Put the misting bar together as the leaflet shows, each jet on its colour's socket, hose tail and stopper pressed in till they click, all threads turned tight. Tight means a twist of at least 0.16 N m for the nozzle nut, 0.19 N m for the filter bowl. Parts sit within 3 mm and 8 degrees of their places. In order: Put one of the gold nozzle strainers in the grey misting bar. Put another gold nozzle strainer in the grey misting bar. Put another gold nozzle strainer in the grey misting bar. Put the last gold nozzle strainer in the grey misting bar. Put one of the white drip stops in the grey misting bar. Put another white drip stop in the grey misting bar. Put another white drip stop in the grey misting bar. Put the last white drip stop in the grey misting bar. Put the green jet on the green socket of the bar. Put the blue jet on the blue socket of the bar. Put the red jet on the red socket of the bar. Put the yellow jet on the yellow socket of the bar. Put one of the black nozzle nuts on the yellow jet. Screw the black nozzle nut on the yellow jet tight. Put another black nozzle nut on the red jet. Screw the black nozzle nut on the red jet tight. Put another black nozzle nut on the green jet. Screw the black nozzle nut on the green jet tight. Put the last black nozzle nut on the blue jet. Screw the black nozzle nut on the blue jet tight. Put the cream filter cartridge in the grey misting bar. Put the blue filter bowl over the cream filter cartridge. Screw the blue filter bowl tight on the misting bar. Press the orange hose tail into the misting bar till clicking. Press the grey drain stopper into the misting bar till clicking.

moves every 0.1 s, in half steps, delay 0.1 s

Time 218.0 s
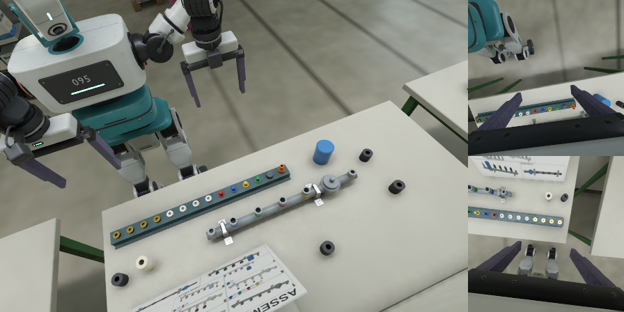C557 R397619320500600500405500468128e323564329 L476622382500600500595500532128e484561457

hold
B500500502
B500500508
B500500515
B500500523
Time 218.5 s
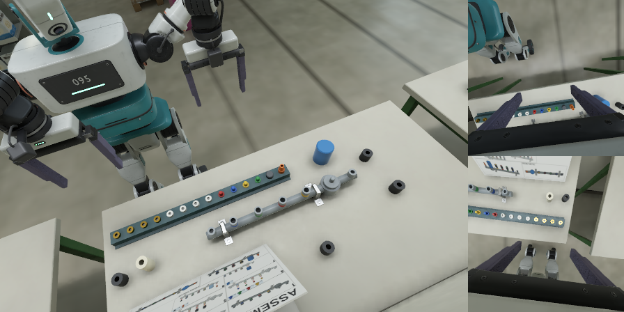C557 R399619320500600500406500466128e326564328 L477622385500600500594500534128e484561459

R502500501 B500500531
L501500503 B500500538
B500500544
B500500551
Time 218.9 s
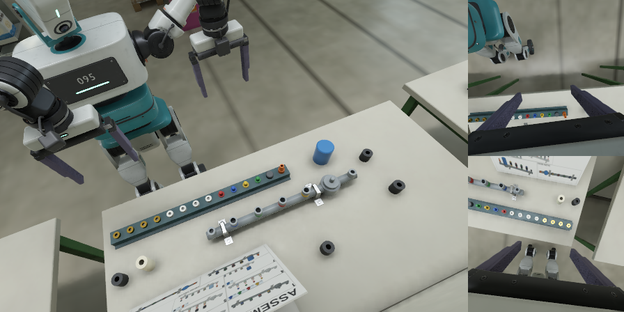C557 R411619325500600500410500456128e337564324 L481622398500600500589500545128e479561473

B500500557
B500500562
R502500501 B500500567
B500500571
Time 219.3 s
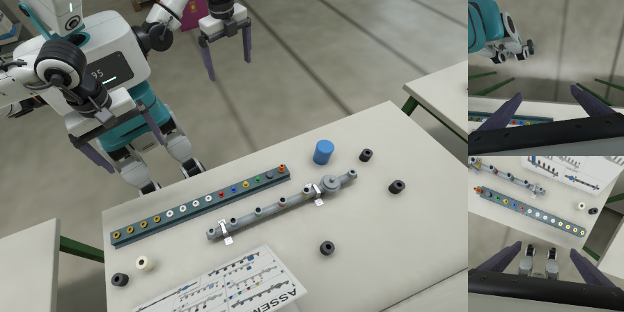C557 R429619336500600500420500440128e356564321 L484622420500600500580500561128e468561494

L499500502 B500500575
B500500578
B500500580
B500500582
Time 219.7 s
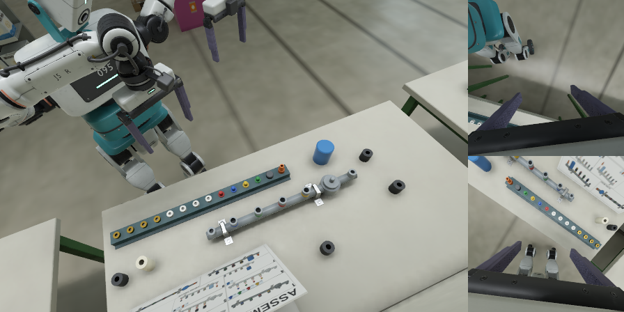C557 R448619353500600500437500423128e381564322 L482622449500600500563500578128e449561516

B500500583
B500500583
B500500582
B500500580
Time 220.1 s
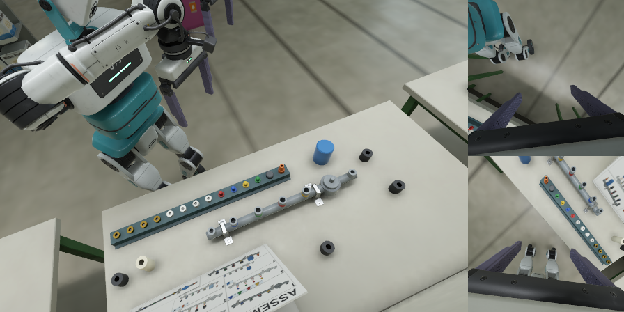C557 R463619377500600500458500409128e406564330 L472622478500600500542500591128e423561535

B500500578
B500500576
B500500573
B500500568
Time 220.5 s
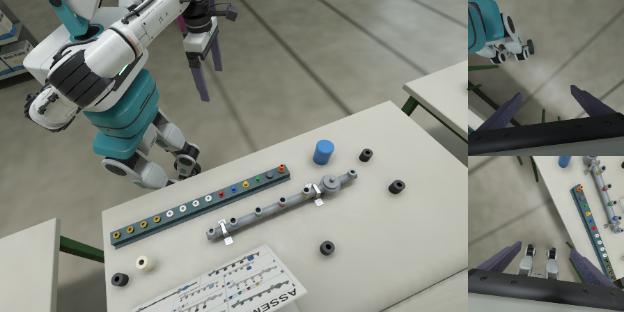C557 R472619401500600500480500402128e427564342 L457622501500600500519500598128e396561545

B500500563
B500500558
B500500553
B500500547
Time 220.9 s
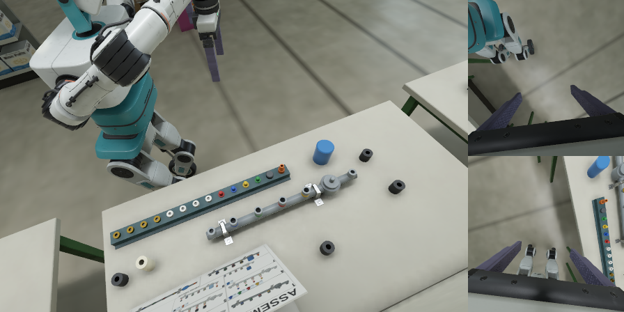C557 R474619421500600500498500400128e441564355 L441622516500600500501500600128e374561549

B500500540
R499500497 L503500499 B500500532
B500500525
B500500518
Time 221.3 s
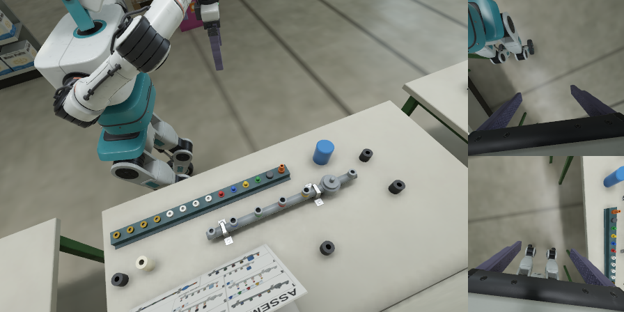C557 R474619432500600500509500400128e448564363 L432622524500600500491500600128e361561549

L501500498 B500500510
B501500503
R501500498 B507500500
B515500500
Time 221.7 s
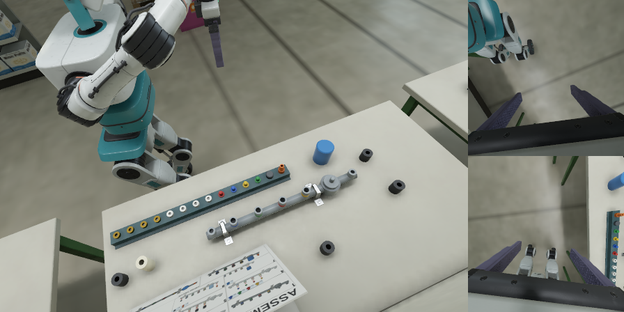C557 R474619434500600500510500401128e449564364 L430622525500600500489500599128e359561549

B524500500
B533500500
L502500501 B541500501
B548500501
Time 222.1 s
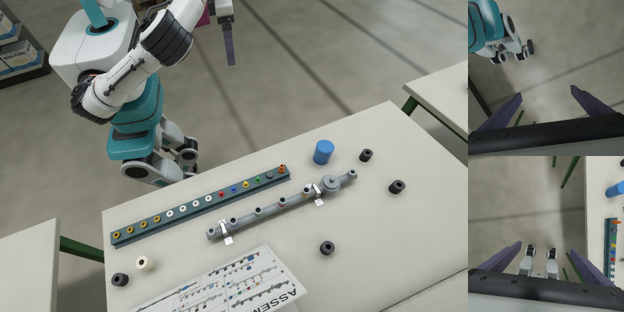C557 R488619435500600500511500401128e463564365 L444622526500600500489500599128e374561551

B554500501
B559500500
B563500500
B566500501
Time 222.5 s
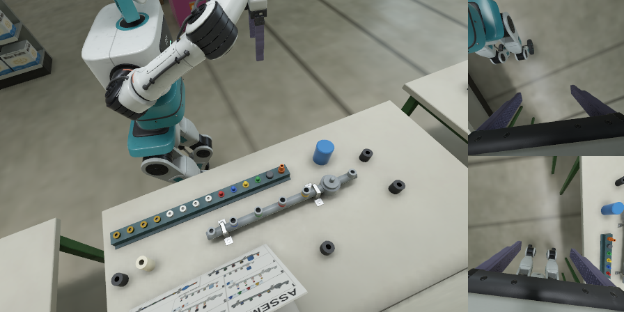C557 R513619438500600500511500401128e489564368 L470622529500600500489500599128e399561553

B569500501
B569500501
B569500501
B567500501
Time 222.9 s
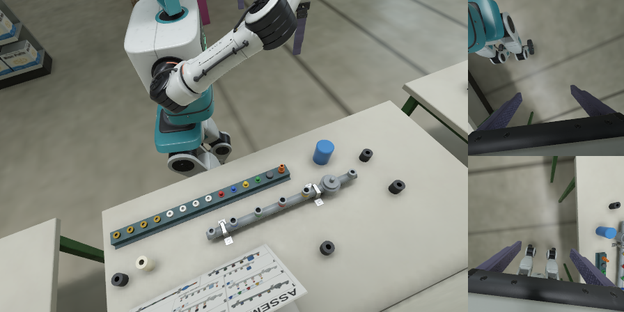C557 R540619441500600500511500401128e512564371 L496622532500600500489500599128e421561556

B564500500
B560500500
B555500500
B549500501
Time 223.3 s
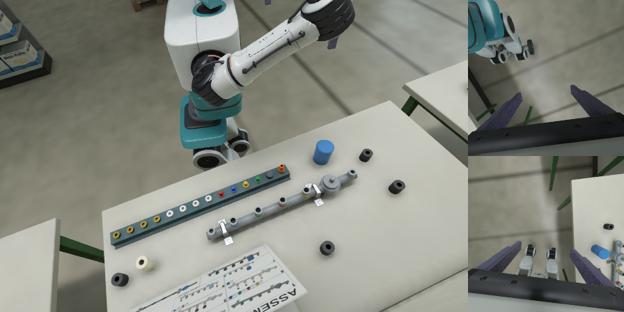C557 R570619445500600500511500401128e546564375 L526622536500600500489500599128e455561560

B542500501
B535500500
B526500500
B518500500
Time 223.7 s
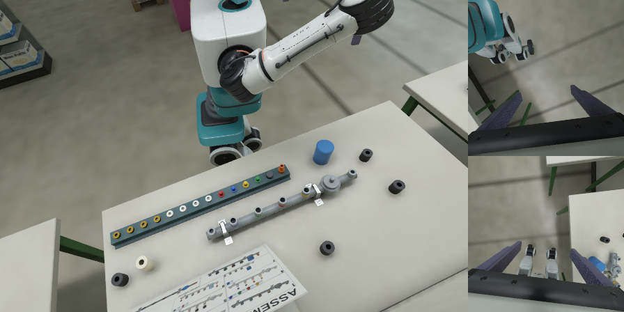C557 R586619447500600500511500401128e562564377 L542622538500600500489500599128e471561561

B509500500
B503500498
B500500492
B501500484
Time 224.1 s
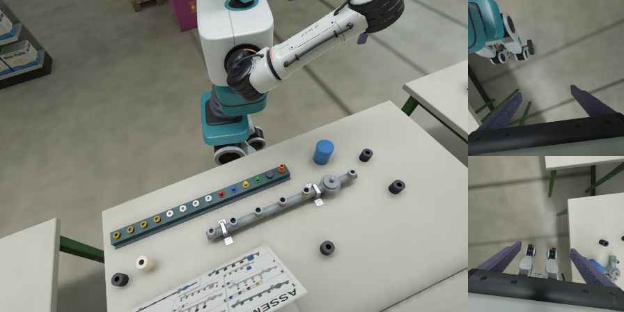C557 R588619446500600500510500401128e563564376 L545622537500600500490500599128e474561562

B503500475
L503500499 B505500467
L503500499 B506500460
R501500498 B507500453
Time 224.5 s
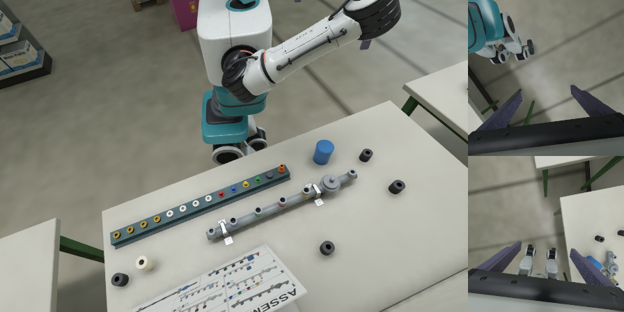C557 R590619436500600500501500400128e559564369 L556622531500600500499500600128e488561562

L501500498 B507500446
B507500440
B508499435
R499500497 B509499430
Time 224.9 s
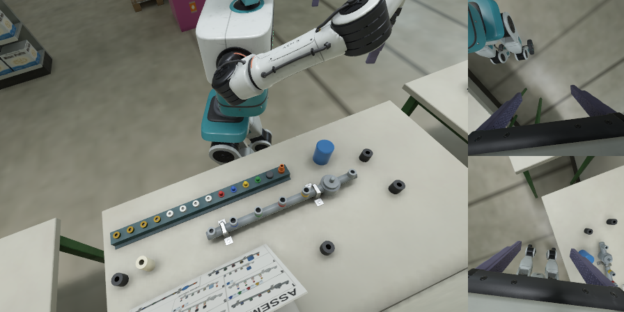C557 R592619416500600500483500401128e548564355 L575622515500600500517500599128e513560558

B510499426
L501500498 B510500422
B510499420
B510499419
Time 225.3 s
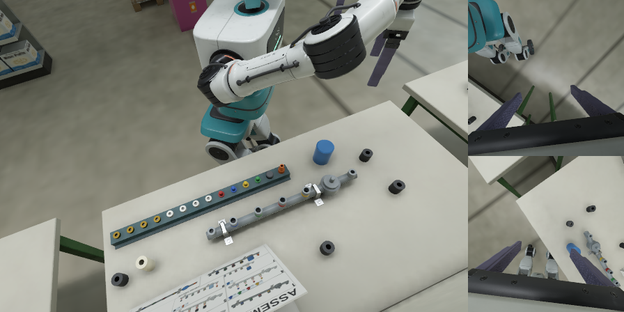C557 R588619389500600500460500408128e532564341 L595622490500600500540500592128e545560546

B510499418
B510499418
B510499419
L500500500 B510500421
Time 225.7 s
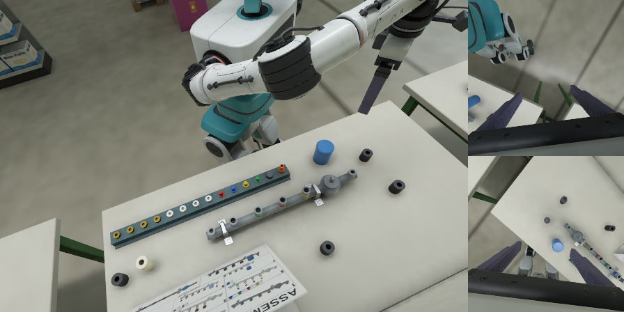C557 R577619364500600500439500421128e510564330 L609622460500600500561500579128e574560526

B509500423
B509499427
B509499431
B508500436
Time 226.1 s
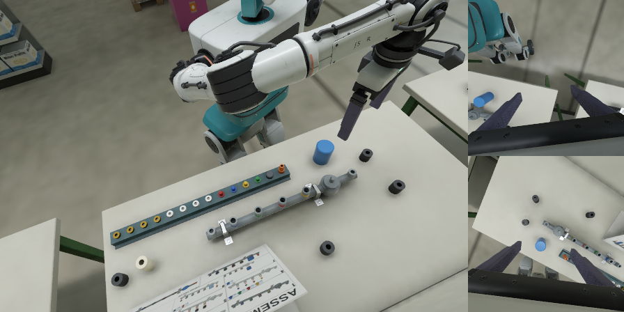C557 R562619344500600500423500437128e490564326 L614622430500600501577500563128e596560502

B507500441
R501500503 B507500448
B506499454
B505499461
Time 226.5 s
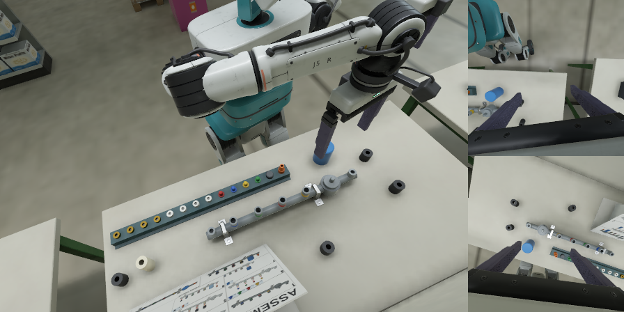C557 R550619333500600500414500449128e478564326 L615622410500600500586500551128e606560487

L499500502 B504500469
R501498503 B503500477
B502500485
R502500501 L501500503
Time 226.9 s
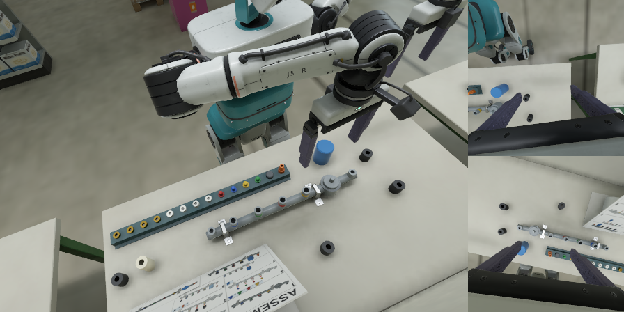C557 R542619327500600500410500457128e468564327 L613622398500600500590500543128e612560473

hold
hold
hold
hold
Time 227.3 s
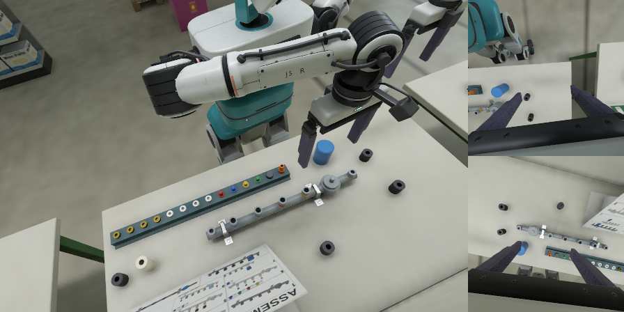C557 R542619327500600500410500457128e468564327 L613622398500600500590500543128e612561473

R468510494500500500460
R435522490500500500460
R414528483500500500460
R407530481500500500460e406514482
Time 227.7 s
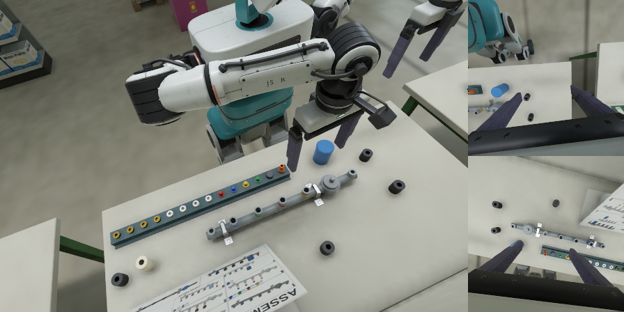C557 R533622325500600500410500457111e461565324 L613622398500600500590500543128e613561473

R404532482502500501460e402518487
R401534483502500501460e402524492
R400534482499500502472e402528498
R400534482499500502500e403532505
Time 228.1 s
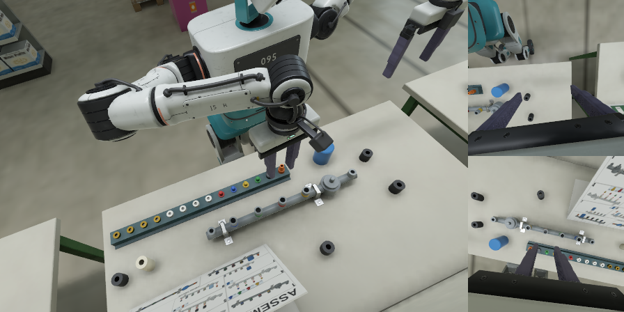C557 R509631320501600499410501457033e434571321 L613622398500600500590500543128e613561473

R400534482e405536512
R400532480e407538519
R400532482e411542525
R400534482e412544532
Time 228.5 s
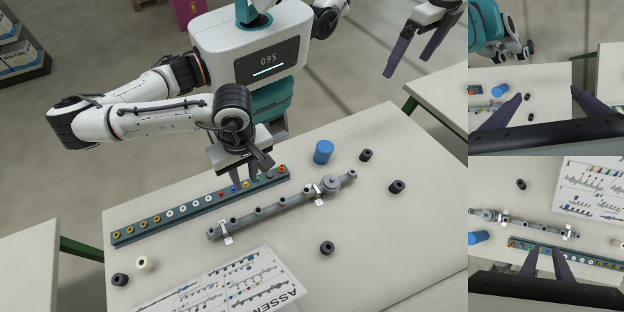C557 R487638316501600500410501457033e412580325 L613622398500600500590500543128e613561473

R400534482e416544540
R401534483
R402534481
R400534480
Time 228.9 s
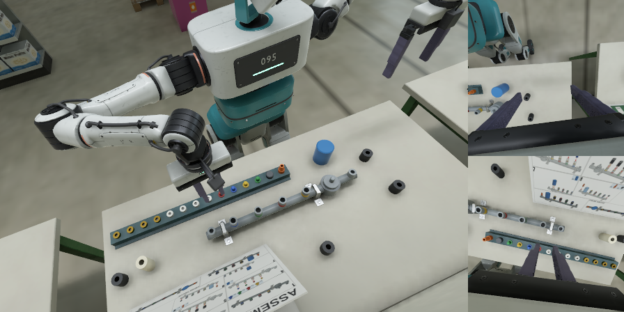C557 R465646312501600500410501457033e394591335 L613622398500600500590500543128e613561473

R400532482
R400532482
R400534480
R400534480
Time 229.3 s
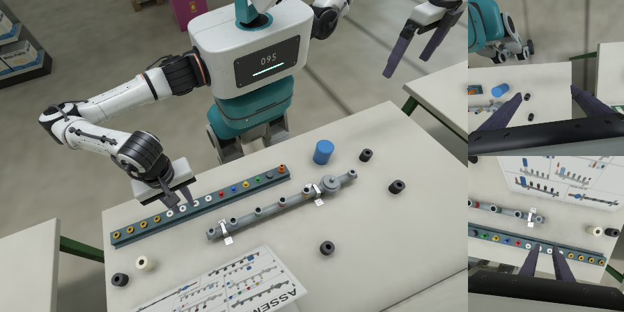C557 R443653308501600500410501457033e382602349 L613622398500600500590500543128e613561473

R400532480
R400532482
R400534482e483534549
R402534481
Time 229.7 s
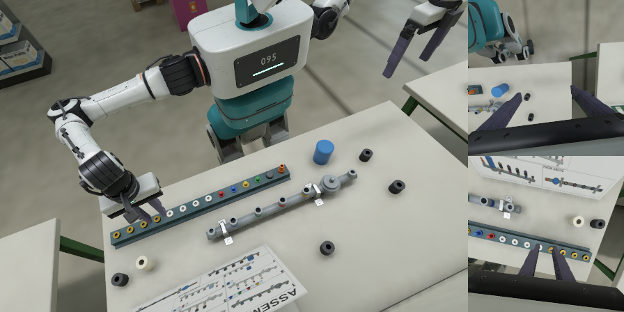C557 R421660304501600500410501457033e375609362 L613622398500600500590500543128e613561473

R402532481
R402532481
R402532481
R407532481e496514520
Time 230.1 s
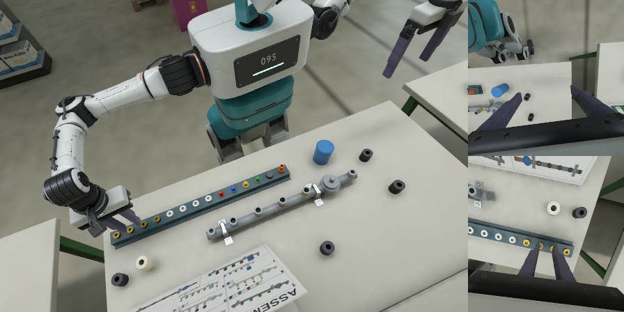C557 R402667301501600500410501457033e374612368 L613622398500600500590500543128e613561473

R424532485
R445528487
R469516492
hold
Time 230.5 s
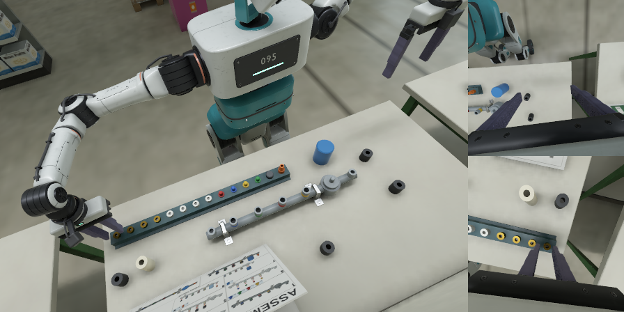C557 R387673298501600500410501457033e373614371 L613622398500600500590500543128e613561473

hold
hold
hold
hold
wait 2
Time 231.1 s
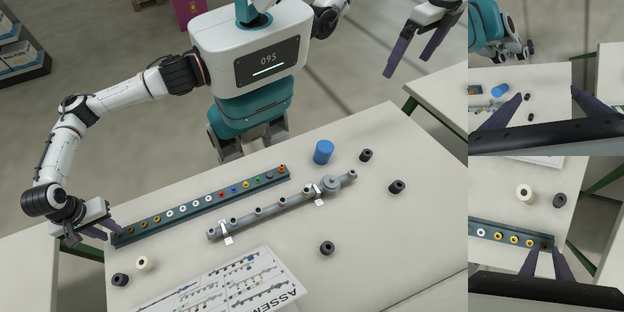C557 R387673298500600500410500457033e373614371 L613622398500600500590500543128e613561473

R503512499
R503524499
R503524499
R500516500
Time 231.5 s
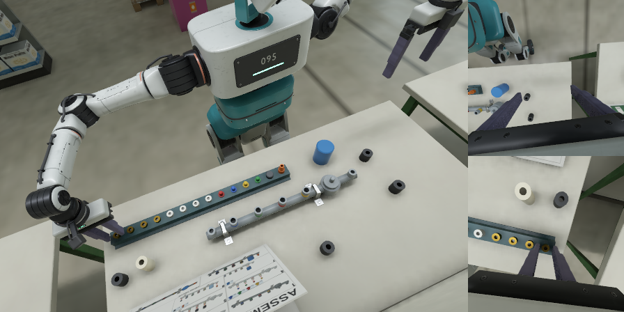C557 R387677298500600500410500457033e373614371 L613622398500600500590500543128e613561473

R500508500
hold
hold
R500500500500500500467
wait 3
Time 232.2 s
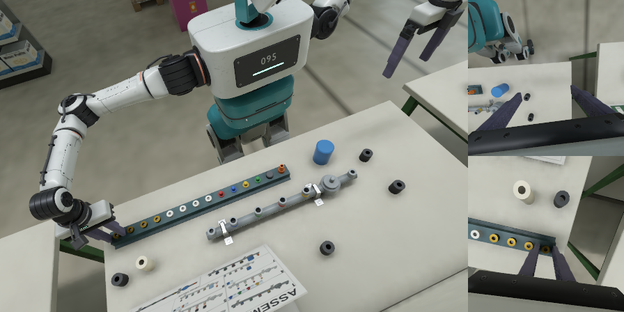C557 R387678298500600500410500457033e373614372 L613622398500600500590500543128e613561473

hold
hold
hold
hold
R500472500
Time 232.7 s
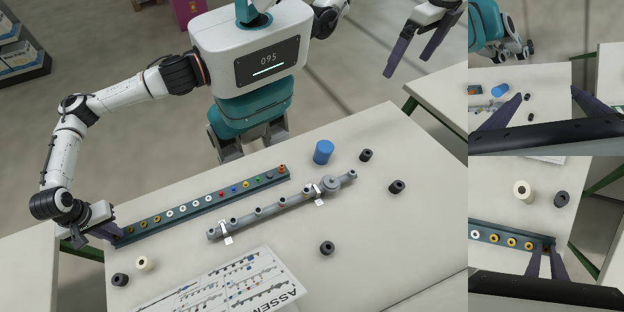C557 R387678298500600500410500457020e373614372 L613622398500600500590500543128e613561473

R504444500
R521430502
R542432503
R568450503502500501500e507492471
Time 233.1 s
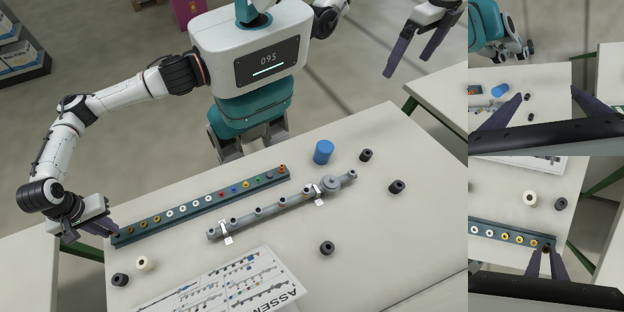C557 R392665298500600499410500457020e373613370 L613622398500600500590500543128e613561473

R591472504e509490467
R603486506e509484465
R607494508e513480462
R609496506
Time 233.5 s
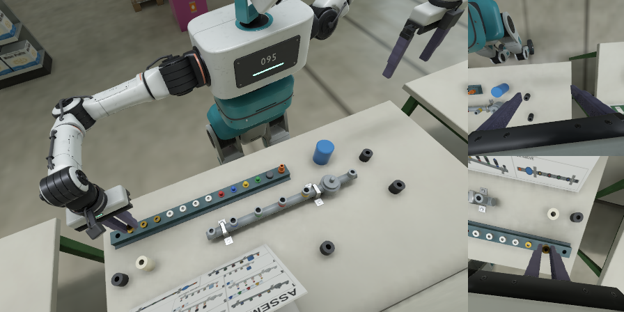C557 R413660299499600500410499457020e375609362 L613622398500600500590500543128e612561473

R610496505
R611498507
R611496507
R610496505
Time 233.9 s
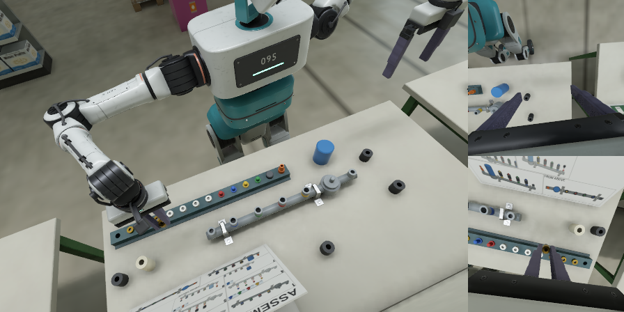C557 R434660300499600500410499457020e379604353 L613622398500600500590500543128e613561473

R610496505
R609496506
R609496506e564462437
R607496506e568462441
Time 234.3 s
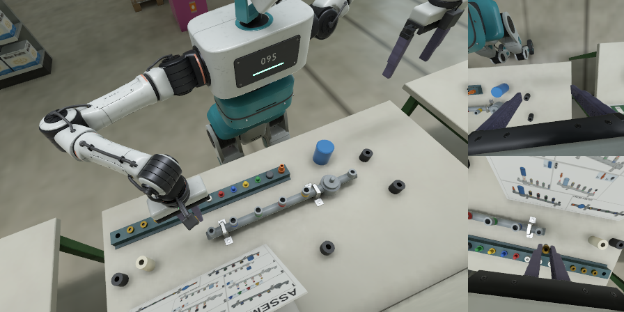C557 R458659302499600500410499457020e390597338 L613622398500600500590500543128e613561473

R601496505e570468448
R584502505
R561506503
R534504501
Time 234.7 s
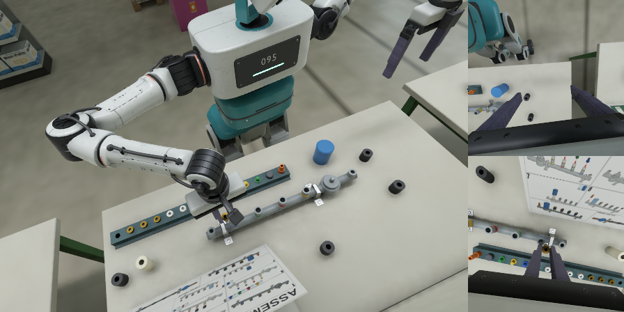C557 R478659303499600500410499457020e406589326 L613622398500600500590500543128e612561473

hold
hold
hold
hold
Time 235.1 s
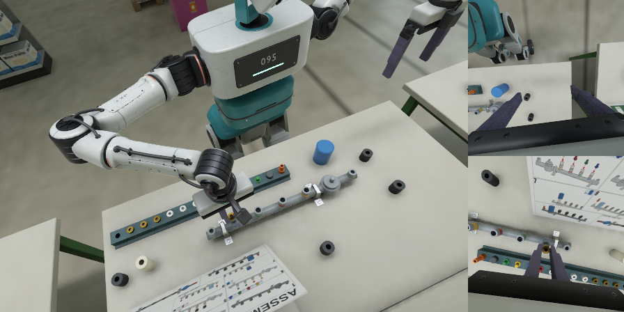C557 R481659303500600500410500457020e409589324 L613622398500600500590500543128e612561473

hold
hold
R498500499
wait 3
R500510500
R502520501
R502526501
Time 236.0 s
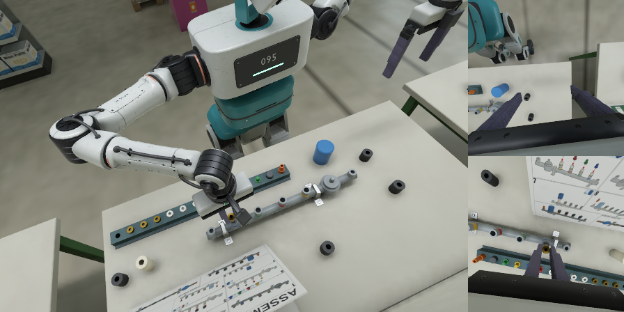C557 R481660303500600500410500457020e409589324 L613622398500600500590500543128e613561473

R500528500
R500528500
R500524500
R500514500
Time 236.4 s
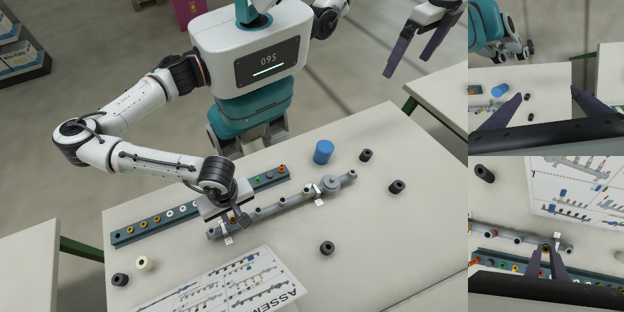C557 R481666303500600500410500457020e409592324 L613622398500600500590500543128e612561473

hold
hold
hold
R500504500500500500513
hold
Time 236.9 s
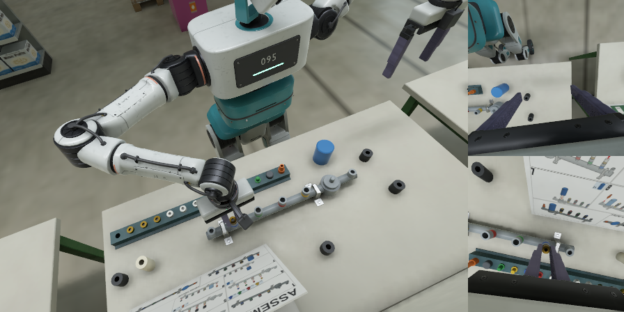C557 R481667303500600500410500457020e409592324 L613622398500600500590500543128e613561473

hold
hold
hold
hold
R500482500
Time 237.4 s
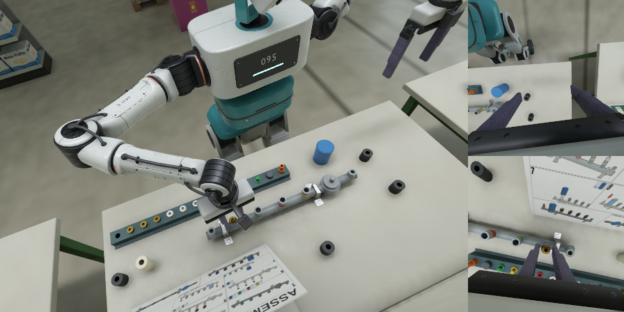C557 R481668303500600500410500457033e409592323 L613622398500600500590500543128e613561473

R494464498
R473460498
R444468500e453498531
R418486500e435510545
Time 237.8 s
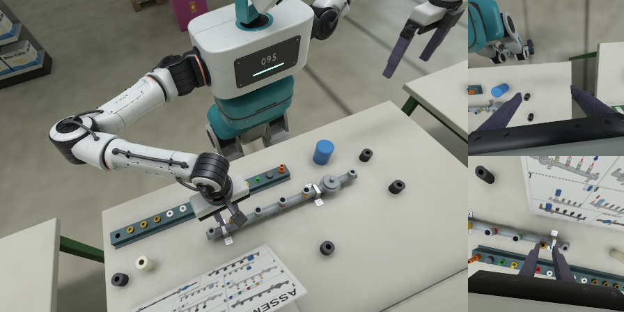C557 R477661303500600500410500457033e407591325 L613622398500600500590500543128e612561473

R402506498e427526555
R396518498e426536563
R393520499e430538569
R393518499
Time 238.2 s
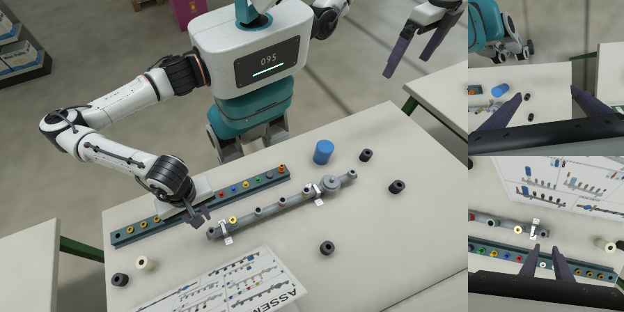C557 R453663302501600500410501457033e388598341 L613622398500600500590500543128e613561473

R391518498
R391520498
R393520499
R393520499
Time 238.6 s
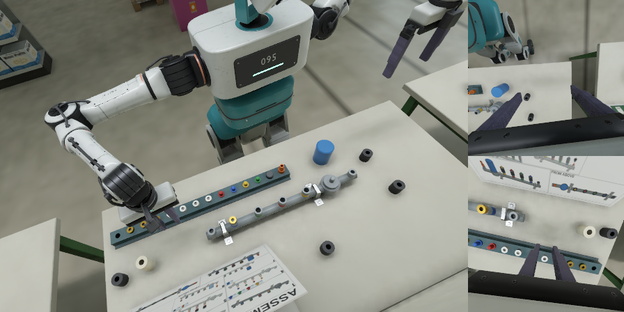C557 R429667302501600500410501457033e377607357 L613622398500600500590500543128e613561473

R394518497
R396518498
R400518497e489528545
R416520499e492524536
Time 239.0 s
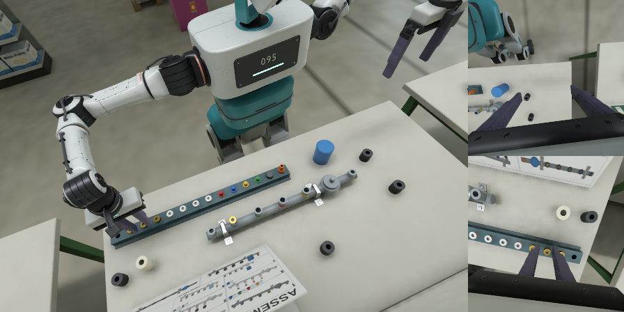C557 R409670302501600500410501457033e374611367 L613622398500600500590500543128e613561473

R438520499
R466512499
R490504498
hold
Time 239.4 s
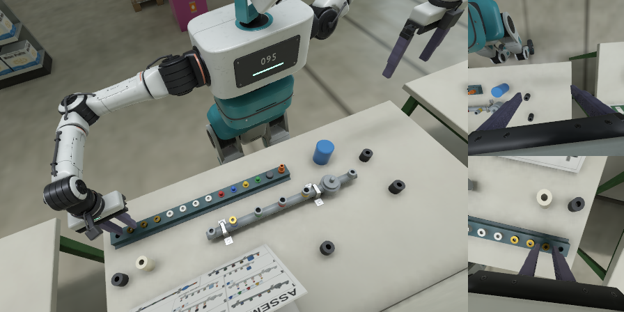C557 R397674302500600500410501457033e373614372 L613622398500600500590500543128e613561473

hold
hold
hold
R500512500
R500522500
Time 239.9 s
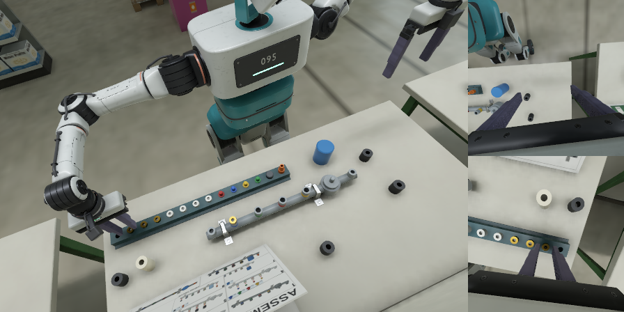C557 R398674302500600500410500457033e373614372 L613622398500600500590500543128e613561473

R500522500
R500516500
R500510500
hold
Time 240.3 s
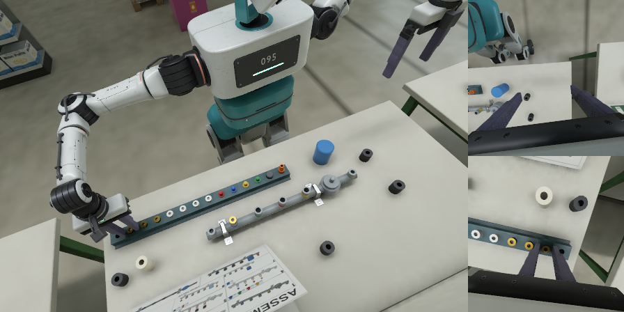C557 R398678302500600500410500457033e373614372 L613622398500600500590500543128e613561473

hold
R500500500500500500467
hold
hold
hold
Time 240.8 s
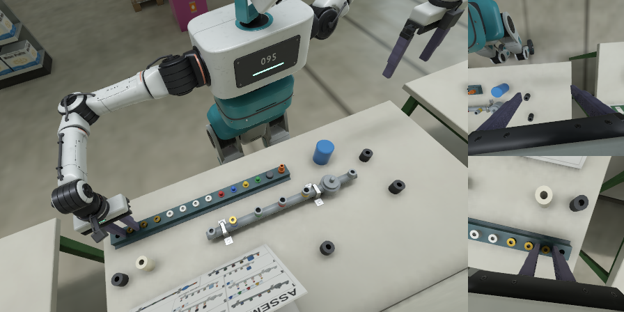C557 R398679302500600500410500457020e373614372 L613622398500600500590500543128e613561473

hold
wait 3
R500472500
R502442501
R514422501
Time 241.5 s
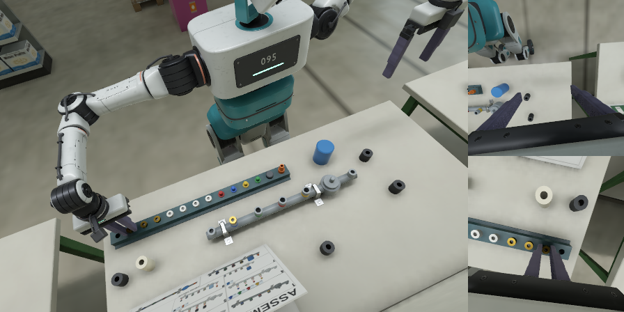C557 R398674302500600500410500457020e373613372 L613622398500600500590500543128e613561473

R533418502
R558432506
R581454508
R596474508
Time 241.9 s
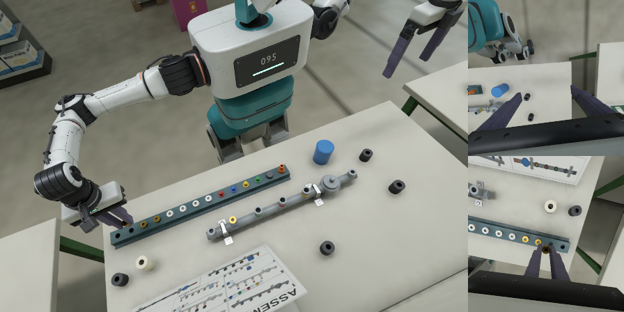C557 R407659303500600500410499457020e374610366 L613622398500600500590500543128e613561473

R602488508
R608496510
R610500509
R612500510
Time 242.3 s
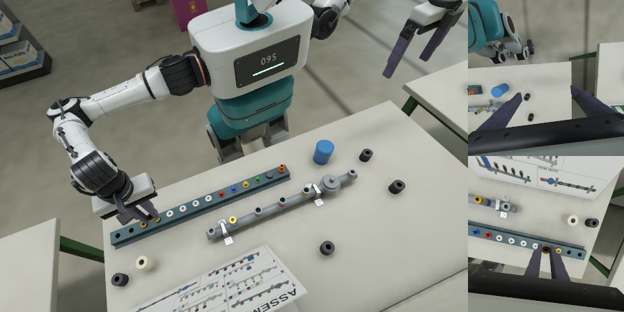C557 R427656304499600500410499457020e377606357 L613622398500600500590500543128e613561473

R612498510
R610498509e550460434
R610498509
R611498507
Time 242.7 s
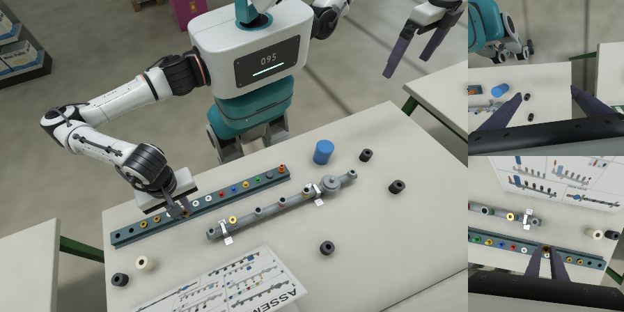C557 R454656307499600500410499457020e390596339 L613622398500600500590500543128e612561473

R612500510
R610498509
R608498508e585466447
R607500508
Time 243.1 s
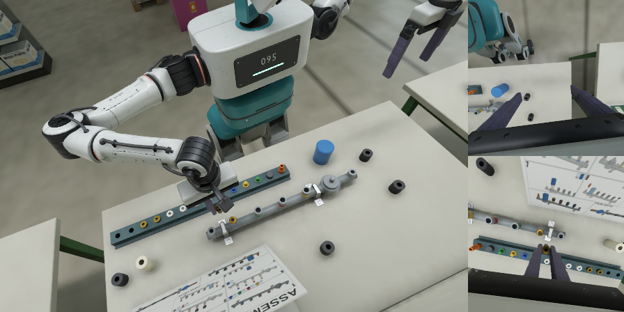C557 R478656309499600500410499457020e408589325 L613622398500600500590500543128e612561473

R600504507
R580516505
R555524502
R528516500
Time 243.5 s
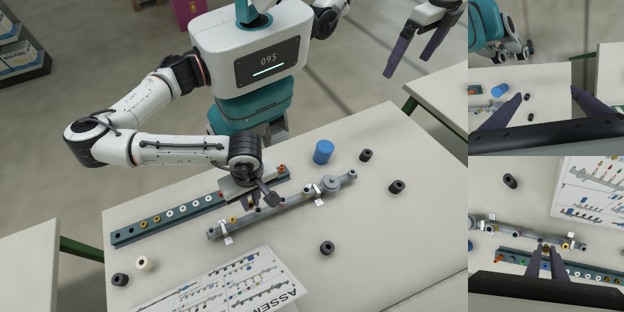C557 R496657310499600500410499457020e422586319 L613622398500600500590500543128e612561473

hold
R500500500
hold
R500502500
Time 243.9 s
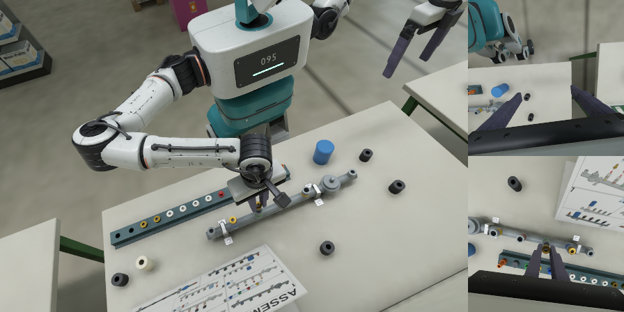C557 R500659310500600500410500457020e425587318 L613622398500600500590500543128e613561473

R498510499
R497518501
R500524500
R500528500
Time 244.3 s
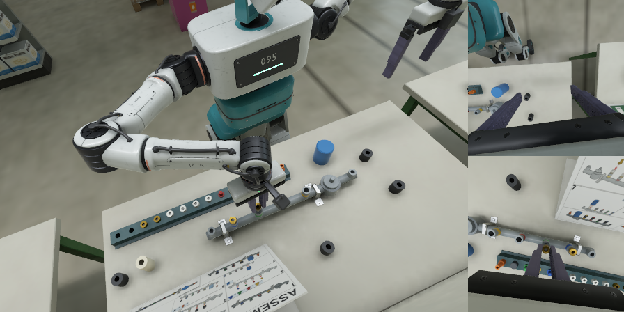C557 R499663310500600500410500457020e425589317 L613622398500600500590500543128e613561473

R500528500
R500524500
R500514500
hold
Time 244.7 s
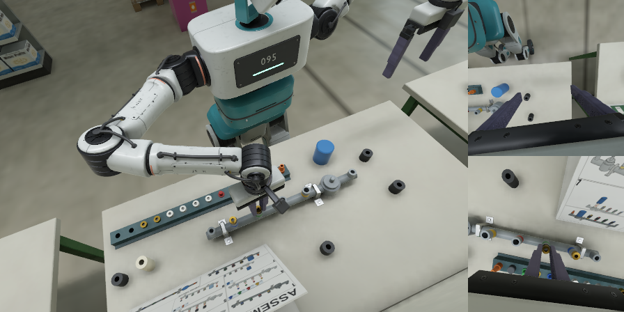C557 R499668310500600500410500457020e425591317 L613622398500600500590500543128e613561473

hold
R500502500500500500513
Re502494501
hold
hold
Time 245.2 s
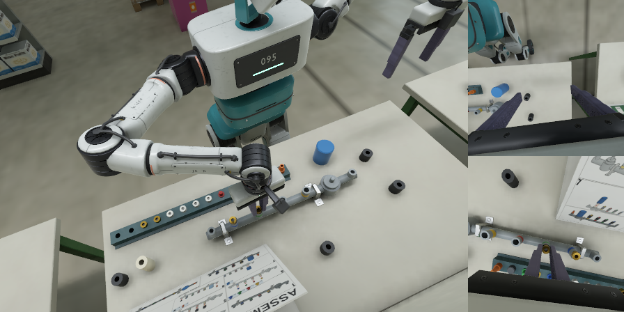C557 R499668310500600500410500457020e425590317 L613622398500600500590500543128e613561473

hold
hold
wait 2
R500482500
R496462500
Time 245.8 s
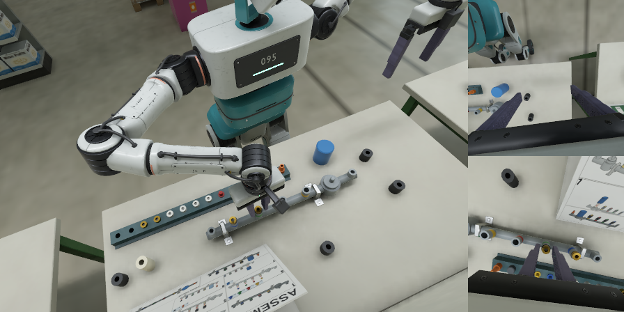C557 R499668311500600500410500457033e425589317 L613622398500600500590500543128e613561473

R479450498
R457448496
R429468496
R409492496
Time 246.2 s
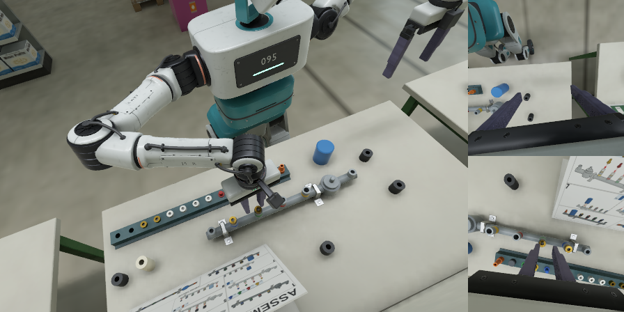C557 R495658310500600500410500457033e420587319 L613622398500600500590500543128e613561473

R398512497e411520547
R395520493
R395522493
R394522495
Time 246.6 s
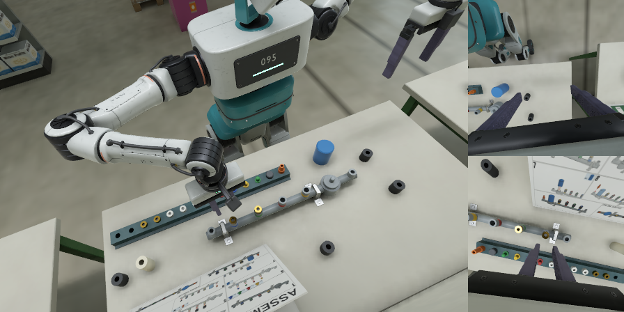C557 R471660309501600500410501457033e396594333 L613622398500600500590500543128e612561473

R394522495
R393522494
R393522494
R394522495
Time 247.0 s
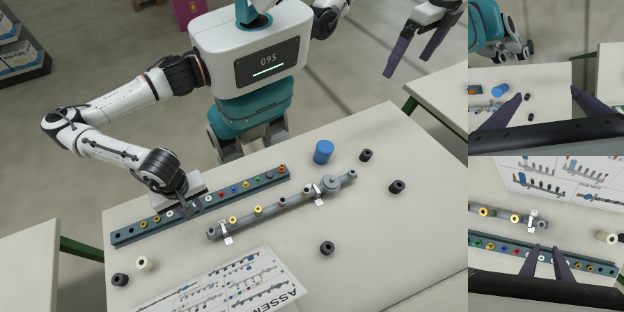C557 R447665308501600500410501457033e382603349 L613622398500600500590500543128e612561473

R395522493
R395520493
R396520496e476530566
R401522495e482526557
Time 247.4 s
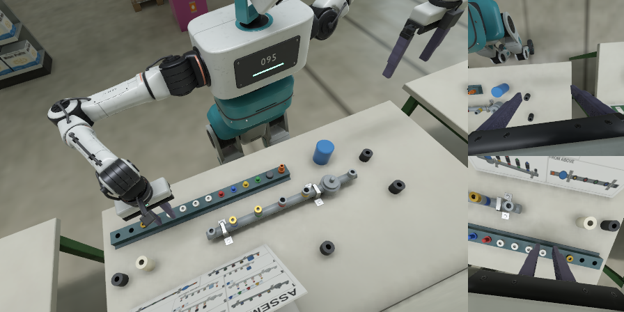C557 R427669307501600500410501457033e376608361 L613622398500600500590500543128e612561473

R419522494e490520541
R439520496
R469512496
R489506500
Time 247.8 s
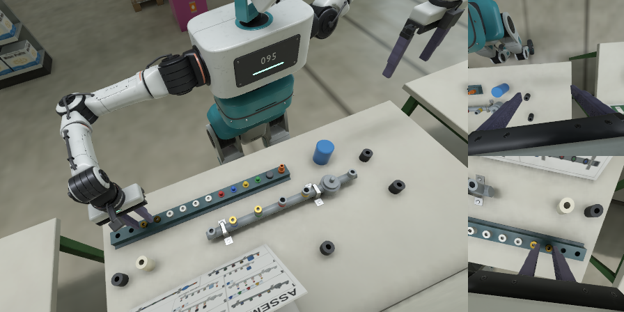C557 R408674306501600500410501457033e373613372 L613622398500600500590500543128e613560473

hold
hold
hold
R501510498
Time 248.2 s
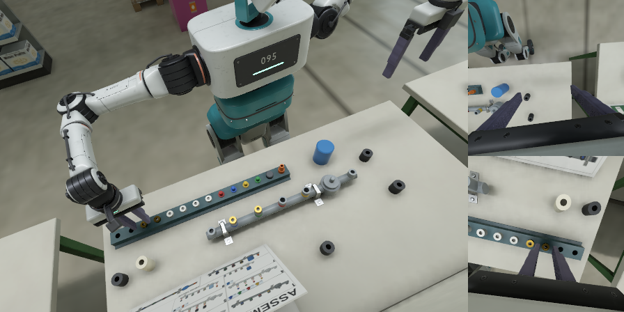C557 R408674306500600500410500457033e373613372 L613622398500600500590500543128e613560473

R503522499
R502524501
R500516500
hold
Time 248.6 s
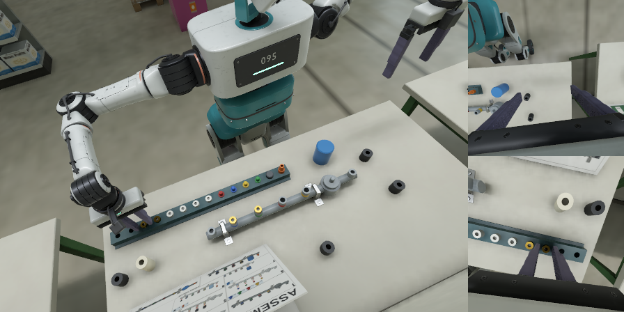C557 R408678306500600500410500457033e373612372 L613622398500600500590500543128e613560473

R500502500
R500500500500500500467
hold
R500500500
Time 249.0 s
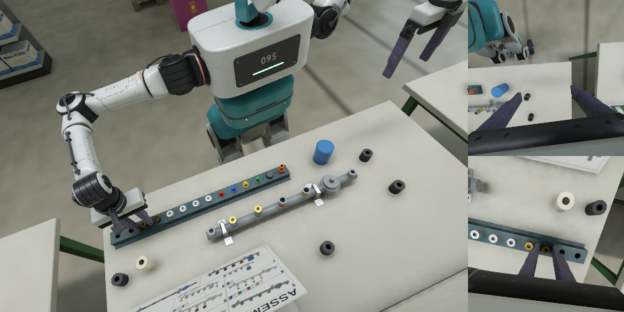C557 R408678306500600500410500457033e373613372 L613622398500600500590500543128e613560473

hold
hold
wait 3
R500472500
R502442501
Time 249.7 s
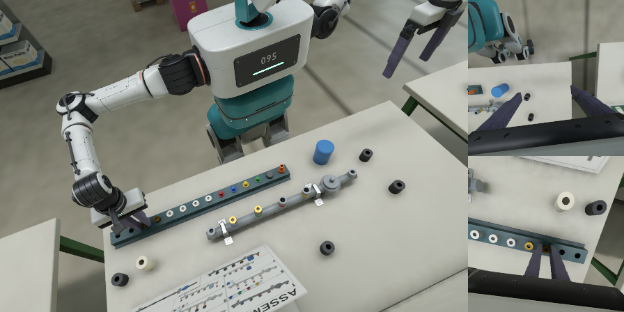C557 R408678306500600500410500457020e373612372 L613622398500600500590500543128e613560473

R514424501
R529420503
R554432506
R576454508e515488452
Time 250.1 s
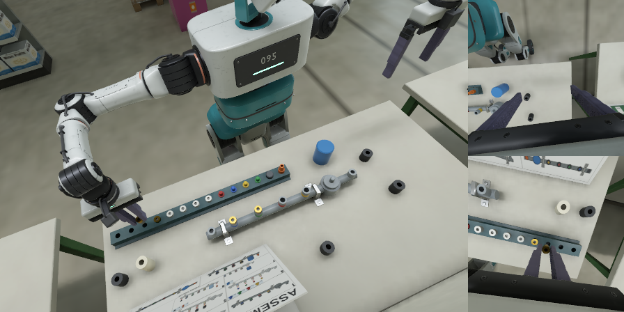C557 R413662306500600499410500457021e374610367 L613622398500600500590500543128e613560473

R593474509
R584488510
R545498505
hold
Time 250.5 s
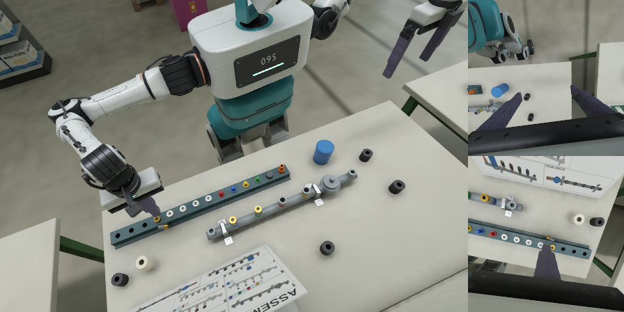C557 R430656308499600500410499457000e377606358 L613622398500600500590500543128e613561473

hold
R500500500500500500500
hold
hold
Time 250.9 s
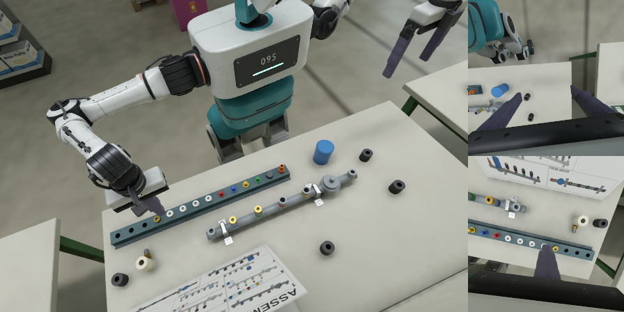C557 R430656308499600500410499457000e377606357 L613622398500600500590500543128e613561473

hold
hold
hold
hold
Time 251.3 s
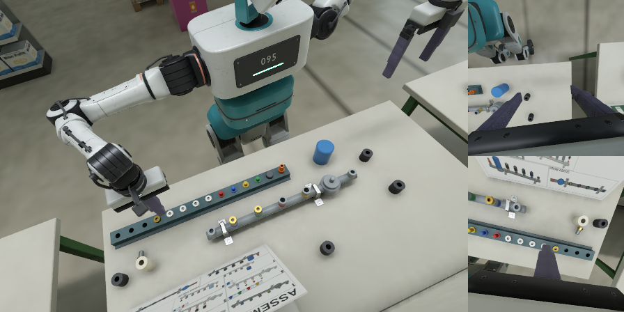C557 R430656308499600500410499457000e377606357 L613622398500600500590500543128e613561473

hold
R478518479500506500528
R457536457501512498500
R444546446501516498500
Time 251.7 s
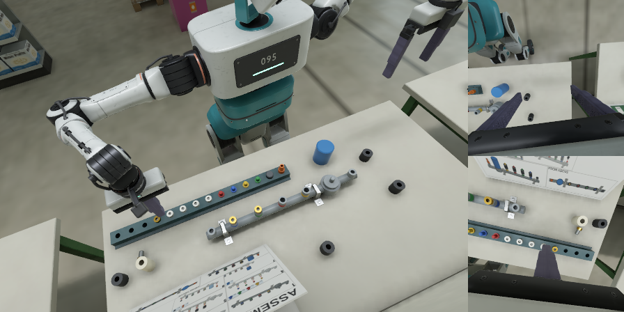C557 R427659305499600500408500460000e377607358 L613622398500600500590500543128e613561473

R439548442498516499500
R437550441497514501500
R439550442499514502500
R450546448499514502500
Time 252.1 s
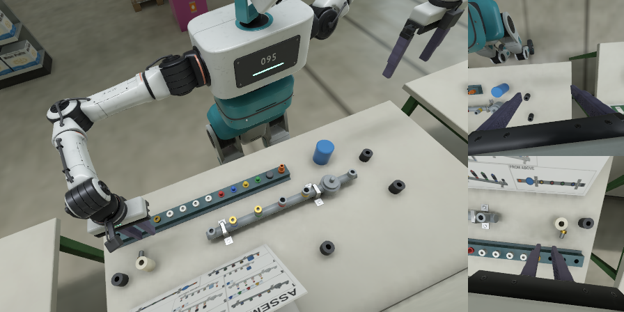C557 R414670292500600501405500470028e378606357 L613622398500600500590500543128e613561473

R462540461497510501500
R478522479497506501500
hold
hold
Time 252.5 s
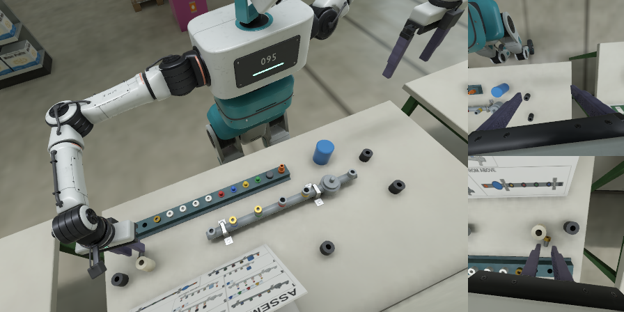C557 R407676286500600501403500476028e379606355 L613622398500600500590500543128e613561473

R500500500
R500504500
R500524500
R502542501
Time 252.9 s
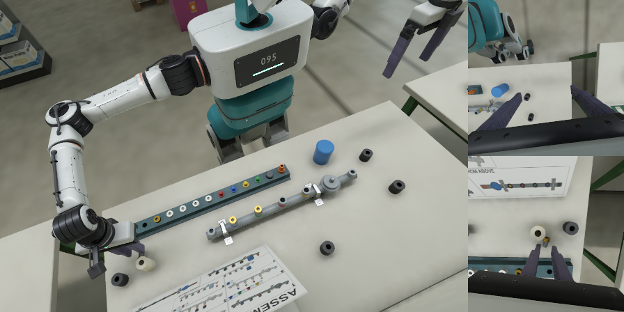C557 R407677285500600500403500477028e379606355 L613622398500600500590500543128e613561473

R502542501498500499500
R500530500
R500516500
hold
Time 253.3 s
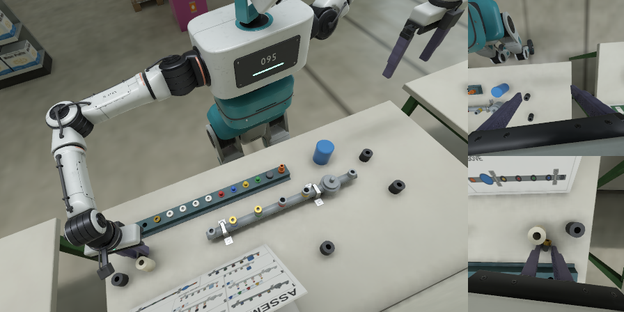C557 R407685286500600500403500477028e379606354 L613622398500600500590500543128e613561473

hold
R500500500500500500472
hold
hold
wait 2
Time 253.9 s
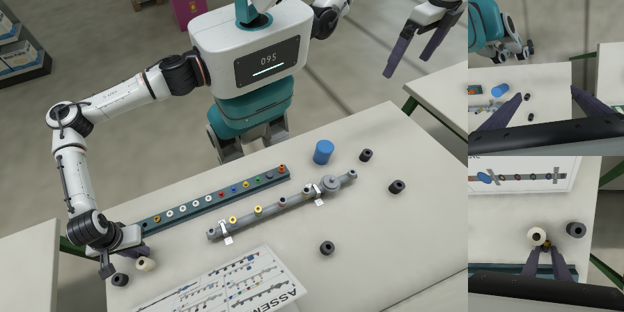C557 R407686286500600499403500477014e379606354 L613622398500600500590500543128e613561473

hold
hold
hold
R499488508
R502476518
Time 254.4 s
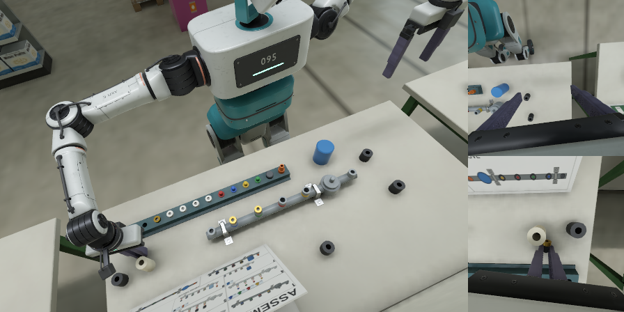C557 R407685286500600500403500477013e379606354 L613622398500600500590500543128e613561473

R525472525
R553474529
R576482530
R589494526
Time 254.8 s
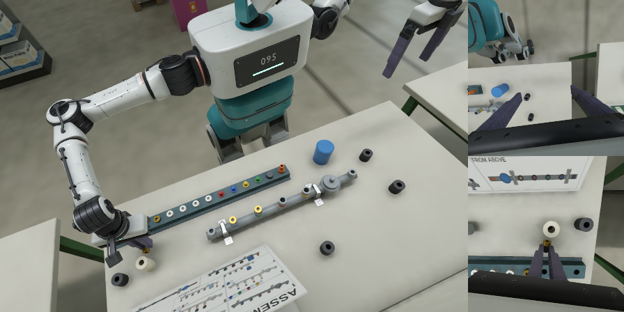C557 R417679292499600499403499477013e378606356 L613622398500600500590500543128e613561473

R589506520
R576516515
R550524509
R525526503
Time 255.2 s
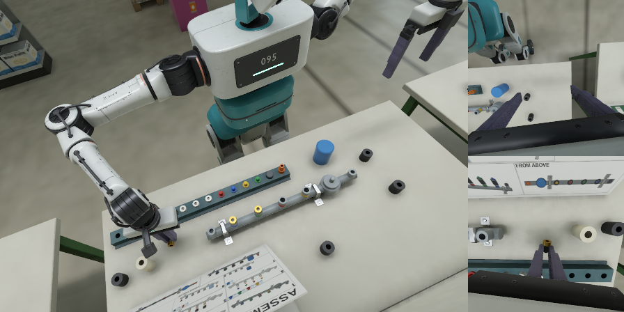C557 R432681295499600499403499477013e381605350 L613622398500600500590500543128e613561473

R511520500
R503512499
R500506500
hold
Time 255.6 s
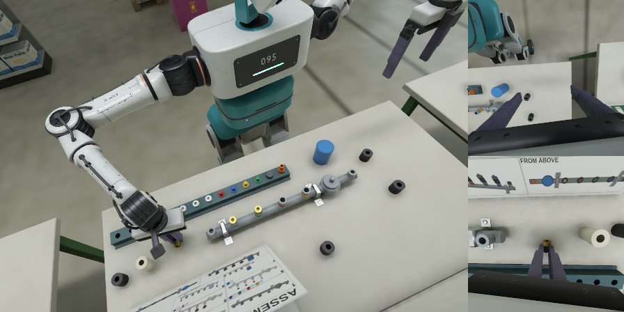C557 R435685295500600500403500477013e382605348 L613622398500600500590500543128e613561473

hold
hold
R500500500501500498522
hold
R500500500500500500500
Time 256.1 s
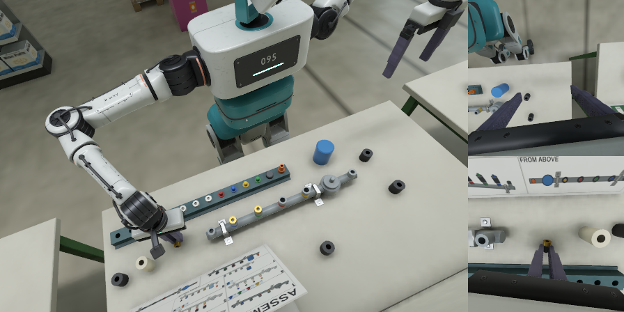C557 R435685295501600500403501477013e382605348 L613622398500600500590500543128e613561473

hold
hold
hold
R499498497507500503500
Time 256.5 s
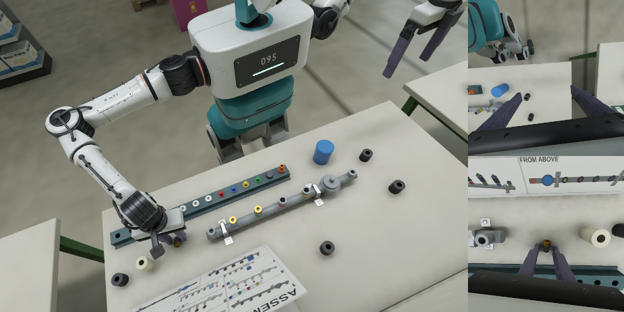C557 R435685295500600500403500477035e382605348 L613622398500600500590500543128e613561473

R500494496523500507500
R500490494533500509500
R502490494536500508500
R502488494536500508500
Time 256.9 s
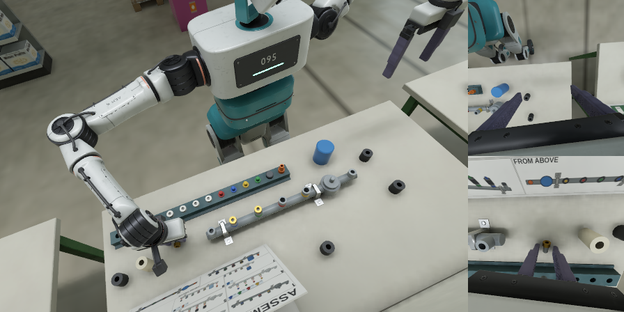C557 R435684294495598521403500477035e391603337 L613622398500600500590500543128e613561473

R502486494535500509500
R502486494535500509500
R500488494535500509500
R502490494528500507500
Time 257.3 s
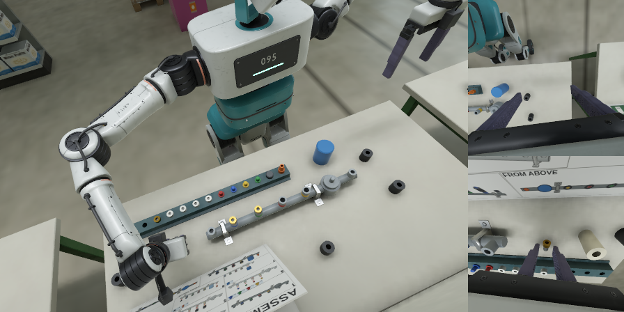C557 R435681293489588547403500477035e405604325 L613622398500600500590500543128e613561473

hold
hold
hold
hold
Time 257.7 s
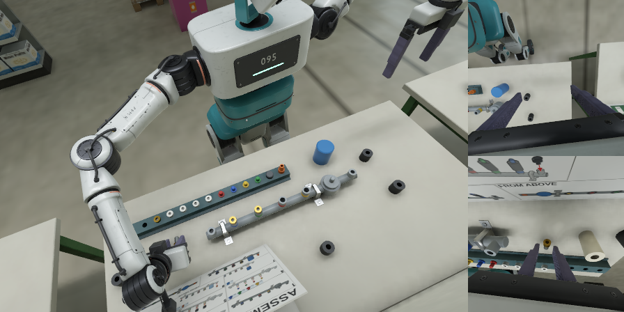C557 R435680293488585551403501477035e409605322 L613622398500600500590500543128e613561473

R498512499499498502500
R498520499499496502500
R500520500
R501512498500500500465
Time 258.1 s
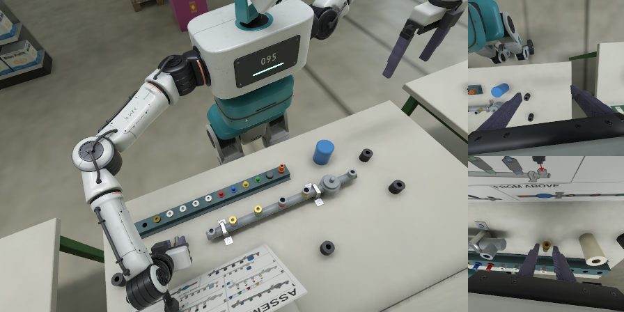C557 R435683293487585551403500475035e409605322 L613622398500600500590500543128e613561473

R500506500
hold
hold
hold
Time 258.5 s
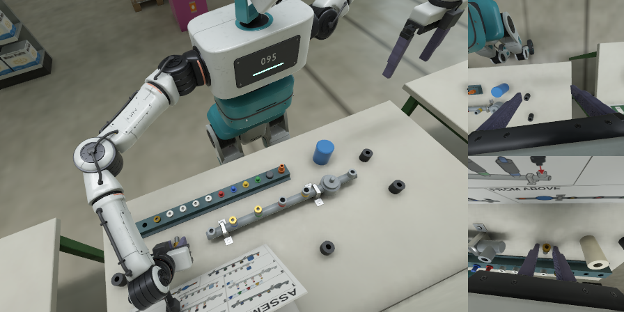C557 R435684293487585551403500476019e410606322 L613622398500600500590500543128e613561473

hold
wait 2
R500460500e497480503 Le500500500
R501430498496502499500e483466511
R506452491474502494500
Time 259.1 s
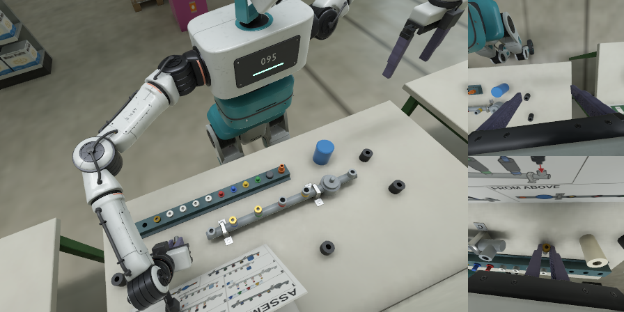C557 R435681293487585551403500476019e409604322 L613622398500600500590500543128e613561473

R510492485453500488500
R514508482443500486500
R516506481439502485500
R516504481440500483500
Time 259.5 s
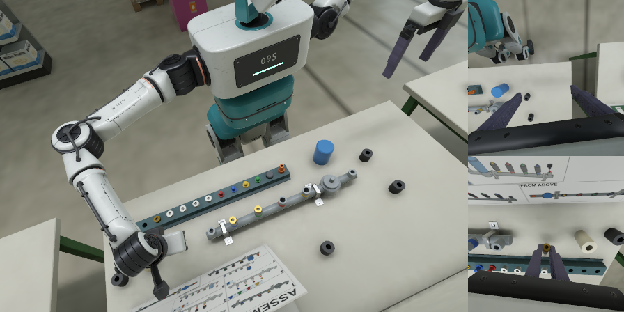C557 R437676290493597523403499476019e395601333 L613622398500600500590500543128e613561473

R514502480440498483500
R514502480439500485500
R516498481439500485500
R516496481441500485500
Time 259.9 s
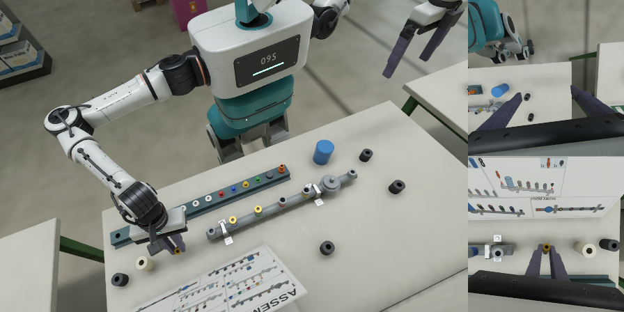C557 R440676285504597477403499477019e381604350 L613622398500600500590500543128e613561473

R514494482441500485500e470518576
R513494484443498486500e478518567
R512492485449498487500e483512554
R510502491463498490500
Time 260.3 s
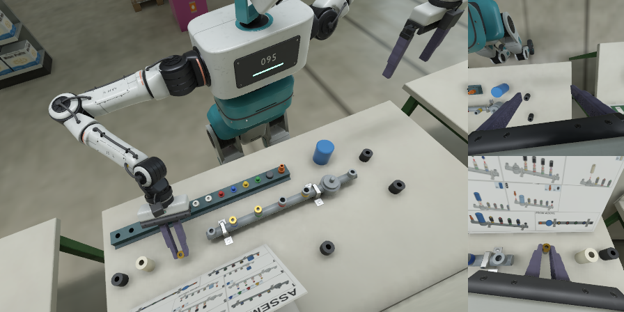C557 R443675281514577438403499478019e374608366 L613622398500600500590500543128e613561473

R505528498483498495500
R501536498494500500500
R499528497
R500516500
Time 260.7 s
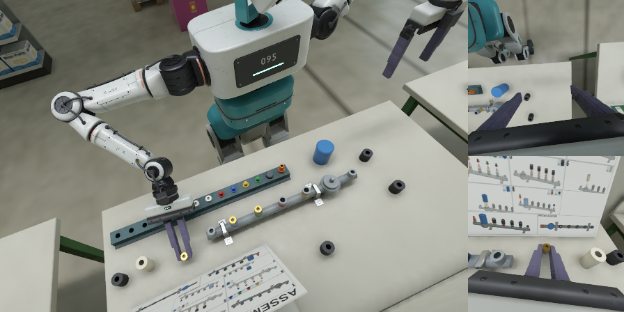C557 R445680280518564426403500477019e374609367 L613622398500600500590500543128e613561473

R500508500e503492488
R498504499
hold
hold
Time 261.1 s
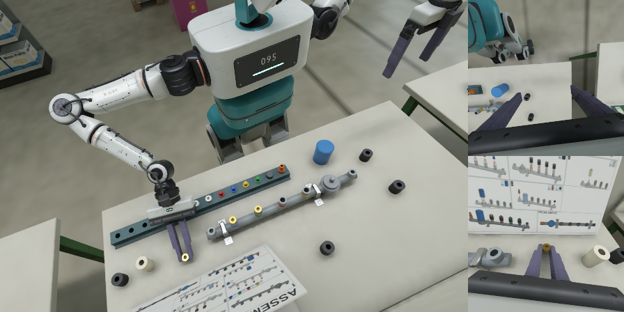C557 R445682280518565426403500477019e374608366 L613622398500600500590500543128e613561473

hold
R500500500500500500517
hold
hold
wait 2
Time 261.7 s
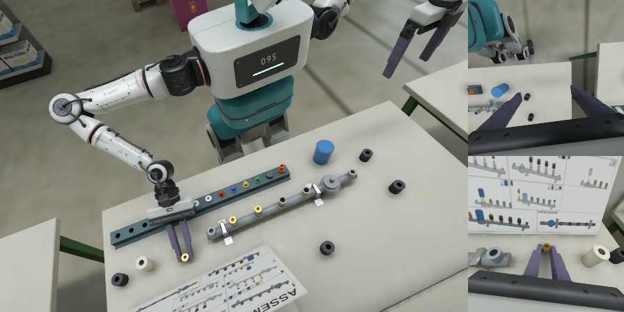C557 R444682280517565426403500477036e374608366 L613622398500600500590500543128e613561473

hold
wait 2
R499484508
R497468518
R495462524
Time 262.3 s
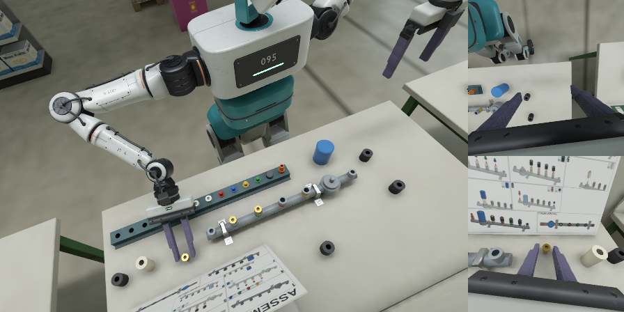C557 R444679282517565426403500477036e373607369 L613622398500600500590500543128e613561473

R495466519504500501500
R496482505521500506500
R498500493539500509500
R504510489549500511500
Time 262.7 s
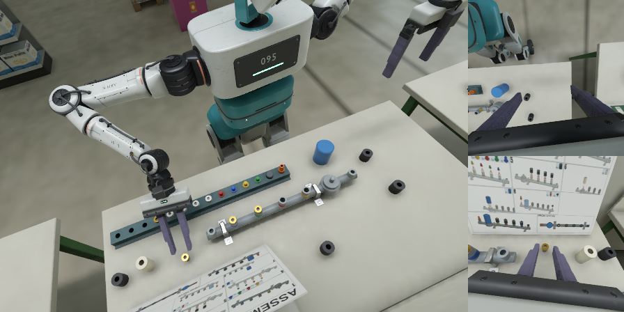C557 R443674284515573433403499477036e372606372 L613622398500600500590500543128e613561473

R504508489553500512500
R506506491555500513500
R505504493557500514500
R505502493557500514500
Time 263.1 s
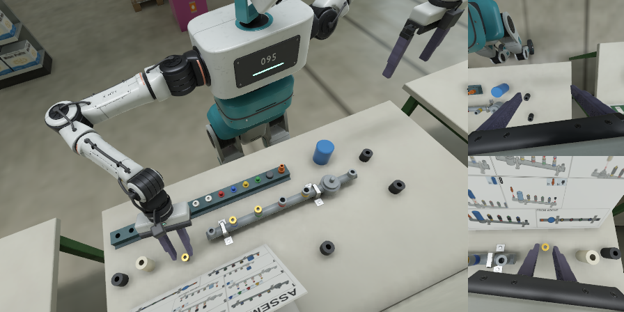C557 R444676282506596472403499477036e382605348 L613622398500600500590500543128e613561473

R505500493555500513500
R504500495538500508500
R501500498516502504500
hold
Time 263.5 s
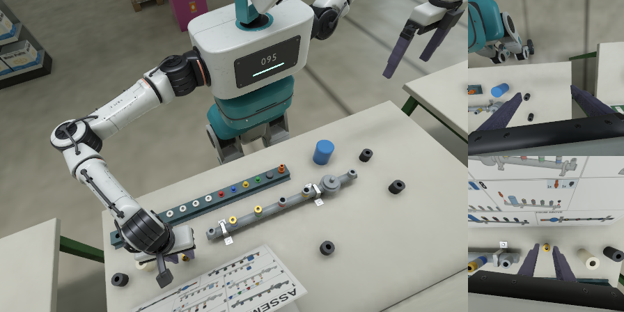C557 R445676281500600500403500476036e393604335 L613622398500600500590500543128e613561473

hold
R496496505
R493492508
R493492506
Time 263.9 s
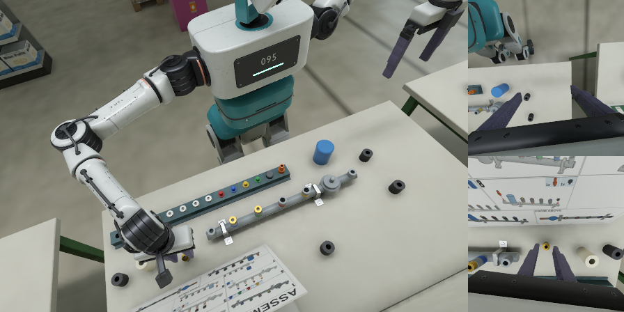C557 R444675282500600500403500477036e392604336 L613622398500600500590500543128e613561473

hold
hold
hold
R503512499
R505524498
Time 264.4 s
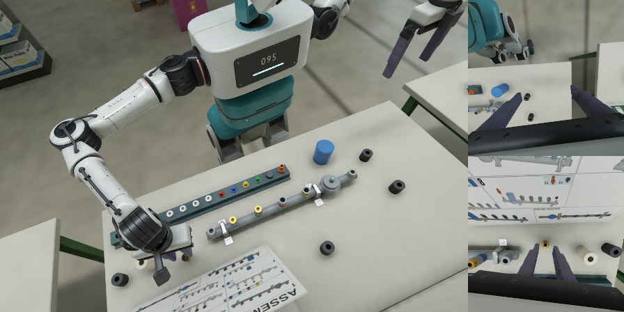C557 R444674282500600500403500477036e392604336 L613622398500600500590500543128e613561473

R505524498
R503516499
R500508500
hold
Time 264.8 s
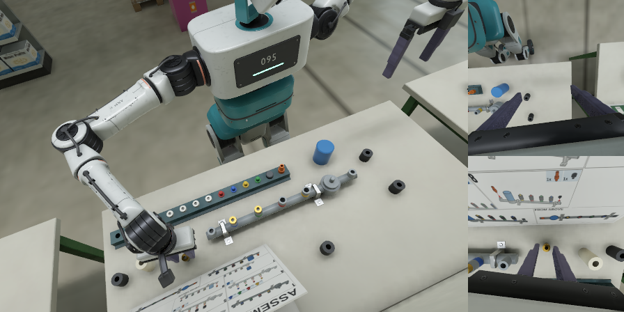C557 R444679281500600500403500477036e392605335 L613622398500600500590500543128e613561473

hold
R498500499500500500465
hold
hold
hold
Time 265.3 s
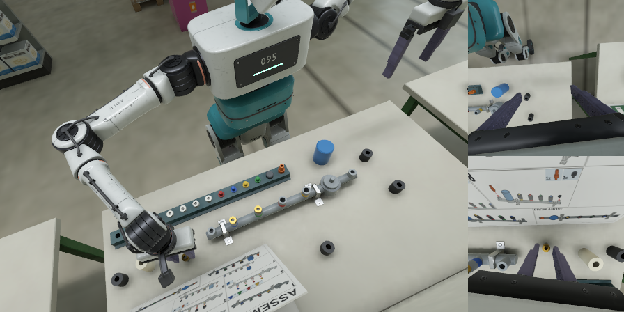C557 R444679281500600500403500477036e392605335 L613622398500600500590500543128e613561473

hold
hold
hold
hold
R500472500
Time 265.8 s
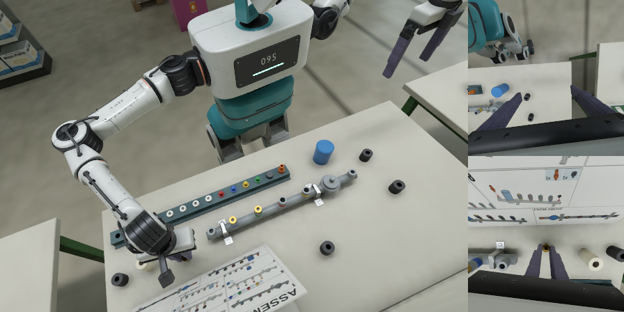C557 R444679281500600500403500477018e392605335 L613622398500600500590500543128e613561473

R502442501
R509418506
R518410509
R536418516
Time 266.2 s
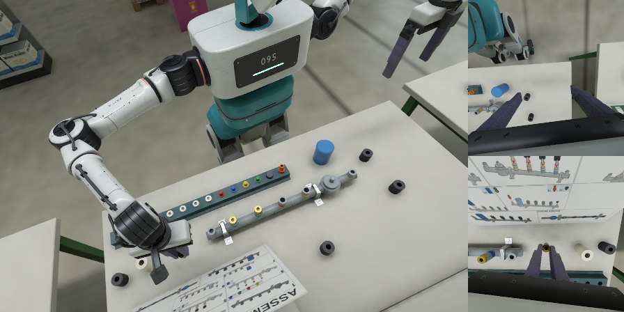C557 R446663282500600499403500477018e393602335 L613622398500600500590500543128e613561473

R554432526e523472481
R571454532e529476475
R583472539
R590490544
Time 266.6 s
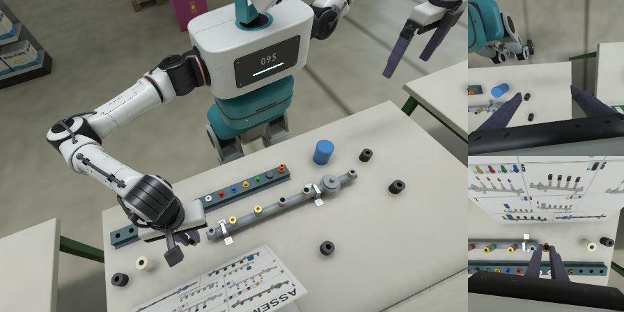C557 R458653288500600499403499477018e397598332 L613622398500600500590500543128e612561473

R595500544
R596504544
R596506546e561486466
R598506547
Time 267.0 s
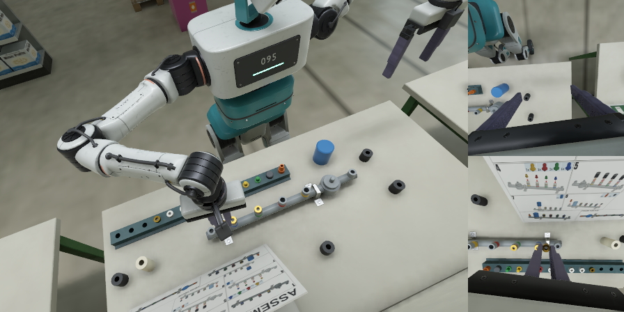C557 R481653299499600500403499477018e411595322 L613622398500600500590500543128e613561473

R598504545
R596504544
R594504545
R592506545e583490481
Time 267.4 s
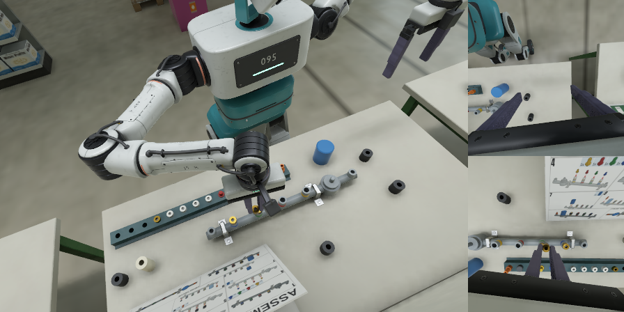C557 R503654309499600500403499477018e429594315 L613622398500600500590500543128e612561473

R587510541e581490487
R567520531
R545528522
R522518511
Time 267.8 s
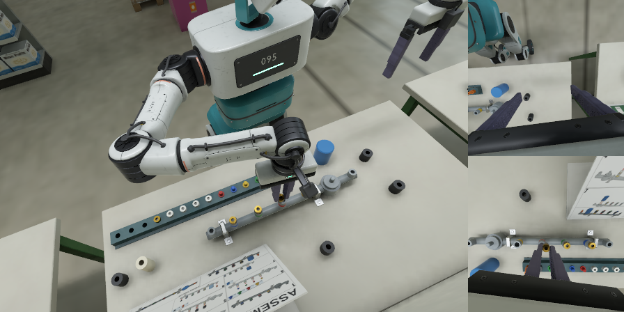C557 R517657316499600500403499477018e441593313 L613622398500600500590500543128e612561473

R507506503
hold
hold
R499508497
R499516497
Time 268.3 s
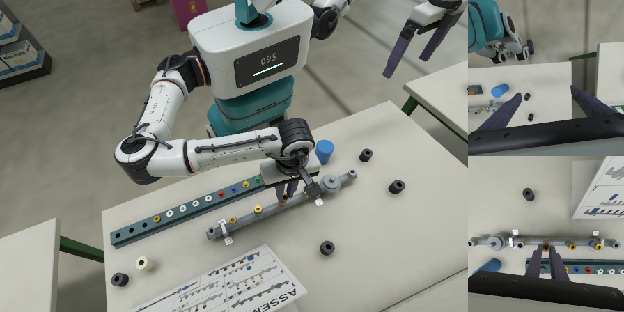C557 R519658317500600500403500477018e444594313 L613622398500600500590500543128e613561473

R501524498
R500528500
R499530502
R499540502
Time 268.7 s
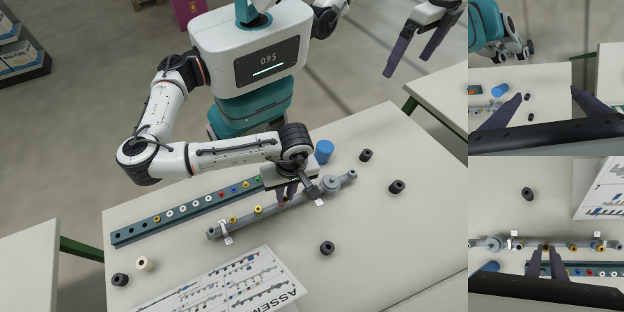C557 R519661316500600499403500477019e444596313 L613621399500600500590500543128e613561473

hold
R500526500
hold
hold
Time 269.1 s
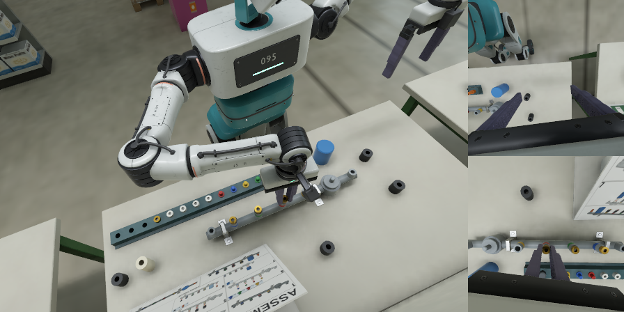C557 R519664316500600499403500477019e444597313 L613622399500600500590500543128e613561473

R498502499
R498486499
R500470500
R499464502
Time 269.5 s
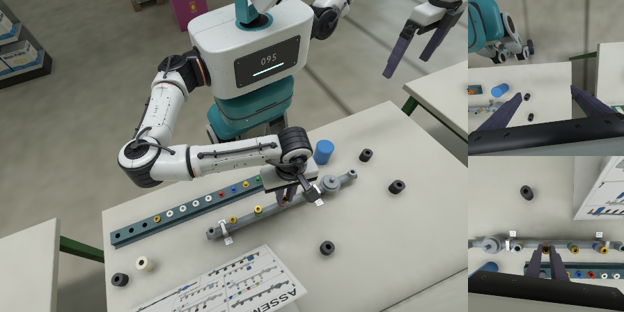C557 R519663316500600500403500477019e444597313 L613622398500600500590500543128e613561473

R499478502
R500492500
hold
hold
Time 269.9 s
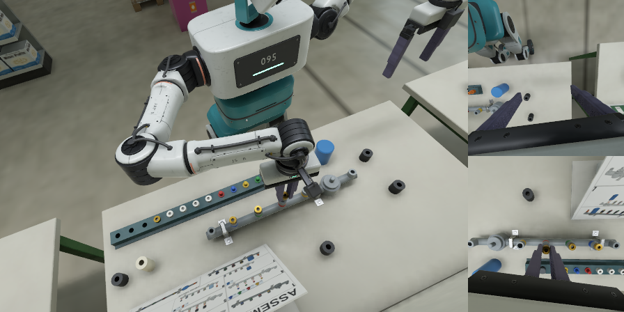C557 R519658316500600500403500477019e444595313 L613622398500600500590500543128e613561473

R498514506500498500500
R496528511
R496526509e494504500
R499518504
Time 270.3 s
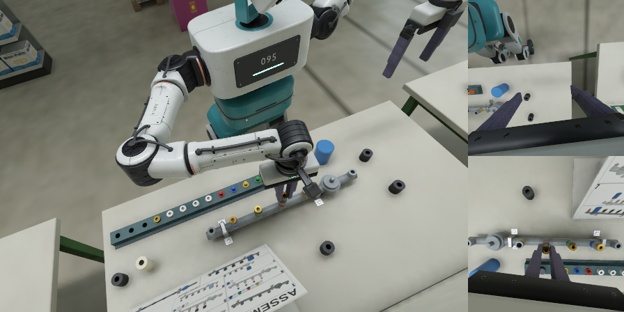C557 R518662318500600500403500476019e443596313 L613622398500600500590500543128e613561473

R502516501
R500520500
R500520500
R500518500
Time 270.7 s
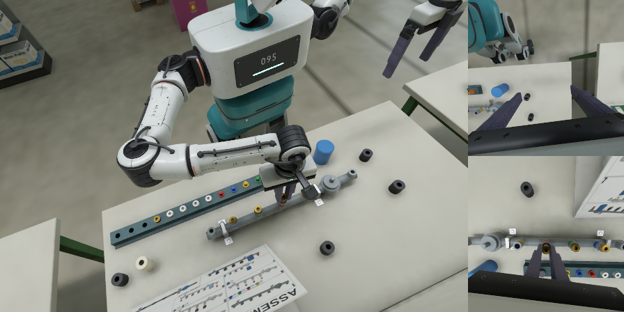C557 R518665318500600500403500476019e443597313 L613622398500600500590500543128e613561473

R500512500
hold
hold
hold
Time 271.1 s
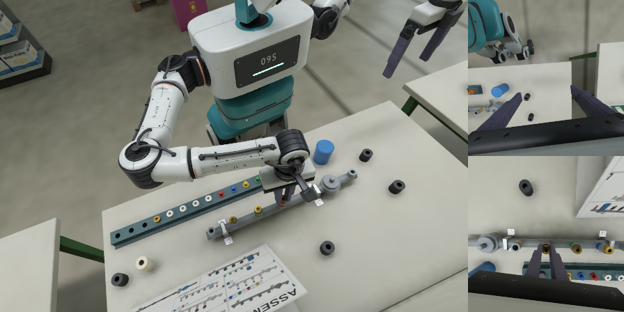C557 R518668318500600500403500476019e443598312 L613622398500600500590500543128e613561473

R500500500500500500515
hold
hold
hold
hold
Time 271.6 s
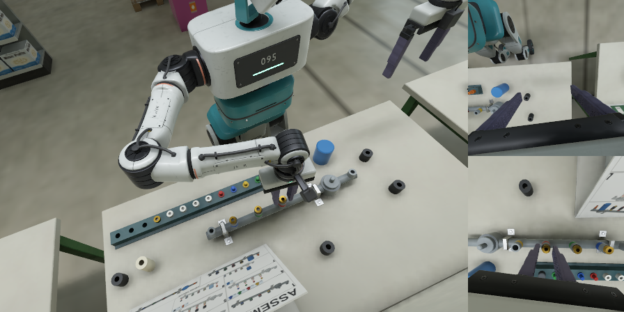C557 R518668318500600500403500476034e443598312 L613622398500600500590500543128e613561473

hold
R500482500
R496464499
R482450497
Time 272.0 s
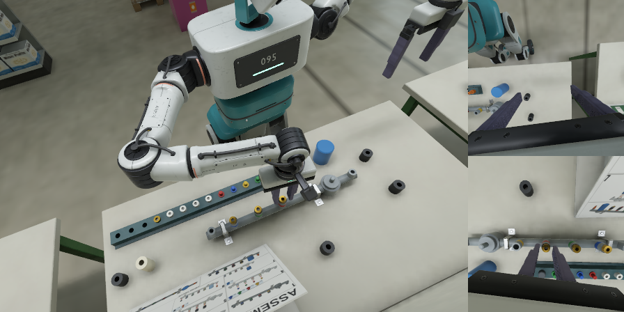C557 R518664318500600500403500476034e443597313 L613622398500600500590500543128e613561473

R458448497
R431466494
R413490492
R402508492e402508524
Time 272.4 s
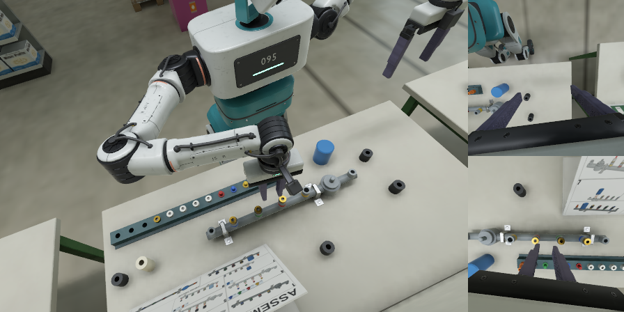C557 R504657317500600500403500476034e429595315 L613622398500600500590500543128e613561473

R398516492e401512532
R398518492e400516540
R396520491e408516548
R396520491
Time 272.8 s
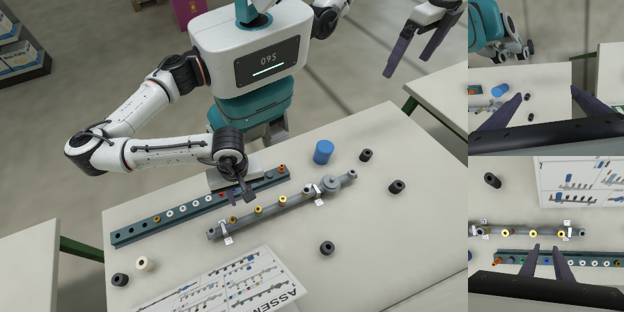C557 R482661315501600500403500476034e407598324 L613622398500600500590500543128e613561473

R398520492
R398520492
R399518490
R397518489
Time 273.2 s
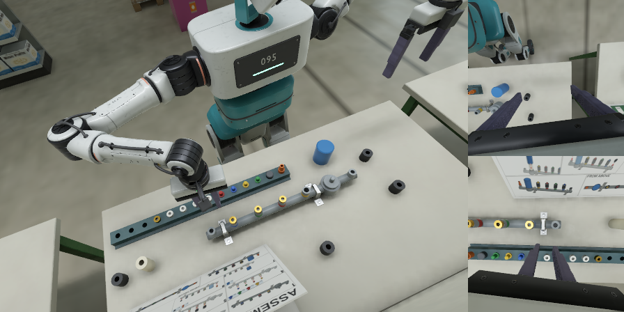C557 R459665313501600500403501476034e389602339 L613622398500600500590500543128e613561473

R397520489
R398520492
R398520492
R400518491
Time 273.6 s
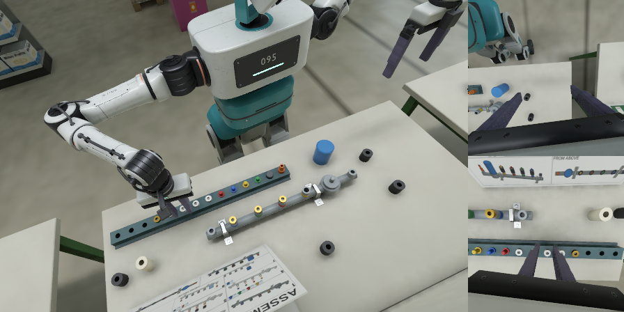C557 R440669311501600500403501476034e379604353 L613622398500600500590500543128e613561473

R405518491
R421518493e484508552
R442518494e491508535
R469512496e495504519
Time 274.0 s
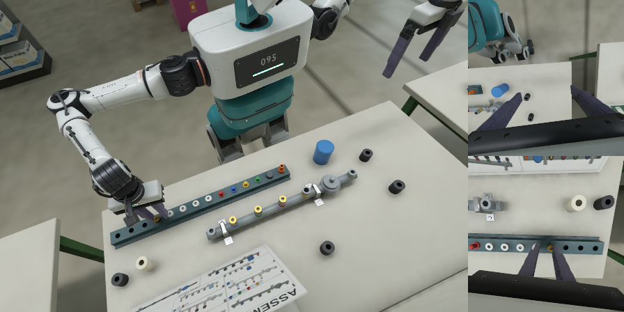C557 R421673310500600500403500476034e373606367 L613622398500600500590500543128e612561473

hold
hold
hold
R500500500
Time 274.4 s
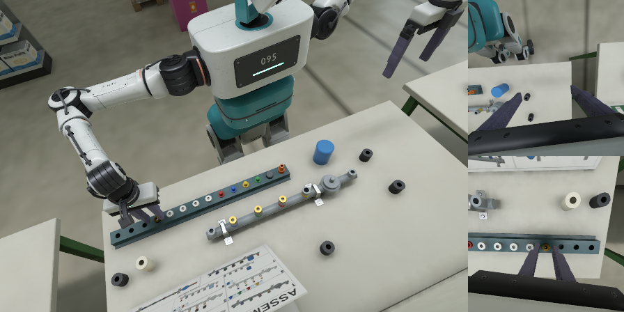C557 R418674309500600500403500476034e373606369 L613622398500600500590500543128e613561473

hold
R500506500
R500518500
R500524500
R500520500500502500500
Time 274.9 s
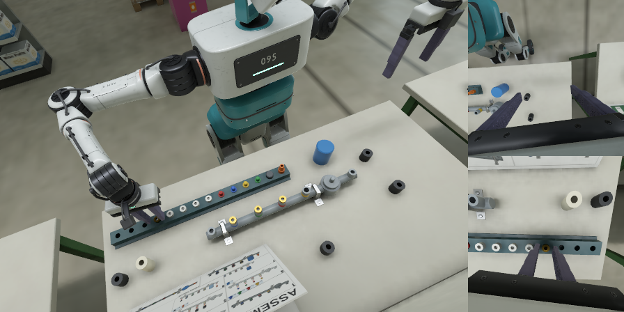C557 R418677309500600500403500476034e373606369 L613622398500600500590500543128e613561473

R500512500
hold
hold
R500500500500500500467
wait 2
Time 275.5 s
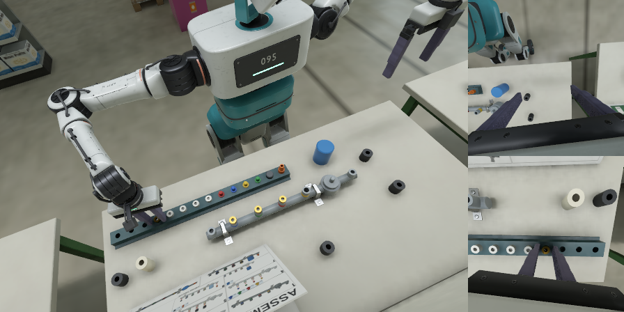C557 R418679309500600500403500477034e373606369 L613622398500600500590500543128e613561473

hold
hold
hold
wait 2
R500472500
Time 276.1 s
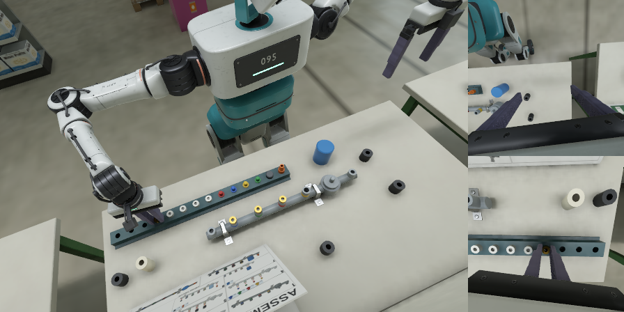C557 R418679309500600500403500477020e373606369 L613622398500600500590500543128e613561473

R502442501
R514424503
R528422505
R552434505
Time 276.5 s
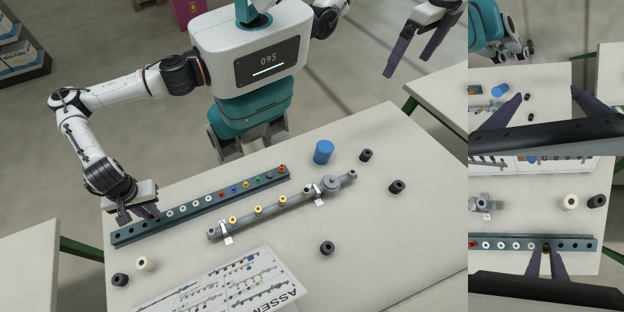C557 R419668310500600500403500477020e373606369 L613622398500600500590500543128e613561473

R574452510
R590472512
R598488513
R603496512
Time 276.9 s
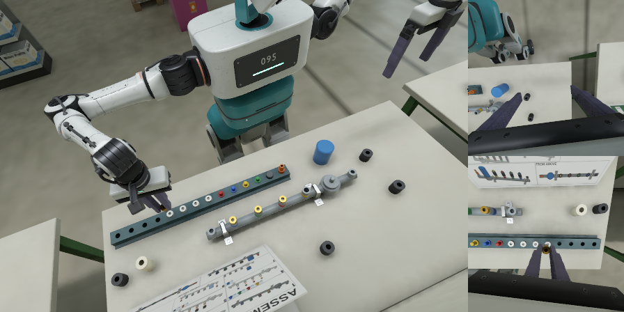C557 R434657311499600500403499477020e377604358 L613622398500600500590500543128e613561473

R604498513
R606500514e555484425
R604500513e563476426
R604498513e572482427
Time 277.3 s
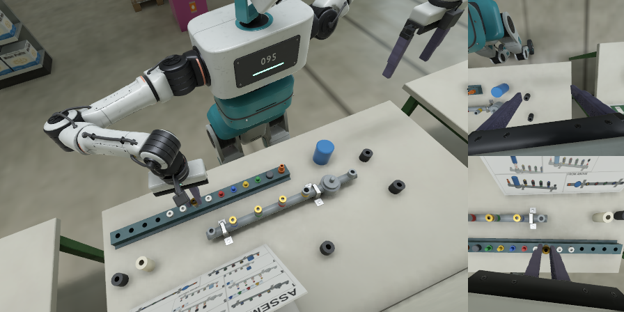C557 R460656315499600500403499477020e392600336 L613622398500600500590500543128e612561473

R604498513e581486431
R604500513e589486436
R604498513e593484444
R604498513
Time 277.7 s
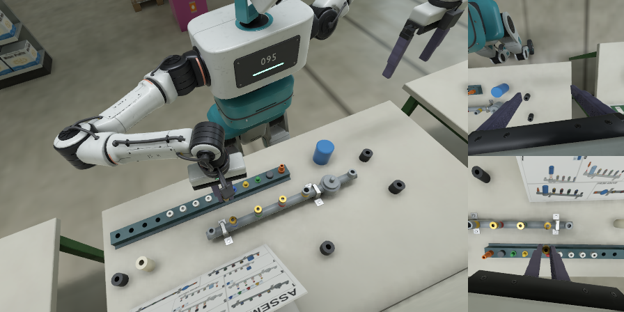C557 R480656317499600500403499477020e406597325 L613622398500600500590500543128e612561473

R604500513
R606500514
R604500513
R604498513e598486485
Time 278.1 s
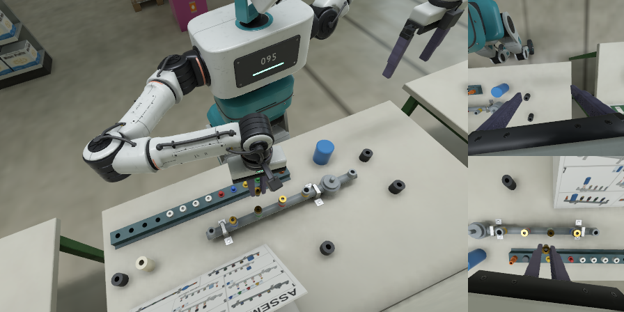C557 R506656321499600500403499477020e435595314 L613622398500600500590500543128e613561473

R603498512
R600500514
R594506513
R572516509
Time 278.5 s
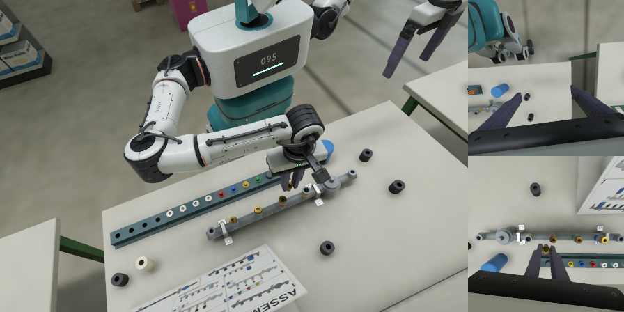C557 R528656324499600500403499477020e457593313 L613622398500600500590500543128e613561473

R548522504
R523516501
hold
hold
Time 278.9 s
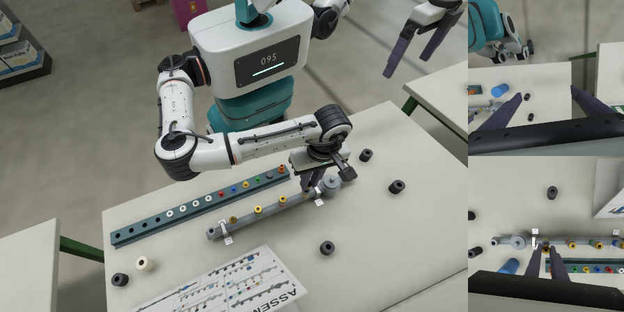C557 R537659325499600500403499477020e463595314 L613622398500600500590500543128e613561473

R500500500
hold
R500508500
R500518500
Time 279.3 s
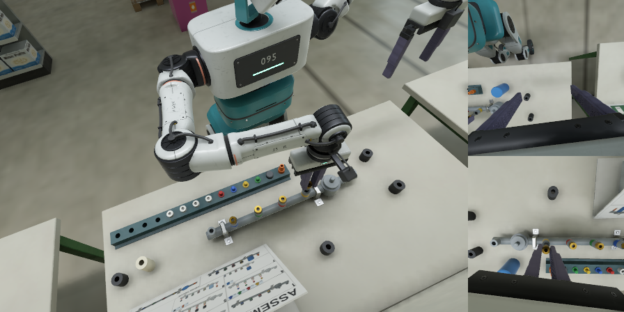C557 R537660325500600500403500477020e463595314 L613622398500600500590500543128e613561473

R499526497
R499528497
R500526500
R500522500
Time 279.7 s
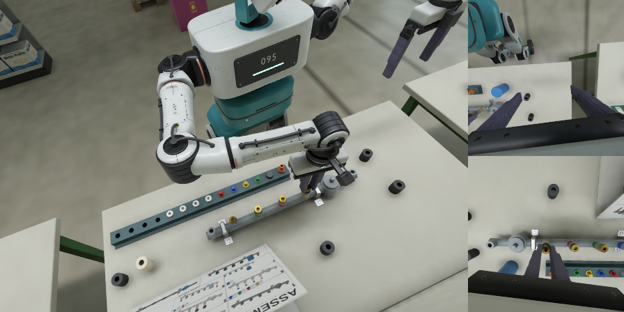C557 R537665325500600500403500477020e463599314 L613622398500600500590500543128e613561473

R500514500
hold
hold
R500502500500500500513
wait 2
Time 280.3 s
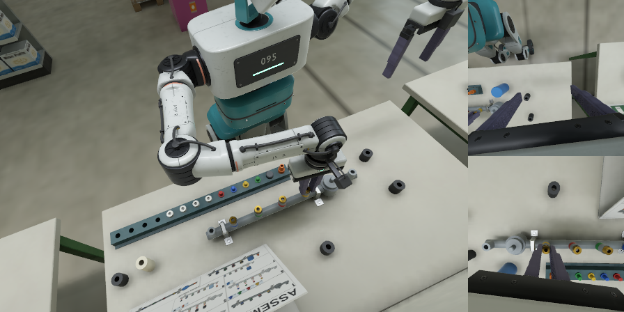C557 R537668325500600500403500477020e463599314 L613622398500600500590500543128e613561473

hold
hold
hold
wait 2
R500482500
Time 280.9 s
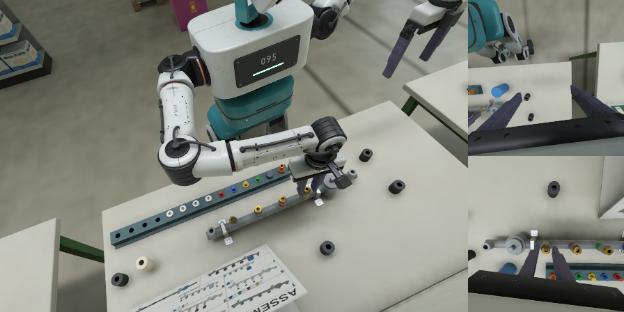C557 R537668325500600500403500477033e463600314 L613622398500600500590500543128e613561473

R497462501
R481450499e477466499
R460448497e460468497
R432468497e436486494
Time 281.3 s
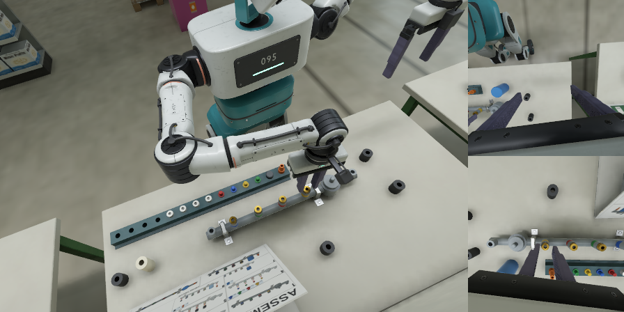C557 R534660324500600500403500477033e458594313 L613622398500600500590500543128e613561473

R413492496e414500494
R403508494e404508499
R399518495e399510505
R398522497
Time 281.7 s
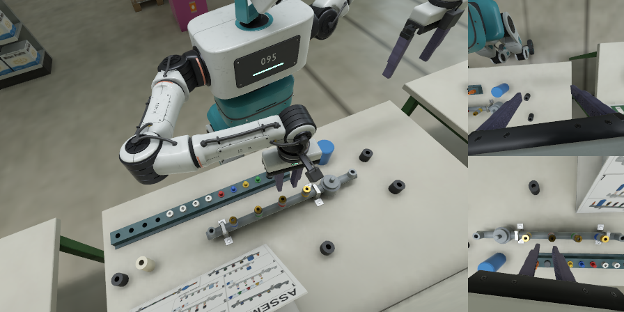C557 R515658324501600500403500477033e438595313 L613622398500600500590500543128e613561473

R398522497
R396522496
R396522496
R398522497
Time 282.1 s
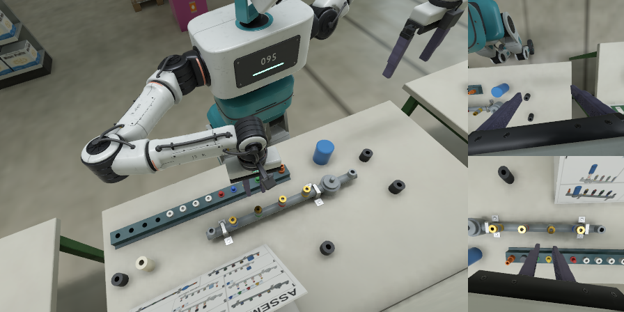C557 R493663323501600500403501477033e414599320 L613622398500600500590500543128e613561473

R398522497
R398522497
R398520497
R401520495
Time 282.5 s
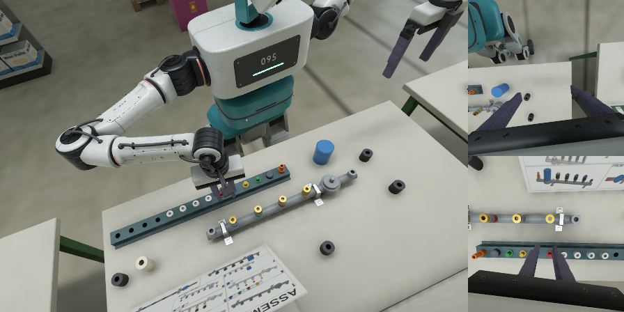C557 R470668322501600500403501477033e393603335 L613622398500600500590500543128e613561473

R407522496
R423522498
R442520499
R468512498
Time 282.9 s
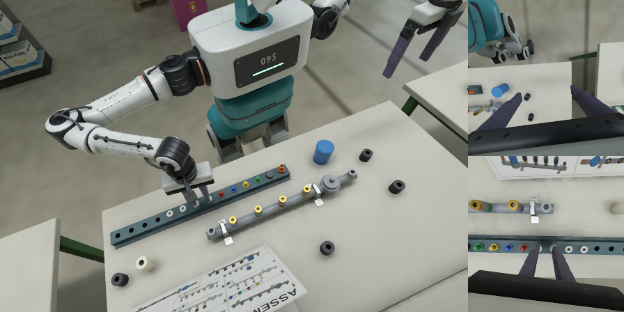C557 R453672321501600500403501477033e383604347 L613622398500600500590500543128e613561473

R490504498
hold
hold
R500512500
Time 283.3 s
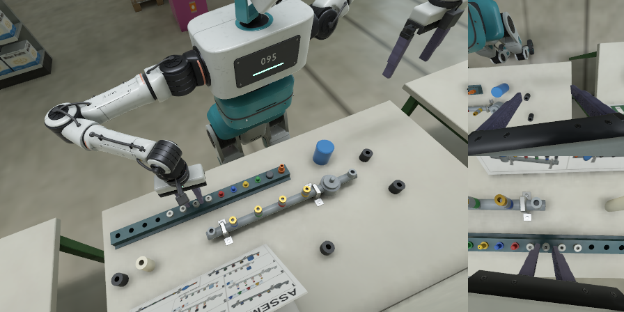C557 R449673321500600500403500477033e380605351 L613622398500600500590500543128e613561473

R501524498
R501524498
R500518500
hold
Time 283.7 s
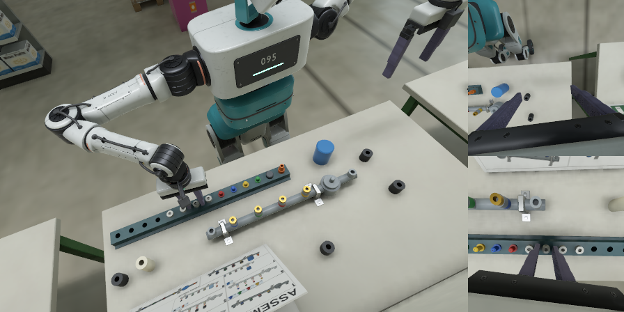C557 R449678321500600500403500477033e381605351 L613622398500600500590500543128e613561473

R500502500
hold
R500500500500500500467
hold
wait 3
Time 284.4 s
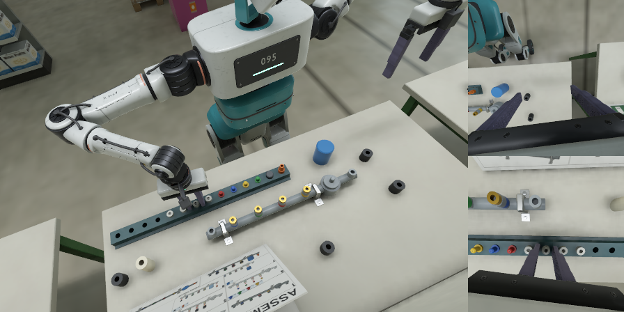C557 R449678321500600500403500477025e381605351 L613622398500600500590500543128e613561473

hold
hold
hold
R500482500
R500462500
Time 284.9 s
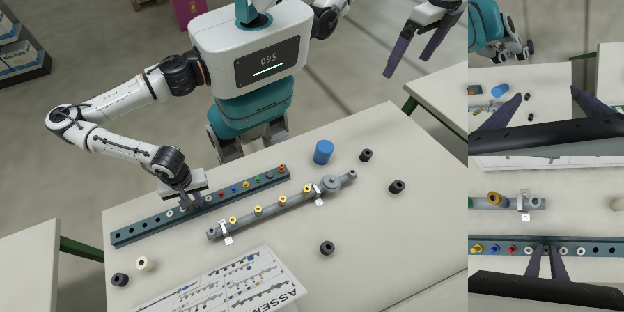C557 R449677321500600500403500477020e381605351 L613622398500600500590500543128e613561473

R512440498
R528426494
R552434488
R572454485e556480428
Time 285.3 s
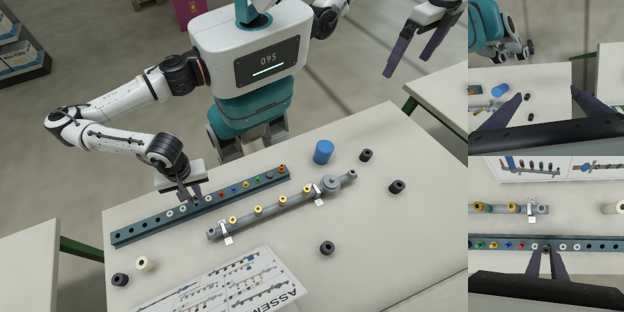C557 R453664320500600500403500477020e382604348 L613622398500600500590500543128e613561473

R589476481e570474420
R596488480e580480422
R601496479e589488427
R601500477e587492437
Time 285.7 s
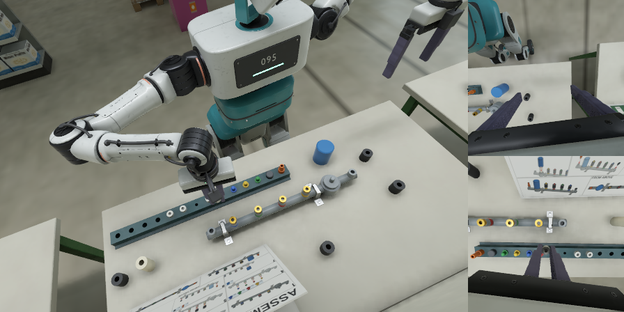C557 R476659315499600500403499477020e403599327 L613622398500600500590500543128e612561473

R599502479e587492448
R593502481e585490458
R578504483e570498469
R559508487e553502480
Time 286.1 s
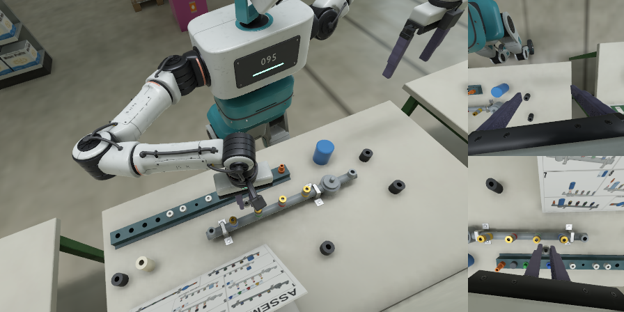C557 R494660312499600500403499477020e418597319 L613622398500600500590500543128e612561473

R531508493
R510502497
hold
hold
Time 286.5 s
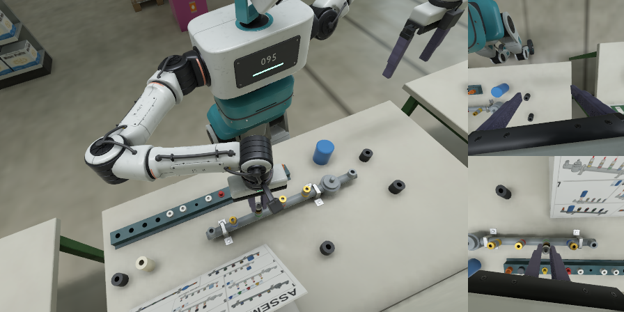C557 R500661310500600500403500477020e425598316 L613622398500600500590500543128e613561473

R498510499
R497518501
R499522502
R500520500
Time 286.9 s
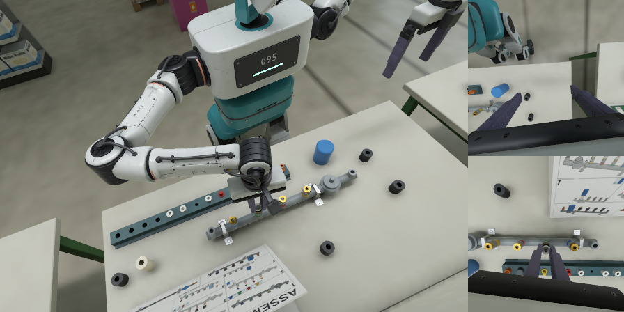C557 R499664310500600500403500477020e425599316 L613622398500600500590500543128e613561473

R500512500
hold
hold
R500502500500498500513
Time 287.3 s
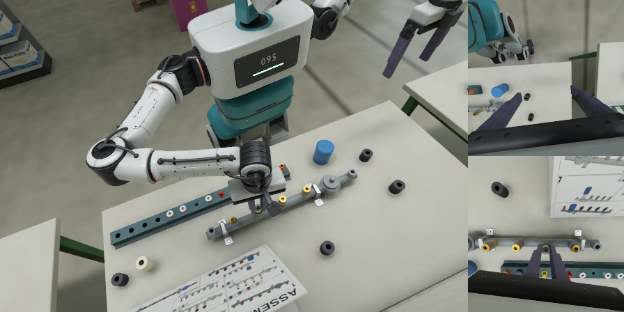C557 R499665310500600500403500477020e425600316 L613622398500600500590500543128e613561473

hold
R500502500500500500500
hold
hold
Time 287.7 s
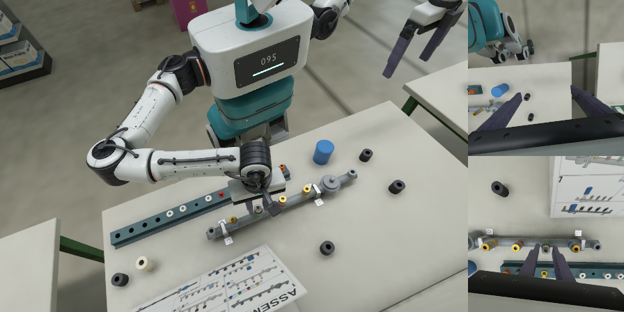C557 R499665310500600500403500476033e425600316 L613622398500600500590500543128e613561473

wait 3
R500482500
R496464500
R474462501
R445472502
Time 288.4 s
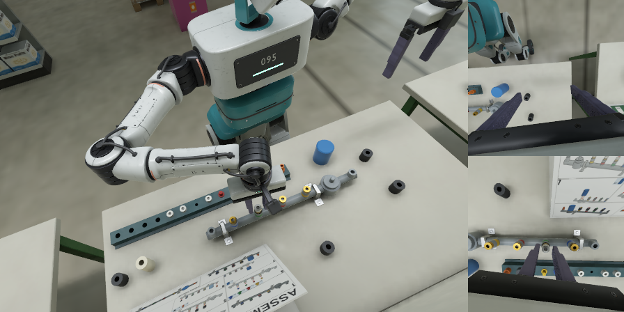C557 R498661310500600500403500476033e422598317 L613622398500600500590500543128e613561473

R418490502
R402510504
R395522506
R393526505e408512565
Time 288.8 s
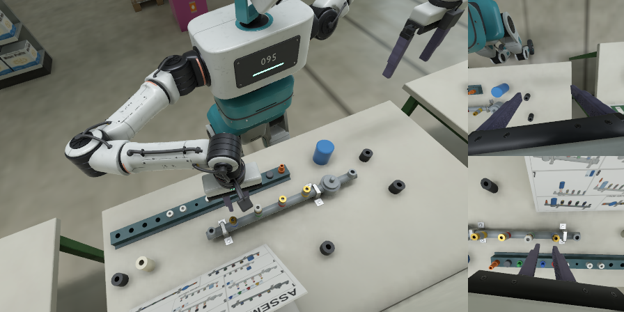C557 R483659311500600500403500476033e409599323 L613622398500600500590500543128e613561473

R393526503
R395526504
R395526506
R393524505
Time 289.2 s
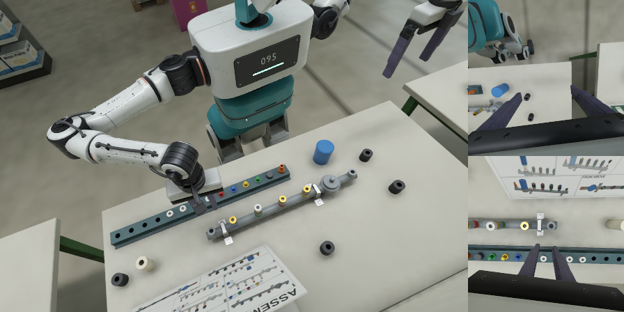C557 R457666312501600500403501476033e385603344 L613622398500600500590500543128e613561473

R395524504
R402524504
R419524503
R437522501
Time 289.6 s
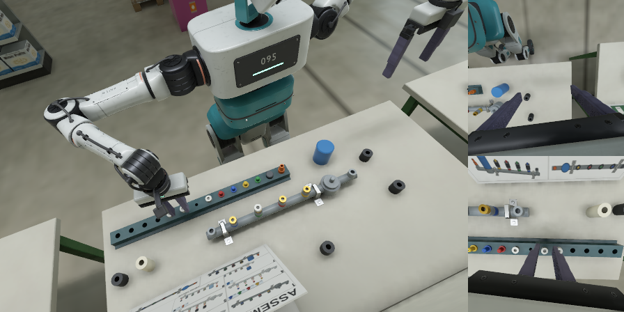C557 R435671313501600500403501476033e375605362 L613622398500600500590500543128e613561473

R466514499
hold
R500500500
hold
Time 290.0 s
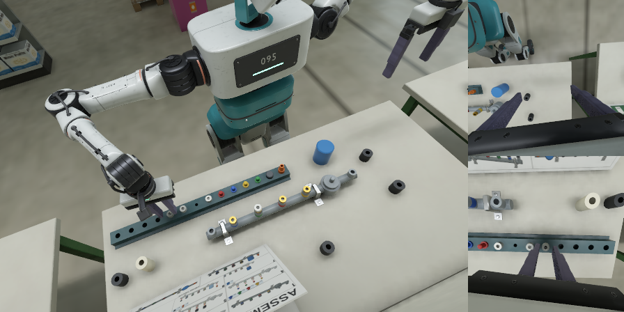C557 R428673313500600500403500476033e374604365 L613622398500600500590500543128e613561473

R500502500
R500512500e500506500
R502524501e501506498
R503524499e501502498
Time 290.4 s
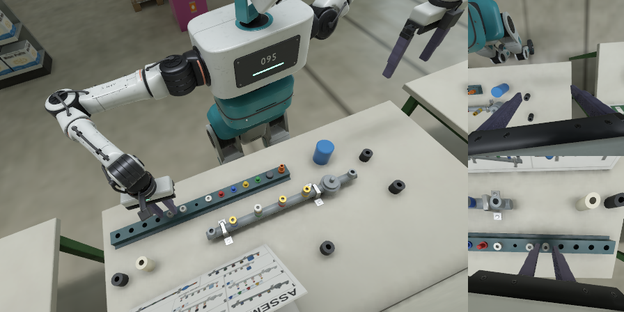C557 R428675313500600500403500476033e374605365 L613622398500600500590500543128e612561473

R500518500
R500510500
hold
hold
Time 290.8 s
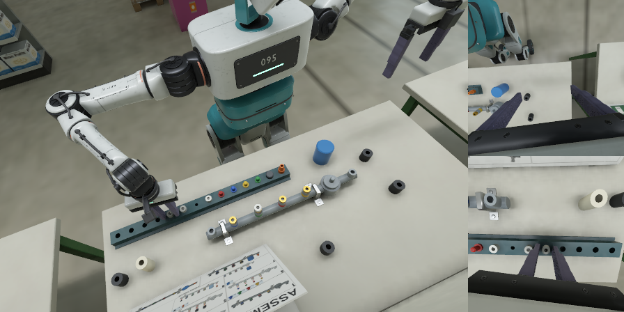C557 R429678313500600500403500476033e374605365 L613622398500600500590500543128e612561473

R500500500500500500467
hold
hold
hold
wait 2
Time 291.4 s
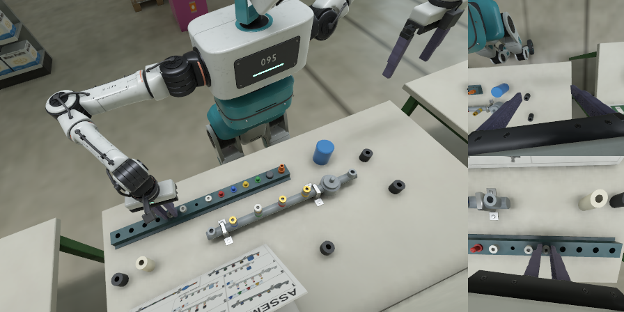C557 R429679313500600500403500476020e374605365 L613622398500600500590500543128e612561473

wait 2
R500482500
R502462501
R513438499
R528424494
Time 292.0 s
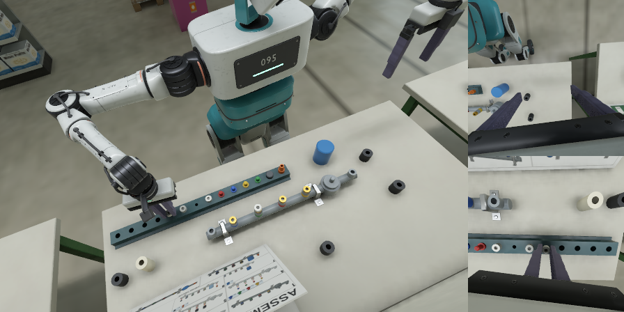C557 R429674313500600500403500476020e374605365 L613622398500600500590500543128e612561473

R554434489
R577456485
R591476482e547488413
R600490481e555482414 Le502498501
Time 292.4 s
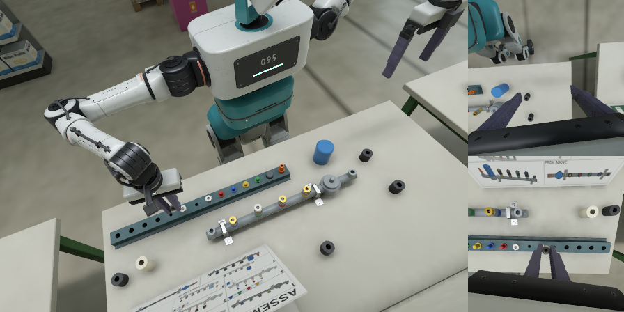C557 R442660311500600500403500476020e382604349 L613622398500600500590500543128e612561473

R604498481
R605498479
R602500480
R597502482
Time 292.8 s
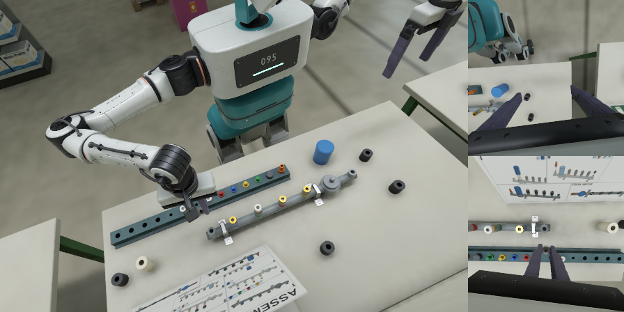C557 R465659306499600500403499476020e398600330 L613622398500600500590500543128e613561473

R581506485
R561508487
R531506493
R509502499
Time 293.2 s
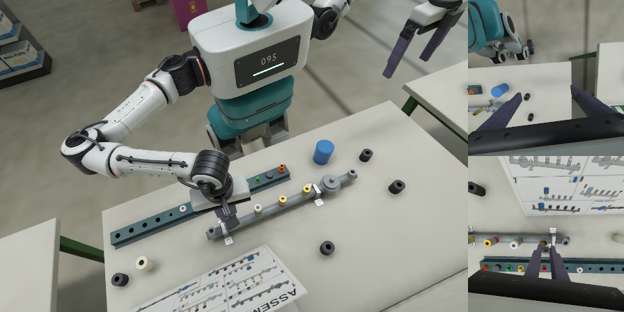C557 R481661303499600500403499476020e409600323 L613622398500600500590500543128e613561473

hold
hold
R500510500
R498518499
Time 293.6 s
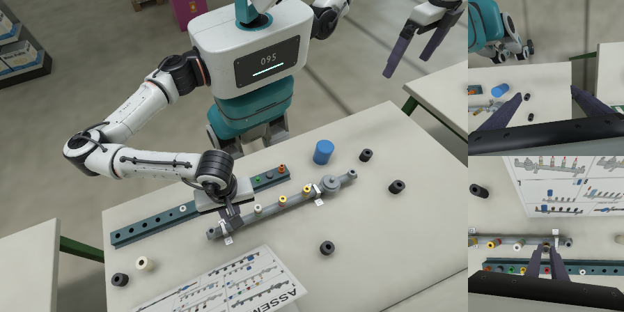C557 R481661303500600500403500476020e409600323 L613622398500600500590500543128e613561473

R498522499
R500520500
R500512500
R500504500
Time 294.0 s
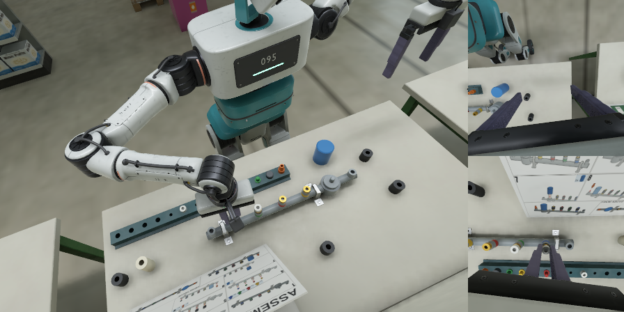C557 R481665303500600500403500476020e408602323 L613622398500600500590500543128e613561473

hold
hold
R500502500500500500513
hold
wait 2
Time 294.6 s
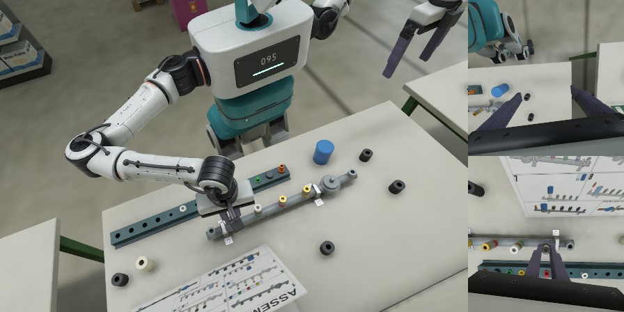C557 R481665303500600500403500476033e408602323 L613622398500600500590500543128e613561473

hold
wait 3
R501482498
R497464501
R480454507
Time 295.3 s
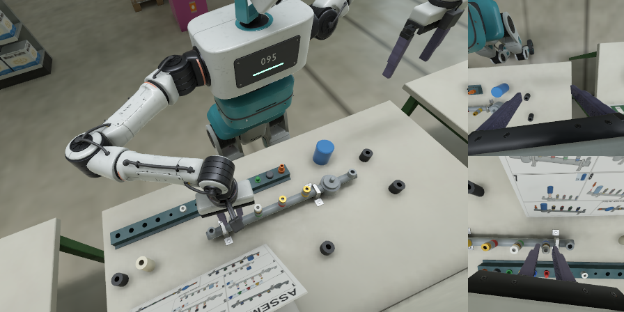C557 R481664303500600500403500476033e409601323 L613622398500600500590500543128e613561473

R456458515
R431486522
R414518528
R407538530
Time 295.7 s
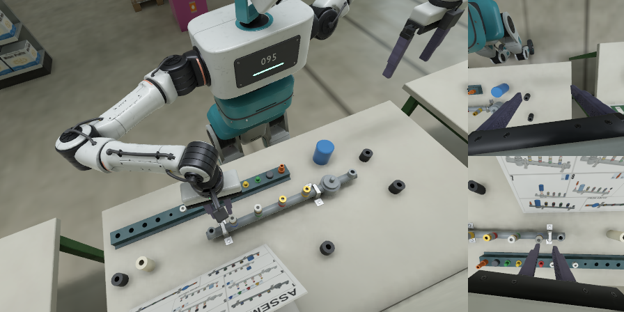C557 R472657306500600500403500476033e401600328 L613622398500600500590500543128e613561473

R406544532
R406546532
R411546529
R426542525
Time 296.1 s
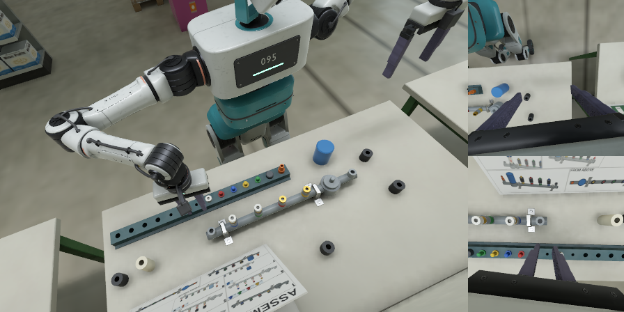C557 R449667314500600500403500476033e381604351 L613622398500600500590500543128e613561473

R443534519
R468520511
hold
hold
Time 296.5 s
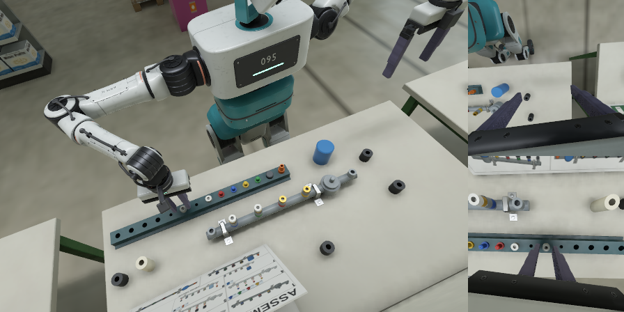C557 R439673317500600500403500476033e376604359 L613622398500600500590500543128e613561473

hold
R500514500500502500500
R500526500
R501524498
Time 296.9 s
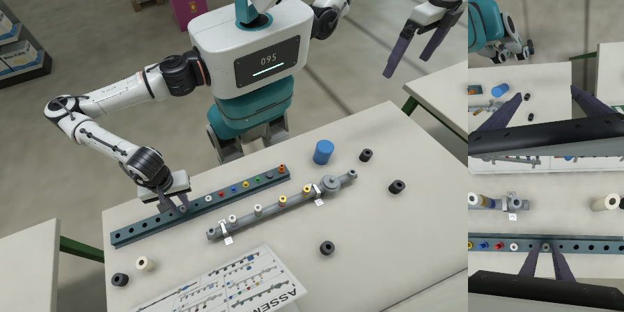C557 R439675317500600500403500477033e377604359 L613622398500600500590500543128e613561473

R500518500
R500510500
hold
hold
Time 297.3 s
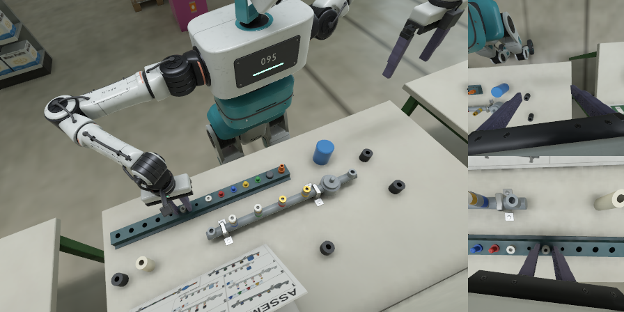C557 R439679317500600500403500477033e377605359 L613622398500600500590500543128e613561473

R500500500500500500467
hold
hold
hold
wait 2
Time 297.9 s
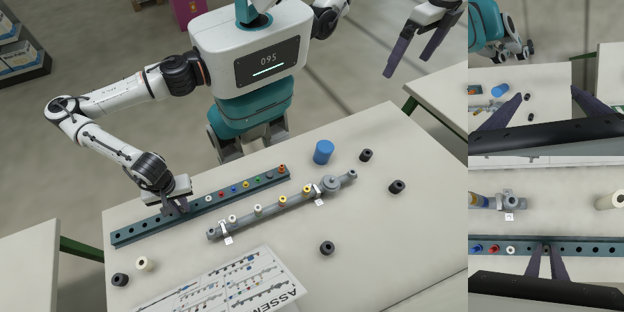C557 R439679317500600500403500477020e377605359 L613622398500600500590500543128e613561473

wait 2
R500482500
R504462500
R522442500
R542434502
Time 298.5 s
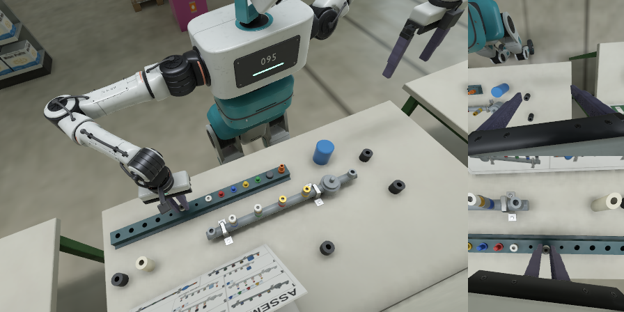C557 R440673317500600500403500477020e377604359 L613622398500600500590500543128e613561473

R569444499
R591462499e553490415
R603476500e568484409
R609484502e578482410
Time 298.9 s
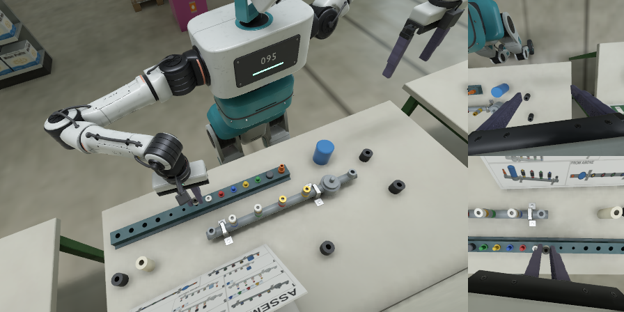C557 R459662317499600500403499477020e388602340 L613622398500600500590500543128e613560473

R611486501e587482416
R611484501
R611484501
R611486501
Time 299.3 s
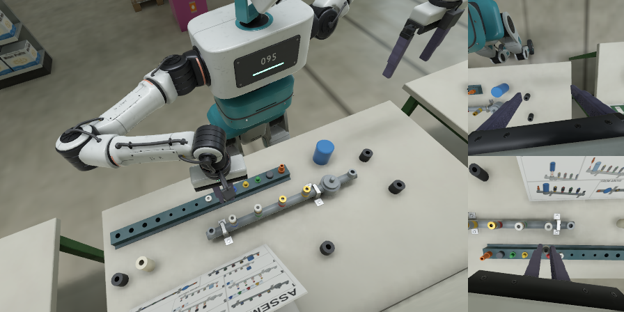C557 R483658317499600500403499477020e409598322 L613622398500600500590500543128e613561473

R611484501
R610486500e602482465
R605492500
R596502501
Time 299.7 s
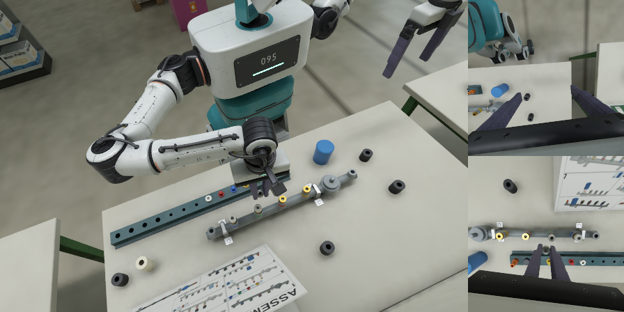C557 R504656317499600501403499477020e427596315 L613622398500600500590500543128e613561473

R571522500
R544536498
R520526497
hold
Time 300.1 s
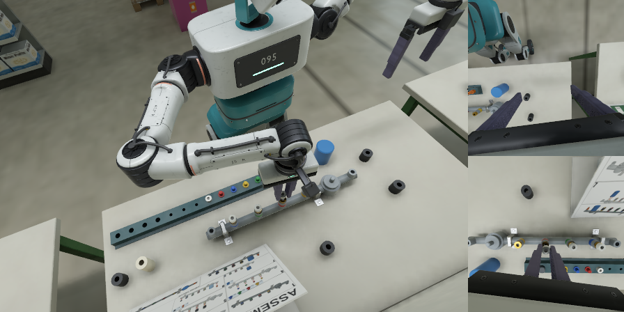C557 R518661317500600500403500477020e444597312 L613622398500600500590500543128e613561473

hold
hold
R498512499
R498520499
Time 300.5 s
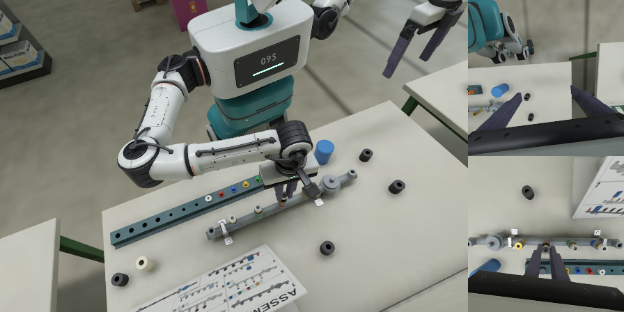C557 R518661317500600500403500477020e443598312 L613622398500600500590500543128e613561473

R498524499
R500520500
R500512500
hold
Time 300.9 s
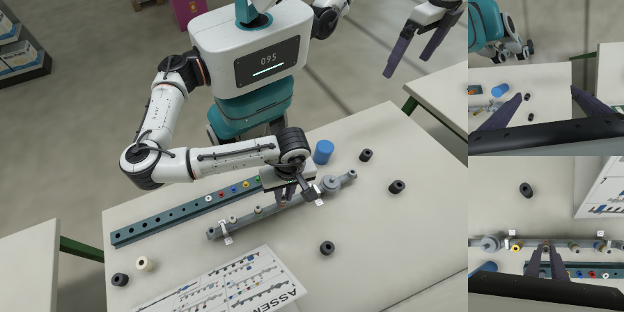C557 R518665317500600500403500477020e443600312 L613622398500600500590500543128e613561473

hold
R500502500500500500513
hold
hold
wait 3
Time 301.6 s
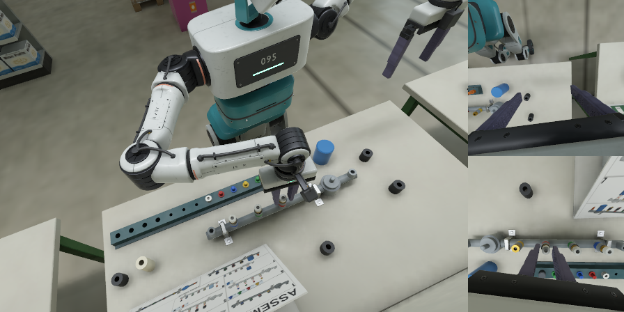C557 R518666317500600500403500477033e443600312 L613622398500600500590500543128e613561473

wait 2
R500484500
R496466500
R477460504
R453466505e457480507
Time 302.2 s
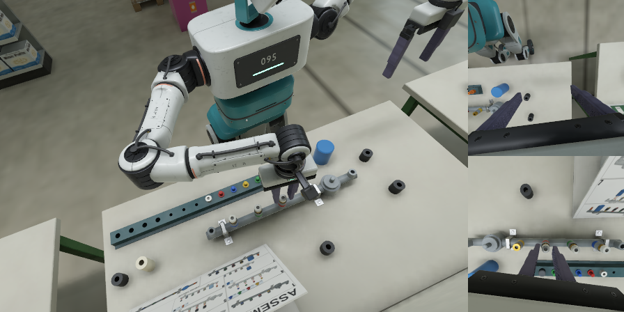C557 R517661317500600500403500477033e441598313 L613622398500600500590500543128e613561473

R428484508e431488512
R414502511
R407514513
R405516512
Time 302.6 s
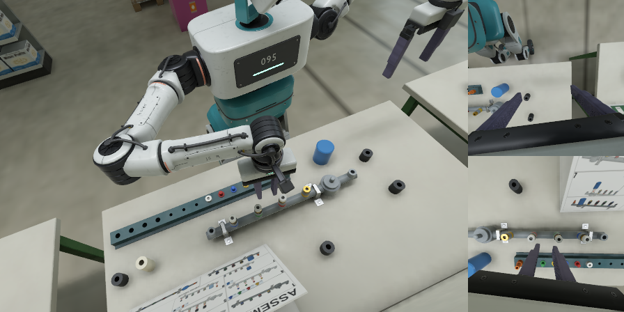C557 R504658319501600500403500477033e428597315 L613622398500600500590500543128e613561473

R402518513
R402516513
R405516512
R408520511
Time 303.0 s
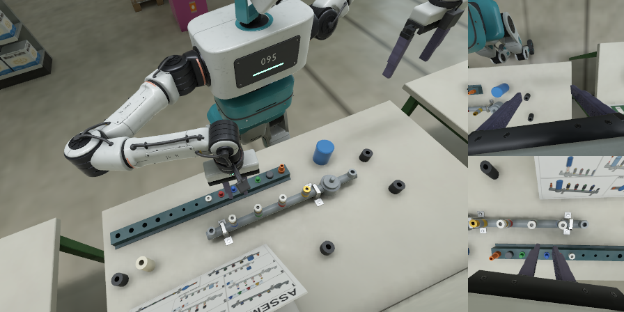C557 R480662322501600500403501477033e402601327 L613622398500600500590500543128e613561473

R414526511
R423532510
R446540507
R468544505
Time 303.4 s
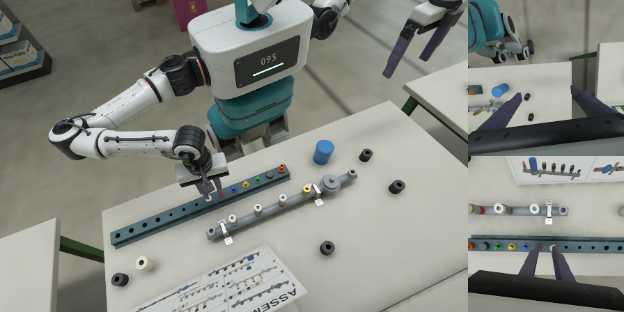C557 R464667324501600500403501477033e389604338 L613622398500600500590500543128e613561473

R484528502
R496508500
hold
hold
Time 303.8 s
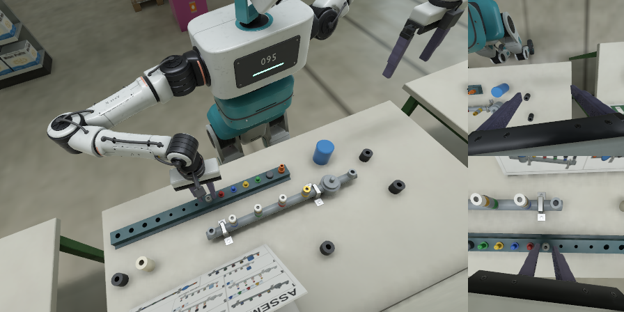C557 R459673325500600500403500477033e386605342 L613622398500600500590500543128e613561473

R501514498
R501526498
R500526500
R500516500
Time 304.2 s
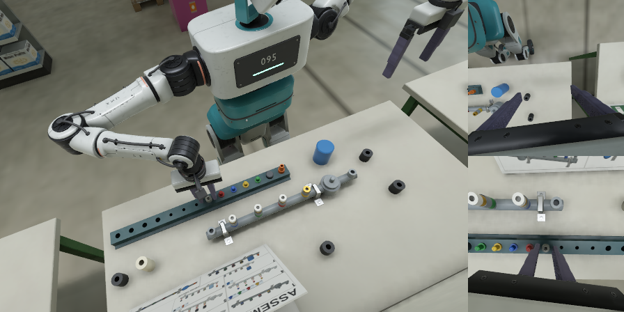C557 R459677325500600500403500477033e386606342 L613622398500600500590500543128e613561473

R500508500
hold
hold
R500500500500500500467
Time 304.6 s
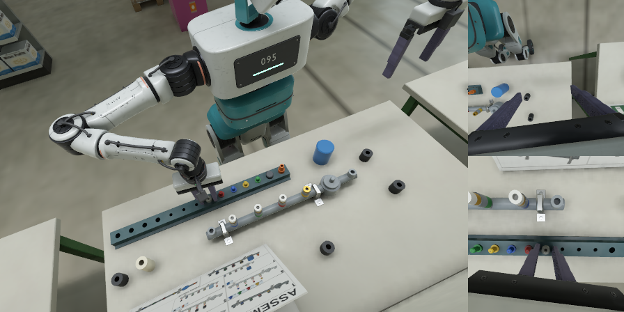C557 R459679325500600500403500477033e386606342 L613622398500600500590500543128e613561473

hold
hold
hold
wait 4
R500482500
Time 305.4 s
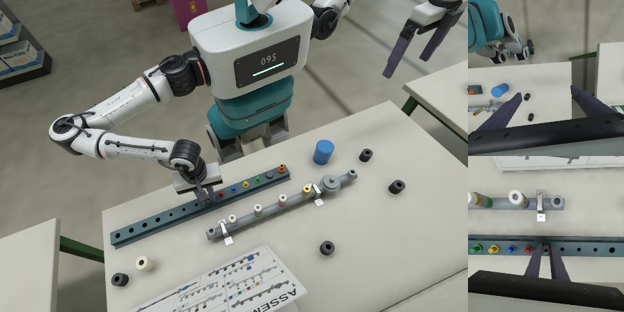C557 R459679325500600500403500477020e386606342 L613622398500600500590500543128e613561473

R504462500
R522444500
R540436501e535478460 Le501500498
R566444500
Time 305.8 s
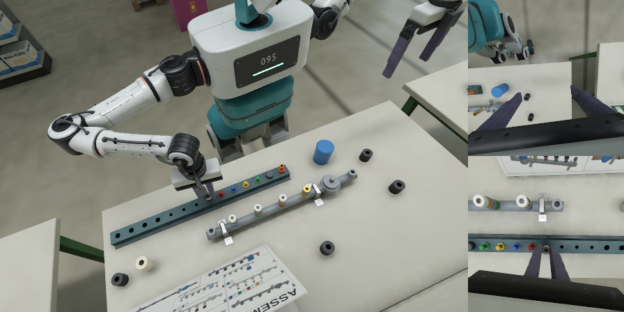C557 R461671325500600500403500477020e388605341 L613622398500600500590500543128e613561473

R588460500
R601476501
R608482499
R610484500
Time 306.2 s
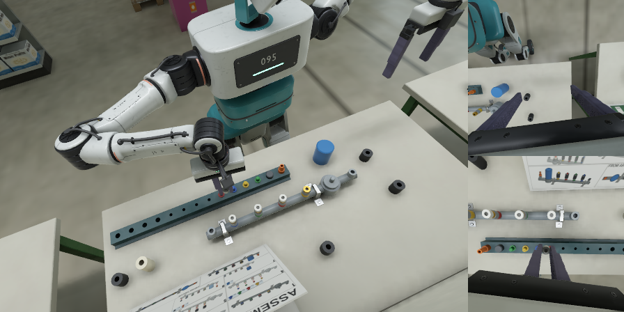C557 R482661325499600500403499477020e411599322 L613622398500600500590500543128e613561473

R610484500
R608486499e608480467
R608486497
R608484499
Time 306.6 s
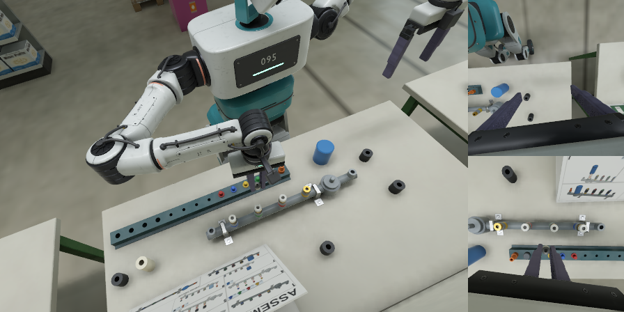C557 R503658325499600500403499477020e429596315 L613622398500600500590500543128e613561473

R608486499
R603492500
R595502499
R570522497
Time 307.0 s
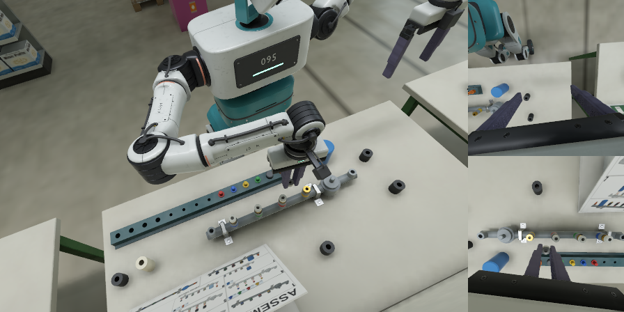C557 R526655325499600501403499477020e453594313 L613622398500600500590500543128e613561473

R542536497
R518528498
R505510498
hold
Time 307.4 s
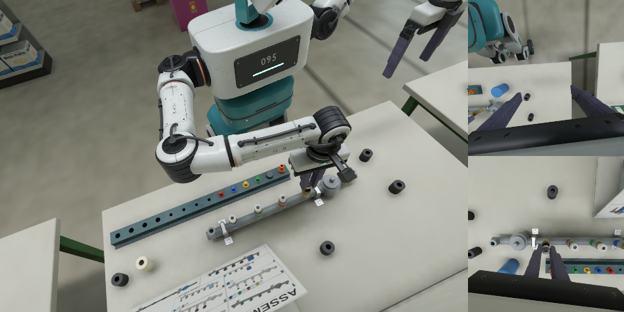C557 R537661325500600500403500477020e463597314 L613622398500600500590500543128e613561473

hold
R500510500
R500518500500498500500e498502499
R500522500
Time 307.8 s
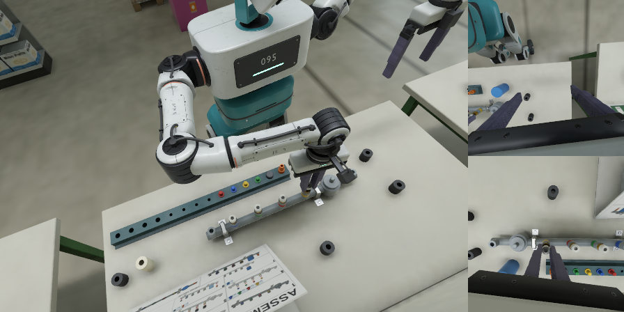C557 R537662325500600500403500477020e463597314 L613622398500600500590500543128e613561473

R501520498
R498514499
hold
hold
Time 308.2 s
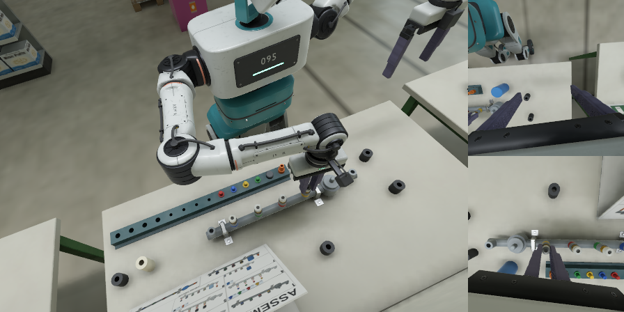C557 R537665325500600500403500476020e462599314 L613622398500600500590500543128e613561473

R500502500500500500513
hold
hold
hold
hold
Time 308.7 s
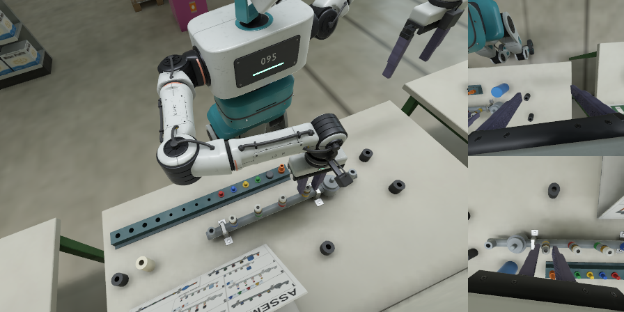C557 R537666325500600500403500476033e462599314 L613622398500600500590500543128e613561473

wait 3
R501482498
R497464501500500500492
R482454508
R464458516
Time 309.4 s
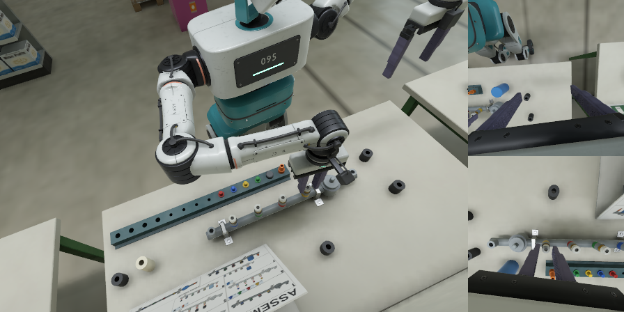C557 R536661325500600500403500476031e461596314 L613622398500600500590500543128e613561473

R441482524
R425512533
R417532536
R416540538e427514499
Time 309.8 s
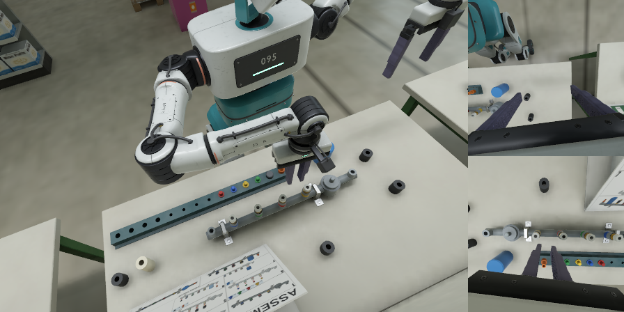C557 R525658330501600499403501476025e452595313 L613622398500600500590500543128e613561473

R419542537
R422542534
R435538528
R451532521
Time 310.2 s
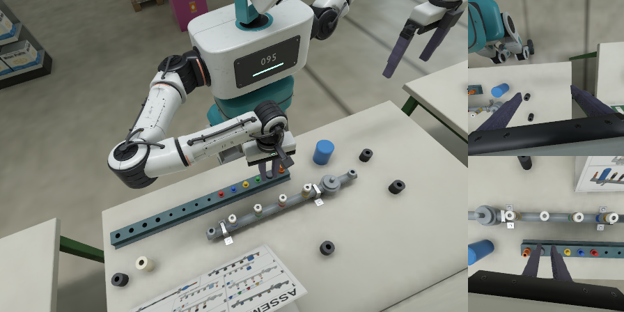C557 R505668338501600499403501476025e433600314 L613622398500600500590500543128e613561473

R473520513
hold
hold
hold
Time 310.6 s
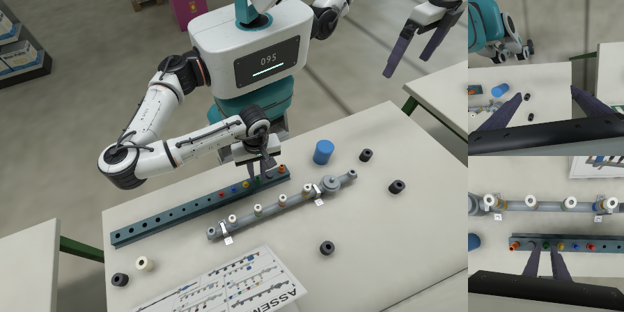C557 R501671341500600500403500476025e430602314 L613622398500600500590500543128e613561473

R500516500
R498532499499502502500
R499532497
R501522498500500500500
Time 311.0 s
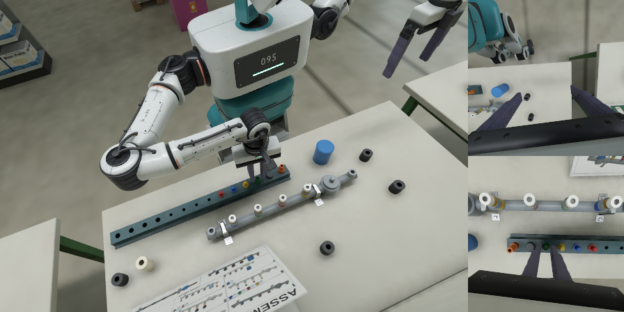C557 R500676340499600500403499477025e431604314 L613622398500600500590500543128e613561473

R500512500
hold
hold
R502500501500500500475
hold
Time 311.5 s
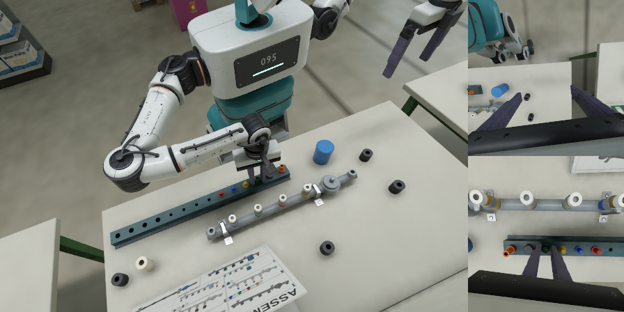C557 R500678340500600500403500477025e431605314 L613622398500600500590500543128e613561473

hold
hold
hold
hold
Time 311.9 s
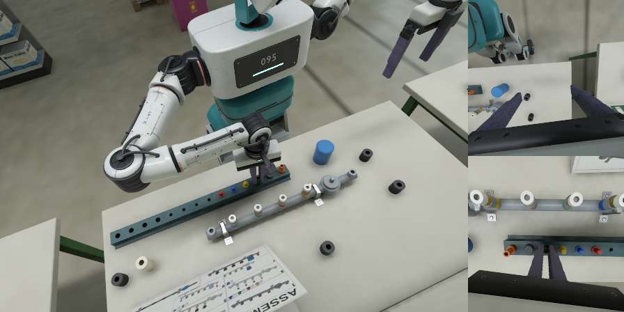C557 R501678340500600500403500477011e431605314 L613622398500600500590500543128e613561473

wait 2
R500482500
R499460497
R498436488
R498420473e487454506
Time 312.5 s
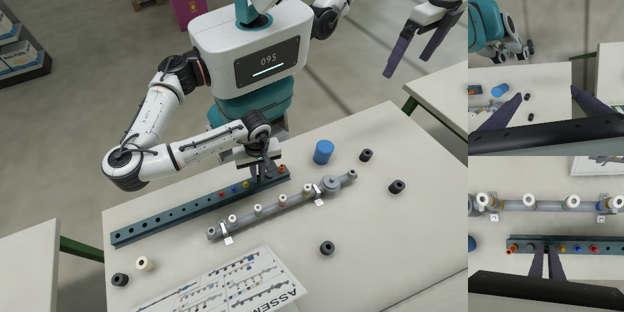C557 R501672340500600500403500477011e430602314 L613622398500600500590500543128e613561473

R497428447
R497448426
R497470409
R497486404
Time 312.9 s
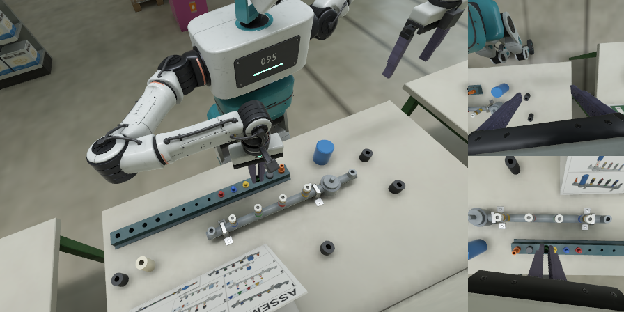C557 R500658327500600501403500477011e426596316 L613622398500600500590500543128e613561473

R497498415
R498504435
R499504465
R500502489
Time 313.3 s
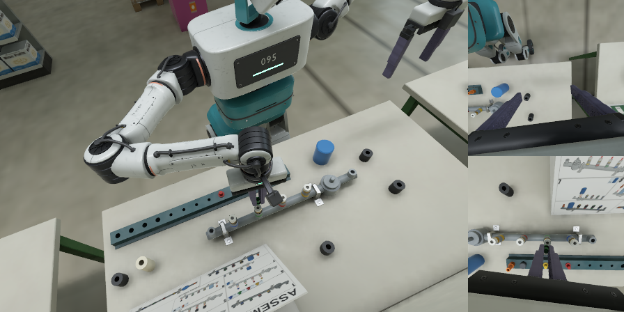C557 R499657311500600501403500477011e425597316 L613622398500600500590500543128e613561473

hold
R500500500
hold
R500508500
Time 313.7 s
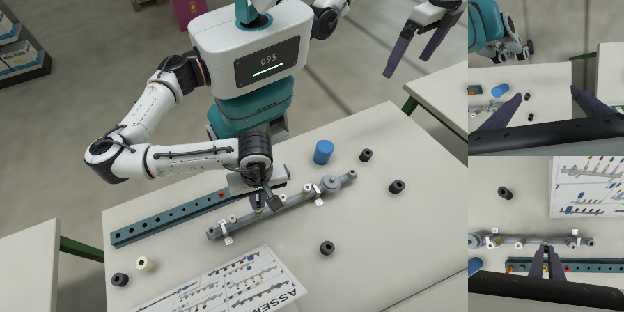C557 R499657310500600500403500477011e425597316 L613622398500600500590500543128e613561473

R500518500
R500522500
R500520500
hold
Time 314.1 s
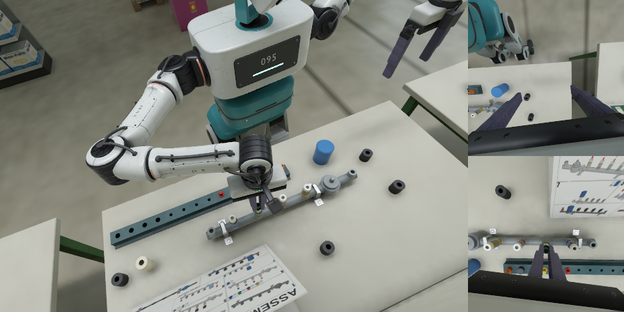C557 R499661310500600500403499477011e425599316 L613622398500600500590500543128e613561473

hold
R500502500
hold
R500502500500500500514
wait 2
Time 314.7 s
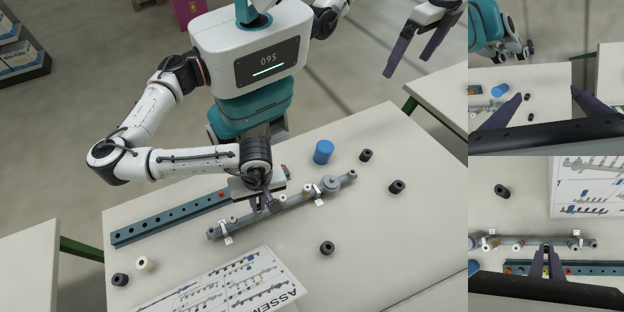C557 R499662310500600500403500477025e425599316 L613622398500600500590500543128e613561473

hold
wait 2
R500478500
R499460504e497474503
R486466518e484478507
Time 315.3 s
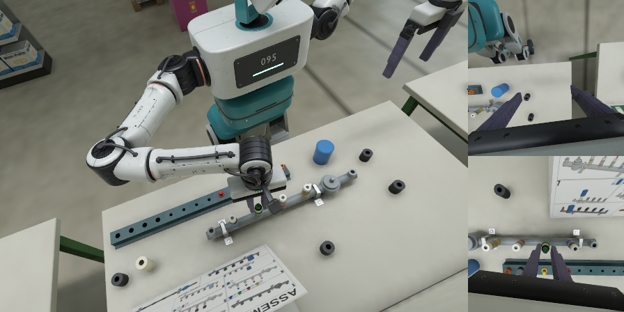C557 R499660310500600500403500477025e425599316 L613622398500600500590500543128e613561473

R469486535
R455514549
R446538560
R445550564
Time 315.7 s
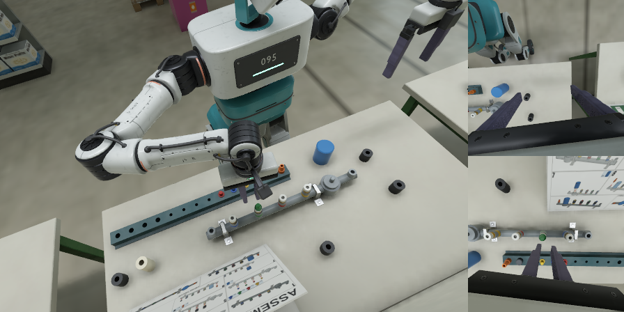C557 R492659319500600499403500477025e416598319 L613622398500600500590500543128e613561473

R448552561
R457548550
R468540539
R480522522
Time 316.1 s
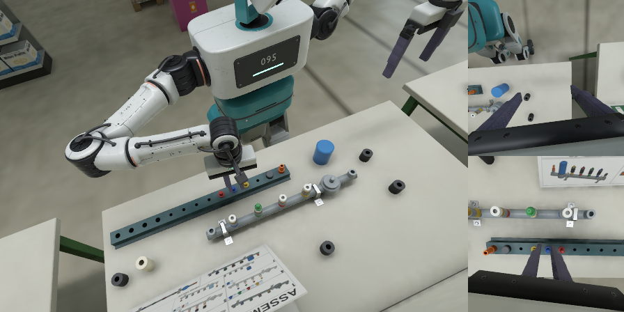C557 R483668330500600499403500477025e408602323 L613622398500600500590500543128e613561473

hold
R500500500
hold
R500504500
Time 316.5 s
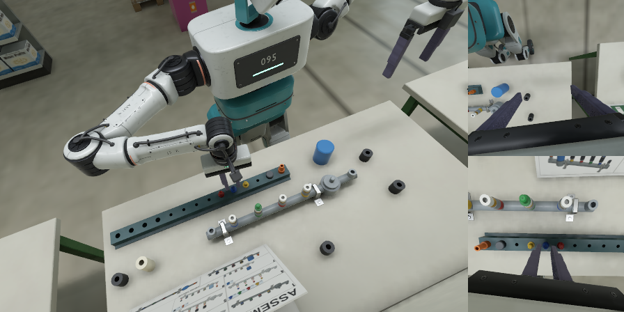C557 R480671333500600500403500477025e406603325 L613622398500600500590500543128e613561473

R500518500
R501530498
R501530498
R500524500
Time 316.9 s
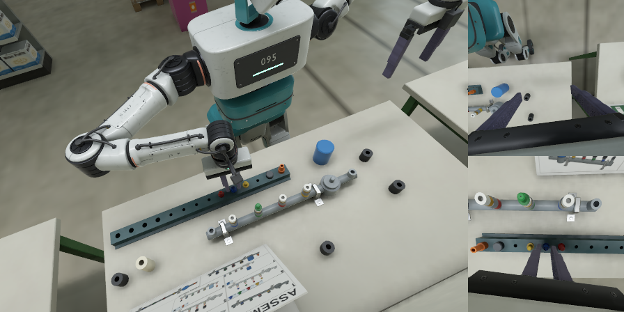C557 R480675333499600500403499477025e406605324 L613622398500600500590500543128e613561473

R500512500501500498500
hold
hold
R500500500500500500475
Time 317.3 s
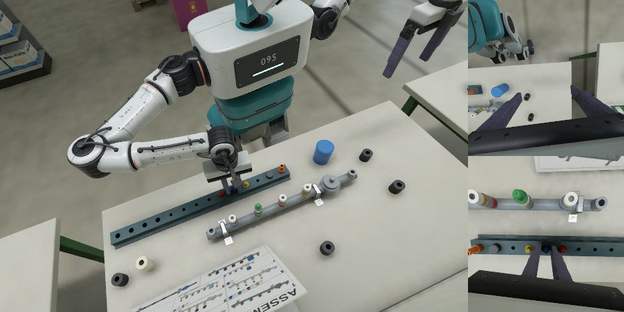C557 R480678333500600500403500477025e405606325 L613622398500600500590500543128e613561473

hold
hold
hold
hold
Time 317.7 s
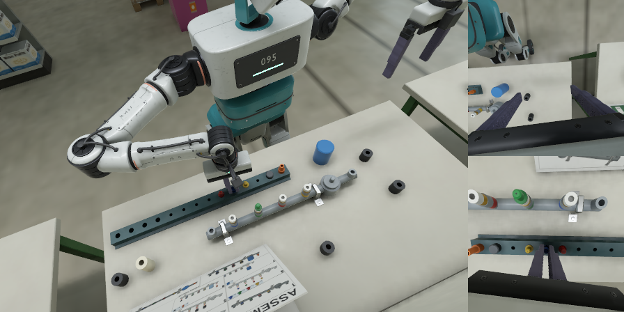C557 R480678333500600500403500477011e405606325 L613622398500600500590500543128e613561473

hold
R500482500e501486498
R501462498
R501436487
R499420474
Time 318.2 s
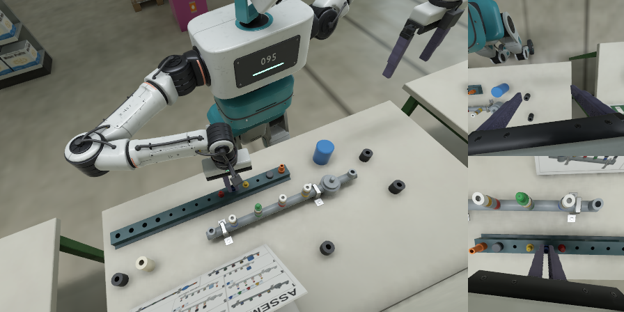C557 R480672332500600500403500477011e405602325 L613622398500600500590500543128e613561473

R500428451
R503448428
R503468411
R501484404
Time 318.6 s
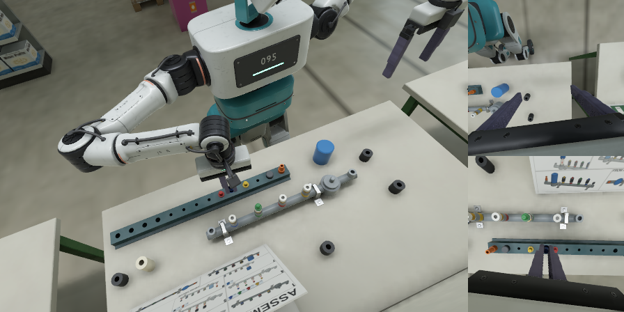C557 R480658320500600501403501477011e406599324 L613622398500600500590500543128e613561473

R502498417e516492491
R501504436e514494492
R501504464
hold
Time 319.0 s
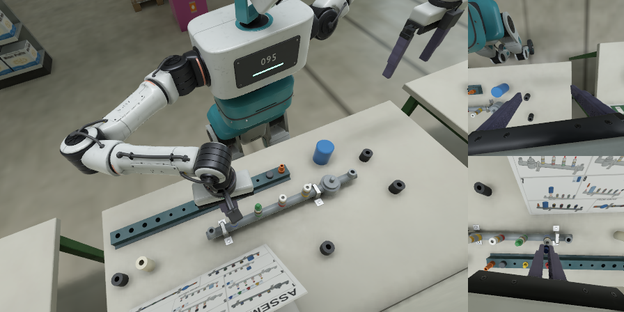C557 R481657305500600501403500477011e409598323 L613622398500600500590500543128e613561473

hold
R500500500
R500502500
R500510500
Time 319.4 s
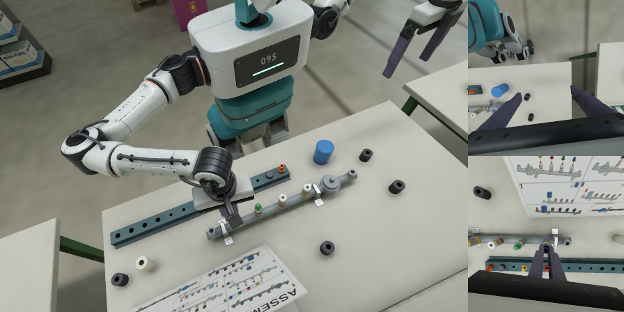C557 R481657303500600500403500477011e409598323 L613622398500600500590500543128e613561473

R500518500
R500520500
R500518500
R499512502
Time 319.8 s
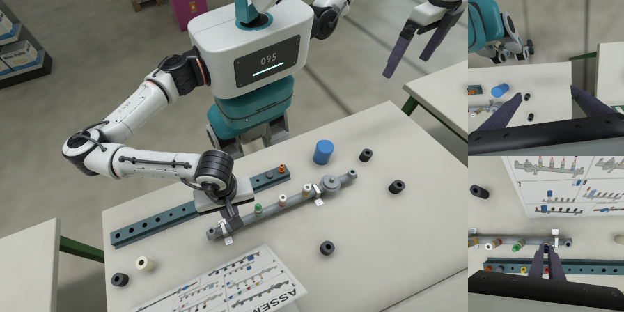C557 R481661303500600500403500477011e409600323 L613622398500600500590500543128e613561473

hold
hold
hold
R500502500500500500514
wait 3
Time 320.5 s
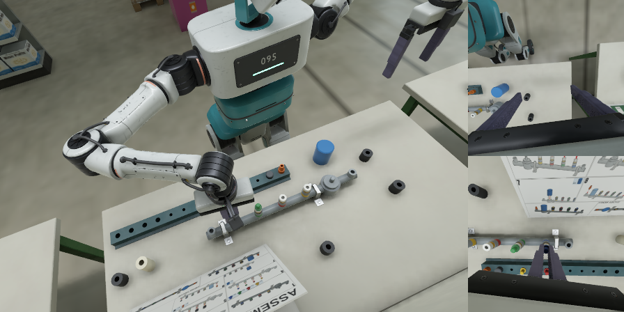C557 R481662303500600500403500477011e408600323 L613622398500600500590500543128e613561473

hold
hold
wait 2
R500480500
R499460504
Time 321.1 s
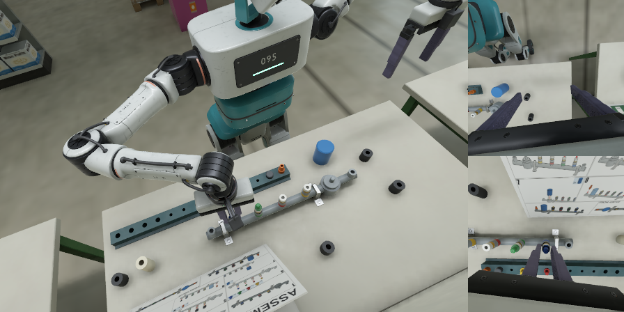C557 R481662303500600500403500477025e408600323 L613622398500600500590500543128e613561473

R490466520
R483486538
R475514557
R470538570
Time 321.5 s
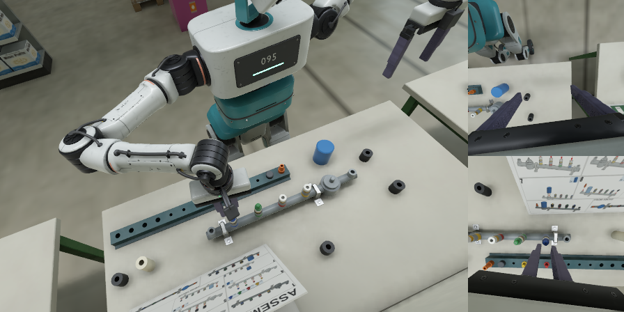C557 R478656309500600500403500477025e404599326 L613622398500600500590500543128e613561473

R467552573
R468552569
R475546559
R482538545
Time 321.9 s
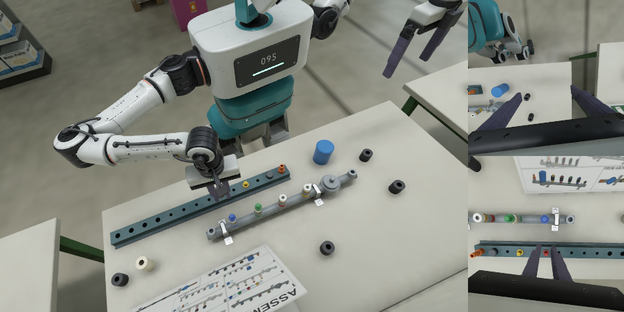C557 R471667324500600500403500477025e396603332 L613622398500600500590500543128e613561473

R490524524
hold
hold
hold
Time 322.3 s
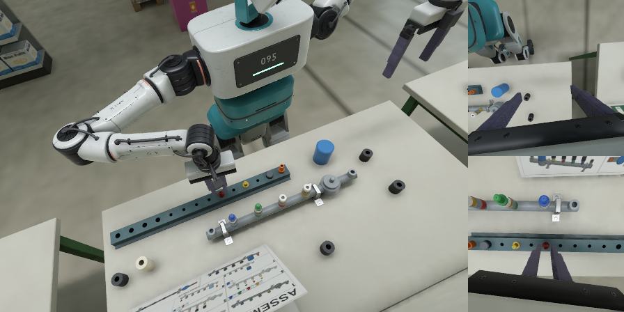C557 R470671329500600500403500477025e395604333 L613622398500600500590500543128e613561473

R500516500
R500532500
R499532502e503502497
R499522502
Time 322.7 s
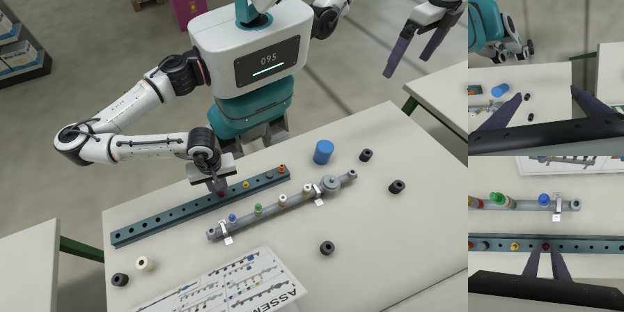C557 R470676329500600500403500477025e395605333 L613622398500600500590500543128e613561473

R500512500
hold
hold
R500498500500500500475
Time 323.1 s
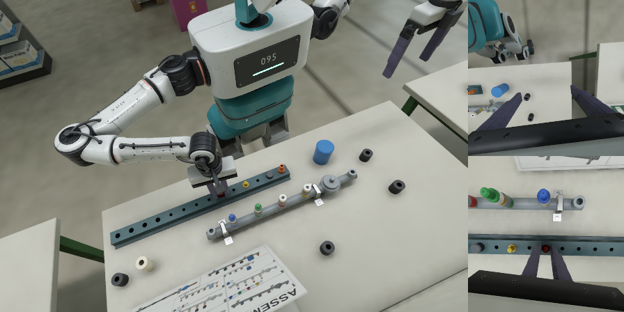C557 R470678329500600500403500477025e395605333 L613622398500600500590500543128e613561473

hold
hold
hold
hold
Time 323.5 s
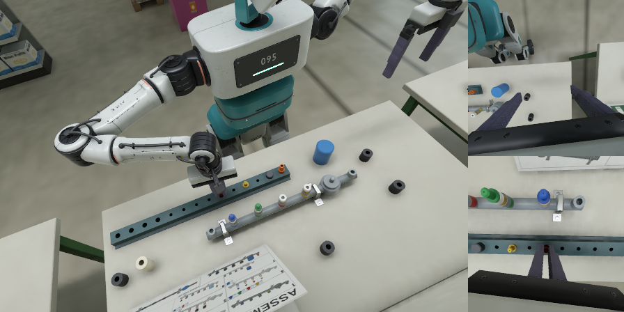C557 R470678329500600500403500477011e395605333 L613622398500600500590500543128e613561473

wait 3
R500484500
R503464499
R521450495
R543448489
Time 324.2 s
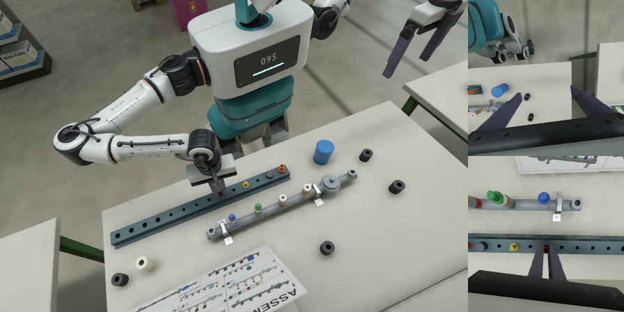C557 R470672329500600500403500477011e396603332 L613622398500600500590500543128e613561473

R567454483
R581464480
R590470479
R592472480e594476457
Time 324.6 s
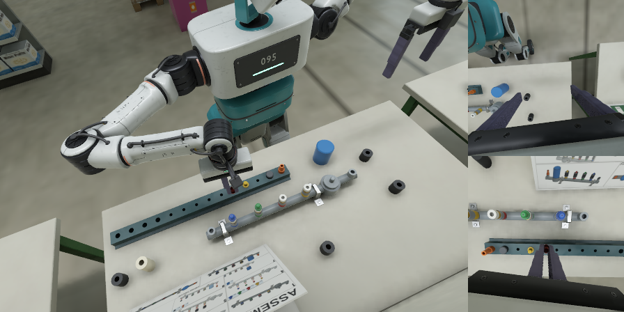C557 R485663325500600501403500477011e414600320 L613622398500600500590500543128e613561473

R592474478
R592474478
R590478479
R583484481
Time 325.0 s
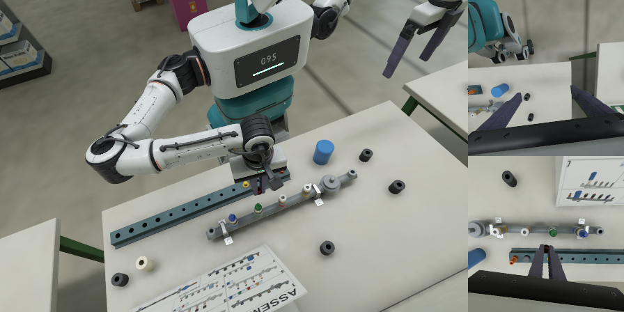C557 R506657320499600501403500477011e434596314 L613622398500600500590500543128e613561473

R562498484
R541510488
R519512495
hold
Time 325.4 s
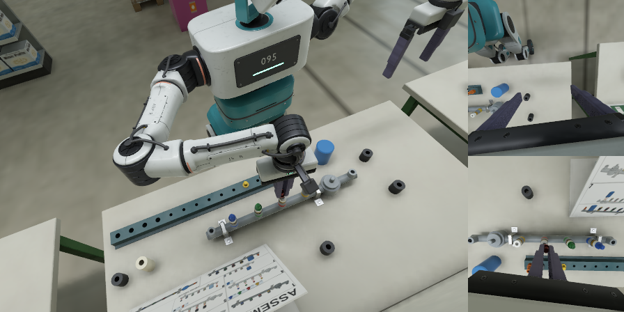C557 R518657318500600500403500477011e443596313 L613622398500600500590500543128e613561473

R500500500
hold
R500502500
R500508500
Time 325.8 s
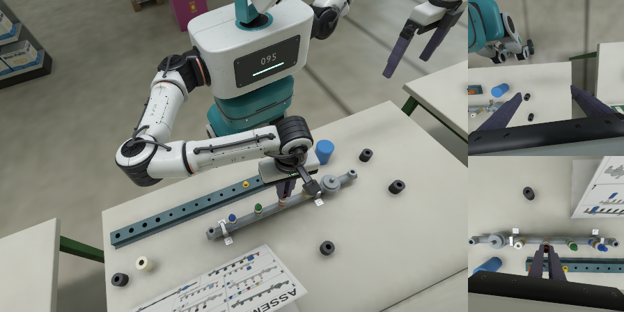C557 R518658317500600500403500477011e443596313 L613622398500600500590500543128e613561473

R500516500
R500520500
R500518500
R498510499
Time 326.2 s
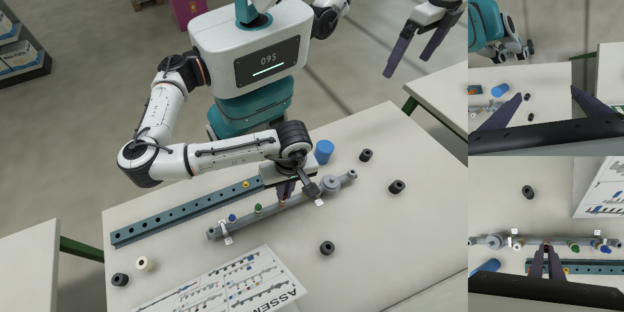C557 R518661317500600500403500477011e443598312 L613622398500600500590500543128e613561473

R500504500
hold
hold
R500500500500500500514
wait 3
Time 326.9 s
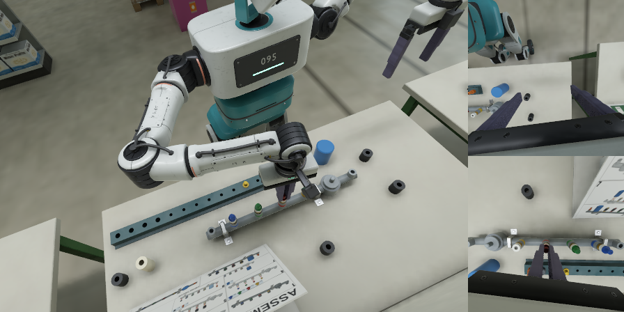C557 R518662317500600500403500477011e443598312 L613622398500600500590500543128e613561473

hold
hold
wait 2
R500480500
R497462501
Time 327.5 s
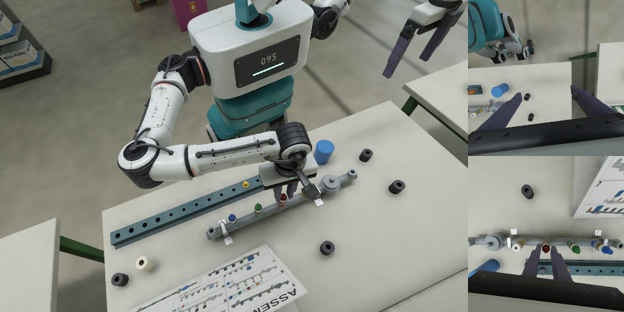C557 R518661317500600500403500477025e443597313 L613622398500600500590500543128e613561473

R483464511e488476504
R467478524
R450500534
R438520542
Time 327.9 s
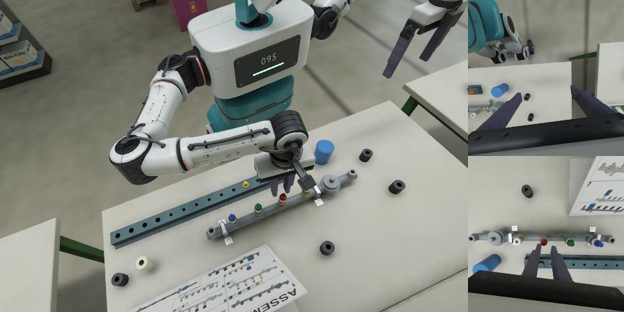C557 R513655321500600500403500477025e437595313 L613622398500600500590500543128e613561473

R433534545
R435538545
R437540544
R443542540
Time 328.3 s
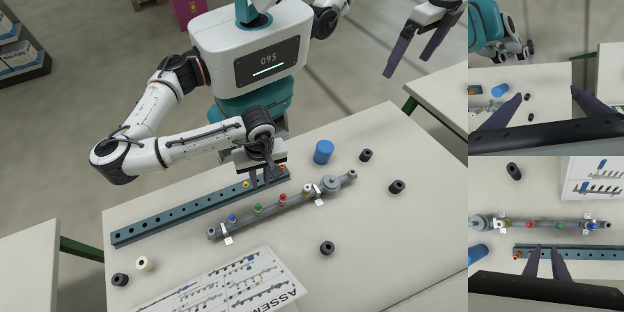C557 R499662331501600500403500477025e424599316 L613622398500600500590500543128e613561473

R456542530
R471538519
R487524510
hold
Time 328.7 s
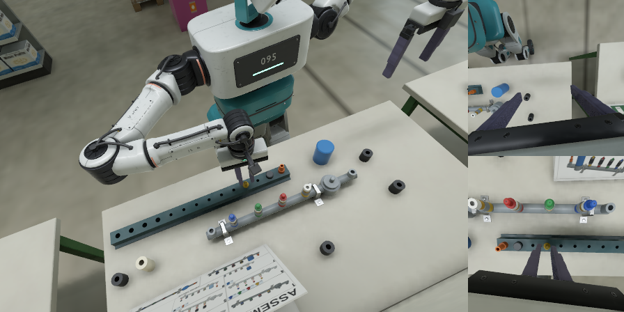C557 R491671336500600500403500477025e417603318 L613622398500600500590500543128e613561473

R500500500
hold
R500502500
R498516499
R498532499e502506501
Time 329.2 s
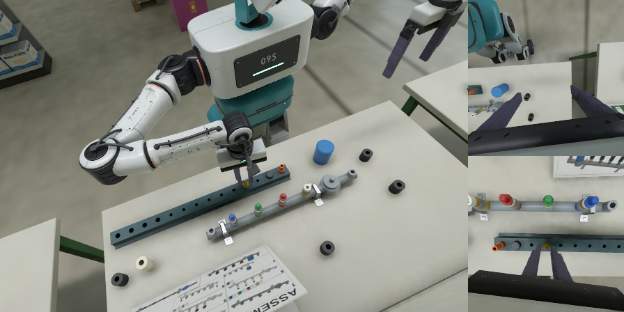C557 R490671337500600500403500477025e418603318 L613622398500600500590500543128e613561473

R500532500e503506499
R501522498
R500512500
R500504500
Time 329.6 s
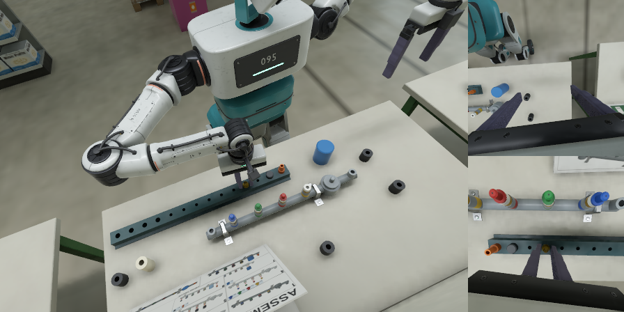C557 R490678336500600500403500477025e418605318 L613622398500600500590500543128e613561473

hold
R500498500500500500475
hold
R500500500
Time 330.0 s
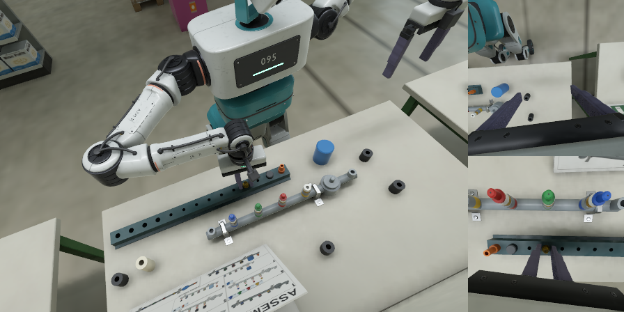C557 R490678336500600500403500477012e418605318 L613622398500600500590500543128e613561473

hold
hold
hold
R500484500
R502462501
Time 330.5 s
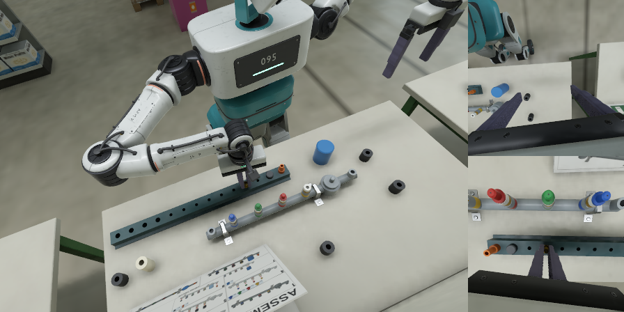C557 R490676336500600500403500477011e417604318 L613622398500600500590500543128e613561473

R510434497
R519416495
R538420491
R557436486
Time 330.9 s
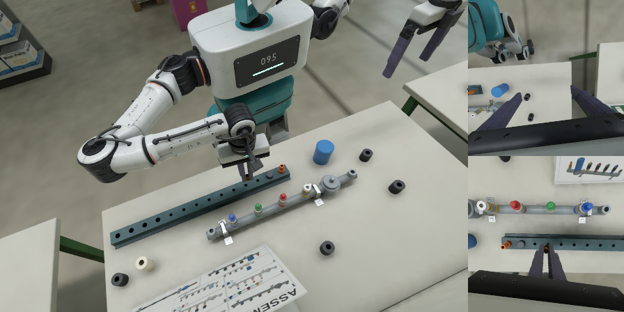C557 R495660335500600500403500477011e422597317 L613622398500600500590500543128e613561473

R575456480
R589476477
R596494475e591486488
R598504474
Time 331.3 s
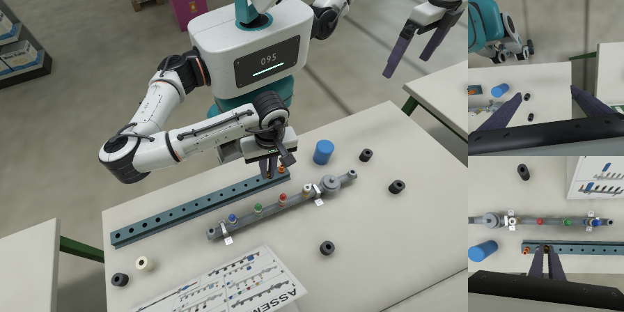C557 R513654331499600501403499477011e441593313 L613622398500600500590500543128e613561473

R598508474
R593512476
R579514479
R559516482
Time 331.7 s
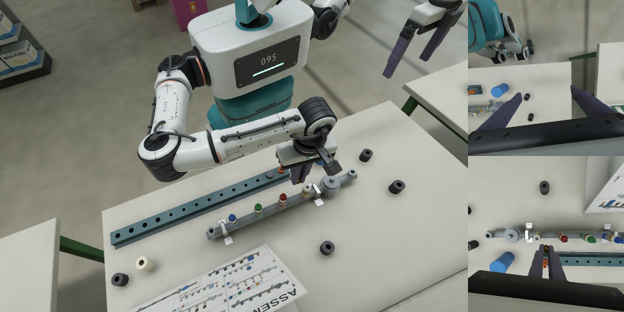C557 R533656326499600501403499477011e459594314 L613622398500600500590500543128e613561473

R532512491
hold
hold
hold
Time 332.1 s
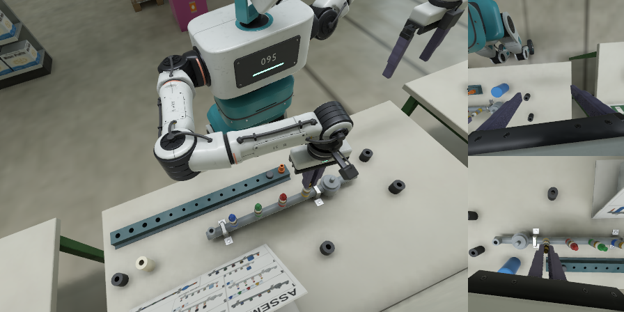C557 R537657325500600500403500477011e463595314 L613622398500600500590500543128e613561473

R501508498
R501516498
R500520500
R500518500
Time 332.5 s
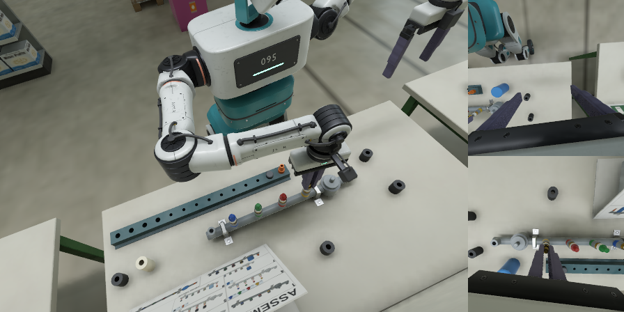C557 R537660325500600500403500477011e463596314 L613622398500600500590500543128e613561473

R500512500
hold
hold
R500500500499500502514
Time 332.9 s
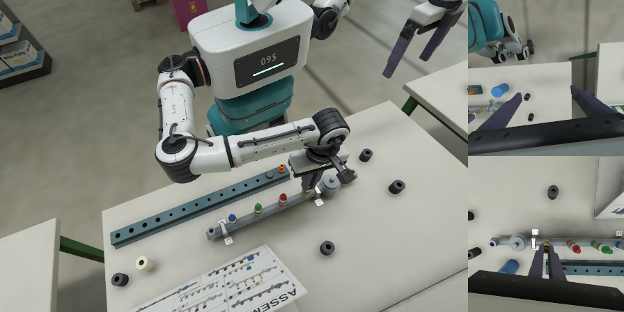C557 R537662325500600500403500477011e462597314 L613622398500600500590500543128e613561473

hold
hold
hold
hold
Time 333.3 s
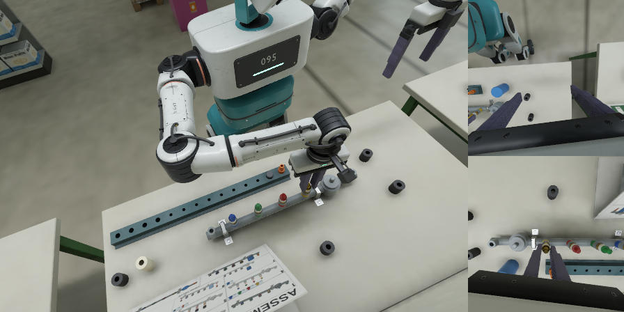C557 R537662325499600500403499477025e463597314 L613622398500600500590500543128e613561473

hold
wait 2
R500480500
R496460499
R480442496e480466501
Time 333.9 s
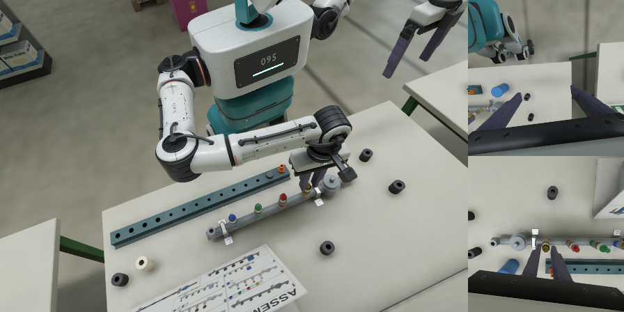C557 R537657324499600500403499477025e463595314 L613622398500600500590500543128e613561473

R457436494
R429448489
R408470488
R396486485
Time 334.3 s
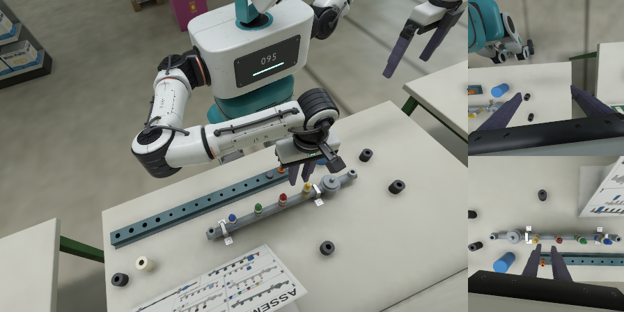C557 R522647322500600499403500477025e449590313 L613622398500600500590500543128e613561473

R393492484
R388496484e393506516
R388496484e389506525
R388496484e392510533
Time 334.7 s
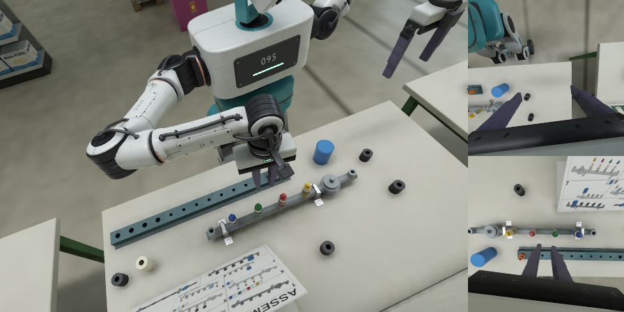C557 R499645319500600499403500477025e425591317 L613622398500600500590500543128e613561473

R390496485
R390496485
R391496483
R391496483
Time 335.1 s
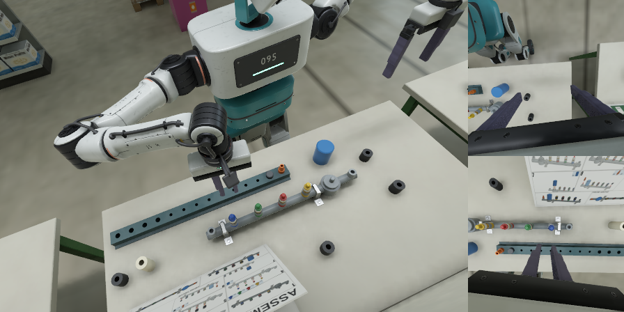C557 R475644315500600500403500477025e403595327 L613622398500600500590500543128e613561473

R396498485
R415502488
R437506490
R465504495
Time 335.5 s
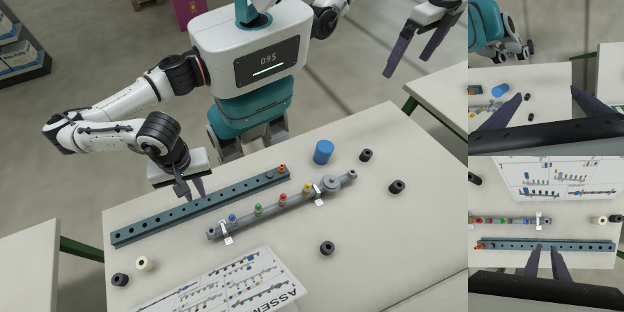C557 R456644313500600500403500477025e389599339 L613622398500600500590500543128e613561473

hold
hold
hold
R500500500500500500500
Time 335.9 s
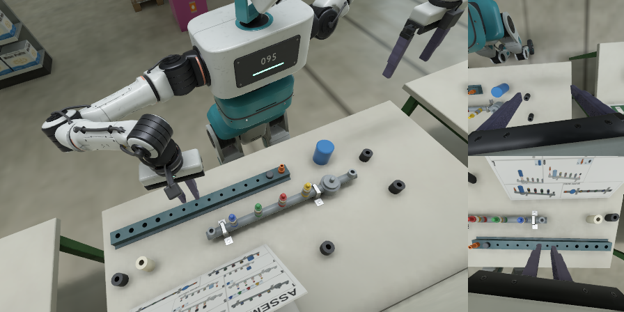C557 R454645313499600500403499477025e388600340 L613622398500600500590500543128e613561473

L502500501500498500500
L504502501497496501500
L507506505497492503500
L512510507495486507500
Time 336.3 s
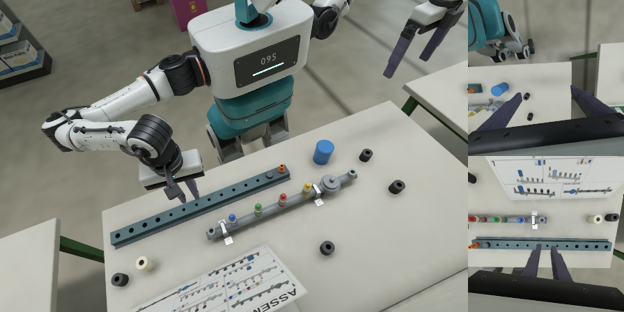C557 R454645313500600500403500477025e388600340 L614622399499600499589501546128e613562474

L514514508493482508500
L514518508492480510500e513542522
L513522505493478512500e518550520
L512528503495476513500e519554516
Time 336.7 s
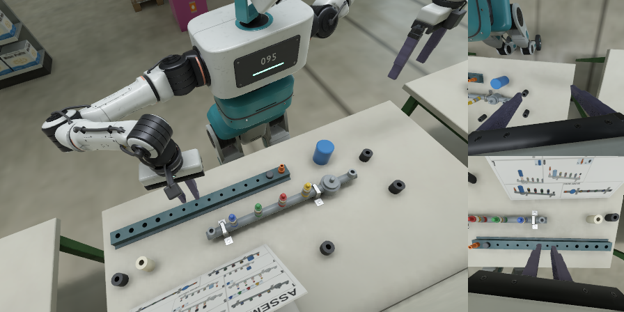C557 R454645313500600500403500477025e388600340 L617625400493600493582510557128e615569478

L510534497494474515500e521562513
L504538491493476517500e523568507
L498542484495478519500e527574498
L491546475497480518500e529576486
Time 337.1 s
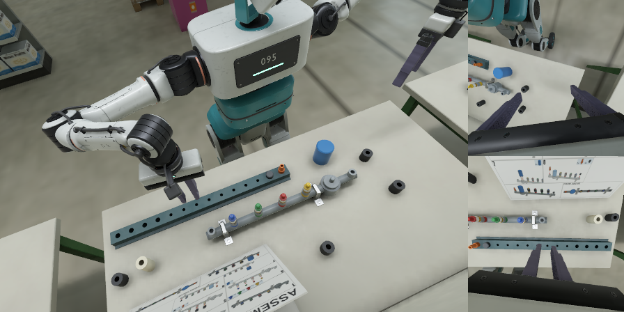C557 R454644313500600500403500477025e388600340 L618633399483597486568522570128e620582481

L483546466500482517500e531574471
L476544458502486516500e533570459
R501500498 L468540451505490515500
L463534447506492511500e530554439
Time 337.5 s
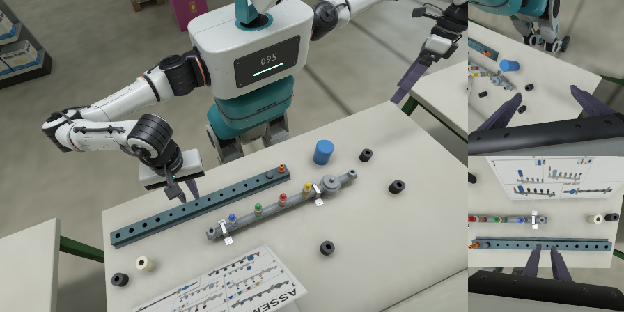C557 R454644313500600500403500477025e388600340 L614643391472594483555530578128e626598476

L460530443508494507500
L458524443508498501500e523540419
L457520445508500497500e518500426
L460512448508500490500e514484426
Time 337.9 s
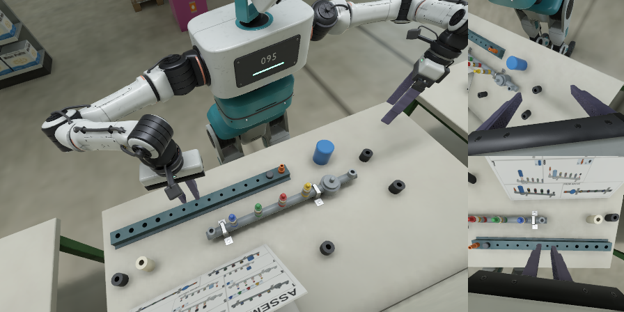C557 R455645312499600500403499477025e388599340 L605649378468594489551527582128e632610459

L464508454509500488500e509488422
L469506458510500487500e506482425
L476502463507498483500e503474432
Re500502500 L483500467505498481500e497470441
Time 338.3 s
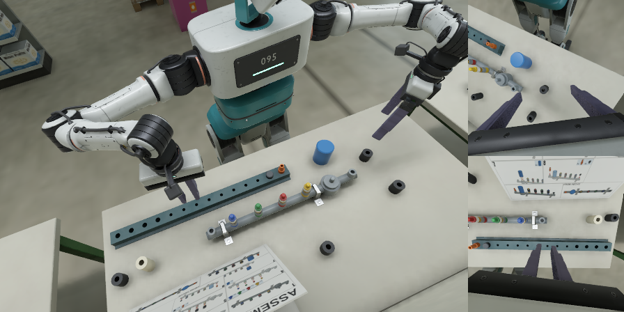C557 R455645312500600500403499477025e388600340 L597651367480598496553514584128e634605439

L489498472505500481500e494468444
L494496476503498482500e492468454
L497496481502498484500e492470465
L497496486501498486500e493472474
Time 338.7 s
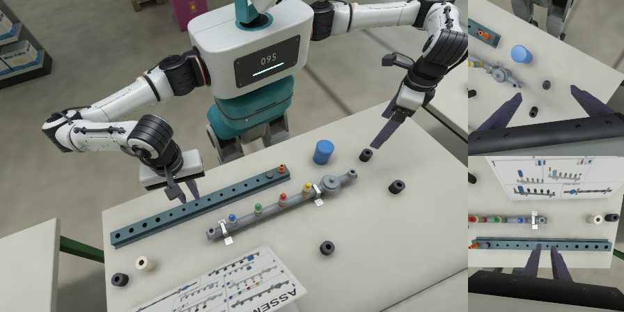C557 R454645312500600500403499477025e389600340 L595650362494600500553504585128e633598428

L500496489501498487500e494478478
L500496494
L501498498499500497500
L501500498
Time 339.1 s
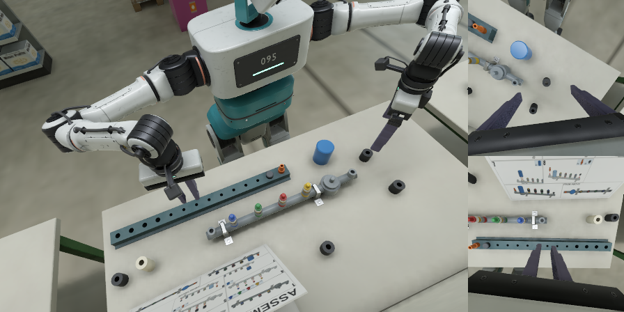C557 R455645312500600500403500477025e388600340 L595650361500600500553500585128e632595425

L500500500500500500500
hold
L500500500
L500514500500500500460
L500542500500500500460
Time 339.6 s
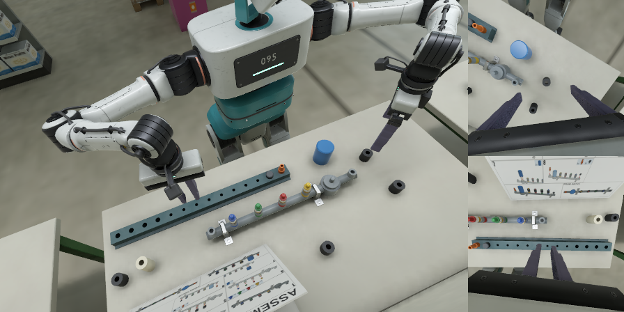C557 R454645312500600500403500477025e388600340 L595651361500600500553500585128e632596425

L500566500500500500460
L500580500
L500580500500500500460
L500574500500500500460
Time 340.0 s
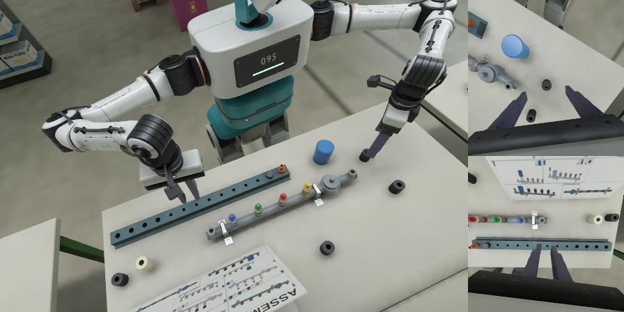C557 R455645312500600500403500477025e388600340 L595667361500600500553500585081e633602426

L500556500500500500466e502516501
L500528500e502504501
Le500500500
hold
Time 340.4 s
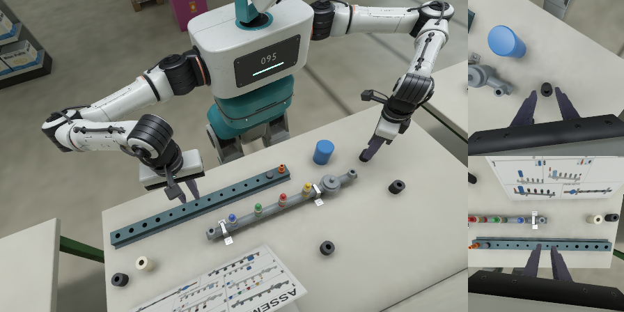C557 R454645312500600500403500477025e388600340 L595674361500600501553500585047e633604426

hold
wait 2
L501522503498506499500
L503542503498514499500
L501542503500518500500
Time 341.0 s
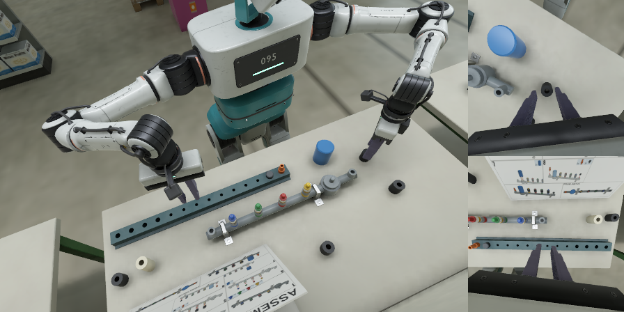C557 R454645312500600500403500477025e388600340 L595676361500600500554500584047e633605426

L500530500500516500500
L500516500
L500506500
hold
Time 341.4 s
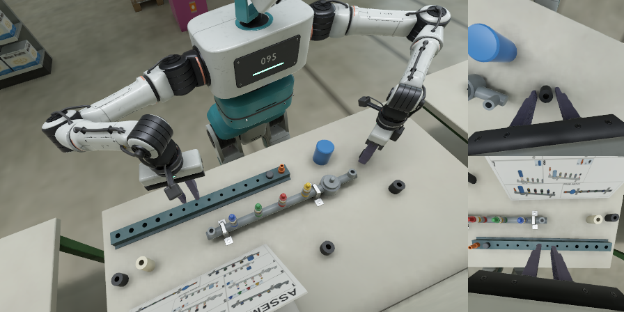C557 R454645312500600500403500477025e388600340 L596683361500600500563500578047e633608426

L500500500500500500460
L500500500500500500460
L500500500500500500460
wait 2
L500500500500500500468
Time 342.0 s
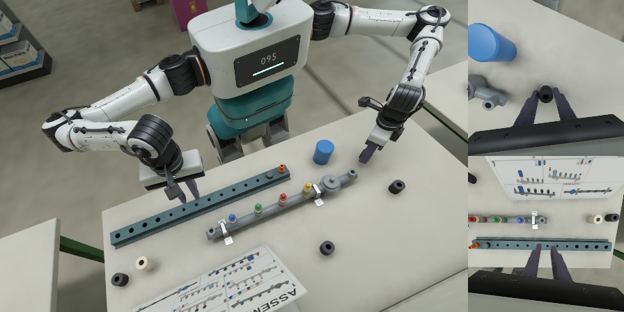C557 R455645312500600500403500477025e388600340 L596683361500600500563500578032e633608426

hold
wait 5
L500482500
L498462499500498500500
L486442492500486500500
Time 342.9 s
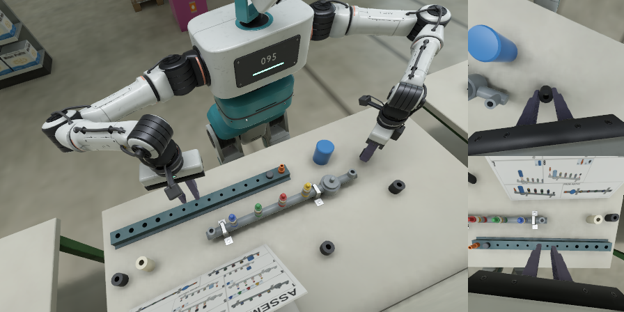C557 R455645312500600500403500477025e388600340 L596679361500600500562500578032e633606426

Re500502500 L471432482500474500500e493470469
L452438470502468501500e487468450
L437450462502466501500
L426462454500466500500
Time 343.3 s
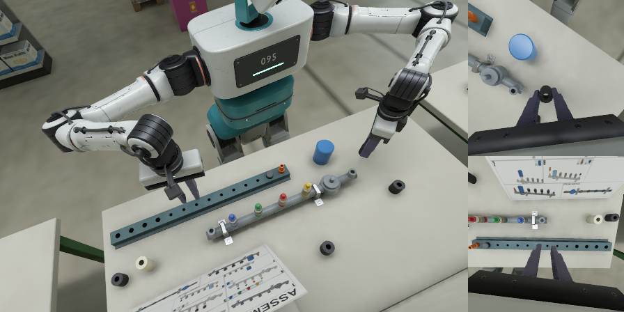C557 R455644312500600500403500477025e389600340 L586666355500600500543500590032e630600416

L420468451500466500500
L419470449500466500500
L419470449500468500500
L417472450497468501500e445476427
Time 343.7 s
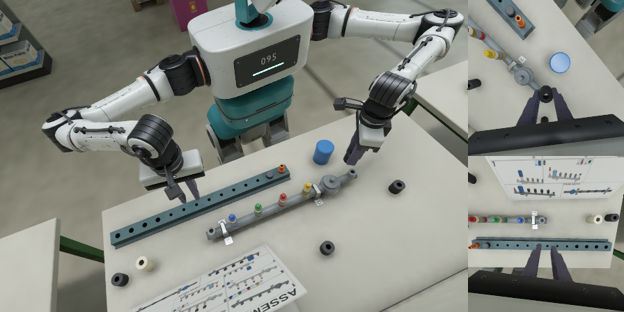C557 R455645312499600500403499477025e389600340 L571660345501600501522499598032e623598402

L417472448497466501500e439474431
L419472449499466502500e435476436
L419472449499466502500
L420474451497466501500
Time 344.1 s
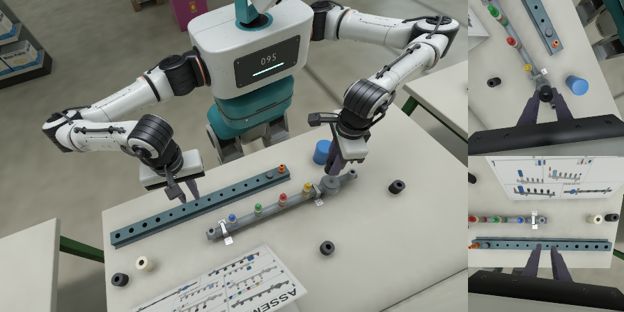C557 R454645312499600500403499477025e389600340 L552654334500600501496499600032e609593386

L427482456498468499500
L445496465498472499500
L462510476497476501500
L481510488
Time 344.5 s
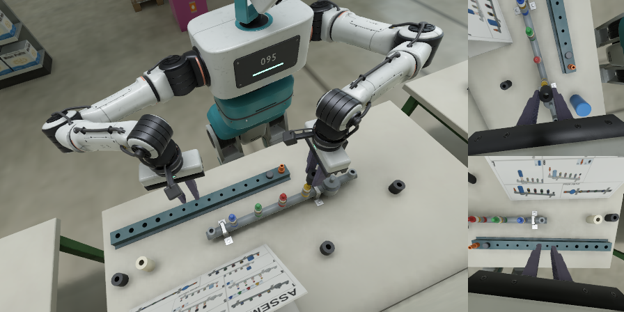C557 R454645312500600500403500477025e389600340 L537652325500600500471500596032e593590375

L495504496
L501500498500500500500
hold
hold
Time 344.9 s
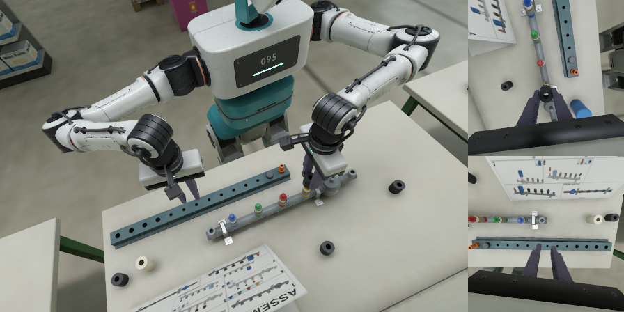C557 R455645312500600500403500477025e389600340 L537652325500600500470500595032e593590374

L502526501
L503548503
L501546503
L502532501
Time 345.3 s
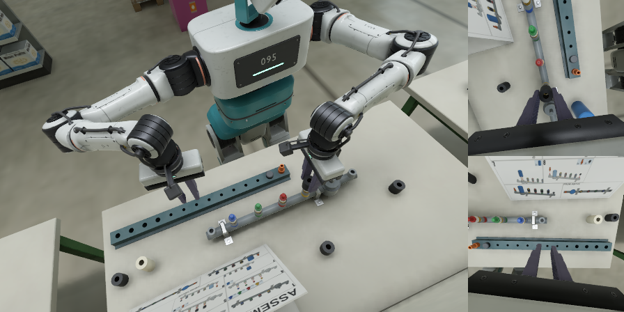C557 R455645312500600500403500477025e389600340 L537659325500600500470500595032e593593374

L500524500
L500522500e502504501
L500520500
L500516500
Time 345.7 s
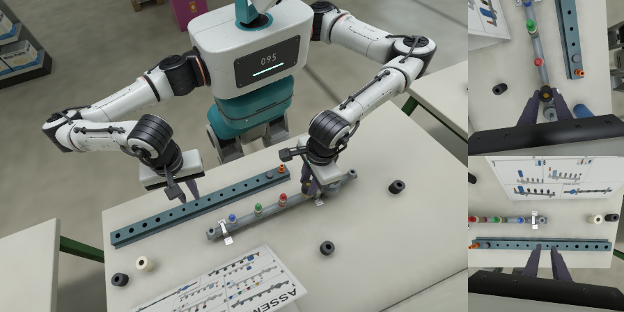C557 R455645312500600500403500477025e389600340 L537664325500600500470500595032e594596374

L500510500
hold
hold
L500510500500544500500
L500510500500588500500
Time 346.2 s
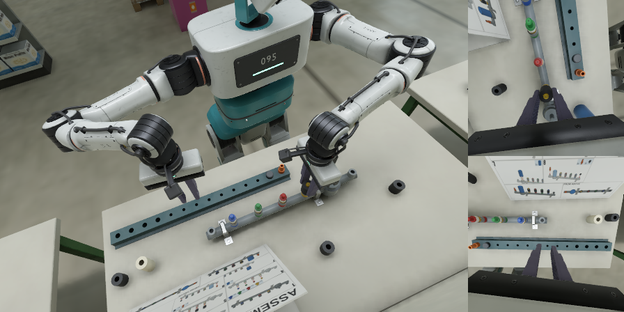C557 R455645313500600500403500477025e389600340 L537665325500600500474500596032e594597374

L500510500500606500500e504510501
L500510500500608500500e502504501
L500510500500610500500e502504501
L500510500500610500500
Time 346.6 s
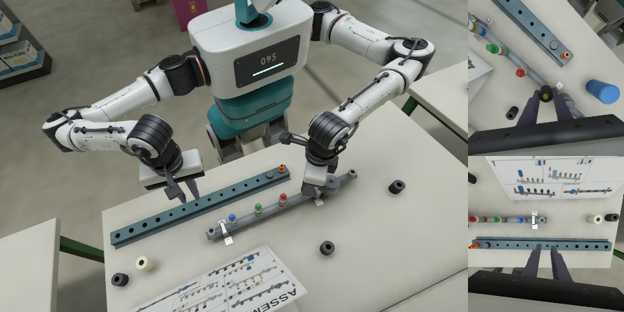C557 R454645313500600500403500477025e389600340 L537665325500600500540500592032e594597374

L500510500500608500500
L500510500500608500500
L500510500500610500500
L500510500500610500500e502506501
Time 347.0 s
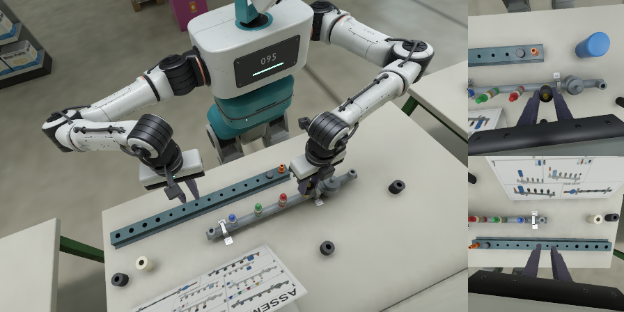C557 R454645313500600500403500477025e388600340 L537665325500600500597500524032e594599374

L500510500500608500500e502504501
L502510501500608500500e502504501
L502508501500608500500e502504501
L502508501500608500500e502506501
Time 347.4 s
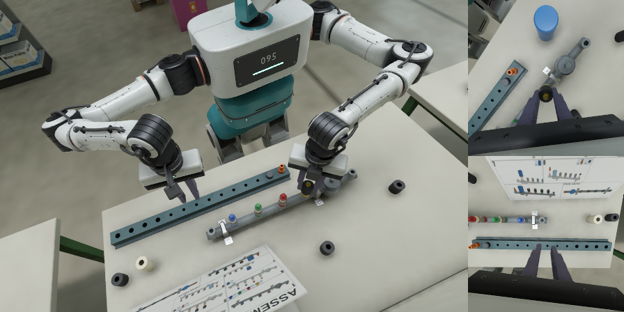C557 R454645313500600500403500477025e388600340 L537665325500600500584500446032e594599374

L502508501500610500500e502506501
L502508501500610500500
L502508501500608500500
L502508501500608500500
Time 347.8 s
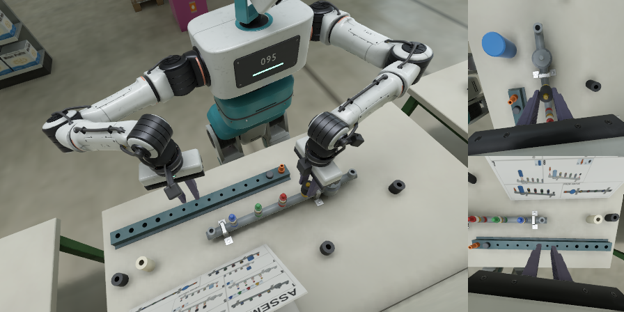C557 R454644313500600500403500477025e389600340 L537665325500600500519500402032e594600374

L503508499500608500500e502504501
L503508499500608500500e502504501
L503508499500610500500e502506501
L503508499500610500500e502506501
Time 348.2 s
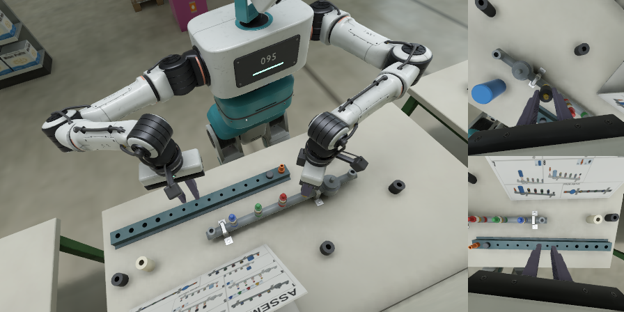C557 R454644313500600500403500477025e388600340 L537665325500600500450500413032e594601374

L503508499500608500500e500502500
Re499498502 L503508499500608500500
L501508498500608500500
L501508498500608500500
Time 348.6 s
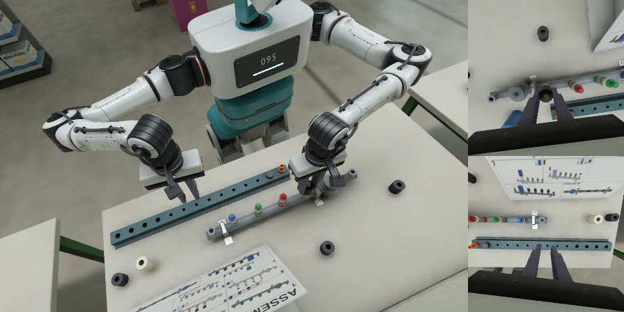C557 R454644313500600500403500477025e388599340 L537665325500600500401500486032e594601374

L501508498500608500500
L501508498500602500510
L501508498500564500509
L501508498500524500500
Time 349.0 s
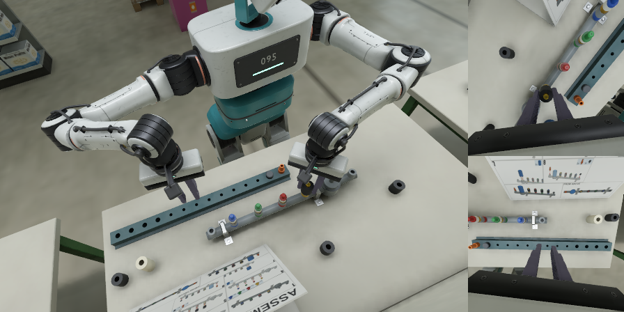C557 R454644313500600500403500477025e388599340 L537665325500600500418500557035e594603374

hold
hold
hold
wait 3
L500500500500454500500e500494500
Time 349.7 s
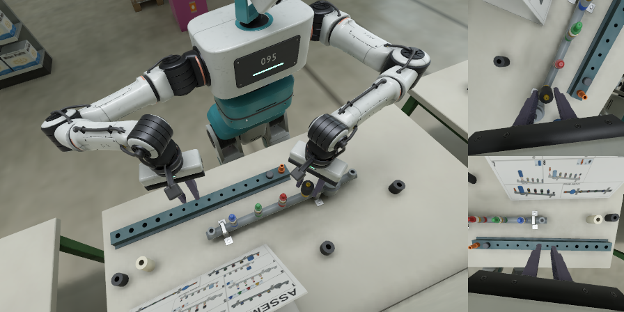C557 R454644312500600500403500477025e388599340 L537666325500600500421500561041e594603374

L500500500500408500500
L500500500500392500500
L500500500500392500500e500498500
L500500500500392500500
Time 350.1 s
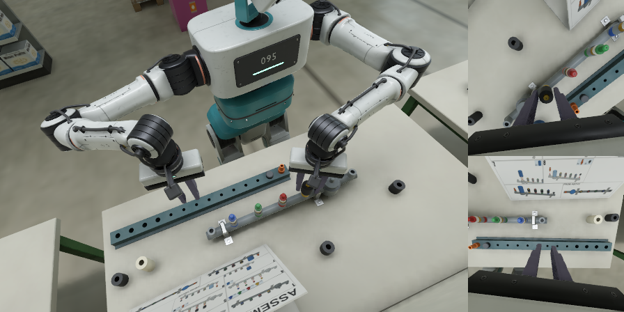C557 R455645312500600500403500477025e388599340 L537666325500600500400500501041e594602374

L500500500500392500500e500496500
L500500500500390500500
L500500500500390500500e500496500
L500500500500392500500
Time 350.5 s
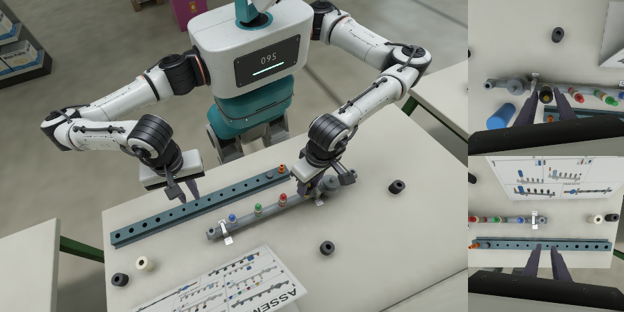C557 R454645312500600500403500477025e388599340 L537666325500600500431500427041e594602374

L500500500500392500500
L500500500500392500500e498492499
L500500500500392500500
L500500500502390501500
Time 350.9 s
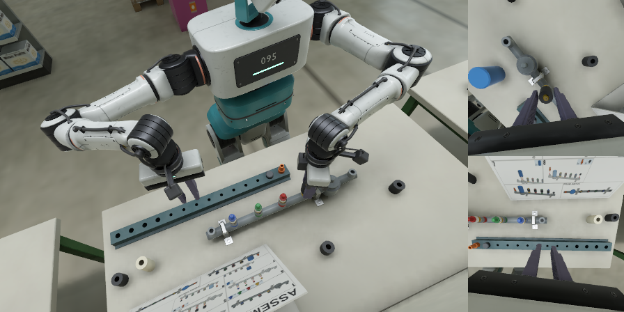C557 R454645312500600500403500477025e388599340 L537666325500600500496500400041e594601374

L500500500502390501500
L500500500500392500500e498492499
L499500502500392500500
L500500500500392500500
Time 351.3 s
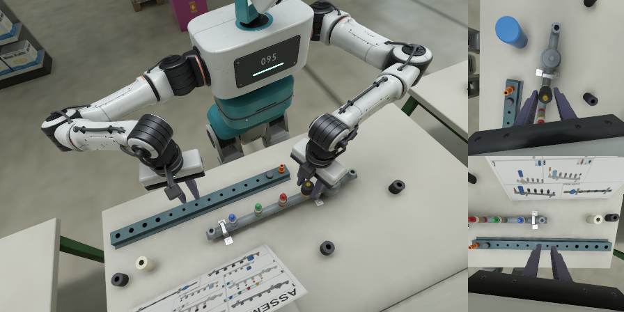C557 R455645312500600500403500477025e388599340 L537666325500600500577500437041e594600374

L500500500500392500500
L500500500500390500500e498492499
L500500500500390500500
L500500500500392500500
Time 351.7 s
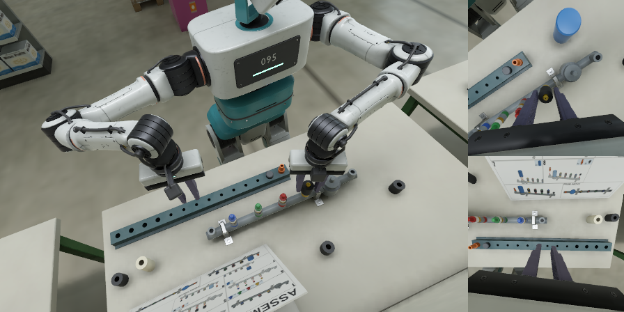C557 R455644312500600500403500477025e388599340 L537666325501600500599499514041e594599374

L500500500499392502500
L500500500499392502500e500494500
L500500500502390501500
L500500500500390500500
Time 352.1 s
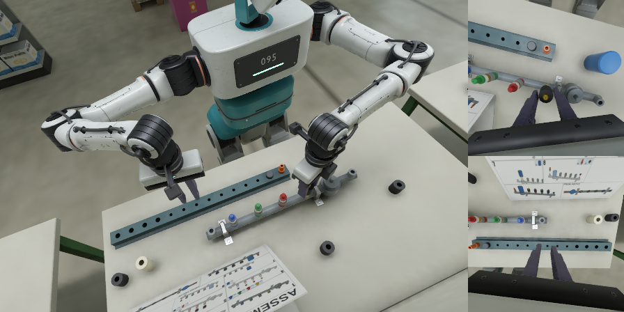C557 R455645312500600500403500477025e388599340 L537666325500600500566500575041e594599374

L500500500500392500500e500496500
L500500500499392502500
L500500500500398500500e503492503
L500502500500436500500
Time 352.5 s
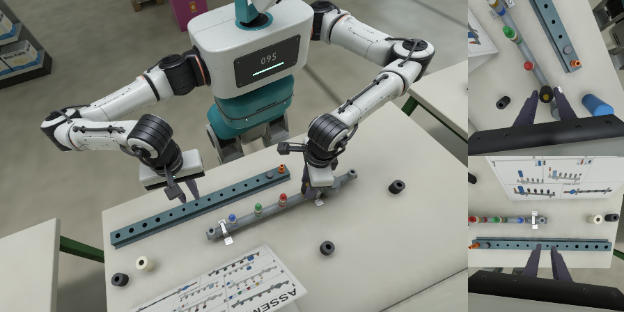C557 R455644312500600500403500477025e388599340 L537666325500600500489500599041e594598374

hold
hold
L500500500500500500460
hold
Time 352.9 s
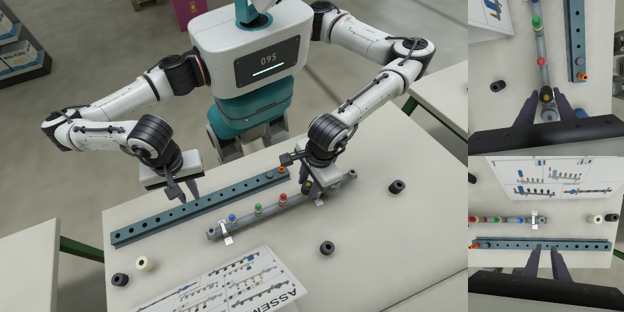C557 R454645312500600500403500477025e388599340 L537666325500600500461500592041e594597374

hold
hold
hold
hold
hold
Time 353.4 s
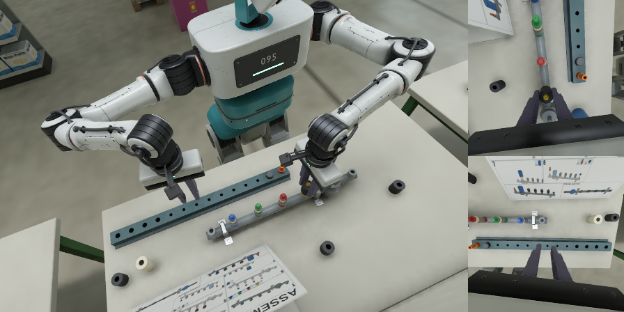C557 R454645313500600500403500477025e388599340 L537666325500600500462500592032e594597374

hold
L500500500500546500500
L500500500500592500500
L500500500500608500500e500502500
L500500500500610500500
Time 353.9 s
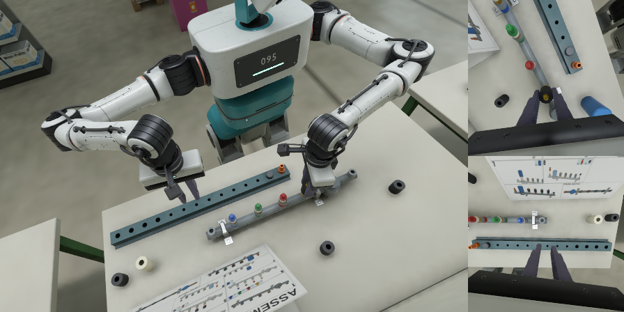C557 R455645312500600500403500477025e388599340 L537666325500600500515500599032e594598374

L500500500500610500500
L500500500500608500500
L500500500500608500500e500502500
L500500500500610500500
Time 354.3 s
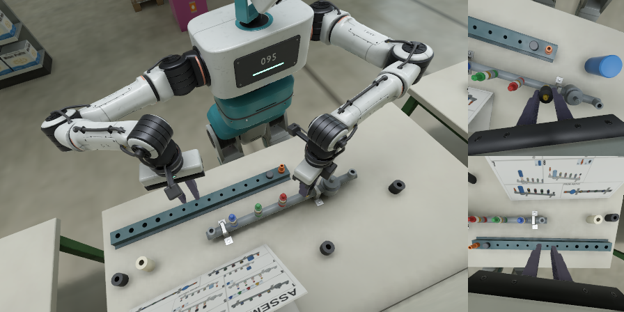C557 R455645312500600500403500477025e388599340 L537666325500600500583500557032e594599374

L500500500500610500500
L500500500500610500500e500502500
L500500500500608500500
L500500500500608500500
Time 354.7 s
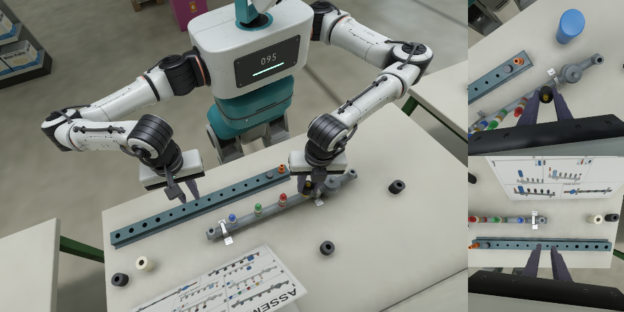C557 R454645312500600500403500477025e388599340 L537666325500600500597500478032e594600374

L500500500500610500500e500502500
L500500500500610500500
L500500500500608500500
L500500500500608500500e500502500
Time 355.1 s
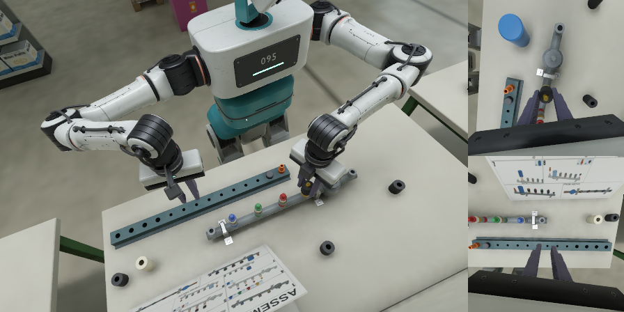C557 R454645312500600500403500477025e388599340 L537666325500600500550500413032e594601374

L502500501500610500500
L502500501500610500500
L502500501500610500500e500498500
L500500500500608500500
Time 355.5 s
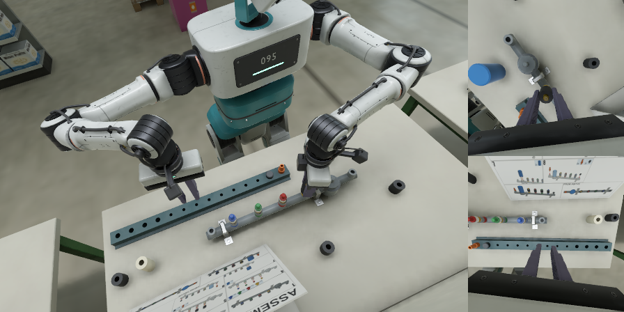C557 R454645312500600500403500477025e388599340 L537666325500600500470500405032e594601374

L501500498500608500500
L501500498500610500500
L501500498500610500500e498496499
L503500499500608500500
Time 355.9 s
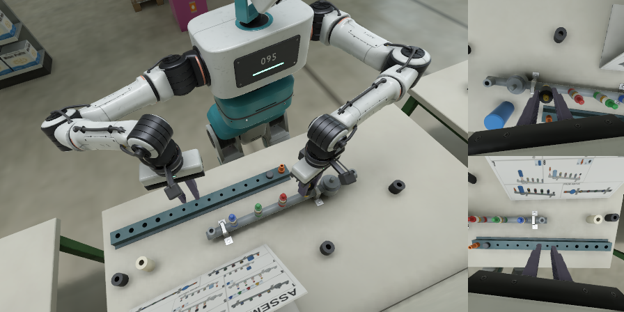C557 R454645313500600500403500477025e388599340 L537666325500600500414500448032e594602374

L503500499500608500500
L501500498500610500500
L501500498500610500500e500500500
L501500498500602500510
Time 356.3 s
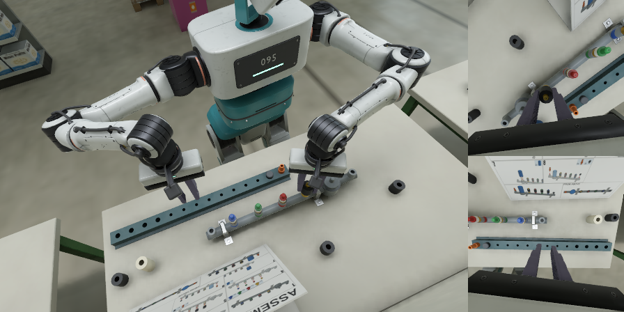C557 R455644312500600500403500477025e388600340 L537666325500600500404500528032e594603374

L501500498500564500509
hold
L500500500
hold
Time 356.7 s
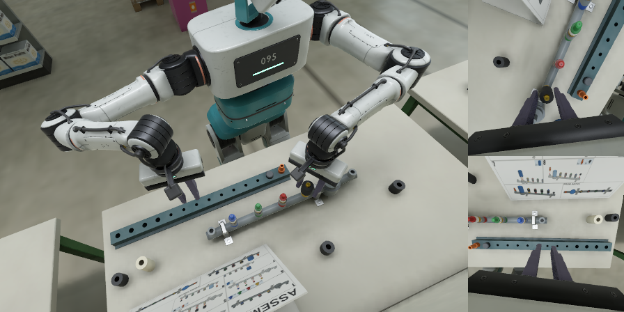C557 R455645312500600500403500477025e388599340 L537666325500600500421500562041e594603374

hold
hold
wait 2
L500500500500454500500
L500500500500410500500e500496500
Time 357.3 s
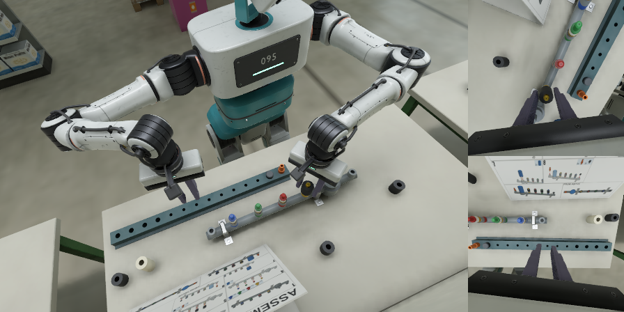C557 R454645312500600500403500477025e388599340 L537666325500600500414500550041e594603374

L500500500500394500500
L500498500500392500500
L500500500500390500500e500498500
L500500500500390500500
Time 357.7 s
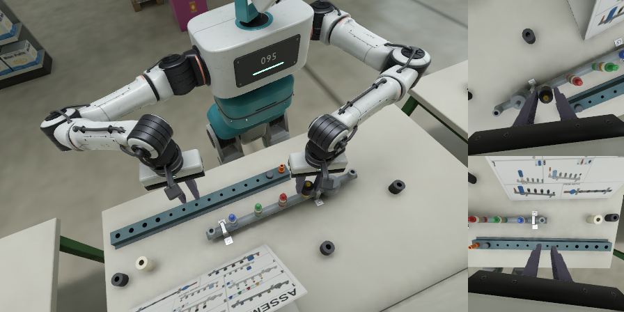C557 R455645312500600500403500477025e388599340 L537666325500600500404500472041e594602374

L500500500500392500500
L500500500500392500500e498492499
L500500500500390500500
L500500500500390500500
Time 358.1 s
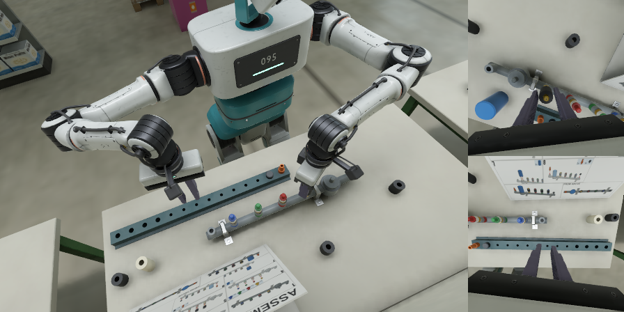C557 R454645312500600500403500477025e388600340 L537666325500600500456500410041e594601374

L500500500500392500500
L500500500502392501500e500498500
L500500500502392501500
L500502500500392500500
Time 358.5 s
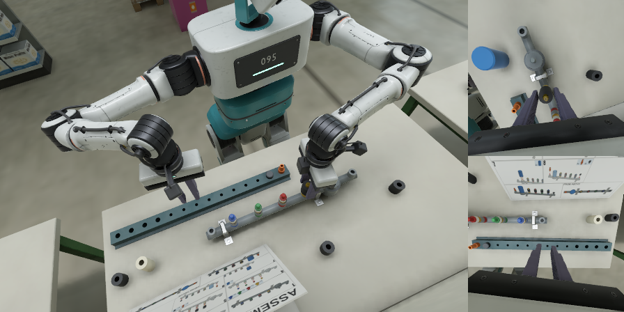C557 R455644312500600500403500477025e388599340 L537666325500600500525500403041e594601374

L499502502500390500500e500496500
L500500500500390500500
L500498500500392500500
L500500500500392500500e498494499
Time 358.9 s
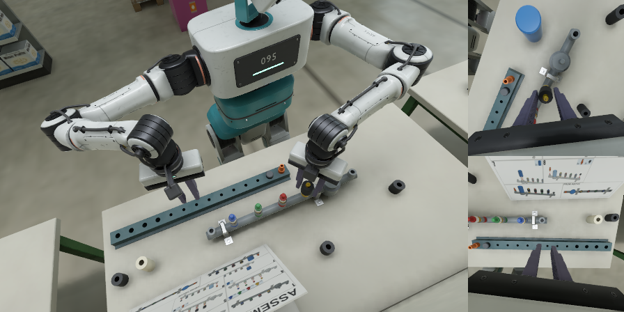C557 R454645312500600500403500477025e388599340 L537666325500600500593500462041e594601374

L500500500502392501500
L500498500500392500500
L500500500500390500500e500496500
L500500500500390500500
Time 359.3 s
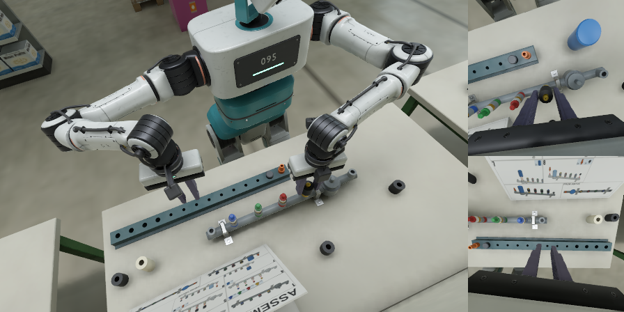C557 R455644312500600500403500477025e388599340 L537666325500600500591500542041e594600374

L500500500500392500500e503492503
L500500500499392502500
L500500500499390502500
L500500500500390500500
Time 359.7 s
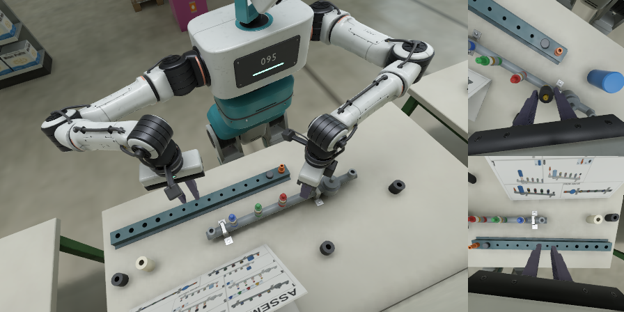C557 R454645312500600500403500477025e388599340 L537666325500600500530500595041e594599374

L500500500500392500500e498494499
L500500500500400500500
L500500500500438500500
L500500500500478500500
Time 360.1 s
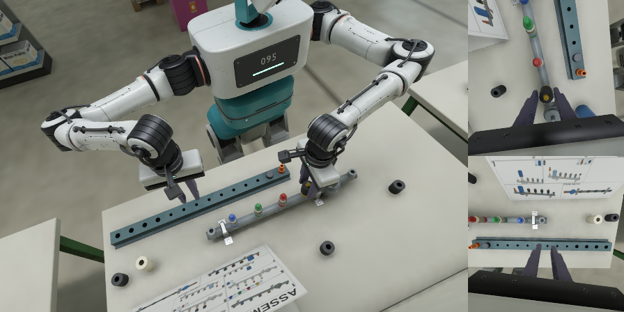C557 R454645312500600500403500477025e388599340 L537666325500600500467500594041e594598374

hold
L500500500500500500460
hold
hold
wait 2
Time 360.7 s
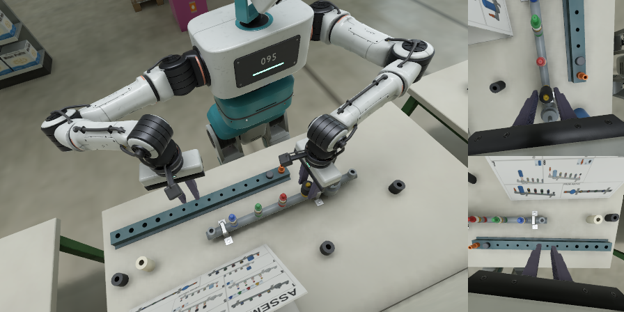C557 R455645312500600500403500477025e388599340 L537666325500600500463500593033e594598374

hold
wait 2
L500500500500546500500e500498500
L500500500500592500500
L500500500500608500500
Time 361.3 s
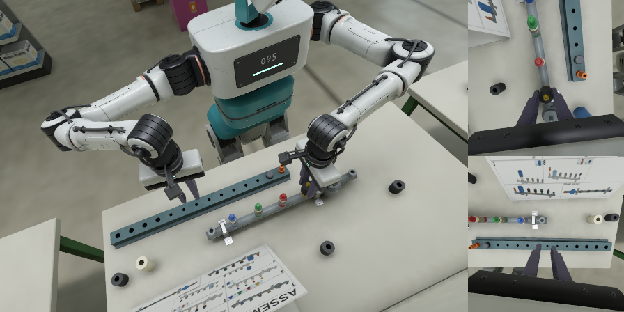C557 R455644312500600500403500477025e388599340 L537666325500600500486500599032e594598374

L500500500500608500500e500502500
L500500500500608500500
L500500500500608500500
L500500500500610500500
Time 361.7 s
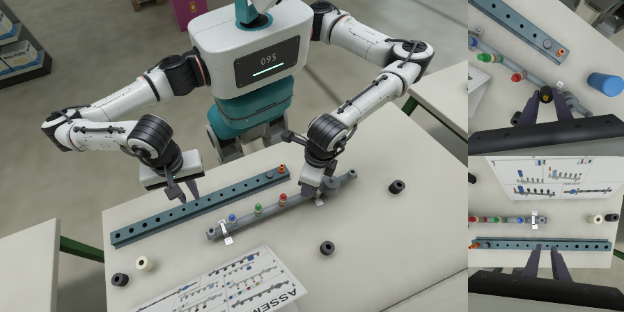C557 R454645312500600500403500477025e388599340 L537666325500600500562500578032e594600374

L500500500500610500500e500500500
L500500500500608500500
L500500500500608500500
L500500500500610500500
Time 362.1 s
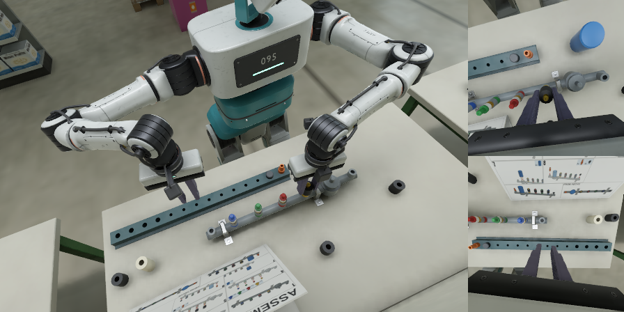C557 R455645312500600500403500477025e388599340 L537667325500600500600500508032e594600374

L500500500500610500500e498496499
L500500500500608500500
L500500500500608500500
L500500500500610500500
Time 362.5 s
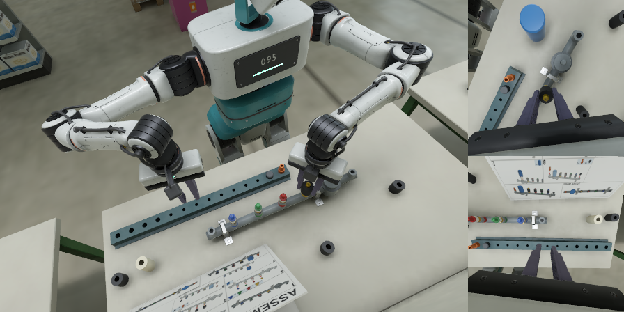C557 R454645312500600500403500477025e388599340 L537667325500600500574500432032e594601374

L500500500500610500500e500500500
L500500500500608500500
L500500500500608500500
L500500500500610500500
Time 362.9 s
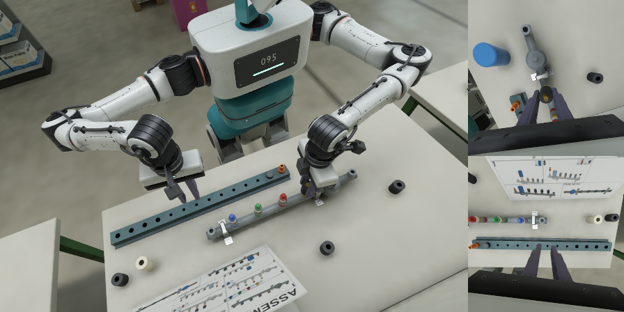C557 R455644312500600500403500477025e388599340 L537667325500600500510500401032e594601374

L500500500500610500500e500500500
L500500500500610500500
L500500500500608500500
L500500500500608500500e500500500
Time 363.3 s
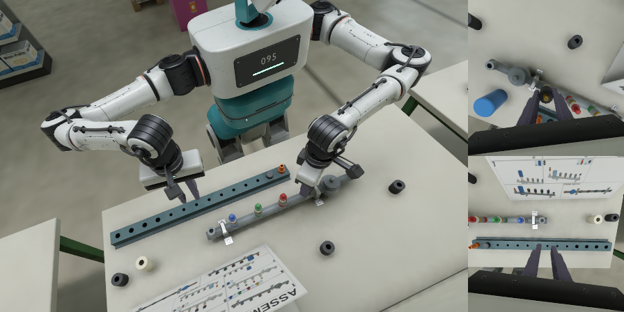C557 R455644312500600500403500477025e388599340 L537667325500600500434500425032e594602374

L500500500500610500500
L500500500500610500500
L500500500500608500500
Re499500502 L500500500500608500500e502496501
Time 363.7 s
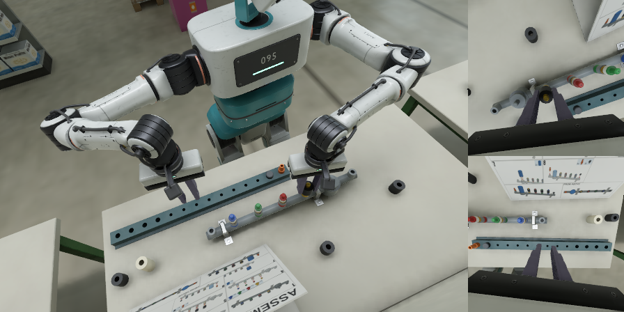C557 R455645312500600500403500477025e388599340 L537667325500600500400500508032e594603374

L500500500500602500510
L500500500500564500508
L500500500500522500500
hold
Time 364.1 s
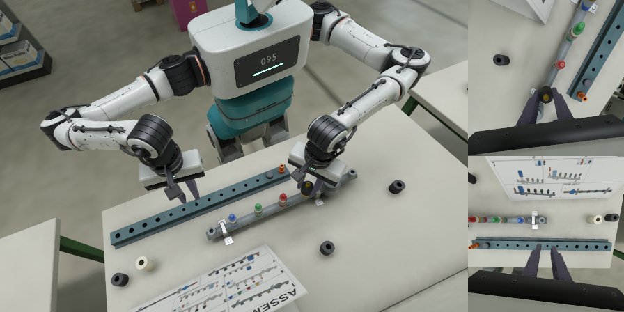C557 R455644312500600500403500477025e388599340 L537667325500600500421500562032e594603374

L500500500500500500500
hold
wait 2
L503500499500454500500
L501500498500406500500
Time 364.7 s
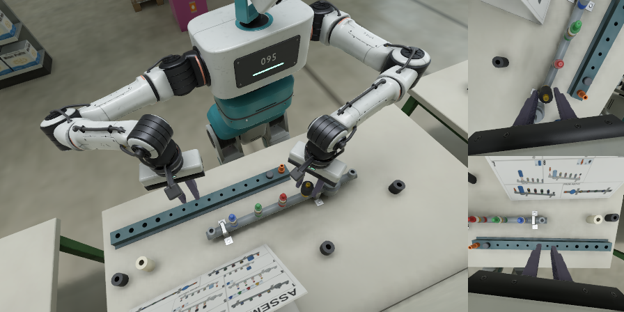C557 R455645312500600500403500477025e388599340 L537667325500600500422500562040e594603374

L500500500500390500500e500496500
L499500502500390500500
L500500500500390500500
L500500500500388500500e500498500
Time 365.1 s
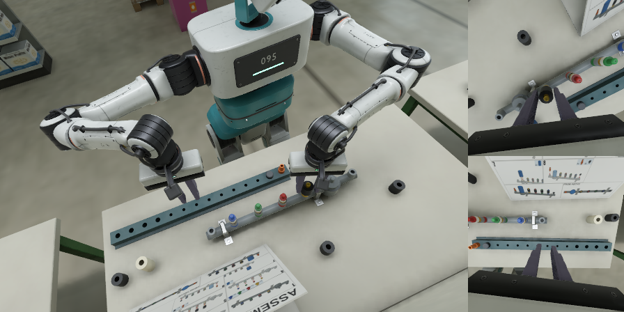C557 R454645312500600500403500477025e388598340 L537667325500600500402500481040e594603374

Re501506498 L500500500500388500500
L500500500500390500500
L500500500500390500500e500496500
L500500500500396500500
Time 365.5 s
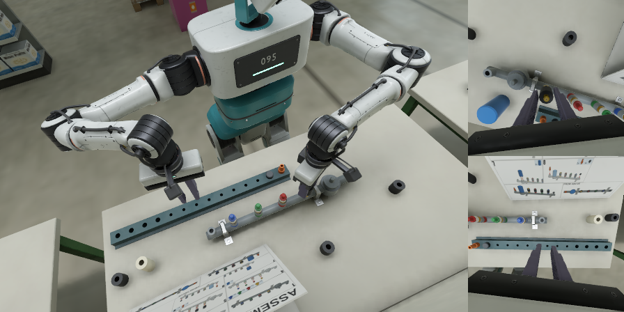C557 R454645313500600500403500477025e388599340 L537667325500600500440500420040e594603374

L500500500500436500500
L500500500500478500500
hold
L500500500500500500460
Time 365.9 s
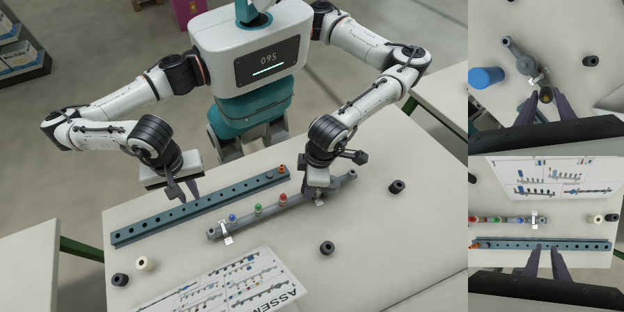C557 R455645312500600500403500477025e388599340 L537667325500600500486500401040e594602374

hold
hold
hold
hold
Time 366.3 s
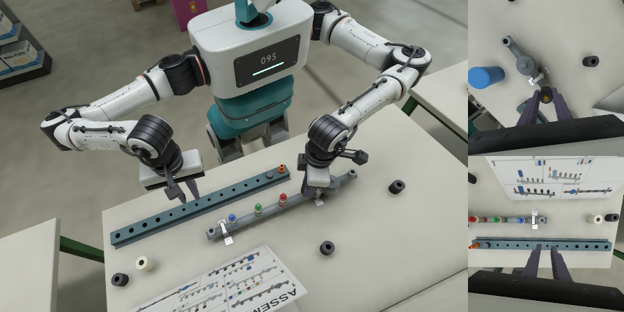C557 R455645312500600500403500477025e388599340 L537667325500600500486500401032e594602374

hold
L500500500500542500500
L500500500500582500500e498494499
L500500500500596500500
L500500500500596500500
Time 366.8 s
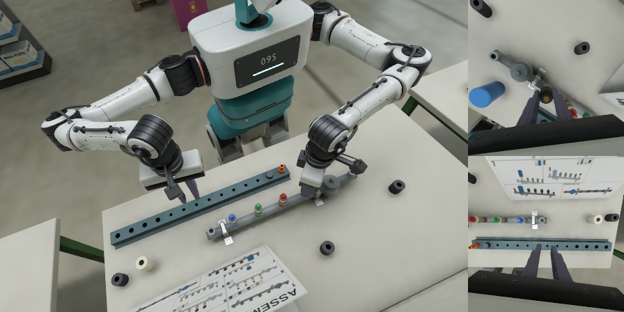C557 R454645312500600500403500477025e388599340 L537667325500600500449500414032e594602374

L500500500500596500500
L500500500500596500500
L500500500500598500500e500498500
L500500500500598500500
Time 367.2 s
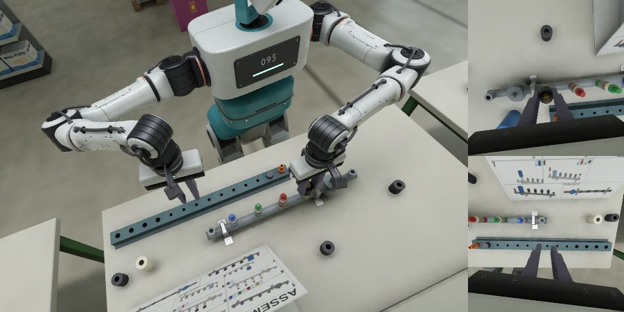C557 R455644312500600500403500477025e388599340 L537667325500600500402500479032e594602374

L502500501500596500500
L502500501500590500500
L502500501500558500500
hold
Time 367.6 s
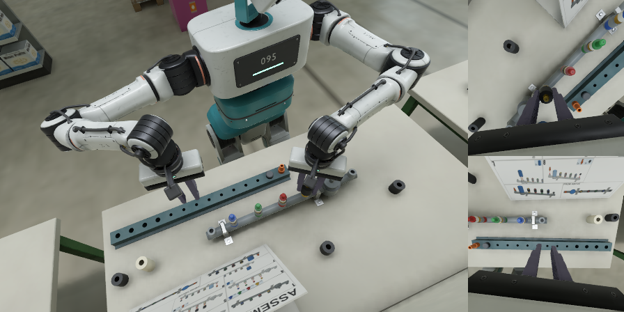C557 R454645312500600500403500477025e388599340 L537667325500600500407500537032e594603374

L502500501500508500500
hold
hold
L502500501500522500500e500494500
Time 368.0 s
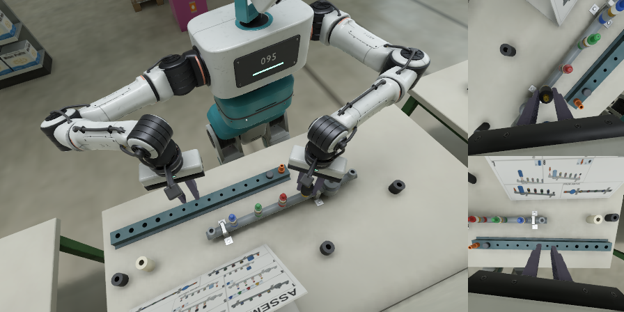C557 R454645312500600500403500477025e388599340 L537667325500600500408500539032e594603374

L502500501500538500500
L502500501500528500500
L502500501500512500500
hold
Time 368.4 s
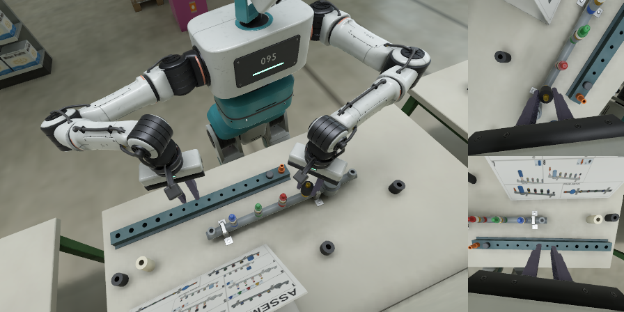C557 R454645312500600500403500477025e388599340 L537667325500600500415500553033e594603374

hold
L501500498500502500513
hold
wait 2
L500500500
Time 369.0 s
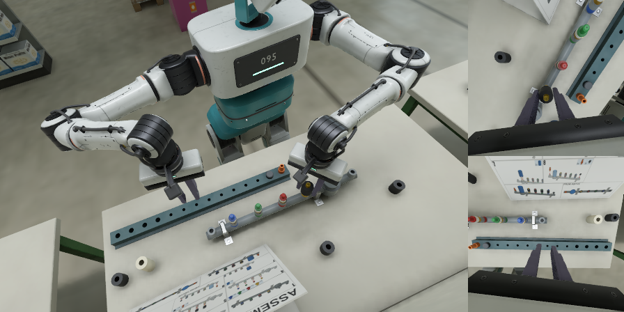C557 R455645312500600500403500477025e388599340 L537667325500600500416500554045e594603374

hold
hold
hold
L500484500
L500464500
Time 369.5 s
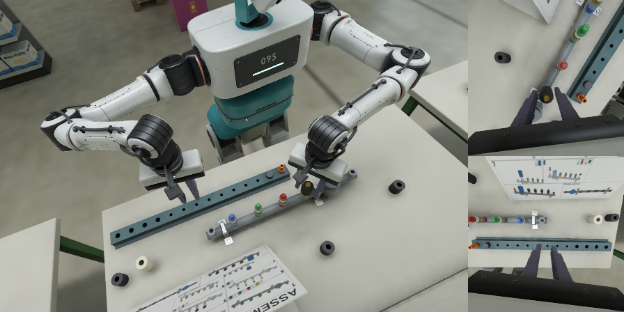C557 R455645312500600500403500477025e388599340 L537666325500600500416500554045e594602374

L500452500
L502446501500496500500
L514436501500466500500
L531432504500434500500e516458515
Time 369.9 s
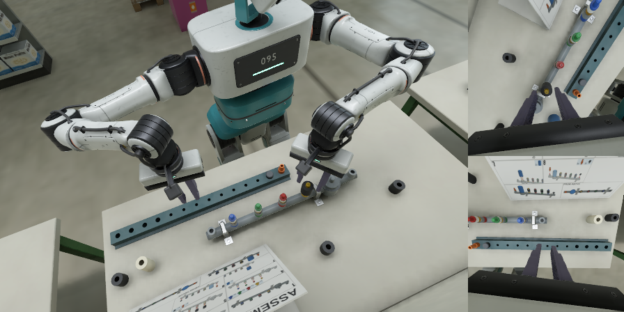C557 R454645312500600500403500477025e388599340 L538656325500600500414500551045e594598374

L557456503500420500500e535468527
L580488505500418500500
L592516506502418501500
L597532506502418501500
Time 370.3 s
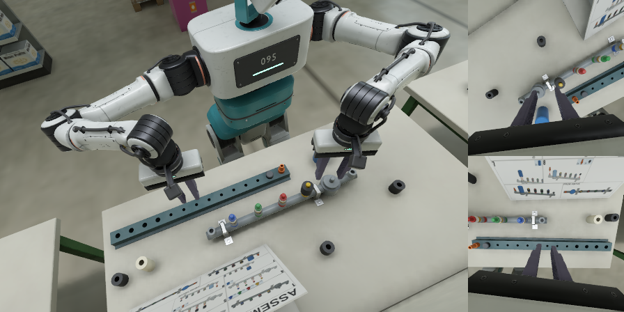C557 R455645312500600500403500477025e388599340 L554649326500600500401500485045e604593381

L597540506501418498500
L598542506501418498500e549516545
L598542506500418500500e544512545
L598542506500420500500
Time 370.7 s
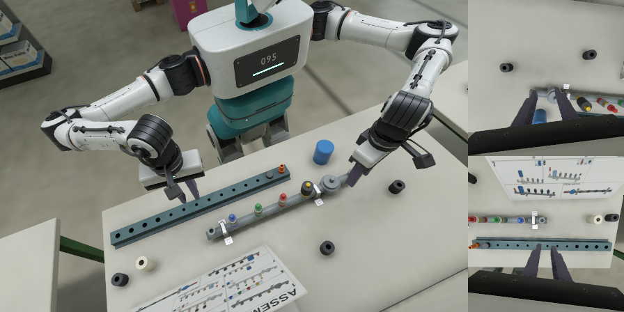C557 R454645312500600500403500477025e388599340 L576658327500600500428500430045e615597391

L598542506500420500500
L597542506501418498500
L594542507501418498500
L590538505500420500500e521514530
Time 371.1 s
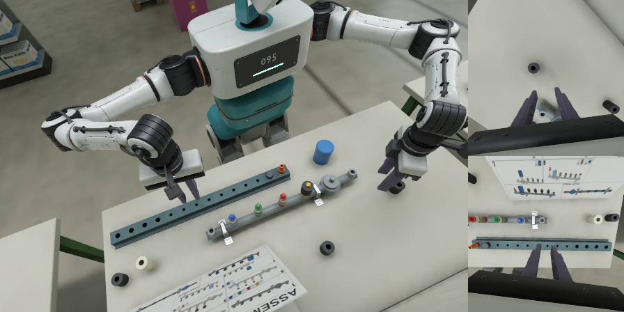C557 R455645312500600500403500477025e388599340 L597668329500600500482500402045e622602400

L576536504500430500500e515512527
L559532504501442498500e509510516
L532520502501466498500
L509504499
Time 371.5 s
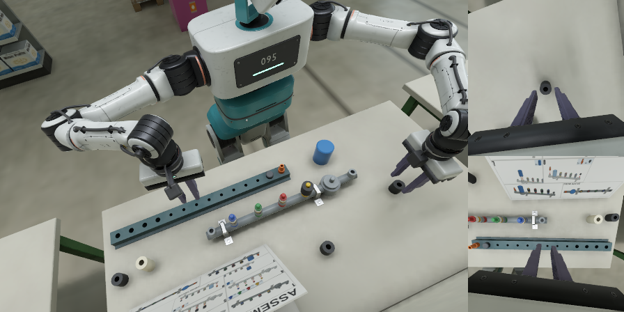C557 R455645312500600500403500477025e388599340 L609674330499600501524501403045e624604403

hold
hold
L499522502498490499500
L500542504498478499500
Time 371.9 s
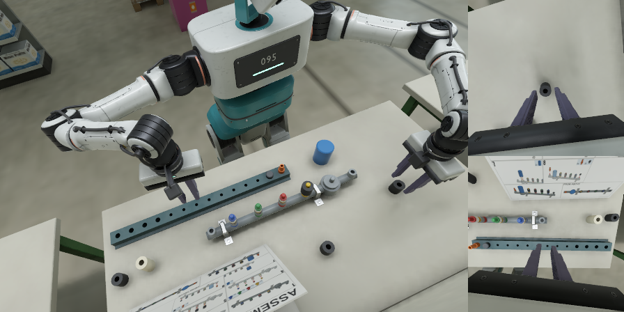C557 R454645312500600500403500477025e388599340 L609676330500600500528500404045e624605404

L500544504500472500500
L500532500500474500500
L498516499500484500500
L500504500
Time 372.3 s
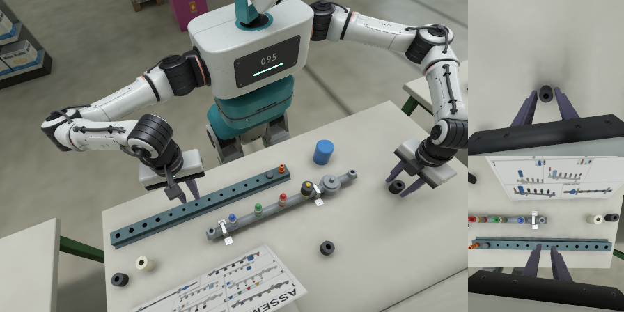C557 R455645312500600500403500477025e388599340 L609683330500600500544500410045e624609404

hold
L500500500500502500460
L500500500500500500460
L500500500500500500460
L500500500500500500460
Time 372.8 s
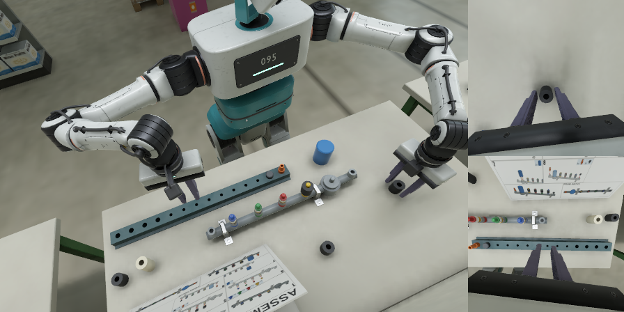C557 R454645312500600500403500477025e388599340 L610683330500600500544500410033e624609404

L500500500500500500490
L500500500500500500490
L500500500500500500490
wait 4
L500482500
L500460500500494500500
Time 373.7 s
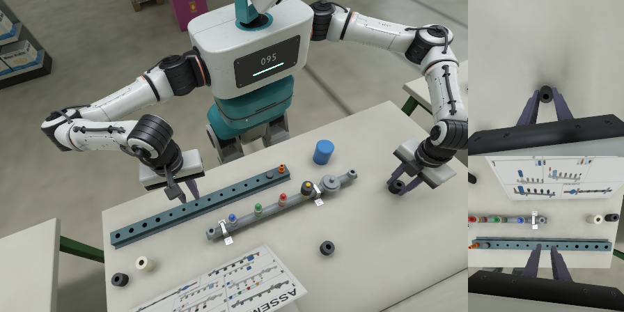C557 R455645312500600500403500477025e388599340 L610683330500600500544500410032e624609404

L494430500500466500500
Re500500500 L486408499500436500500e498456495
L474402496502422501500e491450486
L457410494502420501500e486456482
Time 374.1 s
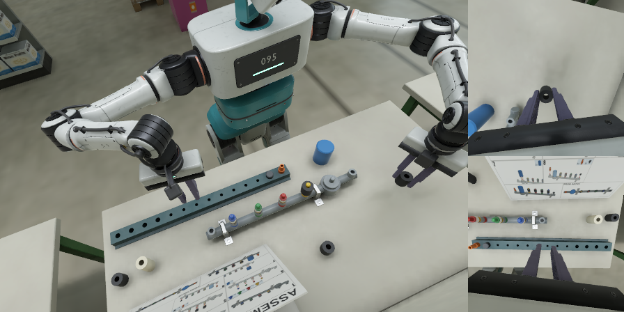C557 R455644312500600500403500477025e388599340 L608666330501600499571499429032e624603404

L439426491502418501500e481462477
L423440489500418500500
L410460488500418500500
L402478487501418503500
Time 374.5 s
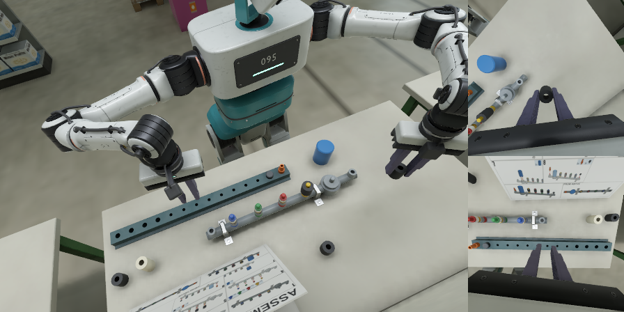C557 R454645312500600500403500477025e388599340 L591650328501600500600499491032e619593396

L396494485501420503500
L394500486499420502500e456486453
L392502485500418500500e450484452
L392502485499418502500e447490454
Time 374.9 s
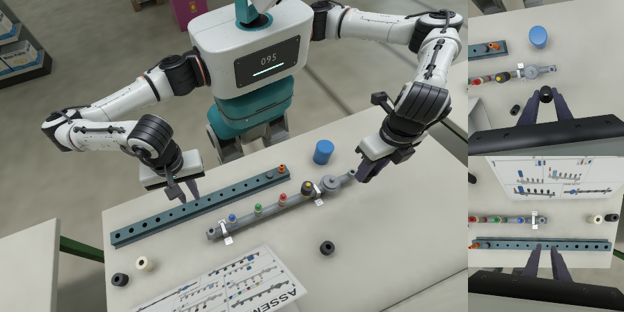C557 R455644312500600500403499477025e388599340 L567649325501600501587499550032e609590386

L392504485499418502500e441490453
L393504484499418502500
L392502485499418502500
L392502485500418500500
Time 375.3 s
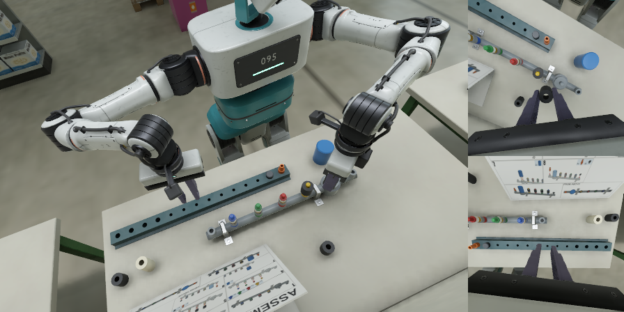C557 R455645312499600500403499477025e388599340 L547650322500600501549499587032e598588378

L394502484498418499500
L398504486497420501500e423490472
L416508489497428501500e435492481
L439510491499442502500e451496487
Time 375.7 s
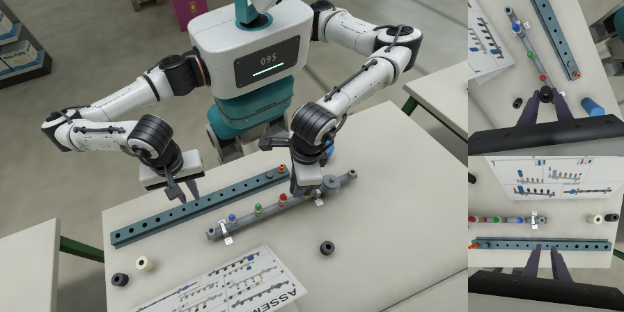C557 R454645312500600500403499477025e388599340 L522651318501600501484499599032e577586369

L468506494499466502500e475502492
L490502498e493502497
hold
hold
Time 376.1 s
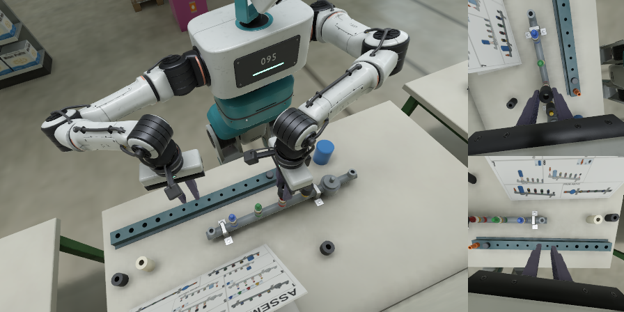C557 R455645312500600500403500477025e388599340 L518652318500600500469500595032e574587368

L502524501
L502546501
R500500500 L502546501
L502532501
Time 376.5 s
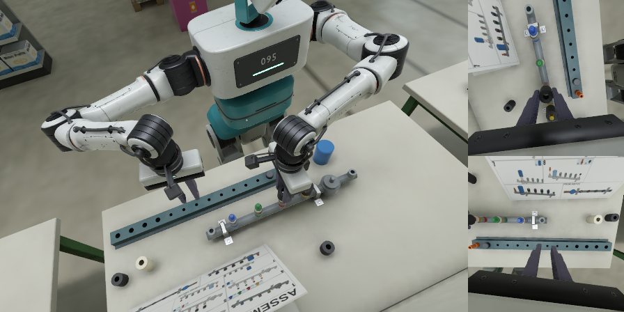C557 R455645312500600500403500477025e388599340 L518659318500600500470500595032e575590367

L500524500
L500522500
L500520500
L500518500
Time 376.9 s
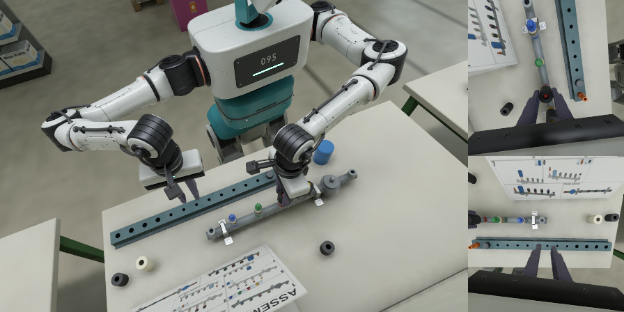C557 R454645313500600500403500477025e388599340 L518664318500600500470500595032e575593367

L500510500
hold
hold
L500504500498544499500
L500504500498590499500e502500501
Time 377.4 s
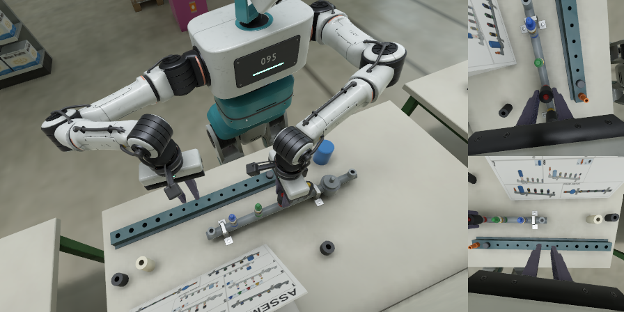C557 R454645313500600500403500477025e388599340 L518665318500600500474500596032e575594367

L500504500500608500500
L500504500500608500500
L500504500500608500500
L500504500500608500500e504506501
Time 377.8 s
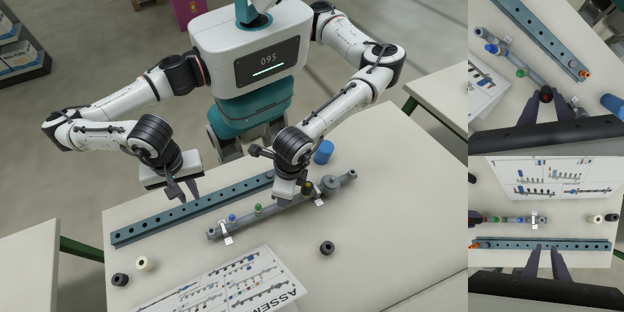C557 R454645313500600500403500477025e388599340 L518665318500600500550500587032e575596367

L500504500500610500500
L500504500500610500500
L500502500500608500500e504506501
L500502500500608500500
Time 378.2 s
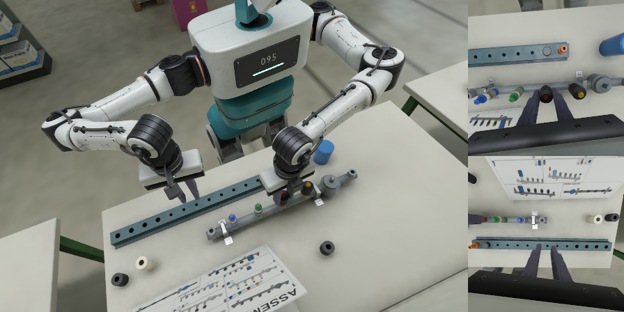C557 R454644313500600500403500477025e388599340 L518665318500600500597500524032e575597367

L500502500500610500500
L500502500500608500500e502502501
L500502500500608500500
L500502500500608500500
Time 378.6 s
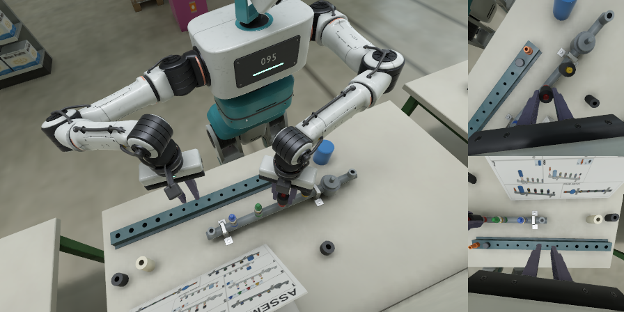C557 R454644313500600500403500477025e388599340 L518665318500600500584500446032e575598367

L500502500500608500500
L500502500500608500500e502502501
L500502500500606500500
L500502500500606500500
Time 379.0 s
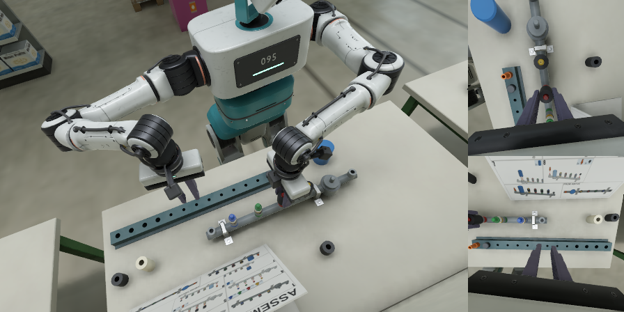C557 R454645313500600500403500477025e388599340 L518665318500600500528500404032e575599367

L500502500500608500500e502502501
L500502500500608500500
L500502500500608500500
L500502500500606500500
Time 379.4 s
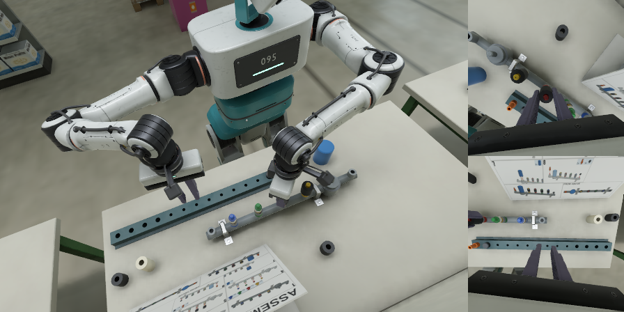C557 R454645313500600500403500477025e388599340 L518666318500600500441500419032e576600367

L500502500500606500500e502502501
L500502500500608500500
L500502500500608500500
L500502500500608500500e500500500
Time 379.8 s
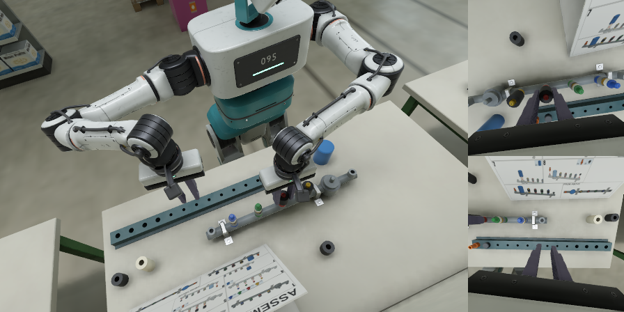C557 R454644313500600500403500477025e388599340 L518666318500600500401500487032e576601366

L500502500500608500500
L500502500500600500510
L500502500500562500508
L500500500500522500500
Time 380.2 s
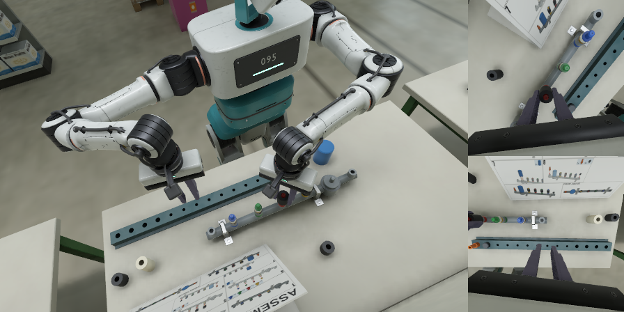C557 R454645313500600500403500477025e388599340 L518666318500600500418500558032e576601366

hold
hold
hold
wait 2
L500500500500454500500
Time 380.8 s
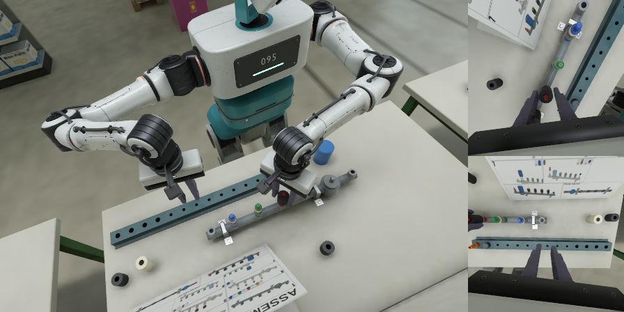C557 R454644313500600500403500477025e388599340 L518666318500600500421500561040e576601366

L500500500500408500500e500496500
L500500500500392500500
L500500500500392500500e498492499
L500502500500392500500
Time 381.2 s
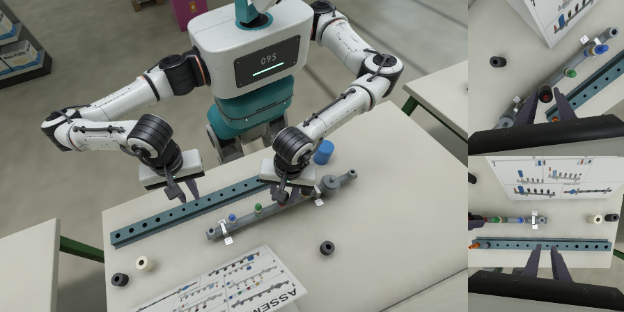C557 R454645313500600500403500477025e388599340 L518666318500600500400500501040e576600367

L501500498500390500500
L500500500500390500500e498494499
L500500500500392500500
L500500500500392500500
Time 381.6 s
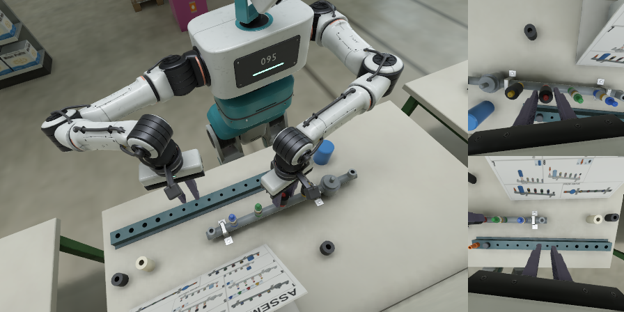C557 R454644312500600500403500477025e388599340 L518666318500600500424500435040e576600367

L500500500500392500500
L500500500500392500500e498496499
L500500500500390500500
L500500500500390500500e501492503
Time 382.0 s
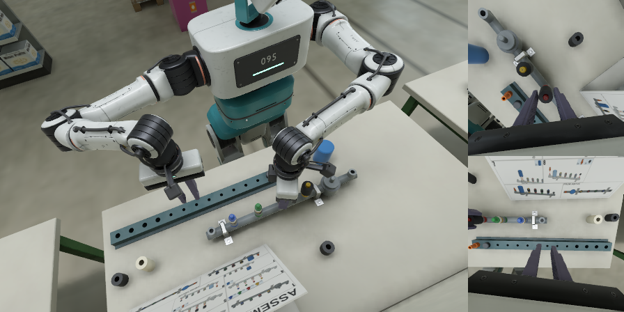C557 R454644313500600500403500477025e388599340 L518666318500600500506500400040e576599367

L500500500502392501500
L500498500502392501500
L500498500500392500500e500494500
L500500500500392500500
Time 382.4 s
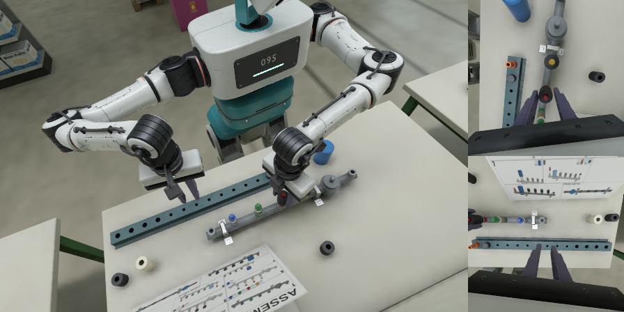C557 R454644312500600500403500477025e388599340 L518666318500600500578500437040e575598367

L500502500500390500500e503492503
L500502500500390500500
L500498500500392500500
L500498500500392500500e503492503
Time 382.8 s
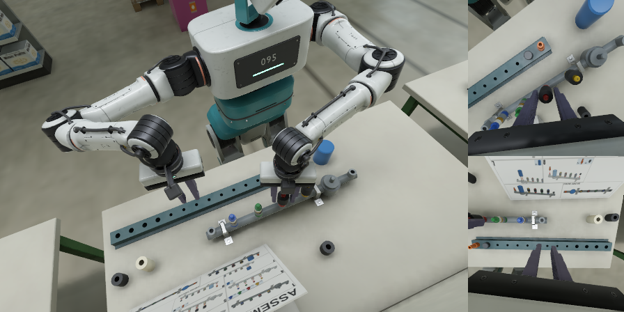C557 R454645312500600500403500477025e388600340 L518666318500600500599500514040e575597367

L500500500500392500500
L500500500500392500500
L500502500499390502500e502492501
L500500500499390502500
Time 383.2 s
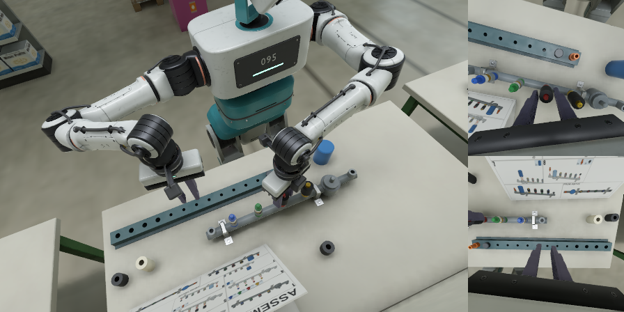C557 R454645313500600500403500477025e388599340 L518666318500600500557500582040e575595367

L502498501500392500500
L500500500502392501500
L500502500500398500500e499490502
L499502502500436500500
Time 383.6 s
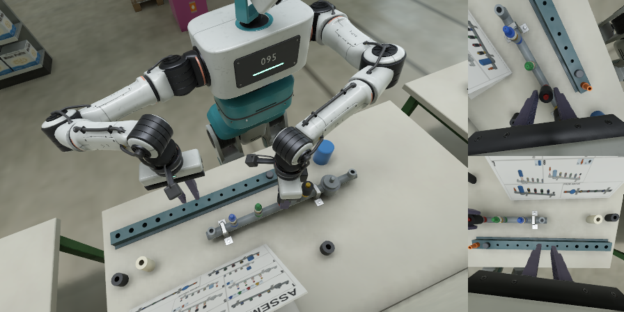C557 R454645313500600500403500477025e388599340 L519666318500600500489500599040e575595367

hold
hold
L500500500500500500460
hold
hold
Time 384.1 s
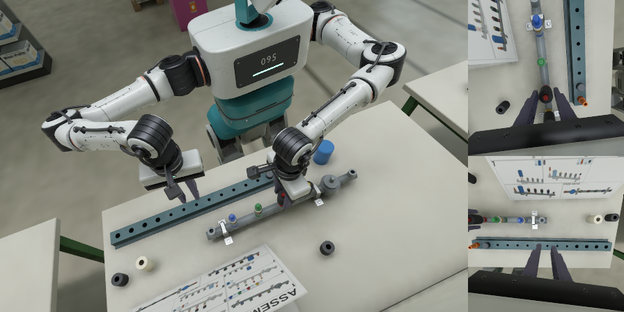C557 R454645313500600500403500477025e388599340 L518666318500600500461500592040e575593367

hold
hold
hold
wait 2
L500500500500546500500
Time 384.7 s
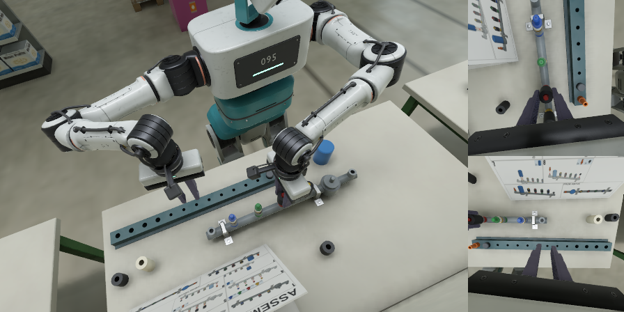C557 R454645313500600500403500477025e388599340 L518666318500600500461500592032e575593367

L500500500500592500500
L500500500500608500500e504506501
L500500500500608500500
L500500500500608500500
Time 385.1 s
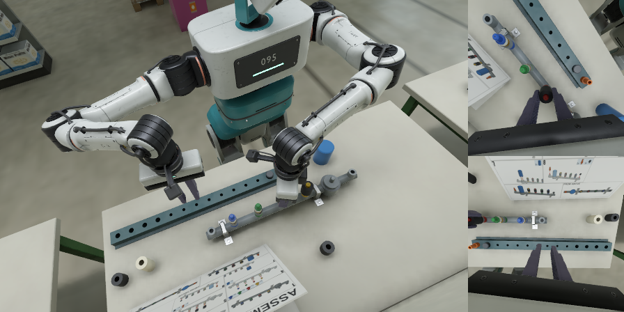C557 R454645313500600500403500477025e388600340 L518666318500600500534500594032e575595367

L500500500500610500500e504504501
L500500500500610500500
L500500500500608500500
L500500500500608500500e502502501
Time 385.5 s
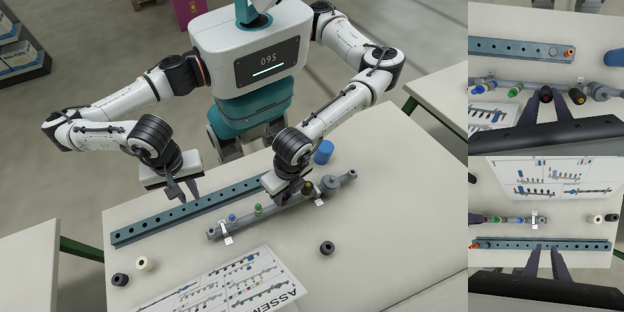C557 R454645312500600500403500477025e388599340 L518666318500600500592500539032e575597367

L500500500500610500500
L500500500500610500500
L500500500500608500500
L500500500500608500500e502502501
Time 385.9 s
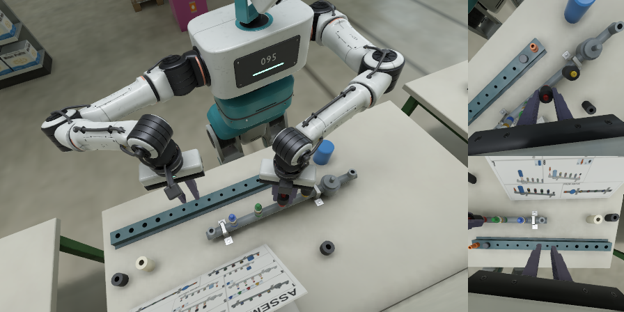C557 R454645313500600500403500477025e388599340 L518666318500600500591500459032e575598367

L500500500500610500500
L500500500500610500500
L500500500500610500500e500502500
L500500500500608500500
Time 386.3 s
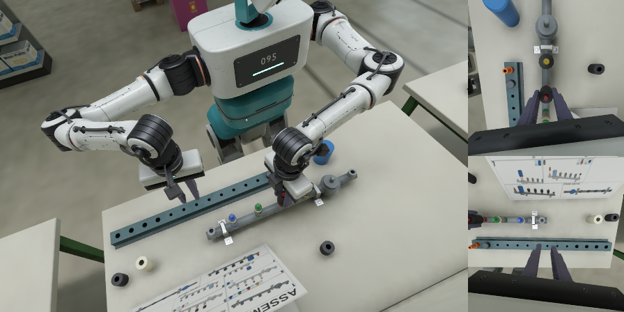C557 R454645313500600500403500477025e388599340 L518666318500600500531500405032e575599367

L500500500500608500500
L500500500500610500500
L500500500500610500500e500500500
L500500500500608500500
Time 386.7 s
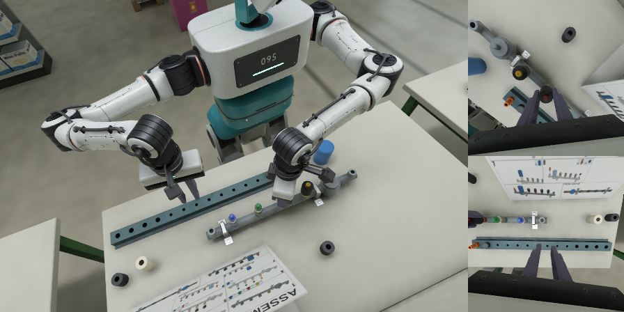C557 R454644313500600500403500477025e388599340 L518666318500600500461500408032e576600366

L500500500500608500500
L500500500500610500500e498498499
L500500500500610500500
L500500500500608500500
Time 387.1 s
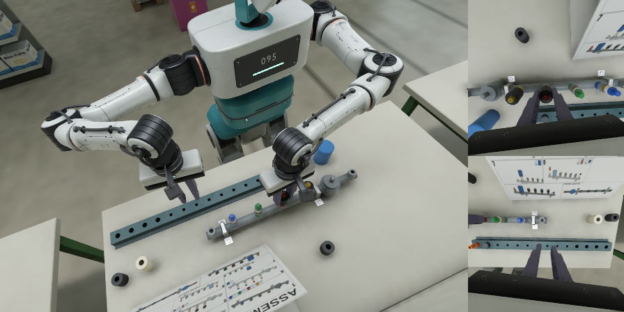C557 R454645313500600500403500477025e388599340 L518666318500600500403500476032e575600366

L500500500500608500500
L500500500500610500500e500502500
L500500500500602500510
L500500500500564500509
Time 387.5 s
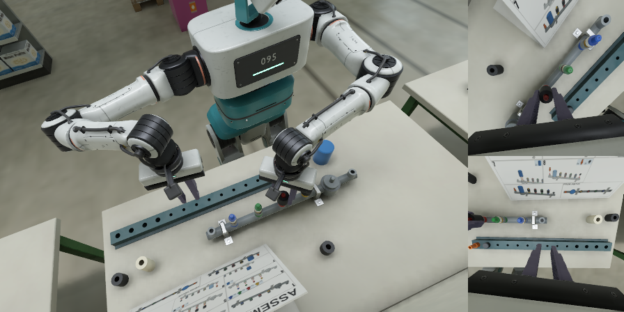C557 R454644313500600500403500477025e388599340 L518666318500600500415500553032e576601366

hold
hold
L500500500500500500500
hold
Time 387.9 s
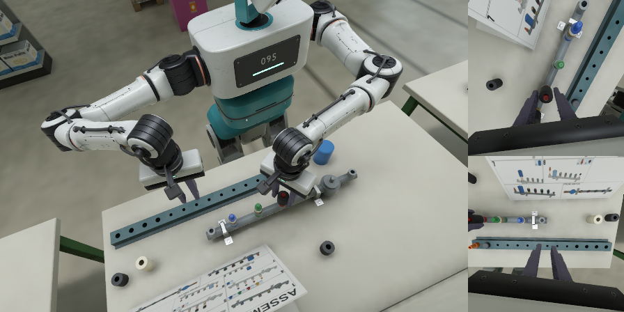C557 R454645313500600500403500477025e388599340 L518666318500600500421500561041e575601366

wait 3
L500500500500454500500
L500500500500408500500e500494500
L500500500500392500500
L500500500500392500500
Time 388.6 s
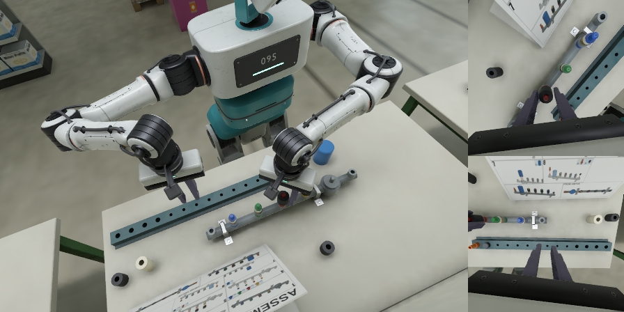C557 R454644312500600500403500477025e388599340 L518666318500600500402500522041e576601366

L500500500500392500500e500498500
L500500500500390500500
L500498500500390500500e498494499
L500500500500392500500
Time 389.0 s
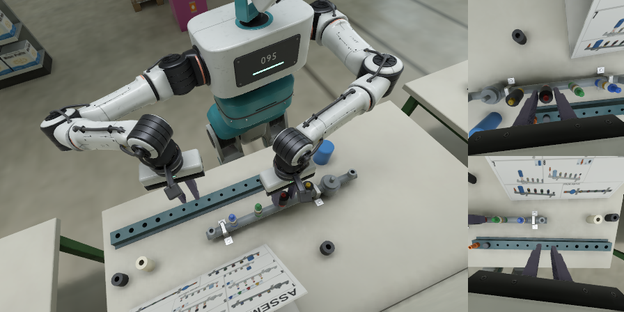C557 R454645313500600500403500477025e388599340 L518666318500600500418500443041e576600366

L500500500500392500500e498494499
L500500500500392500500
L500500500500392500500
L500500500500390500500e498496499
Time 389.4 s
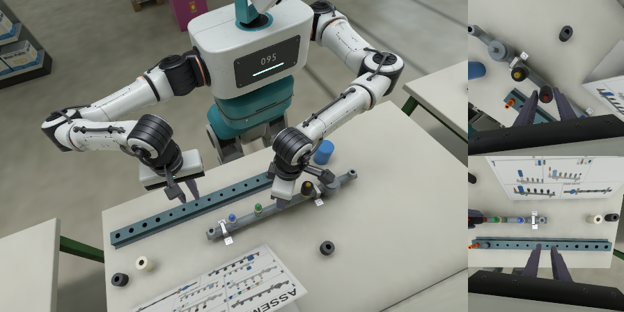C557 R454645313500600500403500477025e388599340 L518666318500600500485500401041e576600367

L500500500500390500500
L500500500500392500500e498494499
L500500500502392501500
L500500500500392500500e501492503
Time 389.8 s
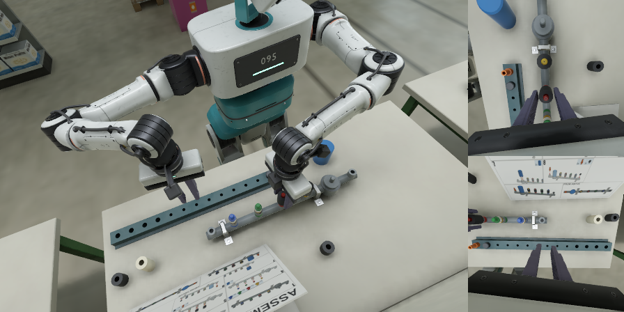C557 R454644313500600500403500477025e388599340 L518666318500600500554499416041e576599367

L500500500500392500500
L500498500500390500500
L500498500499390502500e502492501
L502502501500392500500
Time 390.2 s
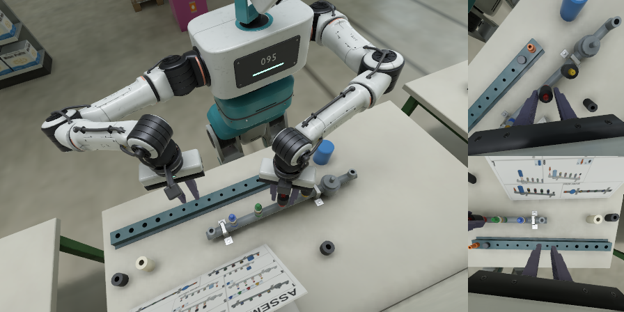C557 R454644313500600500403500477025e388599340 L518666318500600500600500493041e575597367

L500500500502392501500
L498500499501392503500e500496500
L500500500500390500500
L502500501500390500500
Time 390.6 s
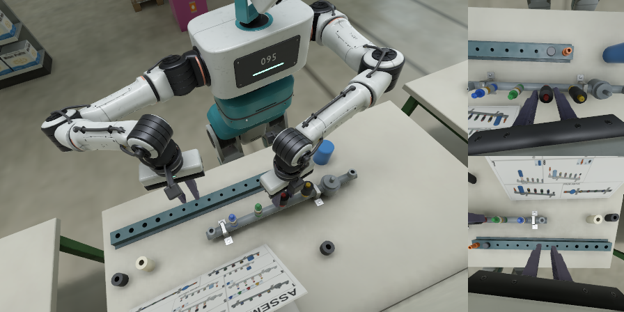C557 R454645312500600500403500477025e388599340 L518666318500600500573500568041e575596367

L500500500500392500500e501488503
L500500500500392500500
L500500500500392500500
L500500500500398500500
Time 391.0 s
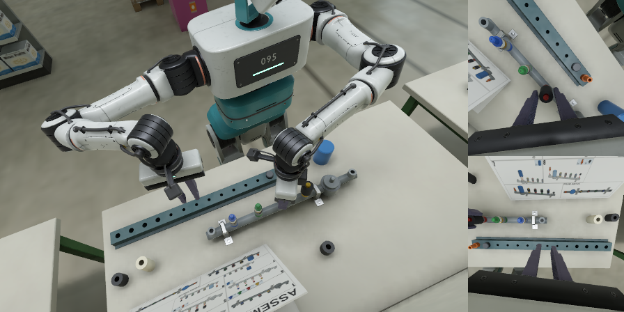C557 R454645313500600500403500477025e388599340 L518666318500600500500500600041e575595367

L500500500500436500500
hold
hold
L500500500500500500460
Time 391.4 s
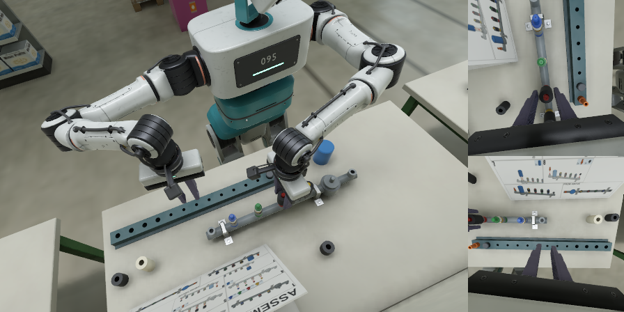C557 R454645313500600500403500477025e388599340 L518666318500600500462500593041e575595367

hold
hold
hold
hold
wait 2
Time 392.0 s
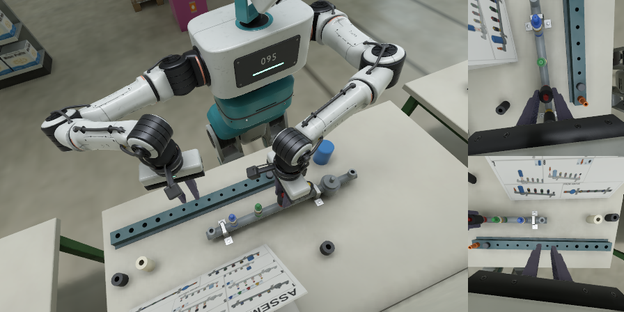C557 R454645313500600500403500477025e388599340 L518666318500600500462500593032e575595367

hold
L500500500500546500500e500500500
L500500500500592500500
L500500500500608500500
L500500500500608500500e502504501
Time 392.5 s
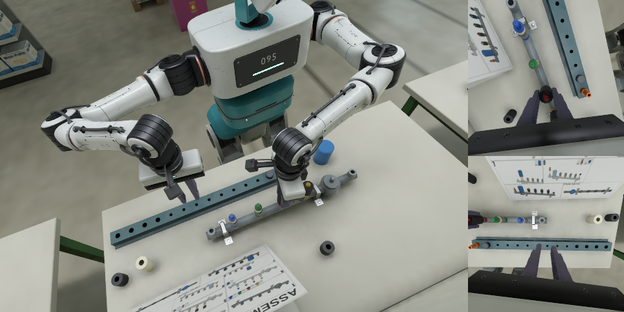C557 R454644313500600500403500477025e388599340 L518666318500600500505500600032e575596367

L500500500500608500500
L500500500500608500500
L500500500500610500500e502502501
L500500500500610500500
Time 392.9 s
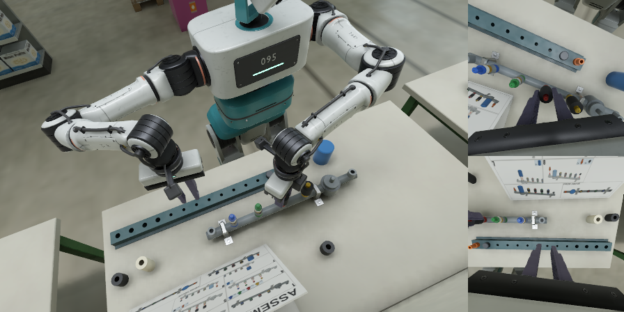C557 R454645313500600500403500477025e388599340 L518666318500600500576500565032e575597367

L500500500500610500500
L500500500500608500500
L500500500500608500500e500502500
L500500500500610500500
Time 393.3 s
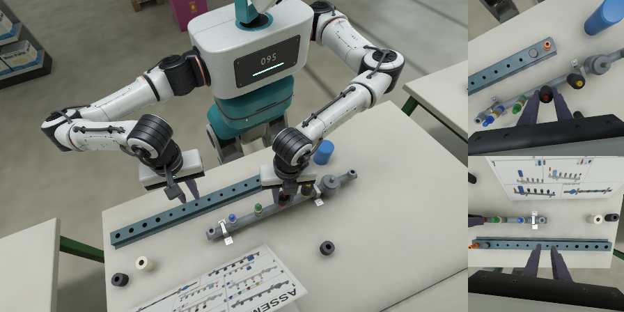C557 R454645313500600500403500477025e388599340 L518666318500600500599500488032e575598367

L500500500500610500500
L500500500500608500500e502502501
L500500500500608500500
L500500500500610500500
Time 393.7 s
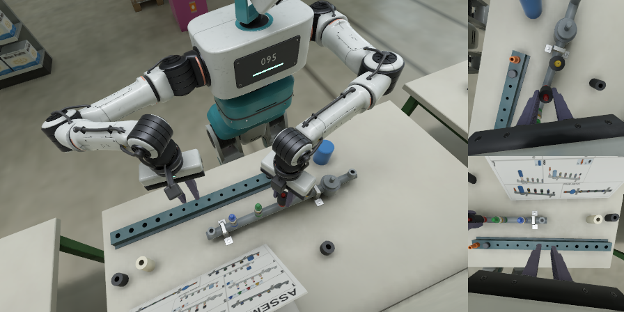C557 R454644312500600500403500477025e388599340 L518666318500600500559500419032e576599367

L500500500500610500500e500502500
L500500500500608500500
L500500500500608500500
L500500500500610500500e500502500
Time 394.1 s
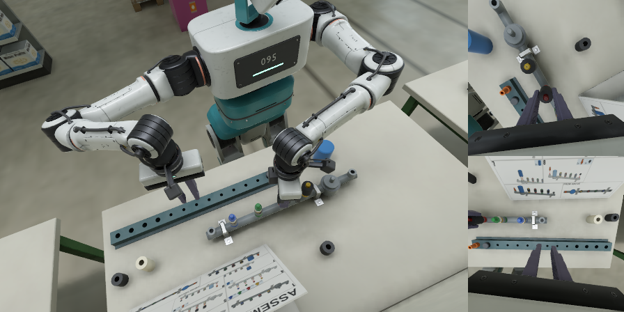C557 R454645313500600500403500477025e388599340 L518666318500600500480500402032e576600367

L500500500500610500500
L500500500500608500500
L500500500500608500500e500500500
L500500500500610500500
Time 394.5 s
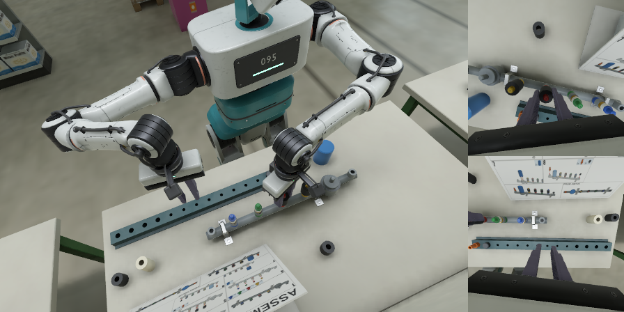C557 R454644313500600500403500477025e388599340 L518667318500600500415500448032e576600366

L500500500500610500500
L500500500500608500500
L500500500500608500500e500500500
L500500500500602500510
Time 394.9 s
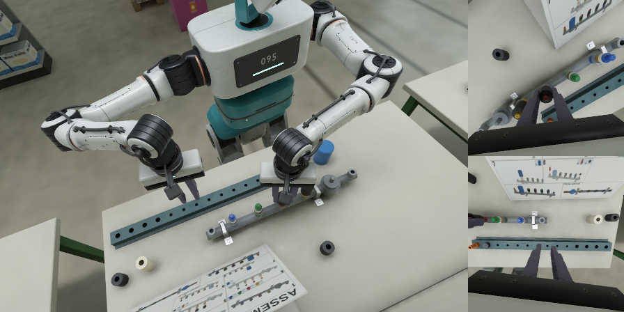C557 R454645313500600500403500477025e388599340 L518667318500600500404500527032e575601366

L500500500500564500509
L500500500500522500500
hold
hold
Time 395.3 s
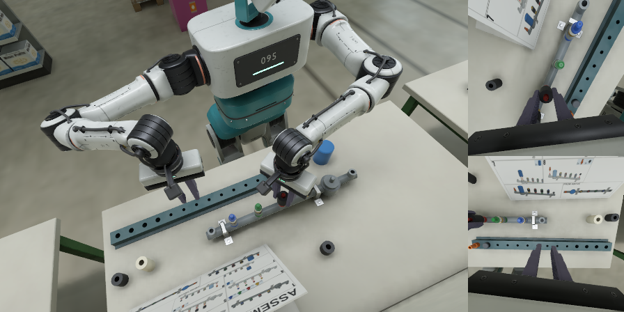C557 R454645313500600500403500477025e388599340 L518667318500600500421500561032e575601366

hold
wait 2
L500500500500454500500
L500500500500408500500e500496500
L500500500500390500500
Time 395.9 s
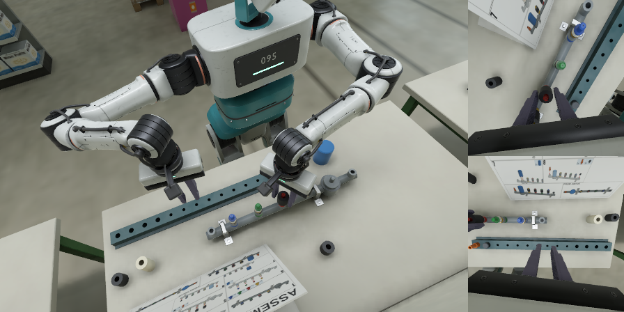C557 R454645313500600500403500477025e388599340 L518667318500600500413500550041e575602366

L501500498500390500500e500496500
L500500500500390500500
L500500500500388500500e500496500
L499500502500388500500
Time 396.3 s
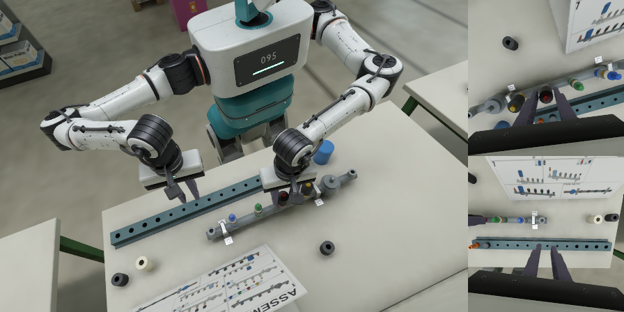C557 R454645313500600500403500477025e388599340 L518667318500600500408500460041e576601366

L500500500500390500500e500496500
L500500500500390500500
L500500500500396500500e498496499
L500500500500436500500
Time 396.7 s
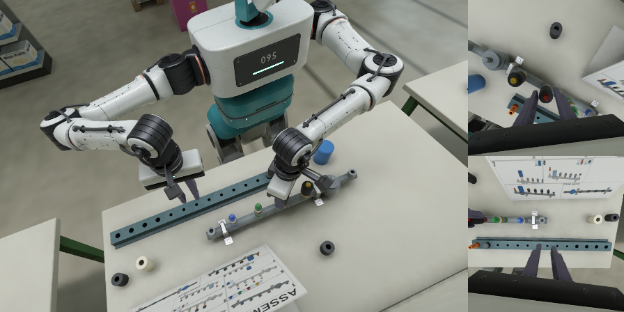C557 R454645313500600500403500477025e388599340 L518667318500600500468500405041e576600366

L500500500500478500500
hold
L500500500500500500460
hold
hold
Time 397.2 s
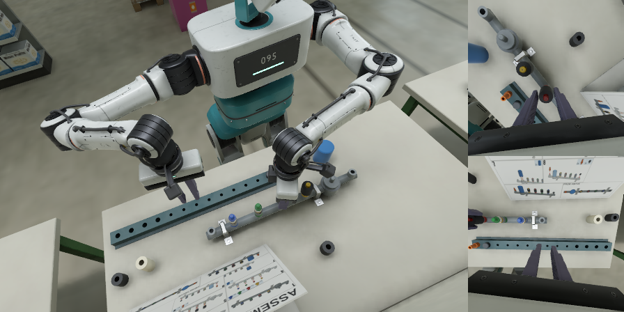C557 R454645313500600500403500477025e388599340 L518667318500600500487500401041e576600367

hold
hold
hold
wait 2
L500500500500542500500
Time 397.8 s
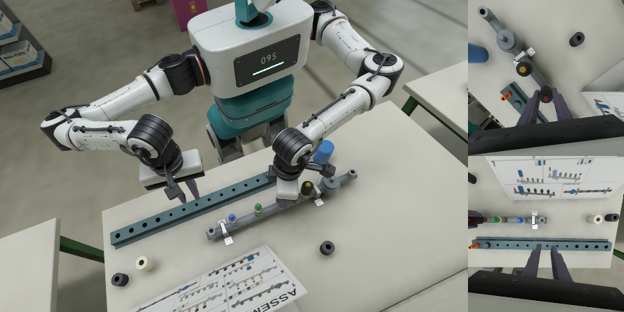C557 R454645313500600500403500477025e388599340 L518667318500600500486500401032e576600367

L500500500500582500500
L500500500500596500500e498498499
L500500500500596500500
L500500500500598500500
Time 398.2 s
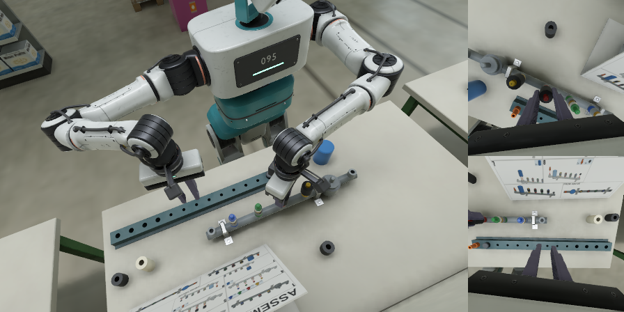C557 R454645313500600500403500477025e388599340 L518667318500600500435500424032e576600367

L500500500500598500500
L500500500500598500500e498496499
L500500500500596500500
L500500500500596500500
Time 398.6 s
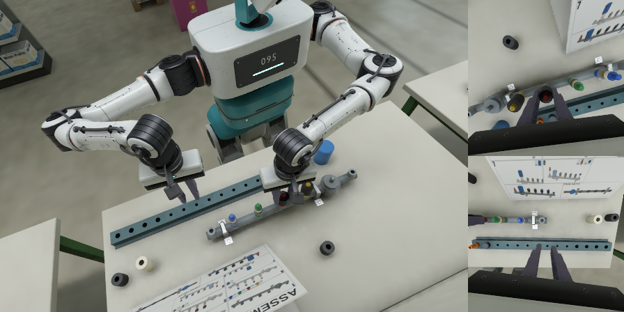C557 R454644313500600500403500477025e388599340 L518667318500600500400500497032e576601367

L500500500500592500500
L500500500500560500500
hold
hold
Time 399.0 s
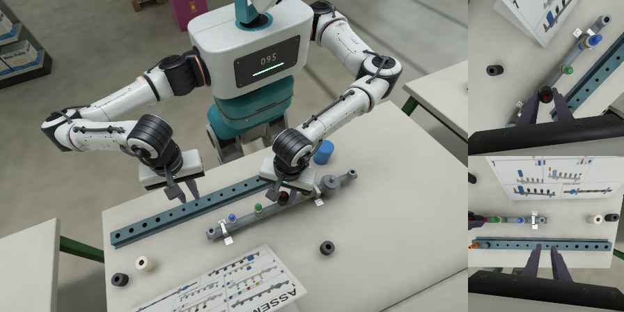C557 R454645313500600500403500477025e388599340 L518667318500600500408500538033e575602366

hold
L500500500500504500513
hold
hold
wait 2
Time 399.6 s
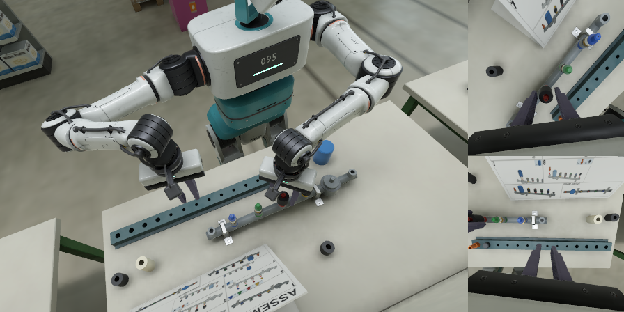C557 R454645313500600500403500477025e388599340 L518667318500600500408500539046e575602366

hold
hold
hold
L500484500
R500500500501500498500 L500466500
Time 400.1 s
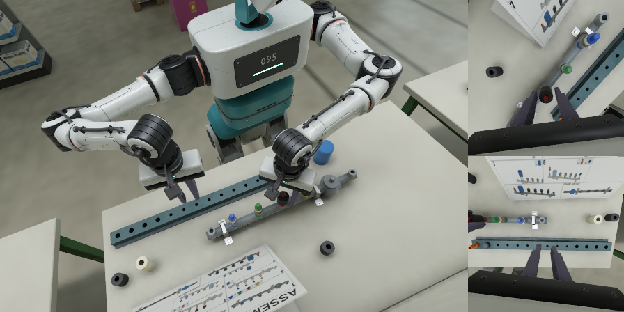C557 R454645312500600500403500477025e388599340 L518666318500600500408500540046e575601366

L500452500e497472501
L503446503500498500500e499466502
L516438513500486500500e518464509
R505502498500496500523 L535436525500472500500e540464518
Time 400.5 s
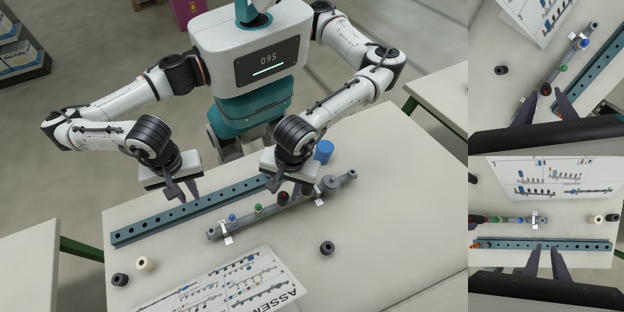C557 R454645312501600500403501477025e388599340 L520654319500600500407500536046e577594367

R533504492500472500500 L555450541500464500500
R563510482500446500500 L571472554500464500500
R583516475499436502500 L582486560502466501500
R592518474499434502500 L587494564502464501500
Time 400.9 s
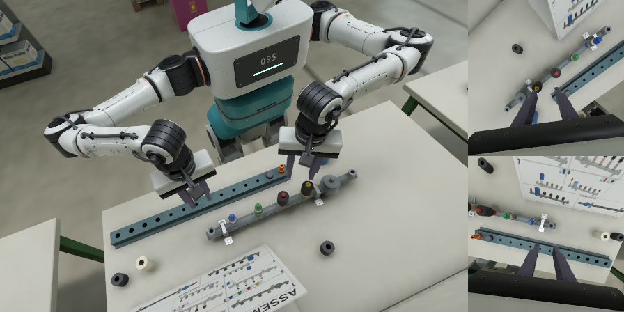C557 R466647309500600500416500446048e397598331 L534646330500600499400500510046e594591375

R596518473500434500500e578490443 L588498567503464499500e587500558
R597516472499436497500 L588498567503466499500e585498568
R598516470499436497500 L588498565502466501500e578498574
R600518470498434499500 L588498565502464501500
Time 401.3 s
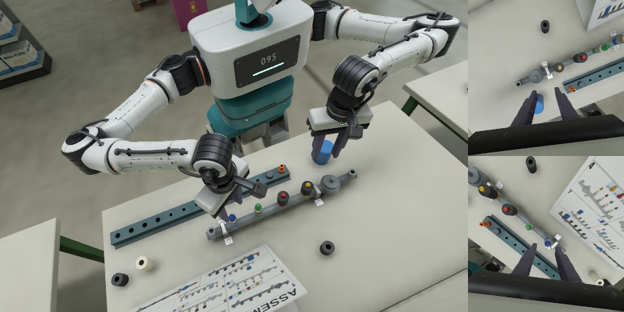C557 R487651303500600501452501413048e416597319 L553645344500600499401499483046e613591390

R600518470498434499500 L590498566503464499500
R600518470498436499500 L590498567504464500500
R600518470499436497500 L588498567504464500500
R600518470499434497500 L588498567503466499500
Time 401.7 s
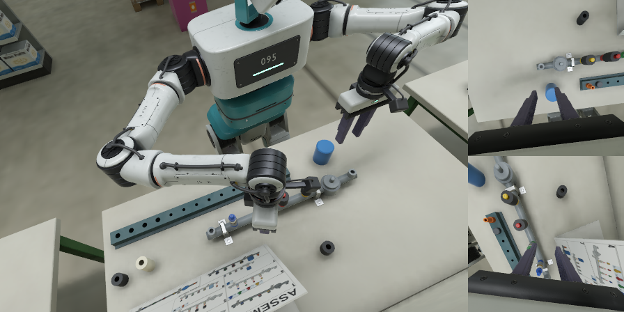C557 R509655297499600501499501400048e437598313 L573645358500600500410499457046e626593409

R599518468498434499500e599500494 L588496567500466500500e536504605
R599518468498434499500e600500503 L588496565502464501500
R598520470497434497500e600502509 L588498565503464499500
R593528472497436497500 L587498564503466499500
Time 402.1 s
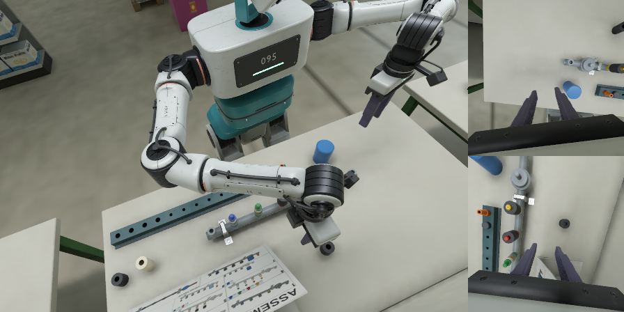C557 R528658291499600502542502409048e455599313 L589644371499600499422499437046e632594427

R579538473498436499500 L585496563501466498500
R567550477498436499500 L581498562501466498500
R545558483497442497500 L566504550502470501500
R526558489497454497500 L550506537502476501500
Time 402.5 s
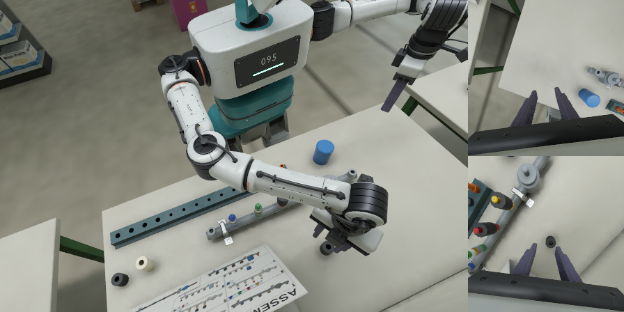C557 R545668287499600501580502440048e476602317 L607644385500600499441499419046e634598450

R509536493498474499500 L527504519501486498500
R501512496498492499500
hold
hold
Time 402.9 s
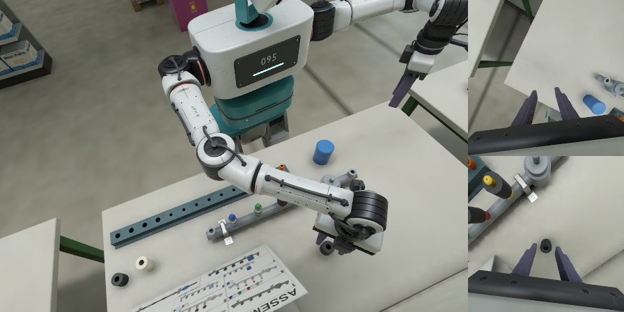C557 R546674285500600500589500454048e480606319 L612644388500600500448499414046e633600457

L500500500
hold
R502512501500504500500
R502534501500510500500
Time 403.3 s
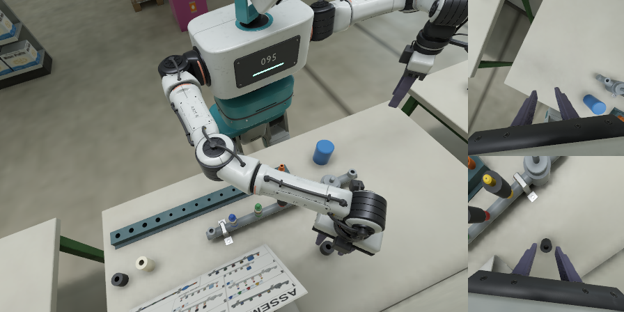C557 R547675285500600500588500453048e480607319 L612644388500600500448500415046e633600457

R500544500500516500500
R498536499500518500500
R500522500500514500500
R500510500
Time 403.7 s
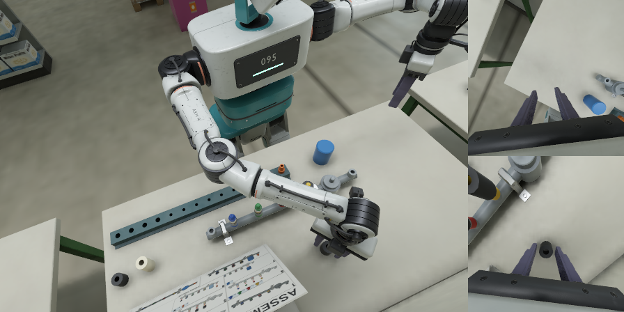C557 R547682285500600500582500443048e480611319 L612644388500600500448500415046e633600457

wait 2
R500500500500500500460
R500500500500500500460
R500500500500500500460
hold
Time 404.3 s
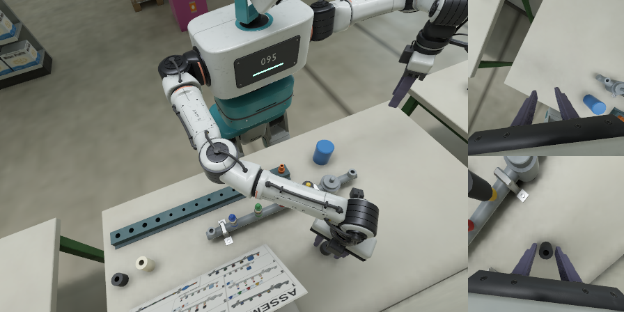C557 R547683285500600500582500443048e480611319 L612644388500600500448500415046e633600457

R500500500500500500460
hold
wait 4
R500482500
R499460502500496500500e493476497
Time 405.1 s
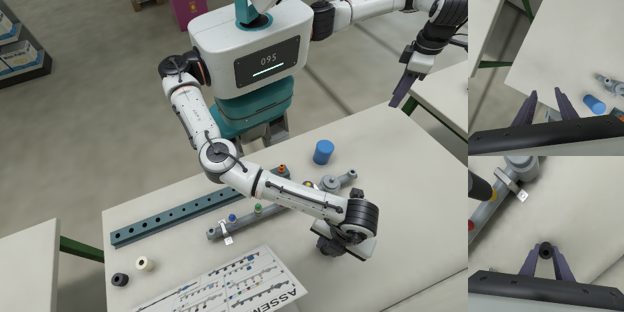C557 R547683285500600500582500443033e480611319 L612644388500600500448500415046e633600457

R491438505500470500500e482460491
R481424510500442500500
R463424518502430501500
R449434527502428501500
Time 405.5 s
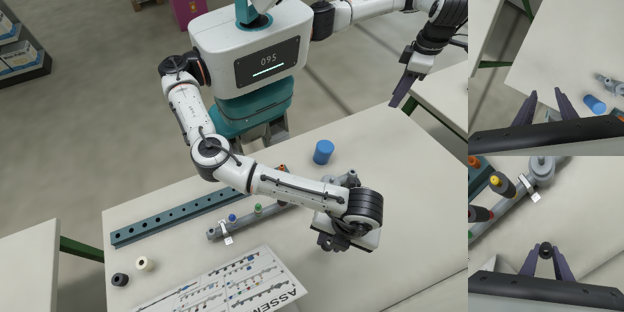C557 R544668287500600499595500469033e473602316 L612644388500600500448500415046e633600457

R434450536502428501500
R426460540502428501500
R419468541502428501500e410486488
R418472545502428501500e410486495
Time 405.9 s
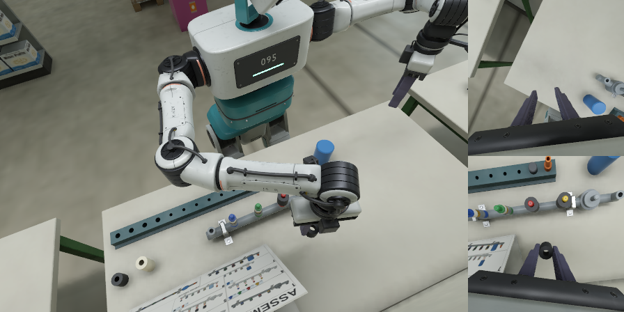C557 R531659294500600499599500516033e459600313 L612644388500600500448500415046e633600457

R415474546504428501500
R416474544503428503500
R420476544501428503500
R426482542502430501500
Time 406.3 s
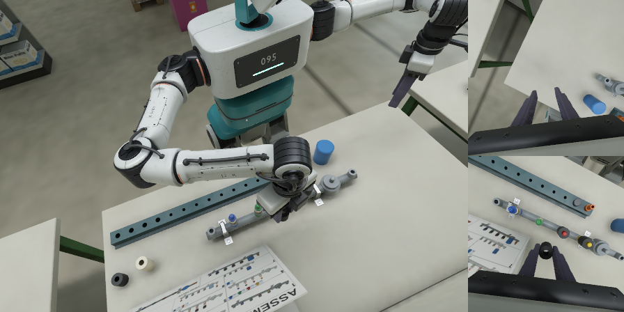C557 R511652304500600499571501570033e435598313 L612644388500600500448500415046e633600457

R442498533504438501500
R460512521503450503500
R481512510501470503500
Re495496502
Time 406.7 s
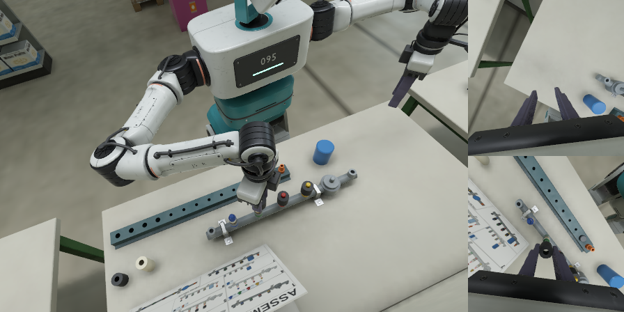C557 R500652310500600500536500593033e426600315 L612644388500600500448500415046e633600457

hold
hold
R499522502
R497542501501500498500
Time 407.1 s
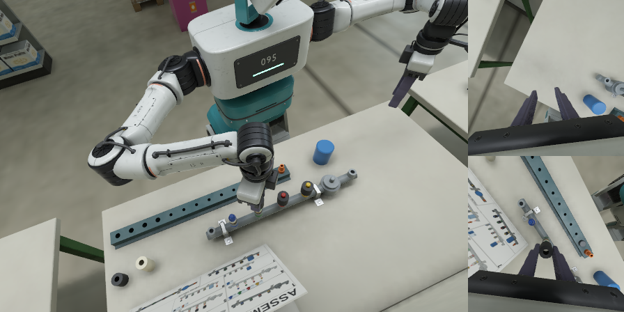C557 R500652310500600500534500594033e426600315 L612644388500600500448500415046e633600457

R498542499
R500530500
R500524500
R500524500
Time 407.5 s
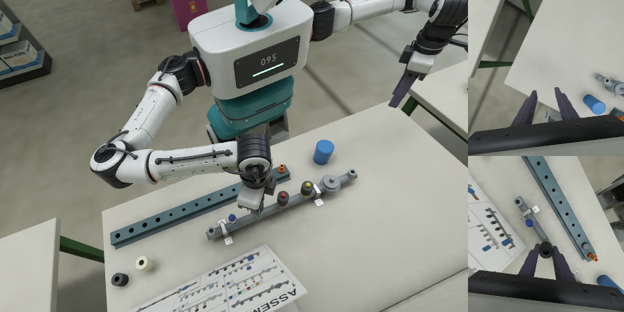C557 R499661311500600500534500594033e425603316 L612644388500600500448500415046e633600457

R500522500
R500520500
R500512500
hold
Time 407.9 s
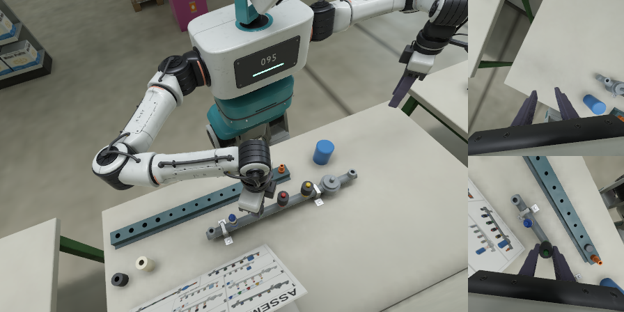C557 R500664310500600500534500594033e425605316 L612644388500600500448500415046e633600457

hold
R500508500500546500500
R500508500500590500500e500498500
R500508500500606500500e500496500
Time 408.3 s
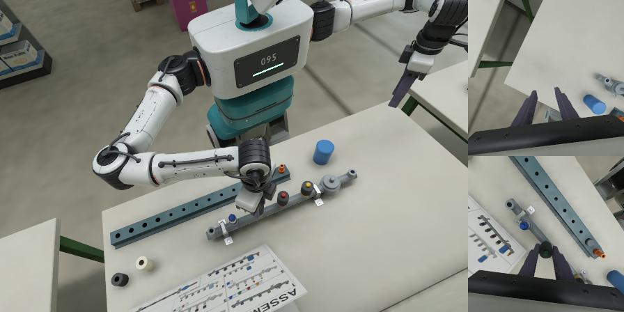C557 R500664310500600500563500578033e425604316 L612644388500600500448500415046e633600457

R500508500500608500500e501500498
R500508500500610500500e500502500
R500508500500610500500
R500508500500608500500
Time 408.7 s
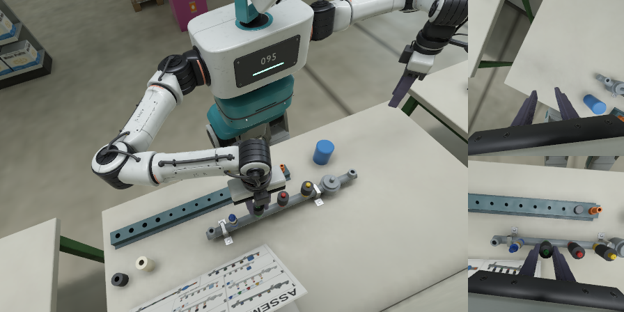C557 R500664310500600499600500508033e425604316 L612644388500600500448500415046e633600457

R500508500500608500500
R500508500500610500500e498498499
R500508500500610500500e498496499
R500508500500608500500e499498502
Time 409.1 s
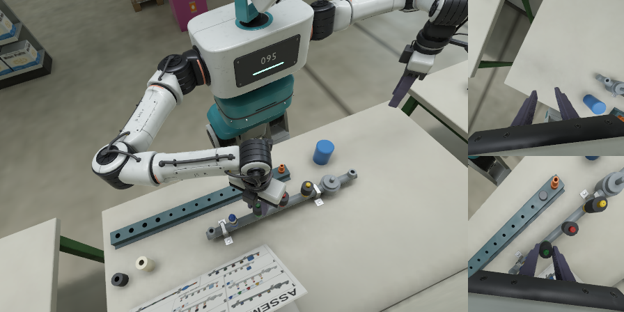C557 R500664310500600499575500433033e425604315 L612644388500600500448500415046e633599457

R500508500500608500500e496502500
R500508500501608498500e497502501
R500508500501610498500e497500501
R500508500500610500500
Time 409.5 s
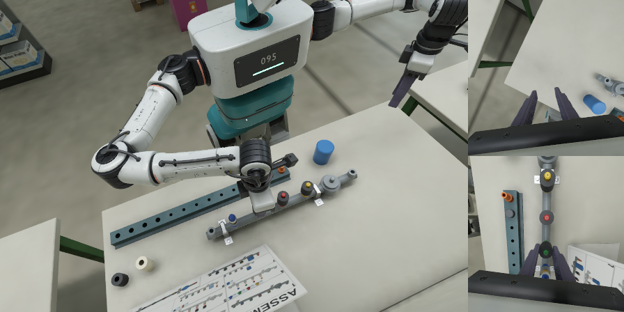C557 R500664310500600500503500400033e425603316 L612644388500600500448500415046e633600457

R500508500500608500500
R500508500500608500500
R499506502500608500500
R499506502500610500500e497498501
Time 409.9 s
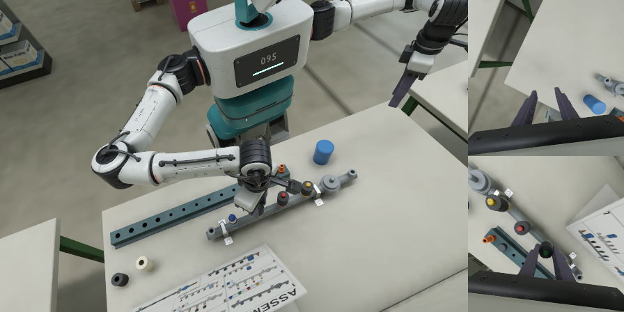C557 R500665310500600500438500422033e425604315 L612644388500600500448500415046e633600457

R499506502502610501500
R499506502502608501500
R499506502500608500500e497496501
R499506502501608498500
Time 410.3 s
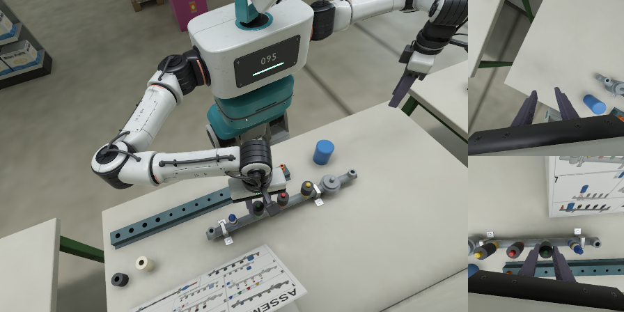C557 R500665310500600500400500502033e425603315 L612644388500600500448500415046e633600457

R499506502501608498500
R500506500501610498500
R500506500501610498500
R500506500501608498500e497498501
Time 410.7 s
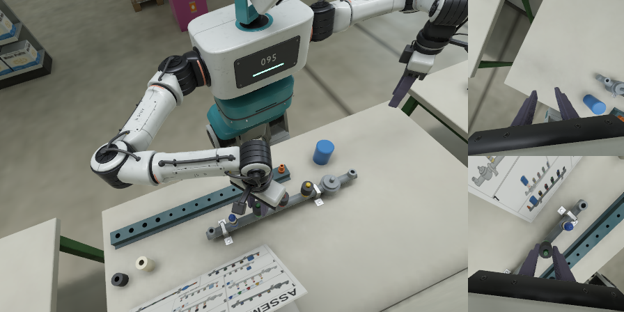C557 R499665310500600500432500574033e425603316 L612644388500600500448500415046e633600457

R500506500500602500510
R500506500500564500508
R500506500501524498500
hold
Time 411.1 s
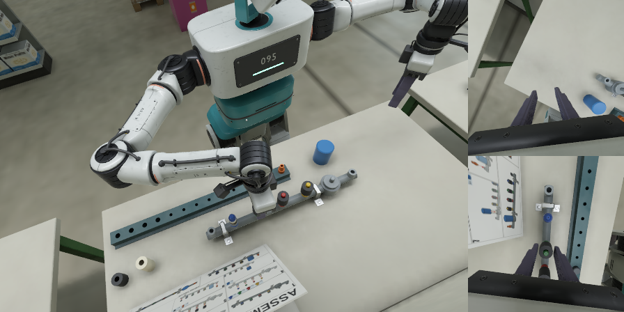C557 R499665311500600500474500597043e425603316 L612644388500600500448500415046e633600457

hold
hold
hold
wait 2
R500500500499454502500
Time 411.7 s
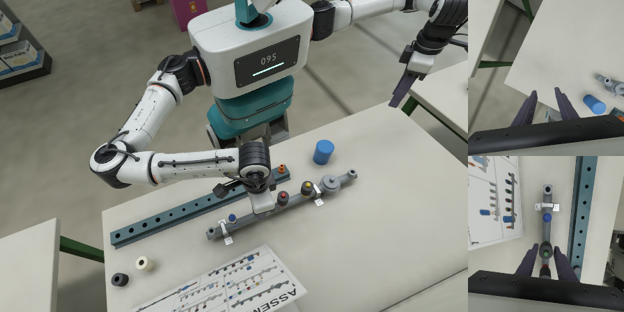C557 R500665310501600500475500597041e424603316 L612644388500600500448500415046e633600457

R500500500499408502500
R500500500500392500500e500498500
R500500500501392498500
R499500502500392500500
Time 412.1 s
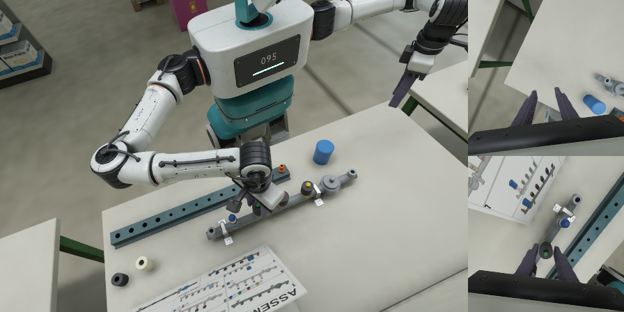C557 R499665310500600500416500554041e425603316 L612644388500600500448500415046e633599457

R499502502500390500500
R500500500500390500500e502498501
R500500500500392500500
R500500500500392500500
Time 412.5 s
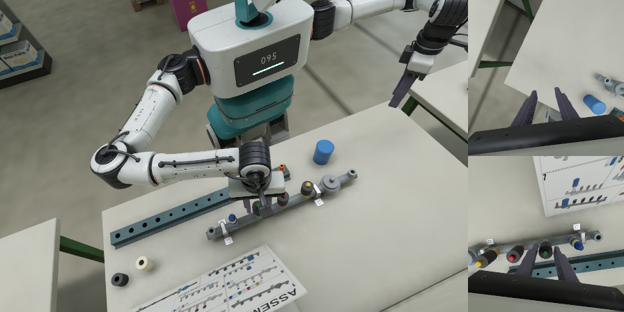C557 R499665311500600500403500475041e425603316 L612644388500600500448500415046e633599457

R500500500500392500500
R501500498500392500500e503498499 Le499500502
R500500500499390502500
R500500500500390500500
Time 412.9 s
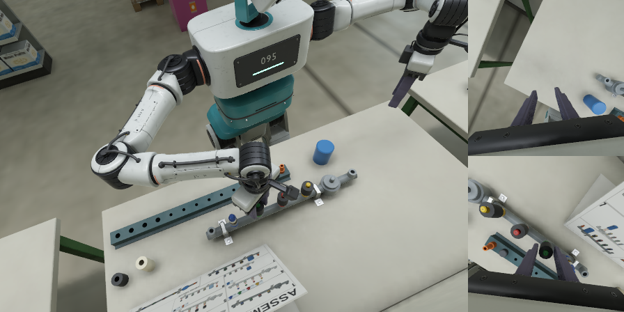C557 R499665311500600500453500412041e425604315 L612644388500600500448500415046e632599457

R500500500500392500500
R498500499500392500500e498500499
R500500500498390499500
R500500500498392499500
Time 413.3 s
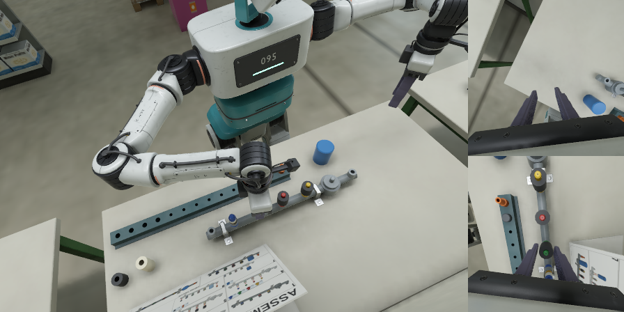C557 R499665310500600500532500405041e425604316 L612644388500600500448500415046e632599457

R500500500500392500500e498498499
R500500500500392500500
R500500500500392500500
R500500500500390500500
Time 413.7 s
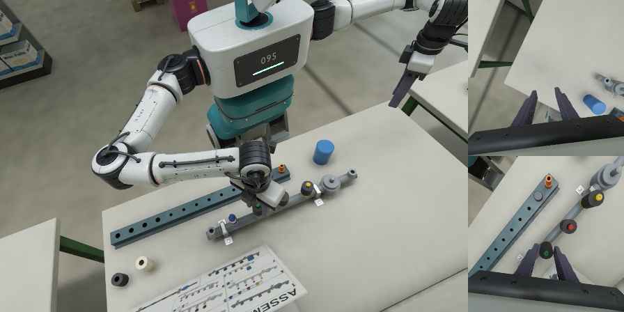C557 R499665311500600500591500459041e425605316 L612644388500600500448500415046e632599457

R501500498500390500500e498498499
R500500500500392500500
R500500500500392500500
R500500500500390500500
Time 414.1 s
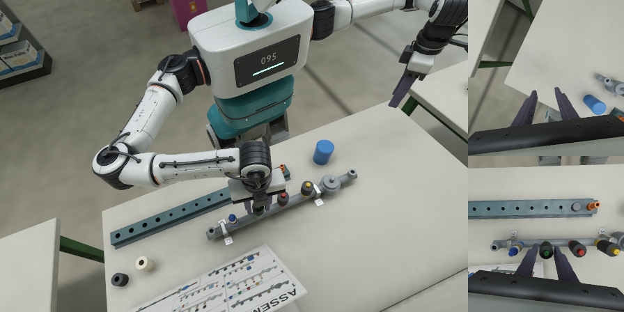C557 R499665311500600500596500529041e425604316 L612644388500600500448500415046e632599457

R500500500500392500500e496498499
R500500500501392498500
R500500500501398498500
R500500500500436500500
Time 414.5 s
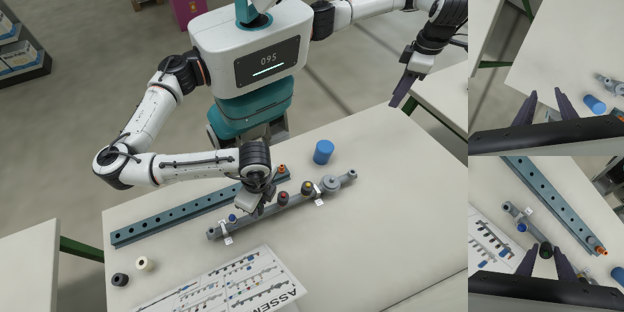C557 R499665311500600500536499593041e425605316 L612644388500600500448500415046e632599457

hold
hold
R500500500500500500460
hold
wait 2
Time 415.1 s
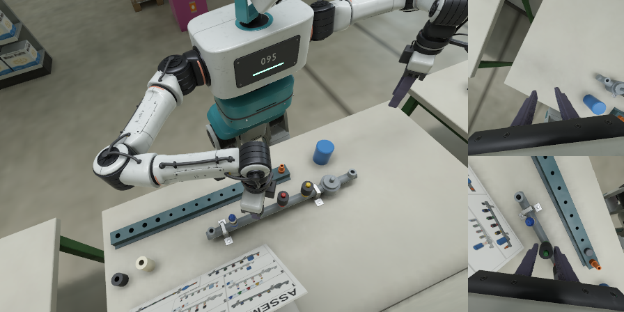C557 R499665311500600500526500597041e425605316 L612644388500600500448500415046e633599457

hold
hold
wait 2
R500500500500546500500
R500500500500592500500e498494499
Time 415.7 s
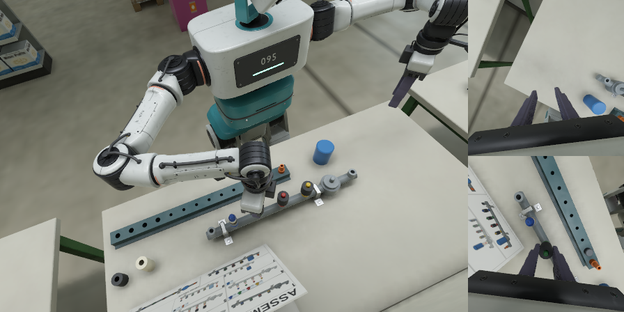C557 R499665311500600500530500595032e425605316 L612644388500600500448500415046e633599457

R500502500500608500500
R500502500500608500500
R500502500500608500500
R500502500500610500500e498498499
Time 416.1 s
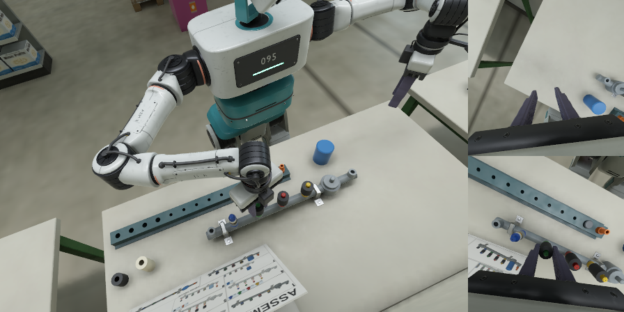C557 R499665311500600500590500544032e425605316 L612644388500600500448500415046e633599457

R500502500500610500500
R500500500500608500500
R498502499500608500500e501498498
R498502499500610500500
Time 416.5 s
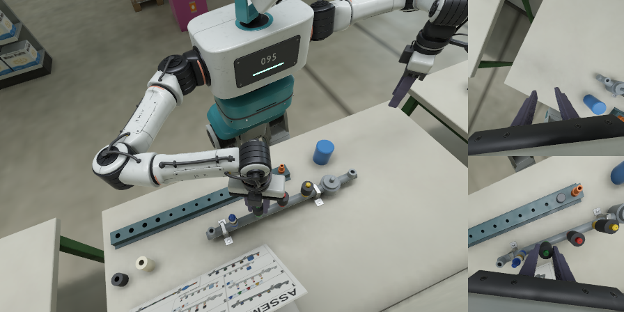C557 R500665311500600500593500464032e425605316 L612644388500600500448500415046e633599457

R498502499500610500500
R498502499500608500500e501498498
R498502499500608500500
R498502499500610500500
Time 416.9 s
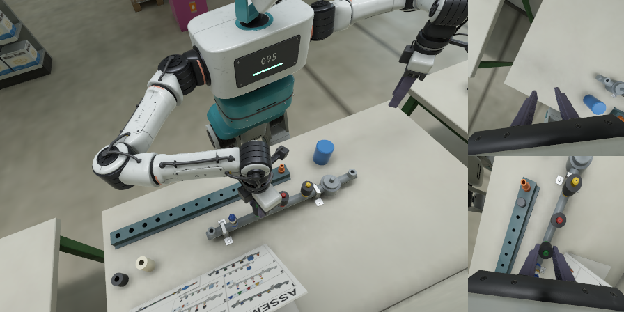C557 R500666311500600500547500412032e425604316 L612644388500600500448500415046e633599457

R498500499500610500500e501496498
R497500501500608500500
R497502501500608500500
R497502501502610501500e500496500 Le499500502
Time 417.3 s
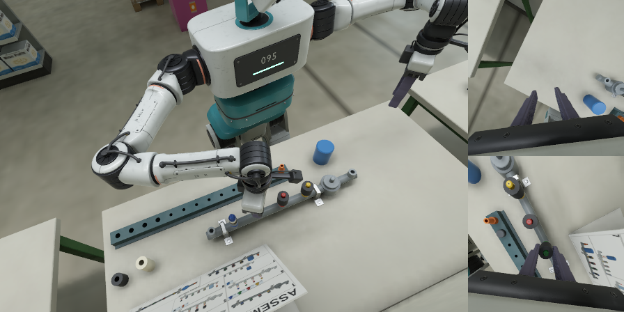C557 R500666310500600500457500409032e425604315 L612644388500600500448500415046e632599457

R497502501502610501500
R499502502500608500500
R499500502500608500500
R499500502500610500500e497494501
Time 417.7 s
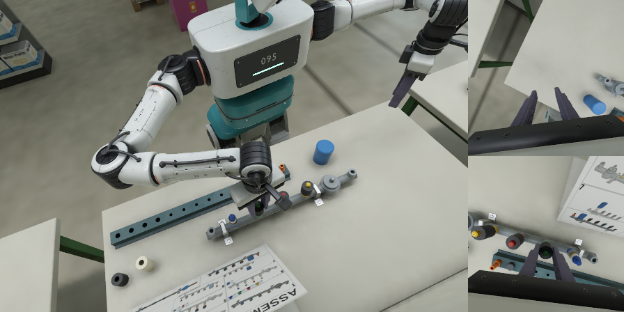C557 R500666310500600500405500470032e425604315 L612644388500600500448500415046e632599457

R499502502500610500500
R499502502501608498500
R499502502501608498500
R499500502500608500500
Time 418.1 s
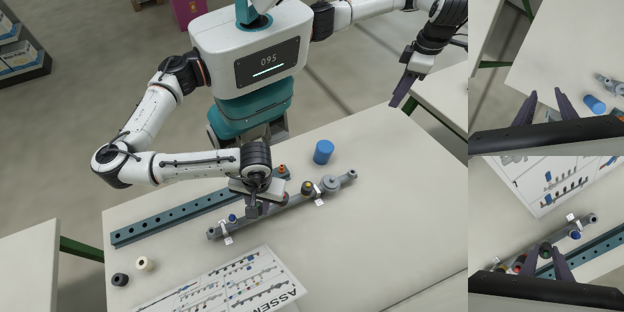C557 R499666310500600500408500540032e425603316 L612644388500600500448500415046e632599457

R499500502500610500500e500496500
R500500500500602500510
R500500500500562500509
R500500500500522500500
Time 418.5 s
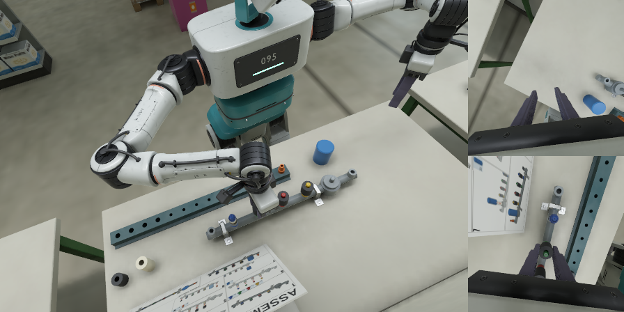C557 R499666310500600500471500596033e425603316 L612644388500600500448500415046e632599457

hold
hold
hold
hold
hold
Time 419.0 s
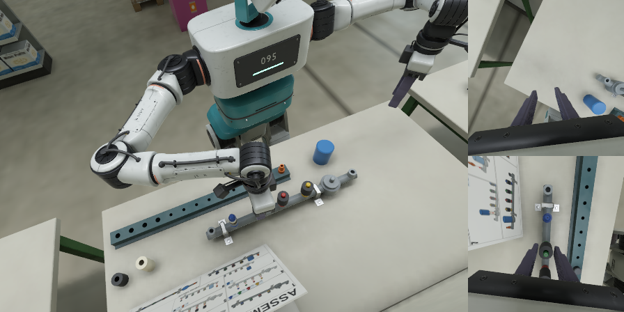C557 R499666310500600500475500597041e425603316 L612644388500600500448500415046e632599457

R500500500500454500500
R500500500500408500500
R500500500500392500500e497496501
R500500500500392500500
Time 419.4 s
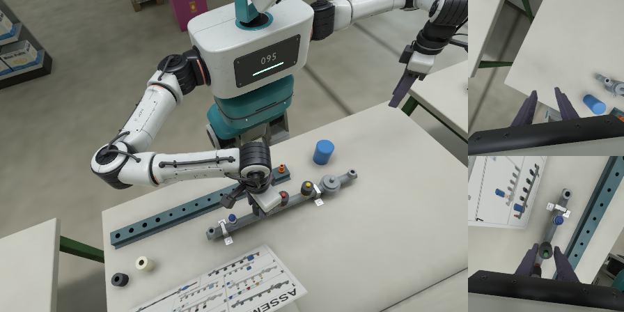C557 R499666310500600500436500577041e425604316 L612644388500600500448500415046e632599457

R500500500500392500500
R500500500500392500500
R500500500500392500500
R500500500500390500500e504496500
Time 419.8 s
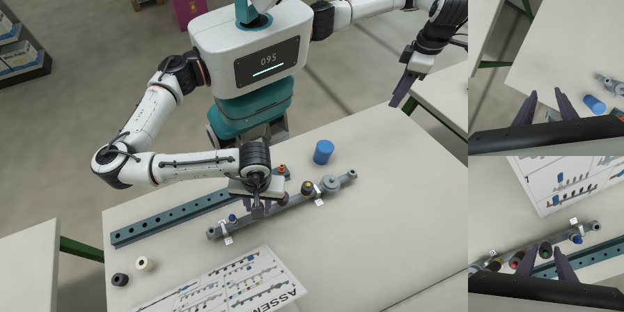C557 R499666310500600500400500495041e425604316 L612644388500600500448500415046e632599457

R500500500500390500500
R500500500500392500500
R500502500500392500500
R500500500500392500500
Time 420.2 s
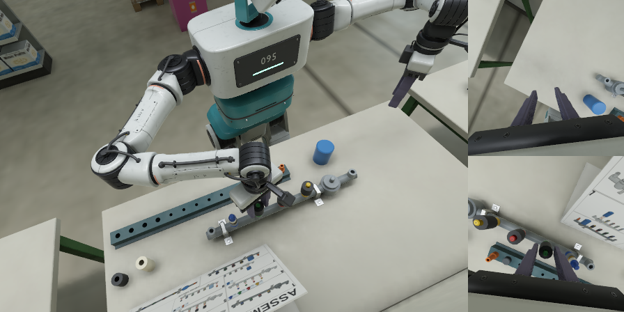C557 R499666310500600500436500423041e425604316 L612644388500600500448500415046e632599457

R500500500499392502500e501496498
R500500500499390502500 Le501508496
R500500500500390500500
R500500500500392500500e495500502
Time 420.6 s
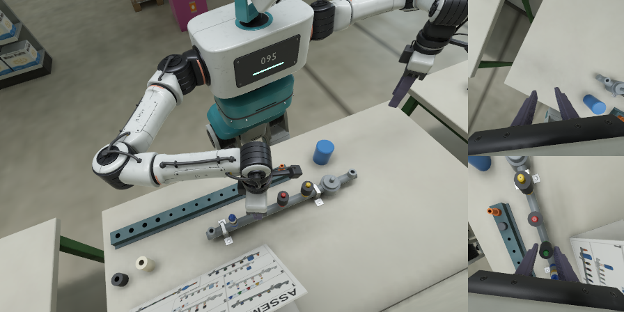C557 R499666311500600500513500401041e425605315 L612645388500600500448500415046e633600457

R500500500500392500500
R500500500500392500500
R500500500500392500500
R500500500500390500500e498498499
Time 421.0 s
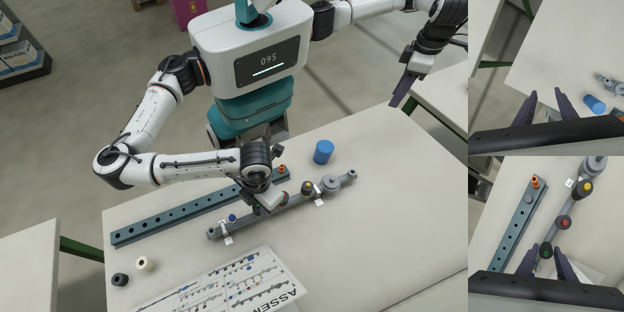C557 R499666311500600500581500441041e425605315 L612644388500600500448500415046e633600457

R500500500500390500500
R500500500500392500500
R500500500500392500500
R500500500501392498500e496498500
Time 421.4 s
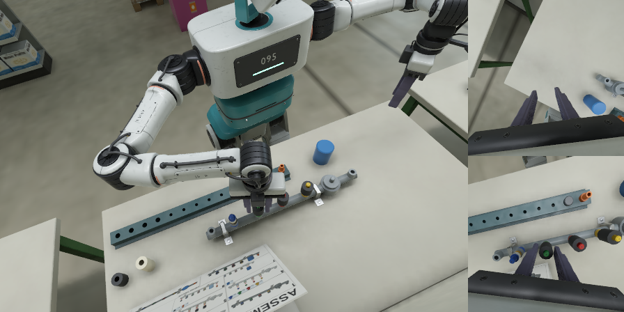C557 R499666311499600500600501509041e425605315 L612644388500600500448500415046e633599457

R500500500501392498500
R500500500500390500500
R500500500500390500500
R500500500500400500500e498496499
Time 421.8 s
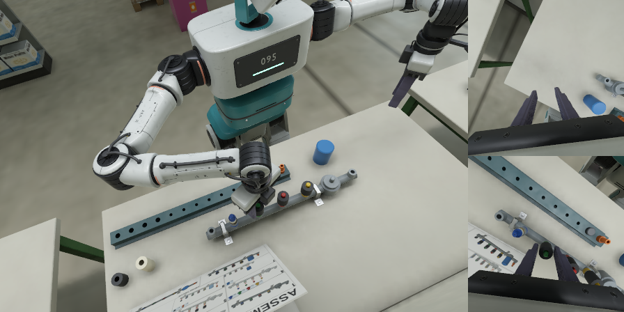C557 R499666311500600500552500585041e425605316 L612644388500600500448500415046e633600457

R500500500500438500500
R500500500500478500500
hold
R500500500500500500460
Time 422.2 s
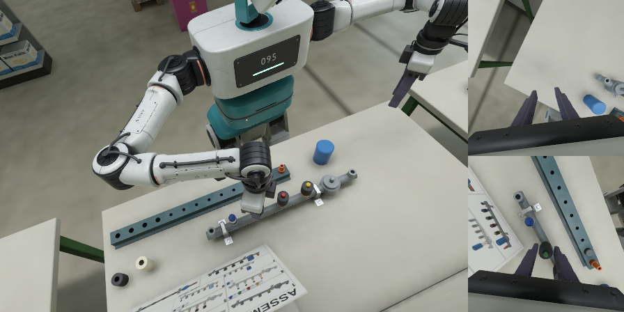C557 R499666311500600500526500596041e425605316 L612644388500600500448500415046e633600457

hold
hold
R500500500
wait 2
R500500500500546500500
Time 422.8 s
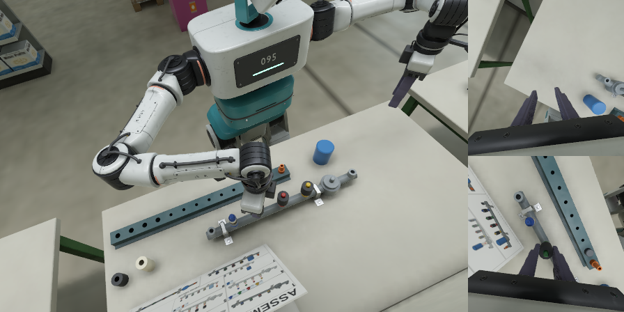C557 R499666311500600500526500597032e425605316 L612644388500600500448500415046e633600457

R500500500500592500500
R500500500500608500500
R500500500500608500500e498496499
R500500500500608500500
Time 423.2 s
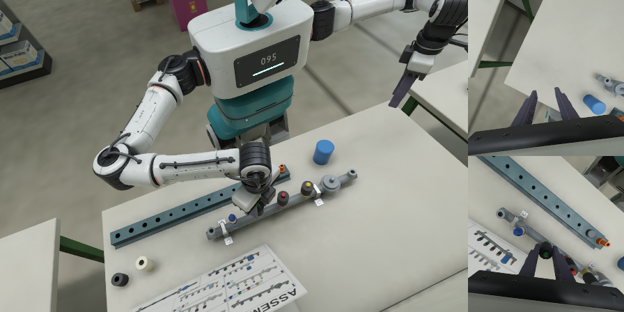C557 R499666311500600500579500561032e425605316 L612644388500600500448500415046e633600457

R500500500500610500500
R500500500500610500500
R500500500500608500500e501496498
R498500499500608500500
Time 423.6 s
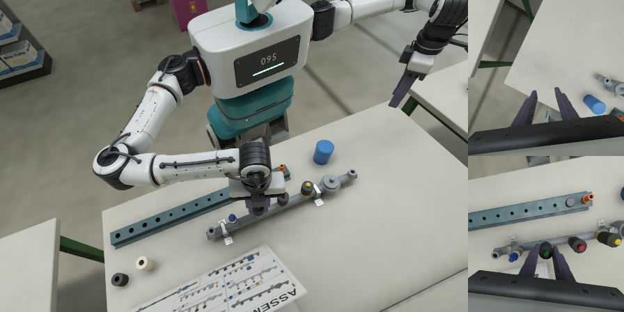C557 R500666311500600500599500484032e425605316 L612644388500600500448500415046e633600457

R498500499500610500500
R498500499500610500500
R498500499500608500500e503496499
R498500499500608500500
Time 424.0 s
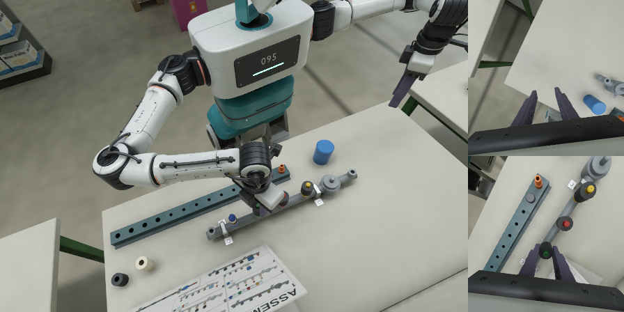C557 R500666311500600500555500417032e425605316 L612644388500600500448500415046e633600457

R498500499500610500500
R498500499500610500500e501496498
R497500501500608500500
R497500501500608500500
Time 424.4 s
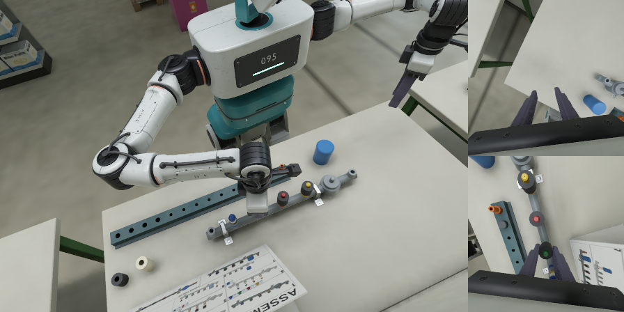C557 R500666310500600500477500403032e425604316 L612644388500600500448500415046e633599457

R497500501502610501500e501498498
R497500501502610501500
R497500501502608501500
R499500502502608501500e500496500 Le499500502
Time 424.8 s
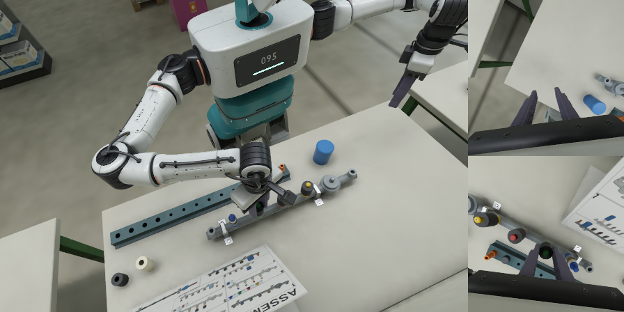C557 R500666310500600500413500451032e425604316 L612644388500600500448500415046e633599457

R499500502500610500500
R499500502500610500500
R499500502500608500500
R499500502500608500500e497494501
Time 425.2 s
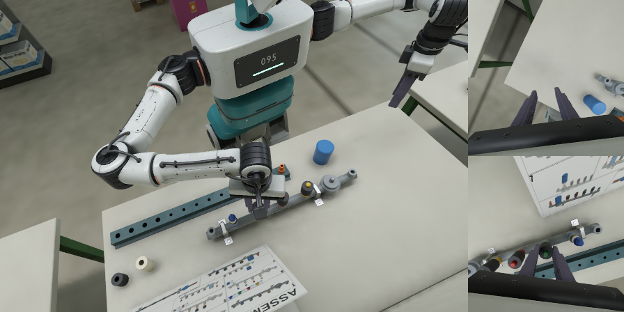C557 R499666310500600500405500531032e425604316 L612644388500600500448500415046e632599457

R499500502501608498500
R499500502501608498500
R499500502500602500510
R500500500500564500509
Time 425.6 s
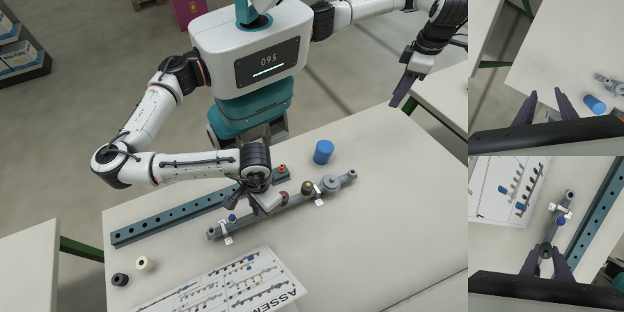C557 R499666310500600500448500586032e425603316 L612644388500600500448500415046e632599457

hold
R500500500500504500500
hold
hold
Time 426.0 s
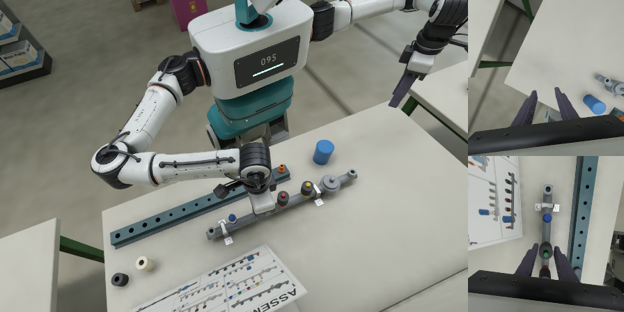C557 R499666311500600500475500597041e425604316 L612644388500600500448500415046e632599457

hold
hold
R500500500501452498500
R500500500501406498500e497496501
R500500500500390500500
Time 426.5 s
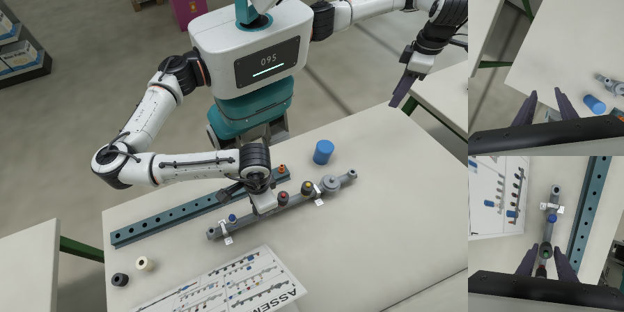C557 R499666310500600500452500588041e424604316 L612644388500600500448500415046e632599457

R500500500500390500500
R500500500500390500500
R500500500500390500500
R499500502500388500500e504496501
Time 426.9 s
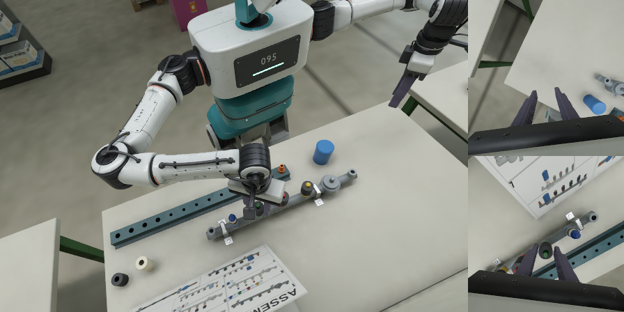C557 R499666310500600501403500524041e424604316 L612644388500600500448500415046e632599457

R500500500500388500500
R500498500498390499500
R500500500500398500500
R500500500500436500500
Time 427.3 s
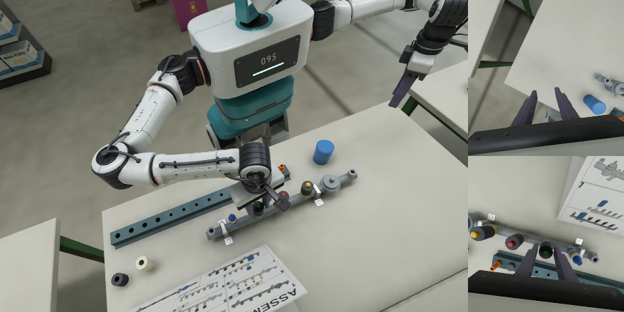C557 R499666311500600500417500444041e425604316 L612644388500600500448500415046e632599457

R500500500500476500500
R500500500
R500500500500502500460
hold
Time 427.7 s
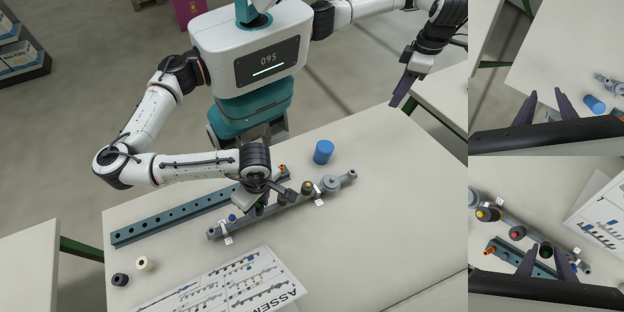C557 R499666311500600500429500429041e425605316 L612644388500600500448500415046e632599457

hold
hold
hold
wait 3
R500500500499540502500e499490502
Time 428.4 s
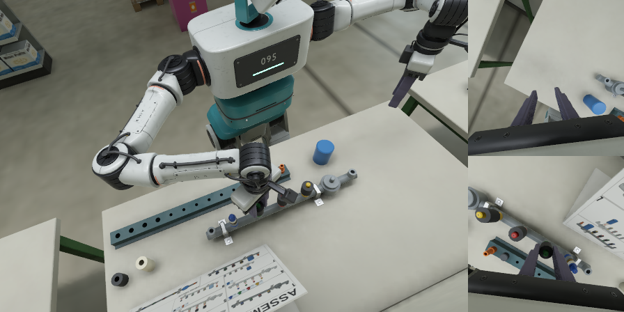C557 R499666311500600500429500430033e425605316 L612644388500600500448500415046e632599457

R500500500499582502500
R500500500500596500500
R500500500500598500500
R500500500500598500500
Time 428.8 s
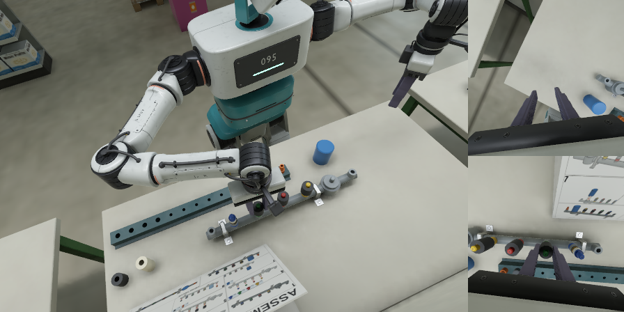C557 R500666311500600500401500489033e425604316 L612644388500600500448500415046e632599457

R500500500500598500500
R498500499500598500500e502492501
R498500499500598500500
R498500499500598500500
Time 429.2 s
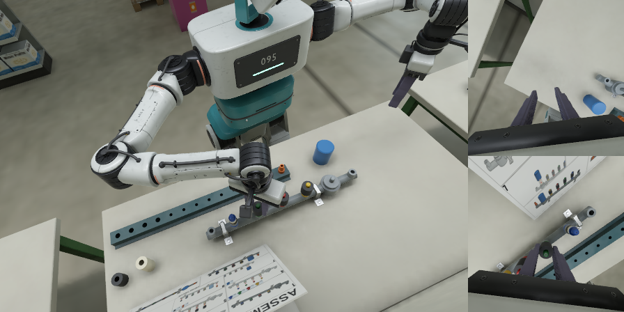C557 R500666311500600500419500559033e424603316 L612644388500600500448500415046e632599457

R498500499500592500500
R498500499500558500500
R498500499502522501500
hold
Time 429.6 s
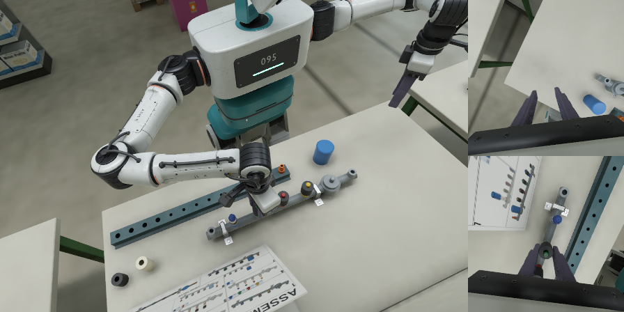C557 R499666310500600500450500587033e425604316 L612644388500600500448500415046e632599457

R499500502500504500500
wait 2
R500500500500522500500
R500500500500538500500
R500500500500530500500
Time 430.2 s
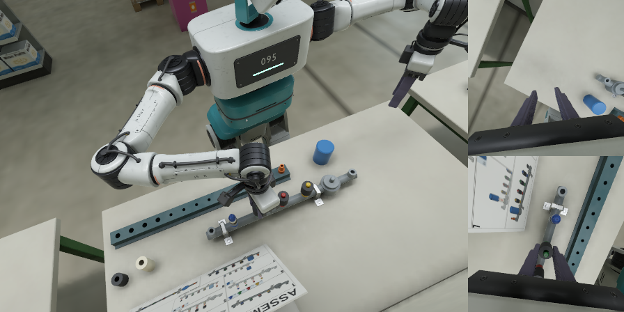C557 R499666310500600500459500591034e425604316 L612644388500600500448500415046e632599457

hold
hold
R500500500500502500510
R500500500500502500508
hold
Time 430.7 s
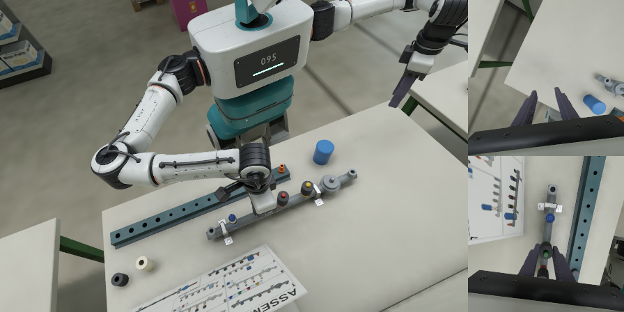C557 R499666310500600500467500595033e425604316 L612644388500600500448500415046e632599457

hold
hold
hold
hold
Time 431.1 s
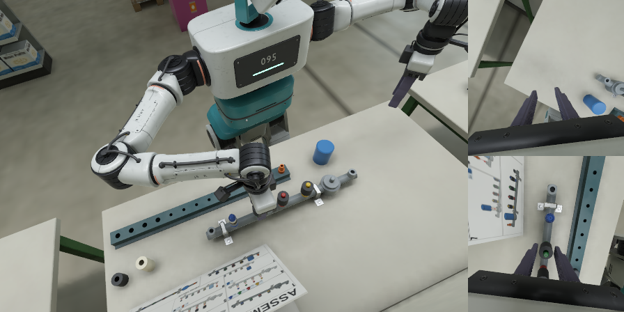C557 R499666310500600500468500595041e425604316 L612644388500600500448500415046e632599457

hold
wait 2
R500500500500470500500
R500500500500442500500e500496500
R500500500500432500500
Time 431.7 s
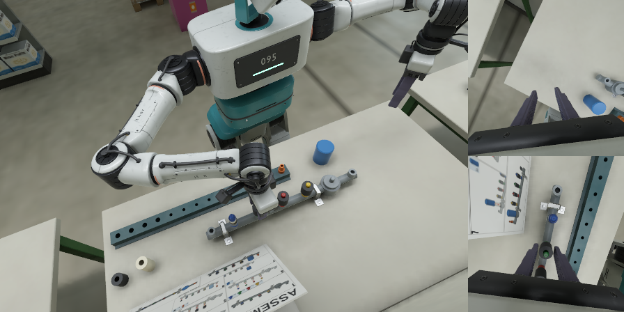C557 R499666310500600500449500586041e425604316 L612644388500600500448500415046e632599457

R500500500500436500500
R499502502500460500500
R500500500500486500500
hold
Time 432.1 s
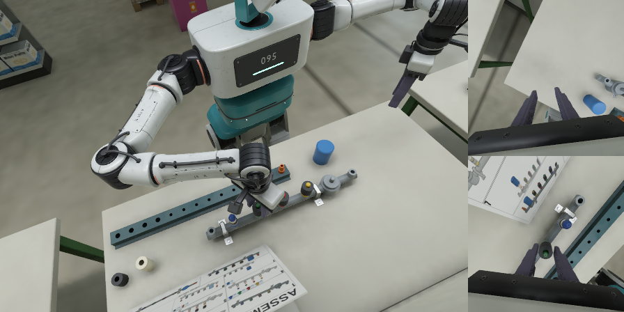C557 R499667311500600500425500566041e424604316 L612644388500600500448500415046e632599457

R500500500500500500460
hold
R500500500
hold
hold
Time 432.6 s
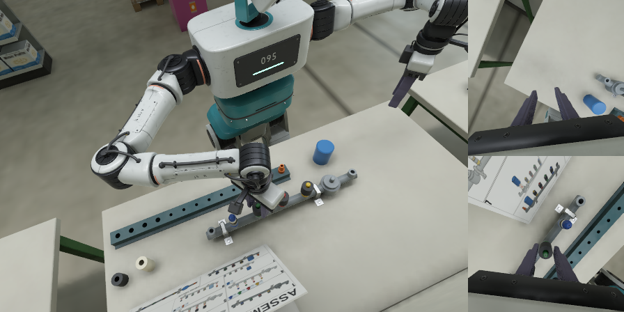C557 R500667310500600500425500566033e424604316 L612644388500600500448500415046e632599457

hold
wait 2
R500500500500520500500
R500500500500536500500
R500500500500528500500
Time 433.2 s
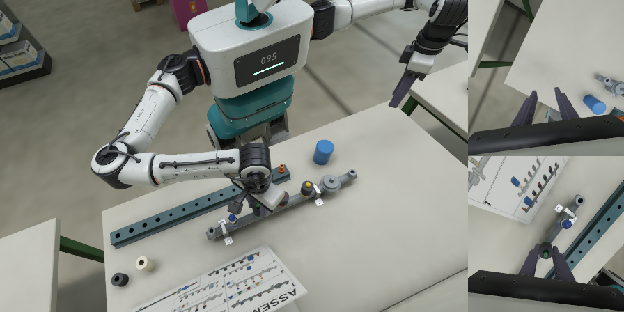C557 R500667311500600500431500572032e425604316 L612644388500600500448500415046e632599457

hold
R498500499
hold
R498500499500506500514
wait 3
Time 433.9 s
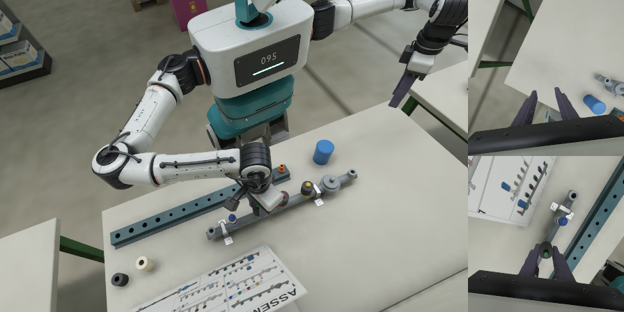C557 R500667311500600500436500577032e425604316 L612644388500600500448500415046e632599457

hold
hold
hold
hold
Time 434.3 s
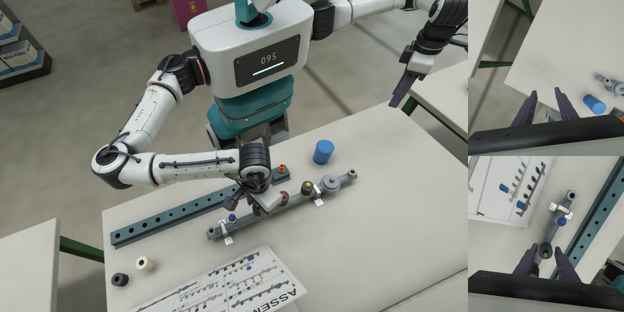C557 R499667311500600500437500578046e424604316 L612644388500600500448500415046e632599457

R500482500
R500466500
R500454500e502472501
R496450499500494500500
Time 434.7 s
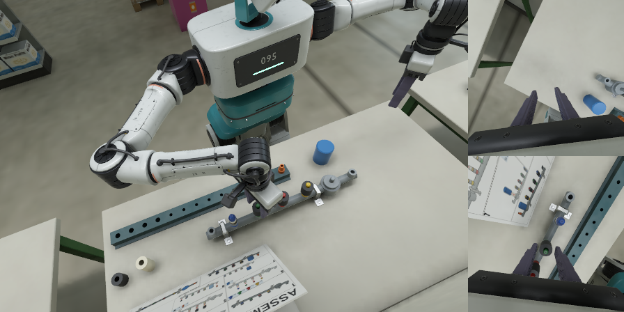C557 R499662311500600500438500578046e425603316 L612644388500600500448500415046e632599457

R481444493500472500500
R459444484500448500500
R436466473502438501500
R416492463501436503500
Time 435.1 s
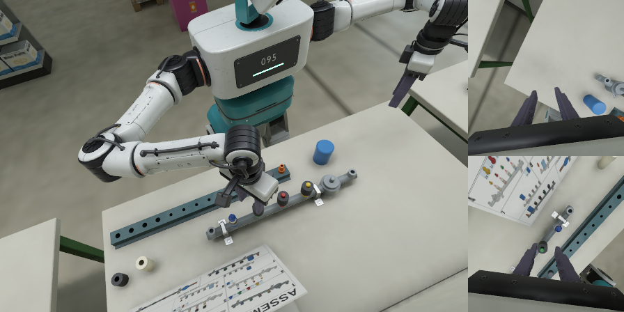C557 R491650307501600500416500554046e418598318 L612644388500600500448500415046e632599457

R406510461499436502500
R402516459500436500500
R400518459500434500500
R400518459499434502500
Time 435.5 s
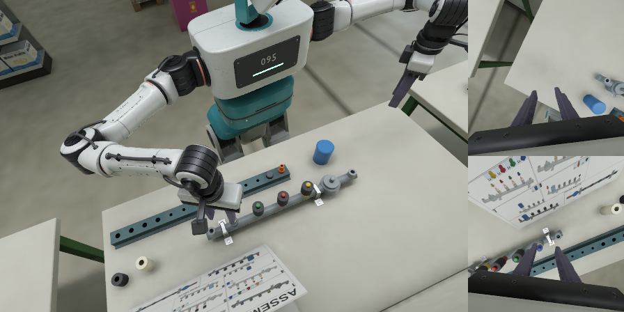C557 R470652298501600501400501508046e402602327 L612644388500600500448500415046e632599457

R403520457499436502500e446504543
R403518457499436502500
R401518457499434502500
R400520459499434502500
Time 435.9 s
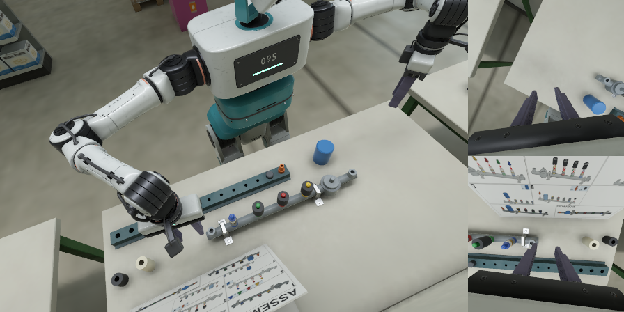C557 R448657289500600501408501460046e392603336 L612644388500600500448500415046e632599457

R402520459497436501500
R403518457497436501500
R403518457499434502500
R401518457499434502500
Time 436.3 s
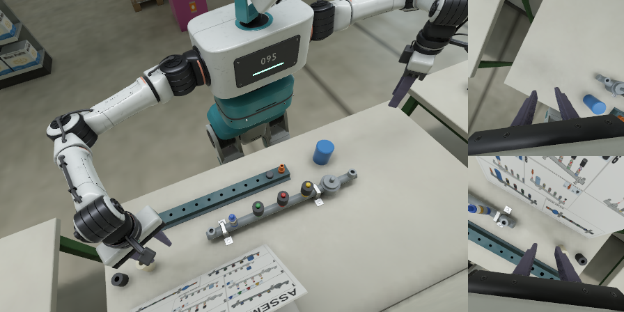C557 R430660281500600501433501426046e387604341 L612644388500600500448500415046e632599457

R401518457499434502500
R403520457497436501500
R410526460497436501500
R419532466499436502500
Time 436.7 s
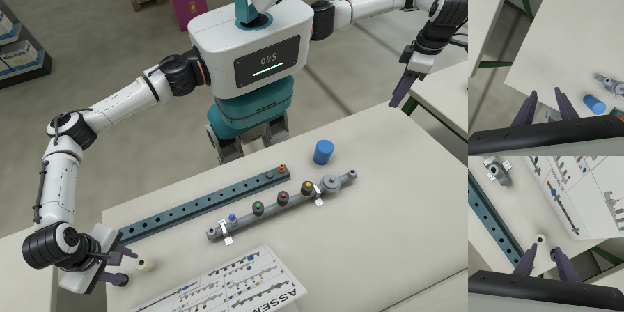C557 R406666271500600500481500402046e386605343 L612644388500600500448500415046e632599457

R442542473499442502500
R465548484497452501500
R486532492497472501500
hold
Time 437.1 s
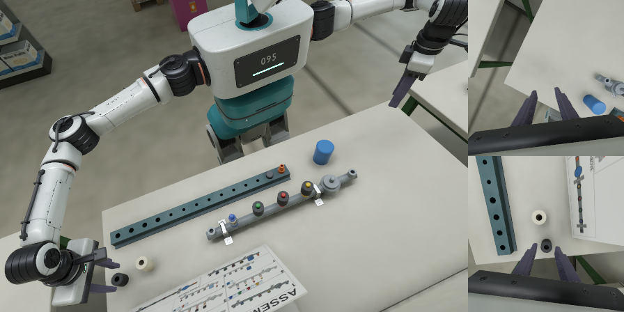C557 R396674267500600500515500401046e387606342 L612644388500600500448500415046e632599457

hold
R501500498500500500500
hold
hold
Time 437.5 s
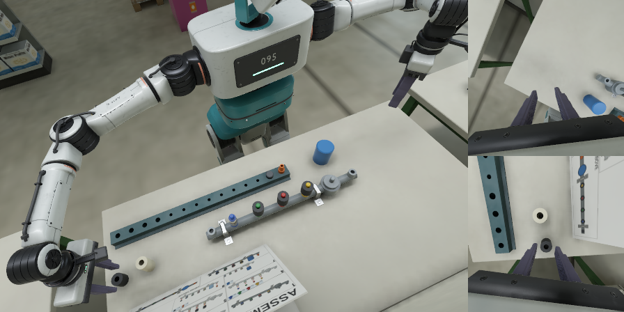C557 R396674267500600500516500401046e387606341 L612644388500600500448500415046e632599457

R502522501500504500500
R503542499500508500500
R503544499500508500500
R500530500500508500500
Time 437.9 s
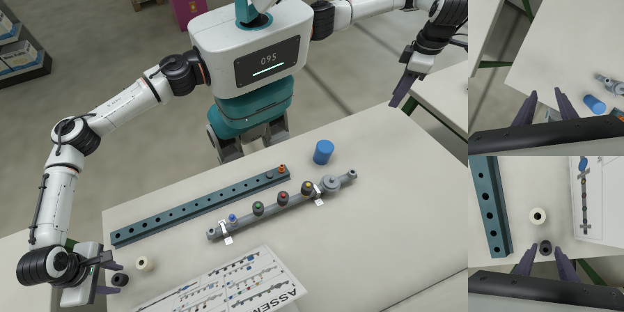C557 R397680267500600500512500401046e387607341 L612644388500600500448500415046e632599457

R499514502
hold
hold
R498500499500500500460
R498500499500500500460
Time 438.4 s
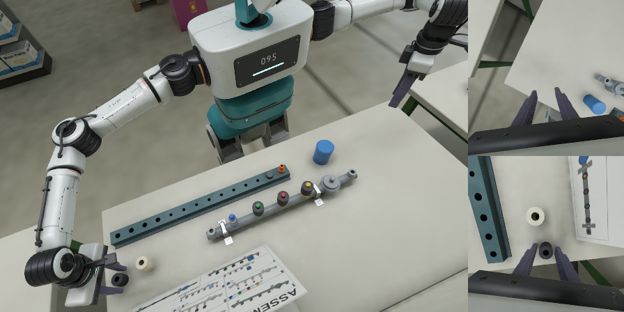C557 R397683267500600500509500400046e387608341 L612644388500600500448500415046e632599457

R500500500500500500460
R502500501500500500466
hold
hold
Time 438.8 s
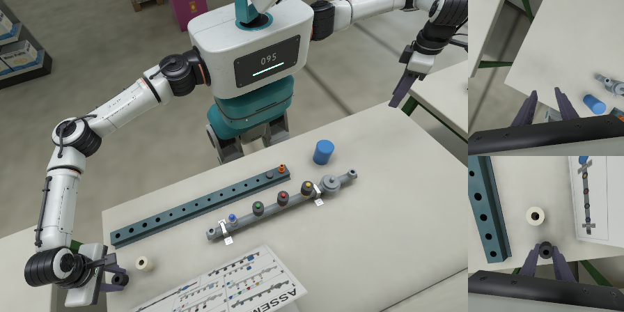C557 R397683267500600500509500400032e387608341 L612644388500600500448500415046e632599457

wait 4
R500482500
R502462501500496500500
R509438504500472500500e494482504
R522424509500446500500
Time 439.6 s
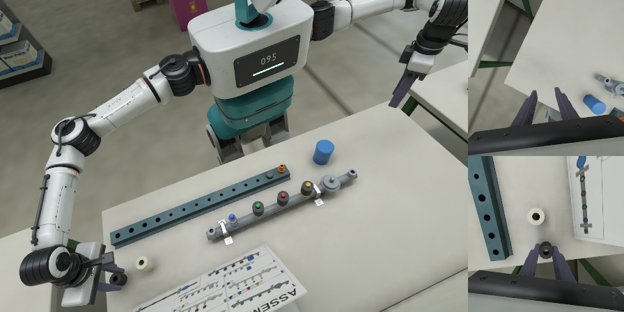C557 R397677267500600500513500401032e387606342 L612644388500600500448500415046e632599457

R544428519500434500500
R563444527500432500500
R576458532502432501500
R584470537503434499500
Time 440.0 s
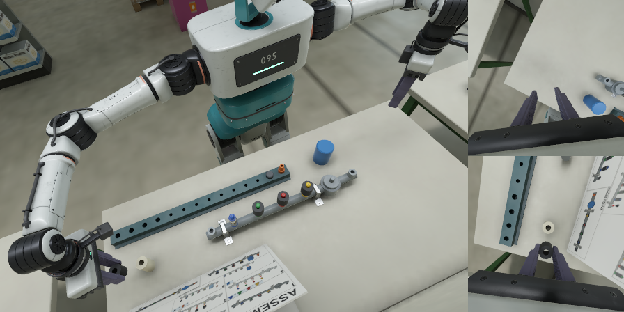C557 R408663272499600499559499419032e386604343 L612644388500600500448500415046e632599457

R590478540503434499500
R593482541501432498500
R594484539501432498500
R593484541503434499500
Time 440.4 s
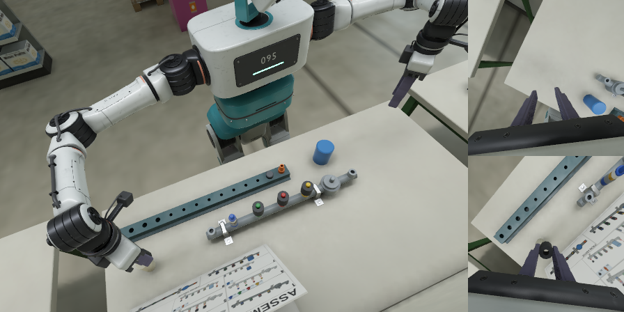C557 R428658280500600499591500459032e387604342 L612644388500600500448500415046e632599457

R593484541503434499500e521492474 Le498500499
R594482539501432498500e526490472
R594482539501432498500e533494466
R593484541500434500500e538492463
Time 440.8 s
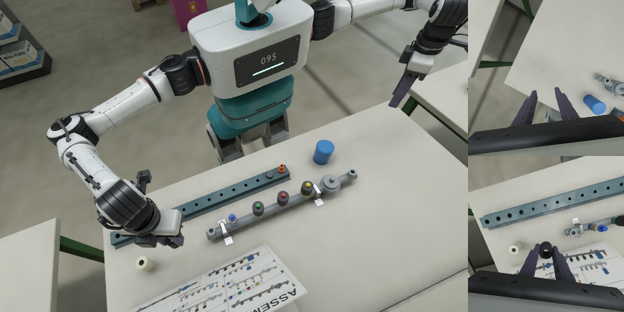C557 R446655288500600499600500502032e391603337 L612644388500600500448500415046e632599457

R593482541500434500500
R592482540503434499500
R588486539503434499500
R581492534500434500500
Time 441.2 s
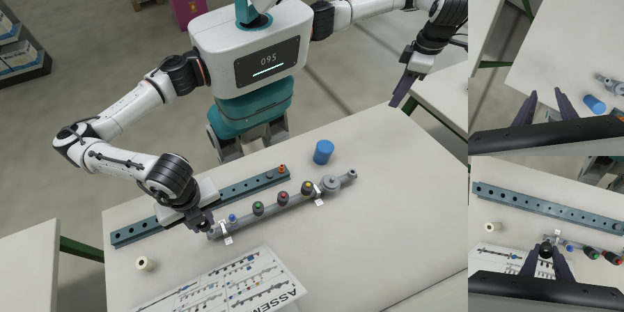C557 R468650298500600500583500556032e403601326 L612644388500600500448500415046e632599457

R564506527501442498500
R544516519501452498500
R522514511501472498500
R507504503
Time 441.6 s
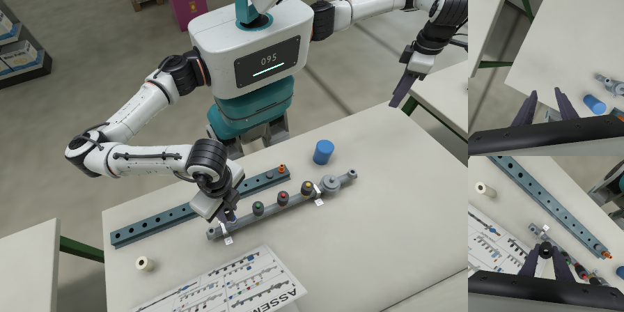C557 R480651303500600500556500583032e410601322 L612644388500600500448500415046e632599457

hold
hold
R498524499e495504502
R498548499e492510503 Le501504498
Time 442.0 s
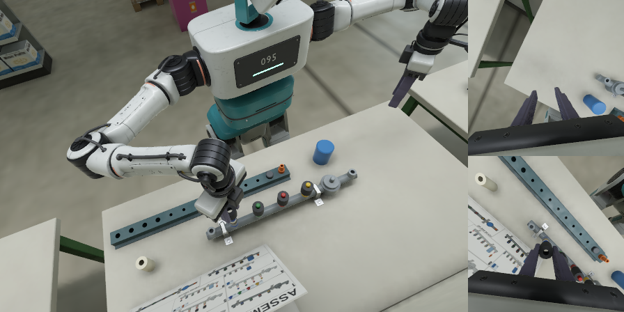C557 R481654303500600500553500585032e410602322 L612644388500600500448500415046e632599457

R497548501
R498532499
R500522500
R499522502
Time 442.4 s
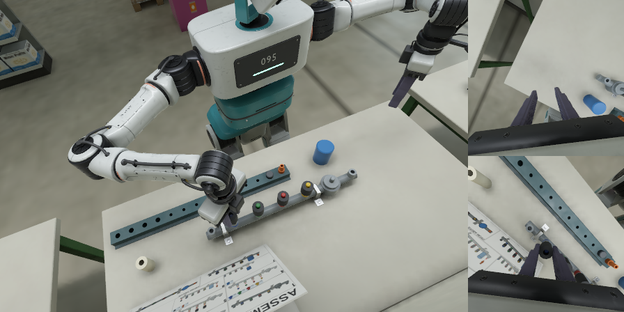C557 R481662303500600500553500585032e409604323 L612644388500600500448500415046e633600457

R500520500
R500518500
R500510500
R497504501
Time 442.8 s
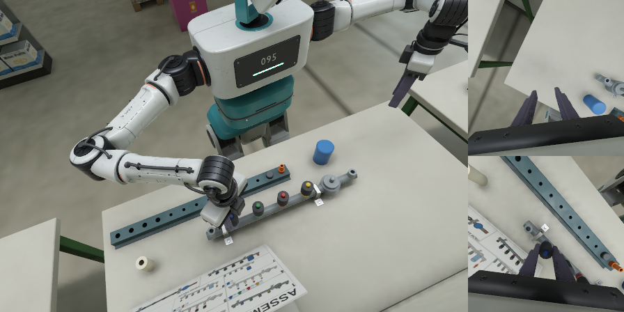C557 R481665303500600500553500585033e409605323 L612644388500600500448500415046e633600457

hold
hold
R497504501500546500500
R497504501500590500500
R497504501500606500500e500496500
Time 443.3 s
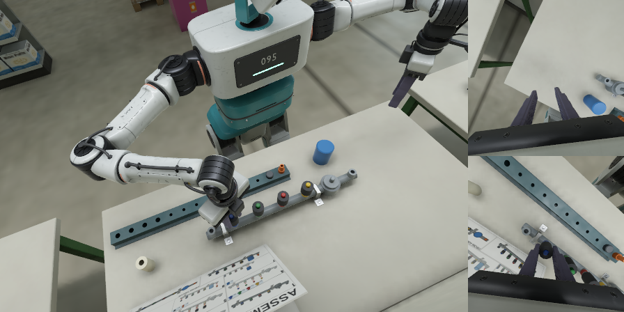C557 R481665303500600500577500564032e409606323 L612644388500600500448500415046e633600457

R497504501500608500500
R497504501500608500500
R497504501500608500500
R497504501500610500500
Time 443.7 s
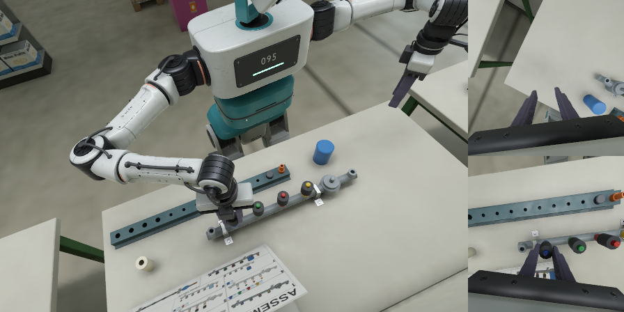C557 R481665303500600500599500489032e409606323 L612644388500600500448500415046e633599457

R497504501500610500500e500498500
R499504502500608500500
R499504502500608500500
R499504502500608500500e498496499
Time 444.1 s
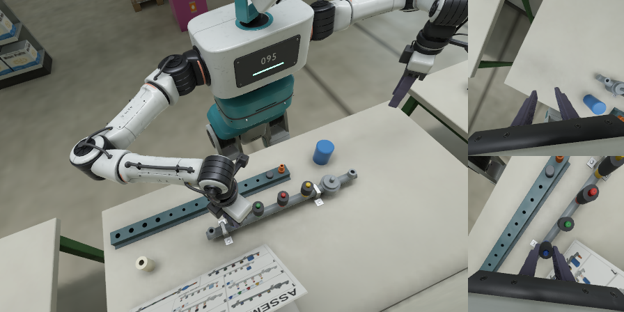C557 R481665303500600500560500420032e409606323 L612644388500600500448500415046e633599457

R499504502500608500500
R499504502501608498500
R500504500501608498500
R500504500500608500500
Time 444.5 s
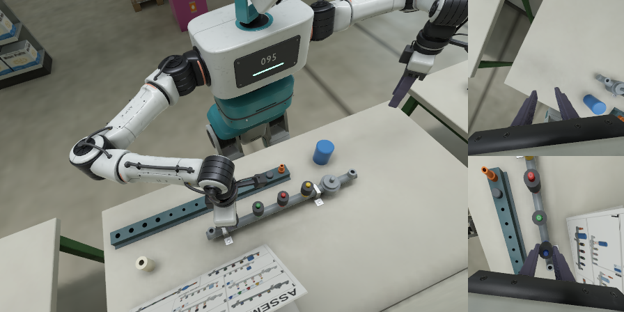C557 R481665303500600500494500400032e408605323 L612644388500600500448500415046e633600457

R500504500500610500500e496496500
R500504500501610498500
R500502500500608500500
R498502499500608500500
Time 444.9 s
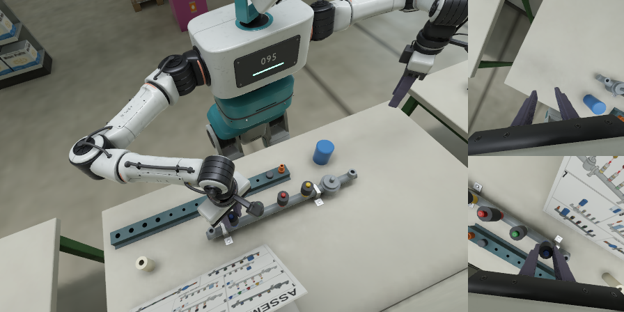C557 R481665303500600500417500444032e409605323 L612644388500600500448500415046e633600457

R498502499501608498500
R498502499500608500500e496496500
R498502499500608500500
R498502499500608500500
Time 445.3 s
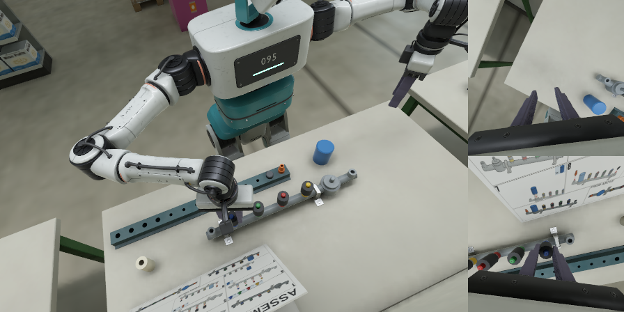C557 R481665303500600500402500522032e409605323 L612644388500600500448500415046e633600457

R498502499500608500500
R498502499500608500500
R498502499500606500500e498496499
R498502499500606500500
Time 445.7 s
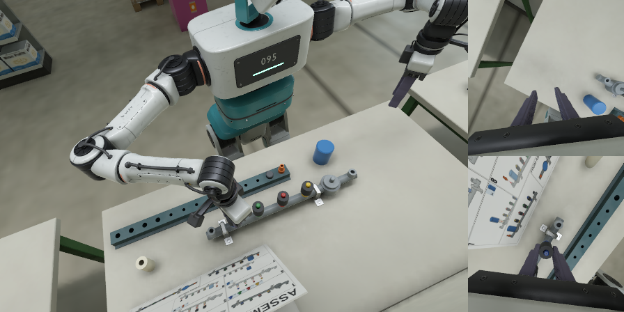C557 R481666303500600500448500585032e409605323 L612644388500600500448500415046e633600457

R498502499500600500510
R498502499500564500509
hold
hold
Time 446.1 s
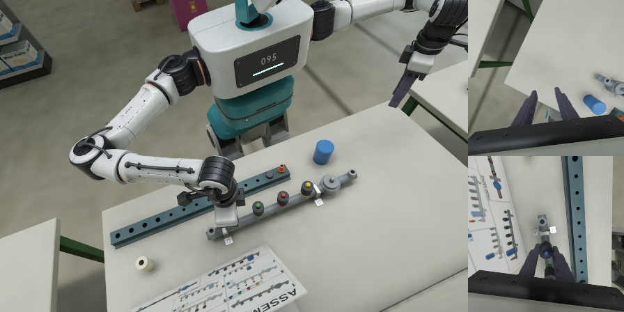C557 R481666303500600500494500600042e408605323 L612644388500600500448500415046e633600457

hold
hold
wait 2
R500500500500454500500
R500500500500410500500e501496498
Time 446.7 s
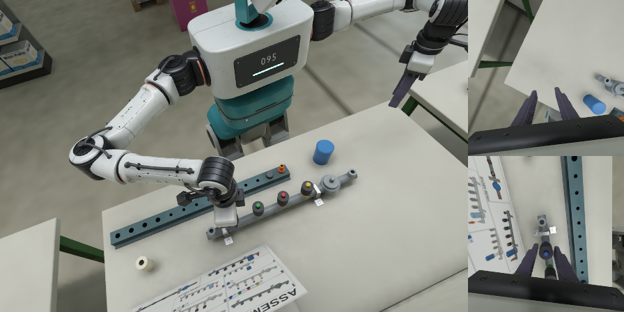C557 R481666303500600500480500598041e408605323 L612644388500600500448500415046e633600457

R500500500500392500500
R500500500500392500500
R500500500500392500500
R500500500500390500500e499496497
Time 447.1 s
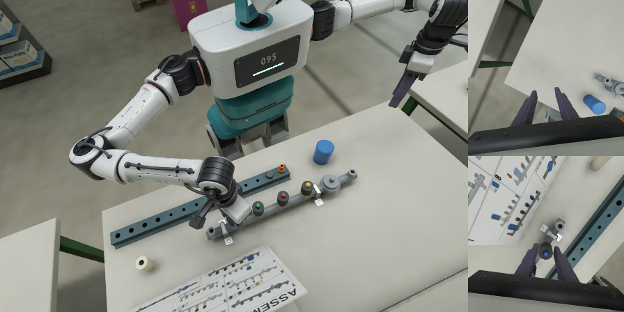C557 R481666303500600500415500553041e408605323 L612644388500600500448500415046e633599457

R500500500500390500500
R500500500500392500500
R500500500500392500500
R500500500500392500500
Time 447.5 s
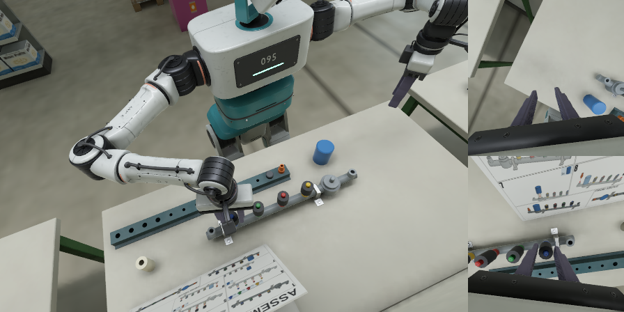C557 R481666303500600500404500474041e408605323 L612644388500600500448500415046e633600457

R500500500500392500500e498496499
R500500500500390500500
R500500500500390500500
R500500500500392500500
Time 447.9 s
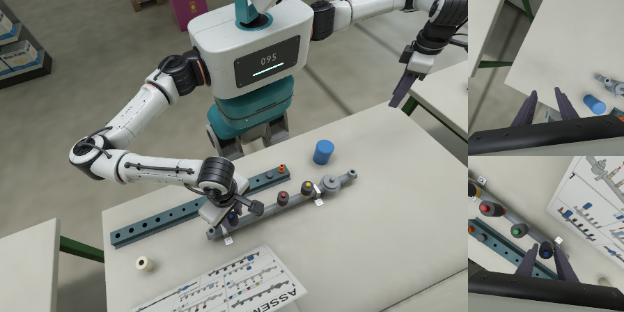C557 R481666303500600501454501411041e409605323 L612644388500600500448500415046e633600457

R500500500498392499500
R500500500498392499500e497498501
R500500500500392500500
R500500500500390500500
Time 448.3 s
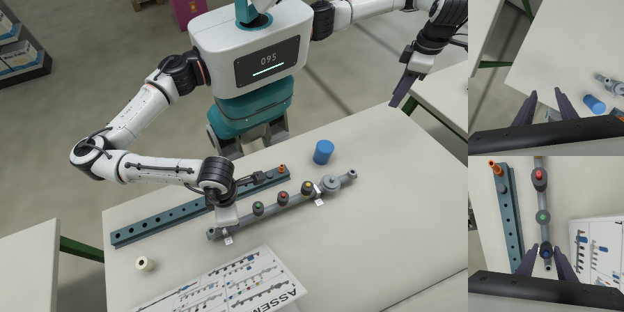C557 R481666303500600500523500403041e408606323 L612644388500600500448500415046e633599457

R500500500500390500500
R500500500500392500500e501492498
R500500500500392500500
R500500500498392499500
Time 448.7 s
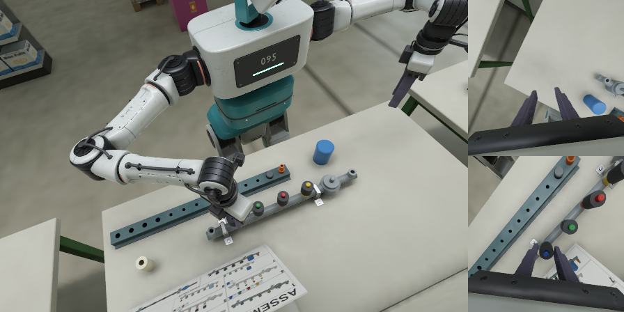C557 R481666303500600500592500460041e409605323 L612644388500600500448500415046e633600457

R500500500498390499500
R498500499500390500500
R500500500500392500500
R500500500500392500500e503496499
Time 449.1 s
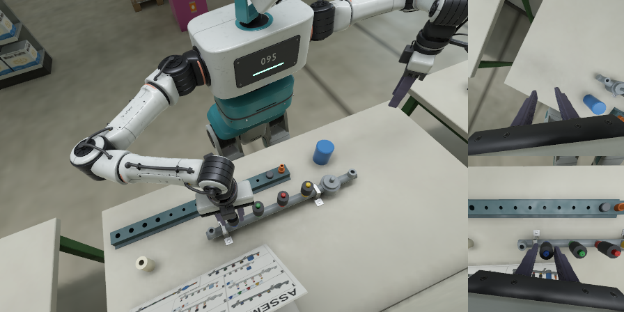C557 R481666303500600500592500540041e408606323 L612644388500600500448500415046e633600457

R500500500500392500500
R501500498500398500500
R500500500500436500500
hold
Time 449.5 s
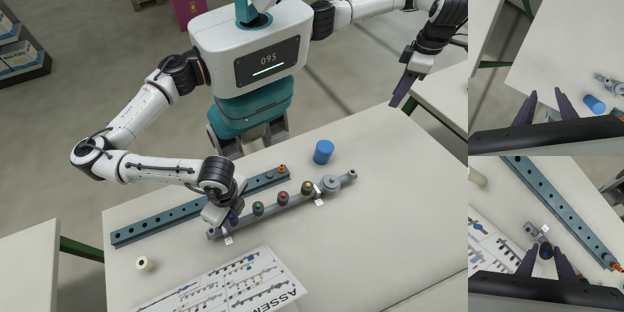C557 R481666303500600500546500589041e409606323 L612644388500600500448500415046e633599457

R500500500
R500500500500500500460
hold
hold
hold
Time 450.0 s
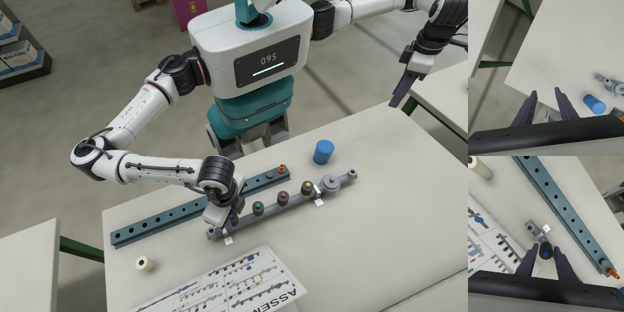C557 R481666303500600500544500590032e409606323 L612644388500600500448500415046e633599457

hold
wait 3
R500500500500546500500
R500500500500592500500
R500500500500608500500e498494499
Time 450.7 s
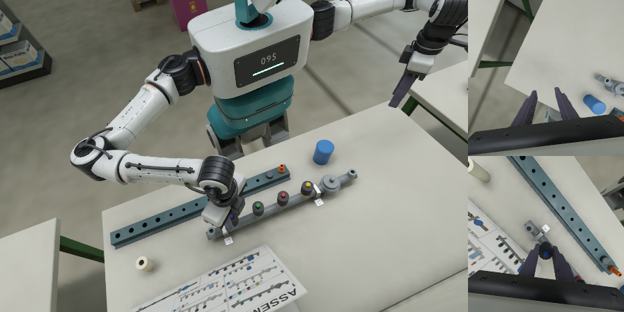C557 R481666303500600500556500583032e409606323 L612644388500600500448500415046e633599457

R500500500500608500500
R498500499500608500500
R498500499500610500500
R498500499500610500500
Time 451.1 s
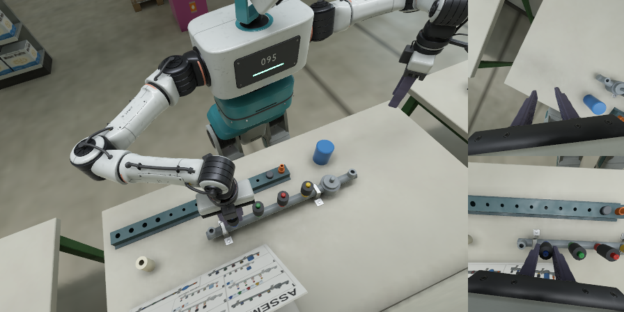C557 R481666304500600500600500506032e409606323 L612644388500600500448500415046e633600457

R498500499500608500500e500496500
R498500499500608500500
R498502499500610500500
R498500499500610500500
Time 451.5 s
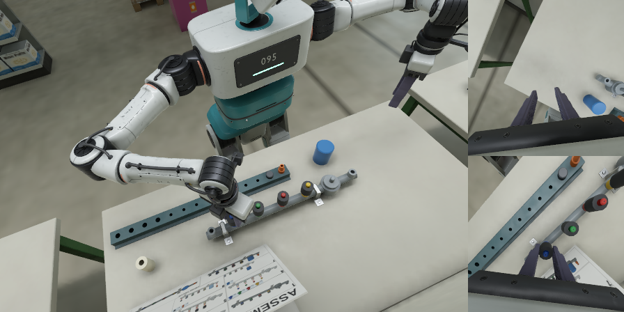C557 R481666303500600500572500431032e409606323 L612644388500600500448500415046e633599457

R496500499500610500500e497496501
R496500499500608500500
R496500499500608500500
R496500500500610500500
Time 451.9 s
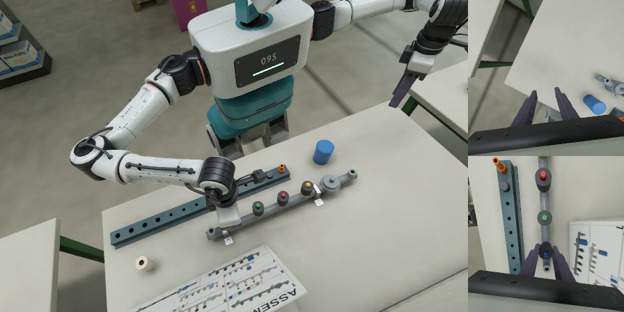C557 R481666303500600500499500400032e409606323 L612644388500600500448500415046e633599457

R497500501500610500500e500496500
R497500501500608500500
R497500501500608500500
R497500501500610500500
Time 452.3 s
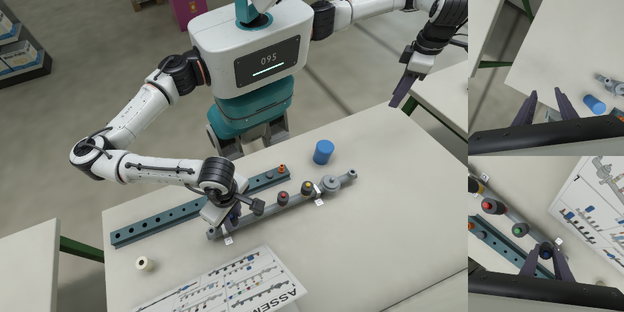C557 R481666303500600500433500426032e408605323 L612644388500600500448500415046e633599457

R497500501500610500500e498494499
R497500501500608500500
R497500501500608500500
R497500501500608500500
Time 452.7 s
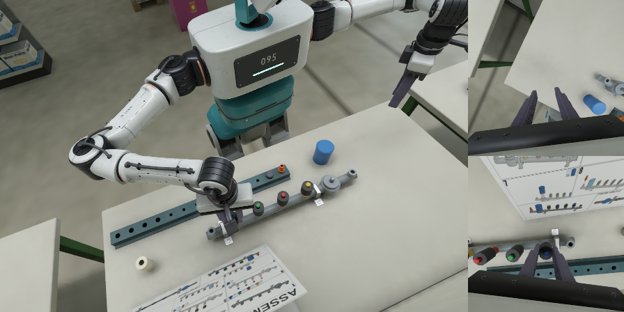C557 R481666303500600500400500509032e408605323 L612644388500600500448500415046e633600457

R499500502500610500500
R499500502500610500500e498496499
R499500502500608500500
R499500502500608500500
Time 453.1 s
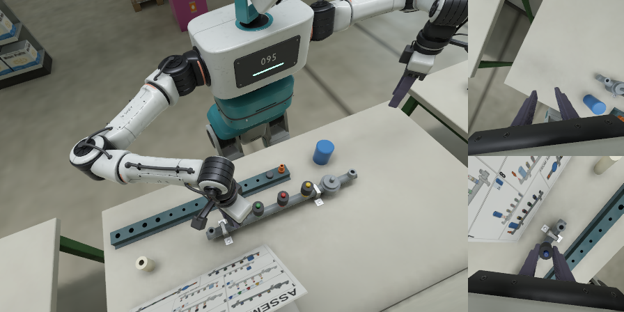C557 R481666303500600500439500579032e408605323 L612644388500600500448500415046e633600457

R499500502500602500510
R500500500500564500509
hold
R500500500
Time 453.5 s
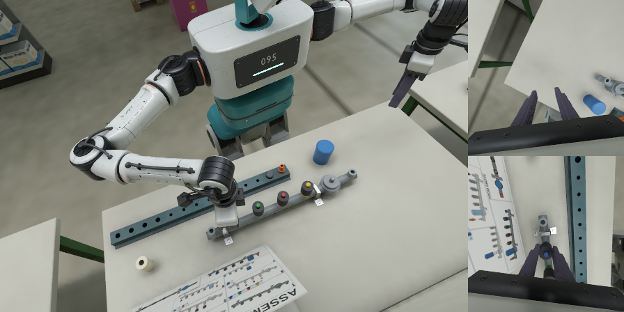C557 R481666303500600500492500600032e408605323 L612644388500600500448500415046e633600457

R500500500500500500500
hold
hold
hold
R500500500500454500500e496494500
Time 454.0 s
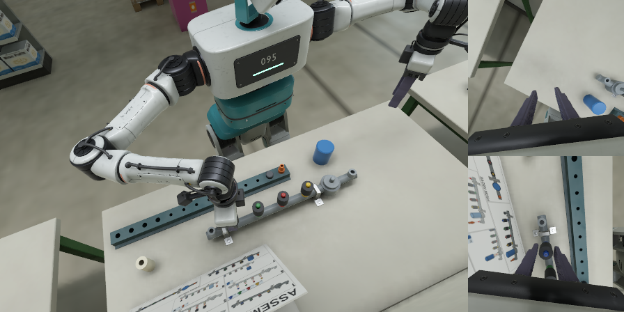C557 R481666303500600500494500600041e408605323 L612644388500600500448500415046e633600457

R500500500500408500500
R500500500500392500500
R500500500500392500500
R500500500500392500500
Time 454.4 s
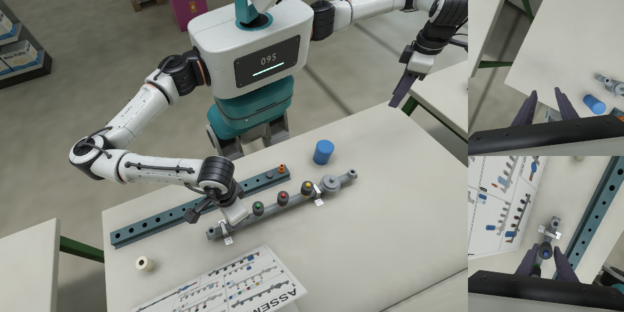C557 R481666303500600500435500576041e408605323 L612644388500600500448500415046e633600457

R500500500500392500500e501494498
R500500500500390500500
R500500500500390500500
R500500500500392500500
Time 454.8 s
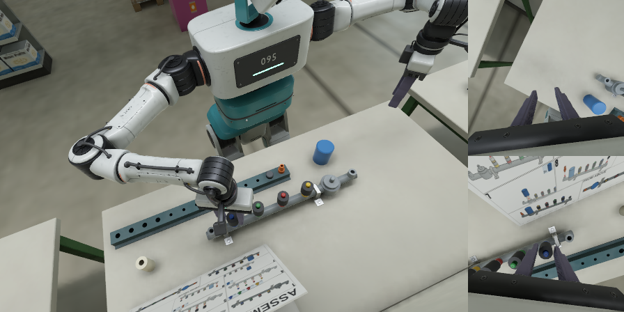C557 R481666303501600500400501504041e408605323 L612644388500600500448500415046e633600457

R500500500499392502500
R500500500499392502500e501496498
R500500500500390500500
R500500500500390500500
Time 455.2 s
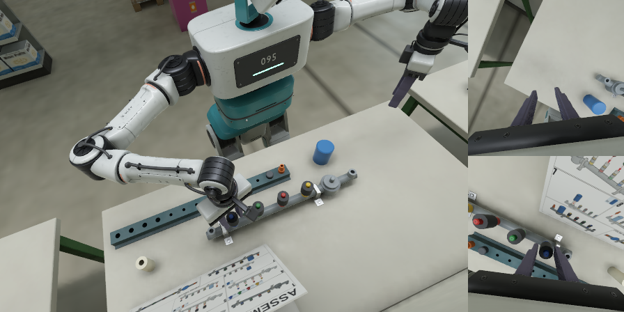C557 R481666303500600500429500429041e408605323 L612644388500600500448500415046e633600457

R500500500500392500500
R500500500500392500500
R500500500500392500500e498494499
R500500500500392500500
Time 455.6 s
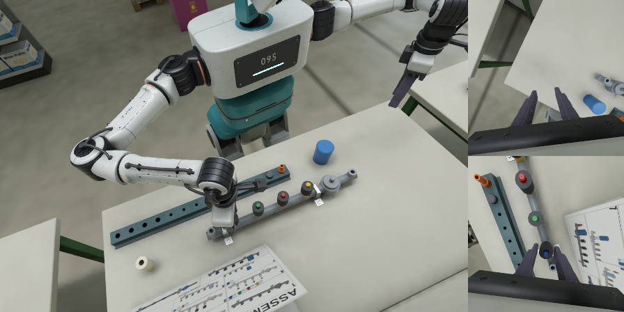C557 R481666303500600501514500401041e408605323 L612644388500600500448500415046e633600457

R500500500500392500500
R500500500500390500500
R500500500498390499500
R500500500498392499500e497496501
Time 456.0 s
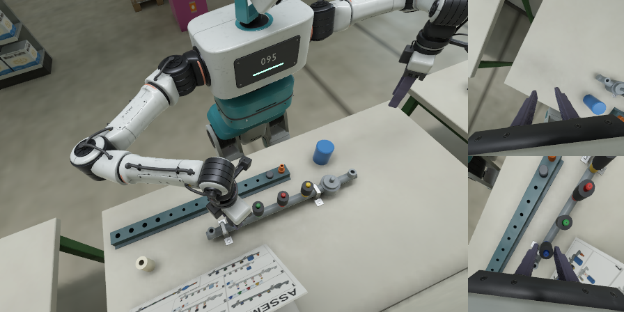C557 R481666303500600501576500435041e409606323 L612644388500600500448500415046e633600457

R500500500500392500500
R500500500500390500500
R500502500500390500500
R500500500500392500500
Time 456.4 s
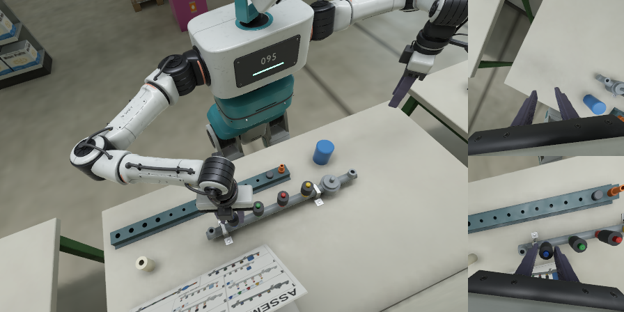C557 R481666303500600500598500522041e409606323 L612644388500600500448500415046e633599457

R500500500500392500500e498494499
R500500500500392500500
R501498498500398500500
R500500500500436500500
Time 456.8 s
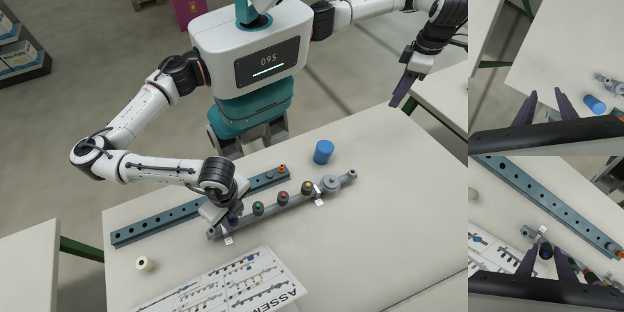C557 R481666303500600500553500585041e409606323 L612644388500600500448500415046e633600457

hold
hold
R500500500500500500460
hold
hold
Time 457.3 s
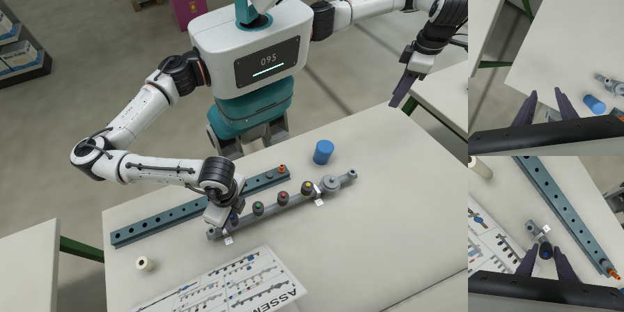C557 R481666303500600500544500590041e409606323 L612644388500600500448500415046e633600457

hold
hold
hold
R500500500500546500500
R500500500500592500500
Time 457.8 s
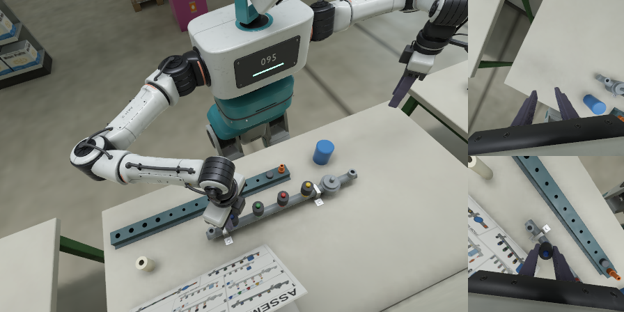C557 R481666303500600500544500590033e409606323 L612644388500600500448500415046e633600457

R500500500500608500500
R500500500500608500500e496492500
R498500499500608500500
R498500499500610500500
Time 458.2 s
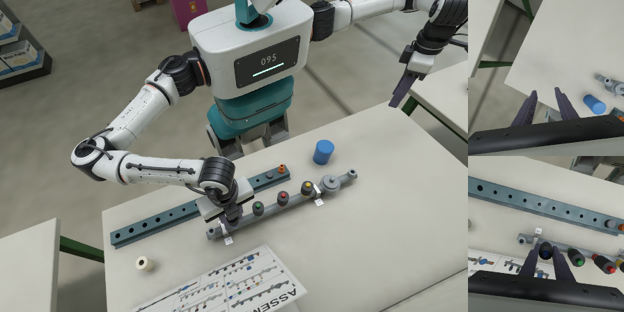C557 R481666304500600500596500527033e409605323 L612644388500600500448500415046e633600457

R498500499500610500500
R498500499500610500500
R498500499500610500500
R498500499500608500500e497498501
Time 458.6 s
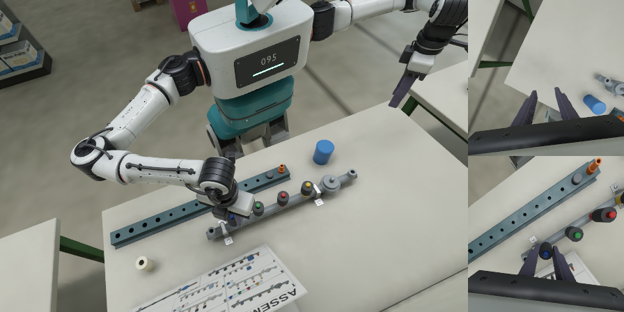C557 R481666304500600500590500456033e409606323 L612644388500600500448500415046e633600457

R498500499500608500500
R496500499500610500500
R496500499500610500500e497496501
R496500499500608500500
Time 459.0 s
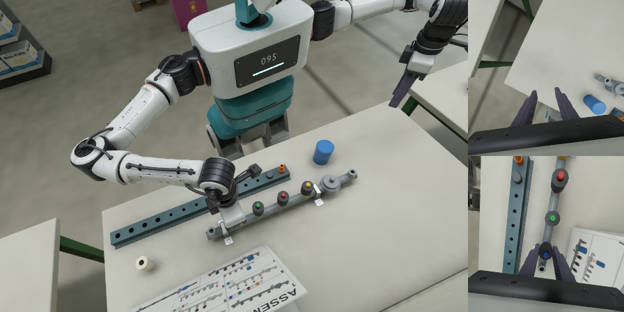C557 R481667303500600500519500402033e408606323 L612644388500600500448500415046e633599457

R496500500499608502500
R496500500499610502500
R497500501500610500500
R497500501500610500500e500496500
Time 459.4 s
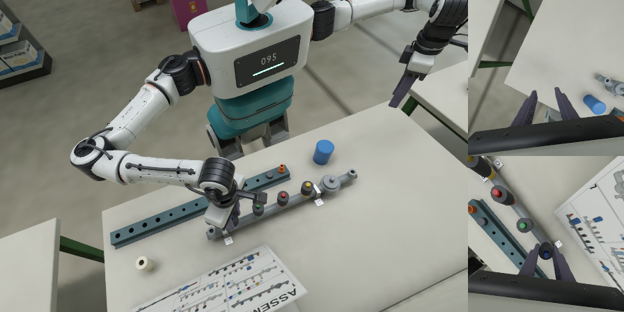C557 R481667303500600500450500414033e408606323 L612644388500600500448500415046e633599457

R497500501500608500500
R497500501502608501500
R497500501502610501500
R497500501500610500500e500496500
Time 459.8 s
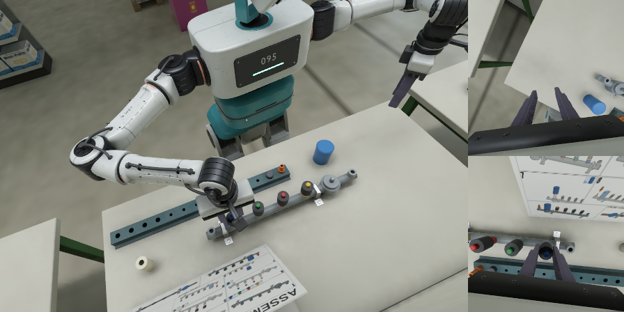C557 R481667303500600500402500478033e408606323 L612644388500600500448500415046e633599457

R497500501500608500500
R499500502500608500500
R499500502500610500500
R499500502500610500500e498494499
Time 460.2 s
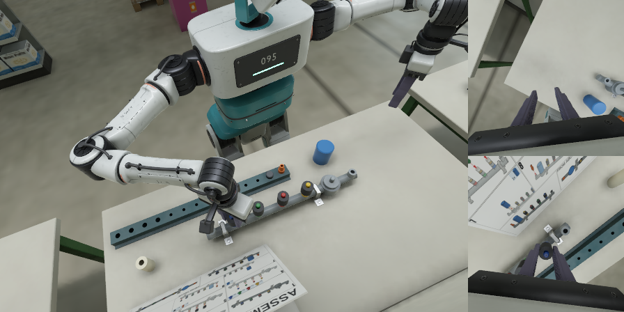C557 R481667303500600500424500565033e408606323 L612644388500600500448500415046e633599457

R499500502500608500500
R499500502500600500510
R500500500500564500508
hold
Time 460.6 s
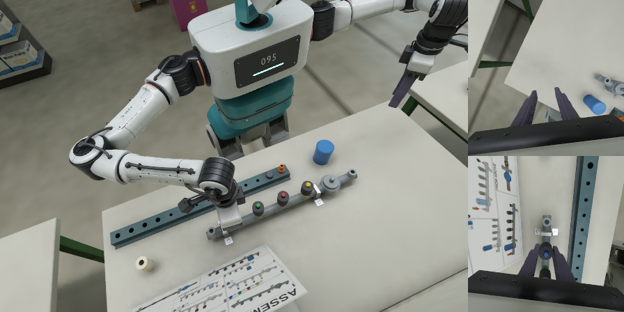C557 R481667303500600500483500599033e408605323 L612644388500600500448500415046e633600457

hold
hold
hold
R500500500500454500500
R500500500500408500500
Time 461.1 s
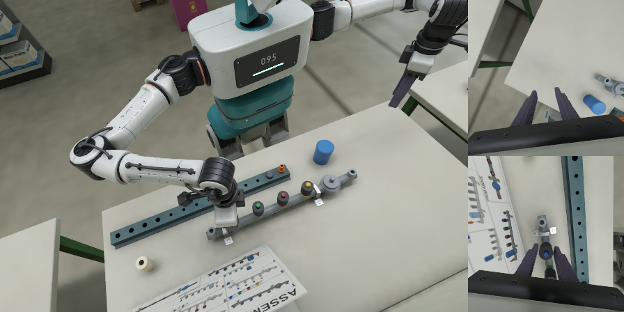C557 R481667303500600500489500599041e408605323 L612644388500600500448500415046e633600457

R500500500500390500500e496494500
R500500500500390500500
R500498500500390500500
R500500500500388500500
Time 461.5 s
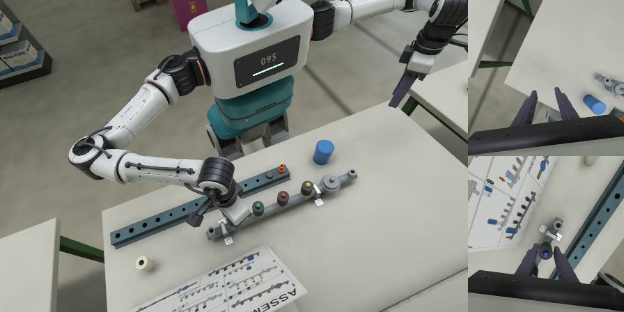C557 R481667303500600500420500560041e408605323 L612644388500600500448500415046e633600457

R500500500500388500500
R500500500500390500500
R500500500500390500500e503498499
R500500500499396502500
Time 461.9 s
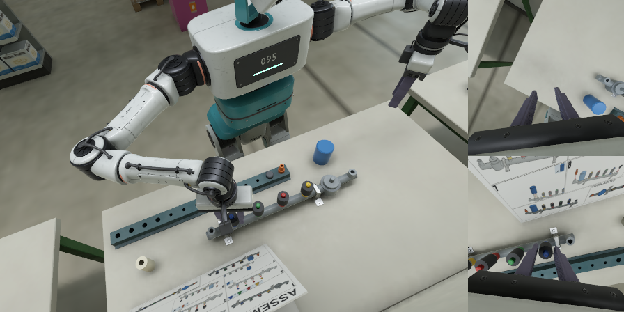C557 R481667303501600500402501481041e408606323 L612644388500600500448500415046e633599457

R500500500499436502500
R500500500500478500500
hold
R500500500500500500460
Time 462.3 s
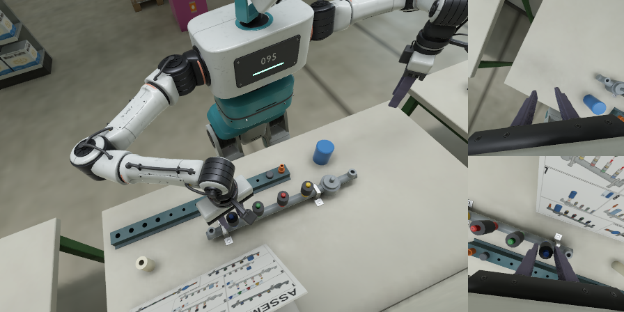C557 R481667303500600500417500444041e408606323 L612644388500600500448500415046e633599457

hold
hold
hold
hold
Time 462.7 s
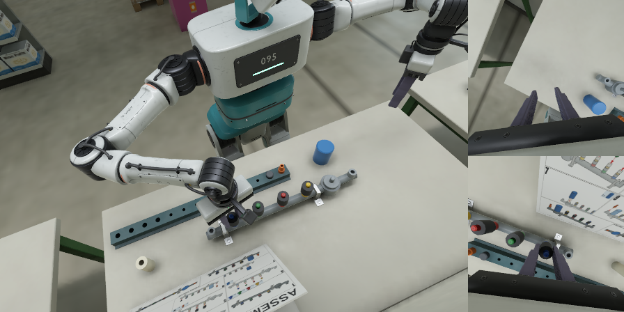C557 R481667303500600500417500444032e408606323 L612644388500600500448500415046e633599457

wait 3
R498500499500542500500
R498500499500584500500e498494499
R498500499500598500500
R498500499500598500500
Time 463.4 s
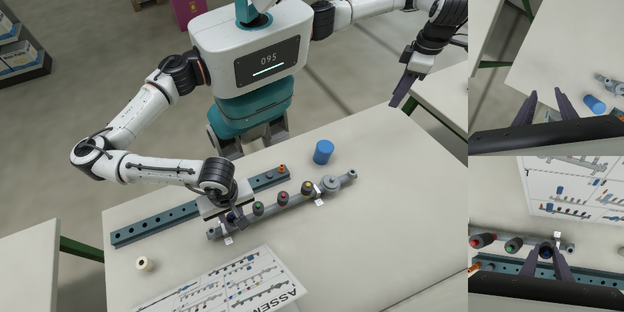C557 R481667303500600500402500481032e408605323 L612644388500600500448500415046e633600457

R498500499500598500500
R498500499500600500500
R498500499500600500500e500498500
R498500499500598500500
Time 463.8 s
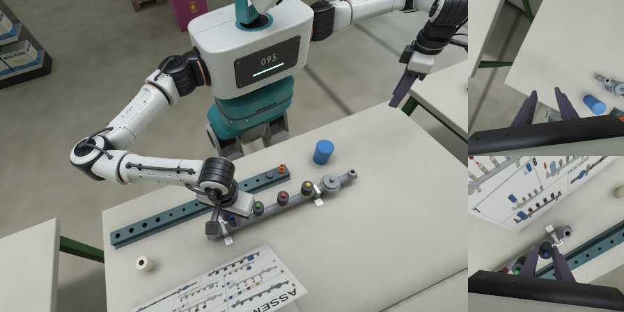C557 R481667303500600500415500552032e408605323 L612644388500600500448500415046e633600457

R498500499500598500500
R498500499500594500500
R498500499500560500500
R499500502500524500500
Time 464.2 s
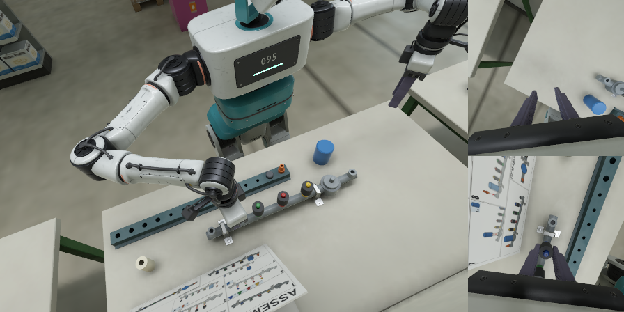C557 R481667303500600500465500594033e408606323 L612644388500600500448500415046e633600457

hold
R500500500
R500500500500506500500
R500500500500522500500e496492500
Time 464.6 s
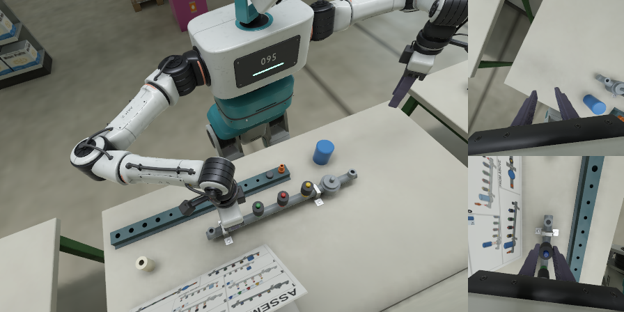C557 R481667303500600500470500595033e409606323 L612644388500600500448500415046e633600457

R500500500500538500500
R500500500500530500500
hold
hold
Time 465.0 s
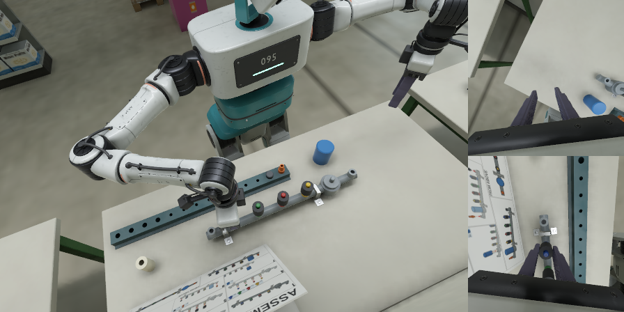C557 R481667303500600500486500599033e409605323 L612644388500600500448500415046e633600457

R500500500500504500510
R500500500500504500508
hold
hold
hold
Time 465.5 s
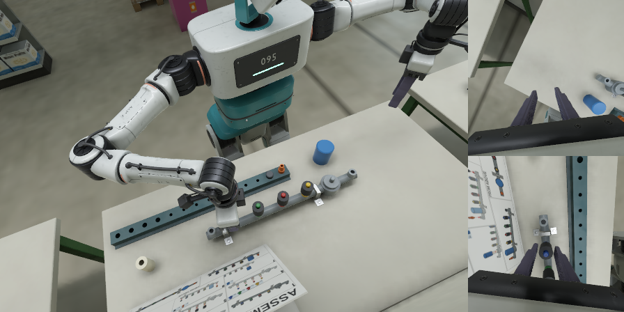C557 R481667303500600500488500599043e409605323 L612644388500600500448500415046e633600457

hold
hold
hold
R500500500500470500500
R500500500500440500500
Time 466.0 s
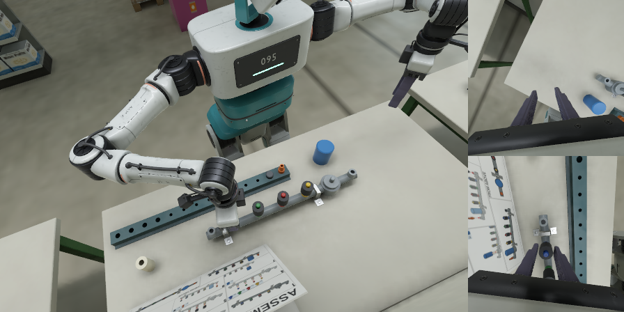C557 R481667303500600500479500598041e409605323 L612644388500600500448500415046e633600457

R500500500500432500500
R500500500500436500500
R500500500500460500500
R498500499500486500500
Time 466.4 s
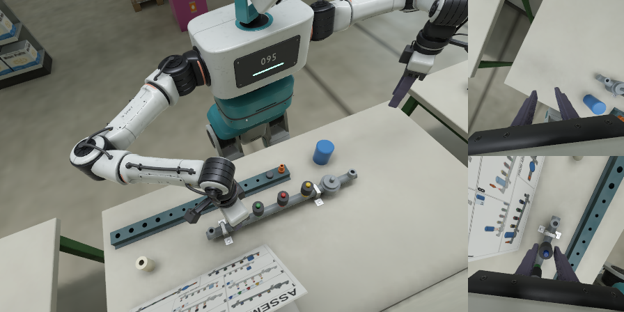C557 R481667303500600500442500581041e409606323 L612644388500600500448500415046e633600457

hold
R500500500500500500460
hold
hold
hold
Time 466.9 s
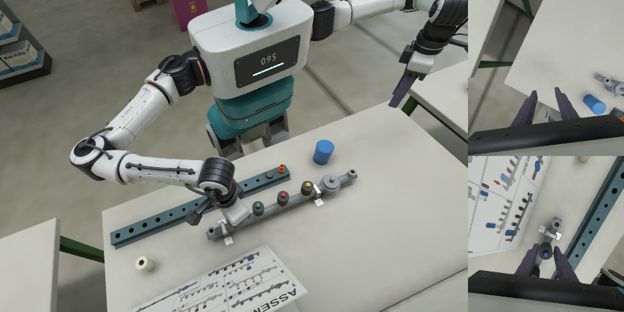C557 R481667303500600500439500580041e408606323 L612644388500600500448500415046e633600457

hold
hold
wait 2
R499500502500520500500
R499500502500536500500
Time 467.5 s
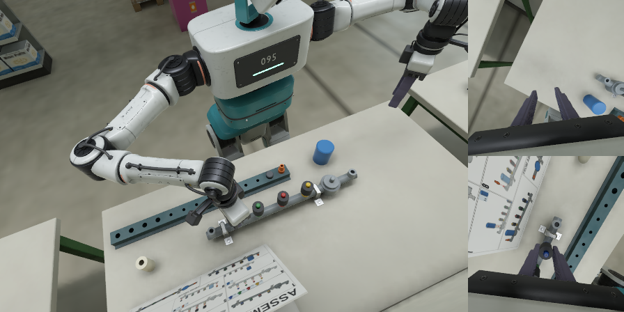C557 R481667303500600500441500580033e408606323 L612644388500600500448500415046e633600457

R500500500500528500500
hold
R498500499
hold
R498500499500504500514
hold
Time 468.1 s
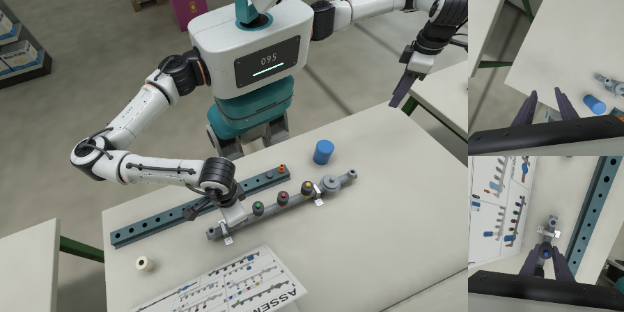C557 R481667303500600500453500588032e409606323 L612644388500600500448500415046e633600457

hold
hold
hold
hold
R500484500
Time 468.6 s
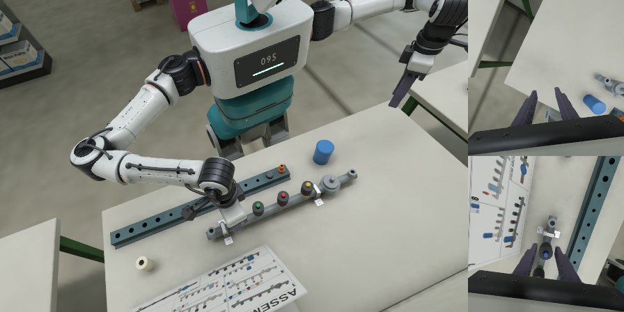C557 R481667303500600500454500589046e408606323 L612644388500600500448500415046e633600457

R500466500e500482500 Le500500500
R502452501
R496448500
R474456490
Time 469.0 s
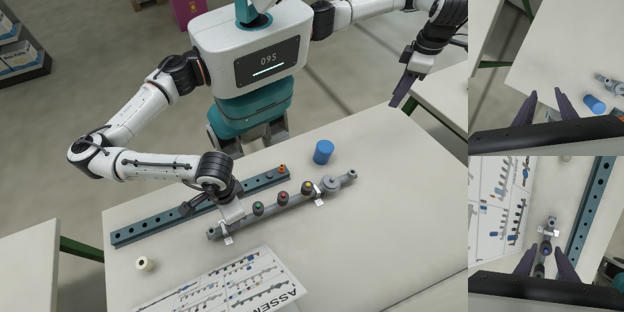C557 R481659303500600500454500589046e409602323 L612644388500600500448500415046e633600457

R450468478500498500500
R426490469
R411510463500496500500
R404520460
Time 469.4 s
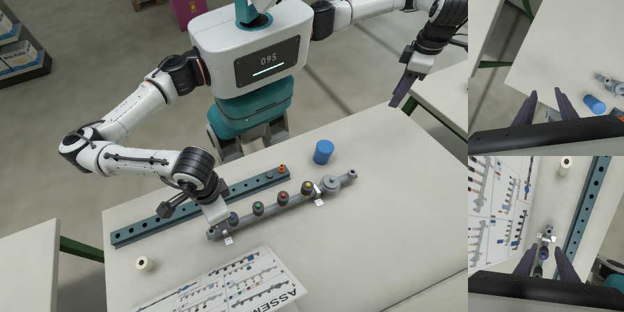C557 R468654298500600500453500588046e399602329 L612644388500600500448500415046e633600457

R402522459500498500500
R400524459499498502500
R401524461499496502500
R402524459
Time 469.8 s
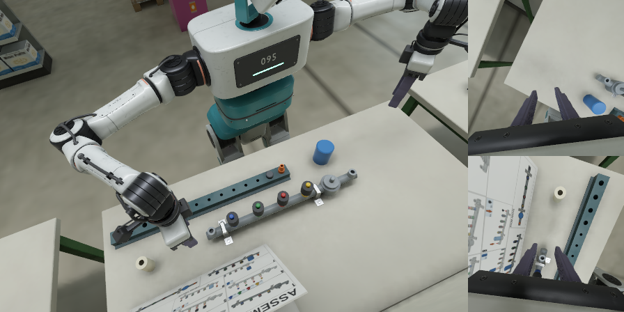C557 R447659289500600500451500587046e389604339 L612644388500600500448500415046e633600457

R404524460500498500500
R406524461500498500500
R410524462499496502500
R424522470
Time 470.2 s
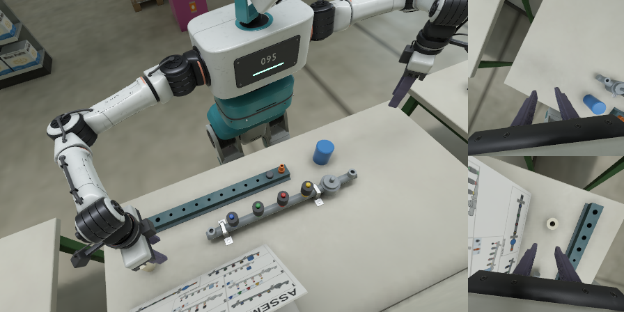C557 R426664281501600501449500586046e385605344 L612644388500600500448500415046e633600457

R444522478
R468514488
R490504494
hold
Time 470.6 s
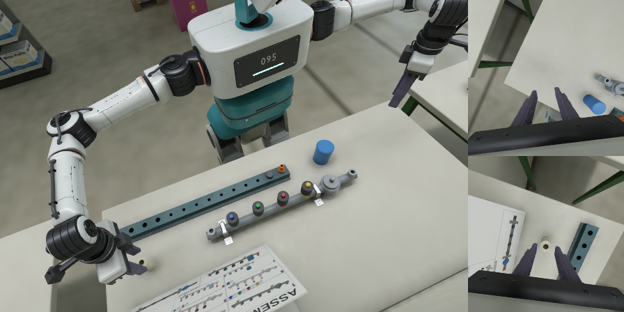C557 R415668277500600500448500586046e384605345 L612644388500600500448500415046e633600457

hold
hold
hold
R500520500500498500500
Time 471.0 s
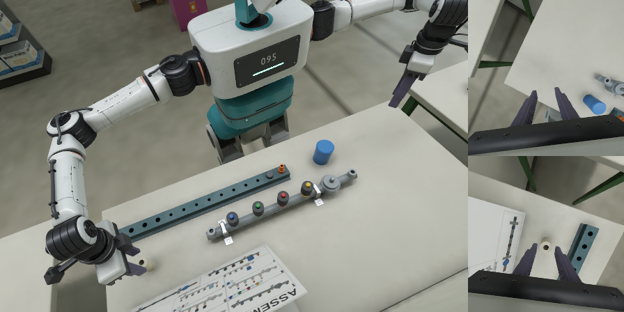C557 R415668276500600500448500586046e385605345 L612644388500600500448500415046e633600457

R500540500
R499540502
R500528500
R500514500
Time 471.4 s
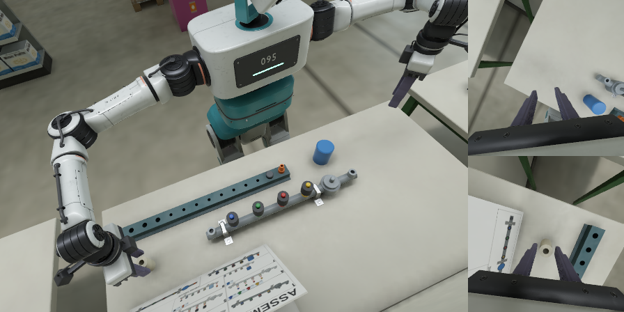C557 R415675276500600500448500585046e384606345 L612644388500600500448500415046e633600457

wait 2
R500500500500500500460
R500500500500500500460
R500500500500500500460
hold
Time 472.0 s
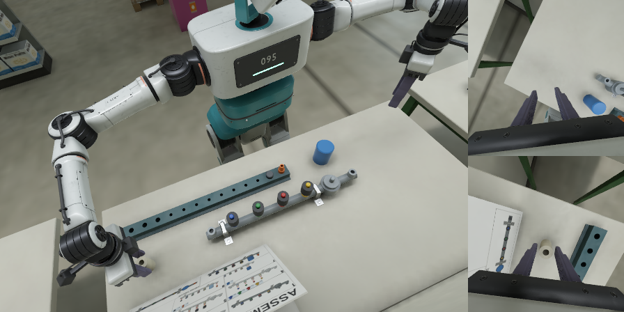C557 R415676276500600500448500585045e384606345 L612644388500600500448500415046e633600457

R500500500500500500460
R500500500500500500490
R500500500500500500490
R500500500500500500490
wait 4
R500482500
R502460501500498500500
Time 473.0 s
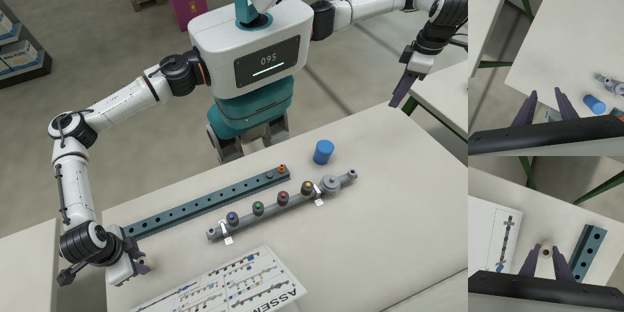C557 R415676277500600500448500585033e384606345 L612644388500600500448500415046e633600457

R507432503500484500500
R517414507500468500500
R535414514500462500500e508484490 Le498500499
R552426520500462500500e512484485
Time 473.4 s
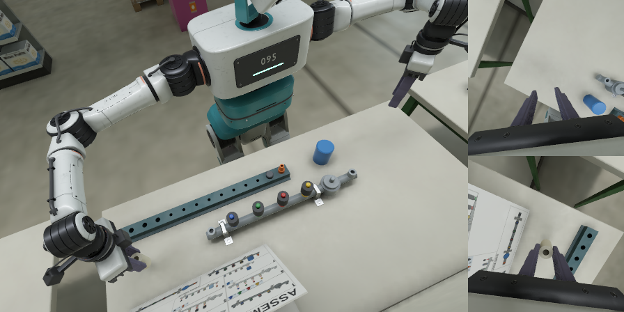C557 R417663277500600500438501578033e385605345 L612644388500600500448500415046e633600457

R569442527502462501500e516488481
R582460532502462501500
R589474535502462501500
R595482537501462498500
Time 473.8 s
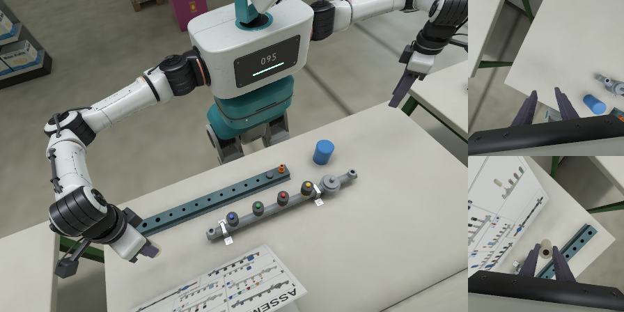C557 R434649284500600499416500554033e389602339 L612644388500600500448500415046e633600457

R597488538501462498500
R599490539501462498500
R599490539500462500500
R601490540502462501500e548488459
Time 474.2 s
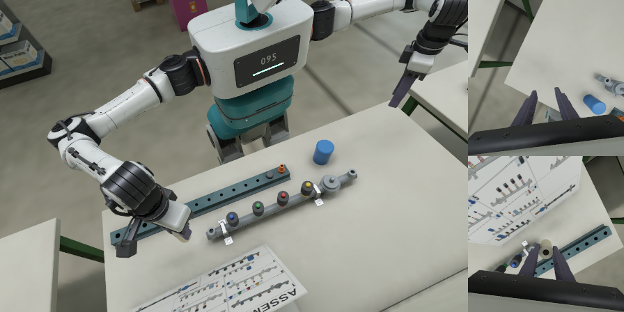C557 R455646292500600499404500527033e397601331 L612644388500600500448500415046e633600457

R599490539503462499500e555482459
R599488539501460498500
R599490539501460498500
R600490541501462498500
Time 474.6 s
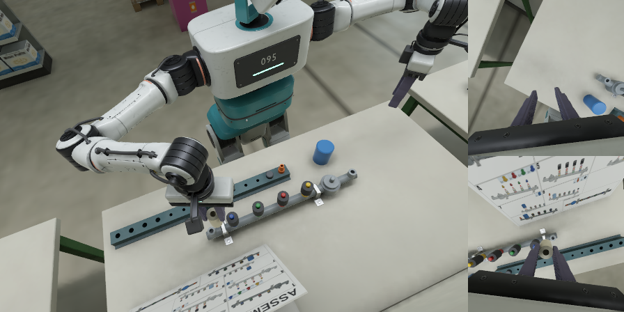C557 R477644301500600500400499498033e411598322 L612644388500600500448500415046e633600457

R599490539501462498500e573478468
R599490539501462498500e577468474
R599488539500462500500e584472477
R599488539500462500500e592484480
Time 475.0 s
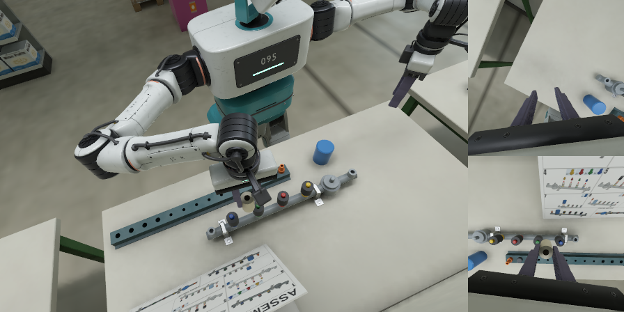C557 R499641309500600500405500469033e429592315 L612644388500600500448500415046e633600457

R599490539501462498500e591486486
R599490539501462498500
R599490539499462497500
R599490539499462497500
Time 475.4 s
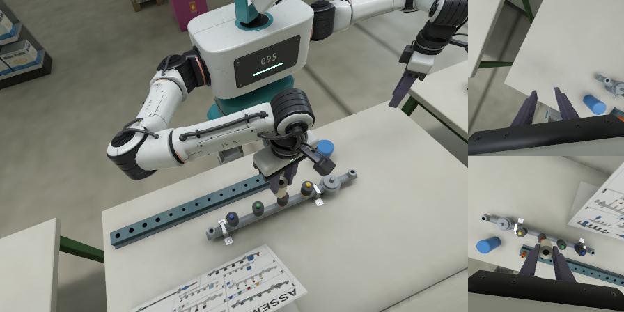C557 R520639318499600500418500443033e451589314 L612644388500600500448500415046e633600457

R599490539499462497500
R597492538501462498500
R593502537500462500500e589492526
R587516534498462499500e583500528
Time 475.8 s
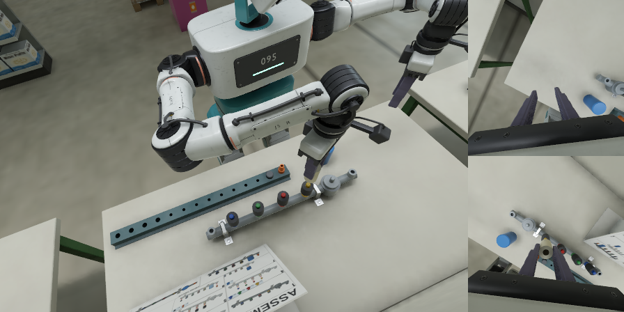C557 R542637327499600501438500422033e472588318 L612644388500600500448500415046e633600457

R575536527499462497500e566514524
R558556523499462497500
R536568512499468497500
R519566505501474498500
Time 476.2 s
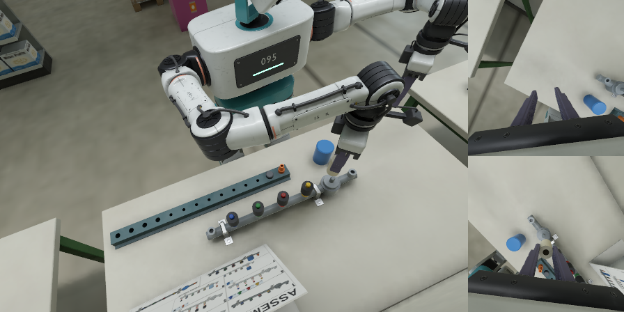C557 R556647333499600500463500407032e484593322 L612644388500600500448500415046e633600457

R506542502501484498500
hold
hold
hold
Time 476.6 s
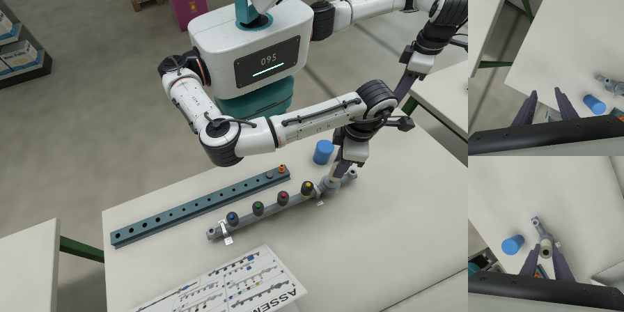C557 R558654333500600500472500404032e484596322 L612644388500600500448500415046e633600457

R500508500
R500518500
R500526500
R501528498
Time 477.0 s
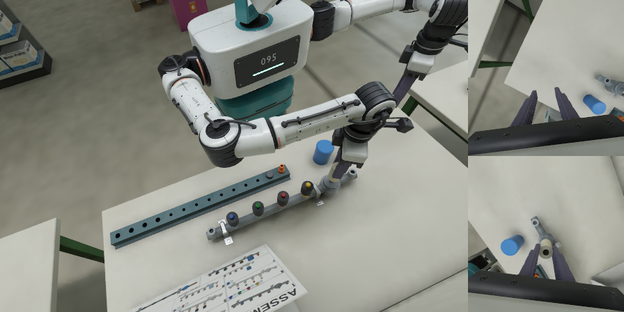C557 R558656333500600500472500404032e484597321 L612644388500600500448500415046e633600457

R500526500
R500522500
R500514500
hold
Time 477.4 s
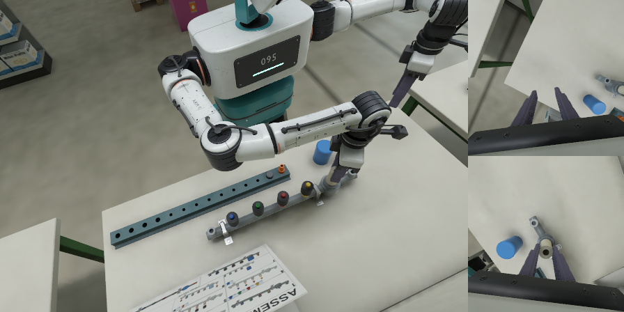C557 R558662333500600500472500404032e484600321 L612644388500600500448500415046e633600457

hold
R500502500500500500514
hold
hold
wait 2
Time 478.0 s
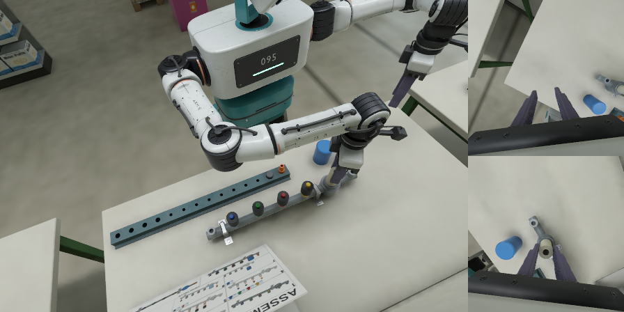C557 R558662333500600500472500404046e484600321 L612644388500600500448500415046e633600457

hold
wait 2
R500474500
R499448502500492500526e507466505
R500440522499456502500
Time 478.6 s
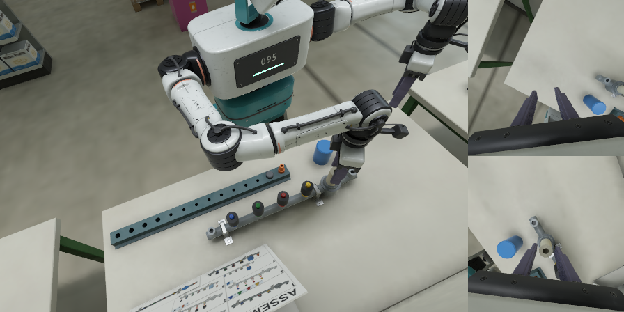C557 R558658333500600500472500404046e484599321 L612644388500600500448500415046e633600457

R502452544500416500500
R501486569500398500500
R501516586500394500500e523510511
R503536591500394500500e530514516
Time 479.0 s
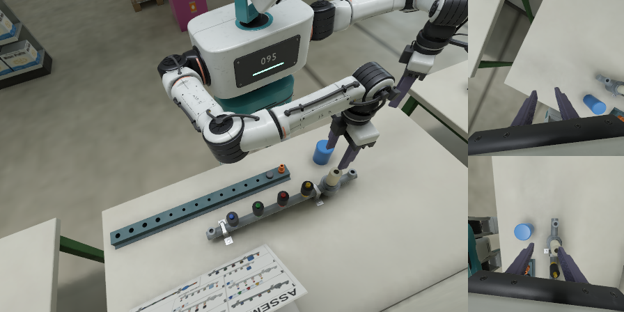C557 R558651344500600500533500406072e486595323 L612644388500600500448500415046e633600457

R502544587500396500500
R501550569500408500500
R501544546500426500500
R501528524502458501500
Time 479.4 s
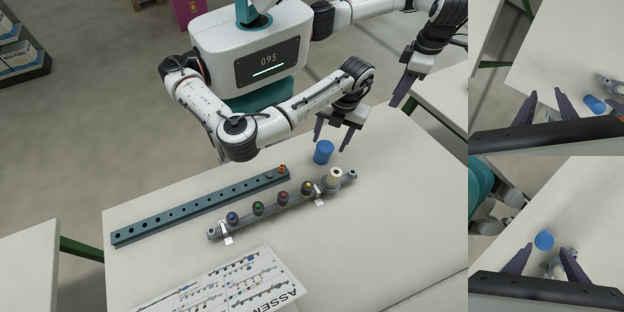C557 R559662362500600499591500458072e493601327 L612644388500600500448500415046e633600457

R501510509502486501500
R500502500500498500500
hold
R500502500
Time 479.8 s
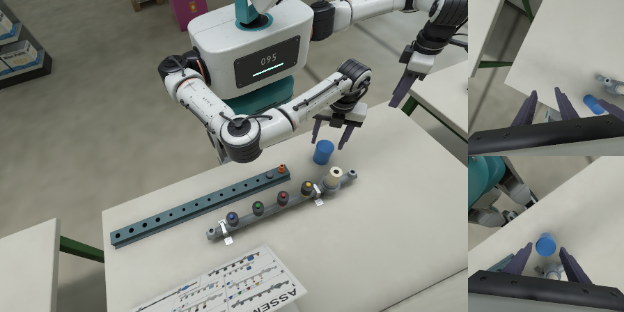C557 R559663363500600500593500464072e493602327 L612644388500600500448500415046e633600457

R500522500
R499544502
R500544500
R500532500
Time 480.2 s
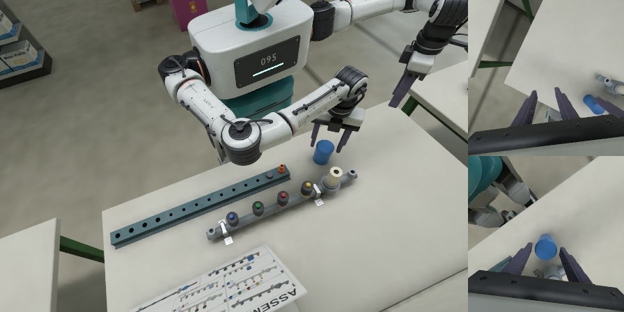C557 R559670363500600500593500464072e493606327 L612644388500600500448500415046e633600457

R500516500
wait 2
R500500500500500500460
R500500500500500500460
R500500500500500500460
hold
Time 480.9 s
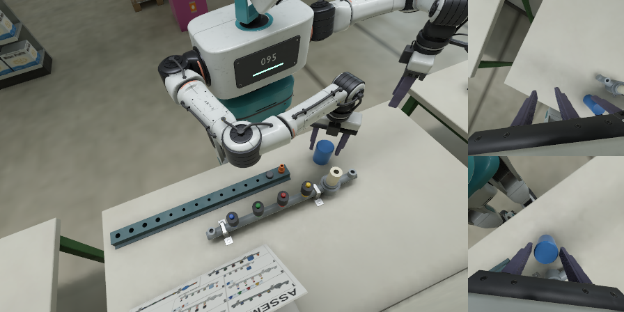C557 R559673363500600500593500464072e493607327 L612644388500600500448500415046e633600457

hold
R500500500500500500460
R500500500500500500490
R500500500500500500490
R500500500500500500490
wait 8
R500482500
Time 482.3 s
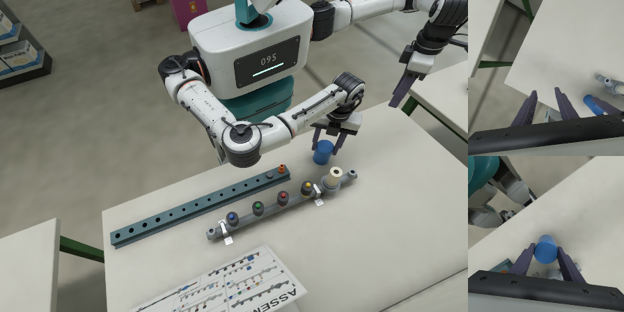C557 R559673363500600500593500464057e493607327 L612644388500600500448500415046e633600457

R500462500500494500500
R501436498500466500500
R500416494500434500500e499450502
R500410489500420500500
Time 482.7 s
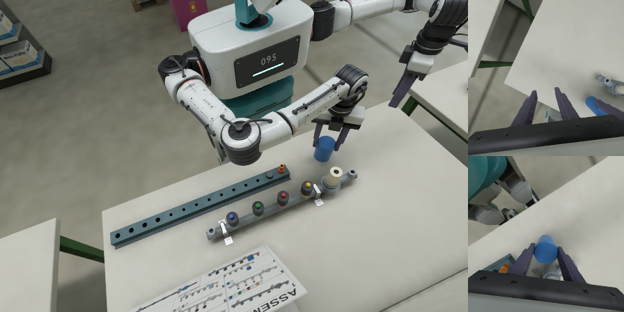C557 R559665363500600500597500474057e493603327 L612644388500600500448500415046e633600457

R498412482500418500500
R499420470500416500500e491454501
R500432455500416500500e484450498
R499452442500416500500e481466495
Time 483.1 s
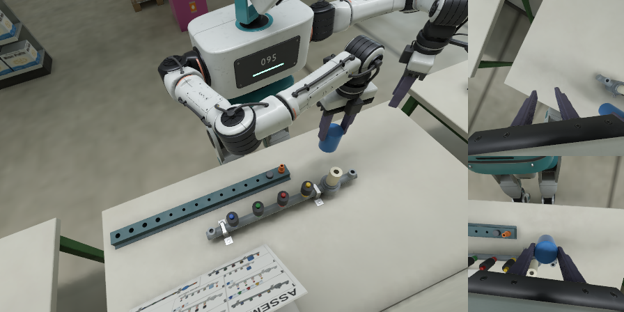C557 R558646359500600500594500535057e492593327 L612644388500600500448500415046e633600457

R497472430500416500500e478476491
R497490419500418500500e477484489
R497500419500420500500e479498487
R498508433498426499500e489512489
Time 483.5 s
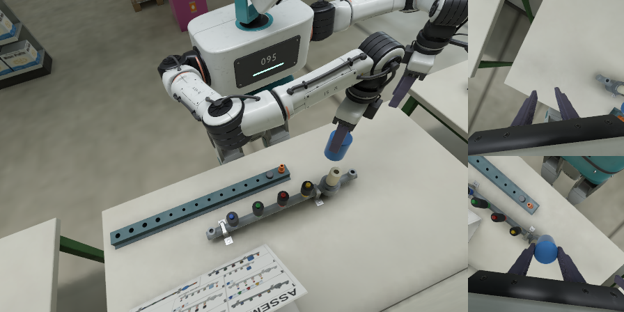C557 R558639342500600501549500587057e486587325 L612644388500600500448500415046e633600457

R500510451498440499500e492512493
R500506472498466499500e495504496
R499502491500488500500
hold
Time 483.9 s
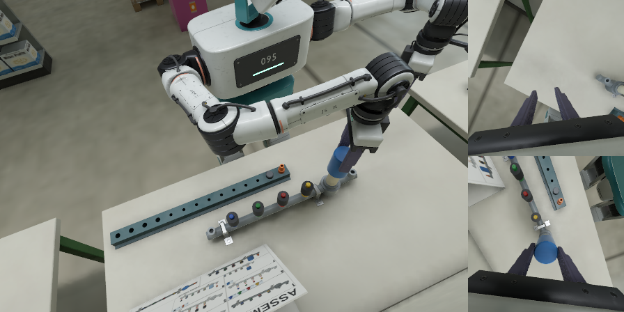C557 R558640333500600500516500599057e485588323 L612644388500600500448500415046e633600457

hold
hold
hold
R499520502
R499542502
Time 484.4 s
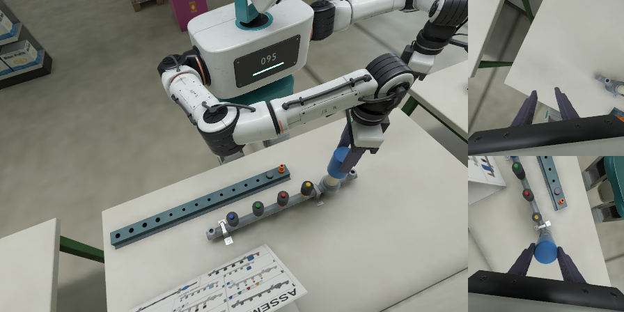C557 R558641333500600500515500599057e485588323 L612644388500600500448500415046e633600457

R500550500
R500548500
R500548500
R500548500
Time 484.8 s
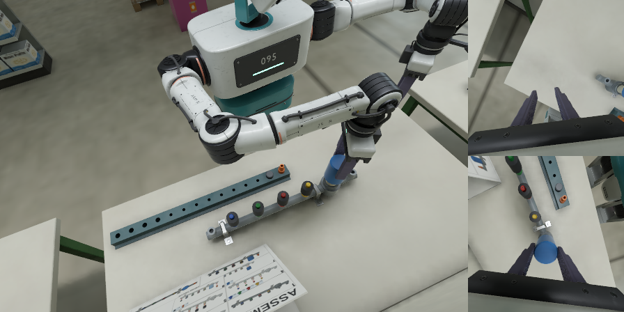C557 R558653333500600500514500599057e484596322 L612644388500600500448500415046e633600457

R501538498
R500526500
R500514500
hold
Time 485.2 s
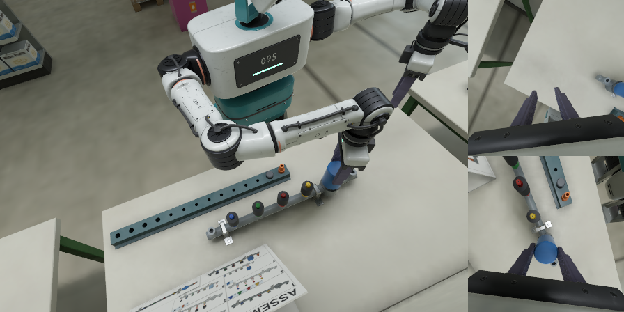C557 R558659333500600500515500599057e484599321 L612644388500600500448500415046e633600457

hold
R500504500500544500500e500494500
R500504500500588500500
R500504500500606500500
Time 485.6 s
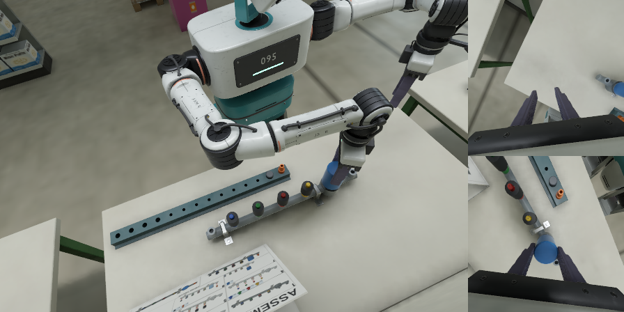C557 R558659333500600500545500589057e484598321 L612644388500600500448500415046e633599457

R500504500500608500500e500496500
R500504500500608500500
R500504500500608500500
R501502498500608500500e502496501
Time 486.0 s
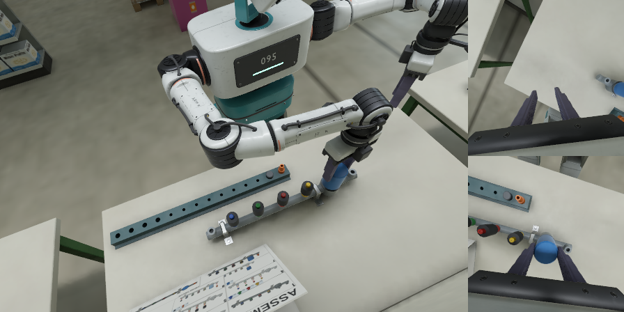C557 R558659333500600500596500530057e484598321 L612644388500600500448500415046e633600457

R501502498500608500500
R498502499500608500500e502492501
R498502499500608500500
R498502499500608500500
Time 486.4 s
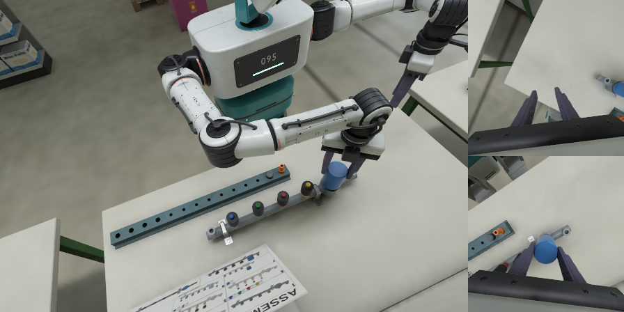C557 R558659333500600500587500451057e484596321 L612644388500600500448500415046e633600457

R498502499500606500500e502494501
R498502499500606500500
R498502499500608500500
R498502499500608500500e502494501
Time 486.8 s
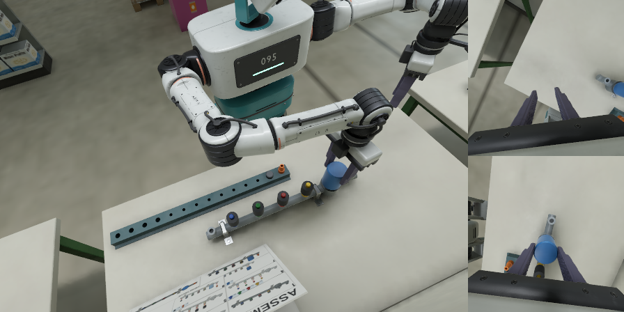C557 R558659333500600500525500403057e484595321 L612644388500600500448500415046e633600457

R498502499500606500500
R497502501500606500500e497488501
R497502501500606500500
R497502501500606500500
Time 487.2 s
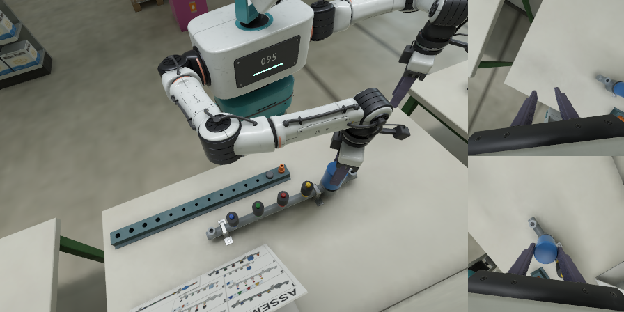C557 R558659333500600500447500415057e484593322 L612644388500600500448500415046e633600457

R497502501500608500500
R497502501500608500500e497488501
R497500501500606500500
R499500502500606500500
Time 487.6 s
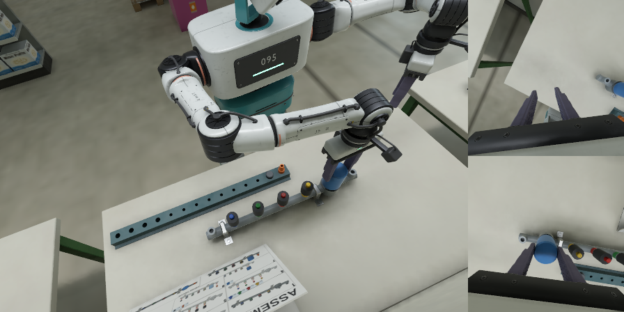C557 R558659333500600500405500470057e484592322 L612644388500600500448500415046e633600457

R499500502500606500500
R499500502500606500500e497488501
R499500502500608500500
R499500502500608500500
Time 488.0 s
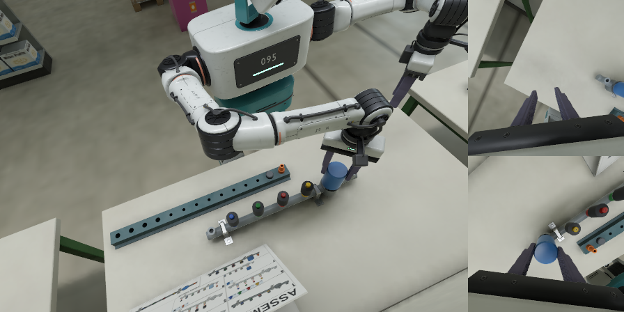C557 R558659333500600500418500557057e484590322 L612644388500600500448500415046e633600457

R499500502500600500510e501490503
R499500502500562500508
hold
hold
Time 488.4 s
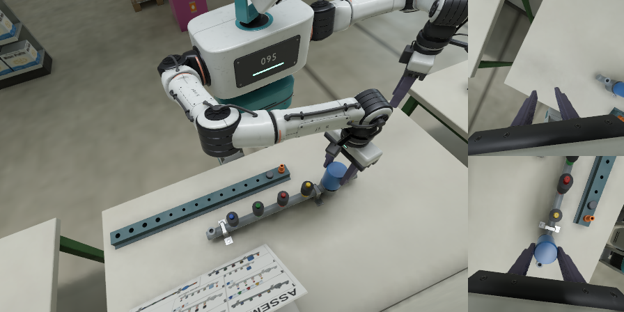C557 R558659333500600500453500588067e483588323 L612644388500600500448500415046e633600457

hold
hold
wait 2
R501500498500456500500
R501500498500410500500e501510498
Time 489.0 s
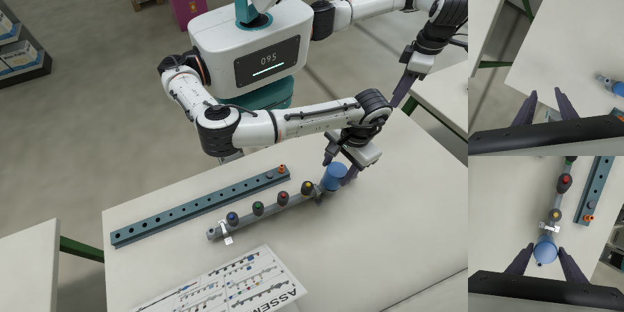C557 R558659333500600500449500586065e484589323 L612644388500600500448500415046e633600457

R500500500500392500500
R500500500500390500500e501510498
R500502500500392500500
R500500500500392500500e501508498
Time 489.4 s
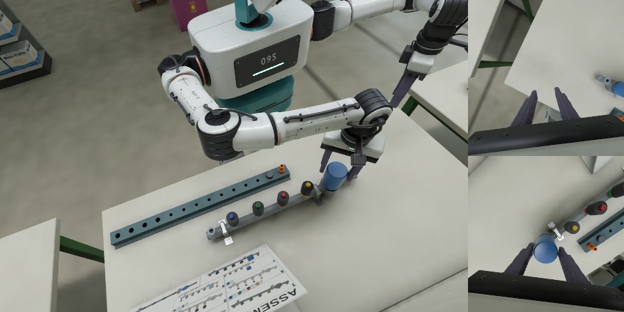C557 R558659333500600500403500523065e483592322 L612644388500600500448500415046e633600457

R500500500500390500500
R500500500500390500500
R499502502500392500500e500502500
R500500500500392500500
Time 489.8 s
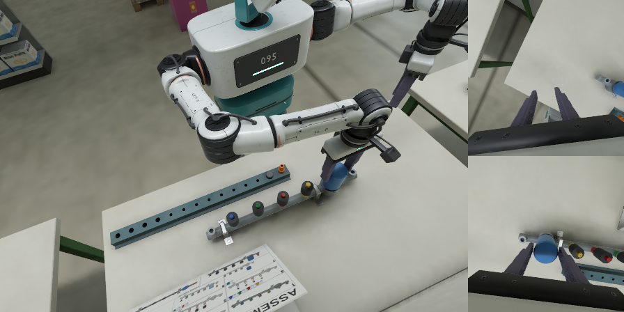C557 R558659333500600500417500444065e483593322 L612644388500600500448500415046e633600457

R500498500500392500500
R500500500500392500500
R500500500498392499500e500502500
R500502500500392500500
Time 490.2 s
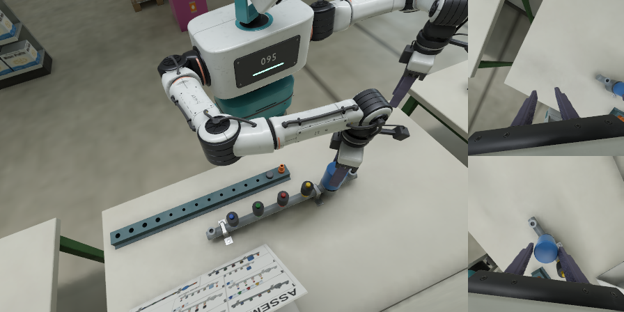C557 R558659333500600500474500403065e483595321 L612644388500600500448500415046e633600457

R500500500499390502500
R500500500500390500500
R500500500500392500500e498500499
R498500499498392499500
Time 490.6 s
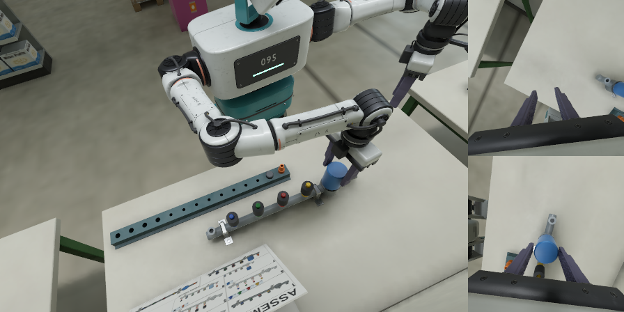C557 R558659333500600501562500421065e484596321 L612644388500600500448500415046e633600457

R500500500498392499500
R500500500500392500500
R502500501500390500500e502502501
R502500501500390500500
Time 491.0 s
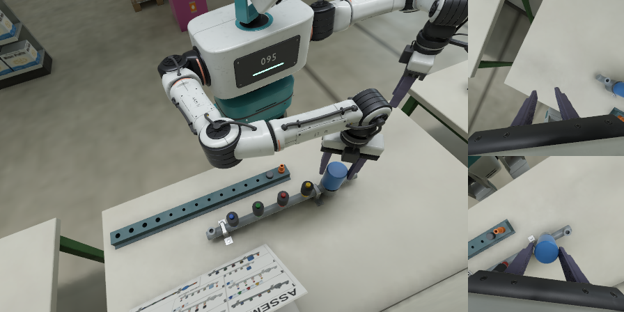C557 R558659333500600500600500492065e484597321 L612644388500600500448500415046e633600457

R500500500500392500500
R500500500500392500500
R501500498500392500500e500500500
R500500500500392500500
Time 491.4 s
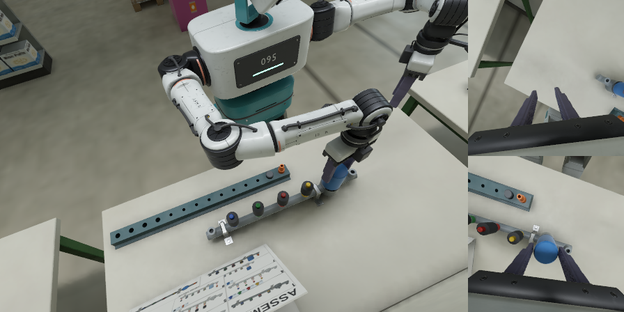C557 R558659333500600500574500568065e484598321 L612644388500600500448500415046e633600457

R500500500500392500500
R500500500500398500500e498502499
R500500500500436500500
R500500500500478500500
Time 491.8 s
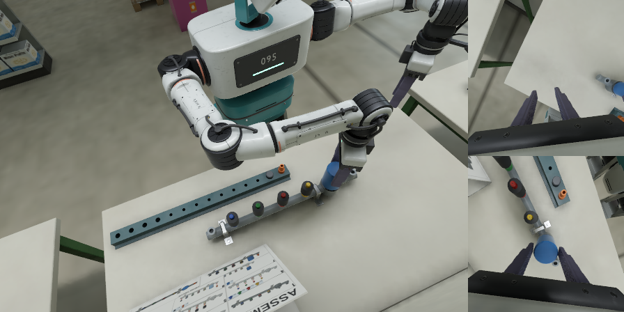C557 R558659333500600500513500599065e484599321 L612644388500600500448500415046e633600457

hold
R500500500500500500460
R500500500500500500460
R500500500500500500460
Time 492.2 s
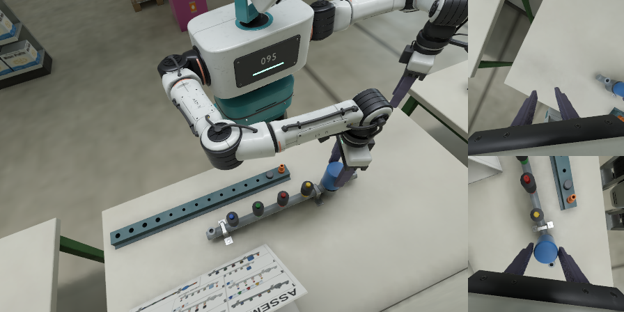C557 R558659333500600500503500600062e484599321 L612644388500600500448500415046e633600457

R500500500500502500490
R500500500500502500490
R500500500500500500490
hold
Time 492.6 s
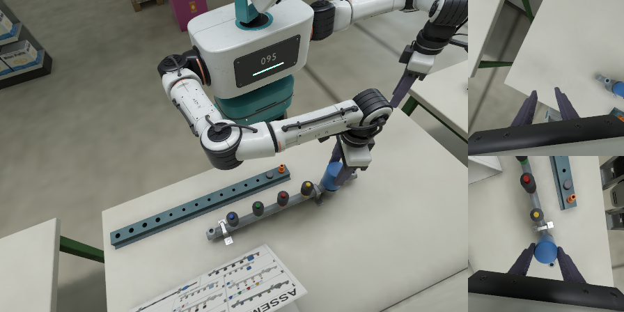C557 R558659333500600500504500600057e484599321 L612644388500600500448500415046e633600457

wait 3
R500500500500546500500
R500500500500592500500
R500500500500608500500e500496500
R500500500500608500500
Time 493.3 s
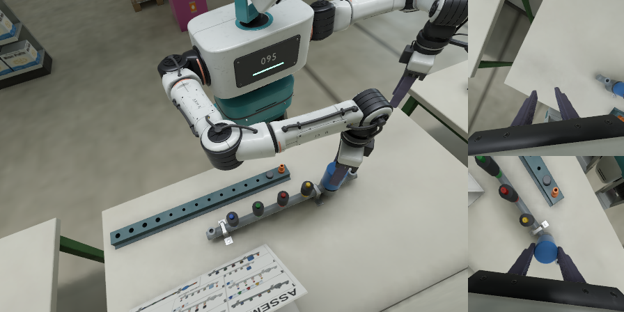C557 R558659333500600500546500589057e484599321 L612644388500600500448500415046e633600457

R500500500500608500500e494492500
R500500500500608500500
R500500500500610500500
R500500500500610500500
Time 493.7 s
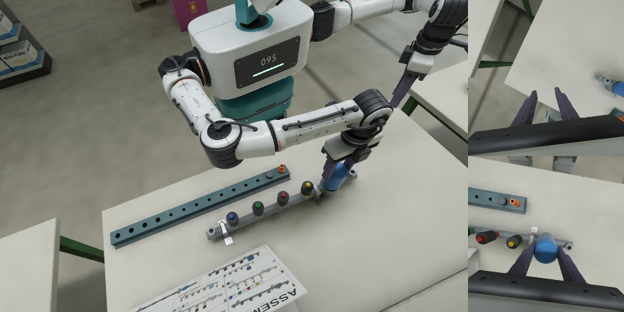C557 R558660333500600500599500517057e484598321 L612644388500600500448500415046e633600457

R500500500500608500500e500494500
R500500500500608500500
R498500499500608500500e500490500
R498500499500610500500
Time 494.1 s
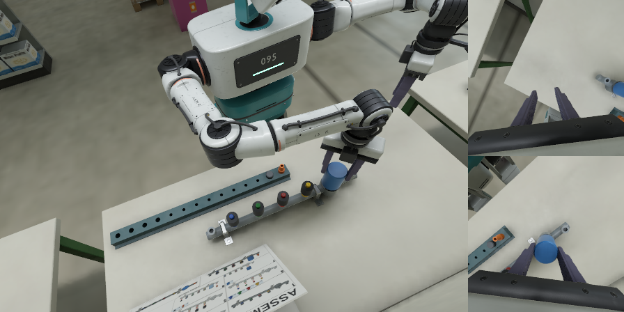C557 R558660333500600500580500440057e484596321 L612644388500600500448500415046e633600457

R498500499500610500500
R498500499500608500500e502494501
R498500499500608500500
R498500499500610500500
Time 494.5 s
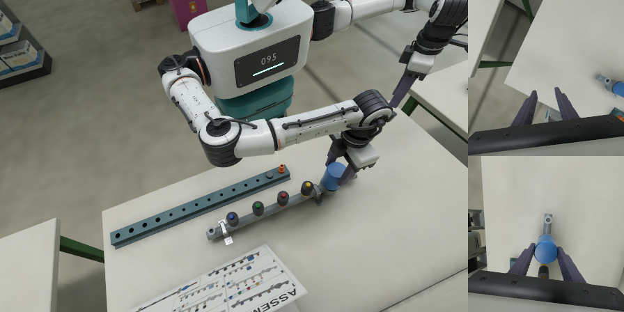C557 R558660333500600500510500401057e484595321 L612644388500600500448500415046e633600457

R498500499500610500500e497488501
R498500499500608500500
R498500499500608500500
R498500499500610500500
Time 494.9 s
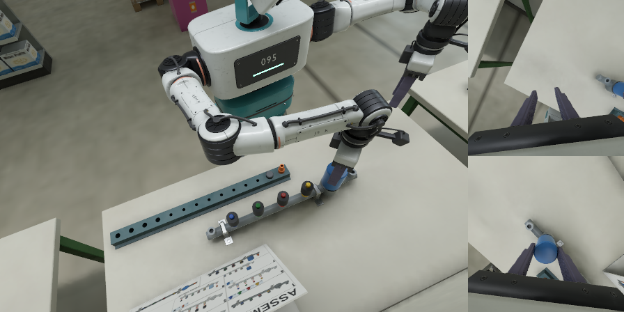C557 R558660333500600500434500425057e483594322 L612644388500600500448500415046e633600457

R497500501500610500500e502492501
R499500502500608500500
R499500502500608500500e501488503
R499500502500608500500
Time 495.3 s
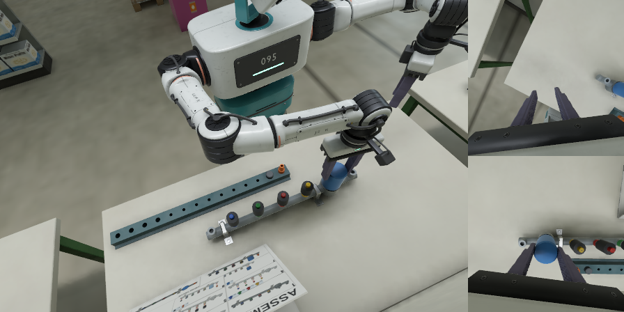C557 R558660333500600500401500487057e483593322 L612644388500600500448500415046e633600457

R499500502500608500500
R499500502500610500500e499488502
R499500502500610500500
R500500500500600500510
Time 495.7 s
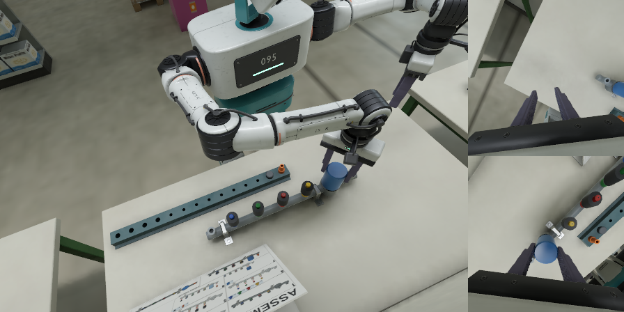C557 R558660333500600500431500572057e484590322 L612644388500600500448500415046e633600457

R500500500500562500508
R500500500500522500500
R500500500500504500500
Re499492502
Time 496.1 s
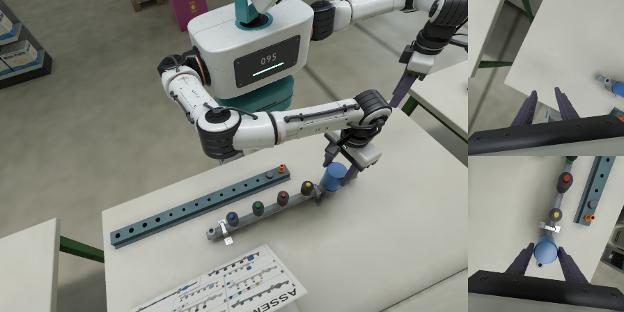C557 R558660333500600500453500588065e484590322 L612644388500600500448500415046e633600457

hold
hold
hold
R500500500500454500500
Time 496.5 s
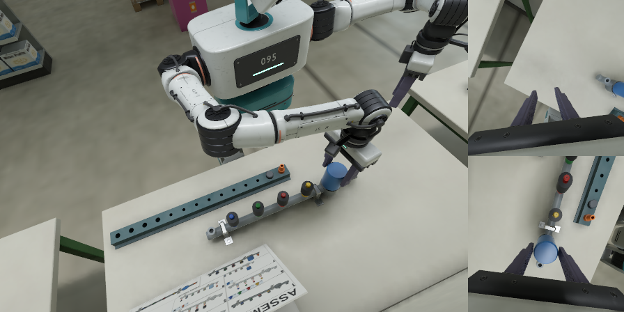C557 R558660333500600500453500588065e484589323 L612644388500600500448500415046e633600457

R500500500500408500500
R500500500502392501500
R500500500500392500500e501508498
R500500500500392500500
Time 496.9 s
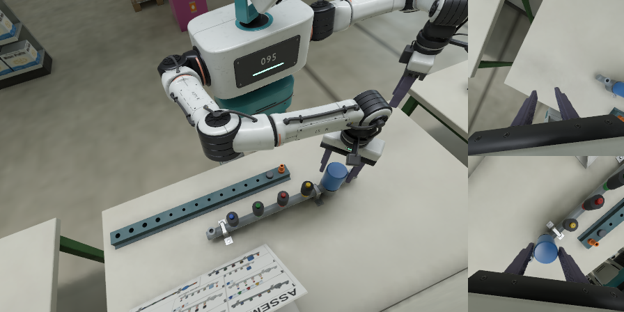C557 R558660333500600500410500543065e484591322 L612644388500600500448500415046e633600457

R498500499500392500500
R500502500500392500500e498504499
R500500500500390500500
R500500500500390500500
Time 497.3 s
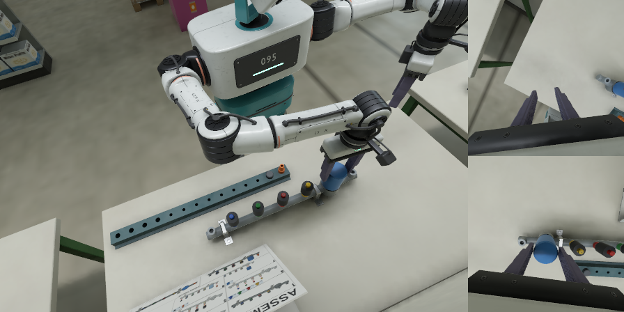C557 R558660333500600500407500463065e483593322 L612644388500600500448500415046e633600457

R500500500500392500500
R500500500500392500500e500502500
R500500500498392499500
R500500500498392499500
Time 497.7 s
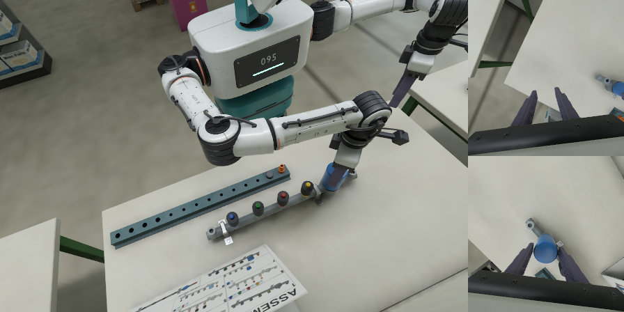C557 R558660333500600500464501407065e483594321 L612644388500600500448500415046e633600457

R500500500499392502500
R500500500499390502500e504504501
R502500501500390500500
R500500500500392500500
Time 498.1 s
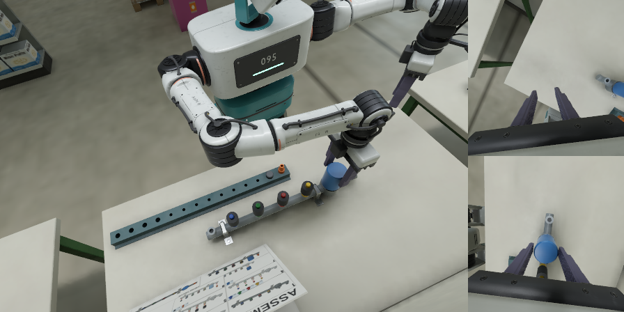C557 R558660333500600500553500415065e484596321 L612644388500600500448500415046e633600457

R500500500500392500500e500502500
R500500500500392500500
R500500500500392500500
R500502500500390500500
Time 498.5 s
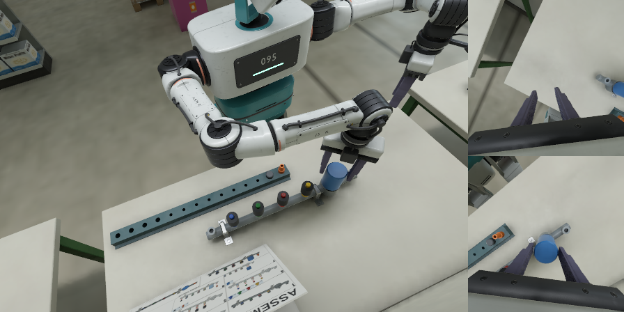C557 R558660333499600500598501481065e484598321 L612644388500600500448500415046e633600457

R500500500501390498500e496498499
R500500500501392498500
R500498500498392499500
R500500500500392500500
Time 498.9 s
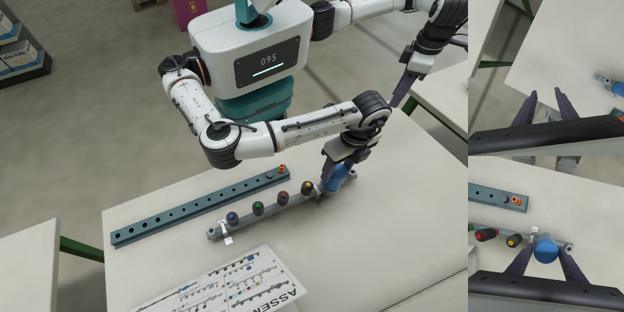C557 R558660333500600500586500551065e484598321 L612644388500600500448500415046e633600457

R500500500500392500500e498500499
R500500500500392500500
R500500500500398500500
R500502500500436500500
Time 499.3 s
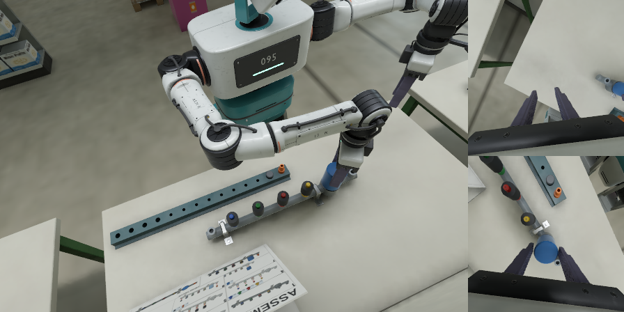C557 R558660333500600500513500599065e484599321 L612644388500600500448500415046e633600457

R500500500500478500500
hold
R500500500500500500460
R500500500500500500460
R500500500500500500460
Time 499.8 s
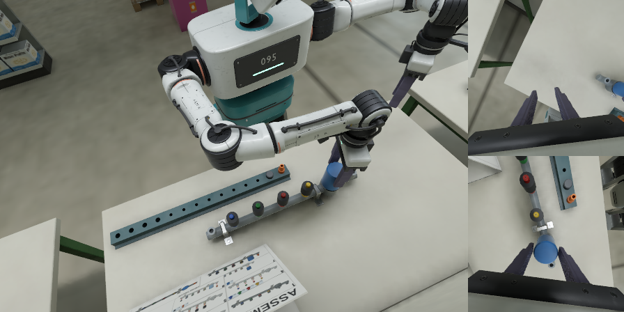C557 R558660333500600500503500600065e484599321 L612644388500600500448500415046e633600457

hold
R500500500500500500460
R500500500500500500490
R500500500500500500490
R500500500500500500490
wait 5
R500500500500546500500
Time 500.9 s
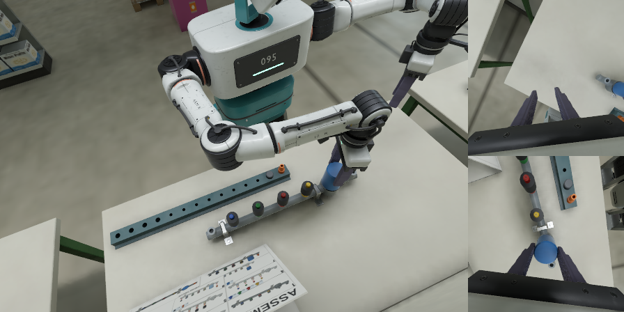C557 R558660333500600500503500600057e484599321 L612644388500600500448500415046e633600457

R500500500500592500500e502494501
R500500500500608500500
R500500500500608500500
R500500500500610500500e502496501
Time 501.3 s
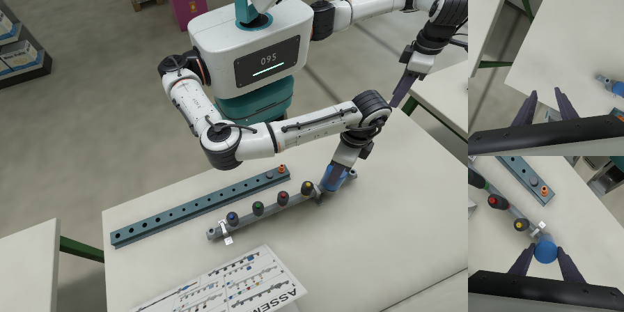C557 R558660333500600500563500578057e484599321 L612644388500600500448500415046e633600457

R500500500500610500500
R500500500500608500500e502494501
R500500500500608500500
R500500500500610500500e500494500
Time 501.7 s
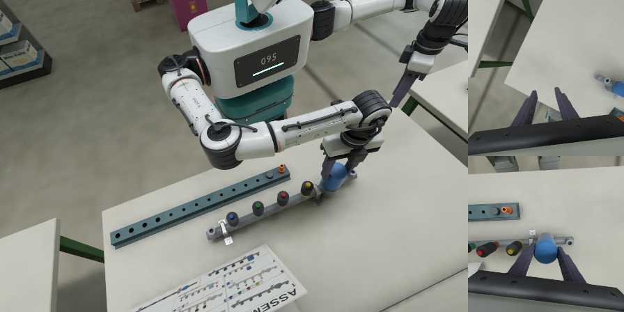C557 R558660333500600500600500497057e484598321 L612644388500600500448500415046e633599457

R498500499500610500500
R498500499500608500500e500494500
R498500499500608500500
R498500499500610500500e497490501
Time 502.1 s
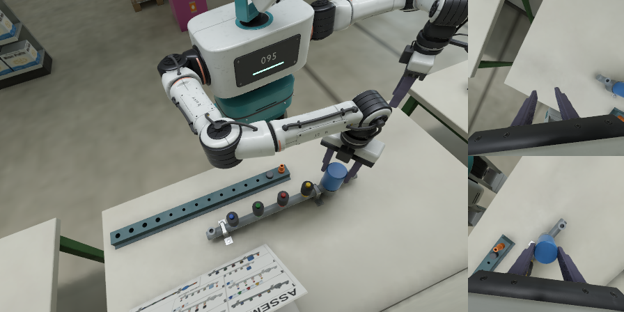C557 R558660333500600500566500425057e484597321 L612644388500600500448500415046e633599457

R498500499500610500500
R498500499500608500500
R498500499500608500500
R498500499500610500500e500494500
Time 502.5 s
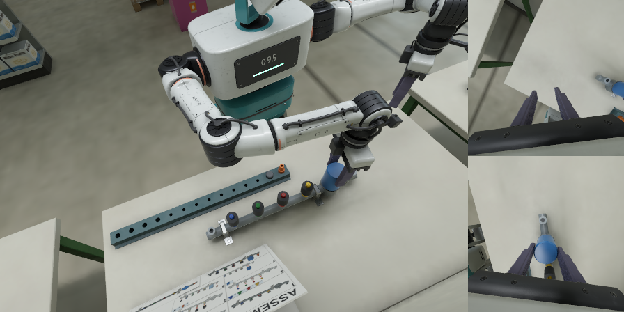C557 R558660333500600500489500401057e484596321 L612644388500600500448500415046e633600457

R497500501500610500500
R497500501500608500500e500492500
R497500501500608500500
R497500501500610500500e497488501
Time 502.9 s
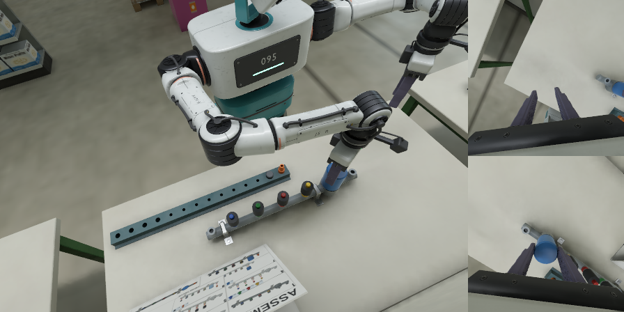C557 R558661333500600500420500440057e484594322 L612644388500600500448500415046e633599457

R497500501500610500500
R499500502500608500500
R499500502500608500500
R499500502500608500500e499488502
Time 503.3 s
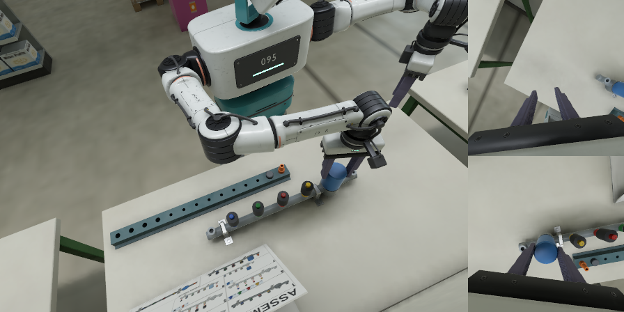C557 R558661333500600500402500519057e484593322 L612644388500600500448500415046e633600457

R499500502500608500500
R499500502500610500500
R499500502500602500510e499488502
R499500502500562500508
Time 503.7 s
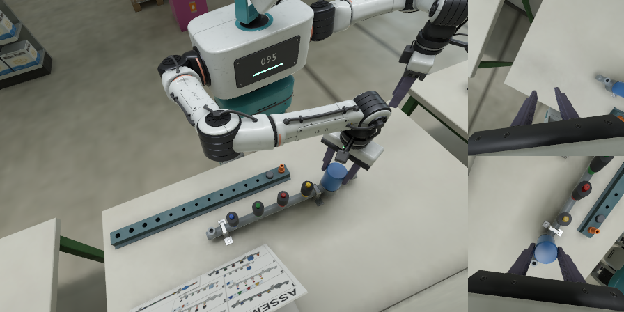C557 R558661333500600500445500584057e483590322 L612644388500600500448500415046e633600457

R500500500500522500500
hold
hold
hold
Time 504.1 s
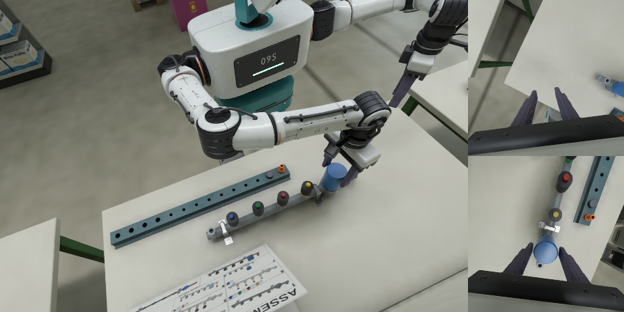C557 R558661333500600500454500589065e483590322 L612644388500600500448500415046e633600457

hold
hold
R500500500500454500500
R500500500500408500500
R500500500500390500500e501510498
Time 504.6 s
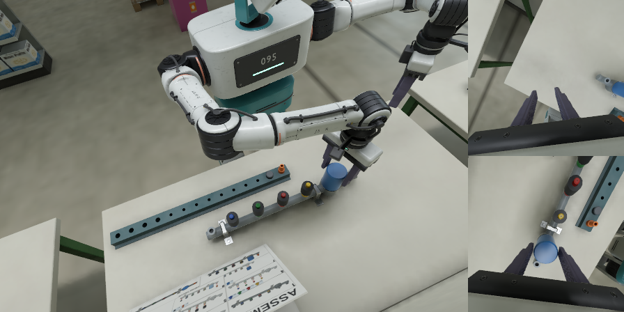C557 R558661333500600500427500568065e483591322 L612644388500600500448500415046e633600457

R500500500500388500500
R500500500500390500500
R500502500500390500500e498504499
R500500500500390500500
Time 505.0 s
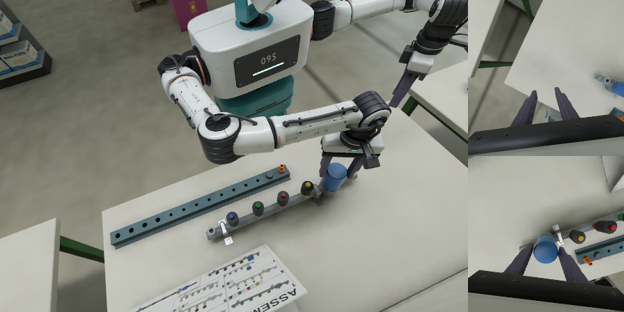C557 R558661333500600500400500491065e483593322 L612644388500600500448500415046e633600457

R500498500500390500500
R500500500500388500500
R500502500500396500500e500502500
R500500500500436500500
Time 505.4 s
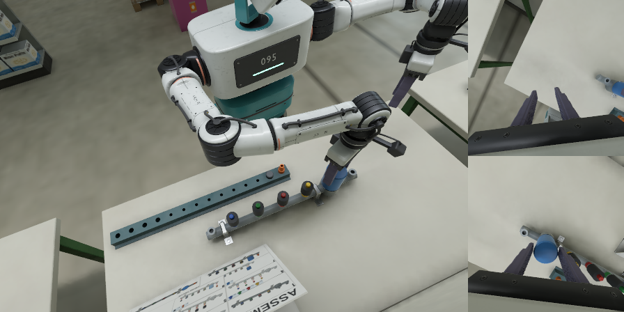C557 R558661333500600501439501421065e483595321 L612644388500600500448500415046e633600457

hold
R500500500
R500500500500500500460
R500500500500500500460
R500500500500500500460
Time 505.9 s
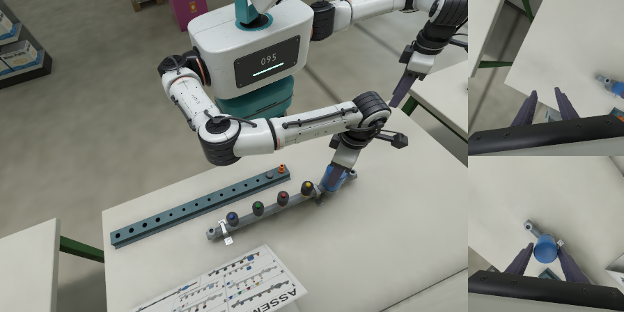C557 R558661333500600500447500415065e483594321 L612644388500600500448500415046e633600457

hold
R500500500500500500460
R500500500500500500490
R500500500500500500490
R500500500500500500490
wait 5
R500500500500542500500
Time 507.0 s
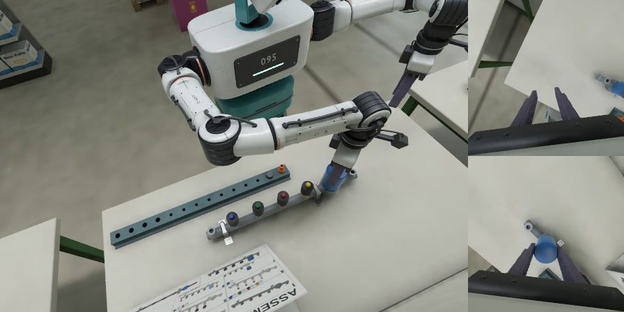C557 R558661333500600500447500415057e483595321 L612644388500600500448500415046e633600457

R500502500500582500500
R500502500499598502500
R500502500499598502500
R500502500500598500500e497486501
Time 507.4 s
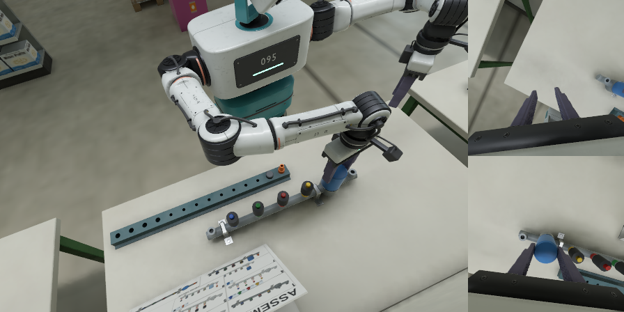C557 R558661333500600500405500467057e483594322 L612644388500600500448500415046e633600457

R498500499500598500500
R498502499499598502500
R498502499499598502500
R498502499500600500500
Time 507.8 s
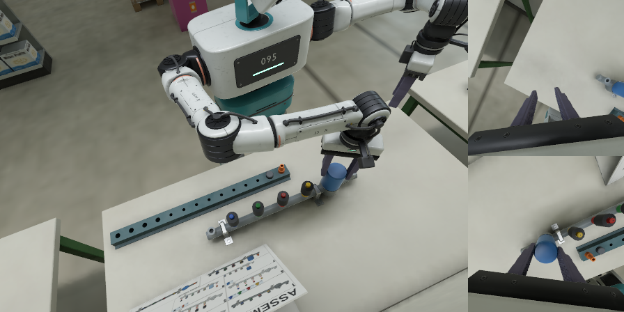C557 R558661333500600500408500540057e483592322 L612644388500600500448500415046e633600457

R498502499500594500500e501488503
R498500499502558501500
R498500499500524500500
R498500499500510500500
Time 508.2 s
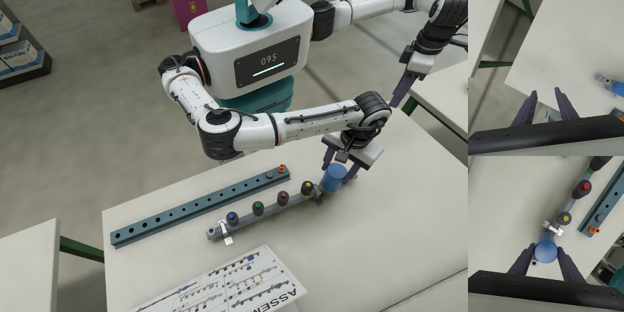C557 R558661333500600500432500574057e483591322 L612644388500600500448500415046e633600457

hold
hold
R498500499500504500513
hold
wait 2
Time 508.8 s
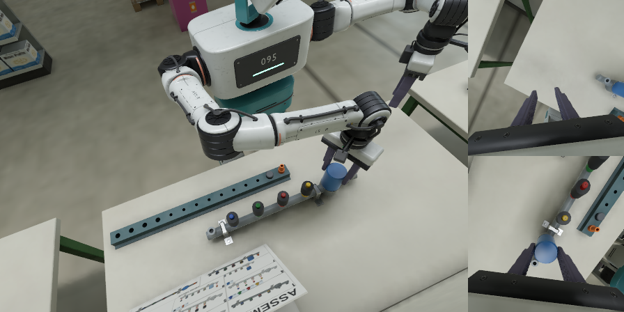C557 R558661333500600500433500575067e483591322 L612644388500600500448500415046e633600457

hold
hold
hold
hold
R500470500
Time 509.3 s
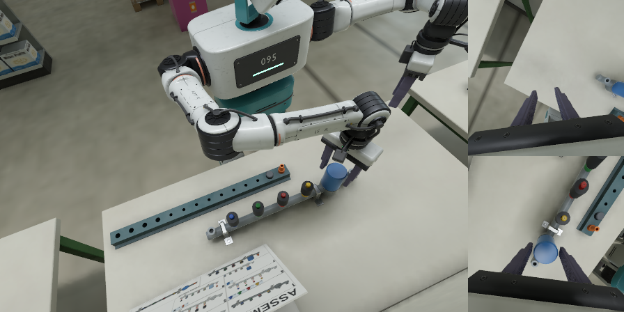C557 R558661333500600500434500575070e483591322 L612644388500600500448500415046e633600457

R495442502500496500460
R469446514500478500460
R438466527500456500460
R416480534500446500500
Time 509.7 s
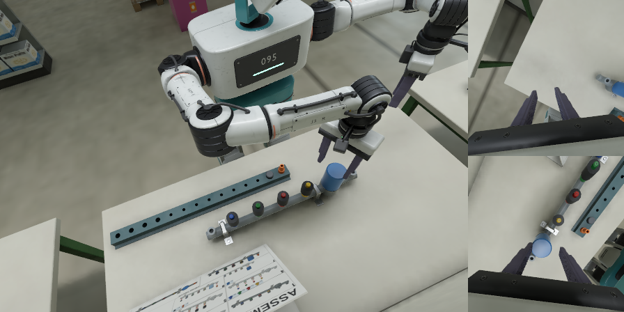C557 R551651336501600500423501563070e477586320 L612644388500600500448500415046e633600457

R405490540501444503500e428494476
R402504541501444503474e424498479
R407518541501444503500
R420540533501446503500
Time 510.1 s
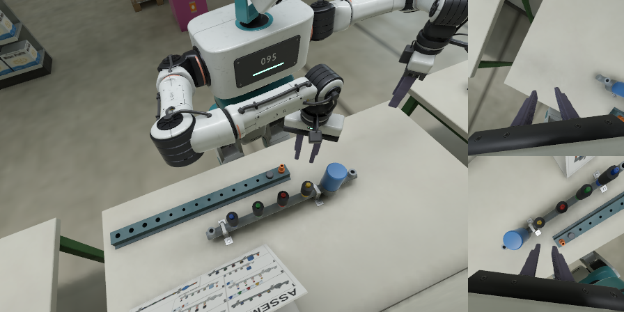C557 R531651344501600499403501526030e461586315 L612644388500600500448500415046e633600457

R440560526501446503500
R461572517501452503500
R479570509501460503500
R492544503501476503500
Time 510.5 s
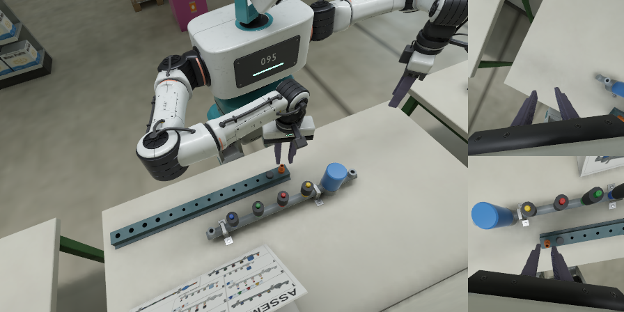C557 R521665348500600500400500490027e455595313 L612644388500600500448500415046e633600457

R499514502
hold
hold
R500520500
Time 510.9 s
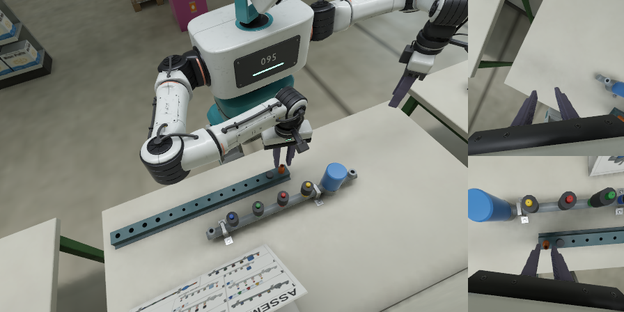C557 R521667348500600500401500487027e455596313 L612644388500600500448500415046e633600457

R500540500
R500540500
R500528500
R500514500
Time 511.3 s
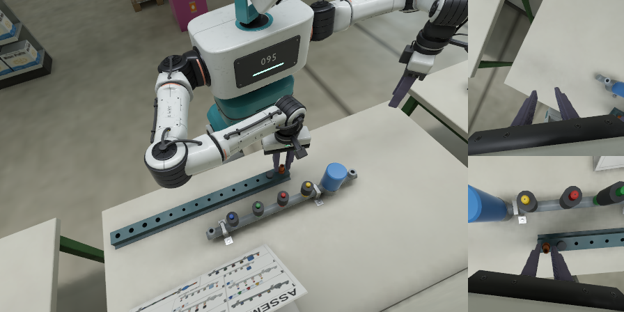C557 R521675348500600500401500487027e456600313 L612644388500600500448500415046e633600457

hold
hold
R500500500501500498473
hold
hold
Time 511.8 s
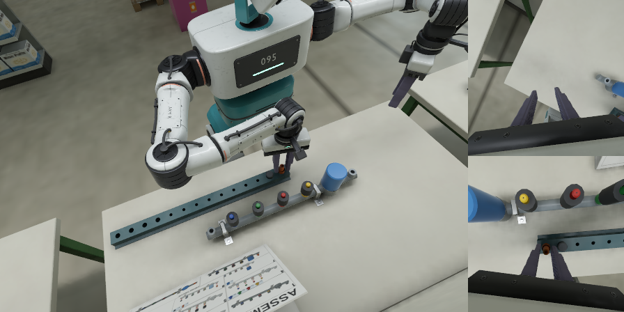C557 R521675348500600500401500487027e455600313 L612644388500600500448500415046e633600457

hold
hold
hold
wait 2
R500480500
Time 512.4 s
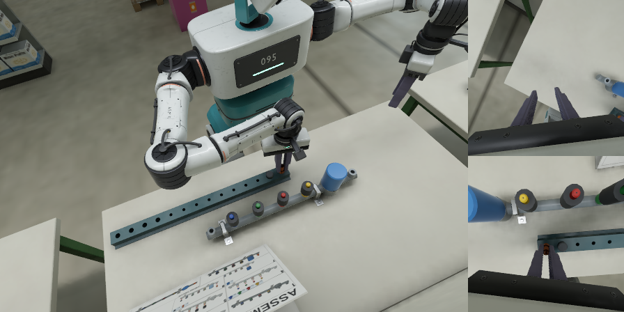C557 R521675348500600500401501487013e455601313 L612644388500600500448500415046e633600457

R502456501
R510432497e507460505
R521418495e518450509
R543420493
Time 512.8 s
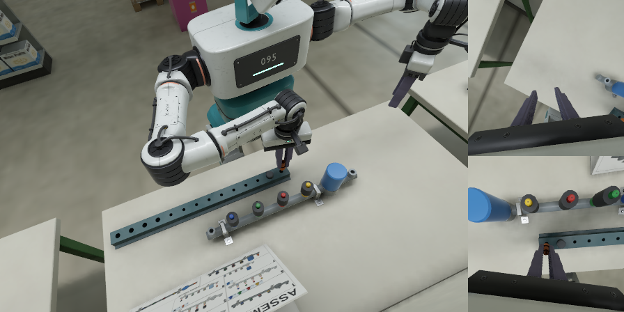C557 R523664348501600500401501487013e456593313 L612644388500600500448500415046e633600457

R559432491
R573444488
R585454486
R592460485
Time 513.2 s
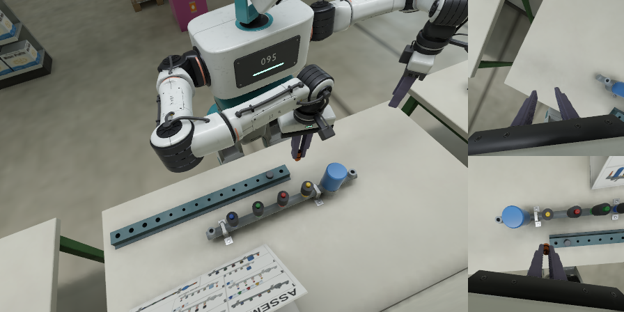C557 R534651346500600501401500487013e465588316 L612644388500600500448500415046e633600457

R594464485
R595470483
R595480483
R590500484
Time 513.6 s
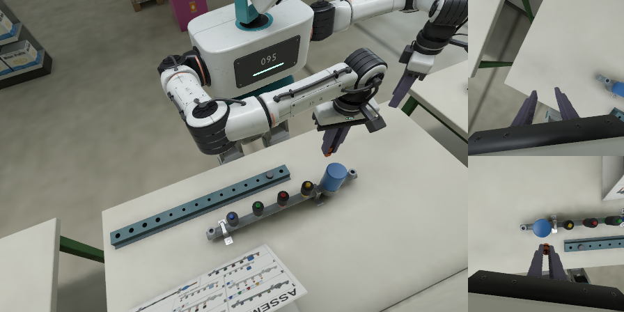C557 R557642343499600501401500487013e487585326 L612644388500600500448500415046e633600457

R583522485e569510544
R565550487e553520534
R545568490
R526576493
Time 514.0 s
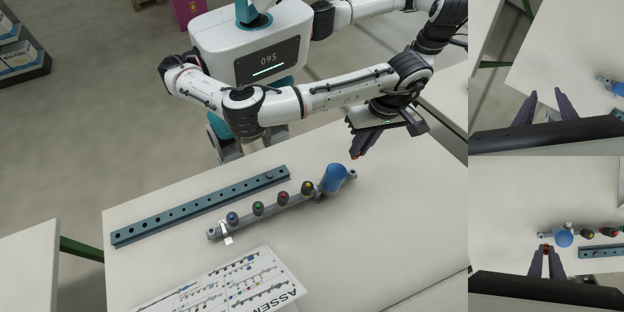C557 R572647340499600501401499487013e498587333 L612644388500600500448500415046e633600457

R512570496
R504544500
hold
hold
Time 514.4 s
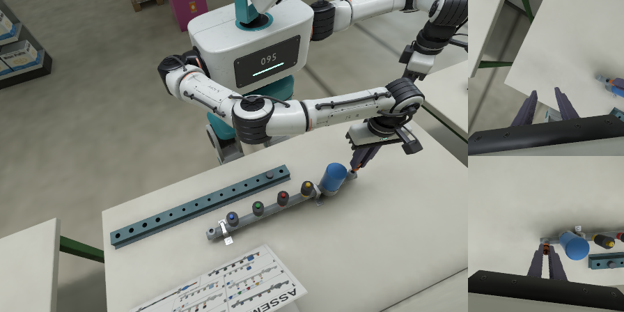C557 R575661340500600500401500487013e500595333 L612644388500600500448500415046e633600457

hold
R499508497499502502500
R499518497
R500522500
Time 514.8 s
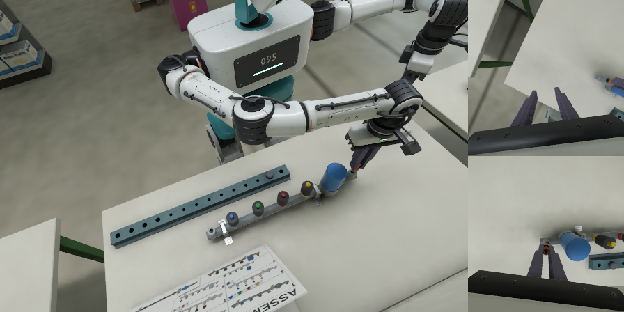C557 R575662339500600500401500488013e500595333 L612644388500600500448500415046e633600457

R500520500
R500516500
R498518499
hold
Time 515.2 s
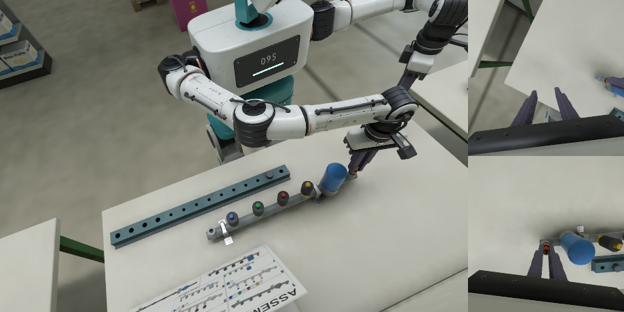C557 R575666340500600500401500488013e501598333 L612644388500600500448500415046e633600457

hold
hold
R499512497
R498522499
R499528497
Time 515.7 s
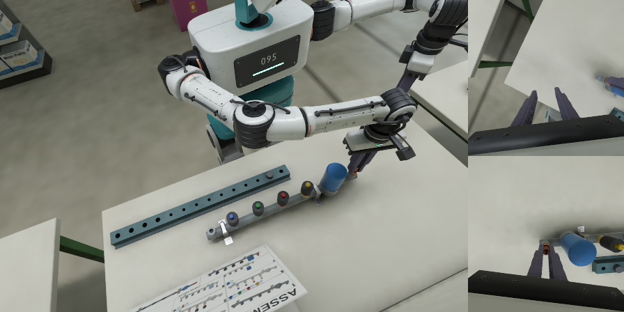C557 R575667340500600500401500488013e500598333 L612644388500600500448500415046e633600457

R499534497
R499534497
hold
hold
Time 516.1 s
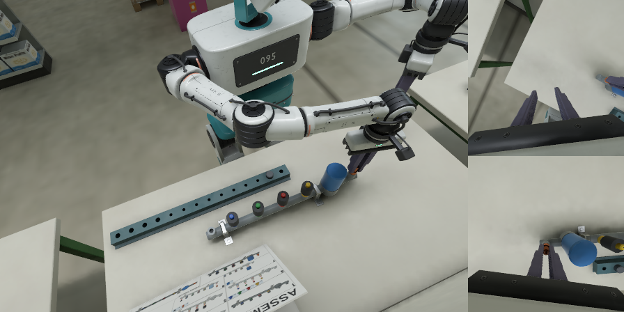C557 R575667340500600500401500488013e501598333 L612644389500600499448500415046e633600457

R498520499
R499508497
R498500499
R498494499e502492501
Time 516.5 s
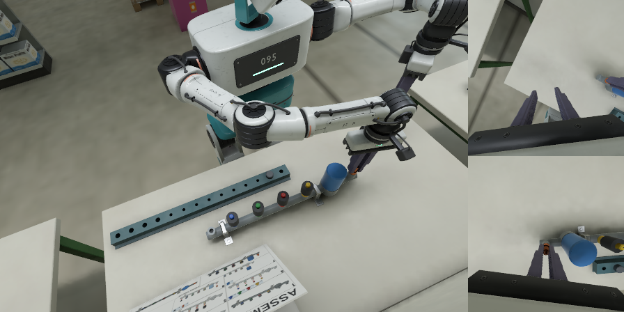C557 R575667340500600500401500488013e500598333 L612644388500600500448500415046e633600457

Re497486501
hold
hold
hold
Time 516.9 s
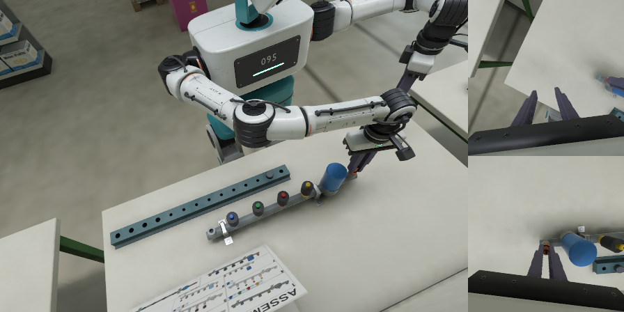C557 R575667340500600500401500488013e500597333 L612644388500600500448500415046e633600457

hold
R499494497500500500514
hold
hold
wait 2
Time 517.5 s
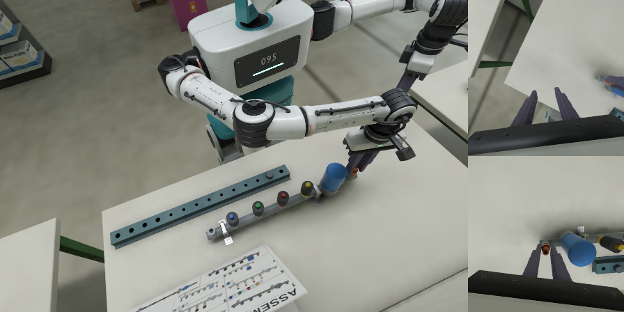C557 R575666339500600500401500488027e500597333 L612644388500600500448500415046e633600457

hold
hold
R499500502
hold
hold
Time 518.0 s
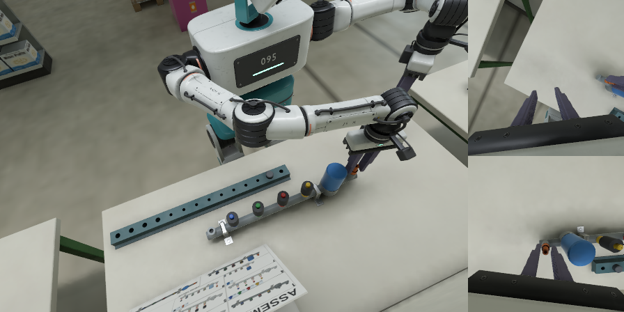C557 R575666340500600500401500488027e500597333 L612644388500600500448500415046e633600457

hold
R500476500
R498450499500500500511
R487432501
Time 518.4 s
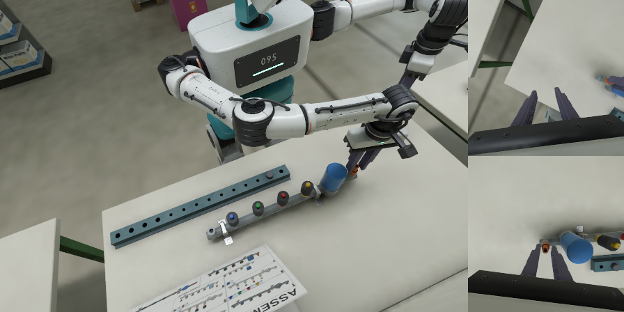C557 R575661339500600500401500488027e500594333 L612644388500600500448500415046e633600457

R469426503
R445440504
R421464505
R407488506e420486451
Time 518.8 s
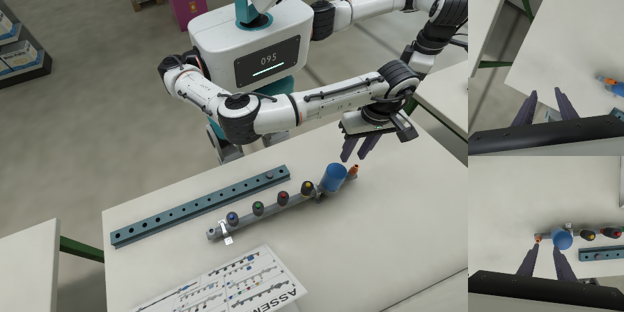C557 R564648340501600499401501488038e490588327 L612644388500600500448500415046e633600457

R400504508e416490456
R396512508
R391514509
R393516510
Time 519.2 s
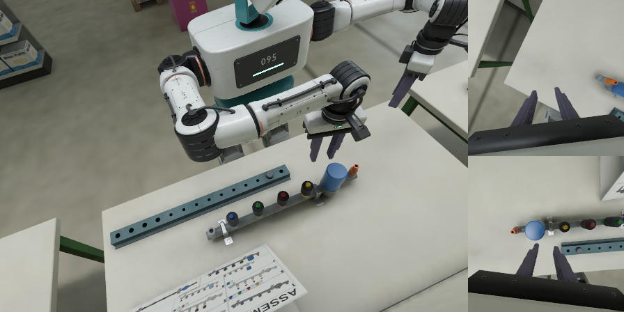C557 R541650342501600499401501488038e470587317 L612644388500600500448500415046e633600457

R396520508
R402530509
R409542507
R424558507
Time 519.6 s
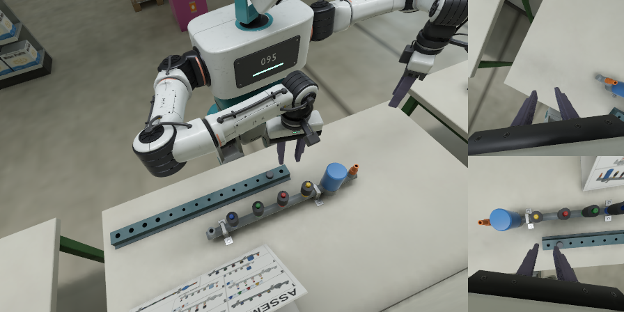C557 R520656344501600499401501488038e451591313 L612644388500600500448500415046e633600457

R442570505e452528496
R464572503e473528498
R482566502e486534497
R493542502
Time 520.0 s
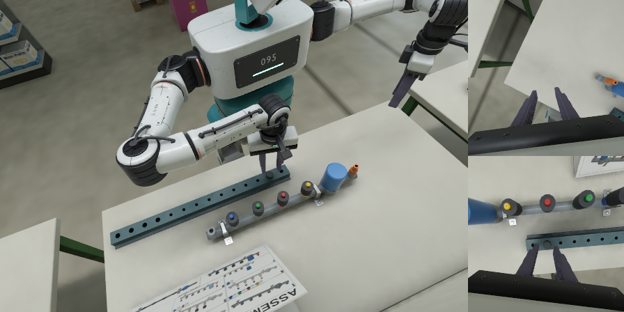C557 R511669344500600500401500488038e444596313 L612644388500600500448500415046e633600457

hold
hold
hold
R500514500
R500526500
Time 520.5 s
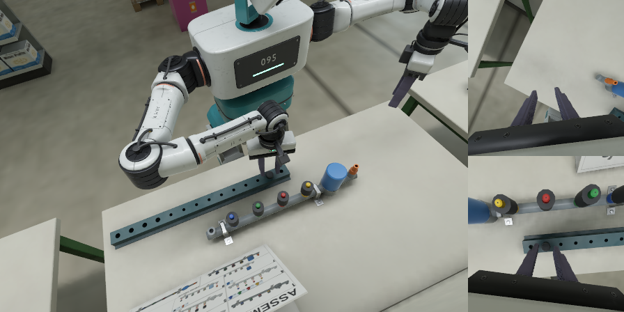C557 R511673344500600500401500488038e443600312 L612644388500600500448500415046e633600457

R500526500
R501518498500498500500
R500510500
hold
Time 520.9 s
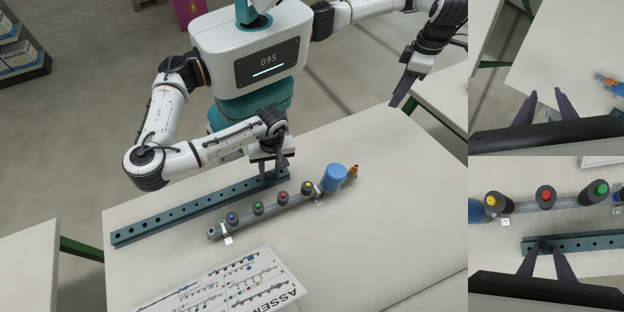C557 R511678344500600500401500487038e443602312 L612644388500600500448500415046e633600457

hold
R500500500500500500462
hold
hold
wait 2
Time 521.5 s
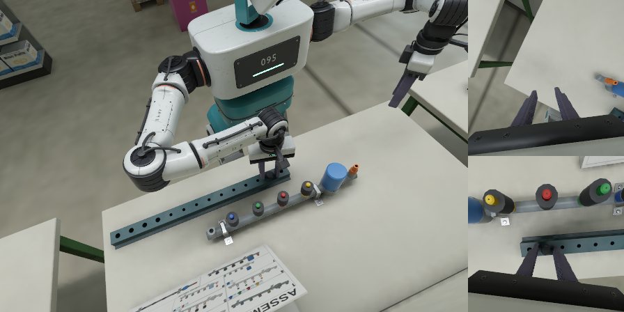C557 R511678344500600500401500487030e444602312 L612644388500600500448500415046e633600457

hold
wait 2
R500480500
R498458499
R487438489
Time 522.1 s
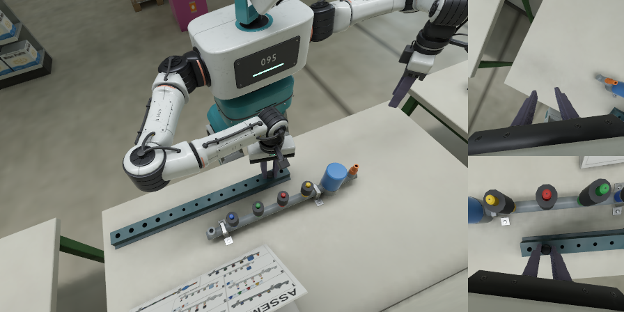C557 R511675344500600500401500487024e443600312 L612644388500600500448500415046e633600457

R474430473
R457436455
R444450441
R436462434e416486523
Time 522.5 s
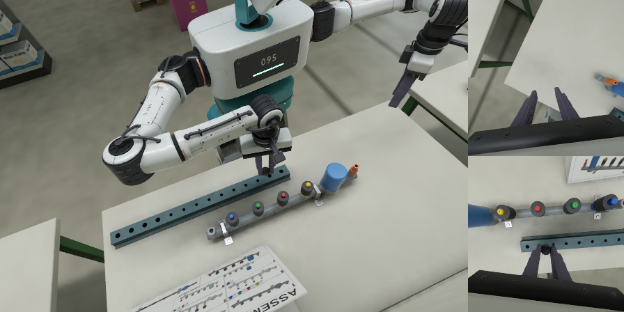C557 R504661337501600500401501487024e429595315 L612644388500600500448500415046e633600457

R431470430
R428472427
R428474427
R430472427
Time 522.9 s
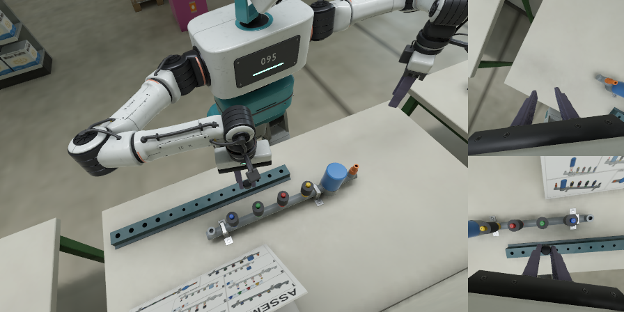C557 R489654322501600501401501487024e412595322 L612644388500600500448500415046e633600457

R430474427
R430484427
R433498431
R444522441
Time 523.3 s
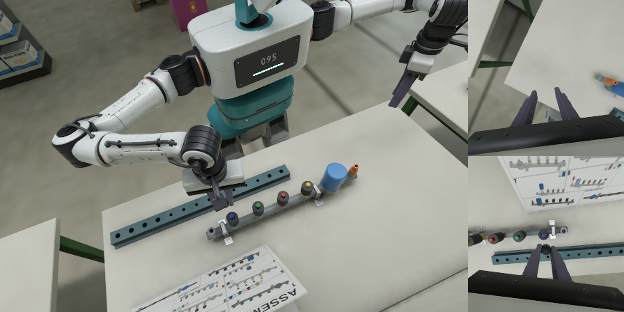C557 R473650306501600501401501487024e402597328 L612644388500600500448500415046e633600457

R456546455
R473562470e485512511
R487562484
R496538494
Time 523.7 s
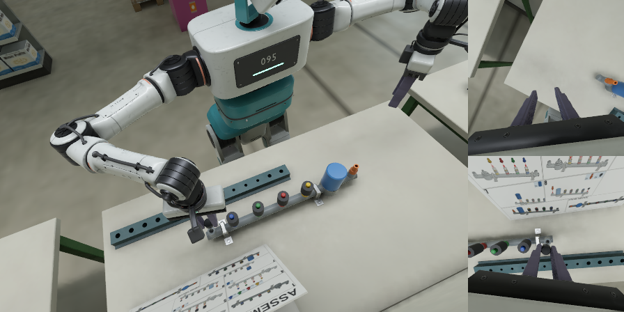C557 R465660297500600501401500487024e398600330 L612644388500600500448500415046e633600457

R497514501
hold
hold
R501508498
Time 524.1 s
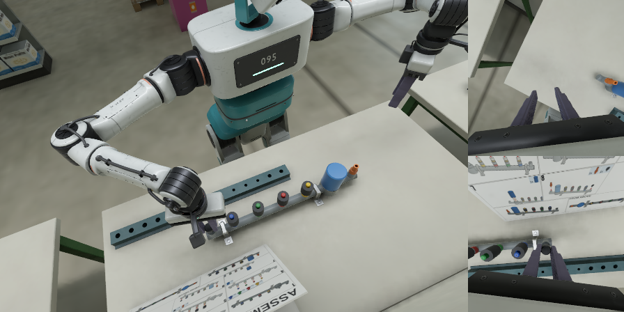C557 R464663297500600500401500487024e398600331 L612644388500600500448500415046e633600457

R501518498
R500520500
R500518500
R500518500
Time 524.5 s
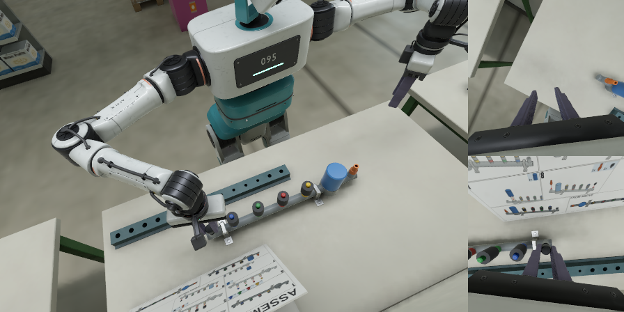C557 R464666297500600500401500487024e398601330 L612644388500600500448500415046e633600457

R500522500
hold
hold
hold
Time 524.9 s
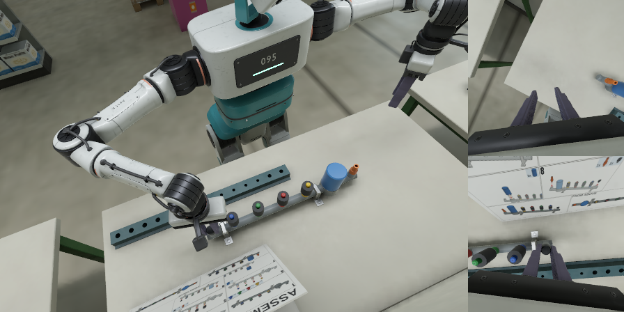C557 R465669297500600500401500487024e398602331 L612644388500600500448500415046e633600457

R500510500
R500518500
R500524500
R500528500
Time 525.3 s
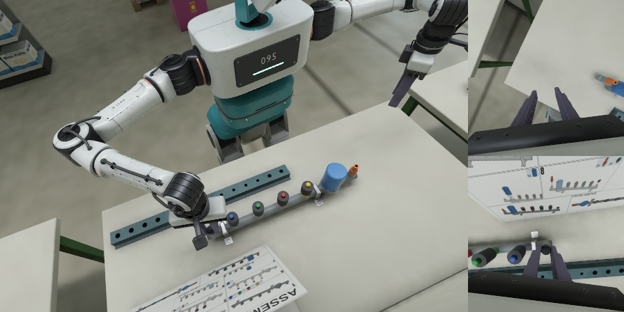C557 R465669297500600499401500487024e397602331 L612644388500600499448500415046e633600457

R500528500
hold
R500526500502500501500
hold
hold
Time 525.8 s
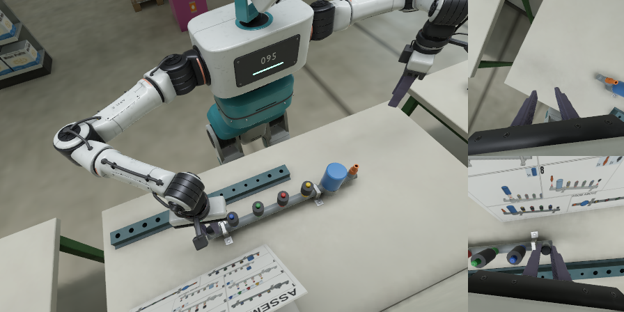C557 R465670297500600499401500487024e398602330 L612644389500600499448500415046e633600457

R500516500
R500506500
R500500500
R500494500
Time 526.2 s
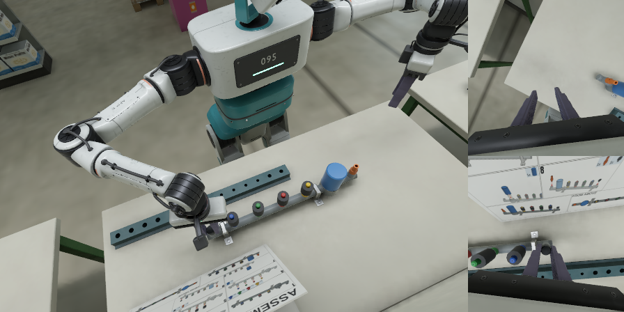C557 R465670297500600500401500487024e398602330 L612644388500600500448500415046e633600457

hold
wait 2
R500494500500500500514
hold
hold
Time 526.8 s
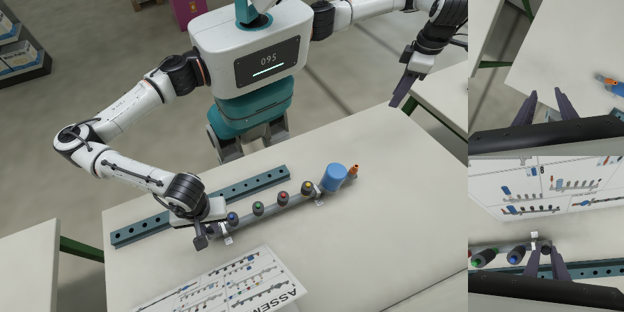C557 R465670297500600500401500487024e397602331 L612644388500600500448500415046e633600457

hold
R500500500
hold
hold
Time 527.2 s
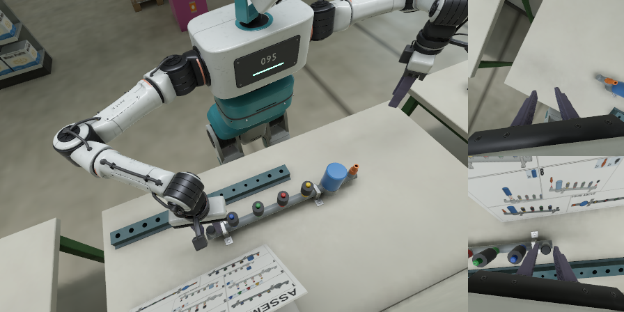C557 R465669297500600500401500487038e398602330 L612644388500600500448500415046e633600457

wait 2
R500476500
R499450502
R499428504
R496418509
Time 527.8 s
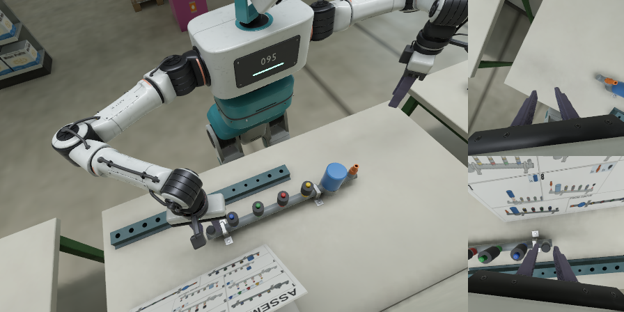C557 R465663297500600500401500487038e398601331 L612644388500600500448500415046e633600457

R490414520e495474507
R484418530e489474513
R478428545
R476440551
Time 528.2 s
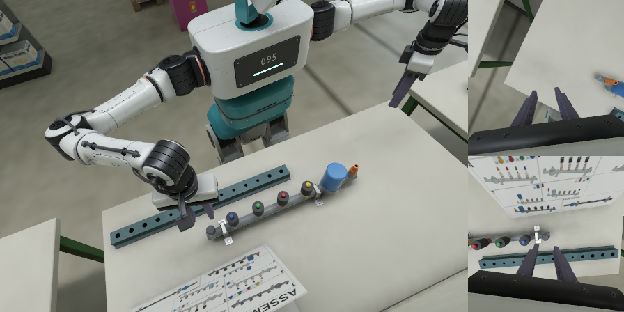C557 R462645301500600499401500488038e396596332 L612644388500600500448500415046e633600457

R482466534
R495490513
hold
hold
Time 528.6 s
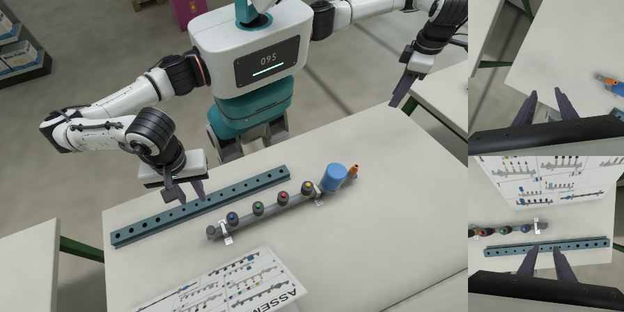C557 R459637308500600499401500487038e394595335 L612644388500600500448500415046e633600457

hold
hold
hold
hold
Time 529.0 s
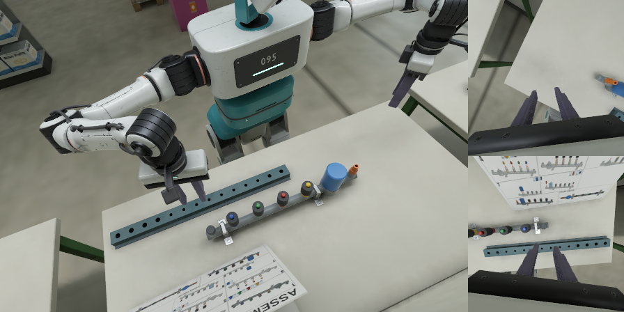C557 R459637308500600500401500487038e394595335 L612644388500600500448500415046e633600457

hold
hold
hold
hold
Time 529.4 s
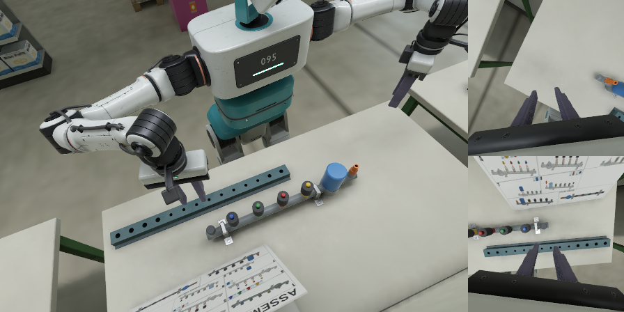C557 R459637308500600500401500487038e394595335 L612644388500600500448500415046e633600457

done
